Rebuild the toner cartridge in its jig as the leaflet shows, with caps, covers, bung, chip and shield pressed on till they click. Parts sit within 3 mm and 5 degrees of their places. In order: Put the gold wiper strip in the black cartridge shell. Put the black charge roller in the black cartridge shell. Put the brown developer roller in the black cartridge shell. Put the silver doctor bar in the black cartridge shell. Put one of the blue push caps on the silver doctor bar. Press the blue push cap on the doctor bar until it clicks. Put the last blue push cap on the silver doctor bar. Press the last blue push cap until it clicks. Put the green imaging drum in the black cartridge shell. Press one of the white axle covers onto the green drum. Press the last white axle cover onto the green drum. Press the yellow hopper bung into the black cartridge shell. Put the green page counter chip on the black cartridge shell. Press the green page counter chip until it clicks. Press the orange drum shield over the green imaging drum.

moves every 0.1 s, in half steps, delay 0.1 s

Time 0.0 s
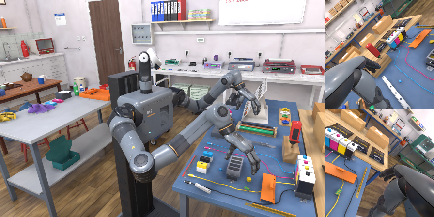C521 R572633440499600500576500436096t517487622i529606624m506607625r482607621e476622423 L620627563500600500423500564096t517513622i529394623m506393625r482393621e553642619

hold
R500496500 L500496500
R500488500e500488500 L500488500e500488500
R500476500e500476500 L500476500e498476499
R500466500e500466500 L500466500e498466499
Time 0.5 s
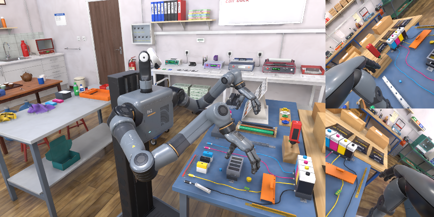C521 R572631439499600500576501436096t517487622i529606624m506607625r482607621e477621423 L620625563500600500423500564096t517513622i529394623m506393625r482393621e554641619

R497458501e500460500 L497458501e500460500
R499448502e503454499 L500448500e504454500
R500446500e503452499 L500446500e506452500
R500454500e502456501 L500454500e502456501
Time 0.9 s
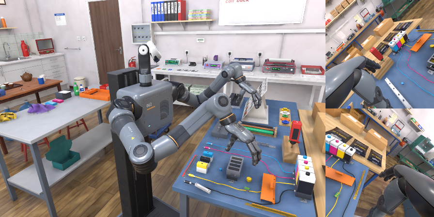C521 R572621440500600500577500436096t517487622i529606624m506607625r482607621e477612423 L620615563500600500423500564096t517513622i529394623m506393625r482393621e554632619

R498458499e500458500 L500458500e500458500
R500458500e500458500 L498458499e500458500
R500460500e500460500 L498460499e497460501
R500460500e500460500 L500460500e497460501
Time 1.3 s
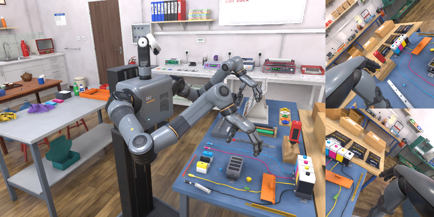C521 R572611440499600500576500436096t517487622i529606624m506607625r482607621e477602423 L620606563500600500423500564096t517513622i529394623m506393625r482393621e555623619

R500460500e500458500 L500460500e500460500
R500460500e498460499 L500460500e500460500
R498460499e500460500 L500460500e500460500
R498460499e500460500 L500460500e500460500
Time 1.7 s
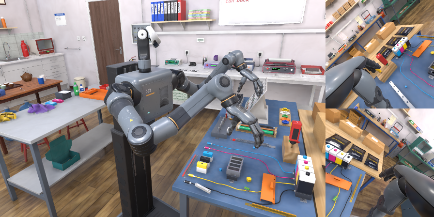C521 R572603440499600500576500436096t517487622i529606624m506607625r482607621e477594423 L620597563500600500423500564096t517513622i529394623m506393625r482393621e554614619

R500460500e500460500 L500460500e500460500
R500460500e500460500 L500458500e500460500
R500460500e500460500 L500460500e500460500
R500462500e500462500 L499462502e497462501
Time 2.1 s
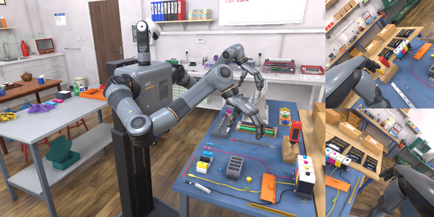C521 R572594440499600500576500436096t517487622i529606624m506607625r482607621e477585423 L620588563500600500423500564096t517513622i529394623m506393625r482393621e555605619

R500460500e500460500 L498462499e498462499
R500462500e498460499 L498462499e498462499
R500470500e496464500 L500470500e493466501
R498484499e496478500 L500482500e493478501
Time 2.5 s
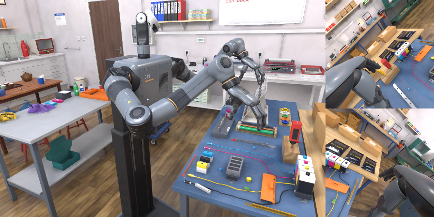C521 R572586440499600500576500436096t517487622i529606623m506607625r482607621e477576423 L620580563500600500423500564096t517513622i529394623m506393625r482393621e554597619

hold
R500500500
hold
hold
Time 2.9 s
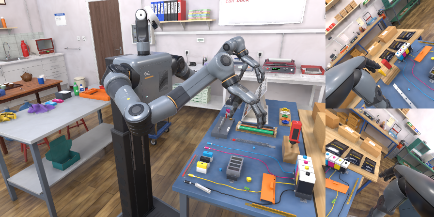C521 R572585439499600500576500436096t517487622i529606623m506607625r482607621e476573423 L620579563500600500423500564096t517513622i529394623m506393625r482393621e553594619

hold
hold
Lr500504501
Lr502523500
L500500500r505557482
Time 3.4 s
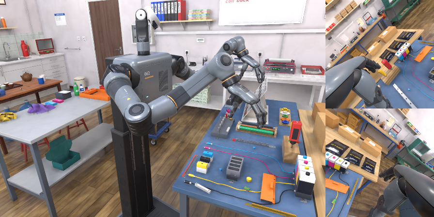C521 R572584440499600500576500436096t517487622i529606623m506607625r482607621e476573423 L620579563500600500423500564096t517513622i529394623m506393625r482394621e553594619

Lr504558456
Lr502537452
hold
Lr500502489
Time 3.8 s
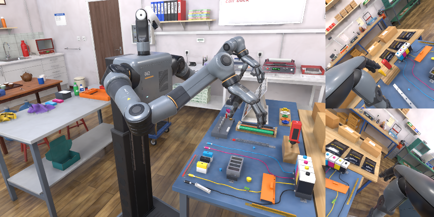C521 R572584440499600500576500436096t517487622i529606623m506607625r482607621e476573423 L620579563500600500423500564096t517513622i529394623m506393625r487459581e553594619

Lr500500494
R492502492
R468510474497502497500 Lr500499497
R442518452495504496500
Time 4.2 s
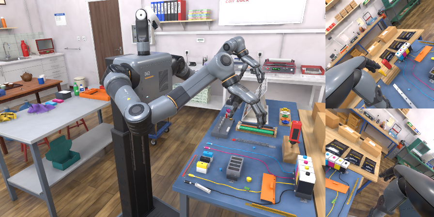C521 R571585439499600500576500436096t517487622i529606623m506607625r482607621e476574422 L620579563500600500423500564096t517513622i529394623m506393625r487460568e553594619

R424522438496504494500
R417524433496504494500
R415526432493506495500
R419526434493506495500e388502493
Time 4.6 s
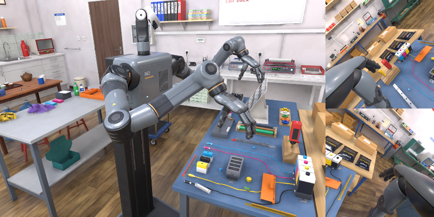C521 R557589427504600497575495434096t517487622i529606623m506607625r482607621e457578418 L620579563500600500423500564096t517513622i529394623m506393625r487460567e553594619

R421526435495504496500
R419526434495504496500
R417528433493506495500
R417526433493506495500
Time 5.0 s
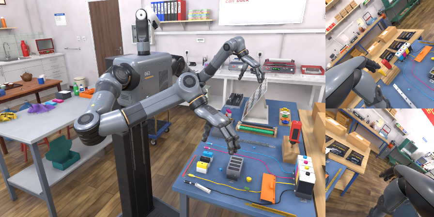C521 R540595412508599492572489431096t517487622i529606623m506607625r482607621e432578418 L620579563500600500423500564096t517513622i529394623m506393625r487460567e553594619

R419526434494504493500
R419526434494504493500e400470537
R419528434495506496500e412470539
R421526435495506496500
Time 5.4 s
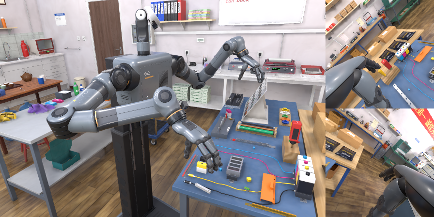C521 R522601397512598487569482430096t517487622i529606623m506607625r482607621e409574425 L620579563500600500423500564096t517513622i529394623m506393625r487460567e553594619

R423526435493506495500
R432524446495504496500
R461514469
R489504491498502499500
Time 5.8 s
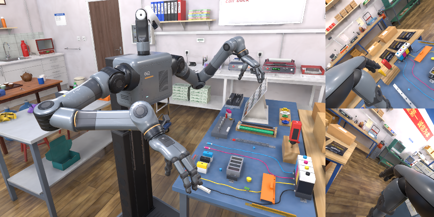C521 R506606384516597484566477428096t517487622i529606623m506607625r482607621e395572434 L620579563500600500423500564096t517513622i529394623m506393625r487460567e553594619

R502500501
hold
B500500499
B500500493
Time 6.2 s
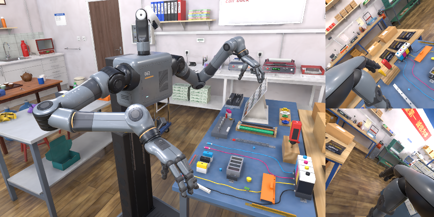C521 R505606383516597483565476428096t517487622i529606623m506607625r482607621e394572435 L620579563500600500423500564096t517513622i529394623m506393625r487460567e553594619

B500500481
R498500499 B500500468
L499500497 B500500457
L500498496 B500500448
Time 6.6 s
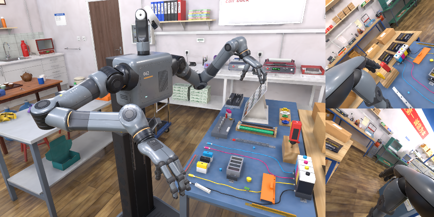C521 R497606381515597482561476425096t517487622i529606623m506607625r482607621e389572438 L621579556500600500426500567096t517513622i529394623m506393625r487460567e557594614

R496500498 B500500440
L499500497 B500500433
B500500428
B500500423
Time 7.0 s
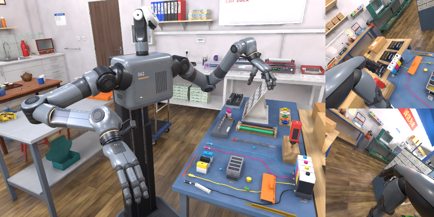C521 R468606378512597480548476415096t517487622i529606623m506607625r482607621e372572453 L621579528500600500439500579096t517513622i529394623m506393625r487460567e568594597

R498500499 B500500421
B500500420
B500500422
B500500425
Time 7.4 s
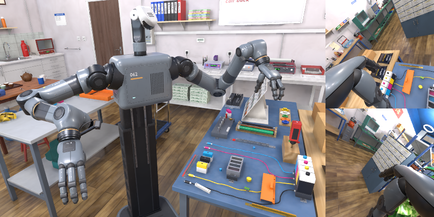C521 R430606381507597477527476407096t517487622i529606623m506607625r482607621e354572477 L614579492500600500459500591096t517513622i529394623m506393625r487460567e578594571

B500500430
B500500437
R502500501 B500500445
B500500454
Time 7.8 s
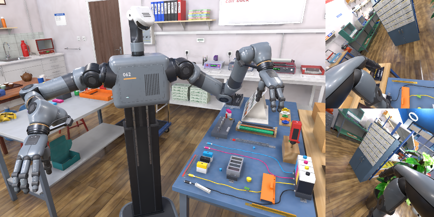C521 R397606392502597476506476403096t517487622i529606623m506607625r482607621e343572501 L600579461500600500479500598096t517513622i529394623m506393625r487460567e582594546

L501500503 B500500464
B500500476
R503498499 B500500488
R505498498 L504500502
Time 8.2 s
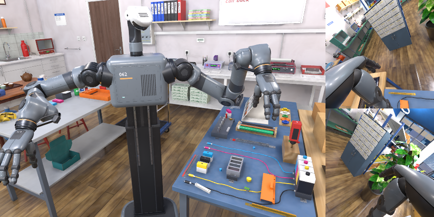C521 R381606400499597476495476403096t517487622i529606623m506607625r482607621e339572515 L590579446500600500490500600096t517513622i529394623m506393625r487460567e582594533

L504500502
R502500501
hold
hold
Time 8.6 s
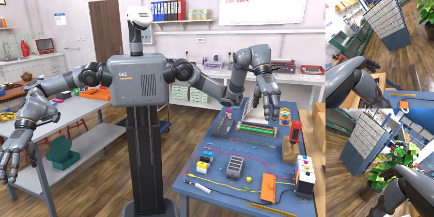C521 R381606400499597476495476403096t517487622i529606623m506607625r482607621e339572516 L590579446500600500491500600096t517513622i529394623m506393625r487460567e582594532

hold
hold
hold
L506536492497506501500t500495502i499505501m500506500
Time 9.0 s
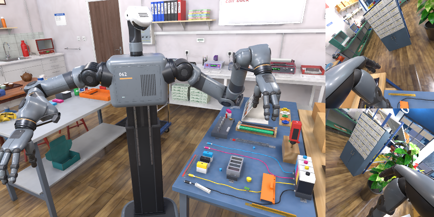C521 R380606400499597476495476403096t517487622i529606623m506607625r482607621e339572516 L590579446500600500491500600096t517513622i529394623m506393625r487460567e582594532

L512574486496514500500t500489502i499511501m500511500
L517598481495518502500t500489502i499512501m500512500
L518604477493518501500t500489500i499512500m500512500
L518610477493520501500t500490500i499511500m500512500
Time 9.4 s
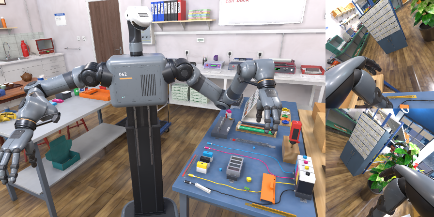C521 R380606400499597476495476403096t517487622i529606623m506607625r482607621e339572515 L592595442499600497501503600080t517502624i528406625m506405625r487460567e578599536

L516610478493520501500t500491500i499511500m500512500
L516608478491520501500t500489500i499511500m500512500
L517606479492518499500t500490500i499512500m500512500
L518608477494518500500t500491500i499512500m500512500
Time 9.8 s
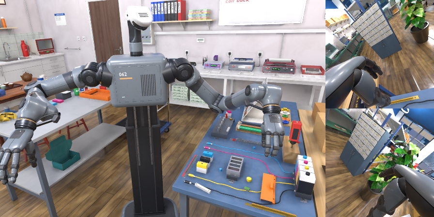C521 R380606400499597476495476403096t517487622i529606623m506607625r482607621e339572516 L596618437497600492516508598052t517489624i526421625m506421625r487460567e571606539

L518608477493520501500t500491500i499513500m500512500
L518608477493520501500t500490500i499506500m500507500
L517606475491520501500t500490500i500505500m500505500
L519604475491518501500t500497499i500504499m500502499
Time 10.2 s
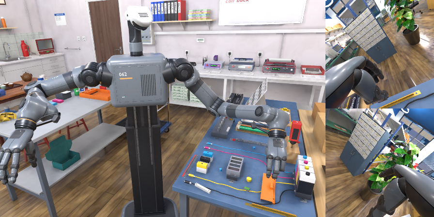C521 R381606400499597476495476403096t517487622i529606623m506607625r482607621e339572516 L600642432495599488530513594027t517478624i525434625m506433625r487460567e568609536

L520600474494516500500t501486496i499510497m500509497r500500498
L519586475496512500500t500496500i500501500m500502500r500500499
L515566480498508499500t500491498i500503499m500503499
L509536489t502481494i499508498m500508497r500500498
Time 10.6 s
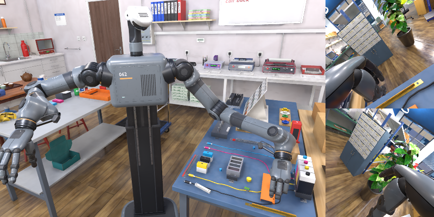C521 R381606400499597476495476403096t517487622i529606623m506607625r482607621e339572516 L604662427492599485541517590013t517468623i525439624m506439624r487460566e568610526

L503510497498500499500t500501501i500498501m500499501r500500501
Lt499508503i501494502m500495502
hold
hold
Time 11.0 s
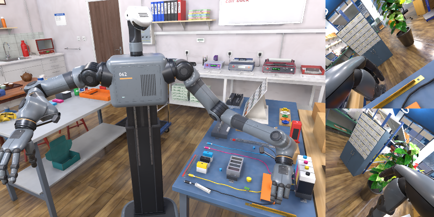C521 R380606401499597476495476403096t517487622i529606623m506607625r482607621e339572516 L605665426492598484541518589012t517467623i525438625m506438624r487460566e568610523

Lt500502500
L502516501
L504544502
L504558502
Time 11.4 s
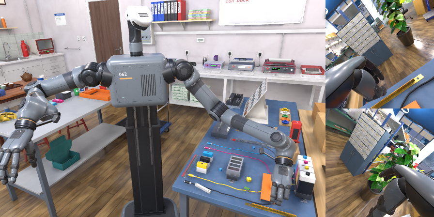C521 R380606400499597476495476403096t517487622i529606623m506607625r482607621e339572516 L605668426492598484541518589016t517470623i525437625m506436624r487460567e568610522

L504552502
L502540501
L500528500
L501518503i500501500
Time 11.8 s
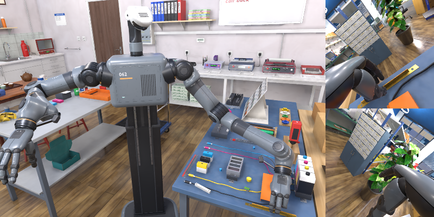C521 R381606400499597476495476403096t517487622i529606623m506607625r482607621e339572516 L606678426492598484541518589017t517470623i525437625m506436624r487460567e566611518

L502508505t500495499i500503499m500502499r500500499
Lt501491498i500505499m500504499r500500497
Lt501488497i500506498m500505498
Lt501494498i500503499m500503499r500500497
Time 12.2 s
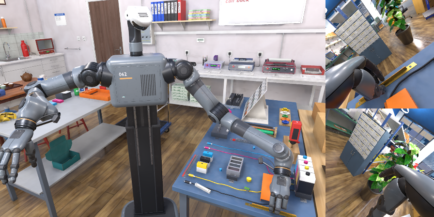C521 R380606401499597476495476403096t517487622i529606623m506607625r482607621e339572516 L606680427492598484541518589007t517463622i525441624m506439623r487460565e566611517

Lt500495498i500503499m500503499r500500497
Lt500496499i500503500r500500497
Lr500500497
L500498500i500503499m500502500r500500497
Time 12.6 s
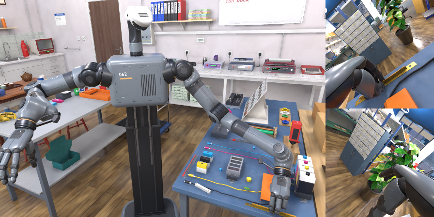C521 R380606400499597476495476403096t517487622i529606623m506607625r482607621e339572516 L606680427492598484541518589000t517458621i524443624m506442622r487460561e566611517

L502488501t501496499i500504499m500503500
L501476503r500499498
L499462502t501495499m500503499
L500452500i500504499m500503499r500499499
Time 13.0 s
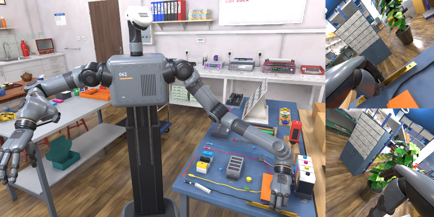C521 R381606400499597476495476403096t517487622i529606623m506607625r482607621e339572516 L606677427493598484541518589000t518459621i524444624m506443623r487459558e566611518

L501434498t501494498r500499499
L500422500i500505499m500503499r500499499
L500416500t501493498r500499499
L499422502
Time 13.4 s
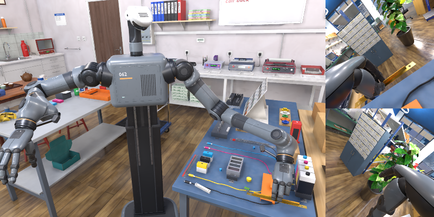C521 R381606400499597476495476403096t517487622i529606623m506607625r482607621e339572516 L606662427493598484541518589000t518458621i524444624m506444623r487458557e568610523

L500450500i500505498m500503499
L500484500i500506498m500504499
L500498500t501492498
hold
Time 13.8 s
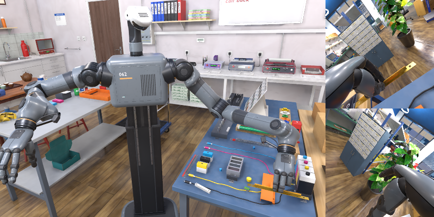C521 R380606400499597476495476403096t517487622i529606623m506607625r482607621e339572516 L606653427493598484541518589000t518459622i524445624m506444623r486457556e570608526

L498494499
L488468493500498500500t501491496i499507497m500504498
L478438486500494500500
L470418483500494500500
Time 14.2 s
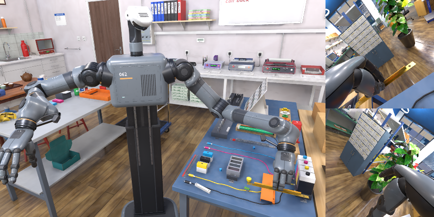C521 R381606400499597476495476403096t517487622i529606623m506607625r482607621e339572516 L604648426493598484540518590000t517458622i524445624m506444624r486457556e570608526

L466410482499494502500
L465408481499494502500e503496497
L465408481499494502500
L465408481499492502500
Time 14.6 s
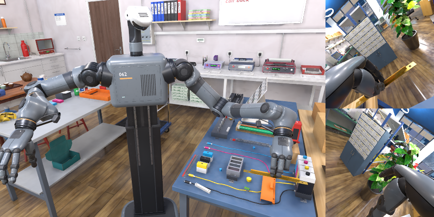C521 R380606400499597476495476403096t517487622i529606623m506607625r482607621e339572516 L597629422493598483535518592000t517459622i524445624m506445624r486457556e572607527

L465408479497492501500
L465410479497494501500
L468420483499494502500
L482450490
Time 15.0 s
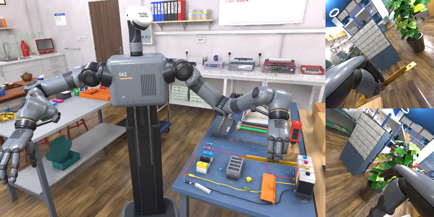C521 R380606400499597476495476403096t517487622i529606623m506607625r482607621e339572516 L590609417493598481530520593000t517459622i524445624m506445624r486457556e574604524

hold
hold
L500500500
B500500499
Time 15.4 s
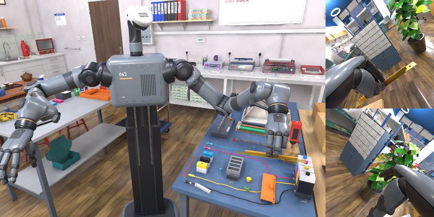C521 R381606400499597476495476403096t517487622i529606623m506607625r482607621e339572516 L588605417493598482529520594000t517459622i524445624m506445624r486457556e575603522

B500500491
B500500476
R497500501 L498500499 B500500457
L496500498 B500500443
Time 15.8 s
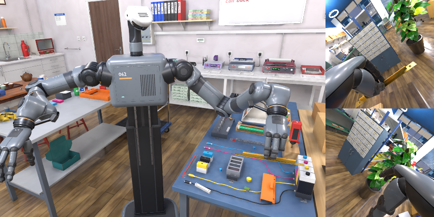C521 R375606404498597477490476403096t517487622i529606623m506607625r482607621e339572519 L583606411492598482533520592000t517459622i524445624m506445624r486457556e575603519

R495500502 L494498498 B500500435
R495500502 B500500432
B500500434
B500500440
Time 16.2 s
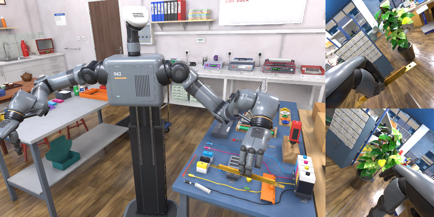C521 R349606424494597477472477407096t517487622i529606623m506607625r482607621e337572543 L555605390489598484550520584000t517459622i524445624m506445624r486457556e569603499

B500500452
R503500499 B500500466
L502500501 B500500484
R503498497 L506500502 B498500497
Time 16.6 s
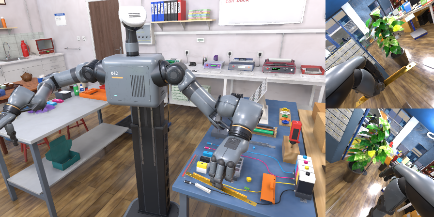C521 R335606440491597478460476411096t517487622i529606623m506607625r482607621e338572562 L534605380487598485561519577000t517459622i524445624m506445624r486457556e561603484

B492500502
B484500502
R502498505 Li500506498m500505498 B477500501
B470500500
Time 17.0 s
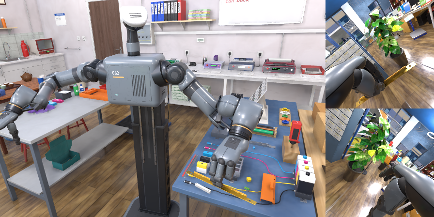C521 R337607443491597479460477411096t517487622i529606623m506607625r482607621e339572565 L536606384487598486561519577000t517459622i524445624m506445624r486457556e562603487

L500496506 B463500500
B457500500
B451500500
B445500500
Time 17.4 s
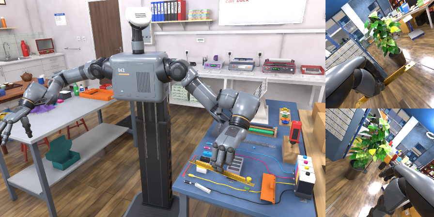C521 R341607460491597479460477411096t517487622i529606623m506607625r482607621e344572580 L541606400487598485561519577000t517459622i524445624m506445624r486457556e566603502

B440500500
B437500500
B434500500
B431500500
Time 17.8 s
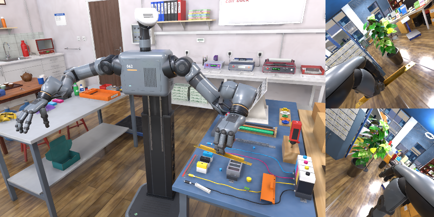C521 R349606485491597478460476411096t517487622i529606623m506607625r482607621e351572604 L548605426487598485561520577000t517459622i524445624m506445624r486457556e573603526

B429500501
B428500501
B427500501
B428500500
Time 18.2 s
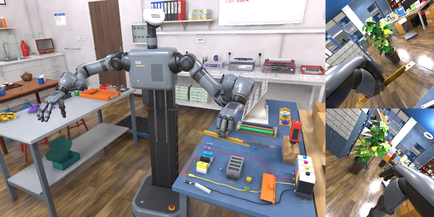C521 R358606515491597478460476411096t517487622i529606623m506607625r482607621e359572633 L557606456487598485561520577000t517459622i524445624m506445624r486457556e582603555

B429500500
B432500500
B435500500
B438500500
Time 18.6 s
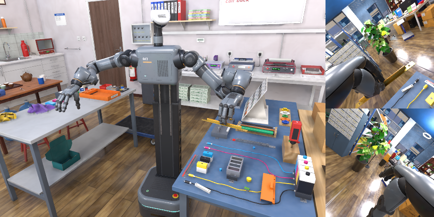C521 R366606544491597478460476411096t517487622i529606623m506607625r482607621e368572663 L566605485487598485561520577000t517459622i524445624m506445624r486457556e590603585

B442500501
B447500501
B452500500
B458500500
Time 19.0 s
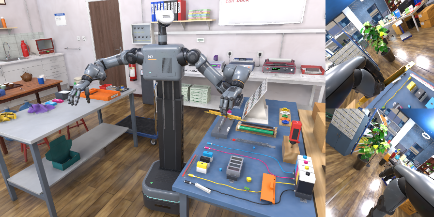C521 R373606568491597478460476411096t517487622i529606623m506607625r482607621e374572687 L573605509487598485560520577000t517459622i524445624m506445624r486457556e597603609

B465500500
B472500500
B479500500
B486500500
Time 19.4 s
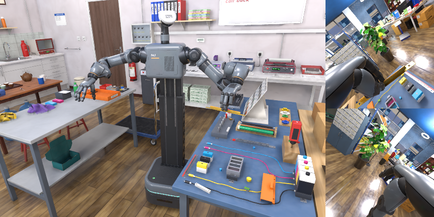C521 R377606581491597478460476411096t517487622i529606623m506607625r482607621e379572702 L577605523487598485561520577000t517459622i524445624m506445624r486457556e602603625

hold
B499500503
B501500508
B500500515
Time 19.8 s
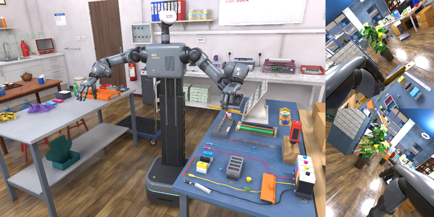C521 R378606583491597478461476411096t517487622i529606623m506607625r482607621e380572705 L578605525487598485560520577000t517459622i524445624m506445624r486457556e603603628

B500500522
L505498504 B500500529
R504498502 B500500535
B500500541
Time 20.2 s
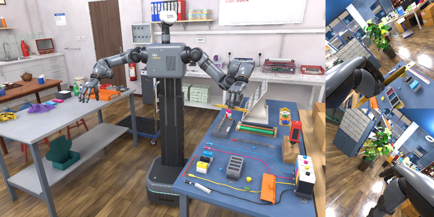C521 R385606574492597478467476409096t517487622i529606623m506607625r482607621e379572698 L589605531488598484555520581000t517459622i524445624m506445624r486457556e606603634

B500500546
R501500498 B500500552
L501500503 B500500557
R502498501 B500500562
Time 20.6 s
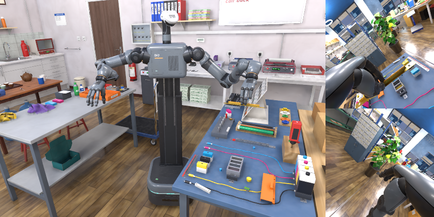C521 R403606558496597477481476405096t517487622i529606623m506607625r482607621e378572680 L610606544491598483542520588000t517459622i524445624m506445624r486457556e612603648

B500500566
L502500501 B500500570
B500500574
B500500578
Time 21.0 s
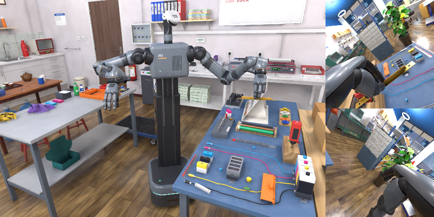C521 R431606540500597476500476403096t517487622i529606623m506607625r482607621e382572656 L637606568494598481524520595000t517459622i524445624m506445624r486457556e617603670

B500500581
R502500501 L501498503 B500500583
B500500584
B500500586
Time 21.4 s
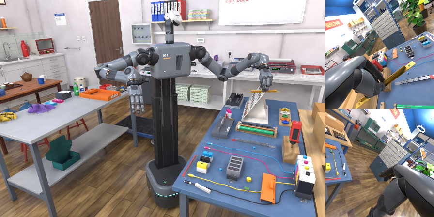C521 R468606526506597477524476406096t517487622i529606623m506607625r482607621e392572627 L661606604499598480500520598000t517459622i524445624m506445624r486457556e618603697

Lt502491497 B500500586
B500500587
B500500586
B500500585
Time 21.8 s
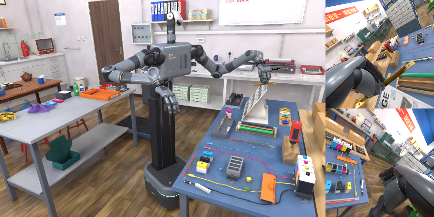C521 R510606522512597480547477415096t517487622i529606623m506607625r482607621e411572600 L677606646504598481475520595000t518459622i524445624m506445623r486457556e611603725

B500500584
B500500582
B500500579
B500500576
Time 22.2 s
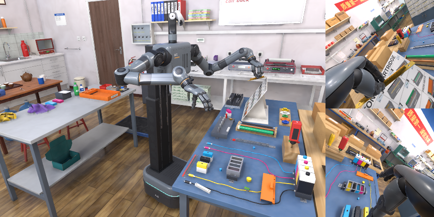C521 R550606528516597483566477429096t517487622i529606623m506607625r482607621e435572579 L681606690509598482453520586000t518459622i524445624m506445623r486457556e598603750

B500500573
R498498499 B500500569
B500500564
L501500498 B500500559
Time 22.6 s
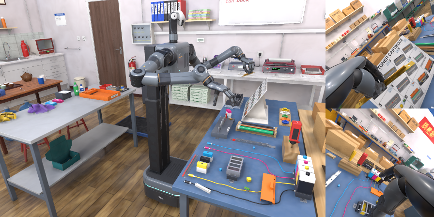C521 R583606541519597487580476445096t517487622i529606623m506607625r482607621e460572566 L676606727512598485435520574000t518459622i524445624m506445623r486457556e581603769

B500500554
R498500499 B500500549
L499498497 B500500543
R498500499 B500500537
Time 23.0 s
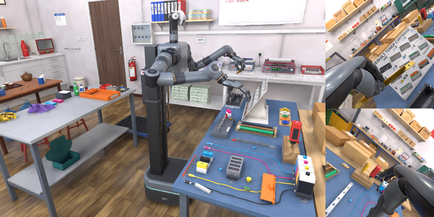C521 R604606555521597490588476458096t517487622i529606623m506607625r482607621e480572561 L668606754514598487424520562000t518459622i524445624m506445623r486457556e566603780

B500500530
B500500524
B500500518
R497500497 L502500496 B500500512
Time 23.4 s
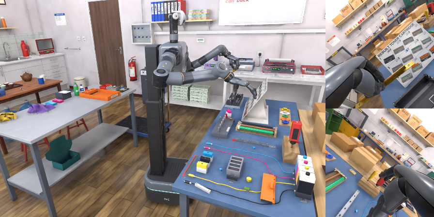C521 R615606564522597492591476466096t517487622i529606623m506607625r482607621e492572559 L661606767516598488419520556000t518459622i524445624m506445623r486457556e557603786

hold
hold
R500500500
hold
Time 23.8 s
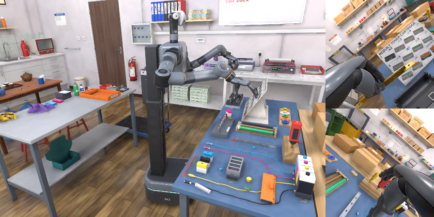C521 R617606566522597492592476467096t517487622i529606623m506607625r482607621e495572559 L660606769516598488418520554000t518459622i524445624m506445623r486457556e555603787

hold
hold
L502532490500498500500
L504564480500496500500
L507586473498494499500
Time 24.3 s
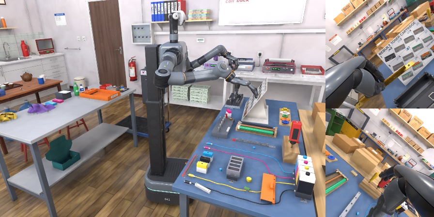C521 R617606566522597492592476467096t517487622i529606623m506607625r482607621e494572559 L660608768516598488418520554000t518459622i524445624m506445623r486457556e554604786

L508592471499494497500
L506596470501494498500
L506594470500494500500
L506594470498494499500
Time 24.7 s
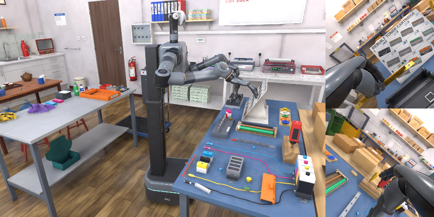C521 R617606565522597492591476467096t517487622i529606623m506607625r482607621e494572559 L662628762517598489416520551000t518459622i524445624m506445623r486457556e550610780

L506594470499494497500
L506592470501494498500
L506588470501494498500
L507572473499494497500
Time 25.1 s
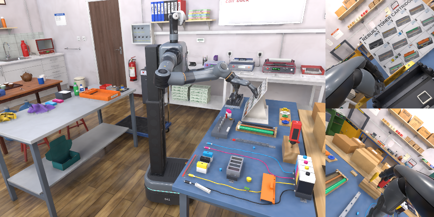C521 R617606566522597492591476467096t517487622i529606623m506607625r482607621e494572559 L664648756518598489414521547000t518459622i524445624m506445623r486457556e547616774

L506556474
L506540481500498500500
L504528486500498500500
L500514494t500490497
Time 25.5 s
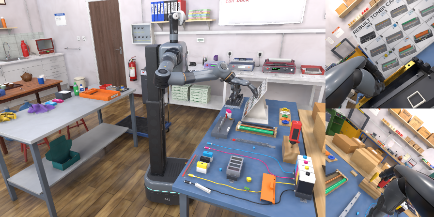C521 R617606565522597492592476467096t517487622i529606623m506607625r482607621e494572559 L665662751518598489413522544000t518459622i524445624m506445623r486457556e548619768

hold
hold
hold
hold
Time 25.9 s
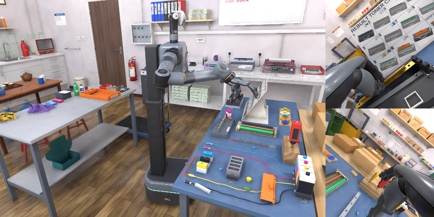C521 R617606566522597492592476467096t517487622i529606623m506607625r482607621e494572559 L665663750519598489413522543000t517459623i524445624m506445624r486457556e547619767

hold
L501516498502502501500
L502532496502506501500e508502490
L502536494
L502530496503502499500
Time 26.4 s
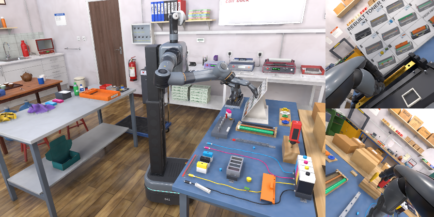C521 R616606566522597492591476467096t517487622i529606623m506607625r482607621e494572559 L665668749518598489414521546000t517459623i524445624m506445624r486457556e548619766

L501524498503502499500
L498518499
hold
L500502500
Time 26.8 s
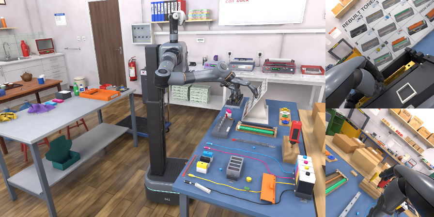C521 R617606565522597492592476467096t517487622i529606623m506607625r482607621e494572559 L665673749518598490414521547000t517459623i524445624m506445624r486457556e549620765

hold
L500500500
hold
L500502500
L500506500498500499500
L500510500
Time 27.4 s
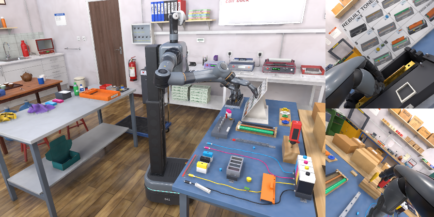C521 R617606566522597492591476467096t517487622i529606623m506607625r482607621e494572559 L665673749519598490414521547000t517459623i524445624m506445624r486457556e549620765

L498512499
hold
L500502500
Lt502490496
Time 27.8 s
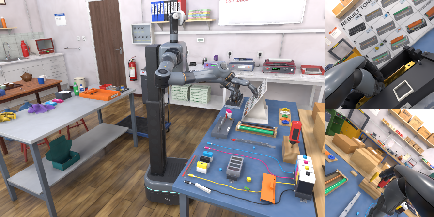C521 R617606565522597492592476467096t517487622i529606623m506607625r482607621e494572559 L665675749519598489414522547000t517459623i524445624m506445624r486457556e549620765

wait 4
L499500502
hold
hold
hold
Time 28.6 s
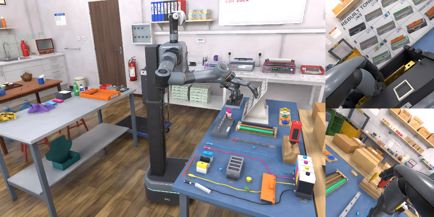C521 R617606565522597492592476467096t517487622i529606623m506607625r482607621e494572559 L665675749519598489414522547000t518458622i524445624m506445624r486457556e549620765

Lt501495498i500503499m500502499
Lt500501500i500501500m500501500
Li500499500m500499500
Lt500502500i500498500m500498500
Lt500502500i500498500m500497500
Lt500504500i500497500m500496500
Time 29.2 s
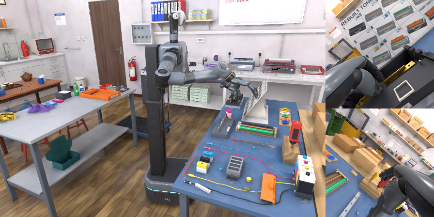C521 R617606565522597492591476467096t517487622i529606623m506607625r482607621e494572559 L665675749519598489414522547000t518459622i524443625m506444624r486457556e550620765

Lt500506500i500497499m500494500
L497502501t500508501i500497500m500493501
Lt500509501m500492501
Lt500510502m500492502
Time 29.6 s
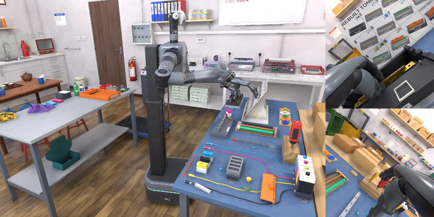C521 R616606565522597492591476467096t517487622i529606623m506607625r482607621e494572559 L665675749519598489414522547000t518459621i525440624m506444622r486457556e549620765

Lt499511503m500491503
Lt499512503m500490503
Lt499513503
L499504502500500500500t499514503m500489504
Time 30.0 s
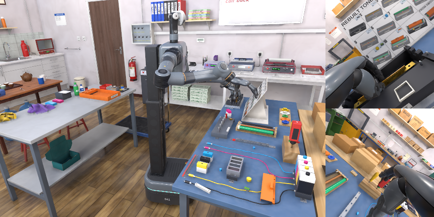C521 R616606565522597492591476467096t517487622i529606623m506607625r482607621e494572559 L665675749519598489414521547002t518459621i525438625m506444622r486457556e549620765

Lt499515503m500488504
R501500503 Lt499515503m500487504
Lt499516503m500486504
Lt499517503
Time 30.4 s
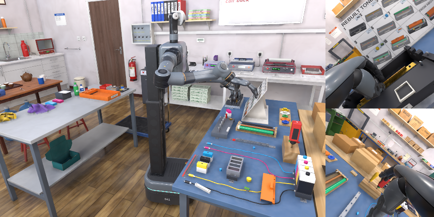C521 R616606565522597492591476467096t517487622i529606623m506607625r482607621e494572559 L665674749519598490414521546003t518460621i525438625m506443622r486457556e550620765

Rr501492501 Lt499517503m500485505
Rr503463497 Lt499518503m500484505
Rr505438472 Lt499518503m500483505
R500498500r504448451 Lt499519503
Rr501475456 L498508499t498520503m500482505
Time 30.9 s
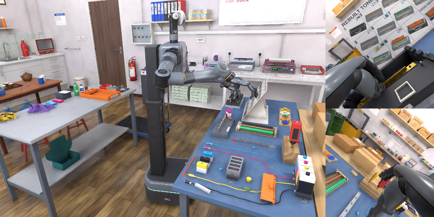C521 R616606566522597492591476467096t517487622i529606623m506607625r486565615e495572559 L666674749519598490414521546004t518461622i525438625m506443623r486457556e550620765

Rr500495477
Rr500498492 Lt498520503m500481505
Rr500500495 L497508501t498521503m500480505
L497502501
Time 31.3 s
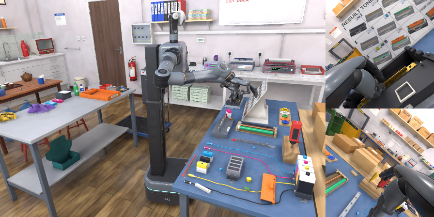C521 R616606565522597492591476467096t517487622i529606623m506607625r487539570e494572559 L666674749519598490414521546004t518462622i525438625m506443623r486457556e550620765

L497490501t498522503m500479505
L497476501m500479505
L497464501
L495448502t500510500m500493501
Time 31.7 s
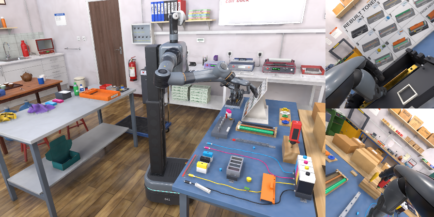C521 R616606565522597492592476467096t517487622i529606623m506607625r487540567e494572559 L665671749519598490414521546022t517472624i525438625m506429626r486457556e549620765

L490432502t500497500i500499500m500508498r500502510
L486420503500498500500t500489499m500512497
L484410502500494500500t500490499m500511497
L483404504500488500500t500495499
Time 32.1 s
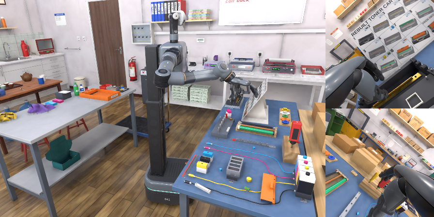C521 R617606566522597492592476467096t517487622i529606623m506607625r487540567e494572559 L663657749519598490414521546025t516475624i525438625m506430626r487460564e546619769

L483404504498480499500t501495499i500503499m500503499
L483404504498474499500t500499500i500501500m500502500e492508488
L483404504500474500500t500499500i500501500m500501500e500508485
L483404504500474500500t501495498i500502499m500503499r500500498
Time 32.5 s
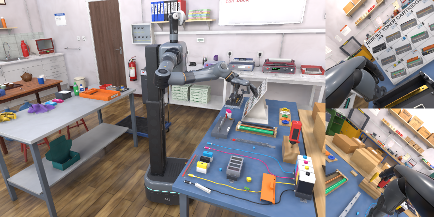C521 R617606566522597492592476467096t517487622i529606623m506607625r487540567e494572559 L660636750521598492408522533014t517469623i525439624m506436624r487459566e543619769

L484404502500474500500t500499500i500500499m500501500r500501500
L484406502500474500500t500496499i500502499m500502499r500500499
L485408505500474500500t500492498i500503499m500503499r500500497
L488432504500482500500t501490497i500504499m500504498r500500497
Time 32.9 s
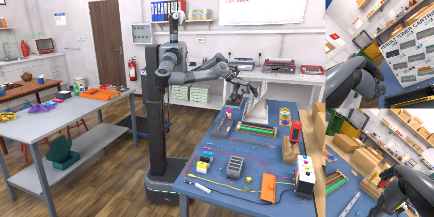C521 R616606565522597492592476467096t517487622i529606623m506607625r487540567e494572559 L656616751523597496404523515011t517466623i525440623m506438624r487460566e546619767

L496468500500492500500m500503499r500500497
Lt499509503i500495502m500497502r500500504
L500500500
L500500500
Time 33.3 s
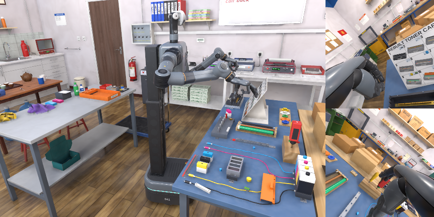C521 R616606565522597492591476467096t517487622i529606623m506607625r487540567e494572559 L655607752523597498403523506002t518460621i525442623m506441623r487460563e550619767

Lr500500501 B500500503
B500500509
B500500519
B500500529
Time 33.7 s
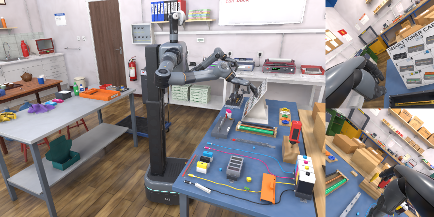C521 R617606566522597493592476468096t517487622i529606623m506607625r487540567e495572559 L654607753523597498403523505014t516469624i525438625m506438625r487460567e549619767

R503500503 L500500504 B500500538
B500500546
R501500503 L498500504 B500500554
B500500561
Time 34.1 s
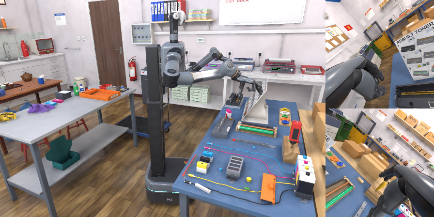C521 R630606579523597495595476478096t517487622i529606623m506607625r487540567e509572558 L646606768523597501403523495014t516469624i525438625m506438625r487460567e540619772

B500500567
B500500572
R501498503 B500500576
L499502502500498500500 B500500579
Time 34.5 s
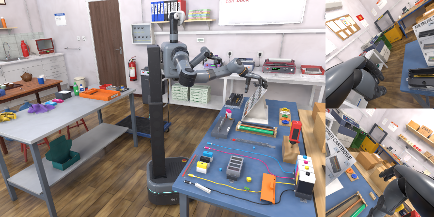C521 R648606605524597500597476497096t517487622i529606623m506607625r487540567e534572561 L627606794522597505406523476014t516469624i525438625m506438625r487460567e522619777

R499500502 B500500582
L498500499 B500500583
B500500583
B500500581
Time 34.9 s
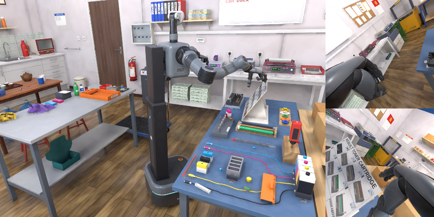C521 R663606642523597505595476520096t517487622i529606623m506607625r487540567e563572572 L597607820520597511414523454014t516469624i525438625m506438625r487460567e500619778

B500500578
B500500574
B500500570
B500500564
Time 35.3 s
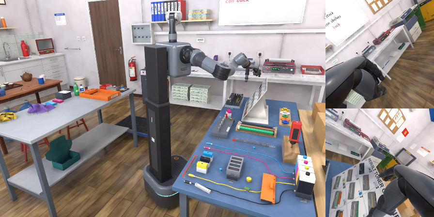C521 R669606681521597510588477542096t517487622i529606623m506607625r487540567e588572589 L563607838517597515428523435014t516469624i525438625m506438625r487460567e478619774

R501500498 B500500557
B500500549
L503498499 B500500541
R500500496 B500500532
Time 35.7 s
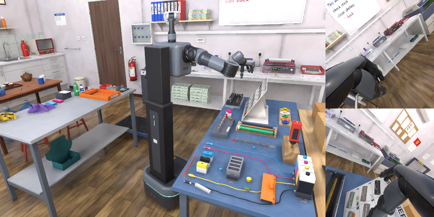C521 R667606709519597514579476557096t517487622i529606623m506607625r487540567e604572605 L535607846514597518440523423014t516469624i525438625m506438625r487460567e463619768

B500500523
L501500498 B500500513
R501500498 L503500499502502501500
hold
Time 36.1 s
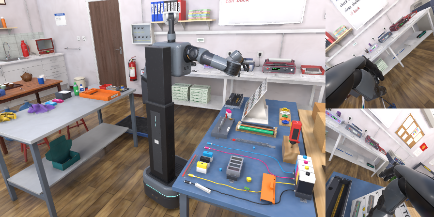C521 R665606721518597515575476562096t517487622i529606623m506607625r487540567e609572612 L523607848513597519446523419014t516469624i525438625m506438625r487460567e457619765

L500500500500500500500
L500500500
hold
hold
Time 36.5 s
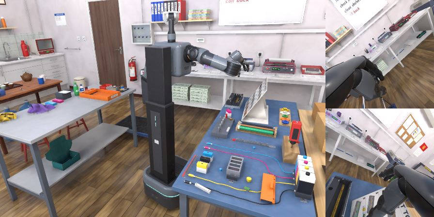C521 R665606721518597515575476562096t517487622i529606623m506607625r487540567e609572612 L524607848513597519446523419014t516469624i525438625m506438625r487460567e457619765

R499504465499496502500t500501500i500499500m500499500
R498508428497492501500t500506502i499494501m500493500
R497510403497492503500t500512502i499489501m500488500
R497510397497490503500t500514501i499486501m500488500
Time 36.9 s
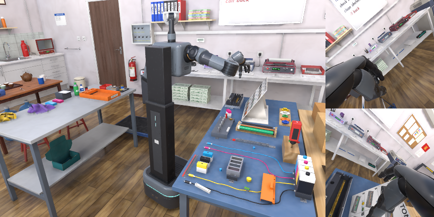C521 R665608711517597515572478565095t517491623i529601624m506602625r487540567e603572606 L524607848513597519445523419014t516469624i525438625m506438625r487460567e457619765

R497512397494490504500t500511500i499488500m500488500
R497514397494490504500t500509499i499489500m500488500
R497512397494490504500t500511500i499489500m500488500
R498512395495490502500t500513500i499488500m500488500e429518477
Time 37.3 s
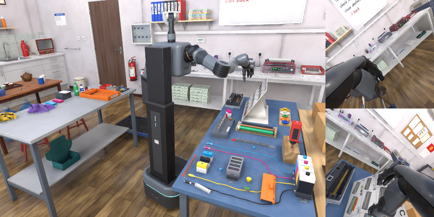C521 R664610688513598513568481571063t517506624i527585625m506586625r487540567e587570595 L524607848513597519446523419014t516469624i525438625m506438625r487460567e457619765

R499512393495490502500t500512500i499488500m500488500e432548491
R498512395496490505500t500510500i499488500m500488500e440552499
R497512397495490507500t500509500i499494500m500495500e452538502
R497514397494488504500t500508500i500496500m500495500e461534505
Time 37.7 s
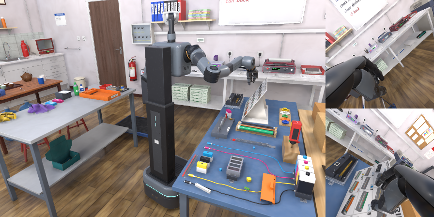C521 R663612665510599511562485577034t517520624i526570625m506571625r487540567e572577592 L524607847513597519446523419014t516469624i525438625m506438625r487460567e457619765

R497514397494488504500t500503499i500496499m500497499r500500499e470534509
R497514397496490505500t501514496i499490497m500490497r500500497e478520506
R497514397496490505500t500501500i500499500m500499500r500500499
R497516397493490506500t501510498i500496499m500496499r500500499
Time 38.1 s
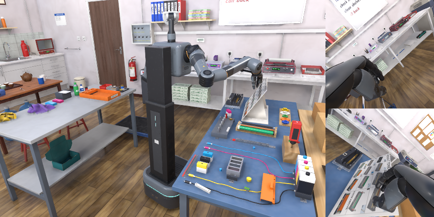C521 R663615643507599509556488582015t518531622i525562623m506564623r487540565e564583593 L524607848513597519446523419014t516469624i525438625m506438625r487460567e457619765

R499530404494490504500t499495502i500505502m500503502r500500502
R499546413496488505500i500504501m500502501
R500570433496490505500r500500501
R501588455497492503500
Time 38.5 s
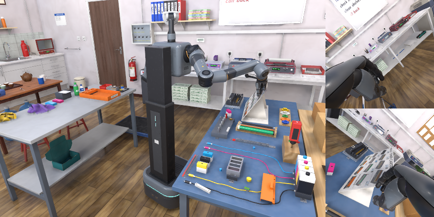C521 R662623623504600506549493587022t517528624i525566625m506566625r487540567e563583593 L524607848513597519446523419014t516469624i525438625m506438625r487460567e457619765

R500600474
R500602485
R498602488497500501500
R498598488e511526515
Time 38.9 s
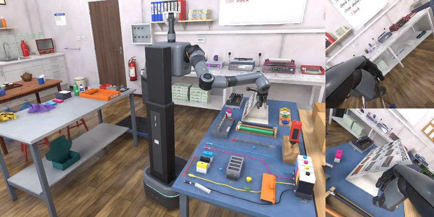C521 R662645617502600506547494588023t517527624i525567625m506567625r487540567e564589596 L524607848513597519446523419014t516469624i525438625m506438625r487460567e457619765

R499584491e509522515
R500566494e509520515
R499536497
R498512499
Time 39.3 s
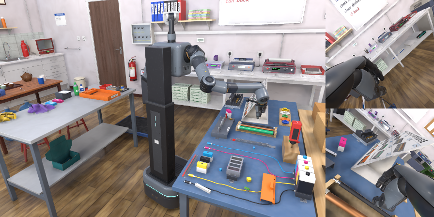C521 R662662615502600505547495588023t517527624i525567625m506567625r487540567e567594599 L524607848513597519446523419014t516469624i525438625m506438625r487460567e457619765

hold
hold
hold
hold
R501530498
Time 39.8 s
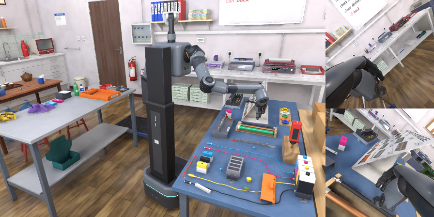C521 R662662615502600505547495588023t517527624i525567625m506567625r487540567e567595600 L524607848513597519446523419014t516469624i525438625m506438625r487460567e457619765

R502558496
R502560496
R501548498
R500536500
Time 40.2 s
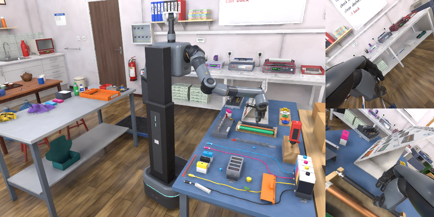C521 R662671615502600505547495588023t517527624i525567625m506567625r487540567e570598603 L524607848513597519446523419014t516469624i525438625m506438625r487460567e457619765

R497526501t500503500i500497500m500497500
R497512497t501505499i500498499m500498499
R498504495t500502500i500498500m500498500
Ri500499500
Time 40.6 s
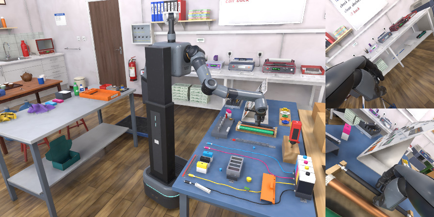C521 R662677614502600505547495588019t517529624i525565625m506565624r487540567e571600605 L524607848513597519446523419014t516469624i525438625m506438625r487460567e457619765

hold
Rt500502500i500498500m500498500
Rt500505500i500495500m500495500
Rt500505500m500495500
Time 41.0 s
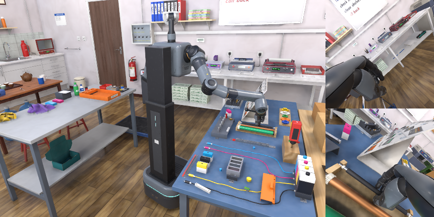C521 R662677614502600505547495588016t517531624i525563625m506563625r487540567e571600605 L524607848513597519446523419014t516469624i525438625m506438625r487460567e457619765

Rt500505500i500495500m500495500
Rt500503500i500495500
Rt500502499i500499499m500499499
Rt501507498i500498499m500497499r500500499
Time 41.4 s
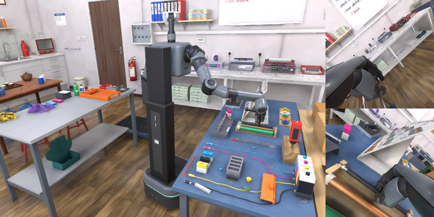C521 R662677614502600505547495588009t517533624i525559625m506559625r487540567e571600605 L524607848513597519446523419014t516469624i525438625m506438625r487460567e457619765

Rt501512496i500496498m500495498r500500497
R500498500t501514495i500494498m500494497
R500488500r500500497
R500476500i499493498m500493497r500500497
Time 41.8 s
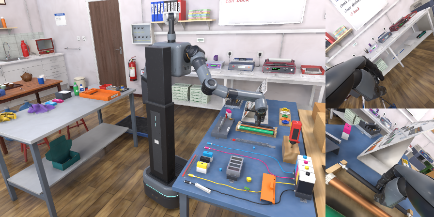C521 R662677614502600505547495588007t517536623i525559624m506559625r487540564e571600605 L524607848513597519446523419014t516469624i525438625m506438625r487460567e457619765

R500466500t502512496r500500497
R498458499r500500497
R500442500
R500430500r500501497
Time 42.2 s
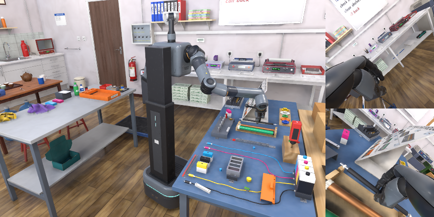C521 R662669614502600504547495588007t517536623i525559625m506559625r487540560e569598602 L524607848513597519446523419014t516469624i525438625m506438625r487460567e457619765

R499424502
R499426502e487470479
R500452500r500501499e493478486
Re498492495
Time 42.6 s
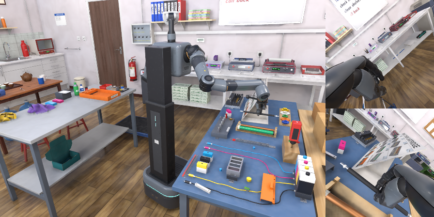C521 R662653614502600504547495588007t517536623i525559625m506559625r487541558e566592598 L524607848513597519446523419014t516469624i525438625m506438625r487460567e457619765

hold
hold
R472500525
R443500550
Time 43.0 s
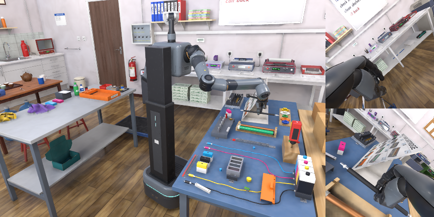C521 R661653614502600505547495588007t517536623i525559625m506559625r487542557e566591597 L524607848513597519446523419014t516469624i525438625m506438625r487460567e457619765

R431498558501506498500
R435498557502514494500
R450500547501524492500
R466500536502532490500e421520528
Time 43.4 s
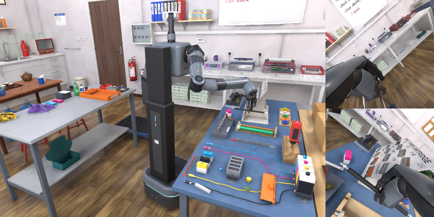C521 R647653627505600505553493584007t517536623i525559625m506559625r487542557e550592597 L523607848513597519446523419014t516469624i525438625m506438625r487460567e457619765

R473502530504536491500e422536548
R474500530503536488500e425538555
R475500533503536488500e431524551
R477500534503536488500e436522556
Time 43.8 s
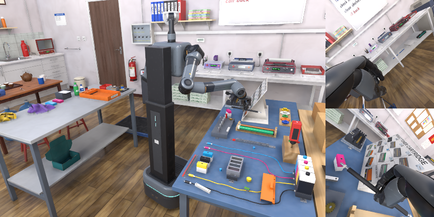C521 R642653633514599504573487567007t517536623i525559625m506559625r487542557e533598606 L524607847513597519446523419014t516469624i525438625m506438625r487460567e457619765

R485500535503536488500
R495500537502536490500t501511497r500501499
R512500533500536489500e476544583
R525502528500536489500e492538570
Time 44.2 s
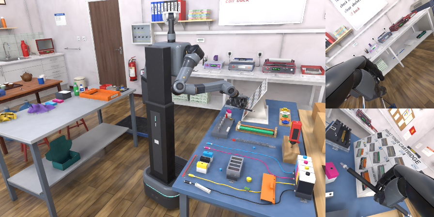C521 R640653641523597501587479544007t517535623i525559625m506558625r486543557e521605621 L524607847513597519446523419014t516469624i525438625m506438625r487460567e457619765

R524502525502532490500e499532565
R513500516500520494500e498522547
hold
hold
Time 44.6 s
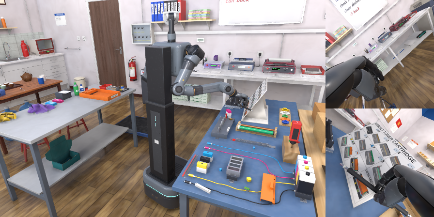C521 R644653645528596497593474527007t517535623i525559625m506558624r486543556e520612634 L524607848513597519446523419014t516469624i525438625m506438625r487460567e457619765

hold
hold
hold
Re503484462
Re507466427
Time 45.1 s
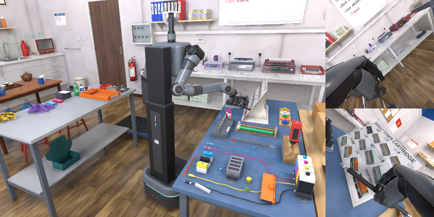C521 R644653645528596496593474527007t517535623i525559625m506558624r486543556e520612635 L524607848513597519446523419014t516469624i525438625m506438625r487460567e457619765

R501500498e511458416
Re518456421
Re521454424
R499500502e525452430
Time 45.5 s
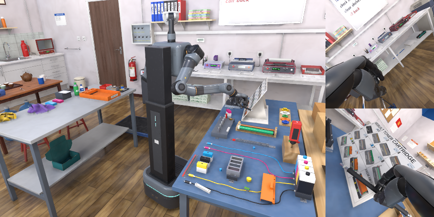C521 R644653645528596496593474527007t517535623i525559625m506558624r486543556e522604619 L524607847513597519446523419014t516469624i525438625m506438625r487460567e457619765

Re529452436
Re531452441
R499500502501502498500e531458452
R505500515502514494500e509506499
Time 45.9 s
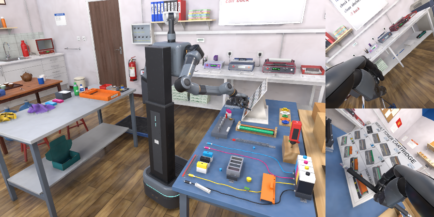C521 R644653645528596496593474527007t517535623i525559625m506558624r486543556e528594605 L524607848513597519446523419014t516469624i525438625m506438625r487460567e457619765

R509500530503528493500e485560557
R510500539502534490500e484574576
R511500541503536488500e499562565
R513502538503538488500e515550547
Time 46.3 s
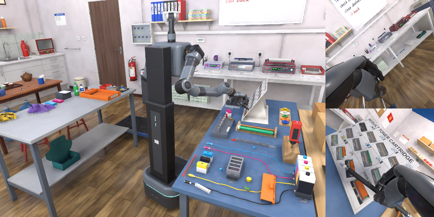C521 R645653650532594492594469511007t517535623i525559625m506558624r486543556e528601612 L524606848513597519446523419014t516469624i525438625m506438625r487460567e457619765

R513502536502536490500e528542537
R513502538502536490500e539538531
R512500540501536487500e550536525
R512500540501536487500e557534524
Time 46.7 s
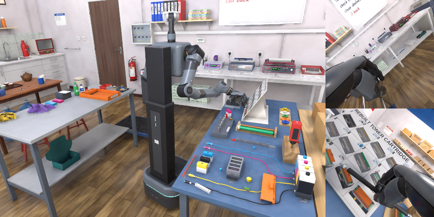C521 R648653658537592484591461484007t517535623i525559625m506558624r486543556e533611620 L524606847513597519446523419014t516469624i525438625m506438625r487460567e457619765

R511500537502534490500e560532527
R508500523500522494500e542520519
R503500508e518508508
R500498500500502500500e504502502
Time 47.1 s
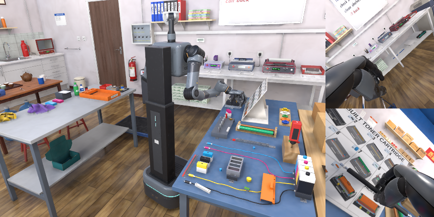C521 R651653665539589476581454464007t517535623i525559625m506558624r486543556e544617625 L524607848513597519446523419014t516469624i525438625m506438625r487460567e457619765

hold
B500500501
B500500509
B500500526
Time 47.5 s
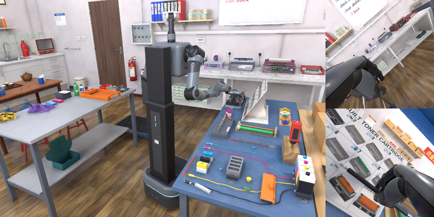C521 R651653665539589476581454463007t517535623i525559625m506558624r486543556e545618626 L524607848513597519446523419014t516469624i525438625m506438625r487460567e457619765

R499500502 L497500501 B500500545
B500500558
L493500501 B500500561
B500500555
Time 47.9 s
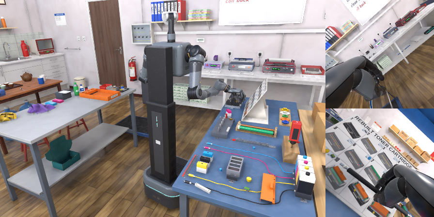C521 R652653681541589480585454472007t517535623i525559625m506558624r486543556e551618631 L505607849511597521455523414014t516469624i525438625m506438625r487460567e448619759

L501500498 B500500543
L505500498 B500500525
B503500508
R502500496 L504498500 B513500500
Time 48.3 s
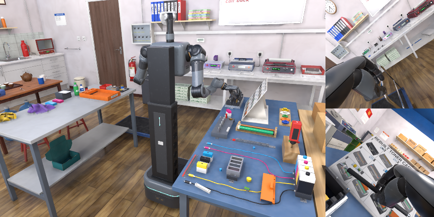C521 R651653701544589486587454484007t517535623i525559625m506558624r486543556e558618637 L483607847508597522467523409014t516469624i525438625m506438625r487460567e439619750

B528500501
L505504509 B542500504
B552500507
B557500508
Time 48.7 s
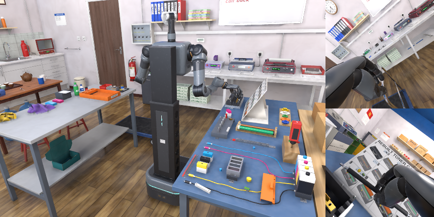C521 R656653710544589487587454484007t517535623i525559625m506558624r486543556e563617647 L487606855508597522467524409014t516469624i525438625m506438625r487460567e444619760

B555501508
B549500507
B538500505
B524500502
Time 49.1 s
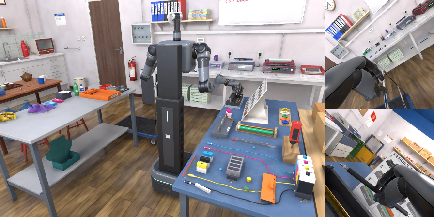C521 R667653736544589487588454486007t517535623i525559625m506558624r486543556e575618669 L495607878507597522469523408014t516469624i525438625m506438625r487460567e453619779

R498498495
hold
hold
hold
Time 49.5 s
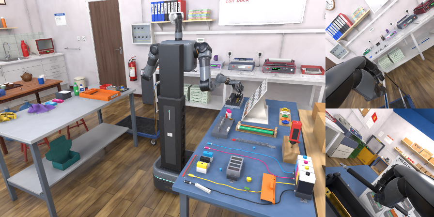C521 R669653742544589487588454487007t517535623i525559625m506558624r486543556e578618675 L497607883507597522470523407014t516469624i525438625m506438625r487460567e455619784

hold
hold
hold
hold
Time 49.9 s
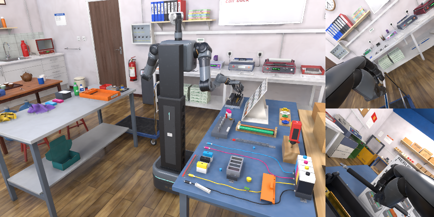C521 R669653741544589487588454487007t517535623i525559625m506558624r486543556e578617674 L497607882507597522470523407014t516469624i525438625m506438625r487460567e455619784

R499518508502512496500t500512496i499492497e516510520
R500538522505524493500e529522540
R503544529505526493500e526526552
R502540527502524494500e525520549
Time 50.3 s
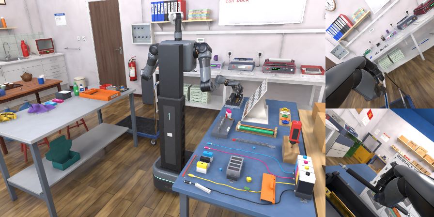C521 R669657743545588485585452478007t516535623i525558624m506558625r486543556e581620678 L496606882507597522470523408014t516469624i525438625m506438625r487460567e455619784

R499532519502518496500e524512536
R499522513502512496500e521508522
hold
hold
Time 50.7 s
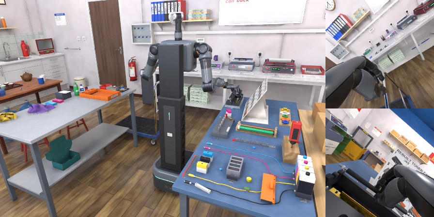C521 R669664747546586480579450466007t516535623i525558624m506558625r486543556e586623687 L497607882507597522470523408014t516469624i525438625m506438625r487460567e455619784

R500500500
hold
R500502500
R500508494502504501500
R502514490502508501500
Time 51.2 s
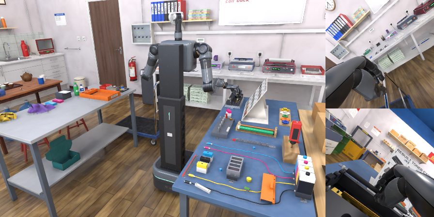C521 R669665748546586480579450466007t516535623i525558624m506558625r486543556e586623687 L497607882507597522470523408014t516469624i525438625m506438625r487460567e455619784

R501516492
R500514496500502500500
R499510497
hold
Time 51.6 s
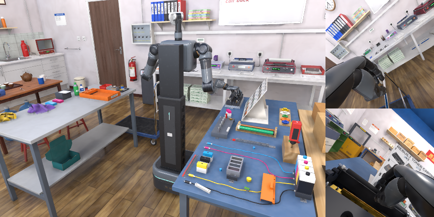C521 R669668746545587479578450462007t516535623i525558624m506558625r486543556e586623688 L497607882507597522470523408014t516469624i525438625m506438625r487460567e455619784

Rt502512496
hold
hold
R500500500500502500500
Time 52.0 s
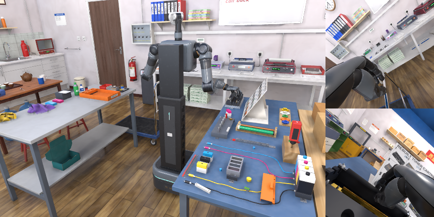C521 R669668746545587479578450462007t516535623i525558624m506558625r486543556e586624688 L497607882507597522470523408014t516469624i525438625m506438625r487460567e455619784

R502502501
R502504501
R500506500
R498508499
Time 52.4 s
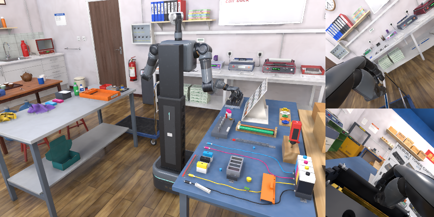C521 R670669746545587478578450461007t516535623i525558624m506558625r486543556e586624689 L497607882507597522470523408014t516469624i525438625m506438625r487460567e455619784

R498508499
R500504500
hold
hold
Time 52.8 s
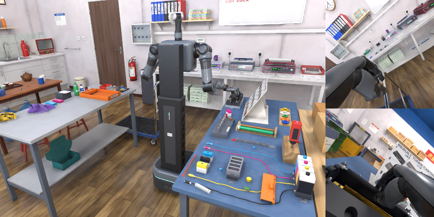C521 R669670746545587478578450462007t516535623i525558624m506558624r486543556e586624689 L496607882507597522470523408014t516469624i525438625m506438625r487460567e455619784

R500502500t501506499i500496499m500497499
Rt500501500i500499500m500499500
Rt500499500i500501500m500501500
Rt500498500i500501500m500502500
Rt500498500i500502500m500502500
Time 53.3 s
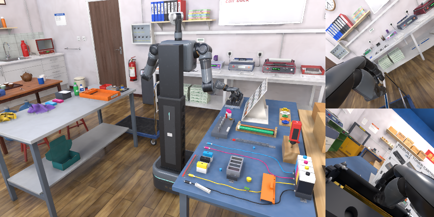C521 R669670746545587478578450462010t516534624i525560625m506560625r486543556e586624689 L497607882507597522470523408014t516469624i525438625m506438625r487460567e455619784

Rt500497500i500503500m500503500
hold
Rm500502500r500500501
Rr500499505
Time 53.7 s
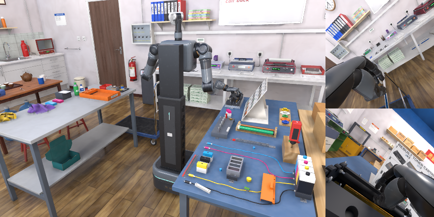C521 R669671746545587478578450461016t516531624i525563625m506563625r486543556e586624689 L497607882507597522470523408014t516469624i525438625m506438625r487460567e455619784

hold
Rr500499505
Rr500499505
Ri500501500r500499505
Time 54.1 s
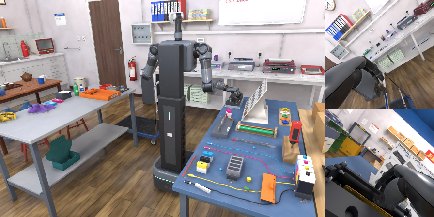C521 R669670746545587478578450461016t516531624i525563625m506564625r487541562e586624689 L497607882507597522470523408014t516469624i525438625m506438625r487460567e455619784

hold
hold
R500488500
R500474500
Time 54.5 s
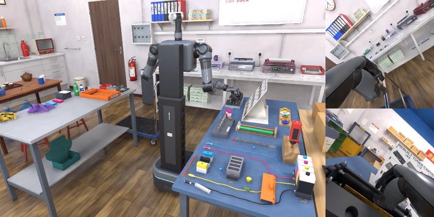C521 R669670746545587478578450462017t516531624i525564625m506564625r487541566e586624689 L497607882507597522470523408014t516469624i525438625m506438625r487460567e455619784

R500460500
R500450500t501497500i500502500m500502500
R500436500t501494500i500505500m500505500
R501430498e505496493
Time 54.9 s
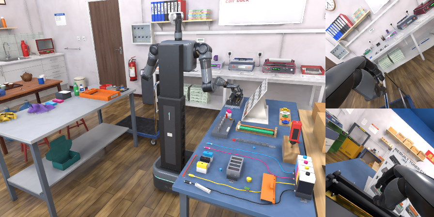C521 R669661746545587478578450462019t517529624i525565625m506565625r487541566e585623688 L497607882507597522470523408014t516469624i525438625m506438625r487460567e455619784

R501454498t500497500e507496494
R500484500
hold
hold
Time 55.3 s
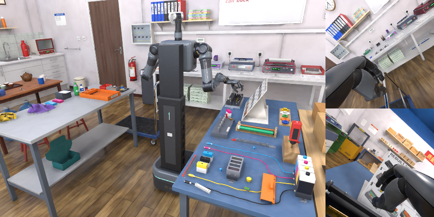C521 R669653746545587478578450461027t517525624i525569625m506568625r487541566e586623687 L497607882507597522470523408014t516469624i525438625m506438625r487460567e455619784

hold
B493500500
B481500500
B468500499
B456500499
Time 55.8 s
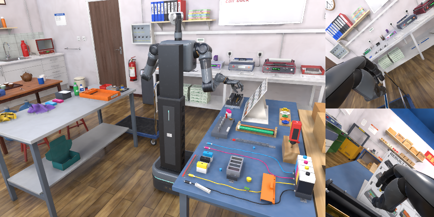C521 R668653744545587478578450462027t517525624i525569625m506568625r487541566e584623684 L496607880507597521470523407014t516469624i525438625m506438625r487460567e454619781

B446500498
B440500498
B438500498
B438500498
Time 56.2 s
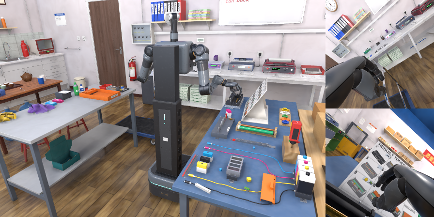C521 R658653723545587478578450461027t517525624i525569625m506568625r487541566e575623664 L486607859507597522470523408014t516469624i525438625m506438625r487460567e444619762

B441500498
B448500499
B457500499
B468500500
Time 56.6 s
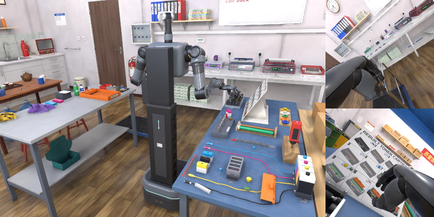C521 R647653699545587478577450461027t517525624i525569625m506568625r487541566e563623641 L475606836508597522469524408014t516469624i525438625m506438625r487460567e433619739

B481500500
B494500499
B500500492
B501500481
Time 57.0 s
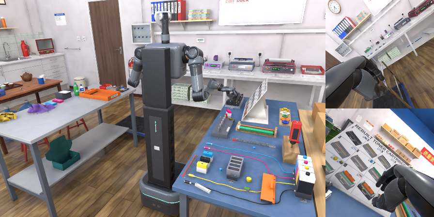C521 R643652690545587478577450461027t517525624i525569625m506568625r487541566e559623632 L471606828508597522469524408014t516469624i525438625m506438625r487460567e429619731

R501502498 L502500501 B500500468
L502496494 B500500457
R500500494 B500500447
B500500439
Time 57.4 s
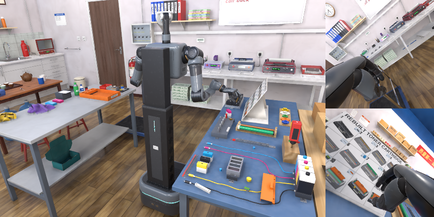C521 R644653678543587474574450454027t517525624i525569625m506568625r487541566e556623627 L485607830509597521461523411014t516469624i525438625m506438625r487460567e435619737

R502500501 L503502503 B500500432
R500500500500502500500 B500500427
R499500497 B500500423
B500500421
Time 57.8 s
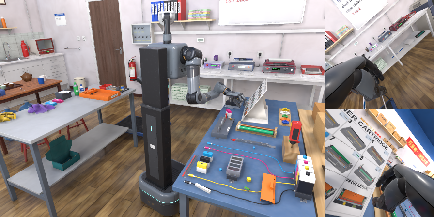C521 R644653649536587466563450440027t517525624i525569625m506568625r487541566e547623617 L518607830513597519444523420014t516469624i525438625m506438625r487460567e450619748

L501498498 B500500420
B500500422
B500500425
B500500430
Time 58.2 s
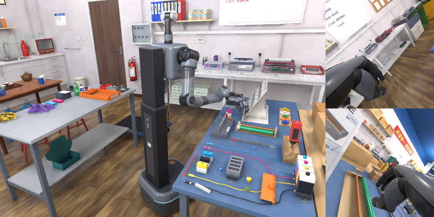C521 R635653615527587458547450427027t517525624i525569625m506568625r487541566e534623607 L556607820517597515427523435014t516469624i525438625m506438625r487460567e471619757

B500500437
L498500499 B500500446
L497500501 B500500455
R501498503 B500500465
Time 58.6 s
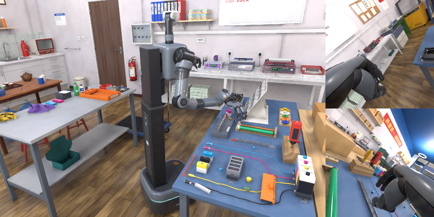C521 R623653589519587454532450419027t517525624i525569625m506568625r487541566e521623601 L584607806520597512416523450014t516469624i525438625m506438625r487460567e488619760

B500500476
L497500501 B500500489
R501500503500498500500 L497500503
hold
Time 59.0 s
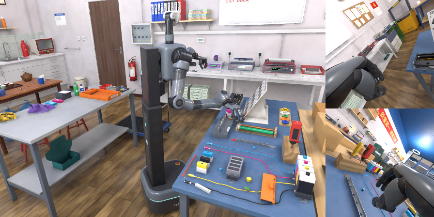C521 R617653580515587453526450417027t517525624i525569625m506568625r487541566e516623599 L594607799521597510413523457014t516469624i525438625m506438625r487460567e495619760

hold
hold
hold
R502500501500498500500
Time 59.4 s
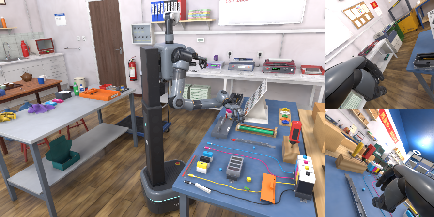C521 R617653580516587453527450417027t517525624i525569625m506568625r487541566e516623599 L594607799521597510413523457014t516469624i525438625m506438625r487460567e495619760

R508500506500486504500
R517500511501472509500
R522498514502464512500
R522498514502464512500
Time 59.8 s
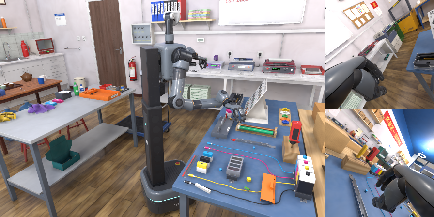C521 R619653582518587455537451421027t517525624i525569625m506568625r487541566e515622597 L594607799521597510413523457014t516469624i525438625m506438625r487460567e495619760

R522500514500464511500
R522500514500464511500
R522498514502464512500
R522498516502466510500e501480461
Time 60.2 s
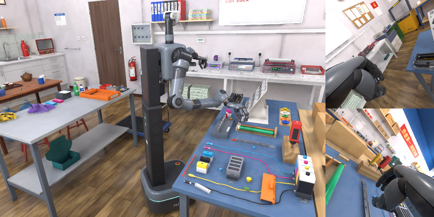C521 R624653585521589460561456434027t517525624i525569625m506568625r487541566e514619590 L594607799521597510413523457014t516469624i525438625m506438625r487460567e495619760

R522498514502466510500
R522500514502464512500
R523498512502464512500
R522498514502466510500
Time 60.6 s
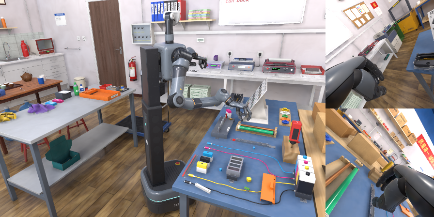C521 R629653588523592467580463452027t517525624i525569625m506568625r487541566e515615582 L594607799521597510413523457014t516469624i525438625m506438625r487460567e495619760

R522498514502466510500
R522500514500464511500
R524500514500464511500
R524498514502464512500e530464454
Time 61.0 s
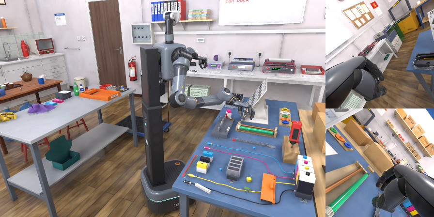C521 R634653592523594474592470475027t517525624i525569625m506568625r487541566e518610574 L594607799521597510413523457014t516469624i525438625m506438625r487460567e495619760

R525498513502466512500e533460453
R523498512502466512500
R524500514502464512500
R524498514502464510500
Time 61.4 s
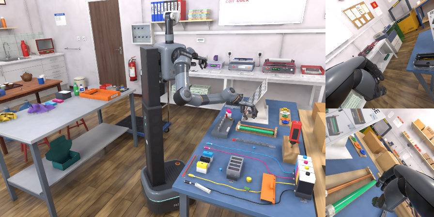C521 R639653595521596480598479500027t517525624i525569625m506568625r487541566e525602565 L594607799521597510413523457014t516469624i525438625m506438625r487460567e495619760

R524500514502466510500
R524500514502466512500
R524500514502464512500
R522502514502464512500
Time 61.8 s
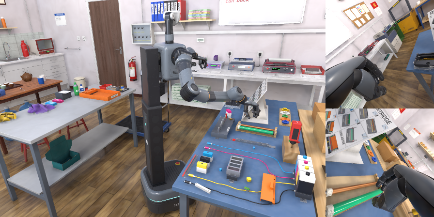C521 R644653598517598486596487525027t517525624i525569625m506568625r487541566e535592557 L594607799521597510413523457014t516469624i525438625m506438625r487460567e495619760

R522504516502464512500
R524506514502464512500
R524508514502466512500
R522508514502466512500
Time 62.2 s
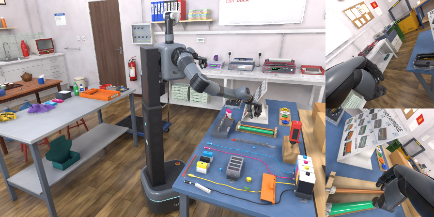C521 R649654602512599491586494551027t517525624i525569625m506568625r487541566e549578553 L594607799521597510413523457014t516469624i525438625m506438625r487460567e495619760

R521510511502466512500
R521512507502466512500
R518516508502466512500
R517518511502464512500
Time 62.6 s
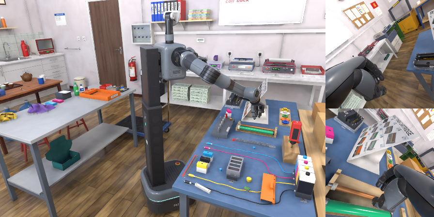C521 R654657604505600494571500571027t517525624i525569625m506568625r487541566e563568556 L594607799521597510413523457014t516469624i525438625m506438625r487460567e495619760

R514522512501464513500
R511520511500466511500
R506512507500478506500
R501504503
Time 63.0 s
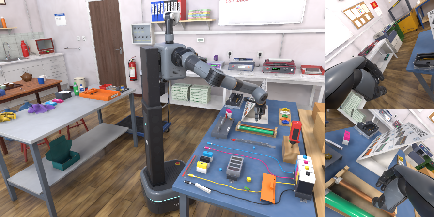C521 R657661606498600495550505586027t517525624i525569625m506568625r487541566e571575562 L594607799521597510413523457014t516469624i525438625m506438625r487460567e495619760

hold
hold
hold
hold
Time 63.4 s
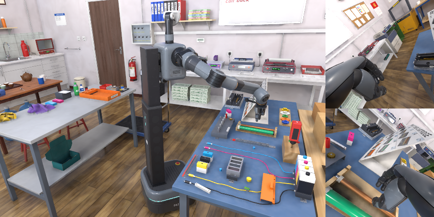C521 R657662606498600495547506588027t517525624i525569625m506568625r487541566e572576563 L594607799521597510413523457014t516469624i525438625m506438625r487460567e495619760

R501532498
R500562496
R499566497
R501550498
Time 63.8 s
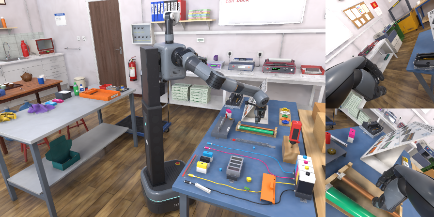C521 R657668606497600495547506588027t517525624i525569625m506568625r487541566e572581565 L594607799521597510413523457014t516469624i525438625m506438625r487460567e495619760

R500536500
R498524499t500503500i500497500m500497500
R498512499t500505499m500498499
R499504497t500502500m500498500
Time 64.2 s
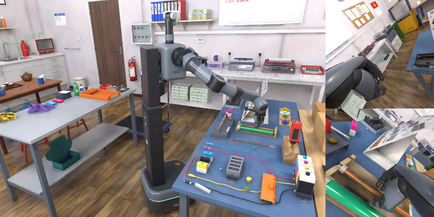C521 R657677606497600495547506588026t517525624i525568625m506568625r487541566e573586569 L594607799521597510413523457014t516469624i525438625m506438625r487460567e495619760

R499500497t500504499i500498499m500498499
Rt500500501i500499500m500499500
Rt500499500
Rt500500501i500499500m500498500
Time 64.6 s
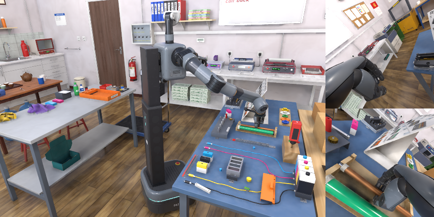C521 R657677605498600495547506588020t517529624i525565625m506565624r487541566e573586569 L594607799521597510413523457014t516469624i525438625m506438625r487460567e495619760

Rt500505500i500495500m500496500
Rt500505500m500496500
Rt500506500i500495500m500496500
Rt500500499i500499500m500498500
Rt500505498i500497499m500499499
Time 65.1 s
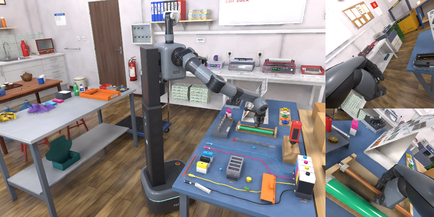C521 R657677605498600495547506588013t517532624i525561625m506562625r487541566e573586569 L594607799521597510413523457014t516469624i525438625m506438625r487460567e495619760

Rt501510497i500495498m500497498r500500497
Rt501514496i499493498m500495498
R500498500m500495498r500500497
R500490500r500500497
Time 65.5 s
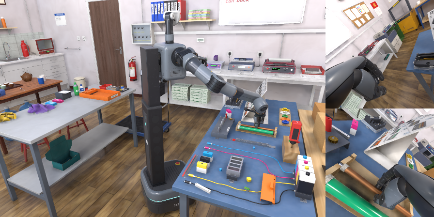C521 R657677605497600495547506588011t517533623i525561625m506561624r487541564e573586569 L594607799521597510413523457014t516469624i525438625m506438625r487460567e495619760

R500480500
R500472500r500500497e499478487
R500464500
R500454500502500501500r500501497
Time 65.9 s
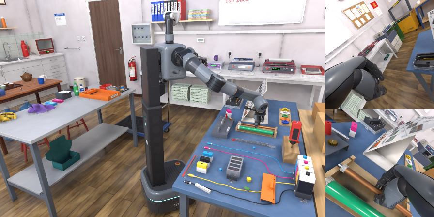C521 R657674605498600495547506588011t516533623i525561625m506561624r487541561e573583567 L594607799521597510413523457014t516469624i525438625m506438625r487460567e495619760

R497452501
R497468501
R500488500t502512497r500501498
hold
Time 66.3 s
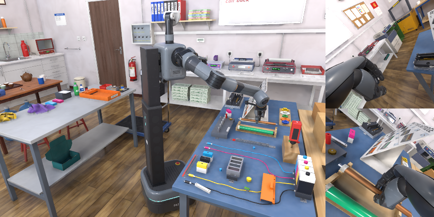C521 R657665605497600496547505588011t516533623i525561625m506561624r487542558e572578564 L594607799521597510413523457014t516469624i525438625m506438625r487460567e495619760

hold
R487500473500496500500
R472500443500490500500
R462498419500488500500
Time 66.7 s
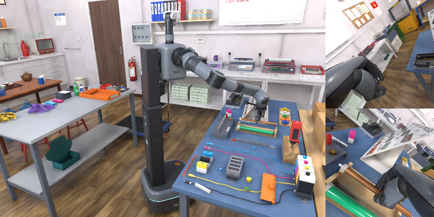C521 R656665603497600495546505589011t517533624i525561625m506561624r486543556e571578563 L594607799521597510413523457014t516469624i525438625m506438625r487460567e495619760

R460500410499486502500
R458508407501484503500
R460518414501484503500
R471538440e497516503
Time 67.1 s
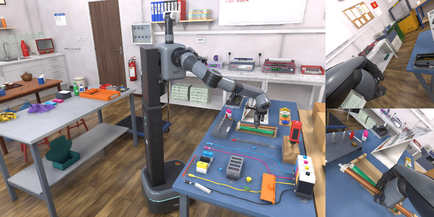C521 R648666585497600495536505593011t517533624i525561625m506561624r486543556e565576559 L594606799521597510413523457014t516469624i525438625m506438625r487460567e495619760

R483556467500496500500e509530515
R494556489
R499544497
R502530501
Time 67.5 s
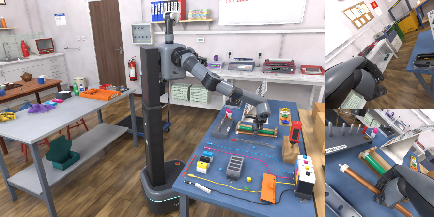C521 R643676576497600496532505595011t517533624i525561625m506561624r486543556e565581561 L594607799521597510413523457014t516469624i525438625m506438625r487460567e495619760

R500522500t502509497i500494498m500496498
Rt501503499i500498499m500499499
Rt500499500i500501500m500501500
Ri500502500m500502500
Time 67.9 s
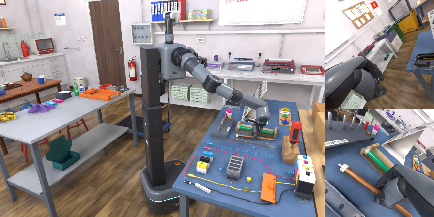C521 R643680576497600496532505595012t517533624i525561625m506561624r486543556e567584564 L593607799521597510413523457014t516469624i525438625m506438625r487460567e495619760

Rt500499500i500503500m500502500
Rt500498499i500504500m500503500
R500504500t500495500i501508501m500506501r500499502
Rt500494500i501509501r500499505
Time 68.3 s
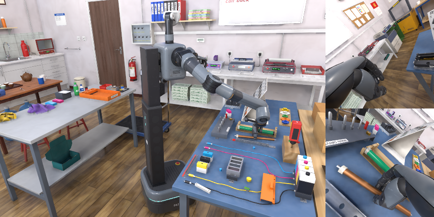C521 R643681576497600496532505595016t517530624i525562624m506564624r486543556e567584564 L594607799521597510413523457014t516469624i525438625m506438625r487460567e495619760

Rt500496500i501510501r500498506
Ri501509501r500498506
R499504502m500503500r500499505
R499496502r500500504
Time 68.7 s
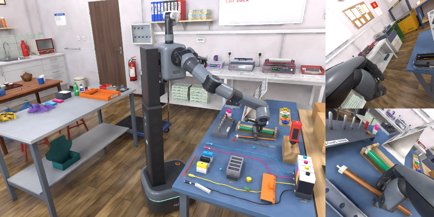C521 R643680576497600496532505595026t517525623i525568624m506567624r487540563e567584564 L593607799521597510413523457014t516469624i525438625m506438625r487460567e495619760

R499484502
R500472500i500501500m500499500
R500464500i500497499
R500460500i500496499
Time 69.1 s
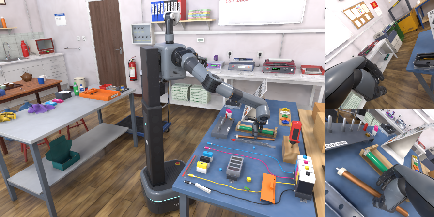C521 R643677576497600496532505595030t517525623i526573625m506570624r487540566e565582562 L594607799521597510413523457014t516469624i525438625m506438625r487460567e495619760

R500460500i500497500
R498474499
hold
Ri500499500
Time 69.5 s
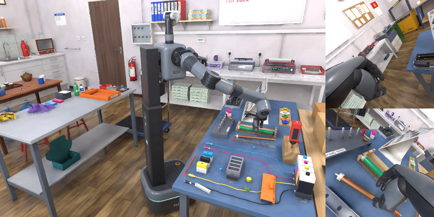C521 R643670576498600495532505595027t517525623i526569625m506569624r487540567e564577559 L594607799521597510413523457014t516469624i525438625m506438625r487460567e495619760

hold
R501494503
R502468510
R504440517
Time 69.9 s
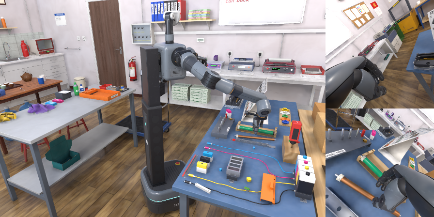C521 R643669576497600496532505595027t517525623i525569625m506569624r487540567e564577559 L594607799521597510413523457014t516469624i525438625m506438625r487460567e495619760

R504420526503500499500e497442481
R506410533505500498500
R506410537510500498500
R507412540512500496500
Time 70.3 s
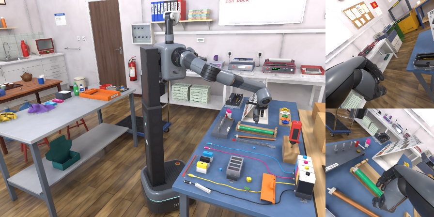C521 R645651582499600498532502595027t517525623i525569625m506569624r487540567e562566555 L594607799521597510413523457014t516469624i525438625m506438625r487460567e495619760

R508414542514500497500
R508416544515500495500
R507416546513500495500
R509416547513500495500e496452500
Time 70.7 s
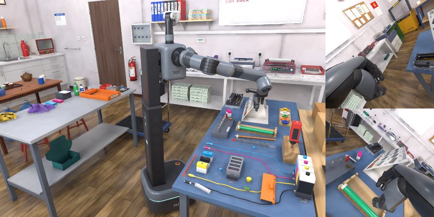C521 R647633592502600508532492594027t517525623i525569625m506569624r487540567e560556553 L594607799521597510413523457014t516469624i525438625m506438625r487460567e495619760

R509416545514500497500e503458503
R509416545514500497500
R508420544513498495500
R507428540513498495500e494486500
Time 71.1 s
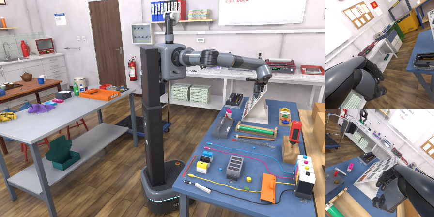C521 R649614602505598517532482593027t517525623i525569625m506569624r487540567e559546554 L594607799521597510413523457014t516469624i525438625m506438625r487460567e495619760

R503456523e494502498
R501484507e498502499
Re498504499
hold
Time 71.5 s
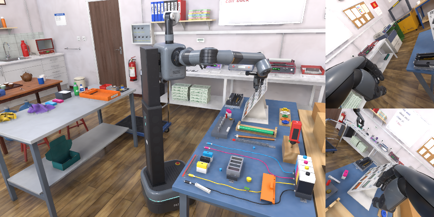C521 R649606607507597522531477592027t517525623i525569625m506569624r487540567e559544554 L593607799521597510413523457014t516469624i525438625m506438625r487460567e495619760

hold
hold
B500500496
B500500489
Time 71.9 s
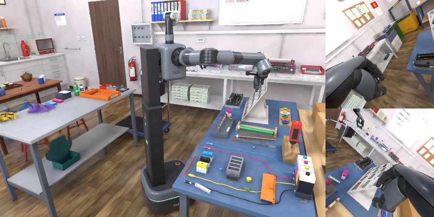C521 R649606607507597522531477592027t517525623i525569625m506569624r487540567e559544553 L594607799521597510413523457014t516469624i525438625m506438625r487460567e495619760

B500500480
R499502497 B500500471
R500500496 B500500464
R499500497500502500500 L502500496 B500500457
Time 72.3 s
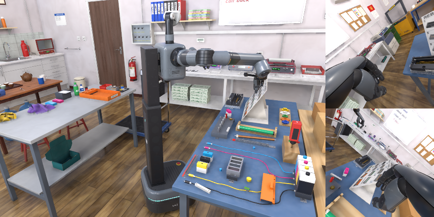C521 R645607597508597521537477590027t517525623i525569625m506569624r487540567e553544550 L602607793521597509410523463014t516469624i525438625m506438625r487460567e500619760

B500500451
R498500499 B500500444
L500498500 B500500439
R499500497 B500500433
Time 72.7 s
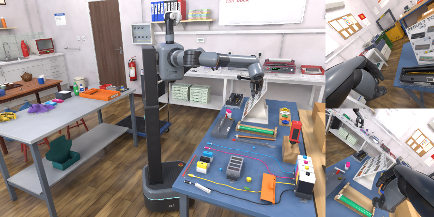C521 R632606575512597519551477583027t517525623i525569625m506569624r487540567e535544544 L620607775523597505405523477014t516469624i525438625m506438625r487460567e513619759

B500500429
B500500424
B500500421
L500500500 B500500418
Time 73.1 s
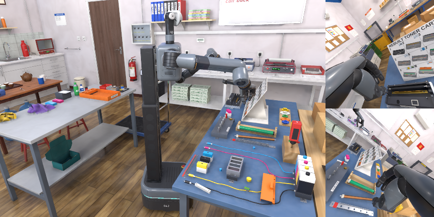C521 R609607548515597516568477570027t517525623i525569625m506569624r487540567e508544539 L641607746523597500403523498014t516469624i525438625m506438625r487460567e532619754

R498500499 B500500417
B500500416
L498500499 B500500415
B500500415
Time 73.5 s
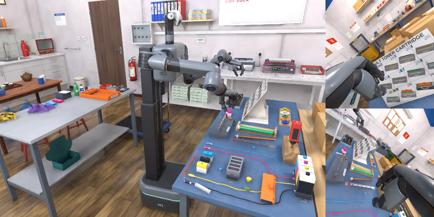C521 R576607524519597512583477551027t517525623i525569625m506569624r487540567e476544540 L656607708523597495405523522014t516469624i525438625m506438625r487460567e552619742

B500500417
B500500420
B500500422
B500500426
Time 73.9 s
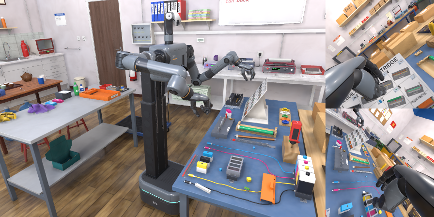C521 R539607509522597507593477530027t517525623i525569625m506569624r487540567e446544549 L660607668521597489413523544014t516469624i525438625m506438625r487460567e569619726

B500500430
B500500436
R502498501 B500500441
L501500503 B500500447
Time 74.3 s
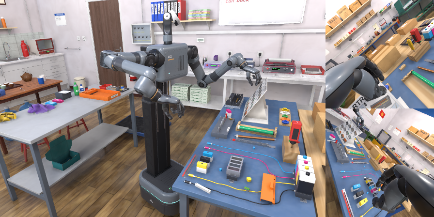C521 R505607503523597503597477510027t517525623i525569625m506569624r487540567e422544562 L657607634518597486424523561014t516469624i525438625m506438625r487460567e580619710

B500500454
B500500461
R502500501 B500500469
L501500503 B500500476
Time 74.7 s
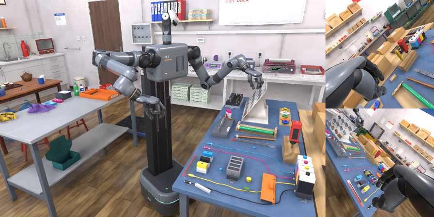C521 R484606504523597499597477497027t517525623i525569625m506569624r487540567e408544574 L651607614516597483433523571014t516469624i525438625m506438625r487460567e585619698

R502500501 B500500484
R504500502 L503500503 B500500492
hold
hold
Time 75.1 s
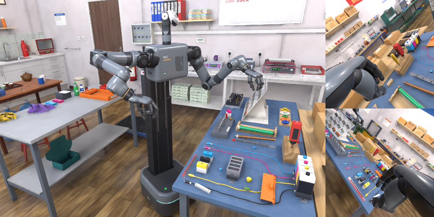C521 R477607505523597499597477493027t517525623i525569625m506569624r487540567e403544579 L649607608515597483436523573014t516469624i525438625m506438625r487460567e587619693

L500500500
hold
hold
L496528483504514502500t500503500i500497500m500497500
L494556467508530501500t500506500i501493500m500494500
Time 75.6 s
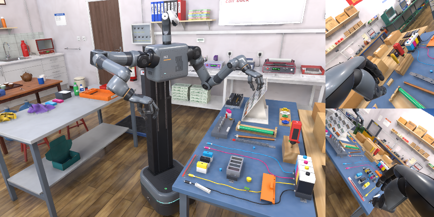C521 R478607505523597499597477493027t517525623i525569625m506569624r487540567e403544579 L649607608515597483436523573014t516469624i525438625m506438625r487460567e587619693

L495568461510536502500m500494500
L493568458510536502500
L493568460510536502500i500499500
L491568459510536502500
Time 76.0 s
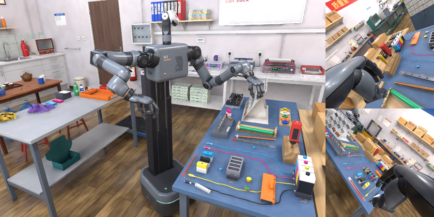C521 R478606505523597499597477493027t517525623i525569625m506569624r487540567e403544579 L648620600510599487455516588026t516474624i525431625m506432625r487460567e589617693

L491566459510536502500
L493566460510536502500
L493568460510536502500
L493568460510536502500
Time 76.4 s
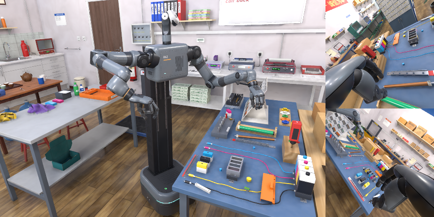C521 R478606505523597499597477493027t517525623i525569625m506569624r487540567e403544579 L646635591505600493481508598027t516474624i526431625m506431625r487460567e594615689

L493568460510536502500
L492568462510536502500
L491568464510534502500
L493568465508534501500
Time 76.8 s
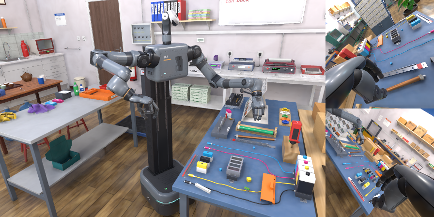C521 R478606505523597498597477493027t517525623i525569625m506569624r487540567e403544579 L644650583502600500508500600027t516474624i526431625m506431625r487460567e600611680

L493566469506526500500
L495558476504516502500
L496534488502508501500
L500510496
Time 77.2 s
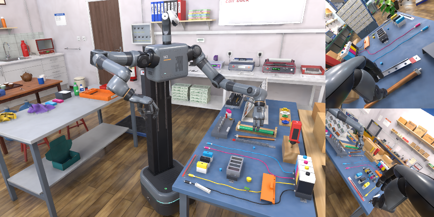C521 R478607504523597499597477493027t517525623i525569625m506569624r487540567e403544579 L643664577501600505528495596027t516474624i526431625m506431625r487460567e602608669

hold
hold
hold
hold
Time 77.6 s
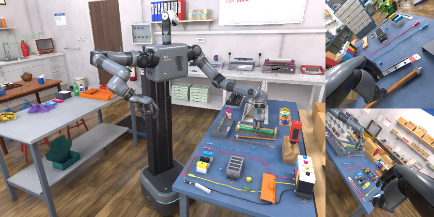C521 R478607505523597499597477493027t517525623i525569625m506569624r487540567e403544579 L643666576501600505529495596027t516474624i526431625m506431625r487460567e602608667

L498500499
L499500497
hold
L500500500
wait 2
L506530502
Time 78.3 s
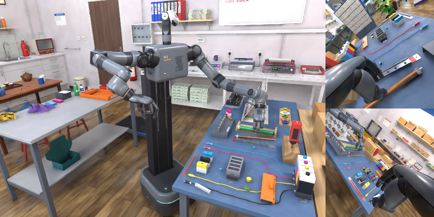C521 R478607505523597499597477493027t517525623i525569625m506569624r487540567e403544579 L643666576501600505529495596027t516474624i526431625m506431625r487460567e602608667

L510558506500498500500
L509560504
L506546500
L502536501
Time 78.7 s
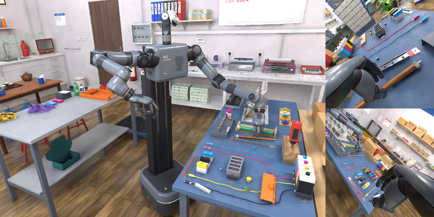C521 R478607505523597499597477493027t517525623i525569625m506569624r487540567e403544579 L644675576501600505528495596027t516474624i526431625m506431625r487460567e601608665

L499526502
hold
L499504502
hold
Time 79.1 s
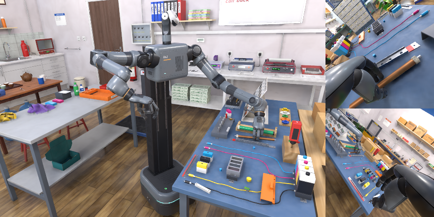C521 R478606505523597499597477493027t517525623i525569625m506569624r487540567e403544579 L644680576501600505528495596026t516474624i525432624m506431625r487460567e600608662

Lt500494500i500504500m500505500
hold
Lt500494500i500504500m500505500
Lt500495500i500505500m500505500
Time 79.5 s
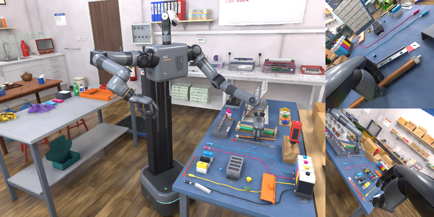C521 R477607505523597499597477493027t517525623i525569625m506569624r487540567e403544579 L644680576501600505528495596018t516470624i525434625m506436625r487460567e600608662

Lt501500500i500505500m500505500
Li500505500m500501500
Li499506500
Li499506500
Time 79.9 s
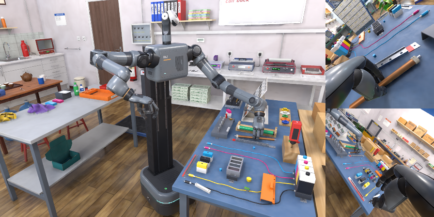C521 R477607505523597499597477493027t517525623i525569625m506569624r487540567e403544579 L644680576501600505528495596014t517470624i525439625m506439625r487460567e600608662

L501506503t500496499i500502499m500502499
Lt500490497i500503498m500504498r500500498
Lt501486496i500505498m500506498r500500497
Lt501486496i499507498m500506498r500500497
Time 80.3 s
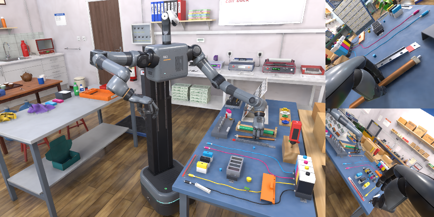C521 R477607505523597499597477493027t517525623i525569625m506569624r487540567e403544579 L644680576501600505528495596012t517468623i525439625m506440624r487460566e600608662

L501498503r500500497
L501488503r500500497
L502470501i499508497r500500497
L500454500r500500497
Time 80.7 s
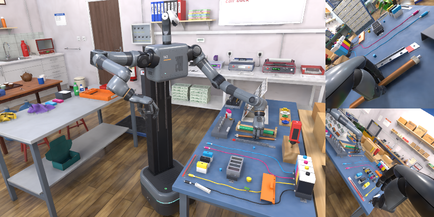C521 R478607504523597499597477493027t517525623i525569625m506569624r487540567e403544579 L644679576501600505528495596011t516467623i525440625m506440624r487460562e600608663

L499438502
R497500501 L498422499t502488497i499507498r500499497
L499412497
L500412500
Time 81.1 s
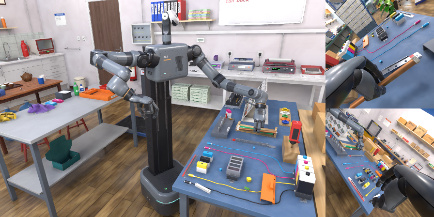C521 R478607505523597499597477493027t517525623i525569625m506569624r487540567e403544579 L644664576502600505528495596011t516467623i525440625m506440624r487459558e602608667

L500434500m500506497r500499499
L500468500
R502500501 L499492502
hold
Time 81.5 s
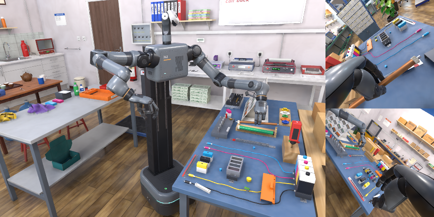C521 R478607505523597499597477493027t517525623i525569625m506569624r487540567e403544579 L644653576502600505528495596011t517467624i525440625m506440624r487458557e604606670

hold
L511470511502494501500
L520436519504490500500
L524416525504486500500
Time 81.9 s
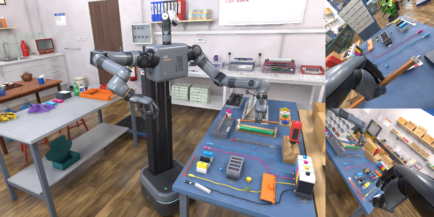C521 R478607504523597499597477493027t517525623i525569625m506569624r487540567e403544579 L646648578501600506525494597011t517467624i525440625m506440624r487458557e605606670

L525410528506484500500
L526408530506484500500e519480506
L527406529506484500500
L527408529506482500500
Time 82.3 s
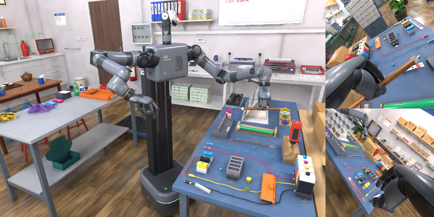C521 R478607505523597499597477493027t517525623i525569625m506569624r487540567e403544579 L651629584500599510514490599011t517467624i525440625m506440624r487458557e609602673

L527406529506482500500
L525410528508484501500
L524418525506486500500
L515450515
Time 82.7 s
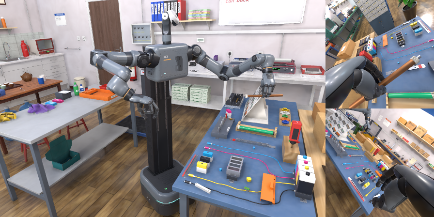C521 R478607505523597499597477493027t517525623i525569625m506569624r487540567e403544579 L657609590499599515501485599011t517467624i525440625m506440624r487458557e614595674

L505484504502498501500
hold
L500500500
hold
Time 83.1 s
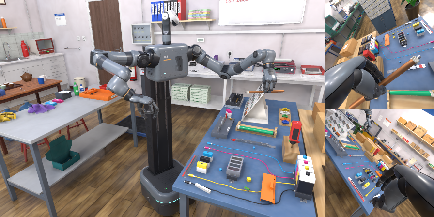C521 R478607505523597499597477493027t517525623i525569625m506569624r487540567e403544579 L658605592498599516499484599011t517467624i525440625m506440624r487458557e616592673

B500500505
B500500515
B500500529
R504498500 L503500503 B500500541
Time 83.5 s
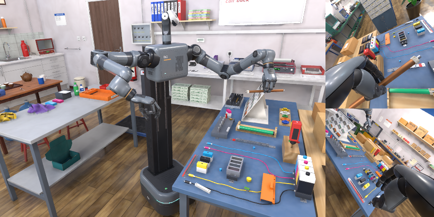C521 R482607504523597499597477496027t517525623i525569625m506569624r487540567e404544577 L660605596498599516496484599011t517467624i525440625m506440624r487458557e616592675

B500500551
B500500559
L501500503 B500500565
R501500503 B500500571
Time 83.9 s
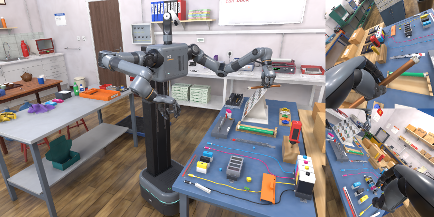C521 R508607504522597503597477511027t517525623i525569625m506569624r487540567e418544565 L669605623495599515481484597011t517467624i525440625m506440624r487458557e613592692

L499498502 B500500576
B500500579
R502498501 L501500503 B500500580
B500500579
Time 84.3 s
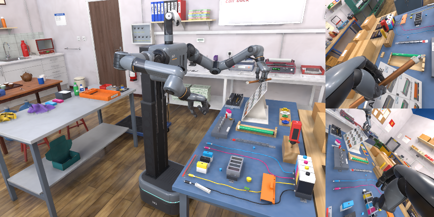C521 R545607510521597508592477533027t517525623i525569625m506569624r487540567e443544550 L675605663492599514460484590011t517467624i525440625m506440624r487458557e605592717

B500500577
B500500573
B500500567
B500500559
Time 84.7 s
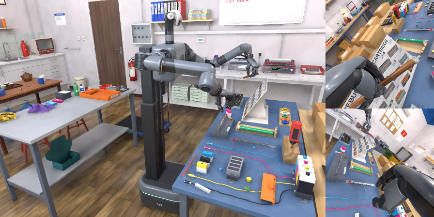C521 R579607525519597512582477552027t517525623i525569625m506569624r487540567e471544540 L671606703489599511440484579011t517467624i525440625m506440624r487458557e591592741

R496500498 B500500550
L499498497 B500500540
B500500529
L500498496 B500500518
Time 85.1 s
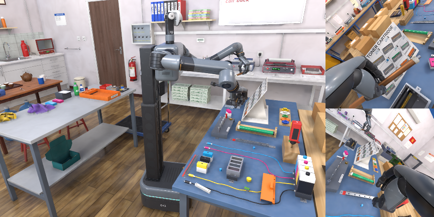C521 R598606539517597515574478564027t517525623i525569625m506569624r487540567e491544538 L665606728487599509430484569011t517467624i525440625m506440624r487458557e578592754

R497500497 L500498496 B500500508
L500498496
hold
hold
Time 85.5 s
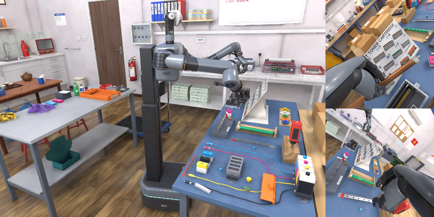C521 R601606541517597515572477565027t517525623i525569625m506569624r487540567e496544538 L663605731487599509428484568011t517467624i525440625m506440624r487458557e575592757

hold
hold
L500532511502496501500
L498566521503490503500
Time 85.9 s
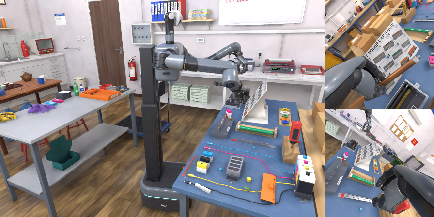C521 R601606540517597515572477565027t517525623i525569625m506569624r487540567e495544538 L663606731487599509428484567011t517467624i525440625m506440624r487458557e575592757

L497588527503486503500
L499594530503486503500
L499600530503486503500
L499598530505486504500
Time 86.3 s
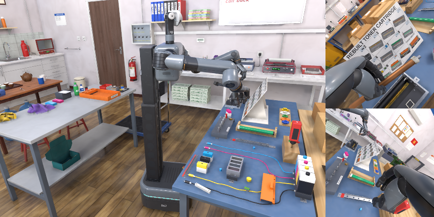C521 R601606540517597515572477565027t517525623i525569625m506569624r487540567e495544538 L663625737483598510422480560011t517467624i525440625m506440624r487458557e570598757

L499596530505486504500
L498596532504486502500
L498594532504486502500
L498592532505486504500
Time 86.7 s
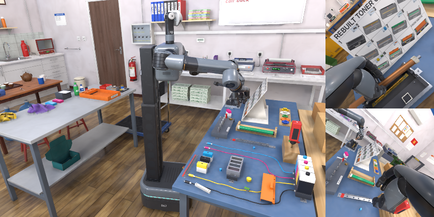C521 R601607540517597515572477565027t517525623i525569625m506569624r487540567e495544538 L662647744479597511417476550011t517467624i525440625m506440624r487458557e566602756

L499576528504488502500
L500558522502492501500
L500542515502496501500
L500528511
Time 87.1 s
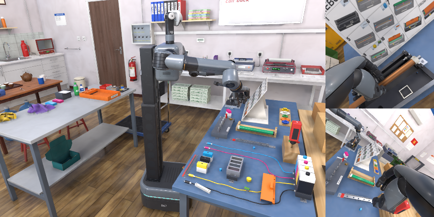C521 R601607540517597515572477565027t517525623i525569625m506569624r487540567e495544538 L662662749476596511414473543011t517467624i525440625m506440624r487458557e565604754

L500514506
L498504504
hold
hold
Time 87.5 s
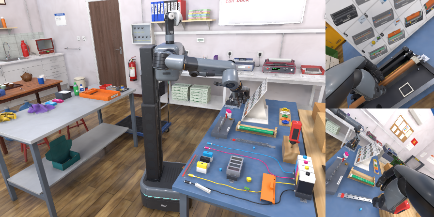C521 R601607540517597515572477565027t517525623i525569625m506569624r487540567e495544538 L662665750476596511414473543011t517467624i525440625m506440624r487458557e566605753

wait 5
L498504499501500498500
L498508499
hold
L500500500498500499500
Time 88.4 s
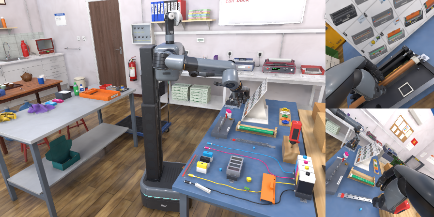C521 R601607540517597515572477565027t517525623i525569625m506569624r487540567e495544538 L662666750477597512414474543011t517467624i525440625m506440624r487458557e565605753

hold
hold
L500502500
L500506500
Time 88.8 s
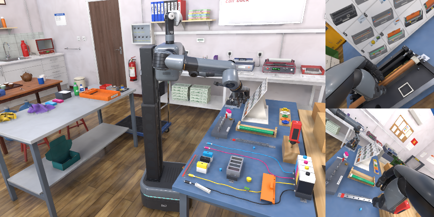C521 R601607540517597515572477565027t517525623i525569625m506569624r487540567e495544538 L662666750477597511414475543011t517467624i525440625m506440624r487458557e565605753

L501508498
L501508498
L500508500
L499510502
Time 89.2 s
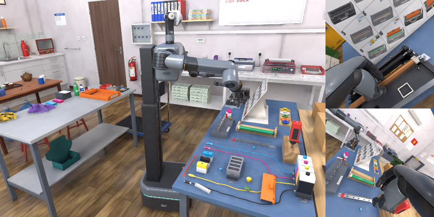C521 R601607540517597515572477565027t517525623i525569625m506569624r487540567e495544538 L662668750477597511414475543011t517467624i525440625m506440624r487458557e565605753

hold
hold
hold
Lt501494498i500504498m500503499
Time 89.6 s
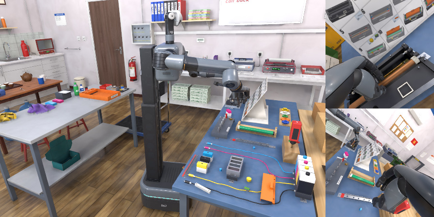C521 R601607540517597515572477565027t517525623i525569625m506569624r487540567e495544538 L662669750477597511414475543011t517467624i525440625m506440624r487458557e566605752

Lt499500500i500501500m500501500
Lt500501500i500499500m500499500
Lt500501500i500498500m500498500
Lt500502500i500498500m500498500
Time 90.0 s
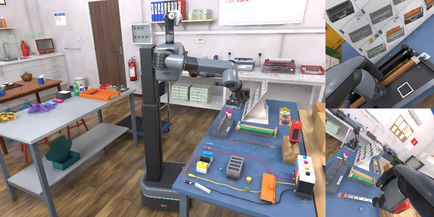C521 R601607540517597515572477565027t517525623i525569625m506569624r487540567e495544538 L662669750477597511414475543013t516469624i525439625m506439624r487458557e565605752

Lt500504500i500495500m500496500r500501502
Lt500503500r500501505
Lr500502506
Lm500499500r500501506
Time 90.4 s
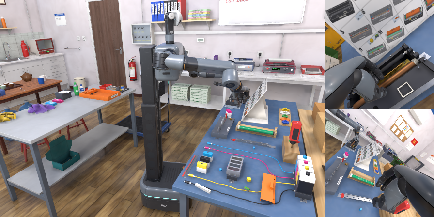C521 R601607540517597515572477565027t517525623i525569625m506569624r487540567e495544538 L662669750477597511414475543021t516472624i525434625m506435624r487459560e565605752

Lr500500505
Lr500500503
Li500501500
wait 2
L500488500
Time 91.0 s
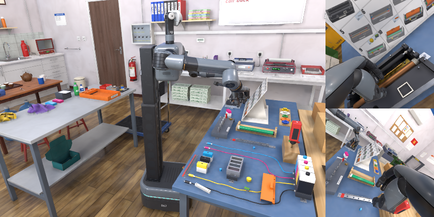C521 R601607540517597515572477565027t517525623i525569625m506569624r487540567e495544538 L662669750477597511414475543021t516472624i525434625m506435624r487460566e565605752

L498474499
L498462499
L497452497
L486436488499492493500
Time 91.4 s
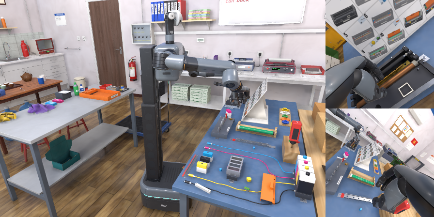C521 R601607540517597515572477565027t517525623i525569625m506569624r487540567e495544538 L662664750477597511413475543021t516472624i525435625m506435624r487460566e565605754

L471422477496484483500
L463408474492480477500
L461398473491478475500
L463394474492478473500
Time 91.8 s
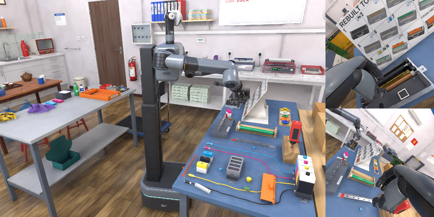C521 R601607540517597515572477565027t517525623i525569625m506569624r487540567e495544538 L657648746487599507408486535021t516472624i525435625m506435624r487460566e554608759

L468394474492478473500
L470396474491478475500e461520490
L470396474493476475500
L469398476493476475500
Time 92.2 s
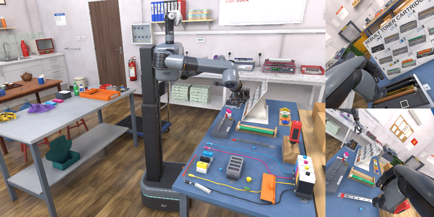C521 R601606540517597515572477565027t517525623i525569625m506569624r487540567e495544538 L651625740507600501402507520021t516472624i525435625m506435624r487460566e542613759

L471406477492480477500
L482444486495488487500
L495480496
hold
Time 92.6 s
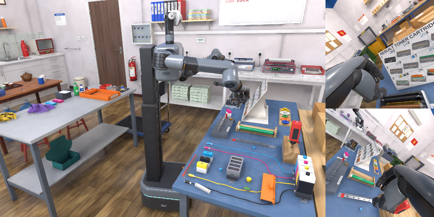C521 R601606540517597515572477565027t517525623i525569625m506569624r487540567e495544538 L645607736523597499403523505021t516472624i525435625m506435624r487460566e539615757

hold
hold
L498500499
hold
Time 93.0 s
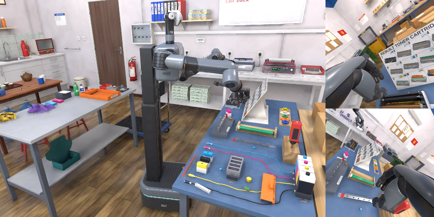C521 R601607541517597515572477565027t517525623i525569625m506569624r487540567e495544538 L646607736523597499403523505021t516472624i525435625m506435624r487460566e539615757

hold
L500502500
hold
hold
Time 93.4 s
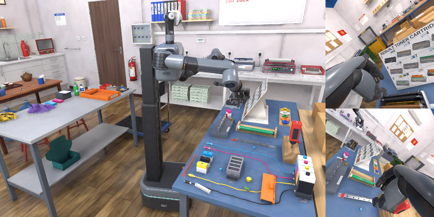C521 R601607540517597515572477565027t517525623i525569625m506569624r487540567e495544538 L645607736523597499403523505021t516472624i525435625m506435624r487460566e539615757

hold
B500500502
B500500507
L500500500 B500500515
B500500524
R501498503 L499500502 B500500532
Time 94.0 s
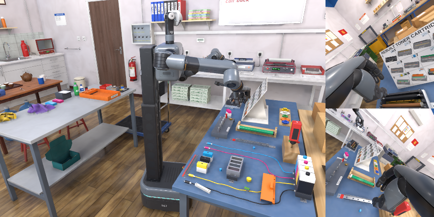C521 R603607542517597516571477566027t517525623i525569625m506569624r487540567e498544538 L644607738523597499403523503021t516472624i525435625m506435624r487460566e537615757

B500500539
R501500503 L498500504 B500500545
R501500503 B500500551
B500500557
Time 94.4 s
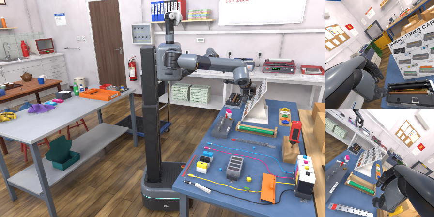C521 R617606555515597517563477574027t517525623i525569625m506569624r487540567e512544539 L635607754523597502403523492021t516472624i525435625m506435624r487460566e527615761

B500500563
L499500502 B500500568
R501500503 B500500572
B500500576
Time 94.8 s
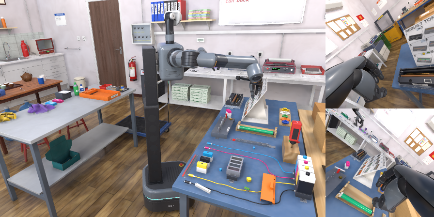C521 R635607579511597520549477584027t517525623i525569625m506569624r487540567e536544544 L617607778522597506406523475021t516472624i525435625m506435624r487460566e509615765

B500500579
B500500582
L497500501 B500500584
B500500585
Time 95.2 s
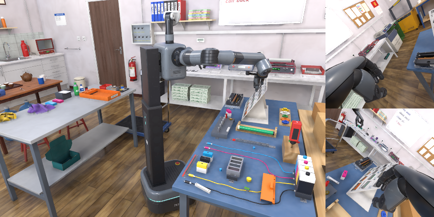C521 R652607614506597522528477593027t517525623i525569625m506569624r487540567e563544556 L588607803520597511414523453021t516472624i525435625m506435624r487460566e486615765

B500500585
B500500585
R500498500 B500500584
B500500581
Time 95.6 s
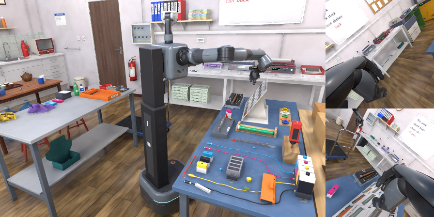C521 R661607654501597523503477597027t517525623i525569625m506569624r487540567e589544576 L550607822517597515429523433021t516472624i525435625m506435624r487460566e461615759

L500500500 B500500578
B500500575
B500500571
B500500566
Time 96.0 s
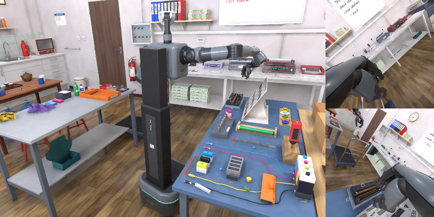C521 R659606693495597522480477595027t517525623i525569625m506569624r487540567e608544601 L513607830513597519447523419021t516472624i525435625m506435624r487460566e441615748

B500500560
R501500498 B500500555
L503498499 B500500548
R501500498 B500500542
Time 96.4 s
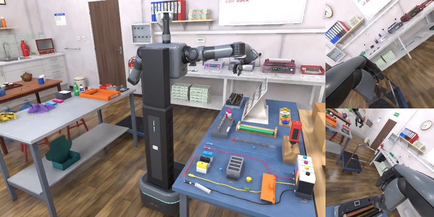C521 R651606723491597521463478590027t517525623i525569625m506569624r487540567e619544622 L482607830509597521463523410021t516472624i525435625m506435624r487460566e427615736

B500500534
R501500498 B500500527
B500500519
R502500496 L503500499 B500500512
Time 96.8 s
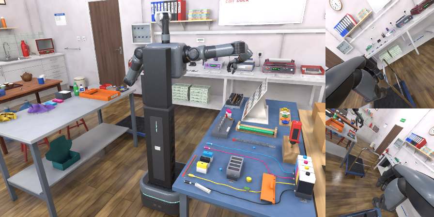C521 R645606739489597520453477586027t517525623i525569625m506569624r487540567e623544636 L465607827507597522473523407021t516472624i525435625m506435624r487460566e420615729

hold
B497500500
L502500501 B493500500
B488500501
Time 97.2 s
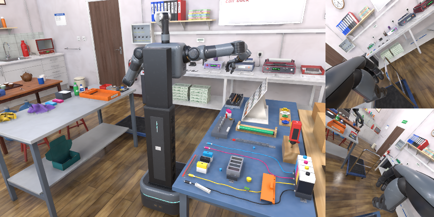C521 R643607742489597519452477585027t517525623i525569625m506569624r487540567e623544638 L462607826506597522475523406021t516472624i525435625m506435624r487460566e419615727

B483500502
B478500502
B473500503
B468500504
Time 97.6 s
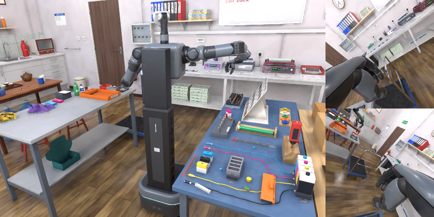C521 R640607736489597519451477584027t517525623i525569625m506569624r487540567e620544632 L459607820506597522475523406021t516472624i525435625m506435624r487460566e416615720

L499498497 B464500505
B460500505
B456500506
B452500506
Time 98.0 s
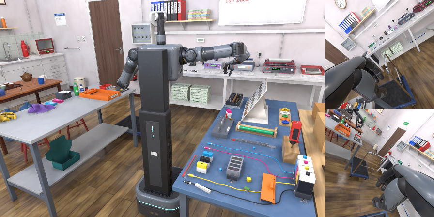C521 R633607723488597519450477584027t517525623i525569625m506569624r487540567e615544619 L451607806506597522476523406021t516472624i525435625m506435624r487460566e409615705

B448500506
B445500506
B442499507
B439499508
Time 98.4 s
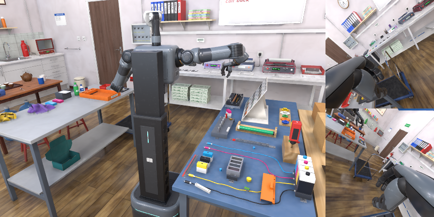C521 R624607705488597519449477583027t517525623i525569625m506569624r487540567e607544601 L440607784505597522478523405021t516472624i525435625m506435624r487460566e400615683

B435499507
B433500506
B431500507
B429499508
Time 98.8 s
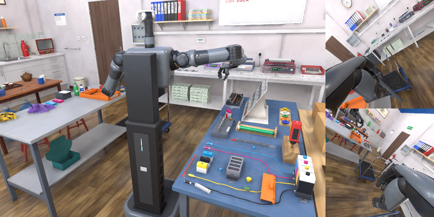C521 R612607683488597519447477582027t517525623i525569625m506569624r487540567e598544578 L426607757505597522480523405021t516472624i525435625m506435624r487460566e389615655

B428499509
B427499508
B426500506
B425500508
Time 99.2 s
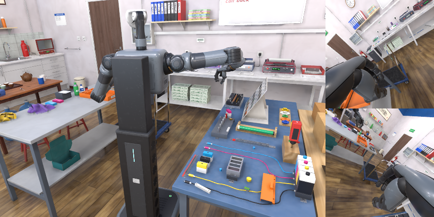C521 R600606657487597519445477580027t517525623i525569625m506569624r487540567e588544552 L412607727504597522482523404021t516472624i525435625m506435624r487460566e377615624

B424499508
B424499510
B425499508
B426500507
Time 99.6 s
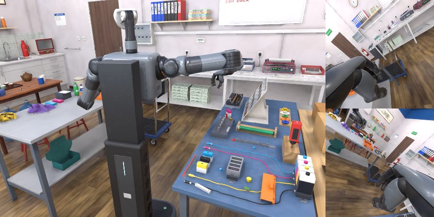C521 R587606629487597518443477579027t517525623i525569625m506569624r487540567e579544524 L398607694504597522485523404021t516472624i525435625m506435624r487460566e366615590

B427499508
B428499508
B429499508
B431500506
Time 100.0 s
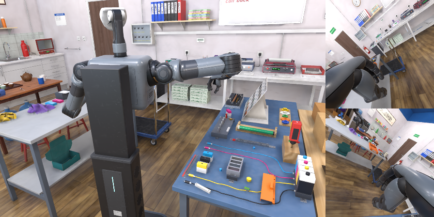C521 R576607602486597518441477577027t517525623i525569625m506569624r487540567e570544497 L385607662503597523487523403021t516472624i525435625m506435624r487460566e356615558

B434500507
B436500507
B439499508
B442499507
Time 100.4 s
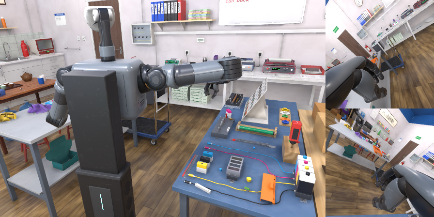C521 R567606576486597518440477576027t517525623i525569625m506569624r487540567e563544471 L375607633503597523489523403021t516472624i525435625m506435624r487460566e347615528

B446500506
B449500503
B453500505
B457500506
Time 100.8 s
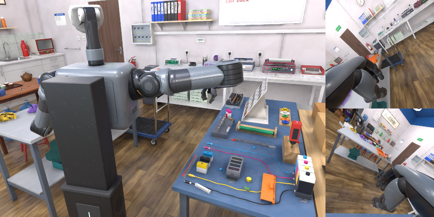C521 R559606555486597517438477575027t517525623i525569625m506569624r487540567e557544450 L366607608502597523491523403021t516472624i525435625m506435624r487460566e341615503

B461500505
B465500504
B469500504
B474500503
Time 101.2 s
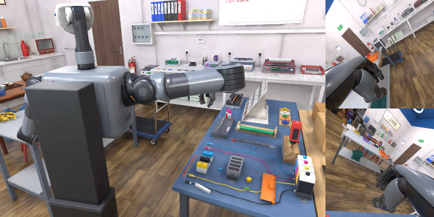C521 R554606540485597517437477574027t517525623i525569625m506569624r487540567e553544435 L360607591502597523492523403021t516472624i525435625m506435624r487460566e336615485

B479500503
B484500502
B489500502
B494500501
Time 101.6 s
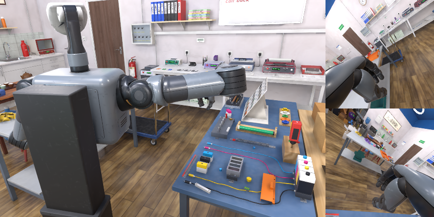C521 R551606532485597517436477574027t517525623i525569625m506569624r487540567e551544427 L357606581502597523493523403021t516472624i525435625m506435624r487460566e334615475

hold
hold
R486528486498494499500t500501500i500499500m500499500e501522487
R473556465499488497500t500504500i500495500m500495500
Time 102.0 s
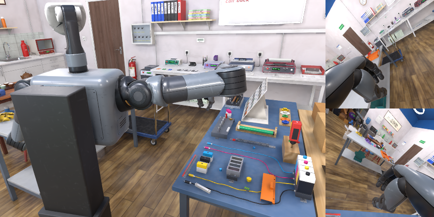C521 R551606531485597517436477574027t517525623i525569625m506569624r487540567e551544425 L356607579502597523493523403021t516472624i525435625m506435624r487460566e333615473

R465572453499484497500
R462576450499482497500t500501500i500499500m500499500
R458582450499482497500t501503499i500498499m500499499
R460582451499484497500t500501500i500499500m500499500e497524481
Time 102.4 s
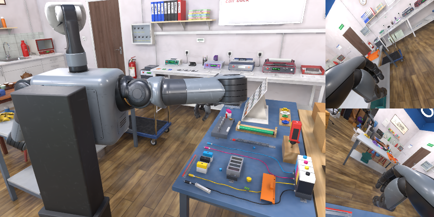C521 R544621522485598514428479566020t517528623i525564625m506564624r487540567e551550421 L356607579502597523493523403021t516472624i525435625m506435624r487460566e333615473

R460582451496482498500t500501500i500499500e498524488
R461582449496482498500t500505499i500497499m500497499r500500498e497530492
R460580451499482497500t501511497i500494498m500495498r500500497e496530488
R462582452499482497500t500499500i500501500m500500501r500500501
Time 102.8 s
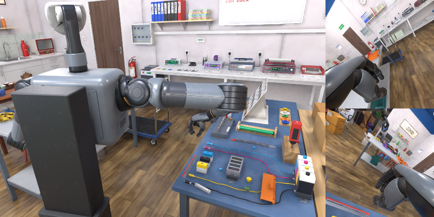C521 R535639511485598511420481557016t517531623i525563624m506563624r487540566e550556418 L356607579502597523493523403021t516472624i525435625m506435624r487460566e333615473

R465584455497482497500t500501500i500500501m500500501r500500501
R467584460497484497500t499494502i500504501m500503501r500500502
R474574470499488497500i500502501
R483558478500492500500t500497501
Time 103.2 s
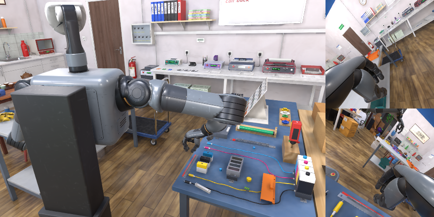C521 R527657501486599508413484546012t517533622i525562624m506562624r487540566e549566416 L357607579502597523493523403021t516472624i525435625m506435624r487460566e333615473

R492532488
R497510497
hold
hold
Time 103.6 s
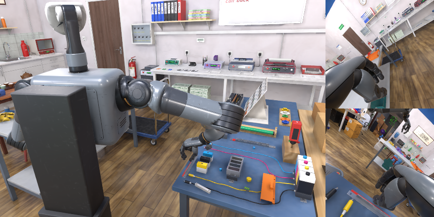C521 R525665498485599507411484543017t517530623i525564625m506564624r487540567e548572415 L357607579502597523493523403021t516472624i525435625m506435624r487460566e333615473

R496530494498500495500e500510506
R494560489496502494500e496526509
R495562491497502497500
R497550497
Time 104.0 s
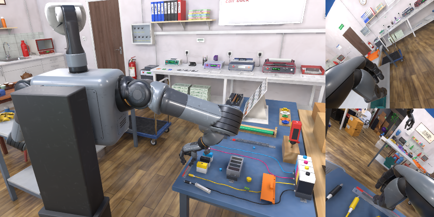C521 R524673496488599505411487544017t517530623i525564625m506564624r487540567e547574416 L356607579502597523493523403021t516472624i525435625m506435624r487460566e333615473

R499536497501500498500
R499526497
hold
R498506499
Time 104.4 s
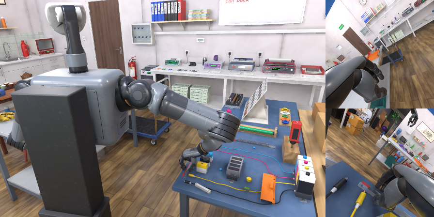C521 R524680496489599506411488544017t517531623i525564625m506564624r487540567e545581417 L356607579502597523493523403021t516472624i525435625m506435624r487460566e333615474

Rt500504500i499494500m500496500
hold
Ri499494499m500495500
Rt500504500i499494499m500495500
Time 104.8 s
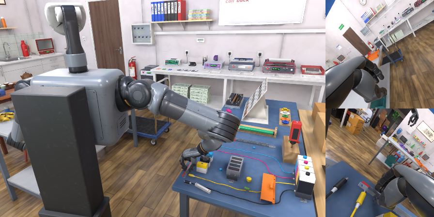C521 R524680496489599505411488544011t517532623i525559625m506560624r487540567e545580418 L356607579502597523493523403021t516472624i525435625m506435624r487460566e333615473

Rt500504500i500495500m500495500
Rt500505500i500496500m500495500 L499500502
Rt500505500i500496500m500495500
Rt500506500
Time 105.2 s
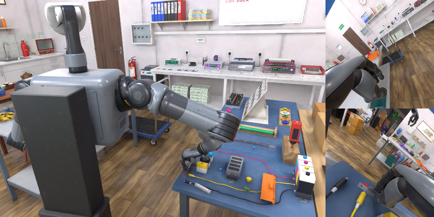C521 R524680496490599505411488544002t517535624i524553625m506554625r487540567e546580417 L356607579502597523493523403021t516472624i525435625m506435624r487460566e333615473

R497500501t500504498i500498499m500499499
R498490499t501509496i500497498m500498498r500500498 L502500501
R500472500t501510496i500496498m500497498r500500497
R500456500t501510497i500495498m500496498r500500497
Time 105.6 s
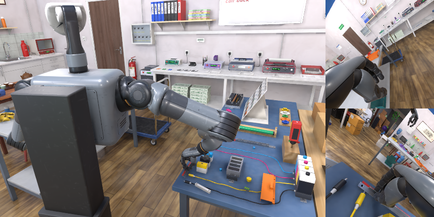C521 R524678496489599505411488544000t517537623i524552624m506553624r487540566e546580417 L356607579502597523493523403021t516472624i525435625m506435624r487460566e333615473

R500440500t501511497i499494498m500495498r500500497
R501424498i499493498r500500497e516430494
R500414500t501511496m500495497r500500497
R500412500r500500497
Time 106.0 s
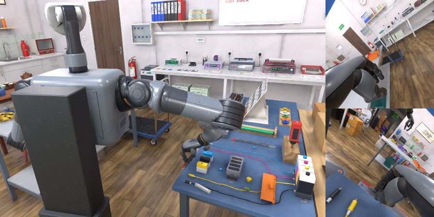C521 R524664496489599506411488544000t517538623i524552625m506552624r487540562e548569415 L356606579502597523493523403021t516472624i525435625m506435624r487460566e333615473

R498432499
R498468499r500501497
hold
R502500501
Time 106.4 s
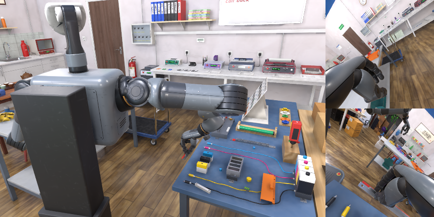C521 R524653496489599505411488544000t516538623i524552625m506552624r487541558e550556415 L356607579502597523493523403021t516472624i525435625m506435624r487460566e333615473

Rr500501499
hold
B504500500
B509500500
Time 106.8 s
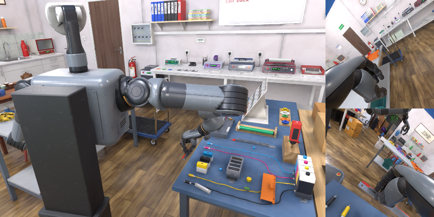C521 R524653496489599505411488544000t516538623i524552625m506552624r487542557e550557415 L357607579502597523493523403021t516472624i525435625m506435624r487460566e333615473

B514500500
B519500500
B524500499
B529500499
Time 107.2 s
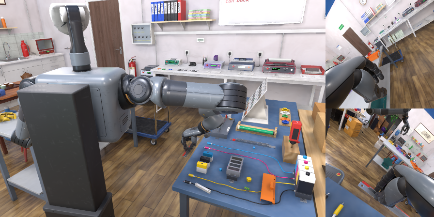C521 R525653503489599506411488544000t516538623i524552625m506552624r487542557e551557420 L358606586502597523493523403021t516472624i525435625m506435624r487460566e334615479

B533500499
B537500499
B541500499
B545500499
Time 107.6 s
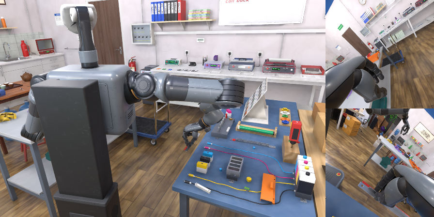C521 R529653517489599506411488544000t516538623i524552625m506552624r487542557e554557433 L361606600502597523493523403021t516472624i525435625m506435624r487460566e337615493

Rt502511497i499493497m500496498r500501500 B549500499
B553500499
B556500498
B559500498
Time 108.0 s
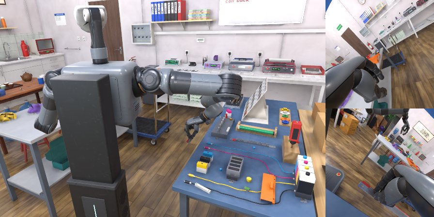C521 R533653538489599506411488544000t517538623i524551624m506552624r486543557e558557454 L366606622502597523493523403021t516472624i525435625m506435624r487460566e342615513

B562500498
B565500498
B568500498
B570500498
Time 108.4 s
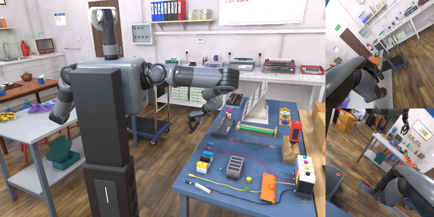C521 R540653564489599506411488545000t517538623i524551624m506552624r486543557e564557479 L373606649502597523492523403021t516472624i525435625m506435624r487460566e348615540

B571500498
B572500498
L500500500 B574500498
B575500498
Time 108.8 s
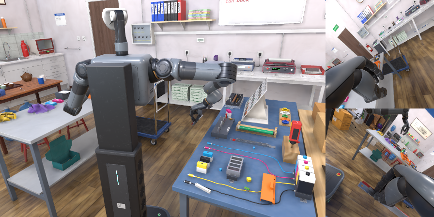C521 R547653594489599506412488545000t517538623i524551624m506552624r486543557e570557508 L381607680502597523492523403021t516472624i525435625m506435624r487460566e355615570

B575500498
B575500498
B575500498
B575500498
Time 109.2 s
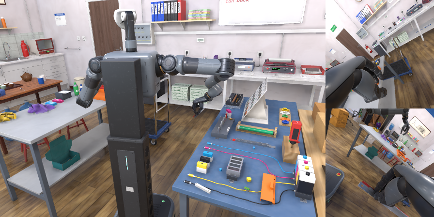C521 R555653625489599506412488546000t517538623i524551624m506552624r486543557e578557540 L389607712502597523491523403021t516472624i525435625m506435624r487460566e363615603

B574500498
B573500498
B572500498
B570500498
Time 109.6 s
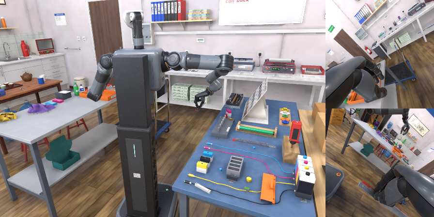C521 R562653656489599506412488546000t517538623i524551624m506552624r486543557e585557570 L397607744502597523491523403021t516472624i525435625m506435624r487460566e370615635

B568500498
B566500498
B564500498
B561500499
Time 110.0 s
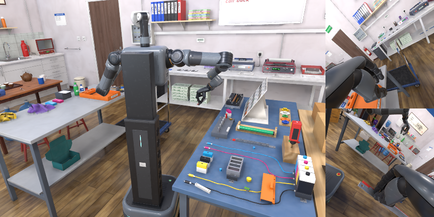C521 R570653684489599506412488547000t517538623i524551624m506552624r486543557e592557599 L405607773502597522490523403021t516472624i525435625m506435624r487460566e378615664

B557500499
B554500499
B551500498
B547500499
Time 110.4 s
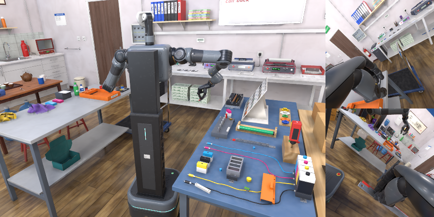C521 R576653708489599506413488547000t517538623i524551624m506552624r486543557e598557623 L412607797503597522490523403021t516472624i525435625m506435624r487460566e384615689

B543500499
B539500499
B534500499
B530500499
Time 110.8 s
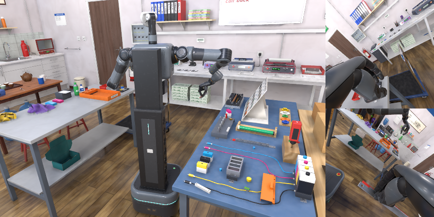C521 R581653725489599506413488547000t517538623i524551624m506552624r486543557e603557641 L417607815503597522489523403021t516472624i525435625m506435624r487460566e389615708

B526500499
B521500500
B516500500
B511500500
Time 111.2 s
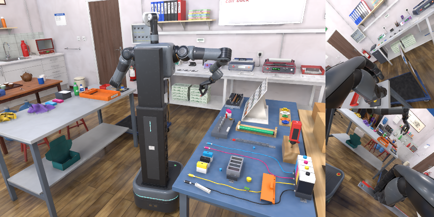C521 R583653735489599506413488547000t517538623i524551624m506552624r486543557e605557651 L419607825503597522489522403021t516472624i525435625m506435624r487460566e392615719

B506500500
B502500497
B500500485
B500500466
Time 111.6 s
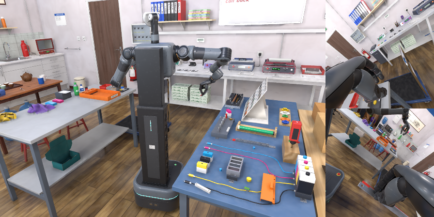C521 R584653736489599506413488548000t517538623i524551624m506552624r486543557e606557654 L421607827503597522489523403021t516472624i525435625m506435624r487460566e393615722

Ri499492496 L504500500 B500500449
R503502497 B500500443
B500500447
B500500461
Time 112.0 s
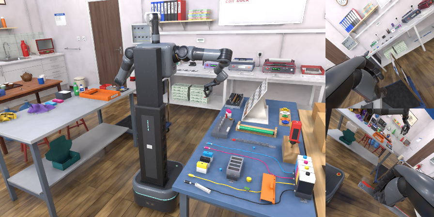C521 R592653720490599507421488560000t517537624i524551624m506552624r486543557e602557638 L444607834506597522475523406021t516472624i525435625m506435624r487460566e400615733

R497498501 B500500480
L495500502
R498498506 L495500502
hold
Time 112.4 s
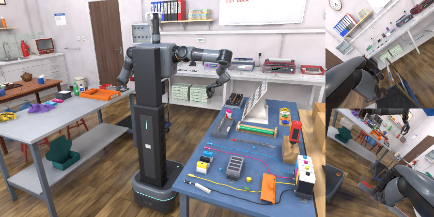C521 R594653713491599508425488565000t517537624i524551624m506552624r486543557e599557628 L453607836507597521469523408021t516472624i525435625m506435624r487460566e404615739

L500500500
hold
hold
hold
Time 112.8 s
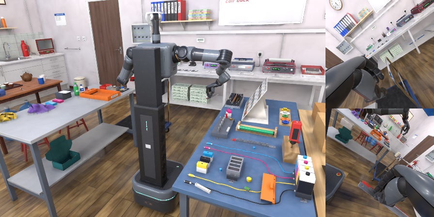C521 R594653714490599508424488564000t517537624i524551624m506552624r486543557e599557629 L452607836507597522470523407021t516472624i525435625m506435624r487460566e404615739

R510464508
R524428516
R543420531
R562432543
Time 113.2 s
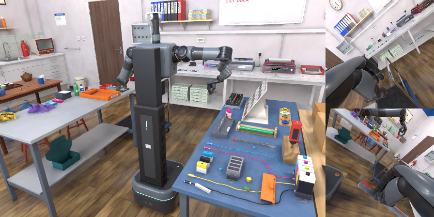C521 R598643717491599508424488564000t517537624i524551624m506552624r486543557e600552629 L452607836507597522470523407021t516472624i525435625m506435624r487460566e404615739

R581454555e516550530 Le498500499
R588480560e519578543
R581496560500504500500e519572553
R571500553500512500500
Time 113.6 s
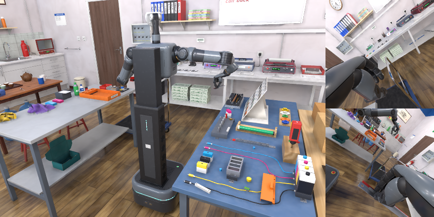C521 R615635728490599508425487564000t517537624i524551624m506552624r486543557e603560636 L453607836507597522470523407021t516472624i525435625m506435624r487460566e404615739

R549498538498524499500
R530498521498534499500
R521498513498538499500
R519498512498538499500
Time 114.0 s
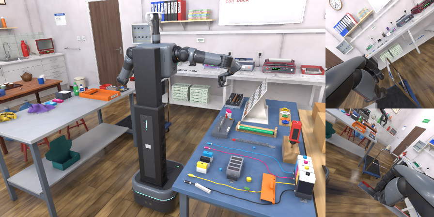C521 R625635736491599508438488578000t517537624i524551624m506552624r486543557e605567642 L452607836507597521470523407021t516472624i525435625m506435624r487460566e404615739

R521500513498538499500
R522500516498540499500
R520500515499538502500e500472494
R518498514499538502500
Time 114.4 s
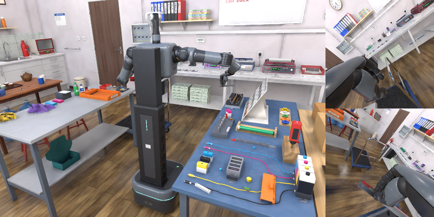C521 R629636739493599508463490593000t517537624i524551624m506552624r486543557e604563640 L453607836507597521470523407021t516472624i525435625m506435624r487460566e404615739

R518498514498538499500
R520498515498538499500
R519498517498538499500
R520500515497538501500
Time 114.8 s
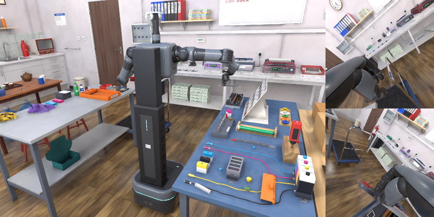C521 R634635742495600508491491599000t517537624i524551624m506552624r486543557e605557640 L452607836507597522470523407021t516472624i525435625m506435624r487460566e404615739

R520500515497538501500
R520500515497538501500
R520498515498538499500
R520498515498538499500
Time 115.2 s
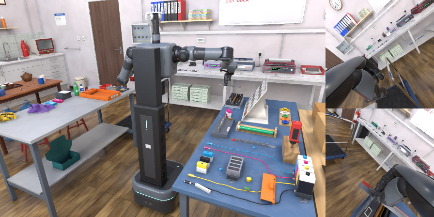C521 R638635745496600507520494598000t517537624i524551624m506552624r486543557e605554642 L452607836507597521470523407021t516472624i525435625m506435624r487460566e404615739

R520500515500538500500
R520500515499540502500
R521500513497540501500
R522500516498540499500
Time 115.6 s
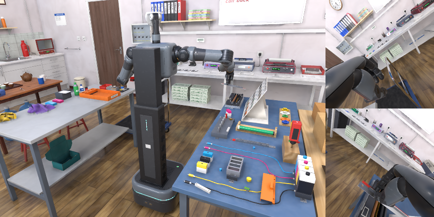C521 R643635748497600506547496588000t517537624i524551624m506552624r486543557e606559643 L453607836507597521470523407021t516472624i525435625m506435624r487460566e404615739

R522500516498538499500
R520500515497538501500
R520498515497538501500
R520500515497538501500
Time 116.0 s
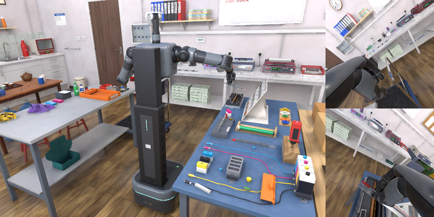C521 R647635752498600505570498571000t517537624i524551624m506552624r486543557e605568646 L453607836507597522470523407021t516472624i525435625m506435624r487460566e404615739

R520502515496538500500
R520504515496538500500
R520504515497538501500
R520506515497538501500
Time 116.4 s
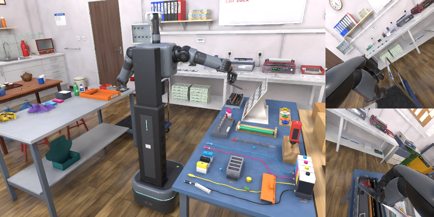C521 R652636755498600503588500548000t517537624i524551624m506552624r486543557e605576653 L453607836507597522470523407021t516472624i525435625m506435624r487460566e404615739

R518508514498538499500
R518510514496538498500
R516512513496538500500
R516514513497538501500
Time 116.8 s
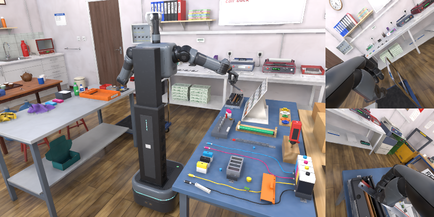C521 R656638758499600502598501521000t517537624i524551624m506552624r486543557e605582663 L453607836507597522470523407021t516472624i525435625m506435624r487460566e404615739

R515516511497538501500
R513518510496538500500
R511518509496538500500
R511520509497538501500e490506556
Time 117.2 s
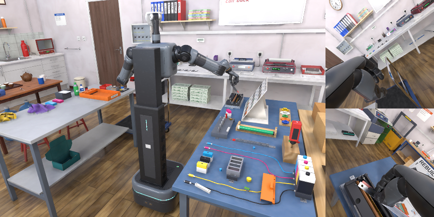C521 R659642760498600500600502492000t517537624i524551624m506552624r486543557e602586675 L453607836507597522470523407021t516472624i525435625m506435624r487460566e404615739

R510522508498536499500
R508524506498536499500
R508536506497532501500
R510550506497526501500
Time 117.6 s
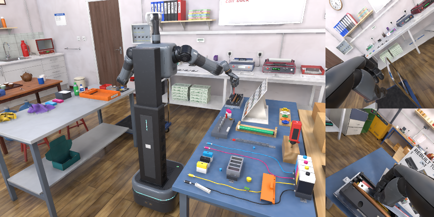C521 R661647762497600499594502465000t517537624i524551624m506552624r486543557e599588687 L453607836507597522470523407021t516472624i525435625m506435624r487460566e404615739

R510560508498514499500
R508562508
R507552505
R506538502
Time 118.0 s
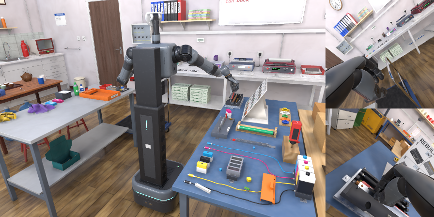C521 R663660763497600498590502457000t517537624i524551624m506552624r486543557e593590700 L453607836507597522470523407021t516472624i525435625m506435624r487460566e404615739

R504520502t501512496i499493497
hold
hold
hold
hold
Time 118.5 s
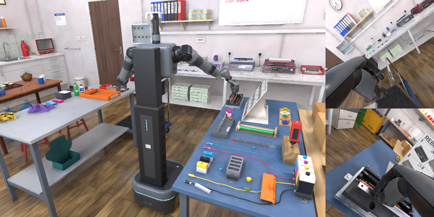C521 R664663763497600498590502457000t516538623i524551624m506552624r486543557e590590704 L452607836507597521470523407021t516472624i525435625m506435624r487460566e404615739

R500500500e507488499
R499500502e514480497
Re519476497
Re517476496
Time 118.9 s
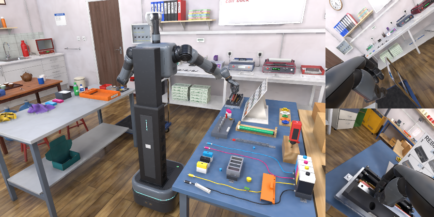C521 R664664764497600498590502457000t516538623i524551624m506552624r486543557e591588704 L452607836507597522470523407021t516472624i525435625m506435624r487460566e404615739

Re516474498
Re515474500
Re514474502
Re511472505
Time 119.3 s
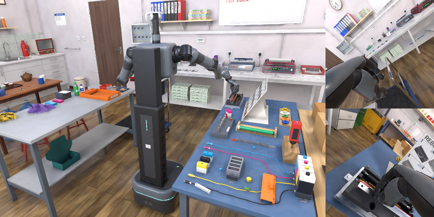C521 R664664764497600498590502457000t516538623i524551624m506552624r486543557e595583703 L452607836507597521470523407021t516472624i525435625m506435624r487460566e404615739

Re508472508
Re506472511
R503502499498502504500
R502516490494506510500e469512543
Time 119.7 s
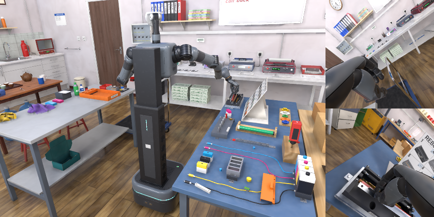C521 R664664764497600498590502457000t516538623i524551624m506552624r486543557e597577705 L452607836507597522470523407021t516472624i525435625m506435624r487460566e404615739

R501518492491508511500e437520569
R503500503497506503500e448514557
R501496509500502500500
hold
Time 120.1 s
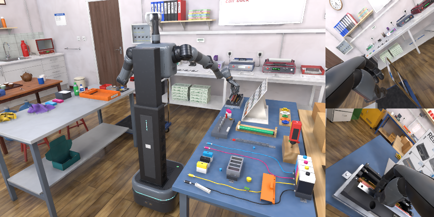C521 R664665763492600495588505453000t516537623i524551624m506552624r486543557e588580716 L452607836507597521470523407021t516472624i525435625m506435624r487460566e404615739

hold
hold
hold
hold
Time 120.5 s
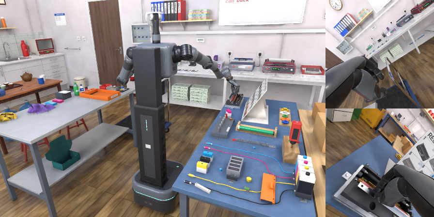C521 R665665763492600496588505453000t516537623i524551624m506552624r486543557e587580716 L453607836507597522470523407021t516472624i525435625m506435624r487460566e404615739

hold
hold
R501500498
hold
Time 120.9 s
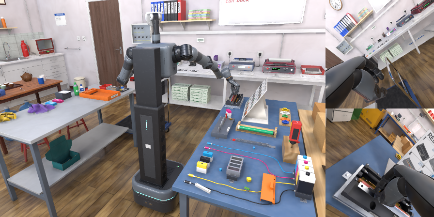C521 R665665763492600495588505453000t516537623i524551624m506552624r486543557e587580716 L453607836507597521470523407021t516472624i525435625m506435624r487460566e404615739

R499500497
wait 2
Rt503512496
hold
R498498499
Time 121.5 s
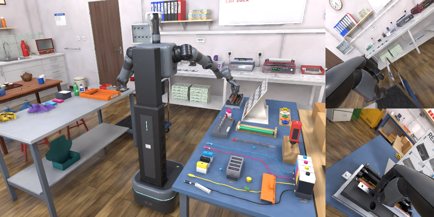C521 R665665763491600495588505453000t516537623i524551624m506552624r486543557e587580716 L453607836507597521470523407021t516472624i525435625m506435624r487460566e404615739

hold
R499498497498500499500
hold
hold
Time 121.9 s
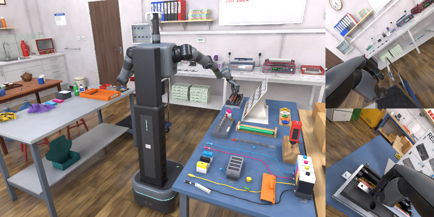C521 R665665763492600495588505453000t517537623i524551624m506552624r486543557e587580716 L452607836507597521470523407021t516472624i525435625m506435624r487460566e404615739

R499498497499500502500e492502508
hold
hold
hold
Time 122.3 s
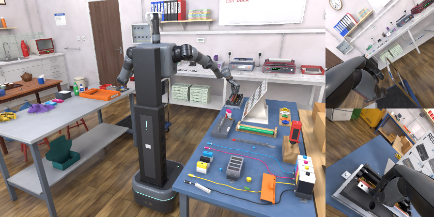C521 R664665763491599494588505453000t517537624i524551624m506552624r486543557e586580717 L453607836507597521470523407021t516472624i525435625m506435624r487460566e404615739

hold
hold
R499500497500502500500
R500502496e490510504
R498504495e482518508
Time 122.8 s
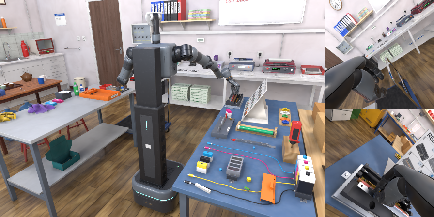C521 R664665763491599495588505452000t517537624i524551624m506552624r486543557e586580717 L453607836507597521470523407021t516472624i525435625m506435624r487460566e404615739

Rt500512496i500494498e482514506
hold
hold
hold
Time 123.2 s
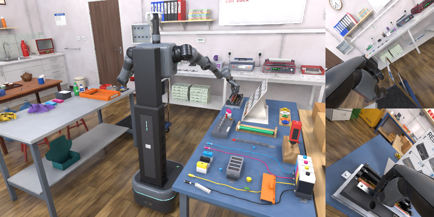C521 R664665763491599495588505452000t517537623i524551624m506552624r486543557e584582718 L452607836507597521470523407021t516472624i525435625m506435624r487460566e404615739

R498504495 L499502497
R498512495e498512499 L499510497e501510498
R498516495e497522501 L499514497e502518501
R497516497e498518499 L498510499e501514503
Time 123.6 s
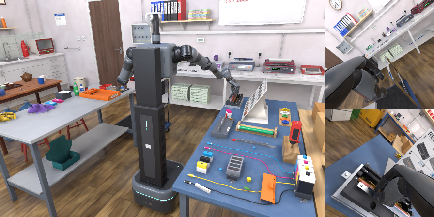C521 R665666762491600495588505452000t517537623i524551624m506552624r486543557e584583718 L452608836507597521470523407021t516472624i525435625m506435624r487460566e404616739

R497510497e501506498 L500502500e499504502
Re498502499
hold
hold
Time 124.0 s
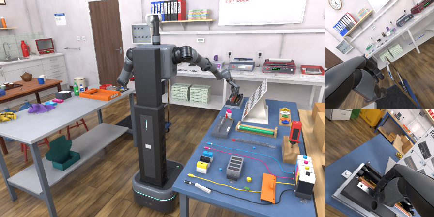C521 R665668763491599495588505452000t517538623i524551624m506552624r486543557e584585718 L453609836507597521470523407021t516472624i525435625m506435624r487460566e404618739

Rt500510497
Rt500505499i500497499m500498500
Rt500499500i500501500m500501500
hold
Rt500498500i500502500m500502500
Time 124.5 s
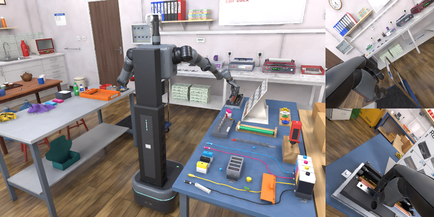C521 R664668762491599495588505452000t517536624i524552624m506553624r486543557e584585718 L452609836507597521470523407021t516472624i525435625m506435624r487460566e404618739

Rt500498500i500502500m500502500
R499500502t500496500i500504500m500504500
Rt500496500i501508500m500507500r500498504
Ri501508500r500499505 L498500499
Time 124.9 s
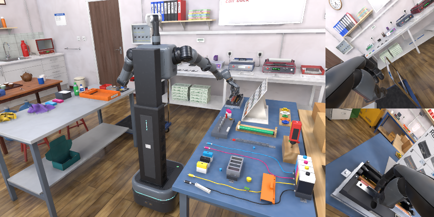C521 R664668762491599494588505452006t517533624i524555624m506557624r486543557e584585718 L453609836507597521470523408021t516472624i525435625m506435624r487460566e404618739

Rt500499500r500499505
Rr500499505
Rr500499505
hold
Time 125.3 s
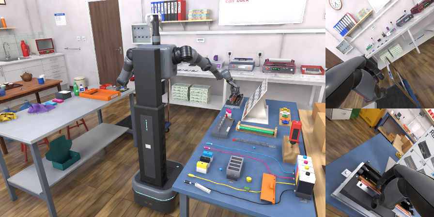C521 R664668762491599494588505452014t517531624i525562624m506561624r487541564e584585718 L452609836507597522470523407021t516472624i525435625m506435624r487460566e404618739

hold
R501500498 L502500501
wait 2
R501490503e537462483
R500482500e560436471
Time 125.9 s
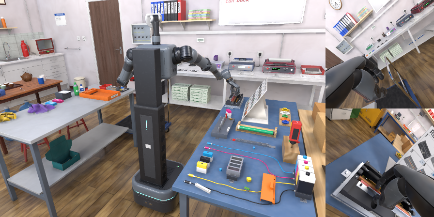C521 R664668762491599494588505452014t517531624i525562624m506561624r487541566e584585718 L452609836507597521470523407021t516472624i525435625m506435624r487460566e404618739

R499472497e551440471 L501498498
R497464497
R494446498
R483430493
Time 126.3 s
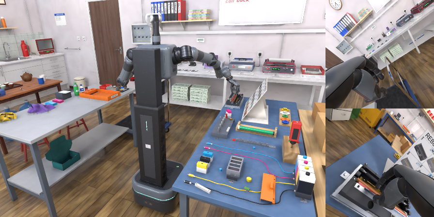C521 R664663762491599494588505452014t517531624i525562624m506561624r487541566e595572712 L453609836507597522470523407021t516472624i525435625m506435624r487460566e404617739

R468424484
R444434473
R428450464
R423464461
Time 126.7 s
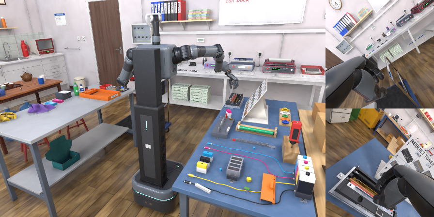C521 R657648759492600495588505452014t517531624i525562624m506561624r487541566e604554701 L452609836507597521470523407021t516472624i525435625m506435624r487460566e404618739

R431474467
R461488484
R488498497
hold
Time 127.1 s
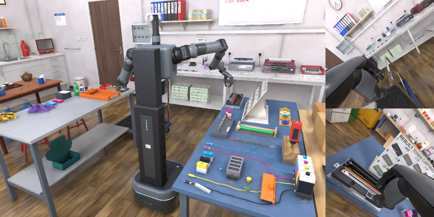C521 R644642752492600495588505452014t517531624i525562624m506561624r487541566e607545691 L452609836507597522470523407021t516472624i525435625m506435624r487460566e404618739

R500502500
hold
Re504514491
Re508534480
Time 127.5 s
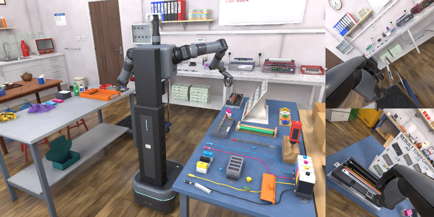C521 R644642752491599494588505452014t517531624i525562624m506561624r487541566e607546691 L453609836507597521470523407021t516472624i525435625m506435624r487460566e404618739

Re510544472
Re506546474 Le502500501
Re504548476
Re502548479
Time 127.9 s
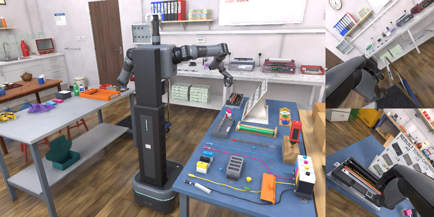C521 R644642752491599494588505452014t517531624i525562624m506561624r487541566e609554686 L452609836507597521470523407021t516472624i525435625m506435624r487460566e404618739

Re500548480
R500500500e497550481
Re495552485
Re493552486
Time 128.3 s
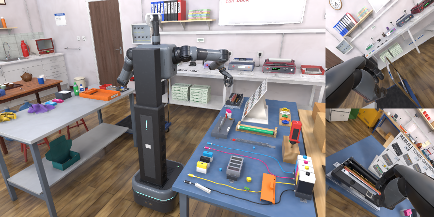C521 R644642752491599494588505452014t517531624i525562624m506561624r487541566e609565682 L452609836507597521470523407021t516472624i525435625m506435624r487460566e404617739

Re489556489
R500500500e487554490
Re483556493
R500500500501500498500e480560496
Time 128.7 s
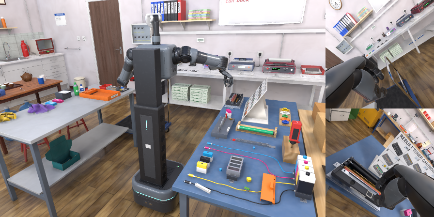C521 R644642753491599494588506452014t517531624i525562624m506561624r487541566e607576679 L452609836507597521470523407021t516472624i525435625m506435624r487460566e404618739

Re477560499
Re472556504
Re479538504
hold
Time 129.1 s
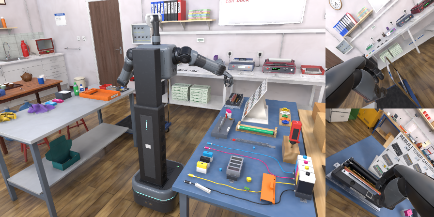C521 R644642753491599495588505452014t517531624i525562624m506561624r487541566e602589679 L452609836507597522470523407021t516472624i525435625m506435624r487460566e404618739

R501500498
hold
hold
R491488501502486496500
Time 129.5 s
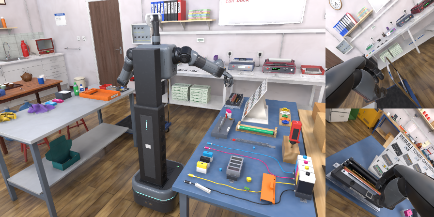C521 R644642752491599495588505452014t517531624i525562624m506561624r487541566e601590679 L452609836507597521470523407021t516472624i525435625m506435624r487460566e404618739

R484474502502470494500
R480468500503464493500
R481470499505464493500
R481470499505464493500
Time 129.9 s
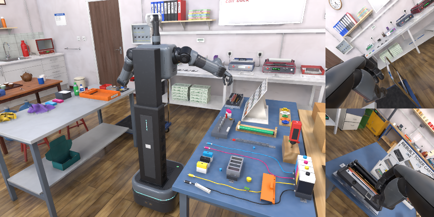C521 R641638753496600495595502468014t517531624i525562624m506561624r487541566e603589673 L452609836507597521470523407021t516472624i525435625m506435624r487460566e404618739

R482470501505464493500
R482470501505466493500
R480472500503466493500
R481472499503464493500
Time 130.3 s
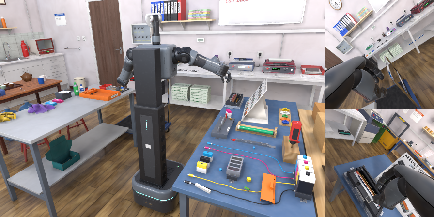C521 R638631753502600498600498494014t517531624i525562624m506561624r487541566e604585664 L453609836507597521470523407021t516472624i525435625m506435624r487460566e404618739

R483470499505464493500
R483470499505466493500e507460457
R483470499505466493500e504460458
R481470499505464493500e501462461
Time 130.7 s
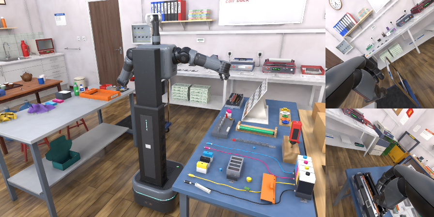C521 R634625753508600503598492521014t517531624i525562624m506561624r487541566e606578655 L452609836507597521470523407021t516472624i525435625m506435624r487460566e404618739

R481470499505464493500e499460461
R481470499503464493500e498456462
R483470499503466493500e497450464
R483472499505466493500
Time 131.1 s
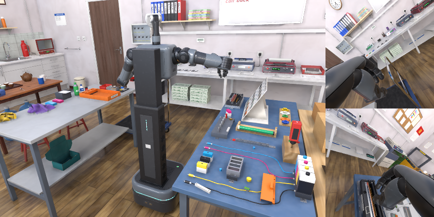C521 R630618753512599508588486546014t517531624i525562624m506561624r487541566e606569646 L452609836507597521470523407021t516472624i525435625m506435624r487460566e404618739

R483472499505464493500
R483470499505464493500
R483470499505466493500
R481472499505466493500
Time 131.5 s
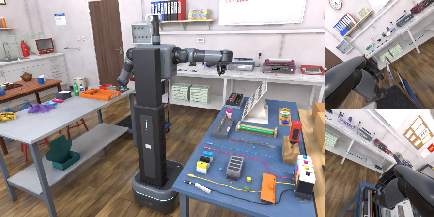C521 R627612753514598515572479566014t517531624i525562624m506561624r487541566e604557639 L452609836507597521470523407021t516472624i525435625m506435624r487460566e404618739

R483474499502466494500
R491484501502478496500e492486484
R497494501e498498495
Re500500500
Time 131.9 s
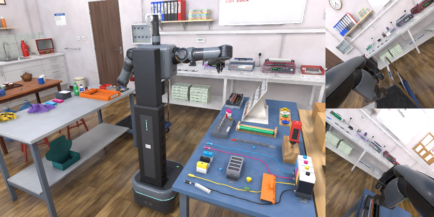C521 R623607753514597520554475580014t517531624i525562624m506561624r487541566e602550634 L452609836507597522470523407021t516472624i525435625m506435624r487460566e404618739

hold
hold
B500500498
B500500495
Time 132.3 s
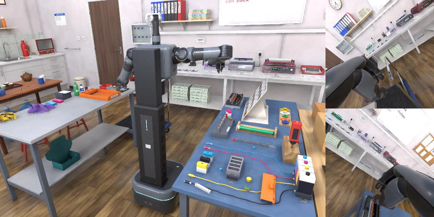C521 R623607753514597521554475580014t517531624i525562624m506561624r487541566e602550634 L452609836507597521470523407021t516472624i525435625m506435624r487460566e404618739

B500500491
B500500486
B500500482
B500500478
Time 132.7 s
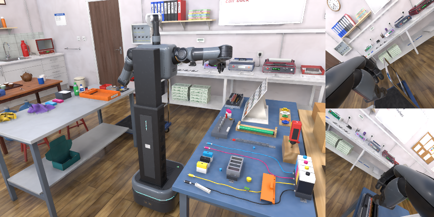C521 R625607749515597520557475579014t517531624i525562624m506561624r487541566e601550631 L457609837508597521467523408021t516472624i525435625m506435624r487460566e406618740

R501500498 B500500475
L502500501 B500500472
R501500498 B500500469
B500500465
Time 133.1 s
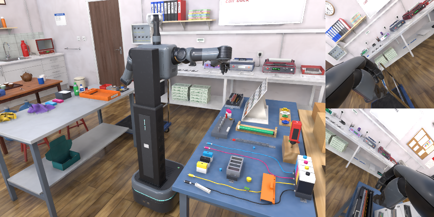C521 R631607737517597519563475574014t517531624i525562624m506561624r487541566e597550622 L470609838510597521460523411021t516472624i525435625m506435624r487460566e411618746

B500500461
B500500458
R501498498 B500500455
L501500498 B500500451
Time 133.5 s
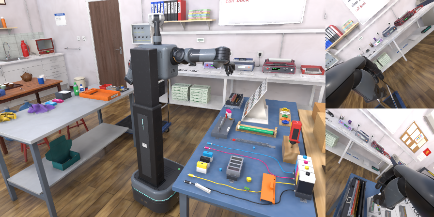C521 R637607719519597517571475566014t517531624i525562624m506561624r487541566e590550609 L490609838512597519450523417021t516472624i525435625m506435624r487460566e419618753

B500500448
B500500445
B500500442
B500500439
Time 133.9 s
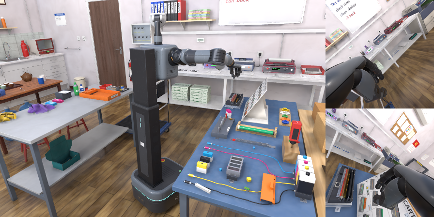C521 R642607693521597514580475554014t517531624i525562624m506561624r487541566e579550593 L516609834515597517437523426021t516472624i525435625m506435624r487460566e432618761

B500500437
R499500497 B500500434
B500500431
L501498498 B500500428
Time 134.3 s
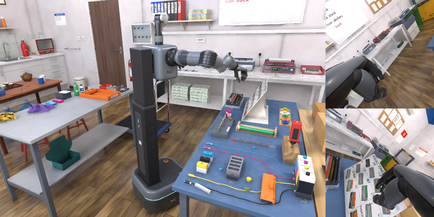C521 R643607661523597509589475537014t517531624i525562624m506561624r487541566e561550575 L545609824518597514424523439021t516472624i525435625m506435624r487460566e449618769

B500500427
R500500500500502500500 B500500425
L500500500 B500500422
B500500420
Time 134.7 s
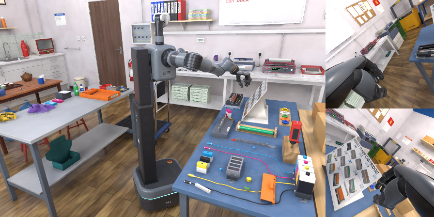C521 R636607625525597504595475516014t517531624i525562624m506561624r487541566e538550560 L577609805520597510412523458021t516472624i525435625m506435624r487460566e470618773

B500500418
B500500417
B500500416
B500500414
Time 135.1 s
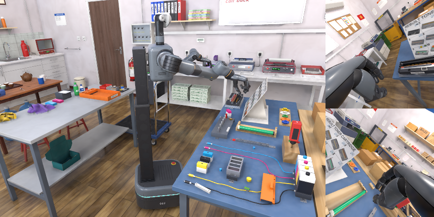C521 R619607588525597498597475492014t517531624i525562624m506561624r487541566e509550549 L606609778522597504405523480021t516472624i525435625m506435624r487460566e494618772

R498500499 B500500413
B500500412
B500500412
B500500411
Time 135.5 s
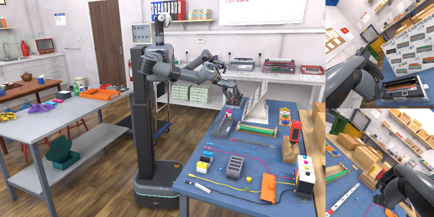C521 R592607555523597491591475468014t517531624i525562624m506561624r487541566e475551546 L628609742523597499403523505021t516472624i525435625m506435624r487460566e519618765

L500500500 B500500410
B500500410
B500500410
B500500411
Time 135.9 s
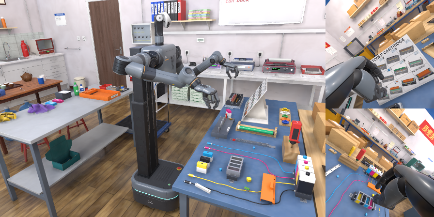C521 R556607530520597485579475445014t517531624i525562624m506561624r487541566e441551551 L640609700521597493408523531021t516472624i525435625m506435624r487460566e541618751

B500500411
B500500411
B500500411
B500500412
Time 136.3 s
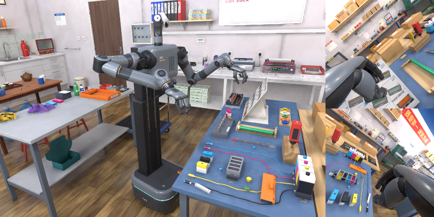C521 R515607515516597481562475426014t517531624i525562624m506561624r487541566e410551566 L641609656519597487419523554021t516472624i525435625m506435624r487460566e559618732

B500500413
B500500415
B500500416
B500500417
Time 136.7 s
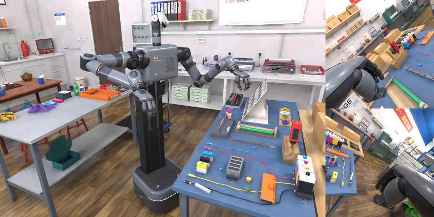C521 R473607511510597477541475412014t517531624i525562624m506561624r487541566e384551587 L631609615515597483436523573021t516472624i525435625m506435624r487460566e571618709

B500500418
B500500421
B500500423
B500500425
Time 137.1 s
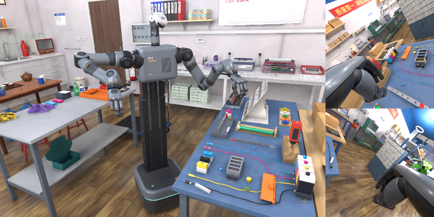C521 R434607517505597475519475405014t517531624i525562624m506561624r487541566e366551613 L613609581510597480455523586021t516472624i525435625m506435624r487460566e577618686

B500500426
B500500429
B500500432
B500500434
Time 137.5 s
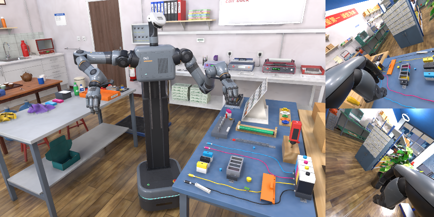C521 R401607530499597475498475403014t517531624i525562624m506561624r487541566e355551639 L589609554506597478475523594021t516472624i525435625m506435624r487460566e577618664

L502500501 B500500437
R503498499 B500500440
B500500443
B500500446
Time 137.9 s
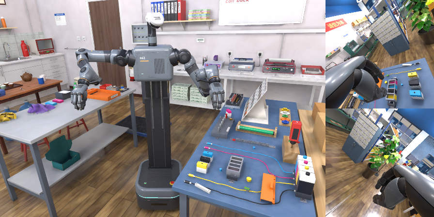C521 R375607547494597476480475405014t517531624i525562624m506561624r487541566e350550663 L565609536502597477493523597021t516472624i525435625m506435624r487460566e573618646

L501500503 B500500449
B500500452
B500500455
B500500458
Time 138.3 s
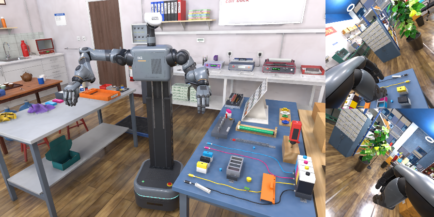C521 R357607565491597477466475410014t517531624i525562624m506561624r487541566e350550683 L543609524498597477508523597021t516472624i525435625m506435624r487460566e568618632

B500500462
B500500466
B500500470
L503500499 B500500473
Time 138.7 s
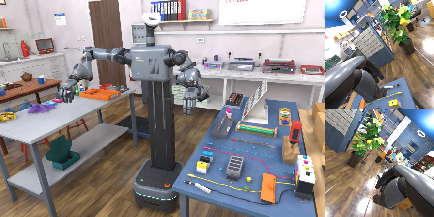C521 R346607579488597478456475414014t517531624i525562624m506561624r487541566e352550698 L525609518496597478518523596021t516472624i525435625m506435624r487460566e562618622

R501500498 B500500476
B500500480
R501500498500498500500 B500500484
R503500499 L502498501 B500500488
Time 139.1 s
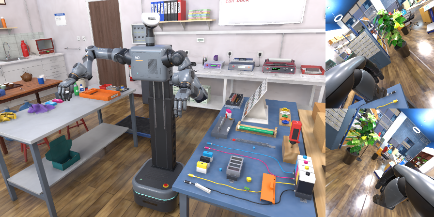C521 R340607588487597479450475417014t517531624i525562624m506561624r487541566e354550707 L515609515494597478525523594021t516472624i525435625m506435624r487460566e558618616

B500500492
L502500501 B500500496
hold
hold
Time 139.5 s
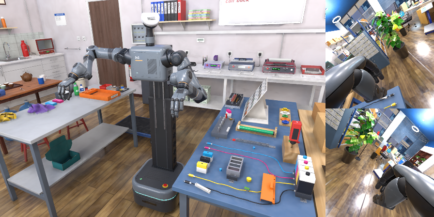C521 R338607591487597479449475418014t517531624i525562624m506561624r487541566e355550711 L512609515494597478527523594021t516472624i525435625m506435624r487460566e556617614

L525522491503498499500t500501500i500499500m500499500
L552544480505498498500
L568558476507498499500
L576562473507496499500
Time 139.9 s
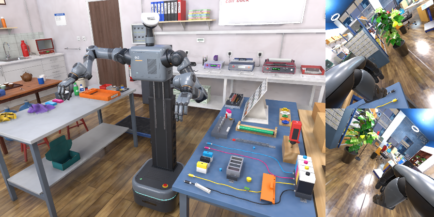C521 R338607591487597479449475418014t517531624i525562624m506561624r487541566e355550711 L519615512495598481526520594022t516473624i525434625m506434624r487460566e558617615

L579564472507496499500
L576566473507496499500
L574564472507496499500
L576564473508496497500
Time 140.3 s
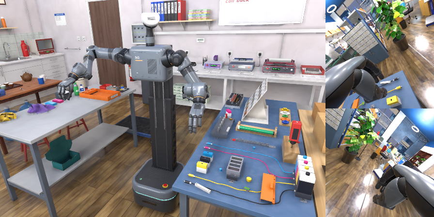C521 R338607591487597479449475418014t517531624i525562624m506561624r487541566e355550711 L536629507496599487524514596023t516473624i525434625m506434624r487460566e561616618

L576564473506498496500
L576566473505498498500
L574566472507496499500
L571568475508496497500
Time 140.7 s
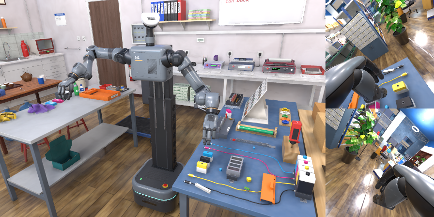C521 R338607591487597479449475418014t517531624i525562624m506561624r487541566e355550711 L552644501497600492522508597023t516473624i525434625m506434624r487460566e563614616

L564574477506496496500
L556578480505496498500
R499500502 L541570485505498498500
R500500500 L526556489
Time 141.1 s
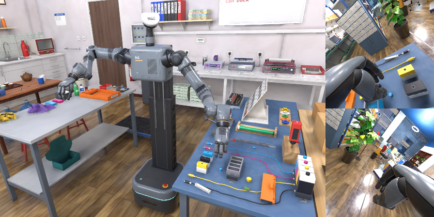C521 R338607591487597479449475418014t517531624i525562624m506561624r487541566e355550711 L566660496499600498520503598023t516473624i525434625m506434624r487460566e563612610

L512532496
hold
L499500502
hold
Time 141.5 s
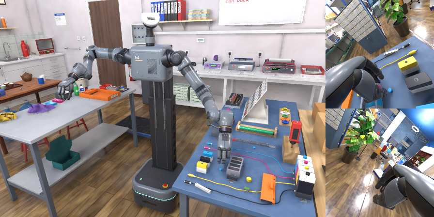C521 R338607591487597479449475418014t517531624i525562624m506561624r487541566e355550710 L568666496499600498520502598023t516473624i525434625m506434624r487460566e562611607

hold
hold
L499502497
hold
hold
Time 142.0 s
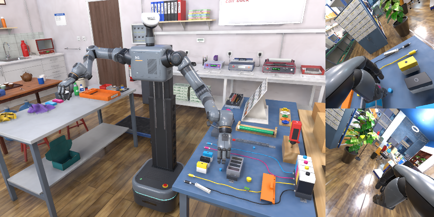C521 R338607591487597479449475418014t517531624i525562624m506561624r487541566e355550710 L568666495500600498520502598023t516473624i525434625m506434624r487460566e562611607

L498498499500498500500
hold
hold
L504526502500516500500
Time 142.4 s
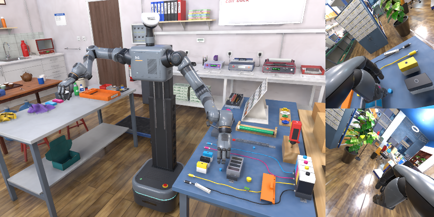C521 R338607591487597479449475418014t517531624i525562624m506561624r487541566e355550710 L568666495499600498519502598023t516473624i525434625m506434624r487460566e562611607

L507550503500528500500
L508556501500524500500
L504548502500516500500
L502538501
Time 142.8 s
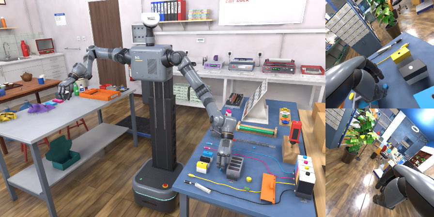C521 R338607591486597479449475418014t517531624i525562624m506561624r487541566e355550710 L569675496499600499534502594023t516473624i525434625m506434624r487460566e561610603

L499526502
L499512502
L500504500
Lt500496500i500504500m500502500
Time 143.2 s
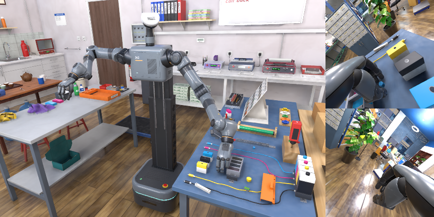C521 R338607591487597479449475418014t517531624i525562624m506561624r487541566e355550710 L569680496499600498536502593023t516473624i525434625m506434624r487460566e560609601

Lt500494500i499506500m500505500
Li499506500
Lt501494499i499506499m500505500
Lt501494499i499506499m500505500
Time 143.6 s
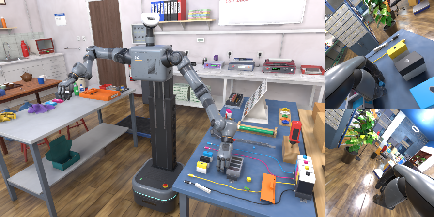C521 R338607591487597479449475418014t517531624i525562624m506561624r487541566e355550710 L569680496499600498536502593014t516469624i525440625m506438624r487460566e560609601

Lt500495500i499506500m500505500
Lt500501500i500501500m500505500
Li500499500m500505500
Lt501496499i500503499m500501499
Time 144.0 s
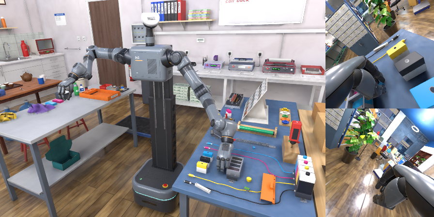C521 R338607591487597479449475418014t517531624i525562624m506561624r487541566e355550710 L569680496499600498536502593007t517467624i524444625m506444625r487460566e559609601

Lt501491498i500505499m500501499r500499498
L501502503r500500497
L501492503m500502499r500500497
L500478500r500500497
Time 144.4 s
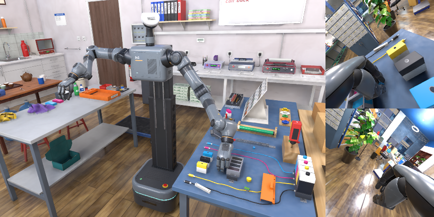C521 R338607591487597479449475418014t517531624i525562624m506561624r487541566e355550710 L569680496499600498536502593005t517465623i524444625m506443625r487460564e560609601

L501462498r500500497
L500450500r500500497
L500432500
L500420500t501494498i500505498r500499498
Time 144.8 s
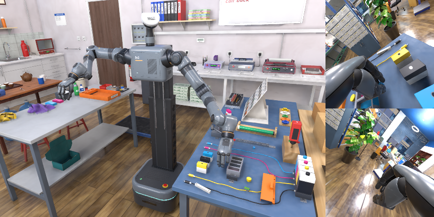C521 R338607591487597479449475418014t517531624i525562624m506561624r487541566e355550710 L569671496499600498536502593005t517465623i524444625m506444625r487460560e562609603

L500414500
L500420500
L500450500
hold
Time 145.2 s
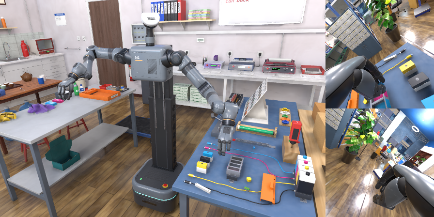C521 R338607591487597479449475418014t517531624i525562624m506561624r487541566e355550710 L569653496500600498536502593004t517465623i524444625m506444624r487459559e567606606

L500500500
hold
L500500504
L502500531500498500500
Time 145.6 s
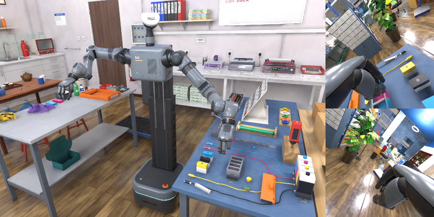C521 R338607590487597479449475418014t517531624i525562624m506561624r487541566e355550710 L569653496499600498536502593004t517465623i524444625m506444624r487459559e568606606

L502500557500494500500
L504500580499492502500
L504500588499492502500
L505500593501492503500e505520593
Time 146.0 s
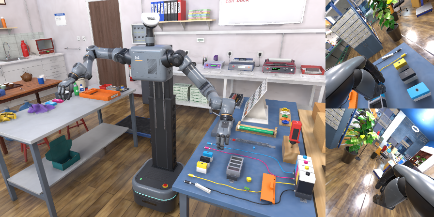C521 R338607591487597479449475418014t517531624i525562624m506561624r487541566e355550710 L570653509499600498531502595004t517465623i524444625m506444624r487459559e571609618

L504500590501490503500e498516592
L504502590501490503500
L504502588499492502500
L503500586499492502500
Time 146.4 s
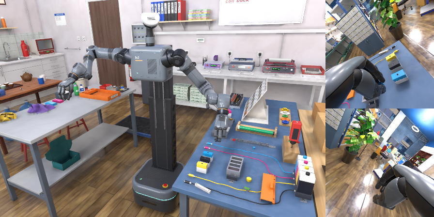C521 R338607591487597479449475418014t517531624i525562624m506561624r487541566e355550710 L570653529498600497525503597004t517465623i524444625m506444624r487459559e571612639

L504500580502492501500
L502500548502496501500
hold
L501502498
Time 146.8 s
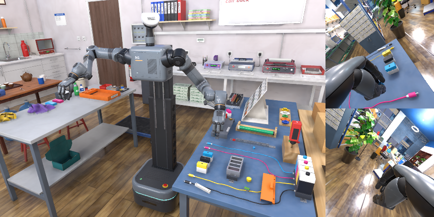C521 R338607591487597479449475418014t517531624i525562624m506561624r487541566e355550710 L571652542498600497520504598004t517465623i524444625m506444624r487459559e569611655

R500500500 L500502496
R500500500 L500500500
hold
hold
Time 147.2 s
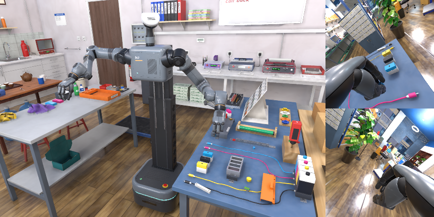C521 R338607591487597479449475418014t517531624i525562624m506561624r487541566e355550711 L571653542498600497521503598004t517465623i524444625m506444624r487459559e569611654

B499500499
B492500498
B478500497
B463500495
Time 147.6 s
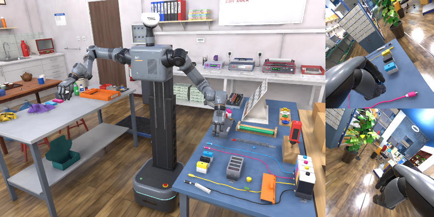C521 R338608592487597479449475418014t517531624i525562624m506561624r487541566e355550712 L571653543498600498521503598004t517465623i524444625m506444624r487459559e569611655

B451500493
B444500491
B443501491
B448501491
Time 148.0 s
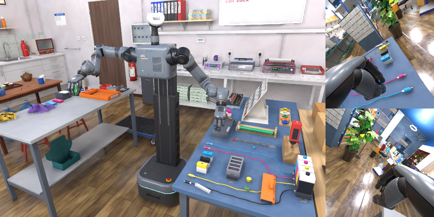C521 R346607616486597479447475419014t517531624i525562624m506561624r487541566e364550732 L578653562498600497523503597004t517465623i524444625m506444624r487459559e577611672

B457500494
B470500498
B486500499
B497500502
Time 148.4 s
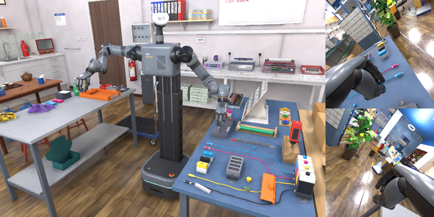C521 R352606634485597479446474420014t517531624i525562624m506561624r487541566e373550751 L583652575497600497525504597004t517465623i524444625m506444624r487459559e585611687

B501500510
B501500519
L502500501 B500500527
R505496504 L507500505 B500500534
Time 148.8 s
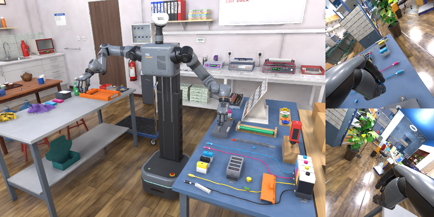C521 R354607627487597479448475418014t517531624i525562624m506561624r487541566e373550749 L587653577498600498521503598004t517465623i524444625m506444624r487459559e586611689

R506496502 L505500504 B500500541
L500500500500498500500 B500500548
R500502496 L499500497t500494499r500499499 B500500554
B500500560
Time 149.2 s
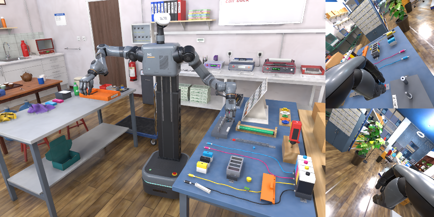C521 R367607610489597477459475412014t517531624i525562624m506561624r487541566e369550734 L604653591498600497508503600004t517465623i524444625m506444624r487458559e587611700

B500500565
R502498501 B500500570
B500500574
R501500498 B500500578
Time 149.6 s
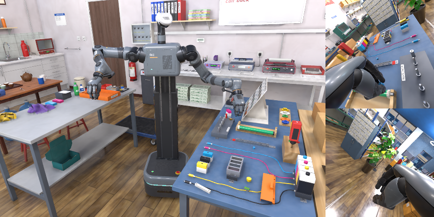C521 R389607587494597476478475406014t517531624i525562624m506561624r487541566e367550709 L626653614499600497488503599005t516465624i524445625m506444625r487458558e588611718

L500500500 B500500581
L501500503 B500500583
B500500584
B500500585
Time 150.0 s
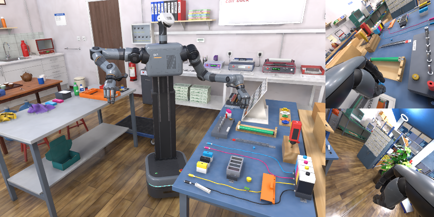C521 R423607564500597475501475403014t517531624i525562624m506561624r487541566e371549678 L645653649500600497464503593005t516465624i524445625m506444625r487458558e583611740

B500500585
B500500584
R500500500 B500500582
B500500579
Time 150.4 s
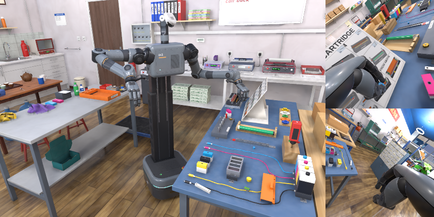C521 R462607551506597476525475406014t517531624i525562624m506561624r487541566e383549648 L656653688500600496442503581005t516465624i524445625m506444625r487458558e574611761

L500500500 B500500575
B500500571
Lt502494498 B500500567
B500500562
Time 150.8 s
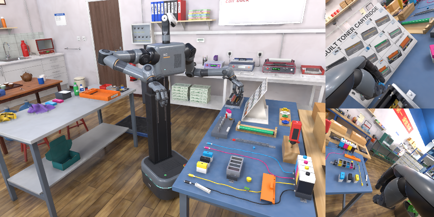C521 R498607547511597478545475414014t517531624i525562624m506561624r487541566e401549624 L657653724501600497426503567005t516465624i524445625m506444625r487458558e560611777

R498500499 B500500556
L501500498 B500500549
B500500542
R497500501 B500500534
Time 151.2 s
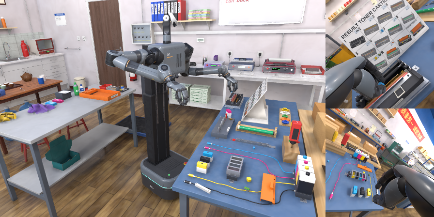C521 R525607549515597480558475423014t517531624i525562624m506561624r487541566e417549609 L653653750502600497416503554005t517465623i524445625m506444624r487458558e548611787

B500500527
R498500499 L499498497 B500500520
B500500512
R496500498 L499500497
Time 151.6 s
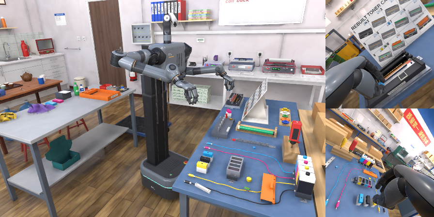C521 R537607552516597481564475427014t517531624i525562624m506561624r487541566e426550603 L650653761502600497412503547005t517465623i524445625m506444624r487458558e541611791

L501500498
hold
hold
R502500501
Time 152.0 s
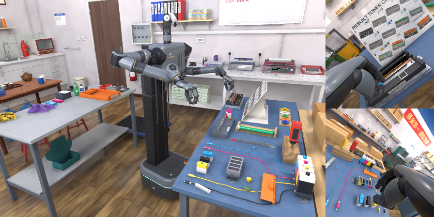C521 R537607552516597481564475428014t517531624i525562624m506561624r487541566e426550602 L650653761502600497412503547005t517465623i524445625m506444624r487458558e541611791

hold
hold
L503500503
L525500519500498500500
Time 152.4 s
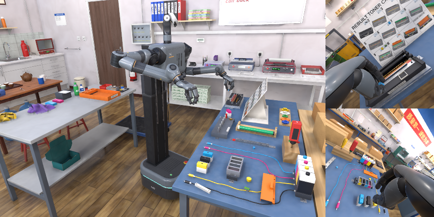C521 R537607552516597481564475428014t517531624i525562624m506561624r487541566e426550602 L650653761502600497412503547005t517465623i524445625m506444624r487458558e541611791

L549504538
L564514550500498500500
L565524551498496499500
L551532539
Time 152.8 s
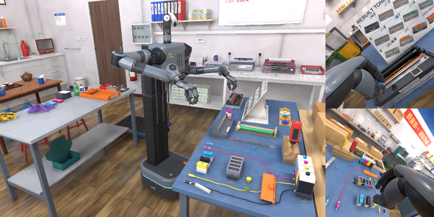C521 R537607552516597481564475428014t517531624i525562624m506561624r487541566e426550602 L660655770502600497411503546005t517465623i524445625m506444624r487458558e549610792

L532536526500498500500
L519534517
L511526509501498498500
L505514504
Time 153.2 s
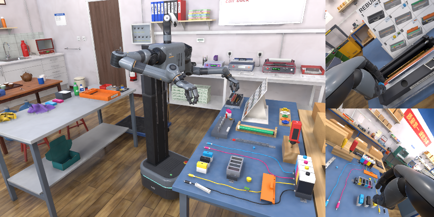C521 R537607552516597481564475428014t517531624i525562624m506561624r487541566e426550602 L667662775501600496410503544005t517465623i524445625m506444624r487458558e557610791

hold
hold
L500500500
hold
L503504499
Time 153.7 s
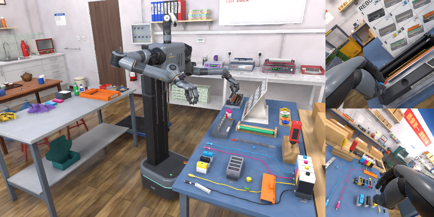C521 R537607552516597481564475428014t517531624i525562624m506561624r487541566e426550602 L668663775502600496410504544005t517465623i524445625m506444624r487458558e557611790

L503508499
hold
hold
hold
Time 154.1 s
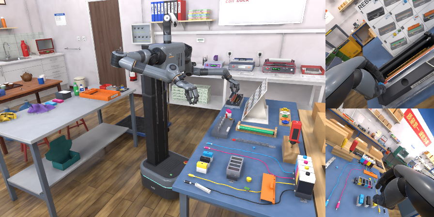C521 R537607552516597481564475428014t517531624i525562624m506561624r487541566e426550602 L668665775502600496410504544005t517465623i524445625m506444624r487458558e557611790

L500500500
L500500500499500502500
L500502500
L502504501
L500506500
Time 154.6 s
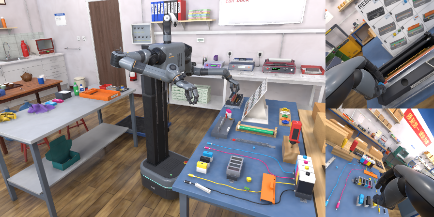C521 R537607552516597481564475428014t517531624i525562624m506561624r487541566e426550602 L668665775501600496410503544005t517465623i524445625m506444624r487458558e558611790

L500508500
L500510500
L500508500
hold
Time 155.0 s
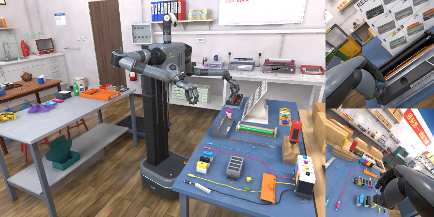C521 R537607552516597481564475428014t517531624i525562624m506561624r487541566e426550602 L668667775501600496410503544005t517465623i524445625m506444624r487458558e558611789

hold
L500500500
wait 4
L499500502
hold
hold
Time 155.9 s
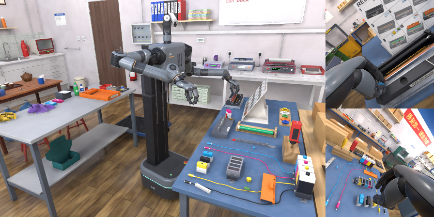C521 R537607552516597481564475428014t517531624i525562624m506561624r487541566e426550602 L668667775501600496410503544005t517465623i524445625m506444624r487458558e558611789

hold
Lt500497499i500502499m500501499
Lt499500500i500501500m500501500
Lt500501500i500499500m500499500
Lt500502500i500498500m500498500
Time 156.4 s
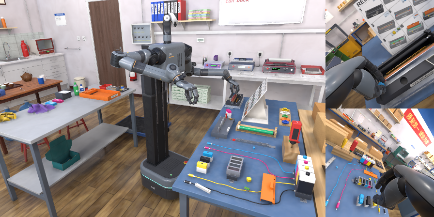C521 R537607552516597481564475428014t517531624i525562624m506561624r487541566e426550602 L668667776501600496410503544006t516466623i524444625m506444624r487458558e558611789

Lt501502500i500498500m500497500
Lt500503500i500497500m500497500
Lt500503500i501493500m500494500r500501503
Lr500501505
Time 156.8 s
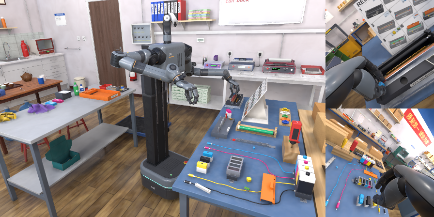C521 R537607552516597481564475428014t517531624i525562624m506561624r487541566e426550602 L668667776501600496410503544011t517468624i525441625m506441625r487458558e558611789

Li500496500m500497500r500501505
Li500499500r500501505
Lr500501504
hold
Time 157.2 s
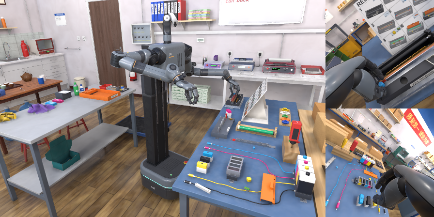C521 R537607552516597481564475428014t517531624i525562624m506561624r487541566e426550602 L668667776501600496410503544018t517470623i525436625m506436624r487459564e558611789

hold
hold
L500494500
L500484500
L500478500
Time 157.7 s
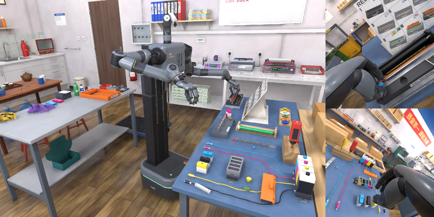C521 R537607552516597481564475428014t517531624i525562624m506561624r487541566e426550602 L668667776501600496410503544018t516470623i525436625m506436624r487460566e558611789

L503478499
L510484496
L525492491
L525502491
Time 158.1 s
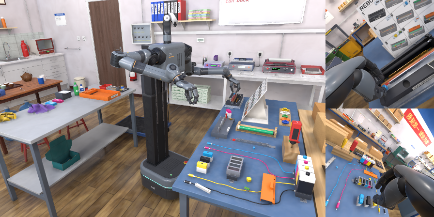C521 R537607552516597481564475428014t517531624i525562624m506561624r487541566e426550602 L669662775502600496410503544018t516470623i525436625m506436624r487460566e559610790

L515508495
L503514499
L497520501
L497524501
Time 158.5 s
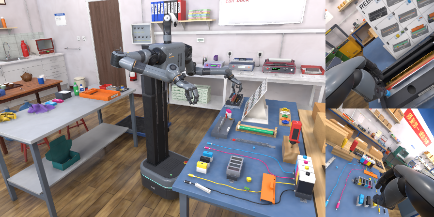C521 R537607552516597481564475428014t517531624i525562624m506561624r487541566e426550602 L673664774501600496410503544018t517470623i525436625m506436624r487460566e562611789

L498532499
L500536500
Lt500502501
L499530502
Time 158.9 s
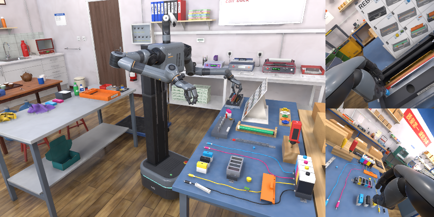C521 R535607552517597481564475428014t517531624i525562624m506561624r487541566e427550602 L672664774502600496410504544017t517469623i525436625m506436624r487460566e563611788

L499520502
L502500501497500501500t500503502
L502474501t500504502
L500464500
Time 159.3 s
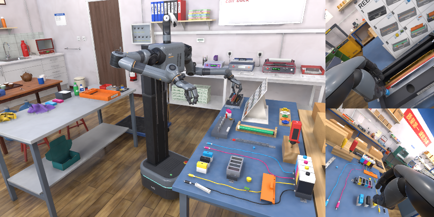C521 R536607552517597481564475428014t517531624i525562624m506561624r487541566e426550602 L672664774501600496410502544017t516469623i525436625m506436624r487460566e563610789

L497474501t500500499
Lt500498499
hold
hold
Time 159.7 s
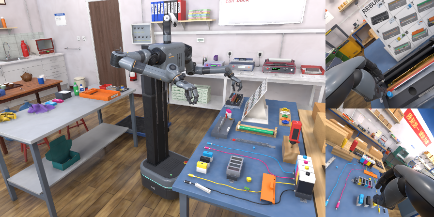C521 R536607552516597481564475428014t517531624i525562624m506561624r487541566e426550602 L672659774501600495410503544019t517471624i525436625m506436624r487460566e562609790

hold
hold
hold
hold
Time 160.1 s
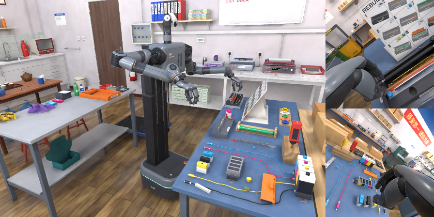C521 R537607552516597481564475428014t517531624i525562624m506561624r487541566e426550602 L672659774501600495410503544018t517471624i525436625m506436624r487460566e562609790

L500502500
hold
hold
L500466500
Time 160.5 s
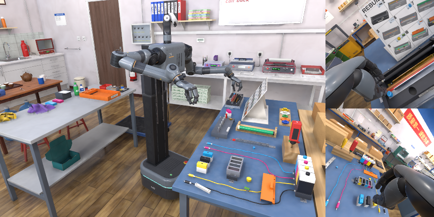C521 R537607552516597481564475428014t517531624i525562624m506561624r487541566e426550602 L672659774501600495410503544018t517471624i525436625m506436624r487460566e562609790

L495436496500502500500t500502500i500498500m500497500
L481452468501506498500
L463488437502512501500t500502500m500498500
L453504415502516501500
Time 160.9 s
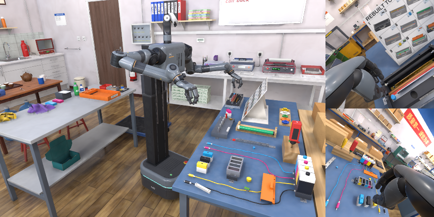C521 R537607552516597481564475428014t517531624i525562624m506561624r487541566e426550602 L671651771502600496411504545021t516472624i525434625m506434624r487460566e561608792

L448506407502518501500
L446508406503518499500
L446506406503518499500
L447506409502518501500
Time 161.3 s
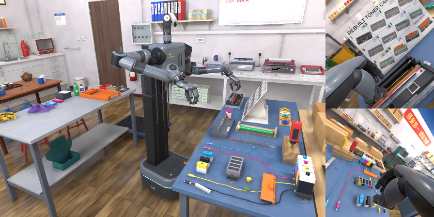C521 R537607552516597481564475428014t517531624i525562624m506561624r487541566e426550602 L660652752502600498417503556023t516473624i525434625m506433624r487460566e555611791

L452504417502516501500e487516484
L471502449500510500500
L491502481
hold
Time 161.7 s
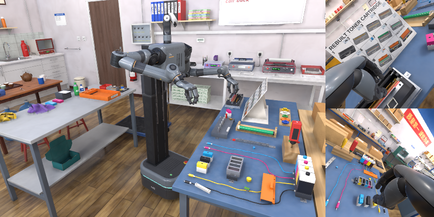C521 R537607552516597481564475428014t517531624i525562624m506561624r487541566e426550602 L651653736502600499424502565023t516473624i525434625m506433624r487460566e551614788

hold
hold
B500500494
B500500482
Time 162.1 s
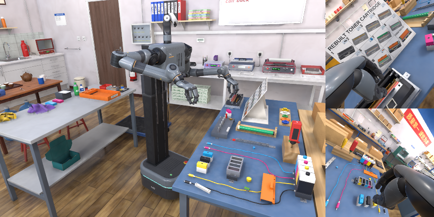C521 R537607552516597481564475428014t517531624i525562624m506561624r487541566e426550602 L651653736501600499424502565023t516473624i525434625m506433624r487460566e551614788

B500500467
R496500498 L499498497 B500500454
B500500444
B500500436
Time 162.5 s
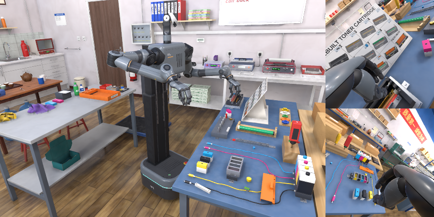C521 R523607549515597480558475423014t517531624i525562624m506561624r487541566e418550609 L652653723501600498430502571023t516473624i525434625m506433624r487460566e558614783

R498500499 B500500431
L501500498 B500500426
R499500502 B500500423
B500500422
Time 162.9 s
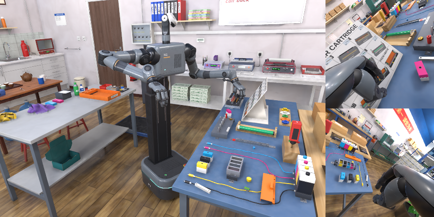C521 R490607547510597477541475412014t517531624i525562624m506561624r487541566e398551627 L651653691501600498445502584023t516473624i525434625m506433624r487460566e571614769

B500500425
B500500430
B500500437
B500500446
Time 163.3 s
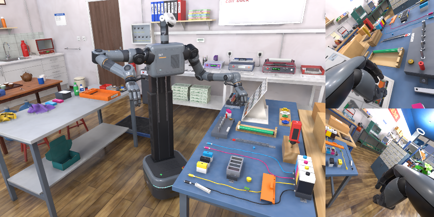C521 R453607553505597476521475405014t517531624i525562624m506561624r487541566e382551651 L643653656501600498466502594023t516473624i525434625m506433624r487460566e582614751

L501500503 B500500457
B500500469
R503498499 B500500482
L501502503 B501500493
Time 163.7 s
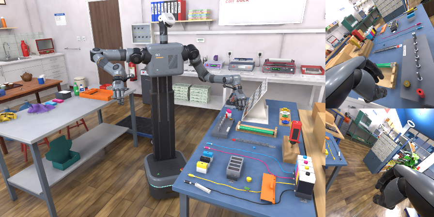C521 R432607560502597475508475403014t517531624i525562624m506561624r487541566e375551667 L634653637500600498479502598023t516473624i525434625m506433624r487460566e587614739

R504500500 L503502503 B508500498
B520500496
B532500491
R501506487 B542499486
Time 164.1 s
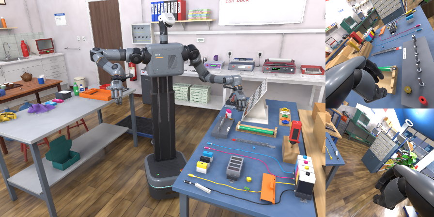C521 R430606559501597474506474404014t517531624i525562624m506561624r487541566e375550665 L633653633500600498480503598023t516473624i525434625m506433624r487460566e588614734

B551499483
B559499482
B563499482
B565499480
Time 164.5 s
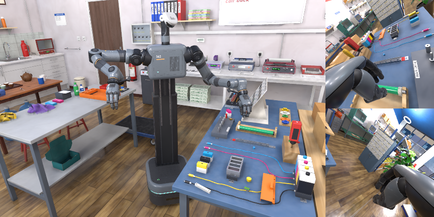C521 R427607540500597475501475403014t517531624i525562624m506561624r487541566e377550650 L633653604500600498485502599023t516473624i525434625m506433624r487460566e593614709

L499500497 B565499480
B562499481
L500498500 B557499482
L500498504 B549499485
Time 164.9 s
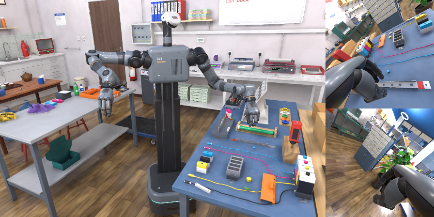C521 R422607516498597475496475403014t517531624i525562624m506561624r487541566e378550630 L632653568500600498491502600023t516473624i525434625m506433624r487460566e597614675

B540499489
B529500493
B517500496
hold
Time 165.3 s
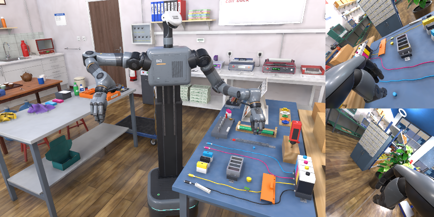C521 R418607501498597475492475403014t517531624i525562624m506561624r487541566e378550616 L630653545500600499495501600023t516473624i525434625m506433625r487460566e599614654

hold
hold
hold
hold
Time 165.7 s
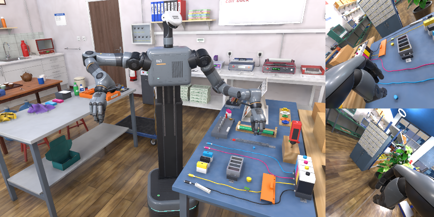C521 R418607501498597475492475404014t517531624i525562624m506561624r487541566e378550615 L629653545500600498495502600023t516473624i525434625m506433624r487460566e599614652

L504528502
L510554508500498500500
L512560514500496500500
L509550510
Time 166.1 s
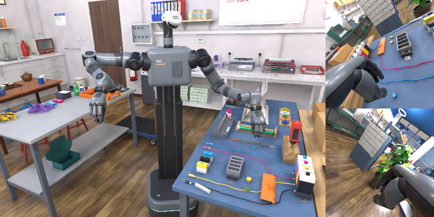C521 R418607501498597475492475404014t517531624i525562624m506561624r487541566e378550616 L630659545500600498494502600023t516473624i525434625m506433624r487460566e598614653

L505530504
hold
hold
hold
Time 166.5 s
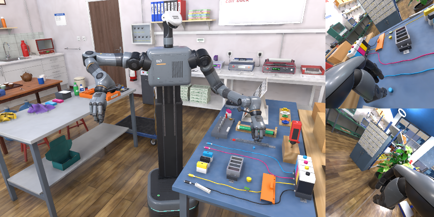C521 R418607501497597475492475404014t517531624i525562624m506561624r487541566e378550616 L632666546500600498493502600023t516473624i525434625m506433624r487460566e597615653

hold
hold
hold
hold
hold
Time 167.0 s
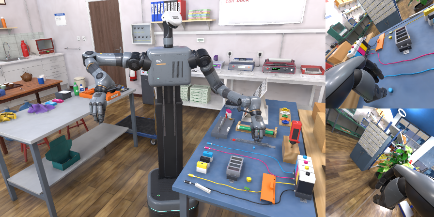C521 R418607501497597475492475404014t517531624i525562624m506561624r487541566e378550616 L632666546500600498493502600023t516473624i525434625m506433624r487460566e597615653

L499528502
L501556503
L501560503
L502548501
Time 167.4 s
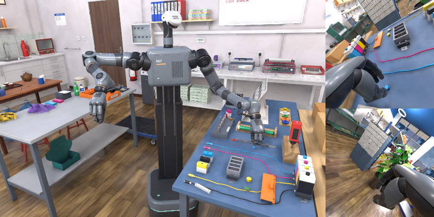C521 R418607501498597475492475404014t517531624i525562624m506561624r487541566e378550616 L632673547500600498493502600023t516473624i525434625m506433624r487460566e596616652

L500534500
L500524500
hold
L500504500
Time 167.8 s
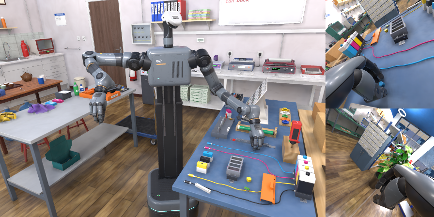C521 R418607501498597475492475404014t517531624i525562624m506561624r487541566e378550616 L632680547500600498494502600023t517473624i525434625m506433624r487460566e594617651

Lt500496500i500504500m500503500
Lt500494500i499506500m500505500
Li499506500m500505500
Lt500494500i499506500m500505500
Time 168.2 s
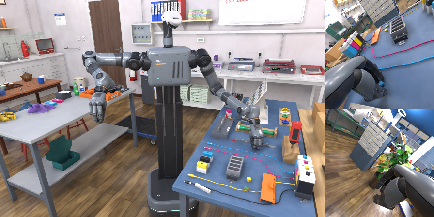C521 R417607501498597475492475404014t517531624i525562624m506561624r487541566e378550616 L632680547500600498493502600016t516471624i525438625m506437625r487460566e594617650

Lt500494500i499506500m500505500
Lt500493500i499506500m500505500
Lt501492499i499506499m500505500
L500504500t501497499i500503499m500503500
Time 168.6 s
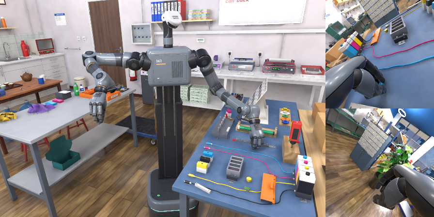C521 R417607501498597475492475404014t517531624i525562624m506561624r487541566e378550615 L632680547500600498493502600007t516467625i524445625m506443625r487460566e594617650

Lt501492498i500503499m500502499
Lt501489497i500504499m500503498r500500497
L500502500
L500492500i500505498m500504498r500500497
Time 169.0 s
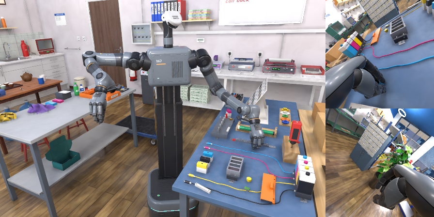C521 R417607501498597475492475404014t517531624i525562624m506561624r487541566e378550616 L632680547500600498494502600004t516465624i524446625m506443625r487460565e594617651

L500478500r500500497
L501462498t501493498i500503499m500503499r500500497
L500450500r500499498
L500434500
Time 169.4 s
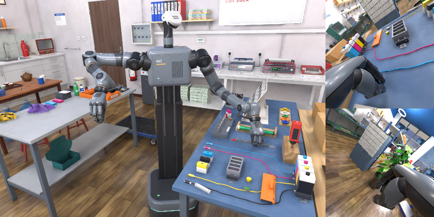C521 R418607501497597475492475404014t517531624i525562624m506561624r487541566e378550616 L632674547500600498493502600004t516465624i524446625m506443625r487460561e595617652

L500420500i500504499m500504498
L500414500
L500420500t501492498e514488504
L500450500i500505498m500504498r500500499
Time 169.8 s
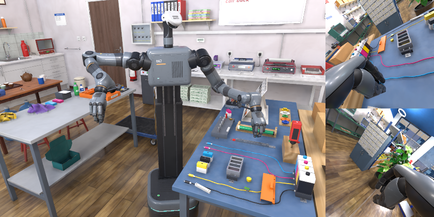C521 R418607501497597475492475404014t517531624i525562624m506561624r487541566e378550616 L632657547501600498493502600004t516465624i524446625m506443625r487459560e598613654

Lt501491497r500499499
L500500500r500499499
Lt501493498i500503499
L502498505
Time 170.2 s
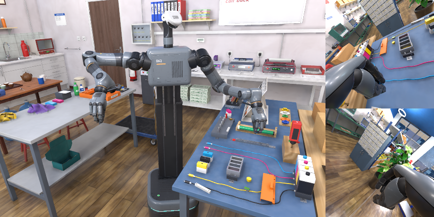C521 R418607501497597475492475404014t517531624i525562624m506561624r487541566e378550615 L632653547500600498493502600004t516465624i524446625m506443625r487458559e599613654

L509488530500496500500r500501501
L520474556500492500500
L527466576500492500500
L529462586501490503500
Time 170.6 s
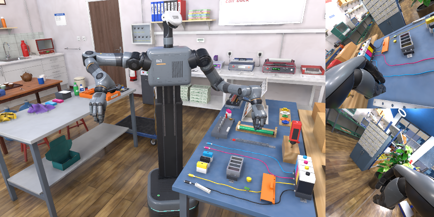C521 R418607501498597475492475404014t517531624i525562624m506561624r487541566e378550615 L635649555501600498490502599004t516465624i524446625m506443625r487459560e598611659

L529462588501490503500t501492498i500504499
L529462586500490500500t501491498r500499499
L530462584500490500500
L530462584502490501500m500505498r500499498
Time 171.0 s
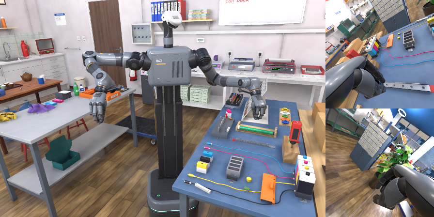C521 R418607501498597475492475404014t517531624i525562624m506561624r487541566e378550615 L641641574500600498482502598004t516465624i524446625m506443625r487458560e593604672

L528464583502490501500i500505498e468476541
L525468575500490500500
L518480546
Lt500492498i500503499m500504498
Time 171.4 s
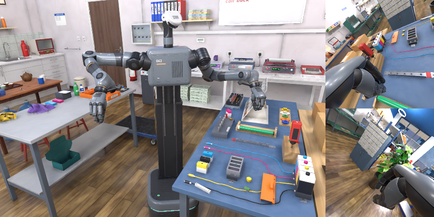C521 R418607501498597475492475404014t517531624i525562624m506561624r487541566e378550615 L646633591500600498475502597004t516465624i524447625m506443625r487458558e586599682

hold
L501502498t500493498r500501501
Lt501493498r500501502 B500500501
B500500506
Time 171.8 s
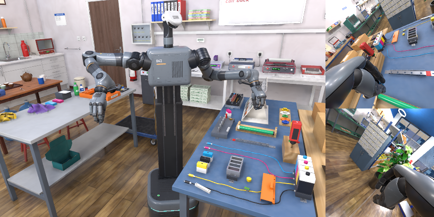C521 R418607501497597475492475404014t517531624i525562624m506561624r487541566e378550615 L647633591500600498475502597004t516465624i524446625m506443625r487458559e585598682

B500500516
B500500528
R503500499 B500500540
R505500498 L502500501 B500500550
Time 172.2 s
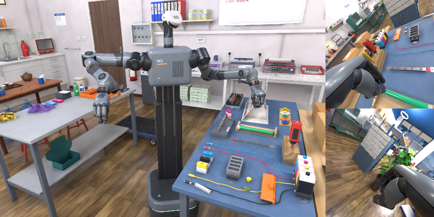C521 R425607496499597475497475403014t517531624i525562624m506561624r487541566e379550610 L649633599500600498470502595004t516465624i524446625m506443625r487459560e583598686

L501500503 B500500558
B500500565
L499500502 B500500571
B500500576
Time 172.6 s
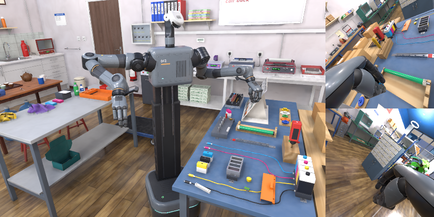C521 R453607484503597475514475404014t517531624i525562624m506561624r487541566e386550589 L654633626501600498454502589004t516465624i524446625m506443625r487459560e575598698

B500500578
R503500499 B500500580
B500500579
R500498500 B500500577
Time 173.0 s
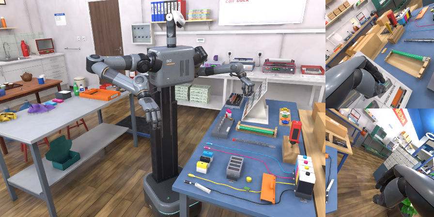C521 R491607476509597477536475410014t517531624i525562624m506561624r487541566e401550563 L653633661501600498434502575004t516465624i524446625m506443625r487459560e559598712

B500500572
B500500567
B500500560
B500500551
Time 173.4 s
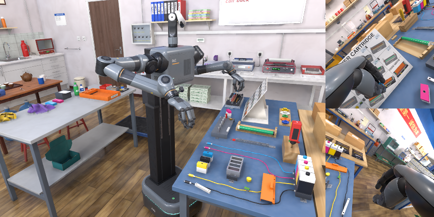C521 R525607477514597479554475420014t517531624i525562624m506561624r487541566e420549542 L645633691501600499420502560004t516465624i524446625m506443625r487459560e542598722

R498500499 B500500541
L501500498 B500500530
B500500519
R496500498 B500500508
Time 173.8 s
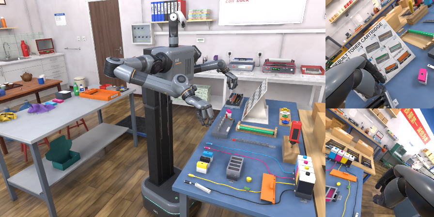C521 R544607480516597481563475427014t517531624i525562624m506561624r487541566e434550532 L639633707501600499413502550004t516465624i524446625m506443625r487459560e531598726

L501500498
hold
hold
hold
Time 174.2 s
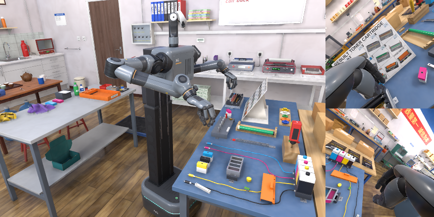C521 R545607480516597481564475427014t517531624i525562624m506561624r487541566e435550531 L638633708501600499413502549004t516465624i524446625m506443625r487459560e530598727

R499500502
hold
hold
hold
L507524520500498500500
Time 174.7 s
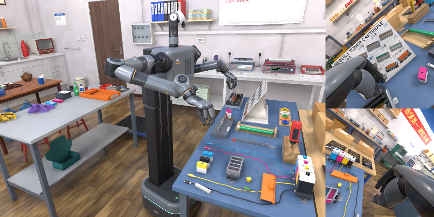C521 R544607480516597481564475427014t517531624i525562624m506561624r487541566e435550531 L638633708501600499413502549004t516465624i524446625m506443625r487459560e530598727

L515550543
L520566556500496500500
L521572559500494500500
L518576555t501491498
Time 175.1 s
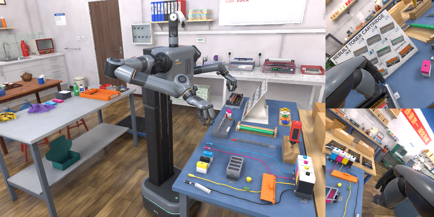C521 R544607480516597481564475427014t517531624i525562624m506561624r487541566e435550531 L641642715501600499412502548004t516465624i524446625m506443625r487459560e532600726

L516572550500496500500t501490497r500500499
L514560540501496498500
L509550530501496498500i500504498m500505498r500499499
L507538520t501492498r500499499
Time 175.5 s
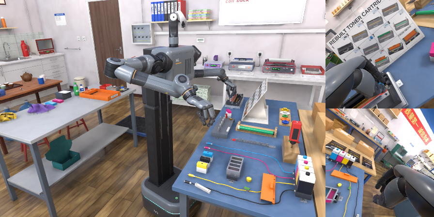C521 R544607480516597481564475427014t517531624i525562624m506561624r487541566e435550531 L645657726501600498411502545004t516464624i524446625m506443625r487459559e536603725

L504528512t501494498i500503499m500504498
L501514507r500500501
L501504503r500501501
hold
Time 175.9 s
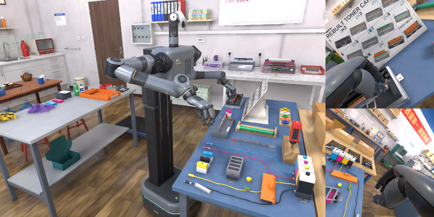C521 R544607480516597481564475427014t517531624i525562624m506561624r487541566e435550531 L645663729501600498410502544004t516465624i524446625m506443624r487458559e538604724

hold
L498504499498498499500
L497506501496498498500
hold
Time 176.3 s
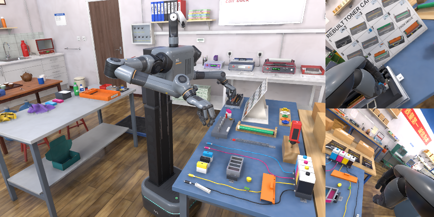C521 R544607480516597481564475427014t517531624i525562624m506561624r487541566e435550531 L645664729502600498410503544004t516465624i524446625m506443624r487459559e538604724

hold
hold
L501504498
L501506498
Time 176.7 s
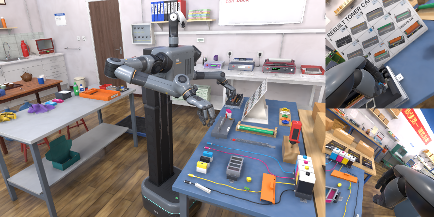C521 R544607480516597481564475427014t517531624i525562624m506561624r487541566e435550531 L645664729502600497410504543004t516465624i524446625m506443624r487459559e538605724

L500508500498502499500
L500508500
L500508500
L500508500
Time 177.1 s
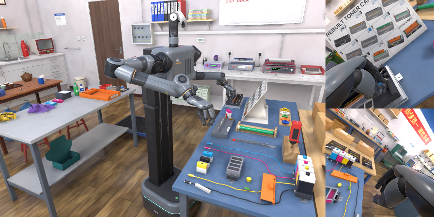C521 R544607480516597481564475427014t517531624i525562624m506561624r487541566e435550531 L645666729503600496410504544004t516465624i524446625m506443624r487459559e539605724

L500506500
hold
hold
Lt500495499m500503499r500500501
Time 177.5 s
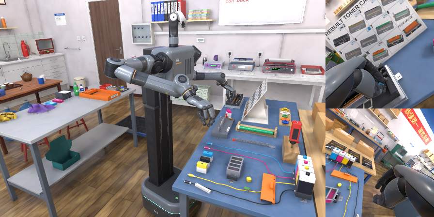C521 R544607480516597481564475427014t517531624i525562624m506561624r487541566e435550531 L645667729503600496410504544004t517465624i524446625m506443624r487459559e539605723

Lt500498500i500501500m500501500r500500501
Lt500501500i500499500m500499500r500500499
Lt500501500i500498500m500499500r500500499
Lt500502500i500497500m500498500
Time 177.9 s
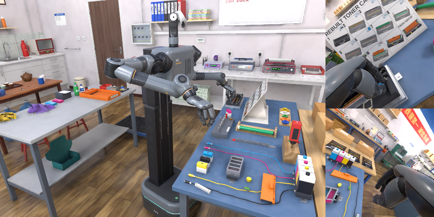C521 R544607480516597481564475427014t517531624i525562624m506561624r487541566e435550531 L645667729503600496410504544006t517467624i524446625m506442625r487459559e539605723

Lt500502500i500497500m500497500
Lt500505500i501493500m500494500r500500501
Lt500503499i501492500r500501504
Lm500497500r500501505
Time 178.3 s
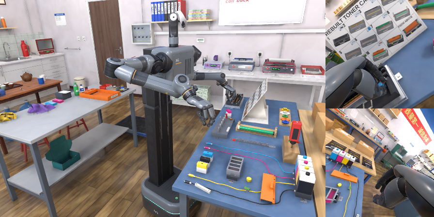C521 R544607480516597481564475427014t517531624i525562624m506561624r487541566e435550531 L645667729503600496410504544015t516470624i525440625m506438624r487459560e539605723

Lr500501505
hold
Lr500500502
hold
Lr500500501
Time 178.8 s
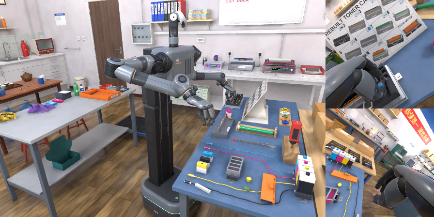C521 R544607480516597481564475427014t517531624i525562624m506561624r487541566e435550531 L645667729503600496410504544019t516471623i525436625m506436625r487460566e539605723

L500498500
L500490500
L500480500
L500478500
L504480500
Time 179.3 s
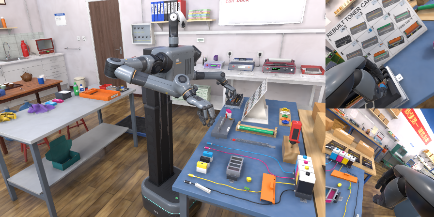C521 R544607480516597481564475427014t517531624i525562624m506561624r487541566e435550531 L645664729503600496410504544019t516471623i525436625m506436625r487460566e538605724

L519486495
L529496493
L522506494
L508512497
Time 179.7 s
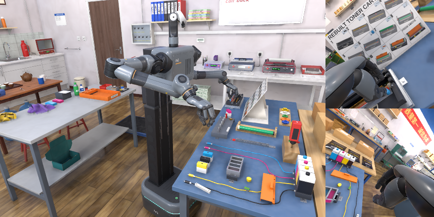C521 R544607480516597481564475427014t517531624i525562624m506561624r487541566e435550531 L649662728503600496410504544019t516471623i525436625m506436625r487460567e541605725

L500516500
L497518501
L498526499
L500532500500500500500t500500501
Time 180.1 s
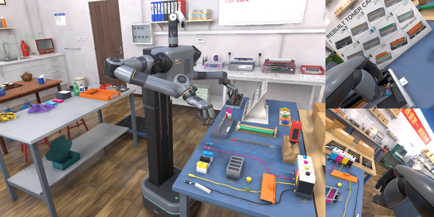C521 R544607480516597481564475427014t517531624i525562624m506561624r487541566e435550531 L650664728503600496410504544018t517470623i525436625m506436625r487460567e542605724

hold
Lt500501501
L502524501t500502501
L502510501
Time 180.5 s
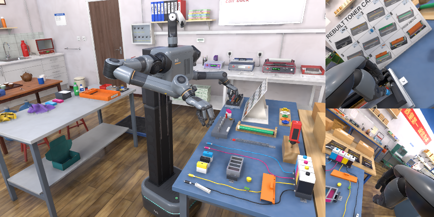C521 R543607480517597481564475427014t517531624i525562624m506561624r487541566e435550531 L650664728503600497410504544017t517469623i525436625m506436625r487460567e543605724

L502488501
L500468500t500502501
L498466499
hold
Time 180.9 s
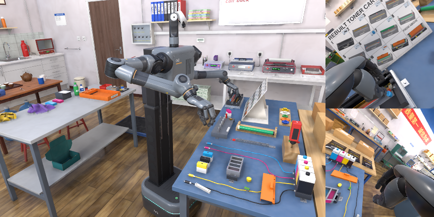C521 R545607480516597481564475427014t517531624i525562624m506561624r487541566e435550531 L650660728503600496410504544019t517471624i525436625m506436625r487460567e542604725

Lt500499500
Lt500499499
hold
hold
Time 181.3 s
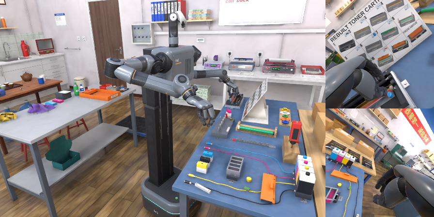C521 R544607480516597481564475427014t517531624i525562624m506561624r487541566e435550531 L650659728503600496410504544018t517470624i525436625m506436625r487460567e541604725

L500500500
hold
hold
hold
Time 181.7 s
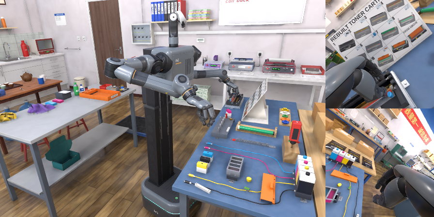C521 R544607480516597481564475427014t517531624i525562624m506561624r487541566e435550531 L650659728503600496410504544018t517470623i525436625m506436625r487460567e541604725

L500468500
L500440496500502500500t500503500i500497500m500497500
L500454463502512501500t500509500i501492500m500491500
L498486426502524501500t500509500i501492500
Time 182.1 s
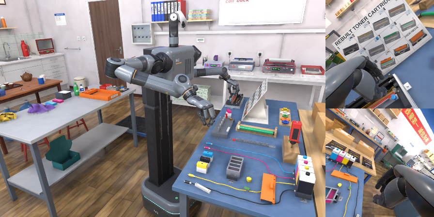C521 R544607480516597481564475427014t517531624i525562624m506561624r487541566e435550531 L650651727503600497411504546022t517472623i525434625m506434624r487460567e541602727

L501504403504532500500m500494500
L501508392504536500500
L497506388502538501500
L492504388502538501500
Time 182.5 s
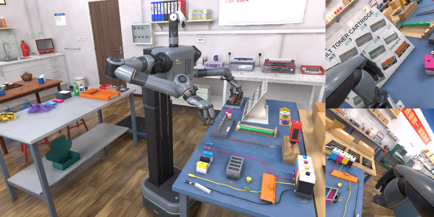C521 R545607480516597481564475427014t517531624i525562624m506561624r487541566e435550531 L650652705502600499425502566036t517480623i526427625m506426625r487460567e543602727

L491504390504538502500
L489504391504538502500
L485502390502536501500
L482502391502536501500
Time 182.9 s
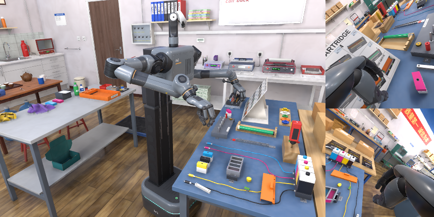C521 R544607480516597481564475427014t517531624i525562624m506561624r487541566e435550531 L648653682501600501446499584037t517480623i526427625m506426625r487460567e550603727

L481500390502538501500
L479498389502538501500e553514483
L481498390504538500500
L487500391504536500500
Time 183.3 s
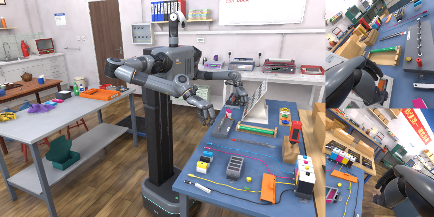C521 R544607480516597481564475427014t517531624i525562624m506561624r487541566e435550531 L644653658501600503472497596037t517480623i526427625m506426625r487460567e561605725

L493500391502536501500
L500500392502538501500
L508498391502538501500
L516498390502536501500
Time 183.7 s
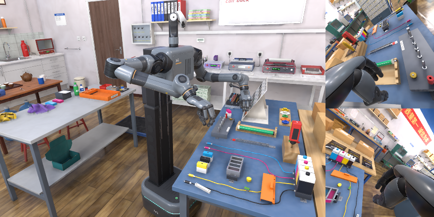C521 R544607480516597481564475427014t517531624i525562624m506561624r487541566e435550531 L643653634502600506500494600037t517480623i526427625m506426625r487460567e578608717

L521500392504536502500
L525504393504538502500
L527512394503538499500
L524520400501536498500
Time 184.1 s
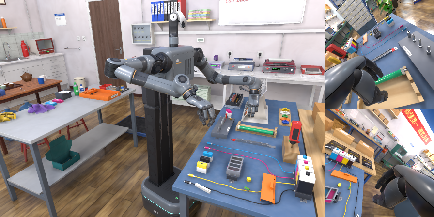C521 R544607480516597481564475427014t517531624i525562624m506561624r487541566e435550531 L648654611503600509528491596037t517480623i526427625m506426625r487460567e598608699

L515532422501530498500
L506540448503522499500
L502528475500512500500
hold
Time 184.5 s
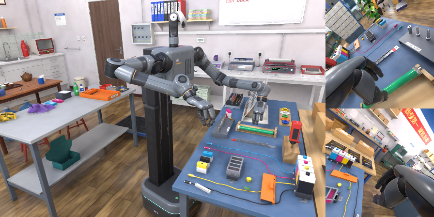C521 R544607480516597481564475427014t517531624i525562624m506561624r487541566e435550531 L651661595505599510547489588037t517480623i526427625m506426625r487460567e607607680

hold
hold
L505530504
L508558506
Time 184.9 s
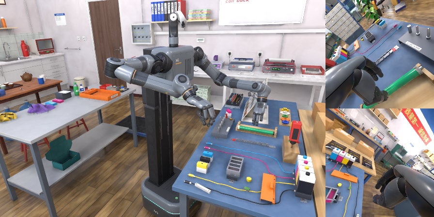C521 R544607480516597481564475427014t517531624i525562624m506561624r487541566e435550531 L651662595505600509547490588037t517480623i526427625m506426625r487460567e608607679

L507560505
L504546502
L502534501
L500524500
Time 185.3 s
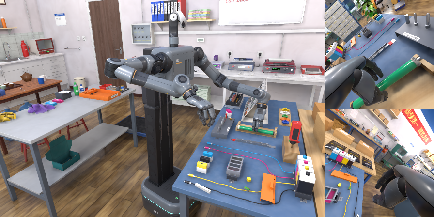C521 R545607480516597481564475427014t517531624i525562624m506561624r487541566e435550531 L652674596504600509547490588037t517480623i526427625m506426625r487460567e606609676

hold
hold
L500500500
Lt500497500i500504500m500503500
Lt500495500i499506500m500505500
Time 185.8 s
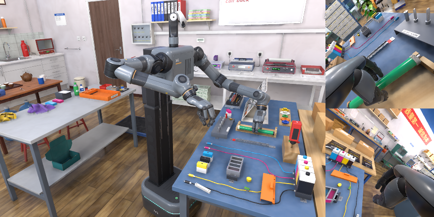C521 R544607480516597481564475427014t517531624i525562624m506561624r487541566e435550531 L652676596505599509547490588037t517480623i526427625m506426625r487460567e606610675

Li499506500m500505500
Lt500496500i499506500m500505500
Lt500497500i499506500m500505500
Lt500497500i499507499m500505500
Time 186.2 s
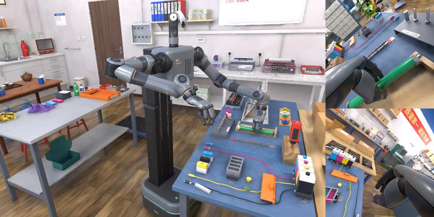C521 R544607480516597481564475427014t517531624i525562624m506561624r487541566e435550531 L652676596505599509547490588025t517475623i525434625m506432625r487460567e606610675

Lt500496500i500502499m500505500
Lt500501500m500505500
Lt500497499i500504499m500501499
Lt501490498i499507499m500504498r500500498
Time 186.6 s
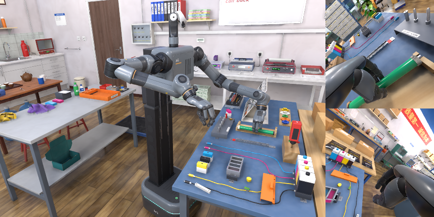C521 R544607480516597481564475427014t517531624i525562624m506561624r487541566e435550531 L652676596505600509547490588021t517474624i525436625m506437625r487460567e606610675

Lt502482496i499510498m500506497r500500497
Lt502481495i499510497m500508497r500500497
L500498500t502481494i499511496m500509496r500500497
L500490500i499512496r500500497
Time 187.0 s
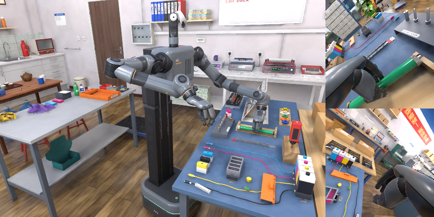C521 R544607480516597481564475427014t517531624i525562624m506561624r487541566e435550531 L652676596505599509547490588019t517473623i525438625m506437624r487460564e606610675

L500478500r500500497
L499468502t502481495r500500497
L499458502
L500446500m500508497r500499498
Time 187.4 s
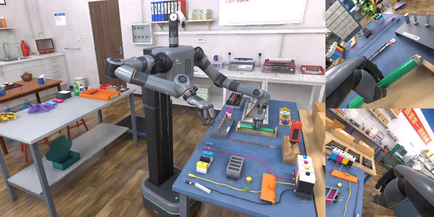C521 R544607480516597481564475427014t517531624i525562624m506561624r487541566e435550531 L652672596505599509547490588018t517473623i525438625m506438624r487460560e606609676

L500434500
L500428500
L500430500r500499498
L500454500
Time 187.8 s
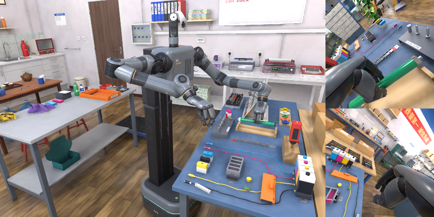C521 R544607480516597481564475427014t517531624i525562624m506561624r487541566e435550531 L653659596505599509547490588018t516473624i525438625m506437624r487459558e608607680

hold
hold
hold
hold
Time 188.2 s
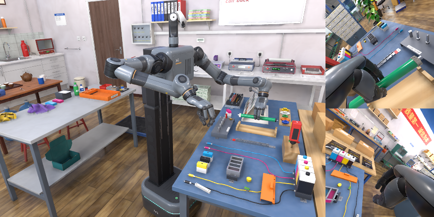C521 R544607480516597481564475427014t517531624i525562624m506561624r487541566e435550531 L653653596505599509547490588018t516473624i525438625m506437624r487458556e609605680

hold
L498498499
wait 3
L514474514500492500500
L526448530500482500500e502492522
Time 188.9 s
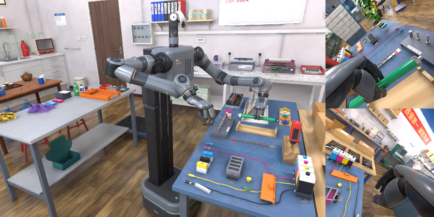C521 R544607480516597481564475427014t517531624i525562624m506561624r487541566e435550531 L652653596505599509547490588018t516473624i525438625m506437624r487458556e609605680

L533432542497478501500
L535426547497476501500
L539422547500474500500
L539424547500474500500
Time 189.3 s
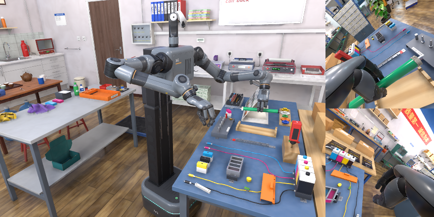C521 R544607480516597481564475427014t517531624i525562624m506561624r487541566e435550531 L659639604503600508533491594018t516473624i525438625m506437624r487458556e610603686

L540424545497476501500
L537424546497476501500
L539424547499474502500
L539424547499474502500
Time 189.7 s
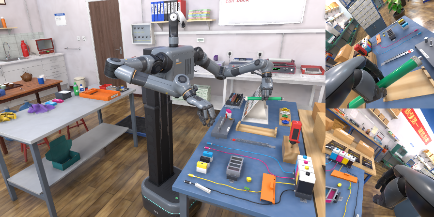C521 R544607480516597481564475427014t517531624i525562624m506561624r487541566e435550531 L667623614502600507514493599018t516473624i525438625m506437624r487458556e612598693

L538424544500476500500
L533434540500480500500
L520460524500488500500
L505486509
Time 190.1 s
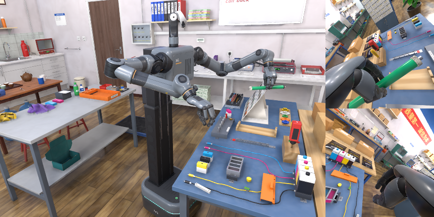C521 R544607480516597481564475427014t517531624i525562624m506561624r487541566e435550531 L675607624500600507497493600018t516473624i525438625m506437624r487458556e614592696

L500498500500498500500
hold
hold
B500500501
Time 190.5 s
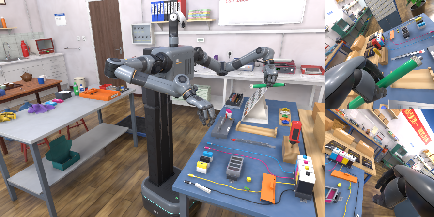C521 R544607480516597481564475427014t517531624i525562624m506561624r487541566e435550531 L676605625500600506494494600018t516473624i525438625m506437624r487458556e614591696

B500500507
B500500520
R502500501 L499500502 B500500537
B500500551
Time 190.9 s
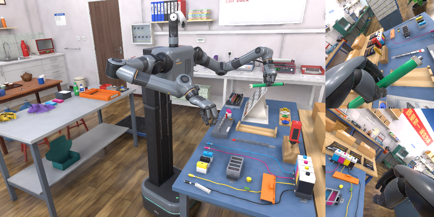C521 R550607481517597482566475429014t517531624i525562624m506561624r487541566e437550530 L676605630500600507491493599018t516473624i525438625m506437624r487458556e613591699

R505498504 L502500505 B500500561
L502500505 B500500567
B500500572
B500500574
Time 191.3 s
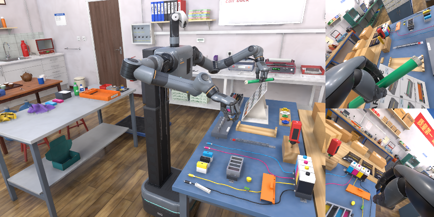C521 R579607493520597485578475443014t517531624i525562624m506561624r487541566e457550520 L675606663498600506473493596018t516473624i525438625m506437624r487458556e601591716

L497498501t504481494r500499500 B500500573
B500500568
B500500560
B500500549
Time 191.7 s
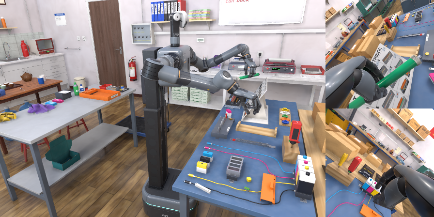C521 R608607512523597489588475460014t517531624i525562624m506561624r487541566e484550512 L666606698497600506453494588018t517473623i525438625m506438624r486457556e582591735

L500498496 B500500536
R497500497 B500500522
hold
R497500497 L502498496
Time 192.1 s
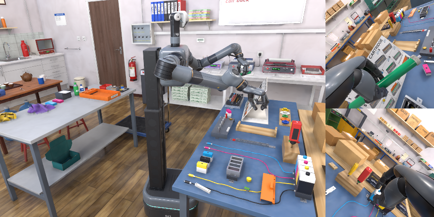C521 R620607522523597492592475469014t517531624i525562624m506561624r487541566e499550510 L660606713497600505445494583018t518473623i525438625m506438624r486457556e571591744

L502500496
hold
R500500500 Lt501481494
hold
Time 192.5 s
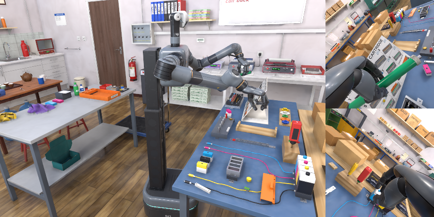C521 R619607522524597492592475469014t517531624i525562624m506561624r487541566e499550510 L660606712497600506445493583018t518473623i525438625m506438624r486457556e571591743

hold
L501504503500498500500
L503530519500492500500
L505560539498484499500
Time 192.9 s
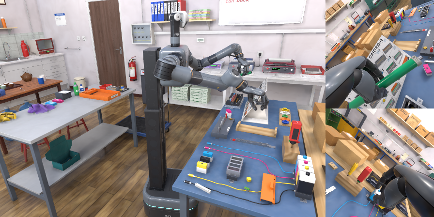C521 R619607521524597492592475469014t517531624i525562624m506561624r487541566e499550510 L661607713497600505444494582018t516473623i525438625m506438624r486457556e571591743

L510580554498478499500
L511588561498476499500
L510592560498476499500
L510590558499474497500
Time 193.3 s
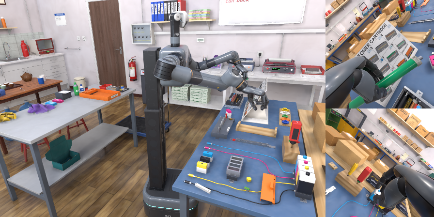C521 R619607522524597492592475469014t517531624i525562624m506561624r487541566e499550510 L662624725496600503431495573018t516473623i525438625m506438624r486457556e565596744

L510590558501474498500
L510590558500476500500
L511590557498476499500
L512590555499476497500
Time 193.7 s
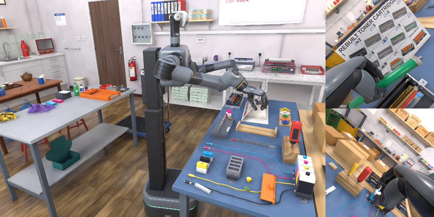C521 R619607522524597492592475469014t517531624i525562624m506561624r487541566e499550510 L665644737495600501419495559018t516473623i525438625m506438624r486457556e562601742

L509578545501478498500
L507562535501482498500
L505544524501488498500
L503532514501492498500
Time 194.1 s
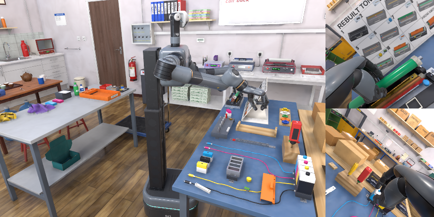C521 R619607522524597492592475469014t517531624i525562624m506561624r487541566e499550510 L666660747496600500411496546018t516473623i525438625m506438624r486457556e562604739

L501516507
hold
hold
L500498500
L500500500
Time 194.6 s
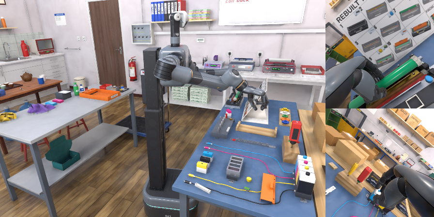C521 R619607522524597492592475469014t517531624i525562624m506561624r487541566e499550510 L667663748496600500410497544018t516473623i525438625m506438624r486457556e563605737

L500506500502498501500
L499512497
L499510497
L498504499503500499500t503481494
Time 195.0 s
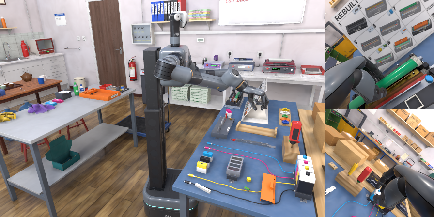C521 R619607522524597492592475469014t517531624i525562624m506561624r487541566e499550510 L667665748496600500410496543018t516473623i525438625m506438624r486457556e563605737

hold
L500498500500500500500
hold
hold
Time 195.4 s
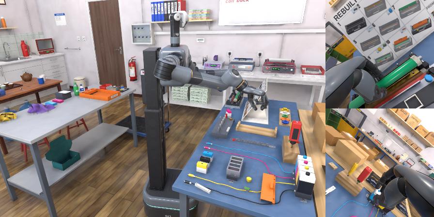C521 R619607522524597492592475469014t517531624i525562624m506561624r487541566e499550510 L667665748496600501410496543018t517473623i525438625m506438624r486457556e563605737

L500504500
L498508499
L498510499
L500510500
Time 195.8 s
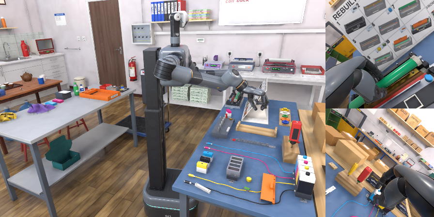C521 R619607522524597492592475469014t517531624i525562624m506561624r487541566e499550510 L666666748496600501410496543018t517473623i525438625m506438624r486457556e563605737

L500510500
L500510500
L500510500
L500508500
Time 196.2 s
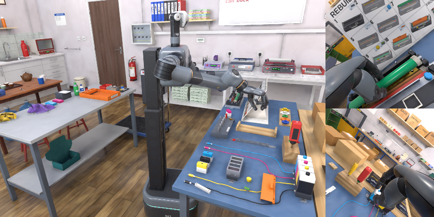C521 R619607522524597492592475469014t517531624i525562624m506561624r487541566e499550510 L666669748496600501410496543018t517473623i525438625m506438624r486457556e563606736

L500506500
hold
hold
hold
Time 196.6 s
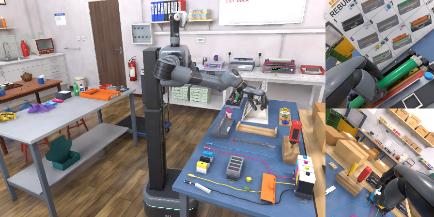C521 R619607521524597492592475469014t517531624i525562624m506561624r487541566e499550510 L667669748497600501410497543018t517473623i525438625m506438624r486457556e564606736

Lt501490498i500505499m500504499
Lt500499500i500499500m500500501
Lt500501500m500499500
L500506500502500501500t500501500i500498500m500498500
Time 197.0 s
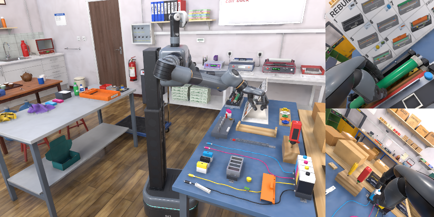C521 R619607522524597492592475469014t517531624i525562624m506561624r487541566e499550510 L667669748497600501410497543021t516475624i525438625m506437625r486457556e564606736

Lt500501499i500497500m500498499
Lt500501499i500496500m500497499
Lt500503500i501494501m500496500
Lt500501500i501493501
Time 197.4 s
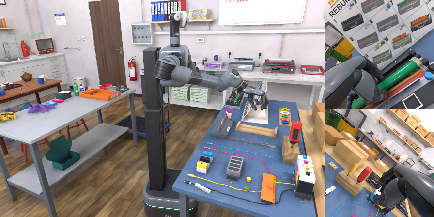C521 R619607521524597492592475469014t517531624i525562624m506561624r487541566e499550510 L667669748497600502410496543024t516476623i525436624m506434624r486457556e564606736

hold
Li500498500
Li500498500
Lm500498500
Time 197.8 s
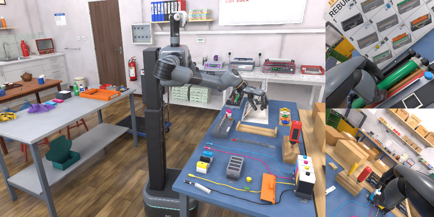C521 R619607522524597492592475469014t517531624i525562624m506561624r487541566e499550510 L667669748497600502410496543027t516476623i525432625m506433624r486457556e564606736

Lt501501501m500497501
hold
hold
Lm500497501
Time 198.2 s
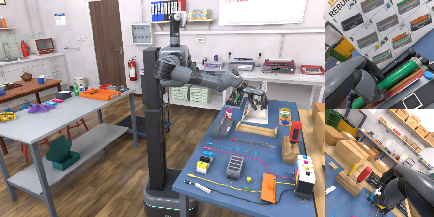C521 R619607522524597492592475469014t517531624i525562624m506561624r487541566e499550510 L666669748497600502410496543027t517476623i525432624m506433624r486457556e564606736

Li500499501
R490508492502508501500t500495500i501506501m500506501 L500498500t500502500
R469520476504522502500t500493500i501507501m500508501 L500486500
R452528465504532502500m500507500 L500470500t500502500m500497501
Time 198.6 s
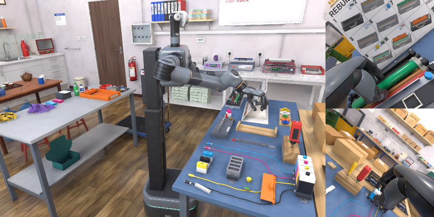C521 R618608520523597491590476465020t517529624i525565625m506565625r487541566e498551511 L667669748496600502410496543028t517476624i525432625m506431624r486457556e564606736

R447530461504536500500i500503500 L498454499t500500499i500498500m500499500r500501503
R445532460506536500500 L494442489499496497500t500499500r500501505
R447532461506536502500e465526511 L489434469498492495500i500499499m500501499r500501505
R449532461506536502500 L484426454498486490500r500501505
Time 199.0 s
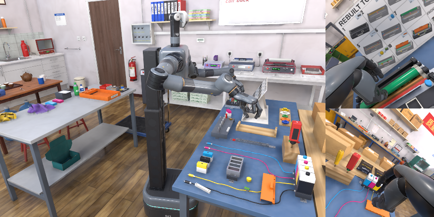C521 R606615512520597490578478441029t517524624i526570625m506570625r487541566e489562513 L666658746498600501409497541031t517477623i526430625m506430625r487458560e561605738

R449532461504536502500 L481418442496484488500r500501505
R447532461504536502500 L479414437495482487500r500501504
R447532461506536502500 L477414434495482487500
R447532461506536502500e482516512 L479414435496482488500
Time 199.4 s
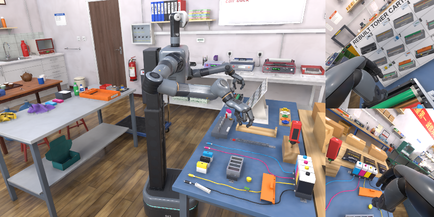C521 R595622503516598489560481422029t517524624i526570625m506570625r487541566e483567515 L662640733507600499405507529030t517477624i526430624m506431624r487460566e550608740

R449532461506536502500e485514511 L480414433496482488500
R449532461506536502500e485516511 L480414433496482488500
R447532461506536502500e486518512 L477416434496482488500
R450532460504536502500e485516511 L479416435496484488500
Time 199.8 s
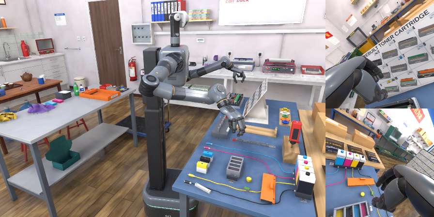C521 R583629495512599489536486408029t517524624i526570625m506570625r487541566e478571518 L658621719517598499403517515030t517477624i526430624m506431624r487460566e545612738

R450532460504536502500e489518511 L480418438496484490500
R447532461506536502500e489516511 L485438453497488492500
R447532461506536502500 L494472478
R449532461506536502500 L500496496
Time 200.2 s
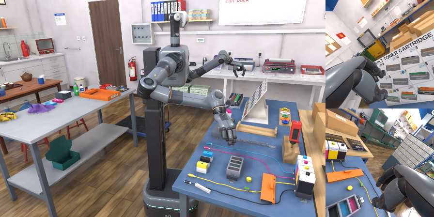C521 R572636486508599491510490401029t517524624i526570625m506570625r487541566e475575521 L655606707525597499403525505030t517477624i526430624m506431624r487460566e547614734

R449530461506536502500 L501502503500500500500
R449530461504536502500
R449530461504536502500e500514506
R447532461506536502500e502514505
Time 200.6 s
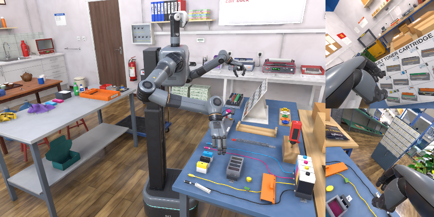C521 R560642478505600493483494402029t517524624i526570625m506570625r487541566e474579523 L655606708525597499403525505030t517477624i526430624m506431624r487460566e547614734

R448534459506536502500e502516505
R449536461506536502500e507522505
R453538463504536502500e509522504 L500500500
R455542466504536502500e514522502
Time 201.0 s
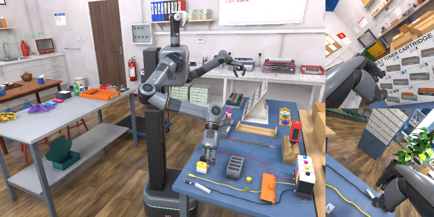C521 R549650469502600496457497410029t517524624i526570625m506570625r487541566e474583524 L655606708525597499403525505030t517477624i526430624m506431624r487460566e547614734

R459548468506536502500
R464554472506532502500
R472556478504526502500
R483544489502518501500
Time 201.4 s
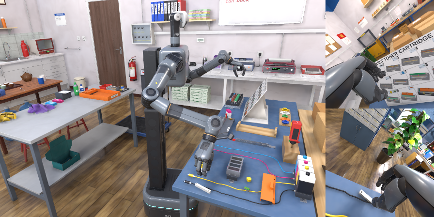C521 R540661463500600500436500423029t517524624i526570625m506570625r487541566e479589525 L655606708525597499403525505030t517477624i526430624m506431624r487460566e547614734

R493520497
R498502499
hold
hold
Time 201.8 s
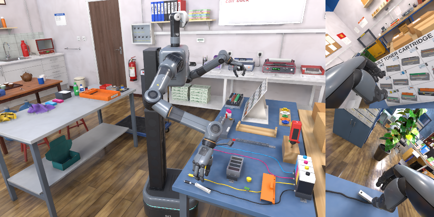C521 R539665462500600500432500427029t517524624i526570625m506570625r487541566e481592526 L655606708525597499403525505030t517477624i526430624m506431624r487460566e547614734

hold
R498532499
R497562501
R498564504
R499548502e514514504
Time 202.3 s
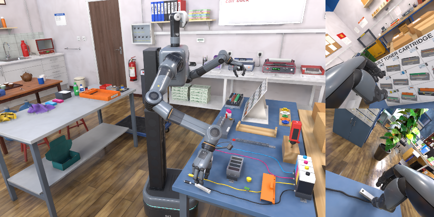C521 R539672462500600500432500427029t517524624i526570625m506570625r487541566e483595526 L655606708525597499403525505030t517477624i526430624m506431624r487460566e547614734

R499536502
R499526502
R500514500
hold
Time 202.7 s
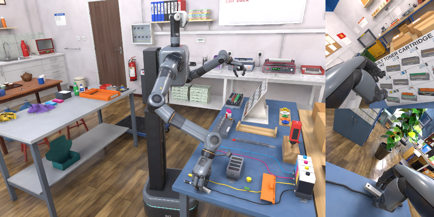C521 R538680462500600500432500427029t517524624i526570625m506570625r487541566e485598527 L655606708525597499403525505030t517477624i526430624m506431624r487460566e547614734

hold
Rt500504500i500496500m500497500
Rt500507500i499494500m500495500
Ri499494500m500495500
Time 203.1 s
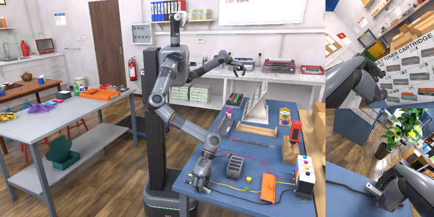C521 R538680462500600500432500427026t517526624i525568625m506568625r487541566e486598527 L655606708525597499403525505030t517477624i526430624m506431624r487460566e547614734

Rt500506500i499494500m500495500
Rt500506500i499494500m500495500
Rt500506500i499494500m500495500
Rt500506500i499493500m500495500
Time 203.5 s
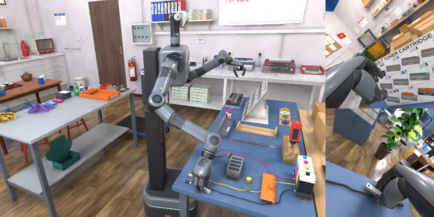C521 R539680462500600500432500427012t517532624i525560625m506562625r487541566e486598527 L655606708525597499403525505030t517477624i526430624m506431624r487460566e547614734

Rt500502499i500498499m500495500
Rt500504499i500497499m500499500
Rt501516495i499491497m500495497r500500499
Rt503528490i499486495m500490495r500500497
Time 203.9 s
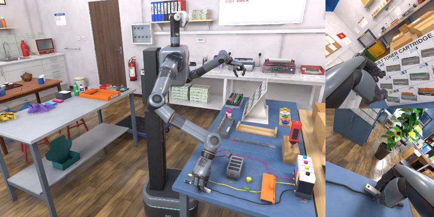C521 R538680462500600500432500427009t516533624i524558625m506559625r487541566e486598527 L655606708525597499403525505030t517477624i526430624m506431624r487460566e547614734

Rt505535484i498481492m500486492
R500500500r500500497
R500490500m500485492r500500497
R500476500r500500497
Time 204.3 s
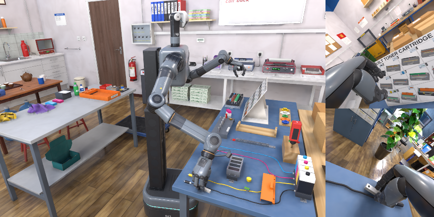C521 R538680462500600500432500427006t516535624i524557625m506558624r487541563e485598527 L655606708525597499403525505030t517477624i526430624m506431624r487460566e547614734

R500460500r500500497
R500448500
R500434500r500501497e480470492
R500420500e479464489
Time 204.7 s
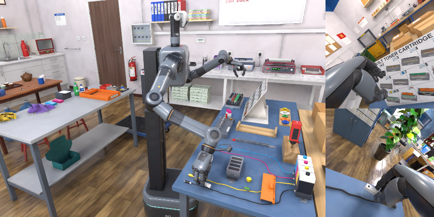C521 R538671462500600500432500427006t516535624i524557625m506558624r487541559e483595527 L655606708525597499403525505030t517477624i526430624m506431624r487460566e547614734

R500412500e478466491
R500418500r500501499e482472492
R500448500e492482494
hold
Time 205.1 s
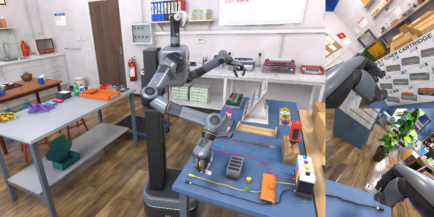C521 R538653462500600500432500427006t516536624i524557625m506558624r487542557e478588525 L655606708525597499403525505030t517477624i526430624m506431624r487460566e547614734

hold
hold
hold
hold
R521500517500488500500
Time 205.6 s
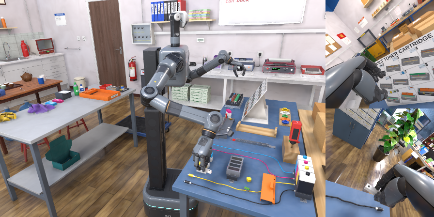C521 R538653462500600500432500427006t516536624i524557625m506558624r486542557e478587525 L655606708525597499403525505030t517477624i526430624m506431624r487460566e547614734

R542500535500476500500
R551498543498470499500
R551498543498468499500
R551500543501468498500
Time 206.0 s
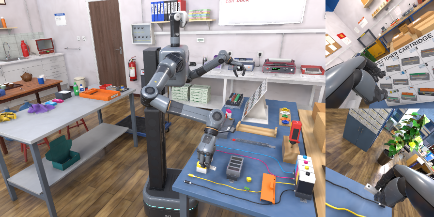C521 R546653468500600500443500418006t516536624i524557625m506558624r486542557e478587524 L655606708525597499403525505030t517477624i526430624m506431624r487460566e547614734

R551500543501468498500e506490492
R551500543500468500500
R550500542500470500500
R551500543501470498500t507533485i498480492
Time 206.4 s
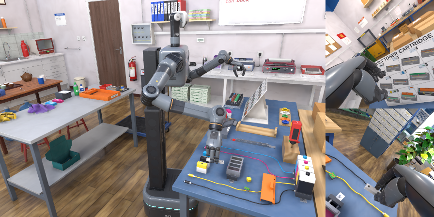C521 R557653477500600499465500406006t516536624i524557625m506558624r486542557e479585523 L655606708525597499403525505030t517477624i526430624m506431624r487460566e547614734

R548500541501470498500
R529500525500480500500
R510500508
hold
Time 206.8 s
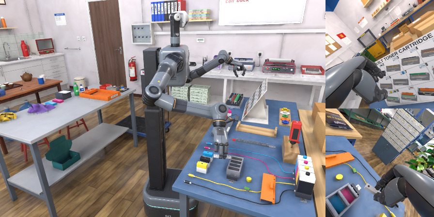C521 R566653485500600500484500401006t517535624i524557626m506558624r486542557e481585522 L655606708525597499403525505030t517477624i526430624m506431624r487460566e547614734

hold
hold
hold
B500500502
B500500508
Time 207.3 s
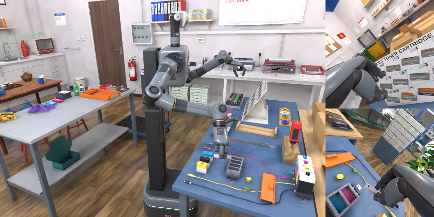C521 R566653485500600500484500401006t517535624i524557626m506558624r486542557e481585522 L655606708525597499403525505030t517477624i526430624m506431624r487460566e547614734

B500500518
B500500529
R501498503 L498500504 B500500538
R503498503 B500500546
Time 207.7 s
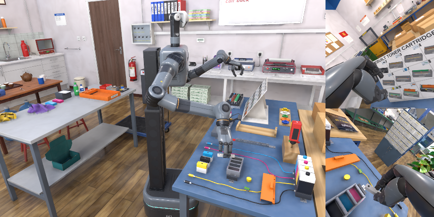C521 R573653488501600500489500401006t517535624i524557626m506558624r486542557e487585521 L651606714525597500403525501030t517477624i526430624m506431624r487460566e543614736

B500500554
L499500502 B500500560
R500500500 L499500502500498500500 B500500566
R502500501 B500500571
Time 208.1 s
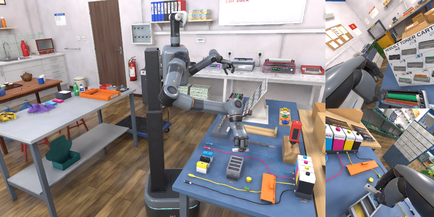C521 R596653500501600500504500400006t517535624i524557626m506558624r486542557e505585519 L638606736525597504404525486030t517477624i526430624m506431624r487460566e527614741

B500500576
L499500502 B500500580
B500500582
B500500583
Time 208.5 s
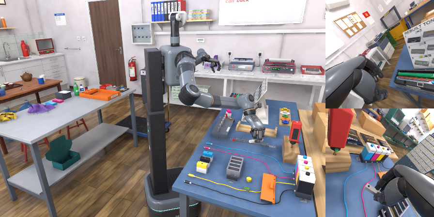C521 R625653524500600500526500404006t517535624i524557626m506558624r486542557e532586522 L613606763523597510410525464030t517477624i526430624m506431624r487460566e504614743

L498500499 B500500582
B500500581
B500500579
B500500576
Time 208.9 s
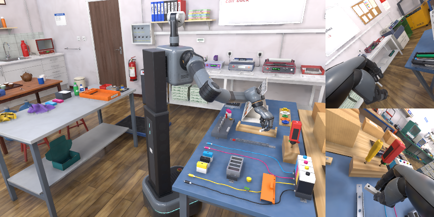C521 R649653557500600500549500413006t517535624i524557626m506558624r486542557e560586532 L579606786520597515422525443030t517477624i526430624m506431624r487460566e479614740

B500500571
Ri498479490m500486493 B500500565
B500500558
B500500551
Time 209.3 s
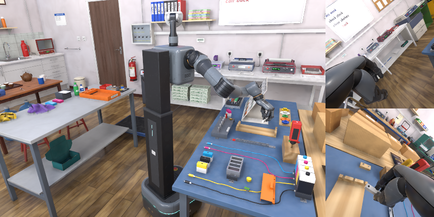C521 R664653589500600500567500425006t517535624i524557626m506558624r486542557e582586547 L546607798516597519436525428030t517477624i526430624m506431624r487460566e458614731

R499500497 L503500499 B500500543
R499500497502500501500 B500500535
B500500526
B500500516
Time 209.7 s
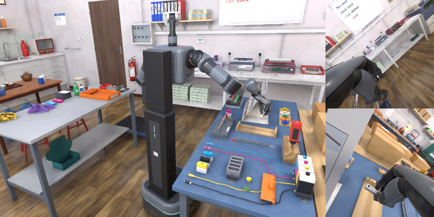C521 R669653611500600501576500435006t517535624i524557625m506558624r486542557e593585558 L525607803514597521446525420030t517477624i526430624m506431624r487460566e446614724

R500500496 L503500499500502500500 B500500506
hold
hold
L500498500
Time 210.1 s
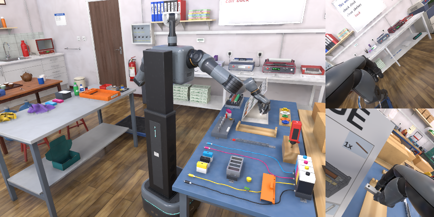C521 R670653616500600501578501437006t517535624i524557625m506558624r486542557e595585560 L520607803513597521448525418030t517477624i526430624m506431624r487460566e444614723

hold
hold
hold
R498462504
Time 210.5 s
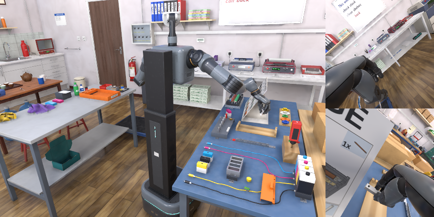C521 R670653615500600501578501437006t517535624i524557625m506558624r486542557e595585560 L520606803513597521448525419030t517477624i526430624m506431624r487460566e444614723

R499422508
R498398510e506472492
R497392512e510474496
R497388512e513478499
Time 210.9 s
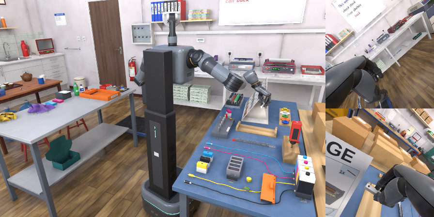C521 R669636617500600501578501437006t517535624i524557625m506558624r486542557e596582558 L520606803513597521448525419030t517477624i526430624m506431624r487460566e444614723

R496390514500498500500e513482501
R497400523500486500500
R495414533499474502500
R490436550497466501500
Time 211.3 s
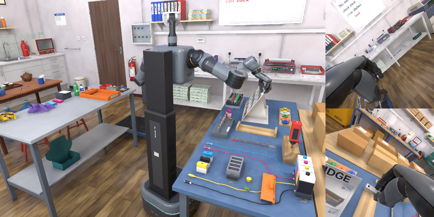C521 R669614621500600502582501443006t517535624i524557625m506558624r486542557e598578558 L520606803513597521448525419030t517477624i526430624m506431624r487460566e444614723

R488454566498464499500
R487474577500462500500e529476514
R488490582502462501500
R487498583502462501500
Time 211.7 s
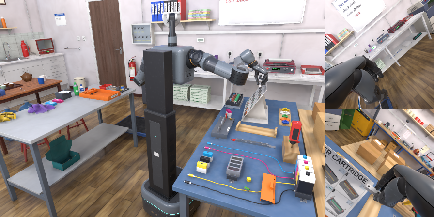C521 R666605636500600500594500467006t517535624i524557625m506558624r486542557e603574561 L520606803513597521448525419030t517477624i526430624m506431624r487460566e444614723

R487500583503462499500
R485500583501462498500
R484500584501460498500
R486500585502460501500e533468531
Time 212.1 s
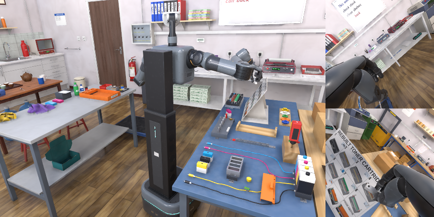C521 R663605654500600500600500495006t517535624i524557625m506558624r486542557e610569566 L520606803513597521448525419030t517477624i526430624m506431624r487460566e444614723

R486500585504462502500e532470533
R486500585503462499500e532478537
R484500584503462499500e531496541
R487500583502462501500e529512545
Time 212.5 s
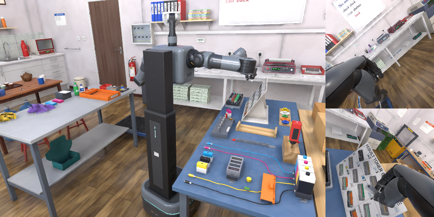C521 R660605672500600500597500524006t517535624i524557625m506558624r486542557e618562574 L520606803513597521448525419030t517477624i526430624m506431624r487460566e444614723

R487502583502462501500e528528548
R486502585502462501500e527532550
R486500587503460499500e525534556
R486500587503460499500
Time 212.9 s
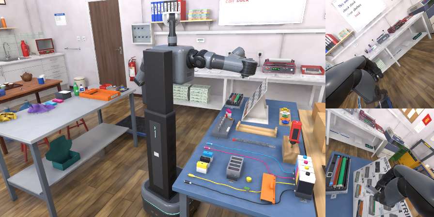C521 R657605690500600501586500550006t517535624i524557625m506558624r486542557e624566585 L520606803513597521448525419030t517477624i526430624m506431624r487460566e444614723

R484502584502462501500
R485514583502462501500
R487528577503462499500
R489550563503462499500
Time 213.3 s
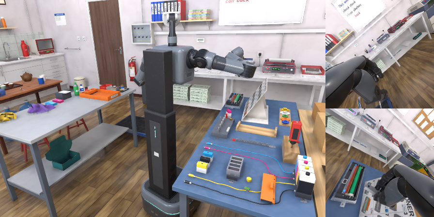C521 R654607708499600501568500573006t517535624i524557625m506558624r486542557e628573598 L520606803513597521448525419030t517477624i526430624m506431624r487460566e444614723

R492568546502464501500
R495586528502472501500
R498598516503482499500
R498608510
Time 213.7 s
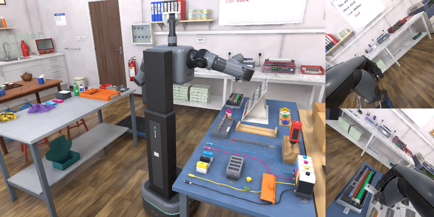C521 R652622716499600501550500587006t517535624i524557625m506558624r486542557e628580605 L520606803513597521448525419030t517477624i526430624m506431624r487460566e444614723

R498612510502498501500
R498614510
R498610510
R497596507
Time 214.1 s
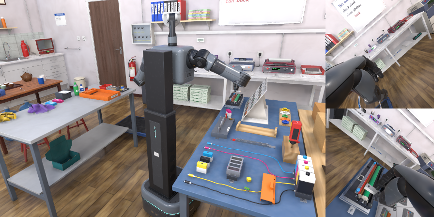C521 R652646719499600501548499588006t517535624i524557625m506558624r486542557e624590607 L520606803513597521448525419030t517477624i526430624m506431624r487460566e444614723

R498578506
R498558504e488518512
R497540501
R500520500
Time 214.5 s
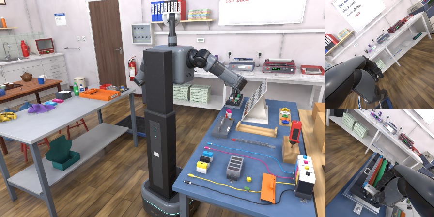C521 R652661720499600502548499588006t517535624i524557625m506558624r486542557e620597611 L520606803513597521448525419030t517477624i526430624m506431624r487460566e444614723

hold
hold
hold
R500504500503498499500
R499508497504496500500
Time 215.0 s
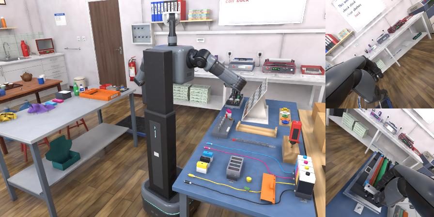C521 R652663720499600502548499588006t517535624i524557625m506558624r486542557e620598611 L520606803513597521448525419030t517477624i526430624m506431624r487460566e444614723

hold
R501500498
hold
hold
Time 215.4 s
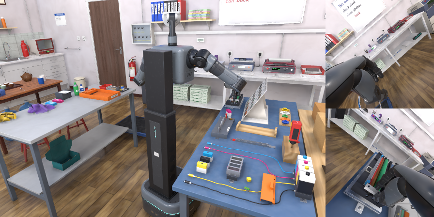C521 R651664719499600504546497589006t517535624i524557625m506558624r486542557e619598611 L520606803513597521448525419030t517477624i526430624m506431624r487460566e444614723

R500502500
R500506500
R500510500
R500510500
R500508500
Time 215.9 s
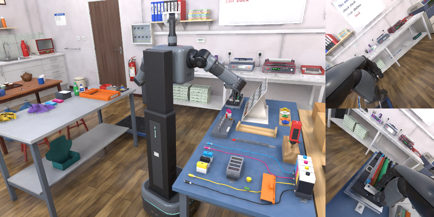C521 R652666720499600504546497589006t517535624i524557625m506558624r486542557e619599611 L520606803513597521448525419030t517477624i526430624m506431624r487460566e444614723

R500510500
R500514500
R500518500
R499526497500502500500
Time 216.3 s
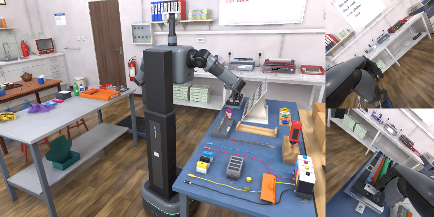C521 R652667720499600504546496589005t517535624i524557625m506557624r486542557e618600611 L520606803513597521448525419030t517477624i526430624m506431624r487460566e444614723

R499534497t506533485m500488494
R501534498t505534484i498482492m500486493
R499530497
R499518497
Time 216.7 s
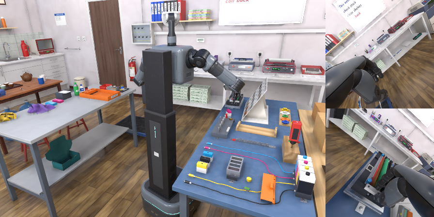C521 R652667720500600506547495588005t516534624i524556625m506557623r486542557e618601612 L519606802514597521448525419030t517477624i526430624m506431624r487460566e444614723

R501504498
R501496498
R499492497
R498490499
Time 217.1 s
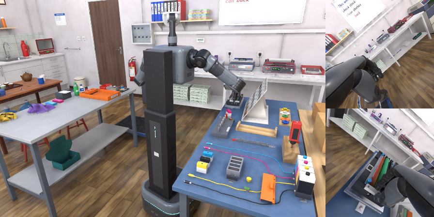C521 R652667720499600504547497588006t516535624i524557625m506557624r486542557e618600611 L520607803513597521448525419030t517477624i526430624m506431624r487460566e444614723

hold
hold
hold
R500500500
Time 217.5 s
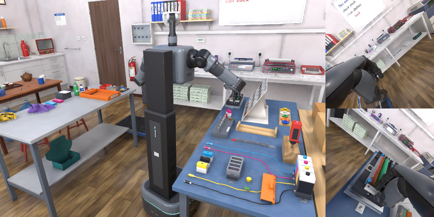C521 R652666720499600504547497588006t516535624i524557625m506558624r486542557e618600611 L520606803513597521448525419030t517477624i526430624m506431624r487460566e444614723

R501502498t504526490i499486495m500489495
Rt501509497i500495498m500496498
R498498499t500499500i500501500m500501500
Rt500499500i500501500m500501500
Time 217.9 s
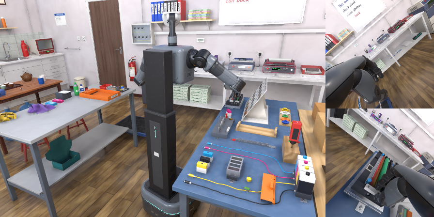C521 R652667720499600504547497588007t516534624i524558625m506558624r486542557e618600611 L520606803513597521448525419030t517477624i526430624m506431624r487460566e444614723

Rt500499500i500501500m500502500
Rt500499500i500502500m500502500
Rt500495499i501507499m500505499r500499501
Rt501495499m500506500r500499505
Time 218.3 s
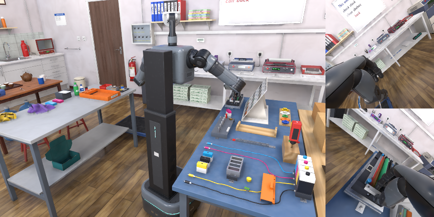C521 R652667720499600504547497588012t516532624i525560626m506561624r486542557e618600611 L520606803513597521448525419030t517477624i526430624m506431624r487460566e444614723

Rt501497499i500504499m500503500r500498506
Rt501500500m500500501r500499506
Rr500499505
Ri500499500
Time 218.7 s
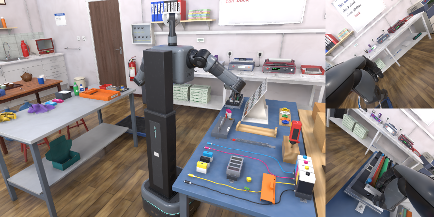C521 R652667719499600504547497588020t517528623i525565624m506565625r487540564e618600611 L520606803513597521448525419030t517477624i526430624m506431624r487460566e444614723

Rr500500502
hold
R501498498
R501488498
R498476499
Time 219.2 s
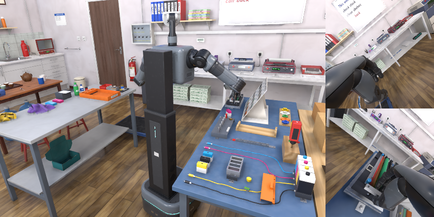C521 R652666719499600504547497588019t517529623i525564624m506564625r487540566e618600611 L520606803513597521448525419030t517477624i526430624m506431624r487460566e444614723

R498462499
R494452500500498500500t500497500i500503500m500503500
R471452497500488500500t500493500i501507500m500507500
R441460491498478499500
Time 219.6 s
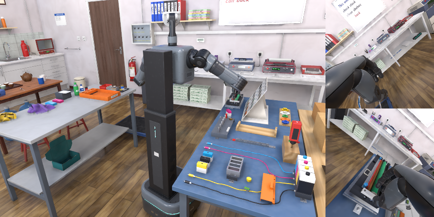C521 R650658719499600504545496589022t517527623i525566624m506566625r487540566e620597609 L520606803513597521448525419030t517477624i526430624m506431624r487460566e444614723

R416474484498472499500
R403486484498468499500
R400496485498468499500e503486477
R408500486497472501500
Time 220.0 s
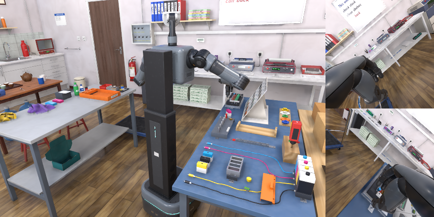C521 R632653716500600503525497597033t517522623i526571624m506571625r487540566e621594602 L520606803513597521448525419030t517477624i526430624m506431624r487460566e444614723

R446500490497482501500
R482500497
hold
hold
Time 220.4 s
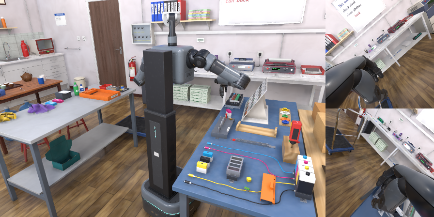C521 R622653714499600502515498599033t517522623i526571624m506571625r487540566e621592600 L520606803513597521448525419030t517477624i526430624m506431624r487460566e444614723

R500500500
hold
B500500496
B500500486
B500500469
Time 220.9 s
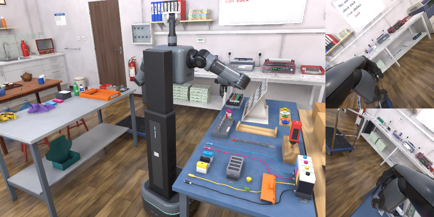C521 R622653714499600502515498599033t517522623i526571624m506571625r487540566e621592600 L521606803513597521447525419030t517477624i526430624m506431624r487460566e444614723

R503500497 L505500498 B500500453
B500500440
B500500433
R502500496 B500500429
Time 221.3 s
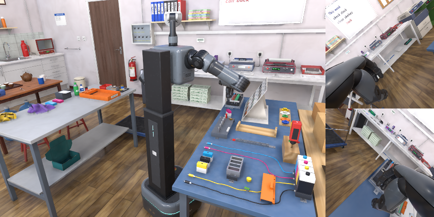C521 R632653696499600502530498595033t517522623i526571624m506571625r487540566e615592586 L545607799516597519436525427030t517477624i526430624m506431624r487460566e455614730

L500498500 B500500430
B500500433
B500500441
R499500502 B500500452
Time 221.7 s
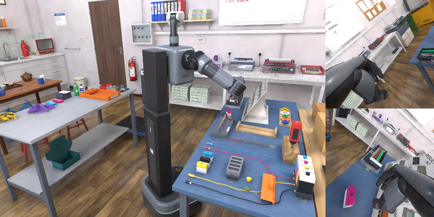C521 R641653668500600502549498587033t517522623i526571624m506571625r487540566e602592564 L577606787520597515422525442030t517477624i526430624m506431624r487460566e475614739

L497500501 B500500466
B500500482
R498498504
L497502503
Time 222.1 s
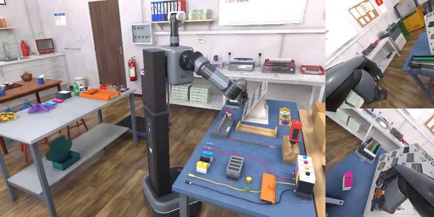C521 R643653656500600502556498583033t517522623i526571624m506571625r487540566e593592554 L590606780521597514418525449030t517477624i526430624m506431624r487460566e486614741

R499500502
hold
hold
R500500500
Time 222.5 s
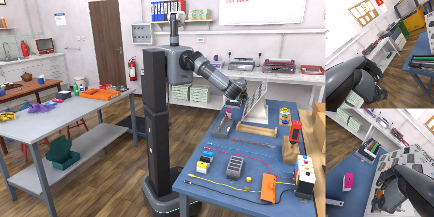C521 R643653657500600502556498583033t517522623i526571624m506571625r487540566e593592554 L589607781521597513418525449030t517477624i526430624m506431624r487460566e486614741

hold
hold
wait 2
R469500507500490500500
R437500515498482499500
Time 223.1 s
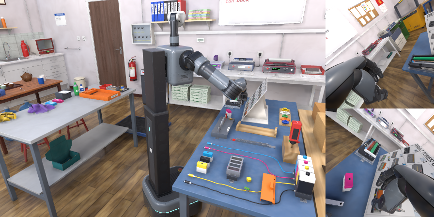C521 R643653657500600502556498583033t517522623i526571624m506571625r487540566e593592554 L589607781521597513418525449030t517477624i526430624m506431624r487460566e486614741

R418506520498476499500
R410512523497474501500
R417528522498472499500
R427544519500474500500
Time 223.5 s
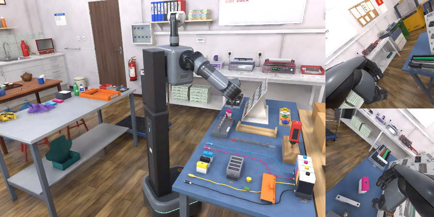C521 R627654661500600501542499591033t517522623i526571624m506571625r487540566e591593553 L589606781521597513418525449030t517477624i526430624m506431624r487460566e486614741

R447552513499480502500
R468548509499486502500
R485530505
hold
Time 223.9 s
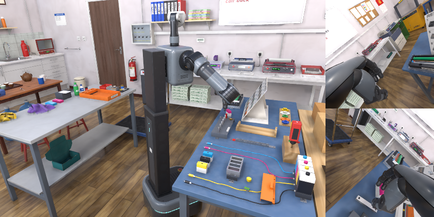C521 R615664664500600500527500596033t517522623i526571624m506571625r487540566e589597555 L589606781521597513418525449030t517477624i526430624m506431624r487460566e486614741

hold
hold
R499530491
R495560485500502500500
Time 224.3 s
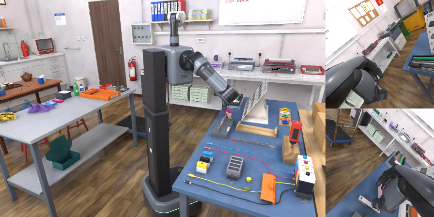C521 R615666664500600500526500596033t517522623i526571624m506571625r487540566e589598555 L589606781521597513418525449030t517477624i526430624m506431624r487460566e486614741

R495564487
R499550493
R499536497
R498526499t500503500i500498500m500497500
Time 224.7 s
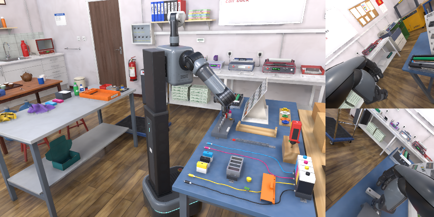C521 R614678662500600500527500596033t517522623i526571624m506571625r487540566e585602556 L589606781521597513418525449030t517477624i526430624m506431624r487460566e486614741

R499516497t500505500i500496500m500494500
R498506495t500504500
Rt500504500i500496500m500494500
Rt500503500i500496500m500494500
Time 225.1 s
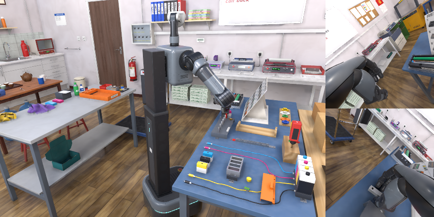C521 R614681661500600500527500596023t517527623i525568624m506566625r487540566e584604557 L589606781521597513418525449030t517477624i526430624m506431624r487460566e486614741

Rt500503500i500496500m500494499
Rt500504500i500496500m500494499
Rt500504500i500496500m500495500
Rt500505500i500496500m500496500
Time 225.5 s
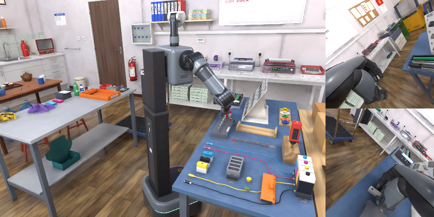C521 R613681661500600500527500596015t517529624i525563624m506558624r487540566e584603557 L589606781521597513418525449030t517477624i526430624m506431624r487460566e486614741

Rt500505500i500496500m500495500
Rt500501500i500496500m500499500
Ri500495500m500501500
Ri500495500
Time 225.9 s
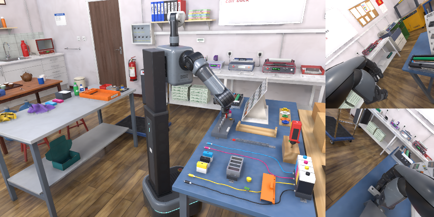C521 R613681661500600500527500596010t517530624i524558625m506556625r487540566e584603557 L589606781521597513418525449030t517477624i526430624m506431624r487460566e486614741

Rt501508498i500498499m500497499
Rt502521494i499493497m500491496r500500498
Rt504532487i499488494m500486493r500500497
Rt504533485i499485493m500485491r500500497
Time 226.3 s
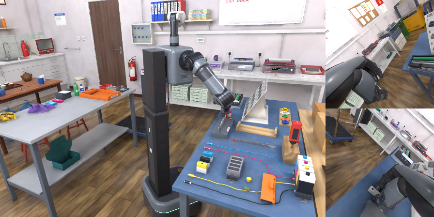C521 R613681661500600500527500596007t516532624i524556624m506555624r487540565e584603557 L589606781521597513418525449030t517477624i526430624m506431624r487460566e486614741

R502500501r500500497
R500490500t504531486i499484493m500484491r500500497
R500476500r500500497
R500460500r500500497
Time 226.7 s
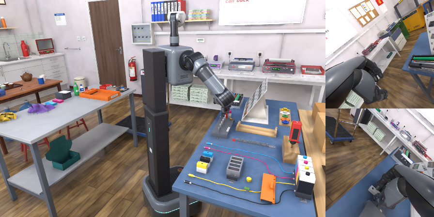C521 R614679661500600500527500596006t516534623i524557624m506555624r487540561e584603556 L589607781521597513418525449030t517477624i526430624m506431624r487460566e486614741

R500448500
R500432500r500501498
R500418500
R500412500
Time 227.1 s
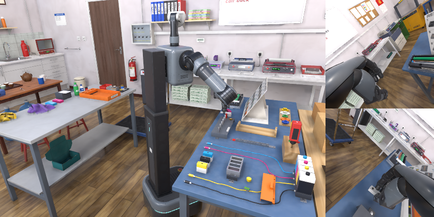C521 R614667661500600500527499596006t516534623i524557624m506555624r487541558e586599553 L589606781521597513418525449030t517477624i526430624m506431624r487460566e486614741

R500418500r500501499
R500450500
R500482500
hold
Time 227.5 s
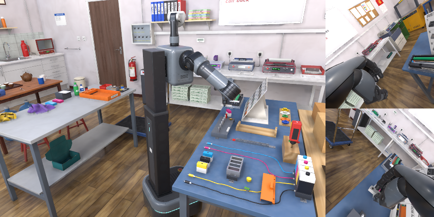C521 R614653661500600500527500596006t516534623i524557624m506555624r487542557e590592551 L589606781521597513418525449030t517477624i526430624m506431624r487460566e486614741

hold
B500500501
B500500507
B500500518
R499500502 L497500501 B500500533
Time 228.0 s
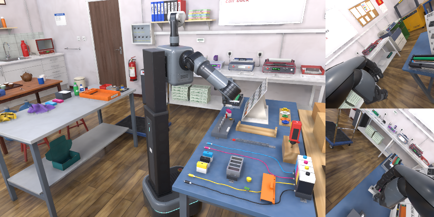C521 R614653661500600500527500596006t516534623i524557624m506555624r487542557e590591551 L589606781521597514418525449030t517477624i526430624m506431624r487460566e485614741

B500500545
B500500556
L497500503 B500500563
R497500501 B500500570
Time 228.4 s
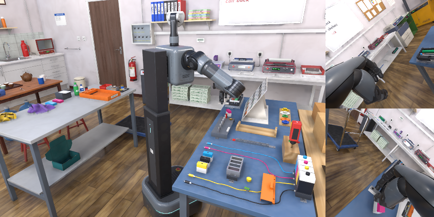C521 R610653675500600500515500599006t516534623i524557624m506555624r487542557e601592562 L570607790519597516425525439030t517477624i526430624m506431624r487460566e473614738

B500500575
B500500578
R499500502 B500500577
B500500575
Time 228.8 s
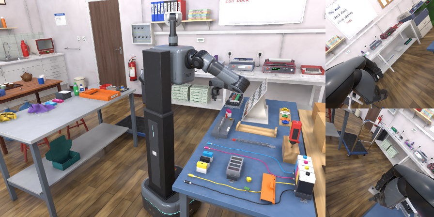C521 R600653697500600500493500600006t516534623i524557624m506555624r487542557e615592585 L536606801515597520440525424030t517477624i526430624m506431624r487460566e452614728

B500500570
B500500563
B500500554
B500500543
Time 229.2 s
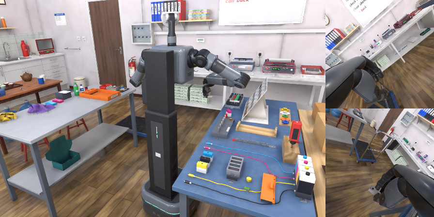C521 R585653716500600500472500596006t516534623i524557624m506555624r487542557e624592609 L501607804511597523457525413030t517477624i526430624m506431624r487460566e435614715

R503500497 B500500531
L503500499 B500500518
L504500500 B502500507
B512500502
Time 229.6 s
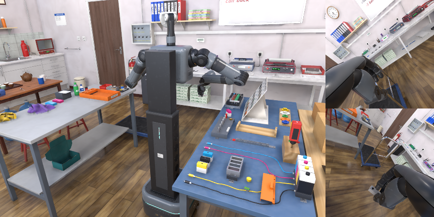C521 R577653723500600500462500593006t516534623i524557624m506555624r487542557e627592621 L484607802509597524466525409030t517477624i526430624m506431624r487460566e427614707

L504500502 B528500503
R504502506 B540500506
B544500507
B539500507
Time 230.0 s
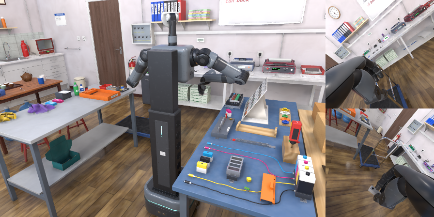C521 R581652732500600501461499592006t516534623i524557624m506555624r487542557e632592632 L487606810508597524467526409030t517477624i526430624m506431624r487460566e432614716

B525500505
hold
hold
hold
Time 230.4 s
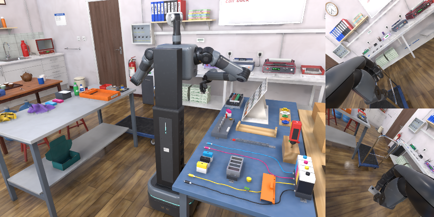C521 R586654746499600499460500592006t516534623i524557624m506555624r487542557e637591644 L492608823507597523469524408030t517477624i526430624m506431624r487460566e436614725

hold
hold
hold
hold
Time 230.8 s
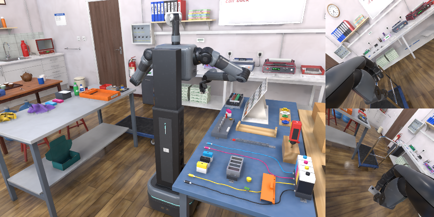C521 R585653744500600500460500592006t516534623i524557624m506555624r487542557e637591643 L491606821508597524469525408030t517477624i526430624m506431624r487460566e436614725

hold
hold
hold
R535502515500508500500
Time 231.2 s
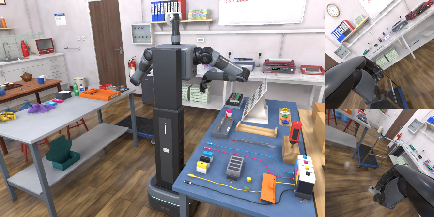C521 R585653743500600500460500592006t516534623i524557624m506555624r487542557e637591643 L491606820508597524469525408030t517477624i526430624m506431624r487460566e436614725

R571500527500516500500
R590498533500522500500
R597500534500524500500
R602500536500524500500
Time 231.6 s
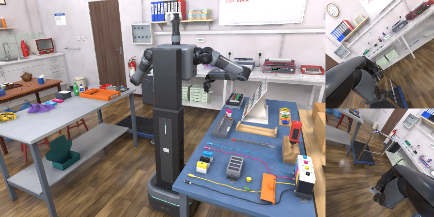C521 R598653748500600500470500595006t516534623i524557624m506555624r487542557e638589643 L491607821508597524469525408030t517477624i526430624m506431624r487460566e436614725

R601500538500524500500
R601500540503524499500
R601500538503524499500
R600498535500524500500
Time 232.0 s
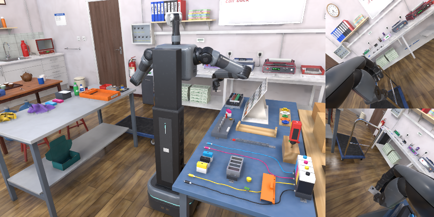C521 R620653756499600500487500599006t516534623i524557624m506555624r487542557e639587646 L491607821508597524469525408030t517477624i526430624m506431624r487460566e436614725

R600498535501524498500
R599500537501524498500
R599500537501524498500
R601500538501526498500
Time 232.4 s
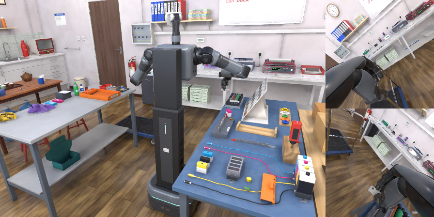C521 R641653764500600501505499600006t516534623i524557624m506555624r487542557e640587652 L491606821508597524469525408030t517477624i526430624m506431624r487460566e436614725

R599502537501524498500
R596510535500524500500
R592520534501524498500
R571532527501520498500
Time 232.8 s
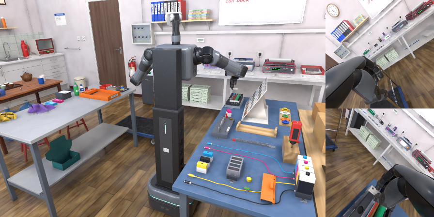C521 R663654772499600501523500597006t516534623i524557624m506555624r487542557e638588663 L491606821508597524469525408030t517477624i526430624m506431624r487460566e436614725

R549540518501516498500
R530540510501512498500
R517532505
R506518502501502498500t505530487m500483491r500501499
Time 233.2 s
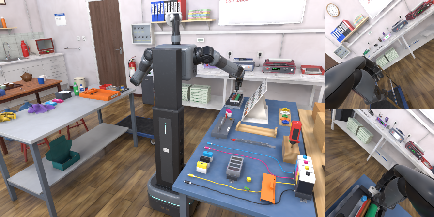C521 R675662777499600501535499594006t516534623i524557624m506555624r487542557e634591674 L491607821508597524469525408030t517477624i526430624m506431624r487460566e436614725

R500506500501502498500
R501500498
hold
hold
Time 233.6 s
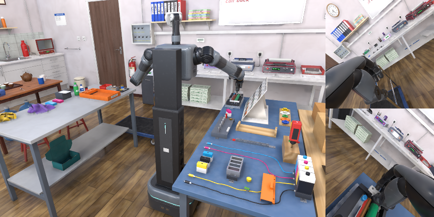C521 R676664777500600501537499593006t517534623i524557624m506555624r486543556e633592675 L491607821508597524469525408030t517477624i526430624m506431624r487460566e436614725

hold
R502502501500498500500
R503504499498496499500
R501504498
hold
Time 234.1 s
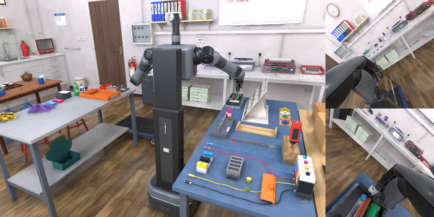C521 R676664777501600501535499594006t517534623i524557624m506555624r486543556e633591676 L491607821508597524469525408030t517477624i526430624m506431624r487460566e436614725

hold
hold
R500502500
R501504498500498500500
R501506498
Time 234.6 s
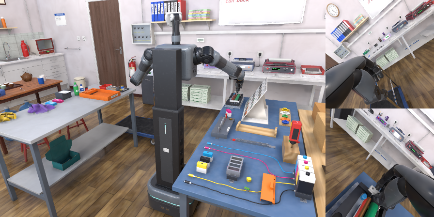C521 R676665777501600500535499594006t517534623i524557624m506555624r486543556e633592676 L491607821508597524469525408030t517477624i526430624m506431624r487460566e436614725

R500508500
R500510500
R500510500
R500514500
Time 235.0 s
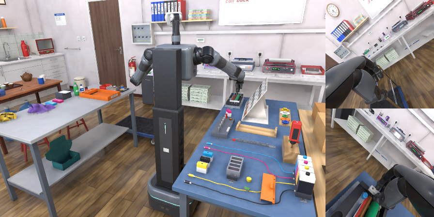C521 R676666777501600500534499594006t517534623i524557624m506555624r486543556e632592676 L491607821508597524469525408030t517477624i526430624m506431624r487460566e436614725

R500520500
R499530497
R499538497
R501538498t504532486i499485494m500486493
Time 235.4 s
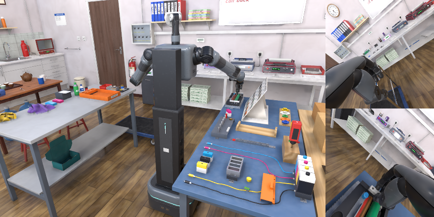C521 R677667777501600501534498594005t517533623i524556624m506554624r486543556e631593678 L490606820508597524469525408030t517477624i526430624m506431624r487460566e436614725

R501534498
R501518498
R502502496
R501496498e512490488
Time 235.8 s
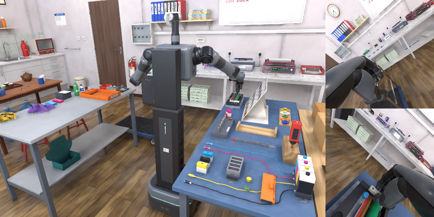C521 R676667777502600501534498594006t517533623i524556624m506554624r486543556e631593678 L490606820508597524469525408030t517477624i526430624m506431624r487460566e436614725

R501490498
hold
Rm500485491
hold
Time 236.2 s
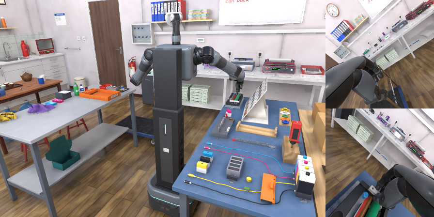C521 R677667777501600500534500594006t517533623i524557624m506555625r486543556e633591676 L491607821508597524469525408030t517477624i526430624m506431624r487460566e436614725

hold
R499498502
R498502499t503525490i499488495m500488494
Rt501509498i500496499m500496498
R497498497t500499500i500501500m500501500
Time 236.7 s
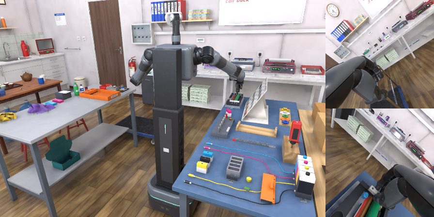C521 R677667777501600501534499594006t517533623i524557624m506555624r486543556e633591677 L491606821508597524469525408030t517477624i526430624m506431624r487460566e436614725

R498498495t500499500i500501500
Rt500498500i500501500m500501500
R498500495i500501499m500501499
R498498495t500495500i500505499m500506499r500499502
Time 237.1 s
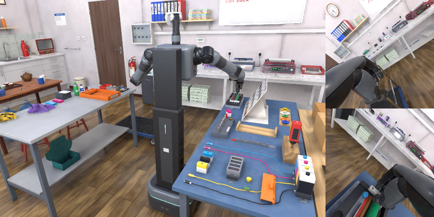C521 R676667777501600501534499594011t517531624i525560625m506557625r486543556e633591676 L491607821508597524469525408030t517477624i526430624m506431624r487460566e436614725

R498488495t500497500i501505499m500508499r500499505
R499474497t500499500i500504500m500507499r500499505
R500460500i500502500m500502500r500499505
R502452496502500501500i500500501r500499505
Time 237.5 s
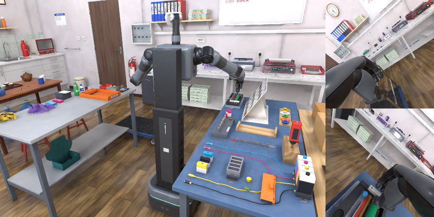C521 R676664776501600500534499594021t517528624i525565624m506565624r487542561e634591674 L491607821508597524469525408030t517477624i526430624m506431624r487460566e436614725

R507446473504504500500r500499504
R514446445505508498500i500499500r500499503
R536448428506508496500
R556452423508508497500
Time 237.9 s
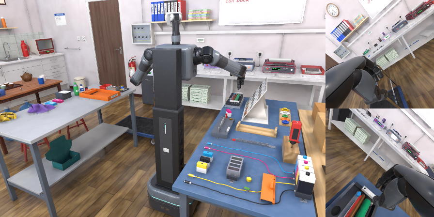C521 R678653770502600503537497593020t517528624i525565625m506565624r487540566e639587663 L491607821508597524469525408030t517477624i526430624m506431624r487460566e436614725

R554448423510510498500
R536438424508510497500
R501426431508510497500
R466420441509510495500
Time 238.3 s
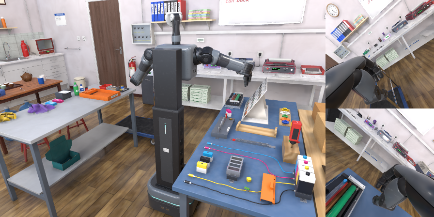C521 R688641754505599509543490589020t517528624i525565625m506565624r487540567e642579646 L491607821508597524469525408030t517477624i526430624m506431624r487460566e436614725

R440420451509510495500
R430422460508510497500e492432430
R427424463507510499500e489430439
R426426465507510499500e485428446
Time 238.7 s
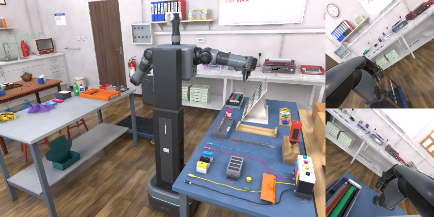C521 R678624743511598515549482585020t517528624i525565625m506565624r487540567e642567628 L491606821508597524469525408030t517477624i526430624m506431624r487460566e436614725

R425430467508508497500
R429438473508508497500
R457462484
R487488495
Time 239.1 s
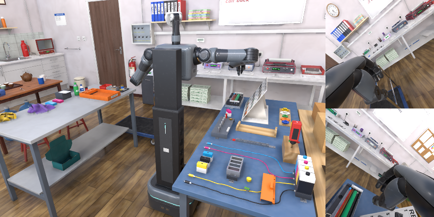C521 R662609736514597521554475580020t517528624i525565625m506565624r487540567e638554617 L491607821508597524469525408030t517477624i526430624m506431624r487460566e436614725

hold
R504502500
hold
hold
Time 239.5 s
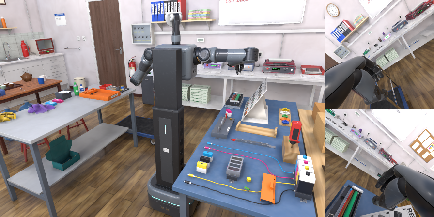C521 R661607736514597521555475580020t517528624i525565625m506565624r487540567e637554616 L491607821508597524469525408030t517477624i526430624m506431624r487460566e436614725

R498498499
hold
B496500500
B483500502
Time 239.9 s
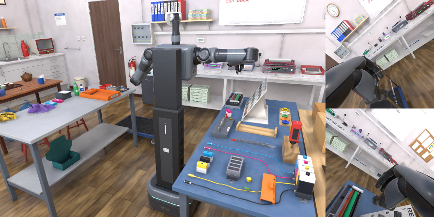C521 R660607735514597521555475580020t517528624i525565625m506565624r487540567e637554616 L491606821508597524469525408030t517477624i526430624m506431624r487460566e436614725

B468500503
B458500503
B457500502
B465500503
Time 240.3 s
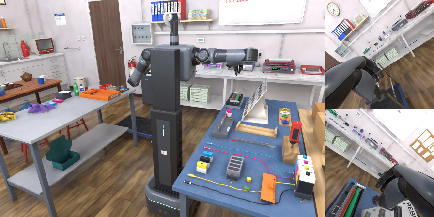C521 R655607727514597520554475580020t517528624i525565625m506565624r487540567e633553607 L484607811507597523469525408030t517477624i526430624m506431624r487460566e430614713

B481500502
B495500499
B501500495
B501500491
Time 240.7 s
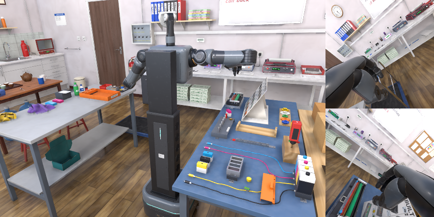C521 R649606717514597521554474580020t517528624i525565625m506565624r487540567e628554598 L479606800508597524470526408030t517477624i526430624m506431624r487460566e425614704

B500500487
B500500482
B500500477
R504502502 L503502503 B500500473
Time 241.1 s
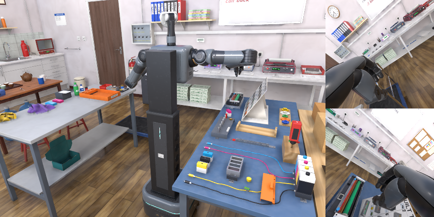C521 R652607713515597520557475578020t517528624i525565625m506565624r487540567e627553594 L485606802509597524467525409030t517477624i526430624m506431624r487460566e428614707

R505504504 B500500469
B500500466
B500500461
L500498496 B500500457
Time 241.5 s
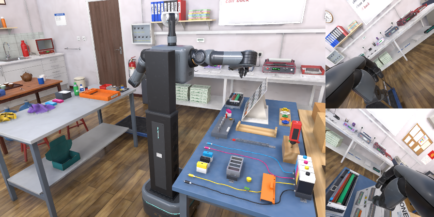C521 R659607700516597519564475573020t517528624i525565625m506565624r487540567e622554583 L500607804510597523458525413030t517477624i526430624m506431624r487460566e434614714

B500500453
B500500450
L502500501 B500500447
R501500498 B500500443
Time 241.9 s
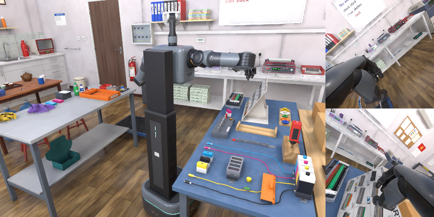C521 R666607678519597516573475563020t517528624i525565625m506565624r487540567e613554568 L523607803514597521447525419030t517477624i526430624m506431624r487460566e446614723

L501498498 B500500440
B500500437
B500500434
B500500430
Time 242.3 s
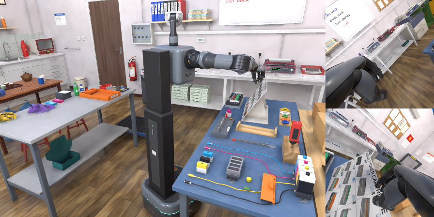C521 R670607648521597513583475549020t517528624i525565625m506565624r487540567e599554549 L552606797517597518433525430030t517477624i526430624m506431624r487460566e462614733

R498500499500502500500 B500500427
B500500425
B500500423
B499500421
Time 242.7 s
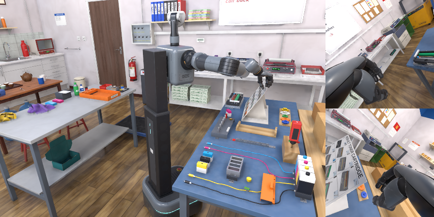C521 R668607613524597508592475530020t517528624i525565625m506565624r487540567e577554532 L585607784521597514420525446030t517477624i526430624m506431624r487460566e483614740

B499500419
B500500417
B500500415
L501500498 B500500414
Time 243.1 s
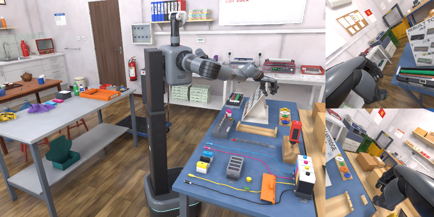C521 R657607575525597502597475507020t517528624i525565625m506565624r487540567e549554518 L617606760523597509409525467030t517477624i526430624m506431624r487460566e507614743

L501500498 B500500413
B500500412
R498498499 B500500411
B500500411
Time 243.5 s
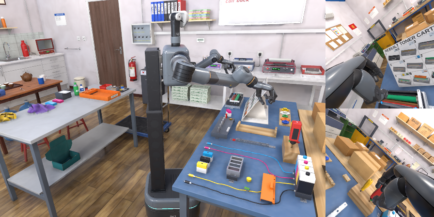C521 R635607538525597495595475482020t517528624i525565625m506565624r487540567e517554511 L644607728525597503404525491030t517477624i526430624m506431624r487460566e534614739

B500500411
R500500500 B500500411
B500500411
B500500411
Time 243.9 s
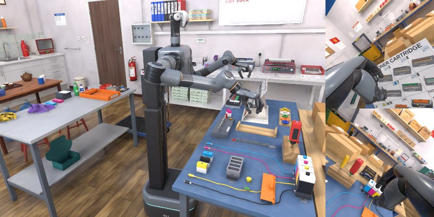C521 R604607508522597489587475457020t517528624i525565625m506565624r487540567e482554512 L663607688525597496405525517030t517477624i526430624m506431624r487460566e559614728

B500500412
B500500413
B500500414
B500500416
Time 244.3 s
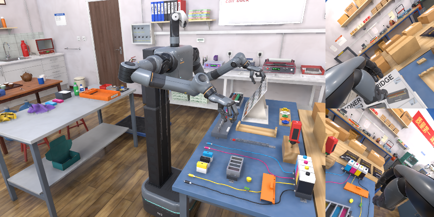C521 R566607487519597484573475436020t517528624i525565625m506565624r487540567e450554523 L670607646523597490412525541030t517477624i526430624m506431624r487460566e580614711

B500500417
B500500419
B500500421
B500500423
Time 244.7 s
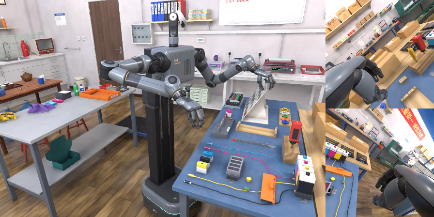C521 R527607476514597480555475420020t517528624i525565625m506565624r487540567e423554540 L666607605519597484425525561030t517477624i526430624m506431624r487460566e596614690

B500500426
B500500428
L501500503 B500500431
B500500434
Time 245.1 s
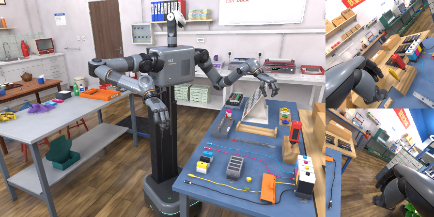C521 R490607476509597477536475410020t517528624i525565625m506565624r487540567e403554561 L655607570516597480441525577030t517477624i526430624m506431624r487460566e605614669

R502500501 B500500437
B500500440
B500500443
B500500447
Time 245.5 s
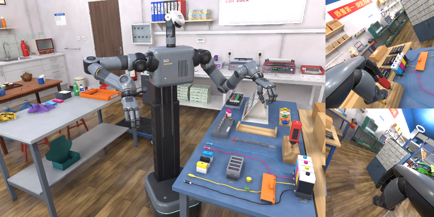C521 R459607482505597475518475405020t517528624i525565625m506565624r487540567e390554582 L639607543512597478456525586030t517477624i526430624m506431624r487460566e609614650

B500500451
B500500455
B499500459
L502500501 B500500462
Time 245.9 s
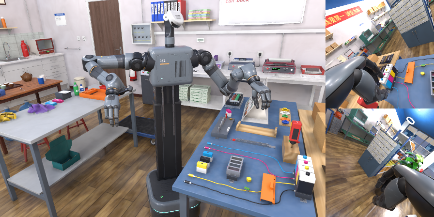C521 R436607491501597475503475403020t517528624i525565625m506565624r487540567e383554600 L623607524508597476470525592030t517477624i526430624m506431624r487460566e609614634

B500500466
R503500499 B500500470
B500500475
L501500503 B500500479
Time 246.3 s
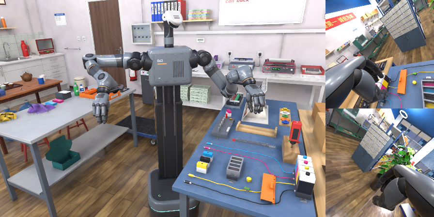C521 R421607499498597475493475403020t517528624i525565625m506565624r487540567e379554613 L610607513506597476480525595030t517477624i526430624m506431624r487460566e608614623

B500500483
R502500501500498500500 B500500487
L502500501 B500500492
B500500496
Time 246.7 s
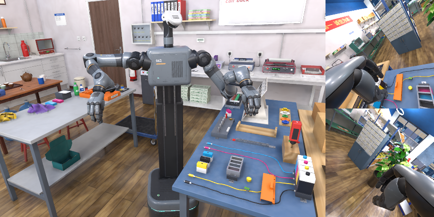C521 R414607504497597475488475404020t517528624i525565625m506565624r487540567e378554620 L603607507504597475485525596030t517477624i526430624m506431624r487460566e607614618

hold
hold
hold
L495532481504502500500t500501500i500499500m500498500
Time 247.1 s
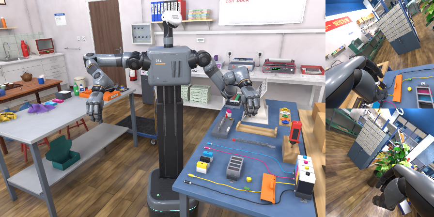C521 R413607504497597475488475404020t517528624i525565625m506565624r487540567e378554621 L602607507504597475486525596030t517477624i526430624m506431624r487460566e607614617

L491566459508502501500t500503500i500498500m500497500
L491586444510504502500i500498500
L490594440511504500500
L490596440511504500500
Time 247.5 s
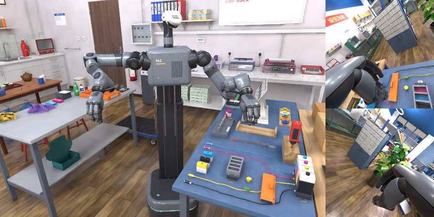C521 R413607504497597475488475404020t517528624i525565625m506565624r487540567e378554621 L601618500503598481487520597034t517479624i526428624m506428624r487460566e605614613

L490596442510504502500
L487594443510504502500
L487596443511504500500
L489596443511504500500
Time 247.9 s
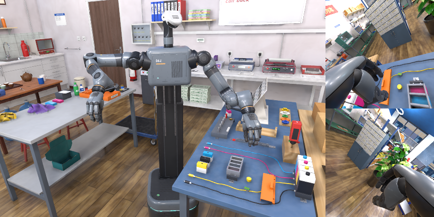C521 R413607504497597475488475404020t517528624i525565625m506565624r487540567e378554621 L599639487501599490490511599035t517479624i526428624m506428624r487460566e601615603

L490594446508504501500
L492582456506504500500
L494566467504502500500
L496536483
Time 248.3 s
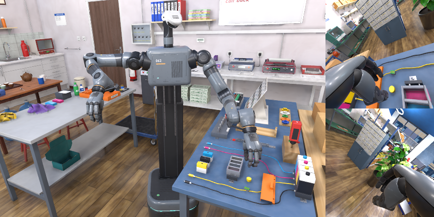C521 R413607504497597475488475404020t517528624i525565625m506565624r487540567e378554621 L597660476500600497493503600035t517479624i526428624m506428624r487460566e595614591

hold
hold
hold
L504532500
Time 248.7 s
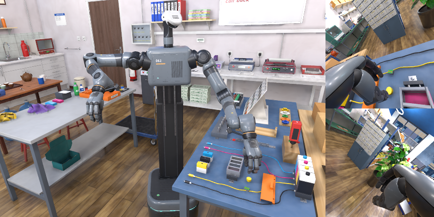C521 R413607504497597475488475404020t517528624i525565625m506565624r487540567e378554621 L597664474500600498493502600035t517479624i526428624m506428624r487460566e594613588

L509560499
L506562500
L504548502
L501536503
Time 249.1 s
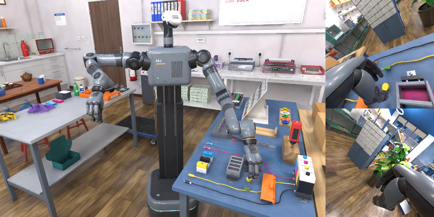C521 R413607504497597475488475404020t517528624i525565625m506565624r487540567e378554621 L598674474500600498493502600035t517479624i526428624m506428624r487460566e592614587

L501524503
L500512500
hold
hold
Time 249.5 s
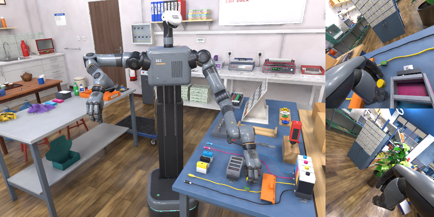C521 R413607504497597475488475404020t517528624i525565625m506565624r487540567e378554621 L598680475500600498493502600035t517479624i526428624m506428624r487460566e590614587

Lt500496500i500502500m500502500
Lt500494500i500504500m500504500
Li500504500
Lt500495500i500504500m500504500
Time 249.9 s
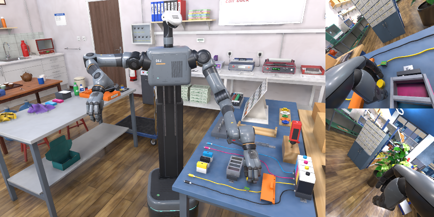C521 R413607504497597475488475404020t517528624i525565625m506565624r487540567e378554621 L598680474500600498493502600028t517475624i526430624m506430624r487460566e590614587

Lt500496500i500504500m500504500
Lt500496500i500504500m500504500
Lt500496500i500504500m500504500
Lt500496500i500504500m500504500
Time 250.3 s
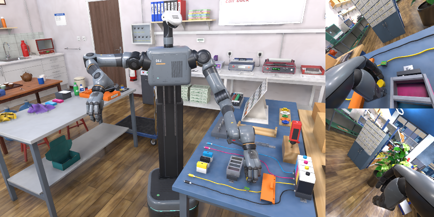C521 R413607504497597475488475404020t517528624i525565625m506565624r487540567e378554621 L598680474500600498493502600019t517471624i525435625m506435624r487460566e590614587

Lt500500499i500501500m500499500
Lt500495498i500502499m500501499
Lt501490497i500504498m500503498r500500497
Lt501487496i500506498m500506498
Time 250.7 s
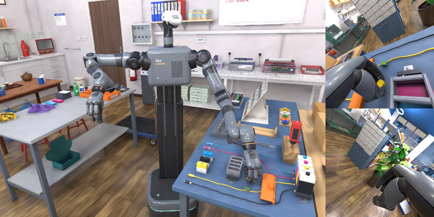C521 R413607504497597475488475404020t517528624i525565625m506565624r487540567e378554621 L598680474500600498493502600017t517469623i525436624m506436624r487460566e590614587

L500498500t501488497r500500497
L500488500r500500497
L500476500
L500464500r500500497
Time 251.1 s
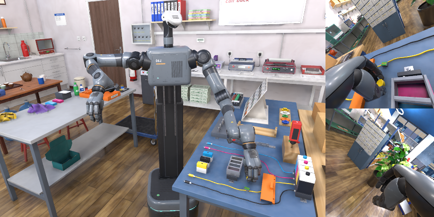C521 R413607504497597475488475404020t517528624i525565625m506565624r487540567e378554621 L598678474500600498493502600015t517468623i525436624m506436624r487460562e590614587

L502454501r500500497
L502436501
L499422502r500499498
L500416500
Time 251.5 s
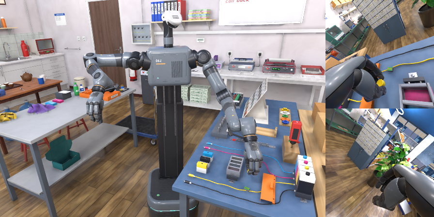C521 R413607504497597475488475404020t517528624i525565625m506565624r487540567e378554621 L598666474500600498493502600015t517468623i525436624m506436624r487459559e593614588

L500422500
L500450500t501490497r500499499
hold
hold
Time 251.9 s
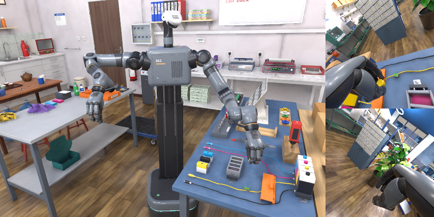C521 R413607504497597475488475404020t517528624i525565625m506565624r487540567e378554621 L598653475500600498493502600015t517468623i525436624m506436624r487458557e596612589

hold
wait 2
L499486534500494500500
L498472568500486500500
L499466591500482500500
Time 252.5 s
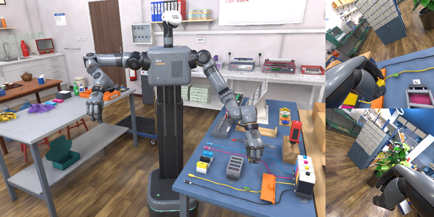C521 R413607504497597475488475404020t517528624i525565625m506565624r487540567e378554621 L598652477500600498491502600015t517468623i525436624m506436624r487458557e597613591

L500462600502480501500
L499462601502478501500
L498462599502478501500
L497462601502478501500e502510579
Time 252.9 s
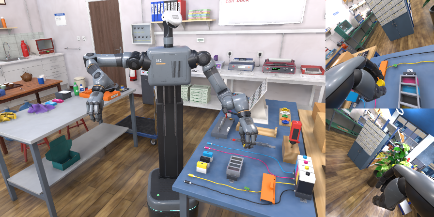C521 R413607504497597475488475404020t517528624i525565625m506565624r487540567e378554621 L597644497501600497477503597015t517468623i525436624m506436624r487458557e598618609

L497462601503478499500
L498462599503478499500
L498466588502480501500
L499480554
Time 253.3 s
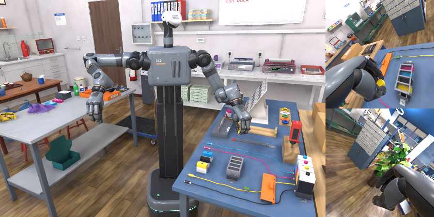C521 R413607504497597475488475404020t517528624i525565625m506565624r487540567e378554621 L597635518502600497461503592015t517468623i525436624m506436624r487458557e598620626

L500494520
L500500500
hold
L500500500
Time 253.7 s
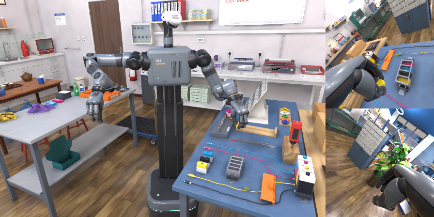C521 R413607504497597475488475404020t517528624i525565625m506565624r487540567e378554621 L597633525501600498457502590015t517468623i525436624m506436624r487458557e597620631

B500500504
B500500512
B500500523
R503500499 L503502499500498500500 B500500533
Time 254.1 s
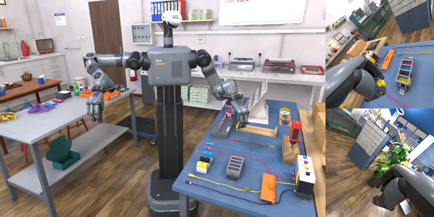C521 R414607503497597475489475404020t517528624i525565625m506565624r487540567e378554619 L598633527501600498456502590015t517468623i525436624m506436624r487458557e597620632

R503500497 L504502500 B500500541
B500500548
R502498501 L501500503 B500500555
R502498501 B500500561
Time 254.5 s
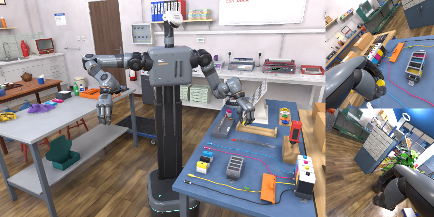C521 R431607493500597475500475403020t517528624i525565625m506565624r487540567e381554604 L611633538502600499445502584015t517468623i525436624m506436624r487458557e597620642

B500500567
L502500501 B500500572
R503500499 B500500577
B500500580
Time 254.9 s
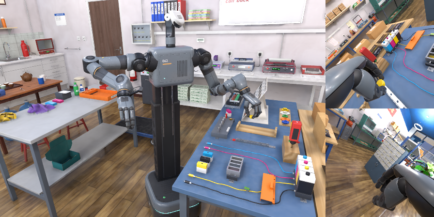C521 R461607481505597476519475405020t517528624i525565625m506565624r487540567e391554581 L628633561502600499430502571015t517468623i525436624m506436624r487458557e595620660

B500500582
B500500583
B500500584
B500500583
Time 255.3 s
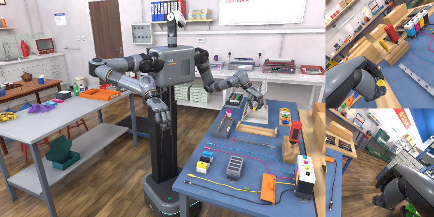C521 R501607475511597477542475413020t517528624i525565625m506565624r487540567e408553554 L644633592502600499415502552015t517468623i525436624m506436624r487458557e587620681

B500500580
B500500577
B500500573
B500500568
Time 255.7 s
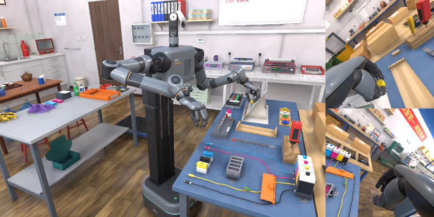C521 R540607479516597481561475425020t517528624i525565625m506565624r487540567e432553533 L651633627502600500405502531015t517468623i525436624m506436624r487458557e575620699

B500500562
B500500555
R498500499 B500500548
B500500540
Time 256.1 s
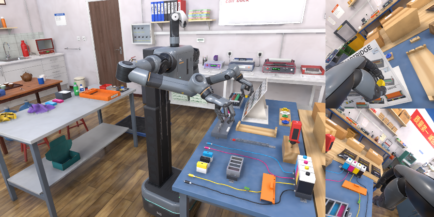C521 R570607488519597484574475438020t517528624i525565625m506565624r487540567e453553521 L651633655502600500401502512015t517468623i525436624m506436624r487458557e562620711

B500500532
R498498499 L499500497 B500500523
R496500498 B500500513
R496500498 L502498496m500506497
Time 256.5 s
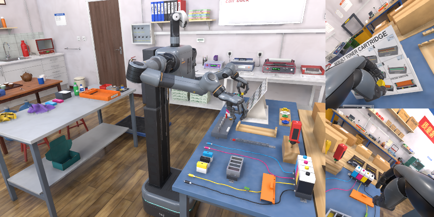C521 R585607495521597486580475446020t517528624i525565625m506565624r487540567e465554517 L649633669502600500400502502015t517468623i525436624m506436624r487458557e554620716

L501498498
hold
hold
hold
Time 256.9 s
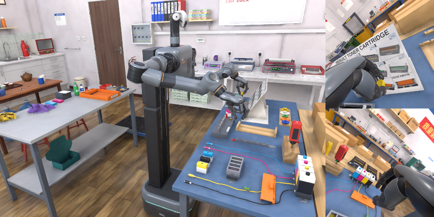C521 R586607496521597486581475447020t517528624i525565625m506565624r487540567e466554516 L648633670502600501400502501015t517468623i525437624m506437623r487458557e554620717

L504508536500488500500
L509516573500476500500
L508522594500470500500
L509524603501466498500
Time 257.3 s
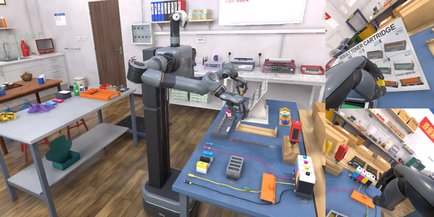C521 R586607496521597486581475446020t517528624i525565625m506565624r487540567e465554517 L649634677502600501400502492015t517468623i525437624m506437623r487458557e552620717

L510526606503464499500
L512524607502464501500
L513524605502464501500e489496506
L510524606501466498500e492496508
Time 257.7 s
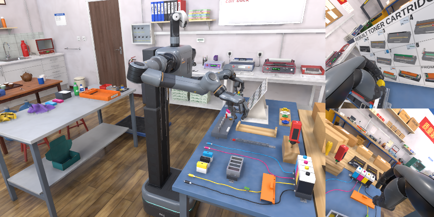C521 R585607496521597486581475446020t517528624i525565625m506565624r487540567e465554517 L651640700502600502406502467015t517468623i525437624m506437623r487458557e546620718

L510524606501466498500e496498505
L510524606503464499500e506500502
L513524605503464499500e513498501
L513524605503466499500e516498502
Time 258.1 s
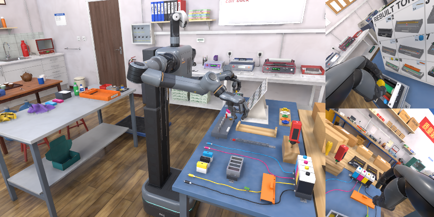C521 R586607496521597486581475447020t517528624i525565625m506565624r487540567e465554517 L653645723502600502417503444015t517468623i525437624m506437623r487458557e545619719

L511524604502466501500e523496503
L511526604502464501500e529496503
L511534600503464499500e532496502
L511544593503466499500
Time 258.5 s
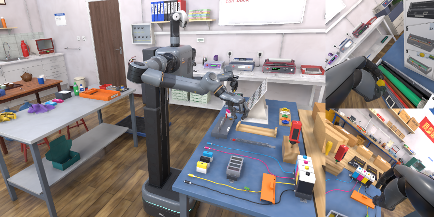C521 R586607496521597486581475447020t517528624i525565625m506565624r487540567e466554517 L656650746501600503435503424015t517468623i525437624m506437623r487458557e550619720

L509548571503472499500
L507548546501478498500
L504542528501486498500
L502532516503492499500
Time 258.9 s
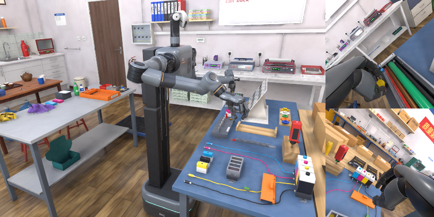C521 R586607496521597486581475447020t517528624i525565625m506565624r487540567e465554517 L657660762500600503453503412015t517468623i525437624m506437623r487458557e557618719

L500518504
hold
hold
L500500500
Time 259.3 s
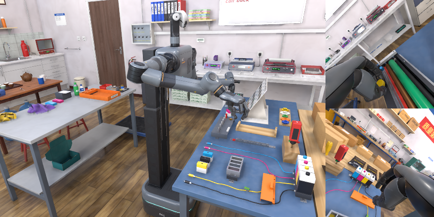C521 R586607496521597486581475446020t517528624i525565625m506565624r487540567e465554517 L658665764501600504456504410015t517468623i525437624m506437623r487458557e558619718

hold
L499504502496500498500
L497506503494498498500
L497506503
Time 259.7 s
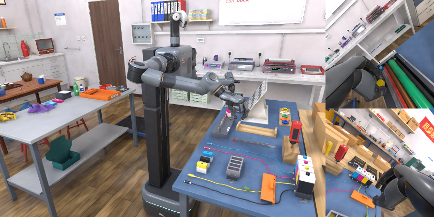C521 R586607496521597486581475446020t517528624i525565625m506565624r487540567e465554517 L657665764501600503456503410015t517468623i525437624m506437623r487458557e558619718

hold
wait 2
L500502500
L500504500501500498500
L500508500
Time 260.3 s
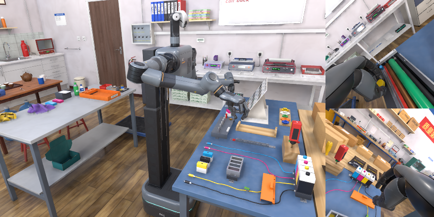C521 R586607496521597486581475446020t517528624i525565625m506565624r487540567e466554517 L657666765502600502457503410015t517468623i525437624m506437623r487458557e558619718

L498510499
L500508500
hold
hold
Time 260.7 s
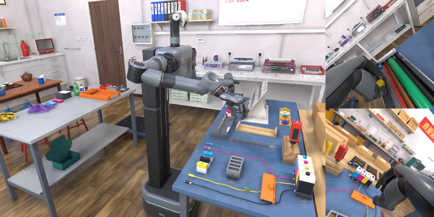C521 R585607496521597486581475446020t517528624i525565625m506565624r487540567e465554517 L657667764503600503457503410015t517468623i525437624m506437623r487458557e558619718

hold
Lt500495499i500503500m500502500
Lt500499500i500499500m500501500
Lt500501500m500499500
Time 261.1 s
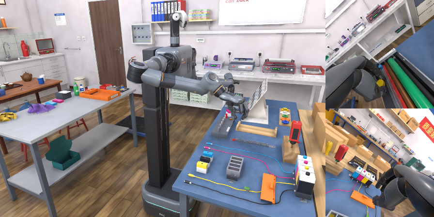C521 R585607496521597486581475446020t517528624i525565625m506565624r487540567e465554517 L657668764503600503457503410016t517469623i525437624m506436624r487458557e558619718

Lt500501500i500498500m500498500
Lt500502500i500498500m500498500
Lt500503500i500497500m500497500
Lm500498500
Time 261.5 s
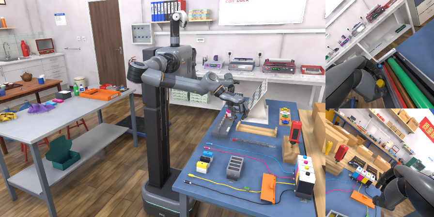C521 R586607496521597486581475446020t517528624i525565625m506565624r487540567e466554517 L657668765503600502457503410020t517471623i525435624m506434624r487458557e558619718

Lt500503500i500498500m500500499
Li500498500m500501500
hold
Lt500502500
L501500503
hold
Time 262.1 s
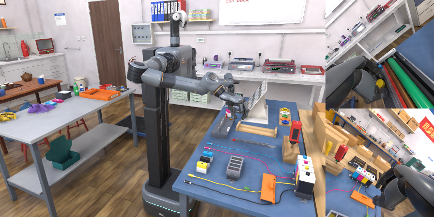C521 R586607496521597486581475446020t517528624i525565625m506565624r487540567e466554517 L657668765503600502457503410024t517473623i525432624m506434623r487458557e558619718

hold
L500496500i500501500
L500486500
L500478500m500499500r500501503
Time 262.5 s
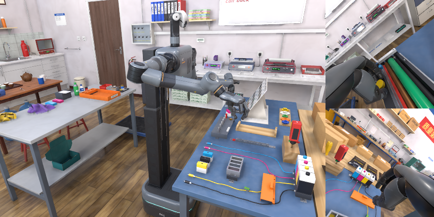C521 R586607496521597486581475446020t517528624i525565625m506565624r487540567e466554517 L657668765502600502457503410025t517474623i525432624m506434623r487458557e558619718

L500474500i500499500m500498500r500501505
L500472500t500501501m500498501r500501505
L500472500r500501506
L499478502m500499501r500501505
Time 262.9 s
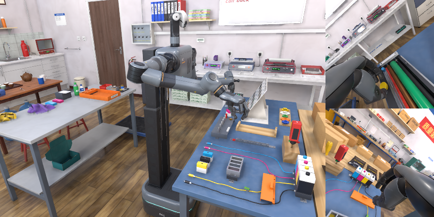C521 R586607496521597486581475446020t517528624i525565625m506565624r487540567e466554517 L657662765503600502457503410026t517475623i525432624m506432624r487459561e558619719

hold
L500498500
hold
hold
R501526481503502503500t500495500i501506500m500505500 L500466500e499492513
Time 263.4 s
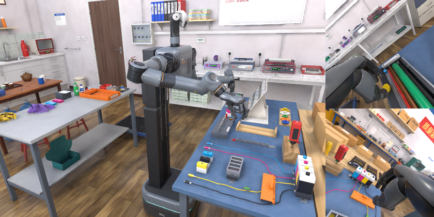C521 R586607496521597486581475446020t517528624i525565625m506565624r487540567e466554517 L657659765503600502457503410027t517475624i526431624m506431625r487460566e558618719

R505554461504502506500t500492500i501509500m500509500 L502436496498504499500
R507570447506504507500 L504438469501514498500
R509578443508504508500 L504456439502524496500
R509582443507504509500t500498500 L506464422502530496500
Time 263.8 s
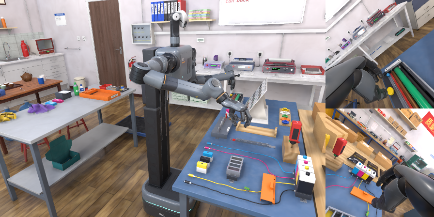C521 R586616489517598488581480444034t517522624i526572625m506573624r487540567e470556515 L658650763504600502453504412027t517475624i526431624m506431625r487460566e557617721

R508582445507504509500 L508462419502534494500
R508582445507506509500 L506464418502536494500
R508580445505506509500 L507464416502536496500
R510580446505504509500 L508464419502534496500e488496508
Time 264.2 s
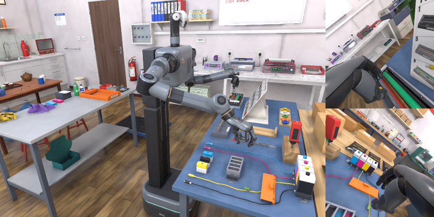C521 R588634477509599494580489441037t517520624i526574625m506574624r487540567e477570513 L659642745508600503433508426027t517475624i526431624m506431625r487460566e551618721

R508584445507504509500 L508462419502534494500e492494510
R506584448507504509500 L508462419500534494500e495496507
R505580452505504509500 L508464417500536494500e502496505
R503570462502504505500 L508464417502536494500e506496507
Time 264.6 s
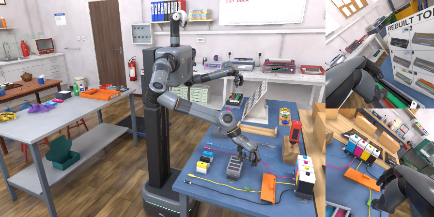C521 R589652465502600499579498438037t517520624i526574625m506574624r487540567e488580513 L661634727513599503417512446027t517475624i526431624m506431625r487460566e549618722

R503556473501504503500 L508462419502534494500e512494507
R500532485 L506462418502534496500
L506462418502536496500
R498500499500500500500 L508462419500536494500
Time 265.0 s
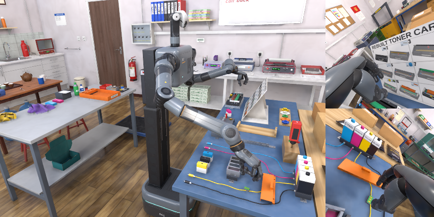C521 R590664459499600501577502437037t517520624i526574625m506574624r487540567e496586515 L663626709516599501406516470027t517475624i526431624m506431625r487460566e552616723

R500498500 L508462417500534494500
L508462419502534494500
R500500500 L508462417502536494500
L508464419502536494500
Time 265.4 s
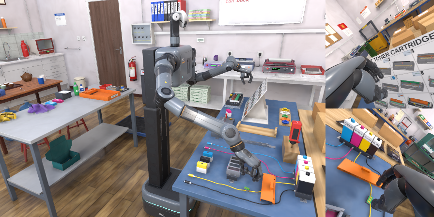C521 R590664459499600501577502437037t517520624i526574625m506574624r487540567e497586515 L665617691520598498402520495027t517475624i526431624m506431625r487460566e558615724

L508462419500534494500
L507462421500534496500
L507466427502532496500
L504480454502520496500
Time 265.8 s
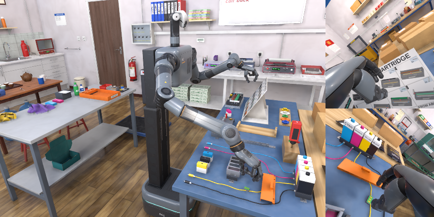C521 R590664459499600501577502437037t517520624i526574625m506574624r487540567e496586515 L667609673523597494405524521027t517475624i526431624m506431625r487460566e567613724

hold
hold
R501498503
R500500500
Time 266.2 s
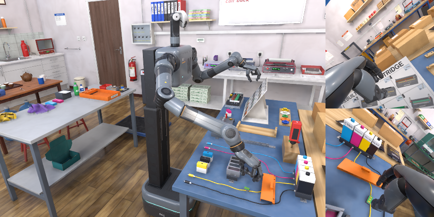C521 R590664459499600501577502437037t517520624i526574625m506574624r487540567e496586515 L668607667524597493408525530027t517475624i526431624m506431625r487460566e571612723

hold
hold
hold
hold
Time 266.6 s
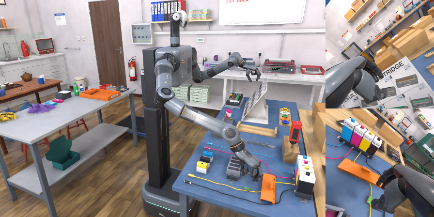C521 R590664459499600501577502437037t517520624i526574625m506574624r487540567e497586515 L668607667524597493408525530027t517475624i526431624m506431625r487460566e570612723

R495532496
R492564492 L502500501
R494570493
R498554495
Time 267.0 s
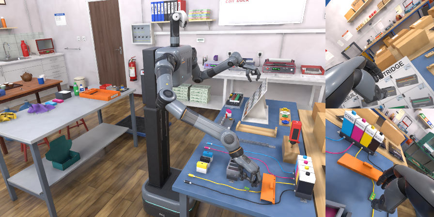C521 R589673458499600501577502437037t517520624i526574625m506574624r487540567e499590516 L668607667524597492408525530027t517475624i526431624m506431625r487460566e571612723

R500538500
R499526502
R499514502
hold
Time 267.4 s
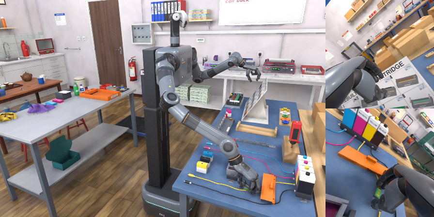C521 R589681458499600501577502437037t517520624i526573625m506574624r487540567e503594519 L668607667524597492408525530027t517475624i526431624m506431625r487460566e571612723

R500502500
Rt500504500i500498500m500498500
Rt500506500i500496500m500495500
Rt500506500
Rt500506500i500495500m500495500
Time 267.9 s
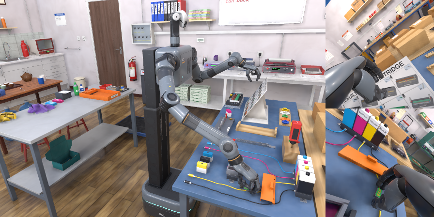C521 R589681458499600501577502437031t517523624i526571625m506571624r487540567e503594519 L668607667524597492408525530027t517475624i526431624m506431625r487460566e571612723

Rt500506499i500496500m500495500
Rt500506499i500496500m500495500
Rt500505500i500495500m500495500
Rt500499500m500501500
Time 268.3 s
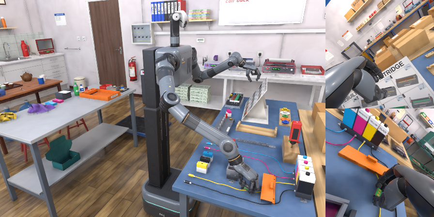C521 R589681458499600501577502437021t517528624i525566625m506565625r487540567e503594519 L668607667524597492408525530027t517475624i526431624m506431625r487460566e571612723

Rt500503499i500499499m500499499
Rt501509498i500498499m500497499r500500498
R498500499t502513497i500496499m500494498r500500497
R500490500m500495498r500500497
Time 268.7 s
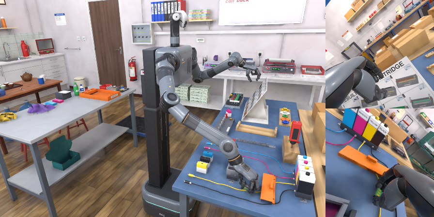C521 R589681458499600501577502437020t517529624i525566624m506565624r487540565e503594519 L668607667524597492408525530027t517475624i526431624m506431625r487460566e571612723

R500476500t501511497i499494499m500494498r500500497
R500460500r500500497
R500448500r500500497
R500430500r500500497
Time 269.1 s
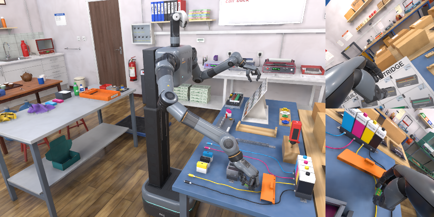C521 R589675458499600501577501437019t517529623i525566625m506565624r487540561e501592518 L668607667524597493408525530027t517475624i526431624m506431625r487460566e571612723

R500418500
R501410498m500494498r500501498
R500416500e477452482
R500448500e488466488
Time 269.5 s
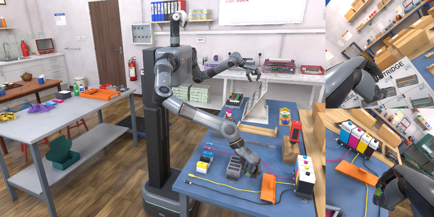C521 R589657458499600501577501436019t517529623i525565625m506564624r487541558e495584514 L668607667524597493408525530027t517475624i526431624m506431625r487460566e571612723

R499482502r500501498
L500500500
hold
hold
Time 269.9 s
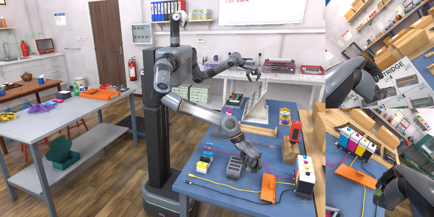C521 R589653458499600501577502436019t517529623i525565625m506564624r487542557e493580512 L668607667524597493408525530027t517475624i526431624m506431625r487460566e571612723

hold
R502500501
hold
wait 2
R513468510500498500500
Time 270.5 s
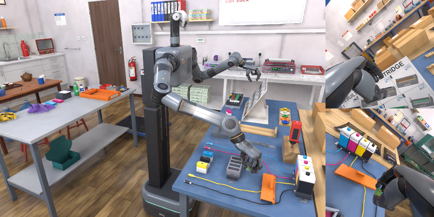C521 R589653458499600501577502437019t517529623i525565625m506564624r487542556e493580512 L668607667524597493408525530027t517475624i526431624m506431625r487460566e571612723

R528436522500496500500
R536414528500494500500
R540408529500492500500
R542406530500492500500
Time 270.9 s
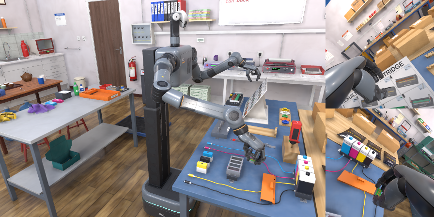C521 R594642462499600501579501439019t517529623i525565625m506564624r487542556e493576511 L668607667524597493408525530027t517475624i526431624m506431625r487460566e571612723

R542408530500492500500
R542408530501492498500
R540406529501492498500
R540410529500492500500
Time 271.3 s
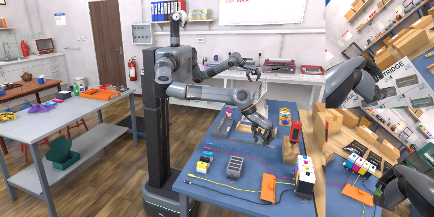C521 R603622468500600501582501443019t517529623i525565625m506564624r487542556e497570509 L668607667524597493408525530027t517475624i526431624m506431625r487460566e571612723

R537418526500492500500e530476495
R522450516e519482497
R507482505
hold
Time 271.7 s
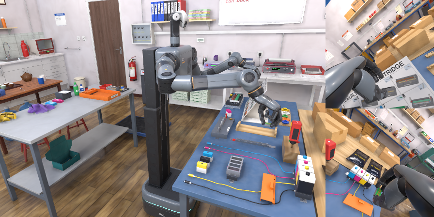C521 R610605474500600501585500448019t517529623i525565625m506564624r487542556e502566509 L668607667524597492408525530027t517475624i526431624m506431625r487460566e571611723

hold
hold
B500500501
B500500504
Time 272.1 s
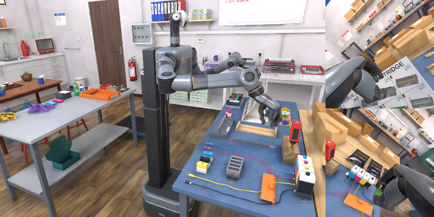C521 R610605473500600501585500448019t517529623i525565625m506564624r487542556e502566509 L668607667524597493408525530027t517475624i526431624m506431625r487460566e571611723

B500500510
B500500518
B500500526
R503500503 L500500504 B500500532
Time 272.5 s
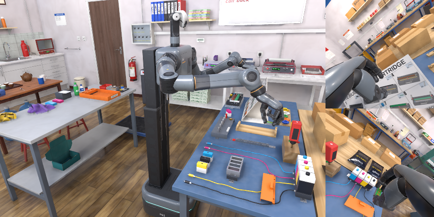C521 R614605476500600501587500450019t517529623i525565625m506564624r487542556e505566508 L667607671524597493407525527027t517475624i526431624m506431625r487460566e568611725

B500500538
B500500544
B500500550
B500500556
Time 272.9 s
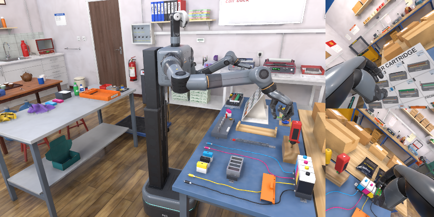C521 R632605489500600501592500460019t517529623i525565625m506564624r487542556e520566509 L663607689525597496405525517027t517475624i526431624m506431625r487460566e558611731

R501498503 L499500502 B500500561
B500500565
R501500503 B500500570
B500500574
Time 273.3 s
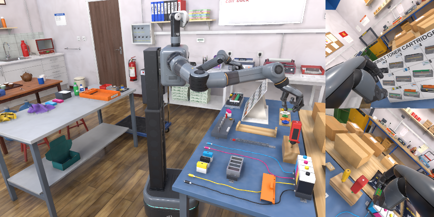C521 R657605514500600501597501477019t517529623i525565625m506564624r487542556e543566514 L651607716525597500403525500027t517475624i526431624m506431625r487460566e541611739

L497500501 B500500578
R499498502 B500500580
R499498502 B500500583
B500500584
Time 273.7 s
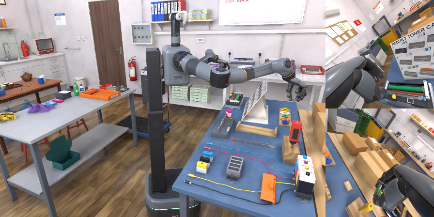C521 R681605552499600501600501499019t517529623i525565625m506564624r487542556e571566526 L630607747524597506406525478027t517475624i526431624m506431625r487460566e517611744

B500500586
B500500586
B500500586
B500500585
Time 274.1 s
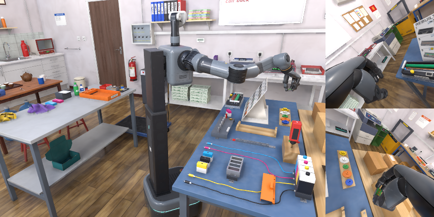C521 R698605599499600501597501525019t517529623i525565625m506564624r487542556e597566546 L599607775522597512415525455027t517475624i526431624m506431625r487460566e490611744

B500500584
B500500581
B500500579
B500500576
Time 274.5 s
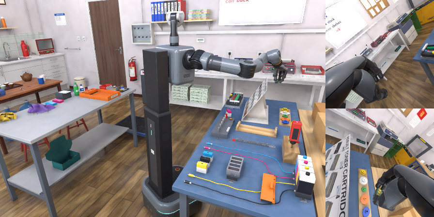C521 R702605648499600500588501548019t517529623i525565625m506564624r487542556e618566571 L562607794518597517428525435027t517475624i526431624m506431625r487460566e465611737

B500500572
B500500567
Rt500510497i500493498r500501500 B500500562
R501500498 B500500558
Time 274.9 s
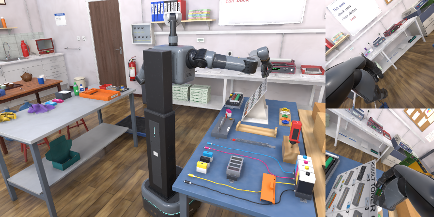C521 R695605690499600500575501566019t517529623i525565625m506564624r487542556e630566597 L527607803514597521444525421027t517475624i526431624m506431625r487460566e445611726

B500500552
R501500498 L503500499 B500500546
B500500540
R502500496 B500500533
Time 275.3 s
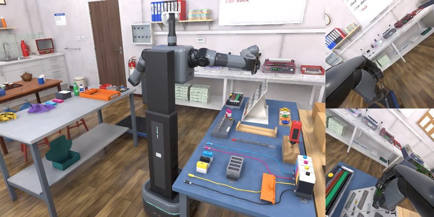C521 R684605720499600500564501577019t516529623i525565625m506564624r486543556e635566618 L501607804511597523458525413027t517475624i526431624m506431625r487460566e432612715

B500500527
B500500519
L503498499 B500500513
R502500496
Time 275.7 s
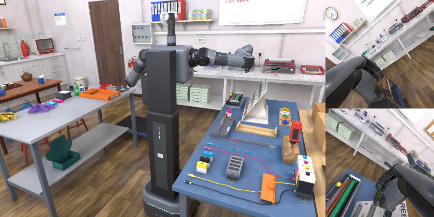C521 R677605735499600500557501582019t516529623i525565625m506564624r486543556e636566628 L487607803509597524465525410027t517475624i526431624m506431625r487460566e426612708

hold
hold
hold
hold
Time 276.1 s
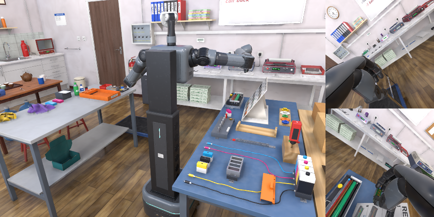C521 R676605736499600500556500583019t516529623i525565625m506564624r486543556e637566629 L486607802509597524466525409027t517475624i526431624m506431625r487460566e425612708

hold
R489530515500498500500
R479562530500494500500
R472584542500492500500t502511497
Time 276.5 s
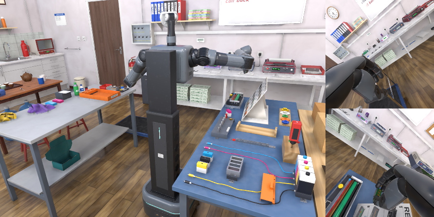C521 R675610738499600500555500583019t516529623i525565625m506564624r486543556e636567630 L486607802509597524466525409027t517475624i526431624m506431625r487460566e425611708

R470588546502492501500
R468592545502492501500
R468590545500490500500
R468590545501490498500
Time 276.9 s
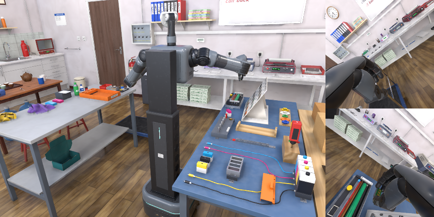C521 R668629747498600500550501587019t516529623i525565625m506564624r486543556e634577637 L486607803509597524466525409027t517475624i526431624m506431625r487460566e425611708

R470590546503492499500
R470590546502492501500
R471584544502492501500
R474570537501494498500
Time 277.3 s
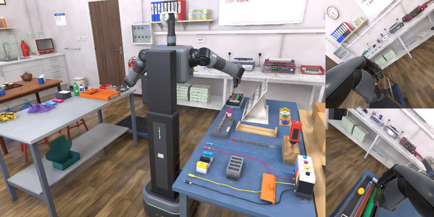C521 R662648757498600500544501590019t516529623i525565625m506564624r486543556e628586648 L486607802509597524466525409027t517475624i526431624m506431625r487460566e425611708

R480558528501494498500
R485542520
R489528515503498499500
R494514508
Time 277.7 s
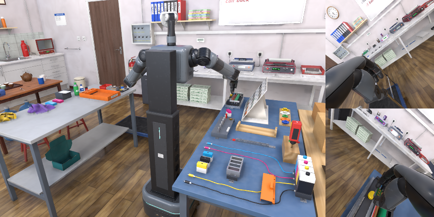C521 R658660763498600501540500591019t516529623i525565625m506564624r486543556e623592656 L486607803509597524466525409027t517475624i526431624m506431625r487460566e425611708

hold
R501500498500500500500
hold
hold
R502508501498502499500t502514497i500493498m500493498
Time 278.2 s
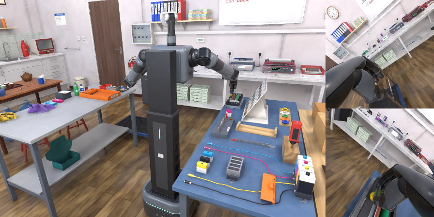C521 R657661764498600501540499592019t516529623i525565625m506564624r486543556e622592657 L486607802509597524466525409027t517475624i526431624m506431625r487460566e425611708

R502518501497504497500t503520494i499490497m500490496
R500524500t503521494i499489497e494502510
R500526500t503521493i499488496m500489495
R503524499m500489496
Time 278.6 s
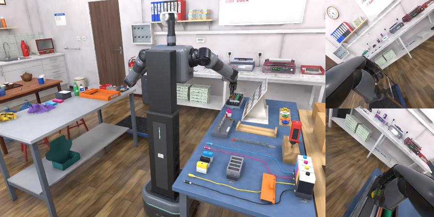C521 R658665764500600500542500591018t517529623i525564625m506564624r486543556e620593659 L486607803509597524466525409027t517475624i526431624m506431625r487460566e425611708

R499530497
R499538497
R501544498
R502540496t502522493i499490497
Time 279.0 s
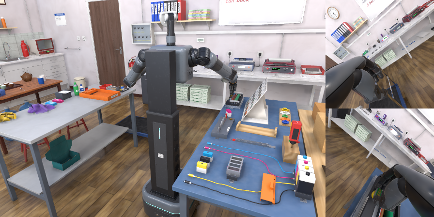C521 R658667764500600501542499591018t517529623i525564624m506563624r486543556e619593661 L485607802509597524466526409027t517475624i526431624m506431625r487460566e425611708

R500532496
R499516497
R499500497
R499488497
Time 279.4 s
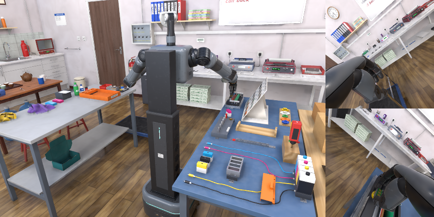C521 R658667764500600501542499591018t516528623i525563624m506563624r486543556e619594661 L485607802509597524466525409027t517475624i526431624m506431625r487460566e425611708

R500478496
R499470497
R499470497
R500482500
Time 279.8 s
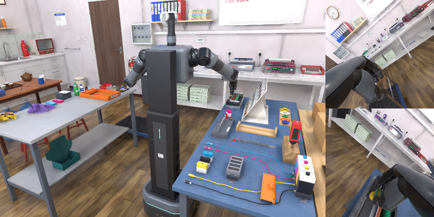C521 R658662764500600500542500591018t516529623i525564624m506563624r486543556e621593659 L486607802509597524466525409027t517475624i526431624m506431625r487460566e425611708

hold
hold
hold
R487500475t503521494
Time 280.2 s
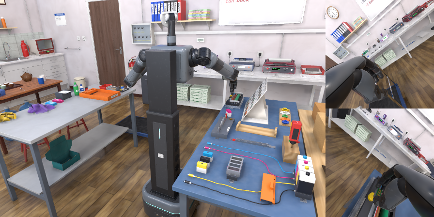C521 R658661764500600500542500591018t516529623i525564624m506563624r486543556e621592658 L486607803509597524466525409027t517475624i526431624m506431625r487460566e425611708

R474504448501502498500t502518495i499492498m500491496
R468508431503504499500t502517495i499493498m500492496
R465506429t502515496m500493497e517508416
R469510439500502500500i499493498e511502431
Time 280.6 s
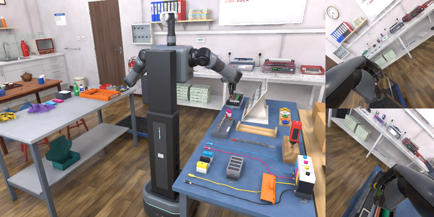C521 R652662753501600501543499590018t516529623i525564624m506563624r486543556e624594646 L486607802509597524466525409027t517475624i526431624m506431625r487460566e425611708

R473514454t502514496i499494498
R484520472
R491522485t501513497m500494498
R497514497
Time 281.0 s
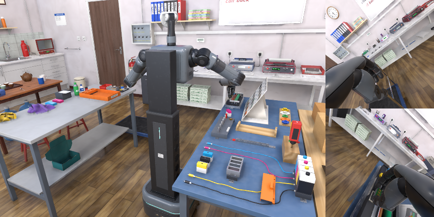C521 R648665744501600501544499590019t516529623i525564624m506563624r486543556e625596635 L486607803509597524466525409027t517475624i526431624m506431625r487460566e425612708

hold
R501500498
Ri500495499
hold
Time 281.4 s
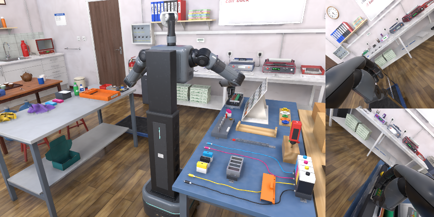C521 R647667744501600501544499590019t516528624i525564624m506563624r486543556e625596635 L486607803509597524466525409027t517475624i526431624m506431625r487460566e425612708

R501502498501500498500
R501504498500500496500
hold
hold
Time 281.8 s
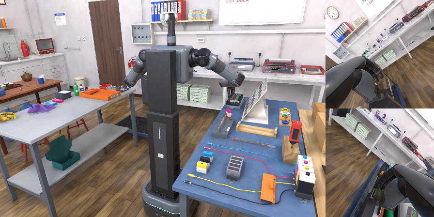C521 R648667743503600501544498590019t516529624i525564624m506564624r486543556e625597634 L486607802509597524466525409027t517475624i526431624m506431625r487460566e425612708

R498500499502498490500
R496502498504498480500
R496504498503500477500
R498504499501500481500
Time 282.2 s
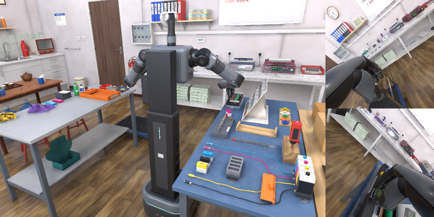C521 R647667743512599502543493590019t516529624i525564624m506564624r486543556e623598633 L486607803509597524466525409027t517475624i526431624m506431625r487460566e425612708

R499506502
hold
R498504499501500498500
R495502496
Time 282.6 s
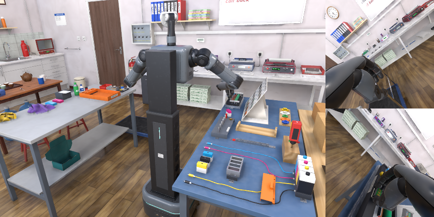C521 R648668744518598503542490590019t516529624i525564624m506564624r486543556e622601633 L486607803509597524466525409027t517475624i526431624m506431625r487460566e425612708

R493502497
R494502498499500502500
R496502498498500510500
R501502498499500519500t502511497i499493498m500492497
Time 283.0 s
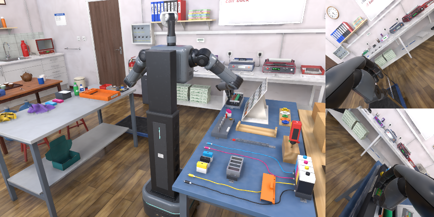C521 R647668743518598503542490590019t516530624i525565625m506565625r486543556e621601633 L486607803509597524466525409027t517475624i526431624m506431625r487460566e425612708

R503502499497500523500
R503502499498500521500
R503502499499500513500
R503504499
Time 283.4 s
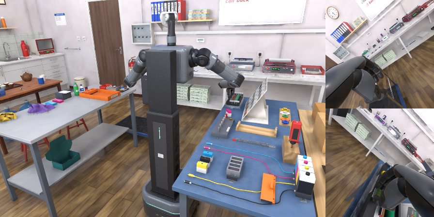C521 R647668743504600502543497590019t516529624i525565625m506564624r486543556e624598634 L486607802509597524466525409027t517475624i526431624m506431625r487460566e425612708

R503504499499500502500
hold
hold
R503502499
R503500499
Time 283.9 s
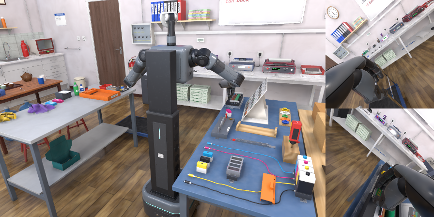C521 R647668743503600502543497590019t516528624i525564624m506563624r486543556e624597634 L486607802509597524466525409027t517475624i526431624m506431625r487460566e425612708

hold
R500502500
R500504500
R500506500
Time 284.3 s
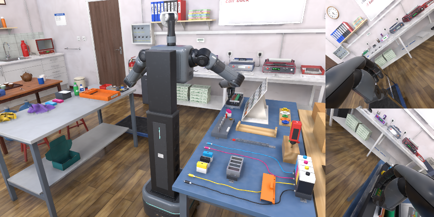C521 R648668743503600502543497590019t516528624i525564624m506563624r486543556e624597634 L486607802509597524466525409027t517475624i526431624m506431625r487460566e425612708

hold
hold
Rt500506498i500497499m500497499
R499506497t500501500i500501500m500500501
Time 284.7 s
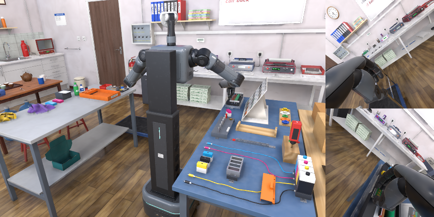C521 R648668744503600502543497590019t517528624i525564624m506563624r486543556e624597634 L486607802509597524466525409027t517475624i526431624m506431625r487460566e425612708

Rt500499500m500501500
Rt500499500i500502500m500502500
Rt500498500i500502500m500503500
Rt500497500i500503500m500504501
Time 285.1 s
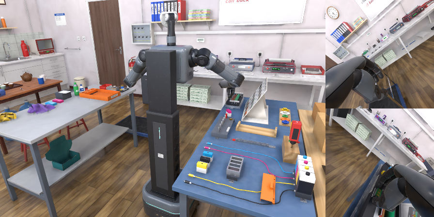C521 R648668743503600502543497590022t516526624i525566624m506564623r486543556e624598634 L486607802509597524466525409027t517475624i526431624m506431625r487460566e425612708

Rt500496500m500505501
Rm500502500
Rt500495500
hold
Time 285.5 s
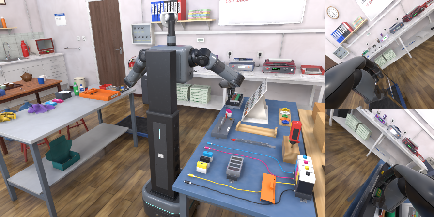C521 R647669743503600502543497590027t516525623i525568624m506568624r486543556e624598634 L486607802509597524466525409027t517475624i526431624m506431625r487460566e425612708

hold
Rt500496501
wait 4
R501492498
R501482498
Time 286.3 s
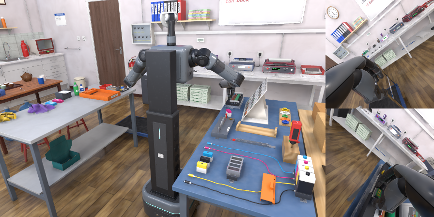C521 R647669743502600501543498590029t516523624i525569624m506568624r486543556e624597634 L486607802509597524466525409027t517475624i526431624m506431625r487460566e425612708

R501476503t500501500r500499502
R501478507t500503499i500501500m500501500r500498506
R510486524r500497507
R517494537m500501501r500499506
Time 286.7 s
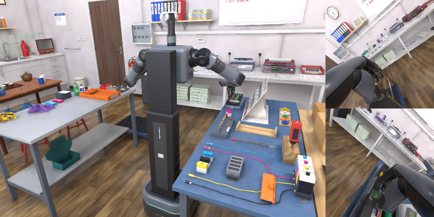C521 R648665744502600502543498590030t516522624i526569624m506568624r487542559e625596634 L486607802509597524466525409027t517475624i526431624m506431625r487460566e425612708

R512504529t500501500r500500504
R504510510r500500503
R500514500
R499516497e498500504
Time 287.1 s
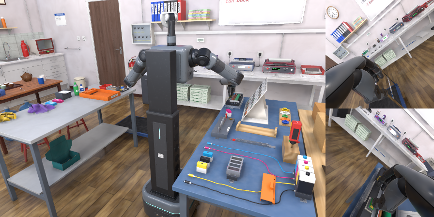C521 R650665749502600501543498590029t516524623i526569624m506570625r487540566e624596640 L486607803509597524466525409027t517475624i526431624m506431625r487460566e425612708

R499522497
R501530498
R503536499t501499501
R503542497
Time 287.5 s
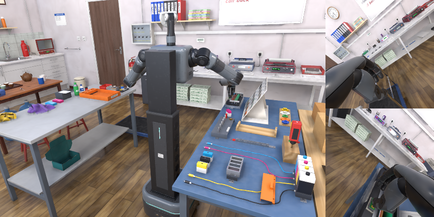C521 R650666749503600502543497590029t516524623i526569624m506569625r487540566e624596641 L485607802509597524466526409027t517475624i526431624m506431625r487460566e425611708

R502542494
R502540494t502501501
R503530497
R503514497
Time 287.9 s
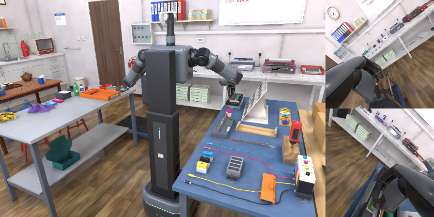C521 R650666750502600501543498590029t516524623i526569624m506569625r487540566e624596642 L485607802509597524466526409027t517475624i526431624m506431625r487460566e425611708

R502490496t503500501
R501468498 L503500503
R501464498t501499500 L500498500
Rt499500500
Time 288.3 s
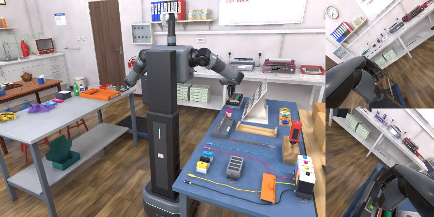C521 R650663749502600501543498590029t518524624i526569624m506569625r487540566e625595640 L486607803509597524466525409027t517475624i526431624m506431625r487460566e425612708

hold
hold
hold
hold
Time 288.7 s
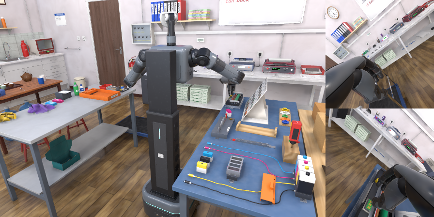C521 R650661749503600501543498590029t517524624i526569624m506569625r487540566e626594639 L486607803509597524466525409027t517475624i526431624m506431625r487460566e425611708

R500500500
R501500498
hold
hold
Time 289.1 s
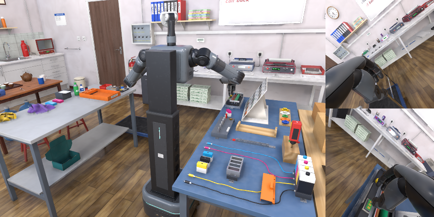C521 R650661749503600502543498590029t517524624i526569624m506569625r487540566e626594639 L486607803509597524466525409027t517475624i526431624m506431625r487460566e425611708

hold
R500466500
R498436495t499501499i500499500m500499500
R495440470500504500500
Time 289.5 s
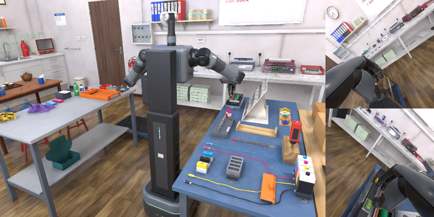C521 R650659749503600501543498590029t517524624i526569624m506569625r487540566e626593638 L486607803509597524466525409027t517475624i526431624m506431625r487460566e425611708

R495462439500508500500
R501472418500510500500e515466422
R509472411499510502500e515454417
R520474409499510502500
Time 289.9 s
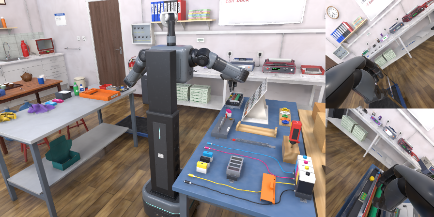C521 R650648738503600502547497588027t517525623i525569624m506569625r487540566e630587626 L486607803509597524466525409027t517475624i526431624m506431625r487460566e425611708

R530476411499510502500
R539478412500510500500
R540478413500510500500
R526476411497512501500
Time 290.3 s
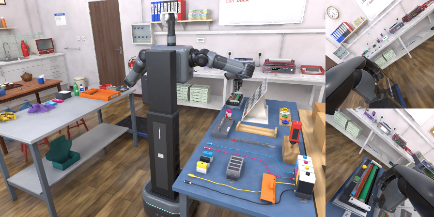C521 R656643719503600502554497584027t517525623i525569624m506569625r487540566e631575609 L486607803509597524466525409027t517475624i526431624m506431625r487460566e426612708

R504472413497512501500
R467470428500510500500
R434470445500510500500 L498500499
R417476466499510502500e486424486
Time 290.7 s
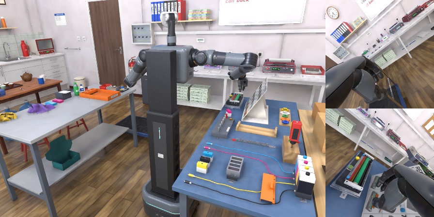C521 R657637701503600502561497579027t516525623i525569624m506569625r487540566e629557596 L486607802509597524466525409027t517475624i526431624m506431625r487460566e426612708

R420480480499510502500e490452498
R450488490e494476498
Re498488499
hold
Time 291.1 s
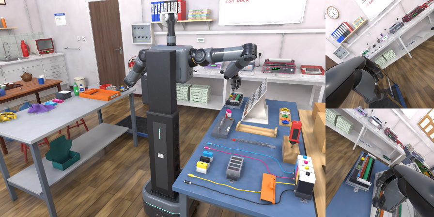C521 R641632695503600502566497575027t516525623i525569624m506569625r487540566e626546594 L486607803509597524466525409027t517475624i526431624m506431625r487460566e425611708

hold
R500500500
hold
B500500496
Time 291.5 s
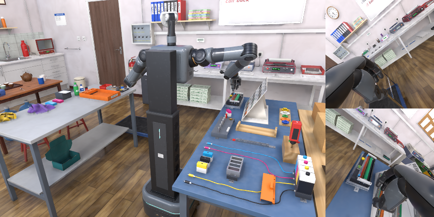C521 R642633695502600501566497575027t516525623i525569624m506569625r487540566e626545594 L486607802509597524466525409027t517475624i526431624m506431625r487460566e425612708

B500500484
B500500467
R502500496 L504500500 B500500450
B500500439
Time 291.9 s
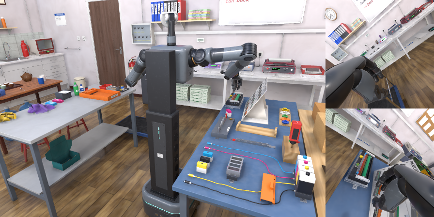C521 R643632689503600501569497572027t516525623i525569624m506569625r487540566e624545589 L493607803510597523462525411027t517475624i526431624m506431625r487460566e428612711

R502502494500502500500 L505498498 B500500433
B500500432
B500500436
B500500445
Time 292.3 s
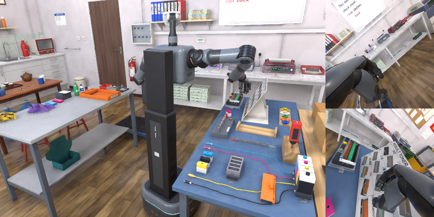C521 R651633661503600501582497557027t516525623i525569624m506569625r487540566e612545567 L525607803514597521446525420027t517475624i526431624m506431625r487460566e444612725

L497500501 B500500459
R499498502 B500500475
R498498504 L496500500 B498500490
R498500506498498499500 L495502502 B490500496
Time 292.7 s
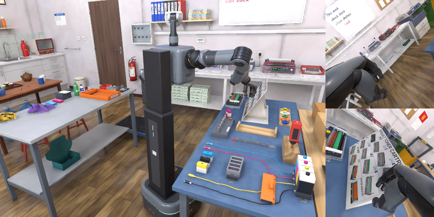C521 R653633642503600500589497546027t516525623i525569624m506569625r487540566e602545554 L547607798516597519436525428027t517475624i526431624m506431625r487460566e456611732

B476500493
B461500486
B450501480
R492494488 L492490488 B443501477
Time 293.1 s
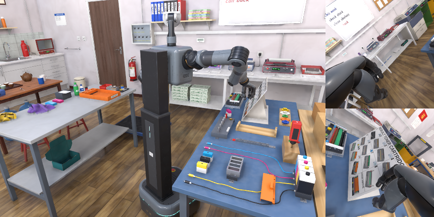C521 R646633635503600499589498545027t516525623i525569624m506569625r487540566e593545546 L543608793516597518434524429027t517475624i526431624m506431625r487460566e450612727

B442501476
B445501479
B453501482
R504502506 L502504505 B465501487
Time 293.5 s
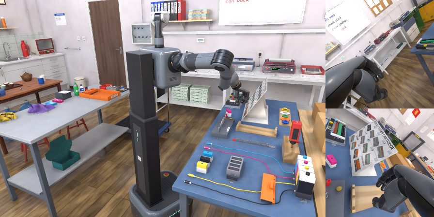C521 R625632608503600500592497538027t516525623i525569624m506569625r487540566e567545525 L533606773518597518430526434027t517475624i526431624m506431625r487460566e438612716

B480500493
L507504505
hold
hold
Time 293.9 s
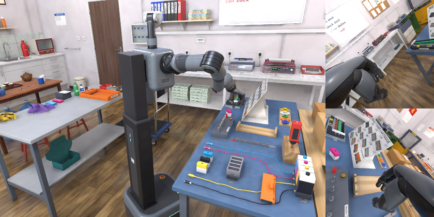C521 R616632598504600500593497536027t516525623i525569624m506569625r487540566e556545517 L528606765519597517428526436027t517475624i526431624m506431625r487460566e432612711

hold
hold
hold
hold
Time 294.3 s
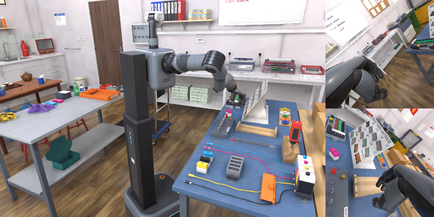C521 R617632599503600499593497536027t516525623i525569624m506569625r487540566e557545517 L529607767519597517428525436027t517475624i526431624m506431625r487460566e432612711

hold
R502506475500504500500e472528478
R500508444500510500500e444548457
R498512417500514500500
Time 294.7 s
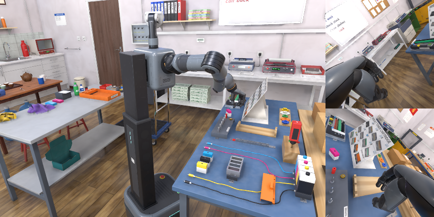C521 R617633598503600499594497535027t516525623i525569624m506569625r487540566e555547515 L530607767519597517428525436027t517475624i526431624m506431625r487460566e432612711

R499512402501516498500
R501516392500518500500e405558463
R502516390500518500500e397572472
R501516394498518499500e398576484
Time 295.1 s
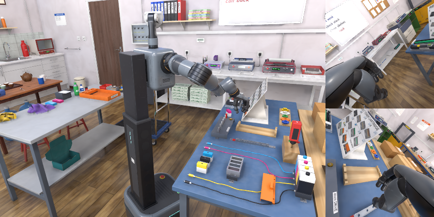C521 R617636577503600500597497524027t516525623i525569624m506569625r487540566e537558506 L529607766519597517428525436027t517475624i526431624m506431625r487460566e432611711

R499518393498518499500e408570497
R501516392500518500500e417566507
R501518392500518500500e427560513
R501518394500518500500e441552517
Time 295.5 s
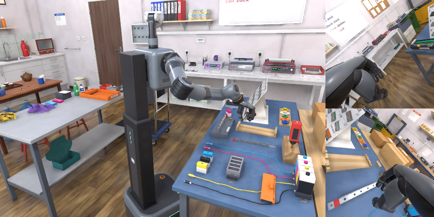C521 R617639554503600499599497511027t516525623i525569624m506569625r487540566e516574505 L529607767519597517428525436027t517475624i526431624m506431625r487460566e432611711

R501516394500518500500e454538516
R501514394498518499500e463532515
R501516394498518499500e472528515
R499516393500518500500e484514508
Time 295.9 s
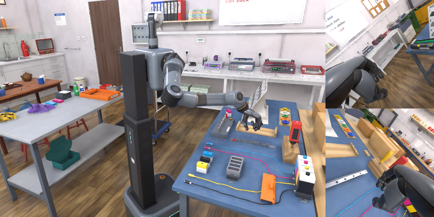C521 R617643531503600499600497498027t516525623i525569624m506569625r487540566e505582508 L529607767519597517428525436027t517475624i526431624m506431625r487460566e432612711

R500516392500518500500
R500518392500518500500
R501516394498518499500
R501516394498518499500
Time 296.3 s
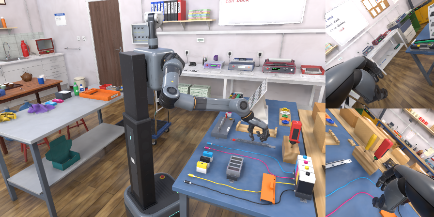C521 R617647507503600499599497484027t516525623i525569624m506569625r487540566e503584509 L529607767519597517428525436027t517475624i526431624m506431625r487460566e432612711

R501516394500518500500
R501516394500518500500
R501516394498518499500
R500522396498518499500
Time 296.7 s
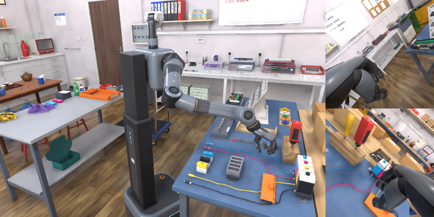C521 R617650484503600499596497471027t516525623i525569624m506569625r487540566e507583508 L529607767519597517428525436027t517475624i526431624m506431625r487460566e432612711

R500534400500518500500
R502544416500516500500
R501550440498514499500
R499540467498510499500
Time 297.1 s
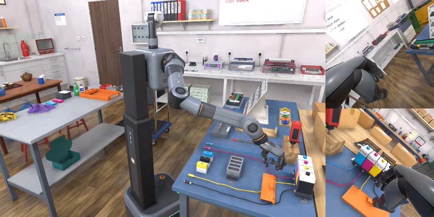C521 R618657463503600499591497459027t516525623i525569624m506569625r487540566e516585508 L529607767519597517428525436027t517475624i526431624m506431625r487460566e432612711

R498520488
hold
hold
hold
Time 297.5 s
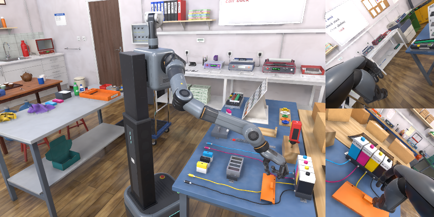C521 R618662459503600499589497455027t516525623i525569624m506569625r487540566e519588510 L529607767519597517428525436027t517475624i526431624m506431625r487460566e432612711

R500530500
R501558498
R499562497
R500548500
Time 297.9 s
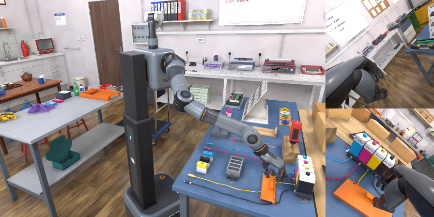C521 R617668459503600499589497455027t516525623i525569624m506569625r487540566e521591512 L529607767519597517428525436027t517475624i526431624m506431625r487460566e432612711

R499534502
R499522502
R498512499
hold
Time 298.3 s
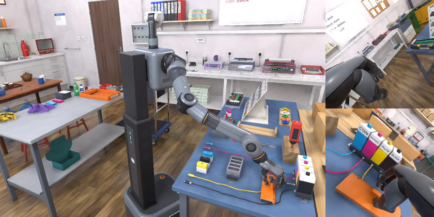C521 R618677459503600499589497455027t516525623i525569624m506569625r487540566e525594514 L529607767519597517428525436027t517475624i526431624m506431625r487460566e432612711

R500500500500498500500
Rt500501501i500498500m500497500
Rt500503501i500496500m500495500
Rt500504500i500496500m500495500
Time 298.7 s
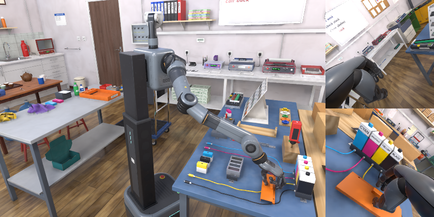C521 R617677459503600499590497456026t517525623i525568624m506568625r487540566e525594514 L529607767519597517428525436027t517475624i526431624m506431625r487460566e432612711

Rt500506500i500496500m500495500
Rt500506500i500496500m500495500
Rt500505500i500496500m500495500
Rt500506500i500496500m500499500
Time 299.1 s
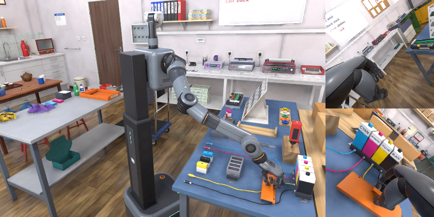C521 R617677459503600499590497456015t516530624i525563624m506562625r487540566e525594514 L529607767519597517428525436027t517475624i526431624m506431625r487460566e432612711

Rt500506499i500496500
R500502500t500506499i500495500
Rt501507498i500497499m500495498
Rt502518493i499491496m500490495r500501498
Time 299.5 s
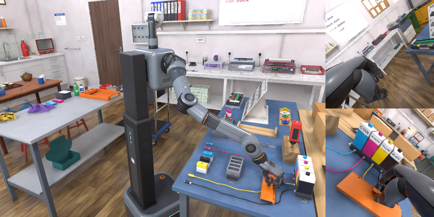C521 R617677459503600499590497456009t516534624i525560625m506561625r487540566e525594514 L529607767519597517428525436027t517475624i526431624m506431625r487460566e432612711

Rt504529487i499486494m500485493r500500497
R500500500t505531486i499484494m500485493r500500497
R500490500r500500497
R500478500r500500497
R501466498i499485493r500500497
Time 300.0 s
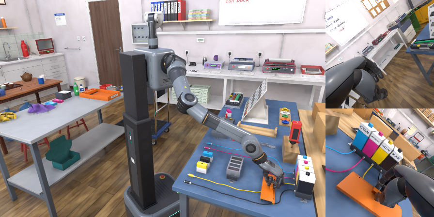C521 R617676459503600499590497456006t516536623i525559625m506559624r487540563e525594514 L529607767519597517428525436027t517475624i526431624m506431625r487460566e432612711

R501456498r500500497e483474484
R500442500
R499430502r500501498
R500424500
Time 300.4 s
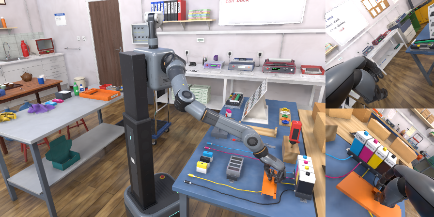C521 R618667458503600498590497456006t516536623i525559624m506559624r487540559e521589511 L529607767519597517428525436027t517475624i526431624m506431625r487460566e432612711

R500426500
R500454500r500501498
R500484500
hold
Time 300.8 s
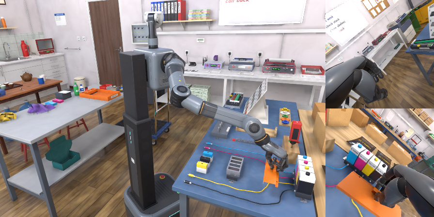C521 R617653459503600498590497456006t516536623i525559624m506559624r487542557e516583508 L529607767519597517428525436027t517475624i526431624m506431625r487460566e432612711

hold
R500490537500504500500
R499480575500508500500
R498474599500508500500
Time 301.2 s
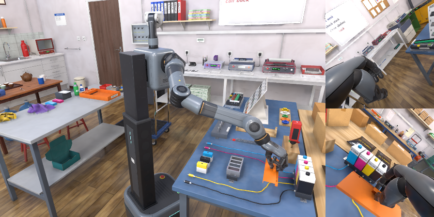C521 R618653461503600499589497455006t516536623i525559624m506559624r486542556e514583508 L530607766519597517428525436027t517475624i526431624m506431625r487460566e432612711

R499472608500508500500
R500472608499510502500
R503474607501510503500
R502476609502510501500e492514508
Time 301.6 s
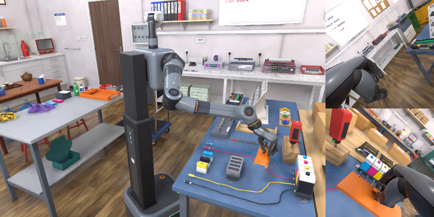C521 R617646483503600498586496449006t516536623i525559624m506559624r486542556e506587510 L529607767519597517428525436027t517475624i526431624m506431625r487460566e432612711

R500476610502510501500
R500474610501510503500
R502472611501508503500
R502474609501508503500
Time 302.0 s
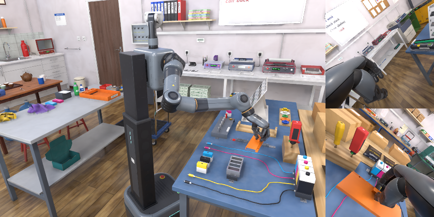C521 R617641507502600498582497442006t516536623i525559624m506559624r486542556e506591512 L529607767519597517428525436027t517475624i526431624m506431625r487460566e432612711

R500474608501510503500e536514506
R502476605501510503500e543512505
R501478596501508503500
R501486561
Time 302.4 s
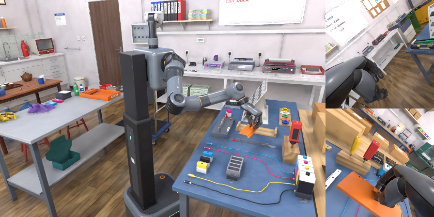C521 R617635530502600498577497436006t516536623i525559624m506559624r486542556e513594514 L529607767519597517428525436027t517475624i526431624m506431625r487460566e432611711

hold
hold
hold
hold
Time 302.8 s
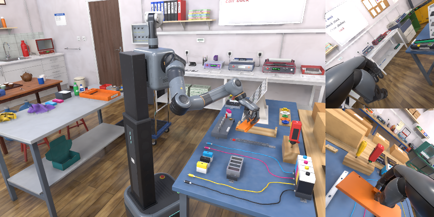C521 R617633538501600498576498435006t516536623i525559624m506559624r486542556e517596515 L529607767519597517428525436027t517475624i526431624m506431625r487460566e432611711

hold
B500500504
B500500513
B500500528
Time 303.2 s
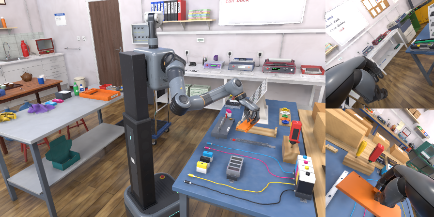C521 R618633538501600498576498435006t516536623i525559624m506559624r486542556e517596515 L529607767519597517428525435027t517475624i526431624m506431625r487460566e432611711

R499500502 L497500501 B500500544
R500498504 L497500503 B500500556
L497500503 B500500564
L497500501 B500500570
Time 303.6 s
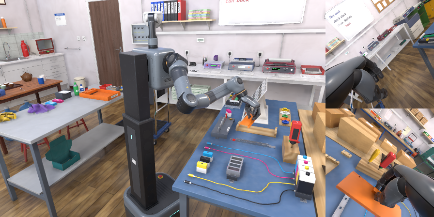C521 R625633555501600498583498445006t516536623i525559624m506559624r486542556e528596521 L511607772516597519436525428027t517475624i526431624m506431625r487460566e421611706

R499500502 L498500499 B500500574
L498500499 B500500574
B500500571
B500500565
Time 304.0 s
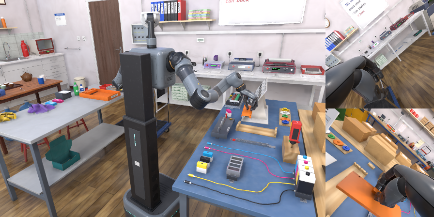C521 R634633590501600498593498464006t516536623i525559624m506559624r486542556e547596535 L475607777512597522453525416027t517475624i526431624m506431625r487460566e402611692

B501500557
R501500498 B501500546
R502500496 L503500499 B500500533
B500500518
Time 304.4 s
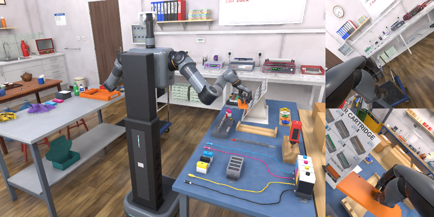C521 R635633619502600499598498480006t516536623i525559624m506559624r486542556e559596550 L447607776508597524468525409027t517475624i526431624m506431625r487460566e389611679

R500500496 L503498499 B503500504
L504498500 B511500498
B524500498
R504502506500500500500 B537500500
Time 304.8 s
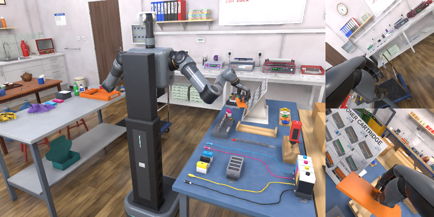C521 R636633624502600499599498483006t516536623i525559624m506559624r486542556e562596553 L443606776508597524471526408027t517475624i526431624m506431625r487460566e388611679

B548500500
B556500500
B561500500
B563500499
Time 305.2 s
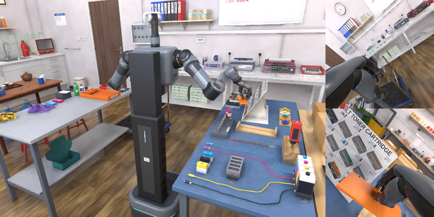C521 R645633642502600499598498483006t516536623i525559624m506559624r486542556e569596570 L453607794508597524470525408027t517475624i526431624m506431625r487460566e397611697

B561500498
B555500498
B547500498
B537500499
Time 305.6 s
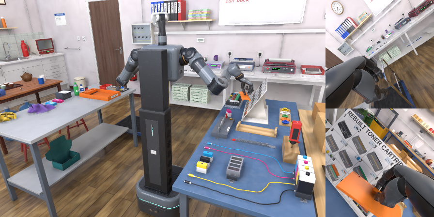C521 R656633665502600499598498482006t516536623i525559624m506559624r486542556e580596593 L465607818507597524470525408027t517475624i526431624m506431625r487460566e408611720

B524500499
B511500500
hold
hold
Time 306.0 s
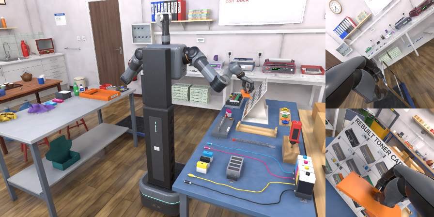C521 R661633675501600499598498482006t516536623i525559624m506559624r486542556e585596604 L470607829507597524470525408027t517475624i526431624m506431625r487460566e413611731

hold
hold
hold
R506510537500504500500 B500500500
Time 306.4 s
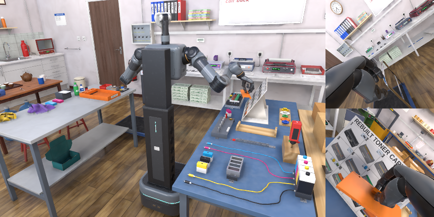C521 R661633674502600499598498482006t516536623i525559624m506559624r486542556e585596604 L470607828508597524470525408027t517475624i526431624m506431625r487460566e413611731

R510520569500506500500
R514528592500508500500
R516530602500510500500
R516530606499510502500e557522593
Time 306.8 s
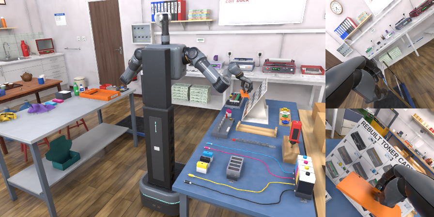C521 R663637687502600499598498478006t516536623i525559624m506559624r486542556e594600614 L470607828508597524470525408027t517475624i526431624m506431625r487460566e413611731

R515530604500510500500e549518596
R514528601500510500500
R514530601502510501500
R515530604502510501500
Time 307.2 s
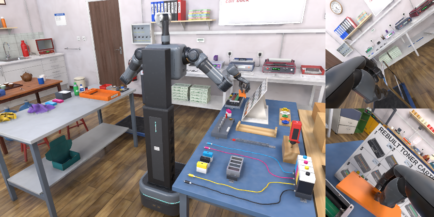C521 R666644709501600498596499470006t516536623i525559624m506559624r486542556e604605635 L470607828508597524470525408027t517475624i526431624m506431625r487460566e413611731

R514532603500510500500
R512536600500508500500
R513540594503508499500
R510542576503508499500
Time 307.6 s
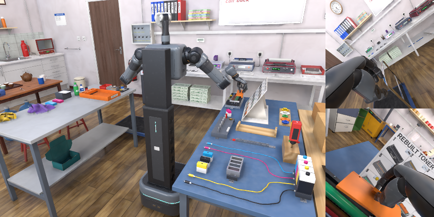C521 R669651731500600497593499463006t516536623i525559624m506559624r486542556e607607659 L470607828508597524470525408027t517475624i526431624m506431625r487460566e413611730

R506544554500506500500
R503540534500504500500
R502532520
R501518507503502499500
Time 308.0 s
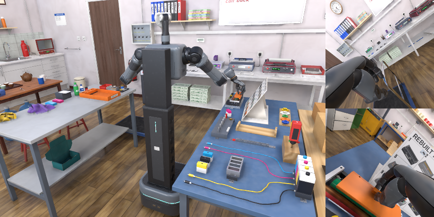C521 R671659745500600497591499459006t516536623i525559624m506559624r486542556e605606676 L470607828508597524470525408027t517475624i526431624m506431625r487460566e413611730

R499506502
hold
hold
hold
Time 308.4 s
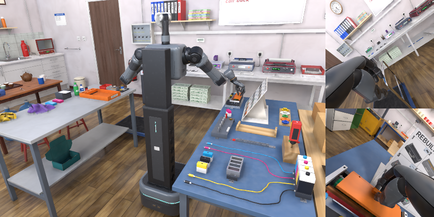C521 R671662746501600498591499458006t516536623i525559624m506559624r486542556e604606678 L470607828508597524470525408027t517475624i526431624m506431625r487460566e413611730

R500504496498500499500
R500506494
R500504496498500499500
Re505496498
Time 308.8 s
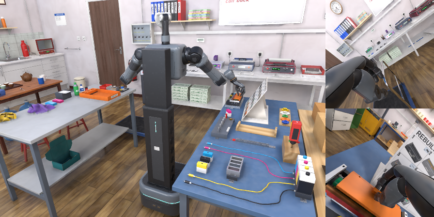C521 R671663745501600497591498458006t516536623i525559624m506559624r486542556e604607677 L470607828508597524470525408027t517475624i526431624m506431625r487460566e413611731

hold
hold
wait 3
R497500501
hold
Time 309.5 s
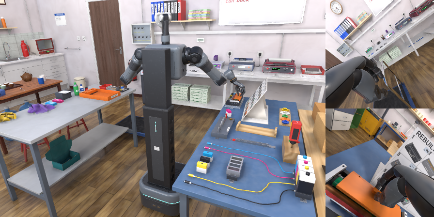C521 R671663745501600497591498458006t516536623i525559624m506559624r486542556e605606677 L470607828508597524470525408027t517475624i526431624m506431625r487460566e413611731

hold
hold
R501502498502500501500
R501504498
R500506500
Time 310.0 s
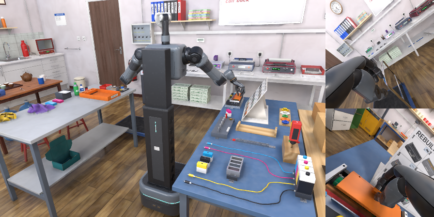C521 R671663745501600497591498458006t516536623i525559624m506559624r486542556e605606677 L470607828508597524470525408027t517475624i526431624m506431625r487460566e413611731

R500508500
R500508500
R500510500
R500516500
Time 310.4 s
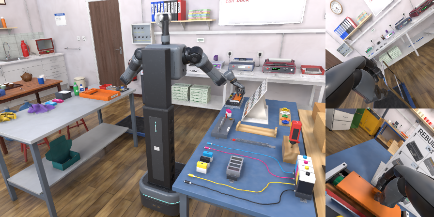C521 R671665745501600498591498458006t516536623i525559624m506559624r486542556e605606677 L470607828508597524470525408027t517475624i526431624m506431625r487460566e413611731

R500522500
R498532499
R500540500
R501538498
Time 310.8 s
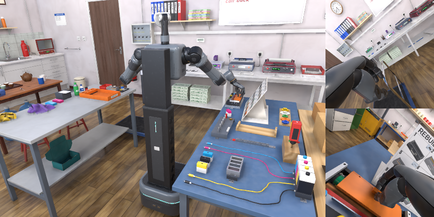C521 R671665745502600498591498458006t516537623i525559624m506559624r486542556e604606678 L469607827508597524470526408027t517475624i526431624m506431625r487460566e413611730

R501536498
R501522498
R501504498
R501496498
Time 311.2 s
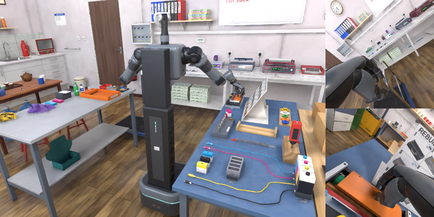C521 R671665745502600499591498458006t516537623i525559624m506559624r486542556e604607678 L469607827508597524470525408027t517475624i526431624m506431625r487460566e413612730

R501492498
R500490500
hold
R500492500501500498500
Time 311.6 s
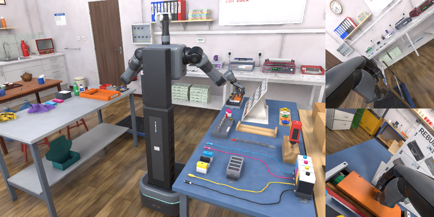C521 R671665745501600498591498458006t516537623i525559624m506559624r486542556e604607677 L470607828508597524470525408027t517475624i526431624m506431625r487460566e413612731

hold
hold
R500498500
R500502500t503523490i499489496m500489495
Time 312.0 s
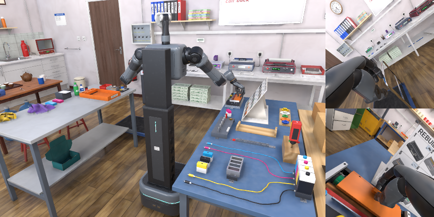C521 R671665745501600498591498458006t516537623i525559624m506559624r486542556e604607677 L470607828508597524470525408027t517475624i526431624m506431625r487460566e413611731

Rt501508498i500496499m500496499
R498498499t500499500i500501500m500501500
Rt500499500i500501500
Rt500499500i500501500m500502500
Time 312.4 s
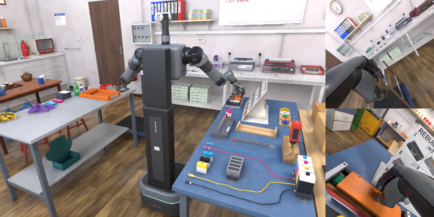C521 R671665745502600498591498458009t516535624i525561624m506560625r486542556e604607677 L470607828508597524470525408027t517475624i526431624m506431625r487460566e413611731

Rt500498500i500502500
Rt500497499i500503499m500503499
hold
Rt500497500i500501500m500501500r500499503
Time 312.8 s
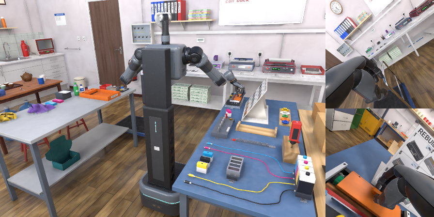C521 R671665745501600498591498458014t516532623i525563624m506563624r486542556e604607677 L470607828508597524470525408027t517475624i526431624m506431625r487460566e413611731

Ri500499501r500499505
Rr500498506
Ri500499500r500499506
R501498498r500500505
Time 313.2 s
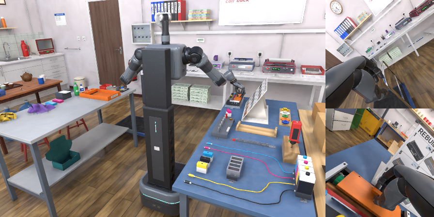C521 R671665745501600498591498458017t516530623i525563625m506563625r487540562e604607677 L470607828508597524470525408027t517475624i526431624m506431625r487460566e413611731

R501488498t501500500
R500476500i500501500r500500502
R500462500
R499450502t500497500i500504500m500503500
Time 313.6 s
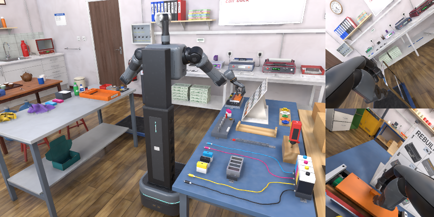C521 R671661745501600498591498458017t517530623i525563624m506563625r487540566e605607677 L470607828508597524470525408027t517475624i526431624m506431625r487460566e413611731

R491442505t500491500i501509500m500509500e514488493
R484434508t500486500i501513500m500514500
R479428509t500486500i501513500m500514500
R476426510t500491500
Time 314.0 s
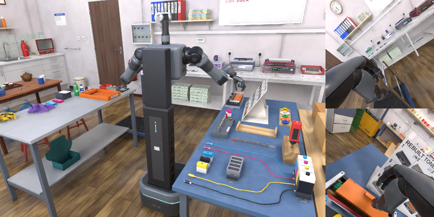C521 R669648746502600498591498458039t517519624i526575624m506575625r487540567e607605675 L470607828508597524470525408027t517475624i526431624m506431625r487460566e413611731

R478432510
R484442508m500501500
R491466505
hold
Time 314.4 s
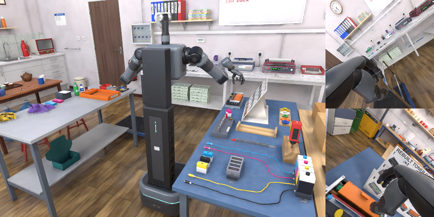C521 R665635748502600498591498458051t517513623i527580624m506581625r487540567e608603676 L470607828508597524470525408027t517475624i526431624m506431625r487460566e413611731

hold
hold
hold
hold
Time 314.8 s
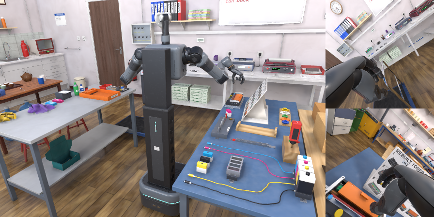C521 R665634748501600498591498458051t517513623i527580624m506581625r487540567e608603676 L470607828508597524470525408027t517475624i526431624m506431625r487460566e413611731

hold
hold
hold
hold
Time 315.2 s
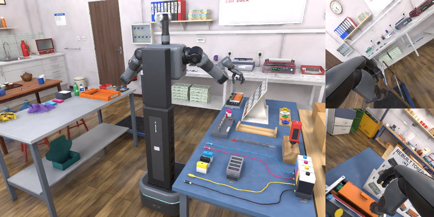C521 R665634748501600498591498458051t517513623i527580624m506581625r487540567e608603677 L470607828508597524470525408027t517475624i526431624m506431625r487460566e413611731

done
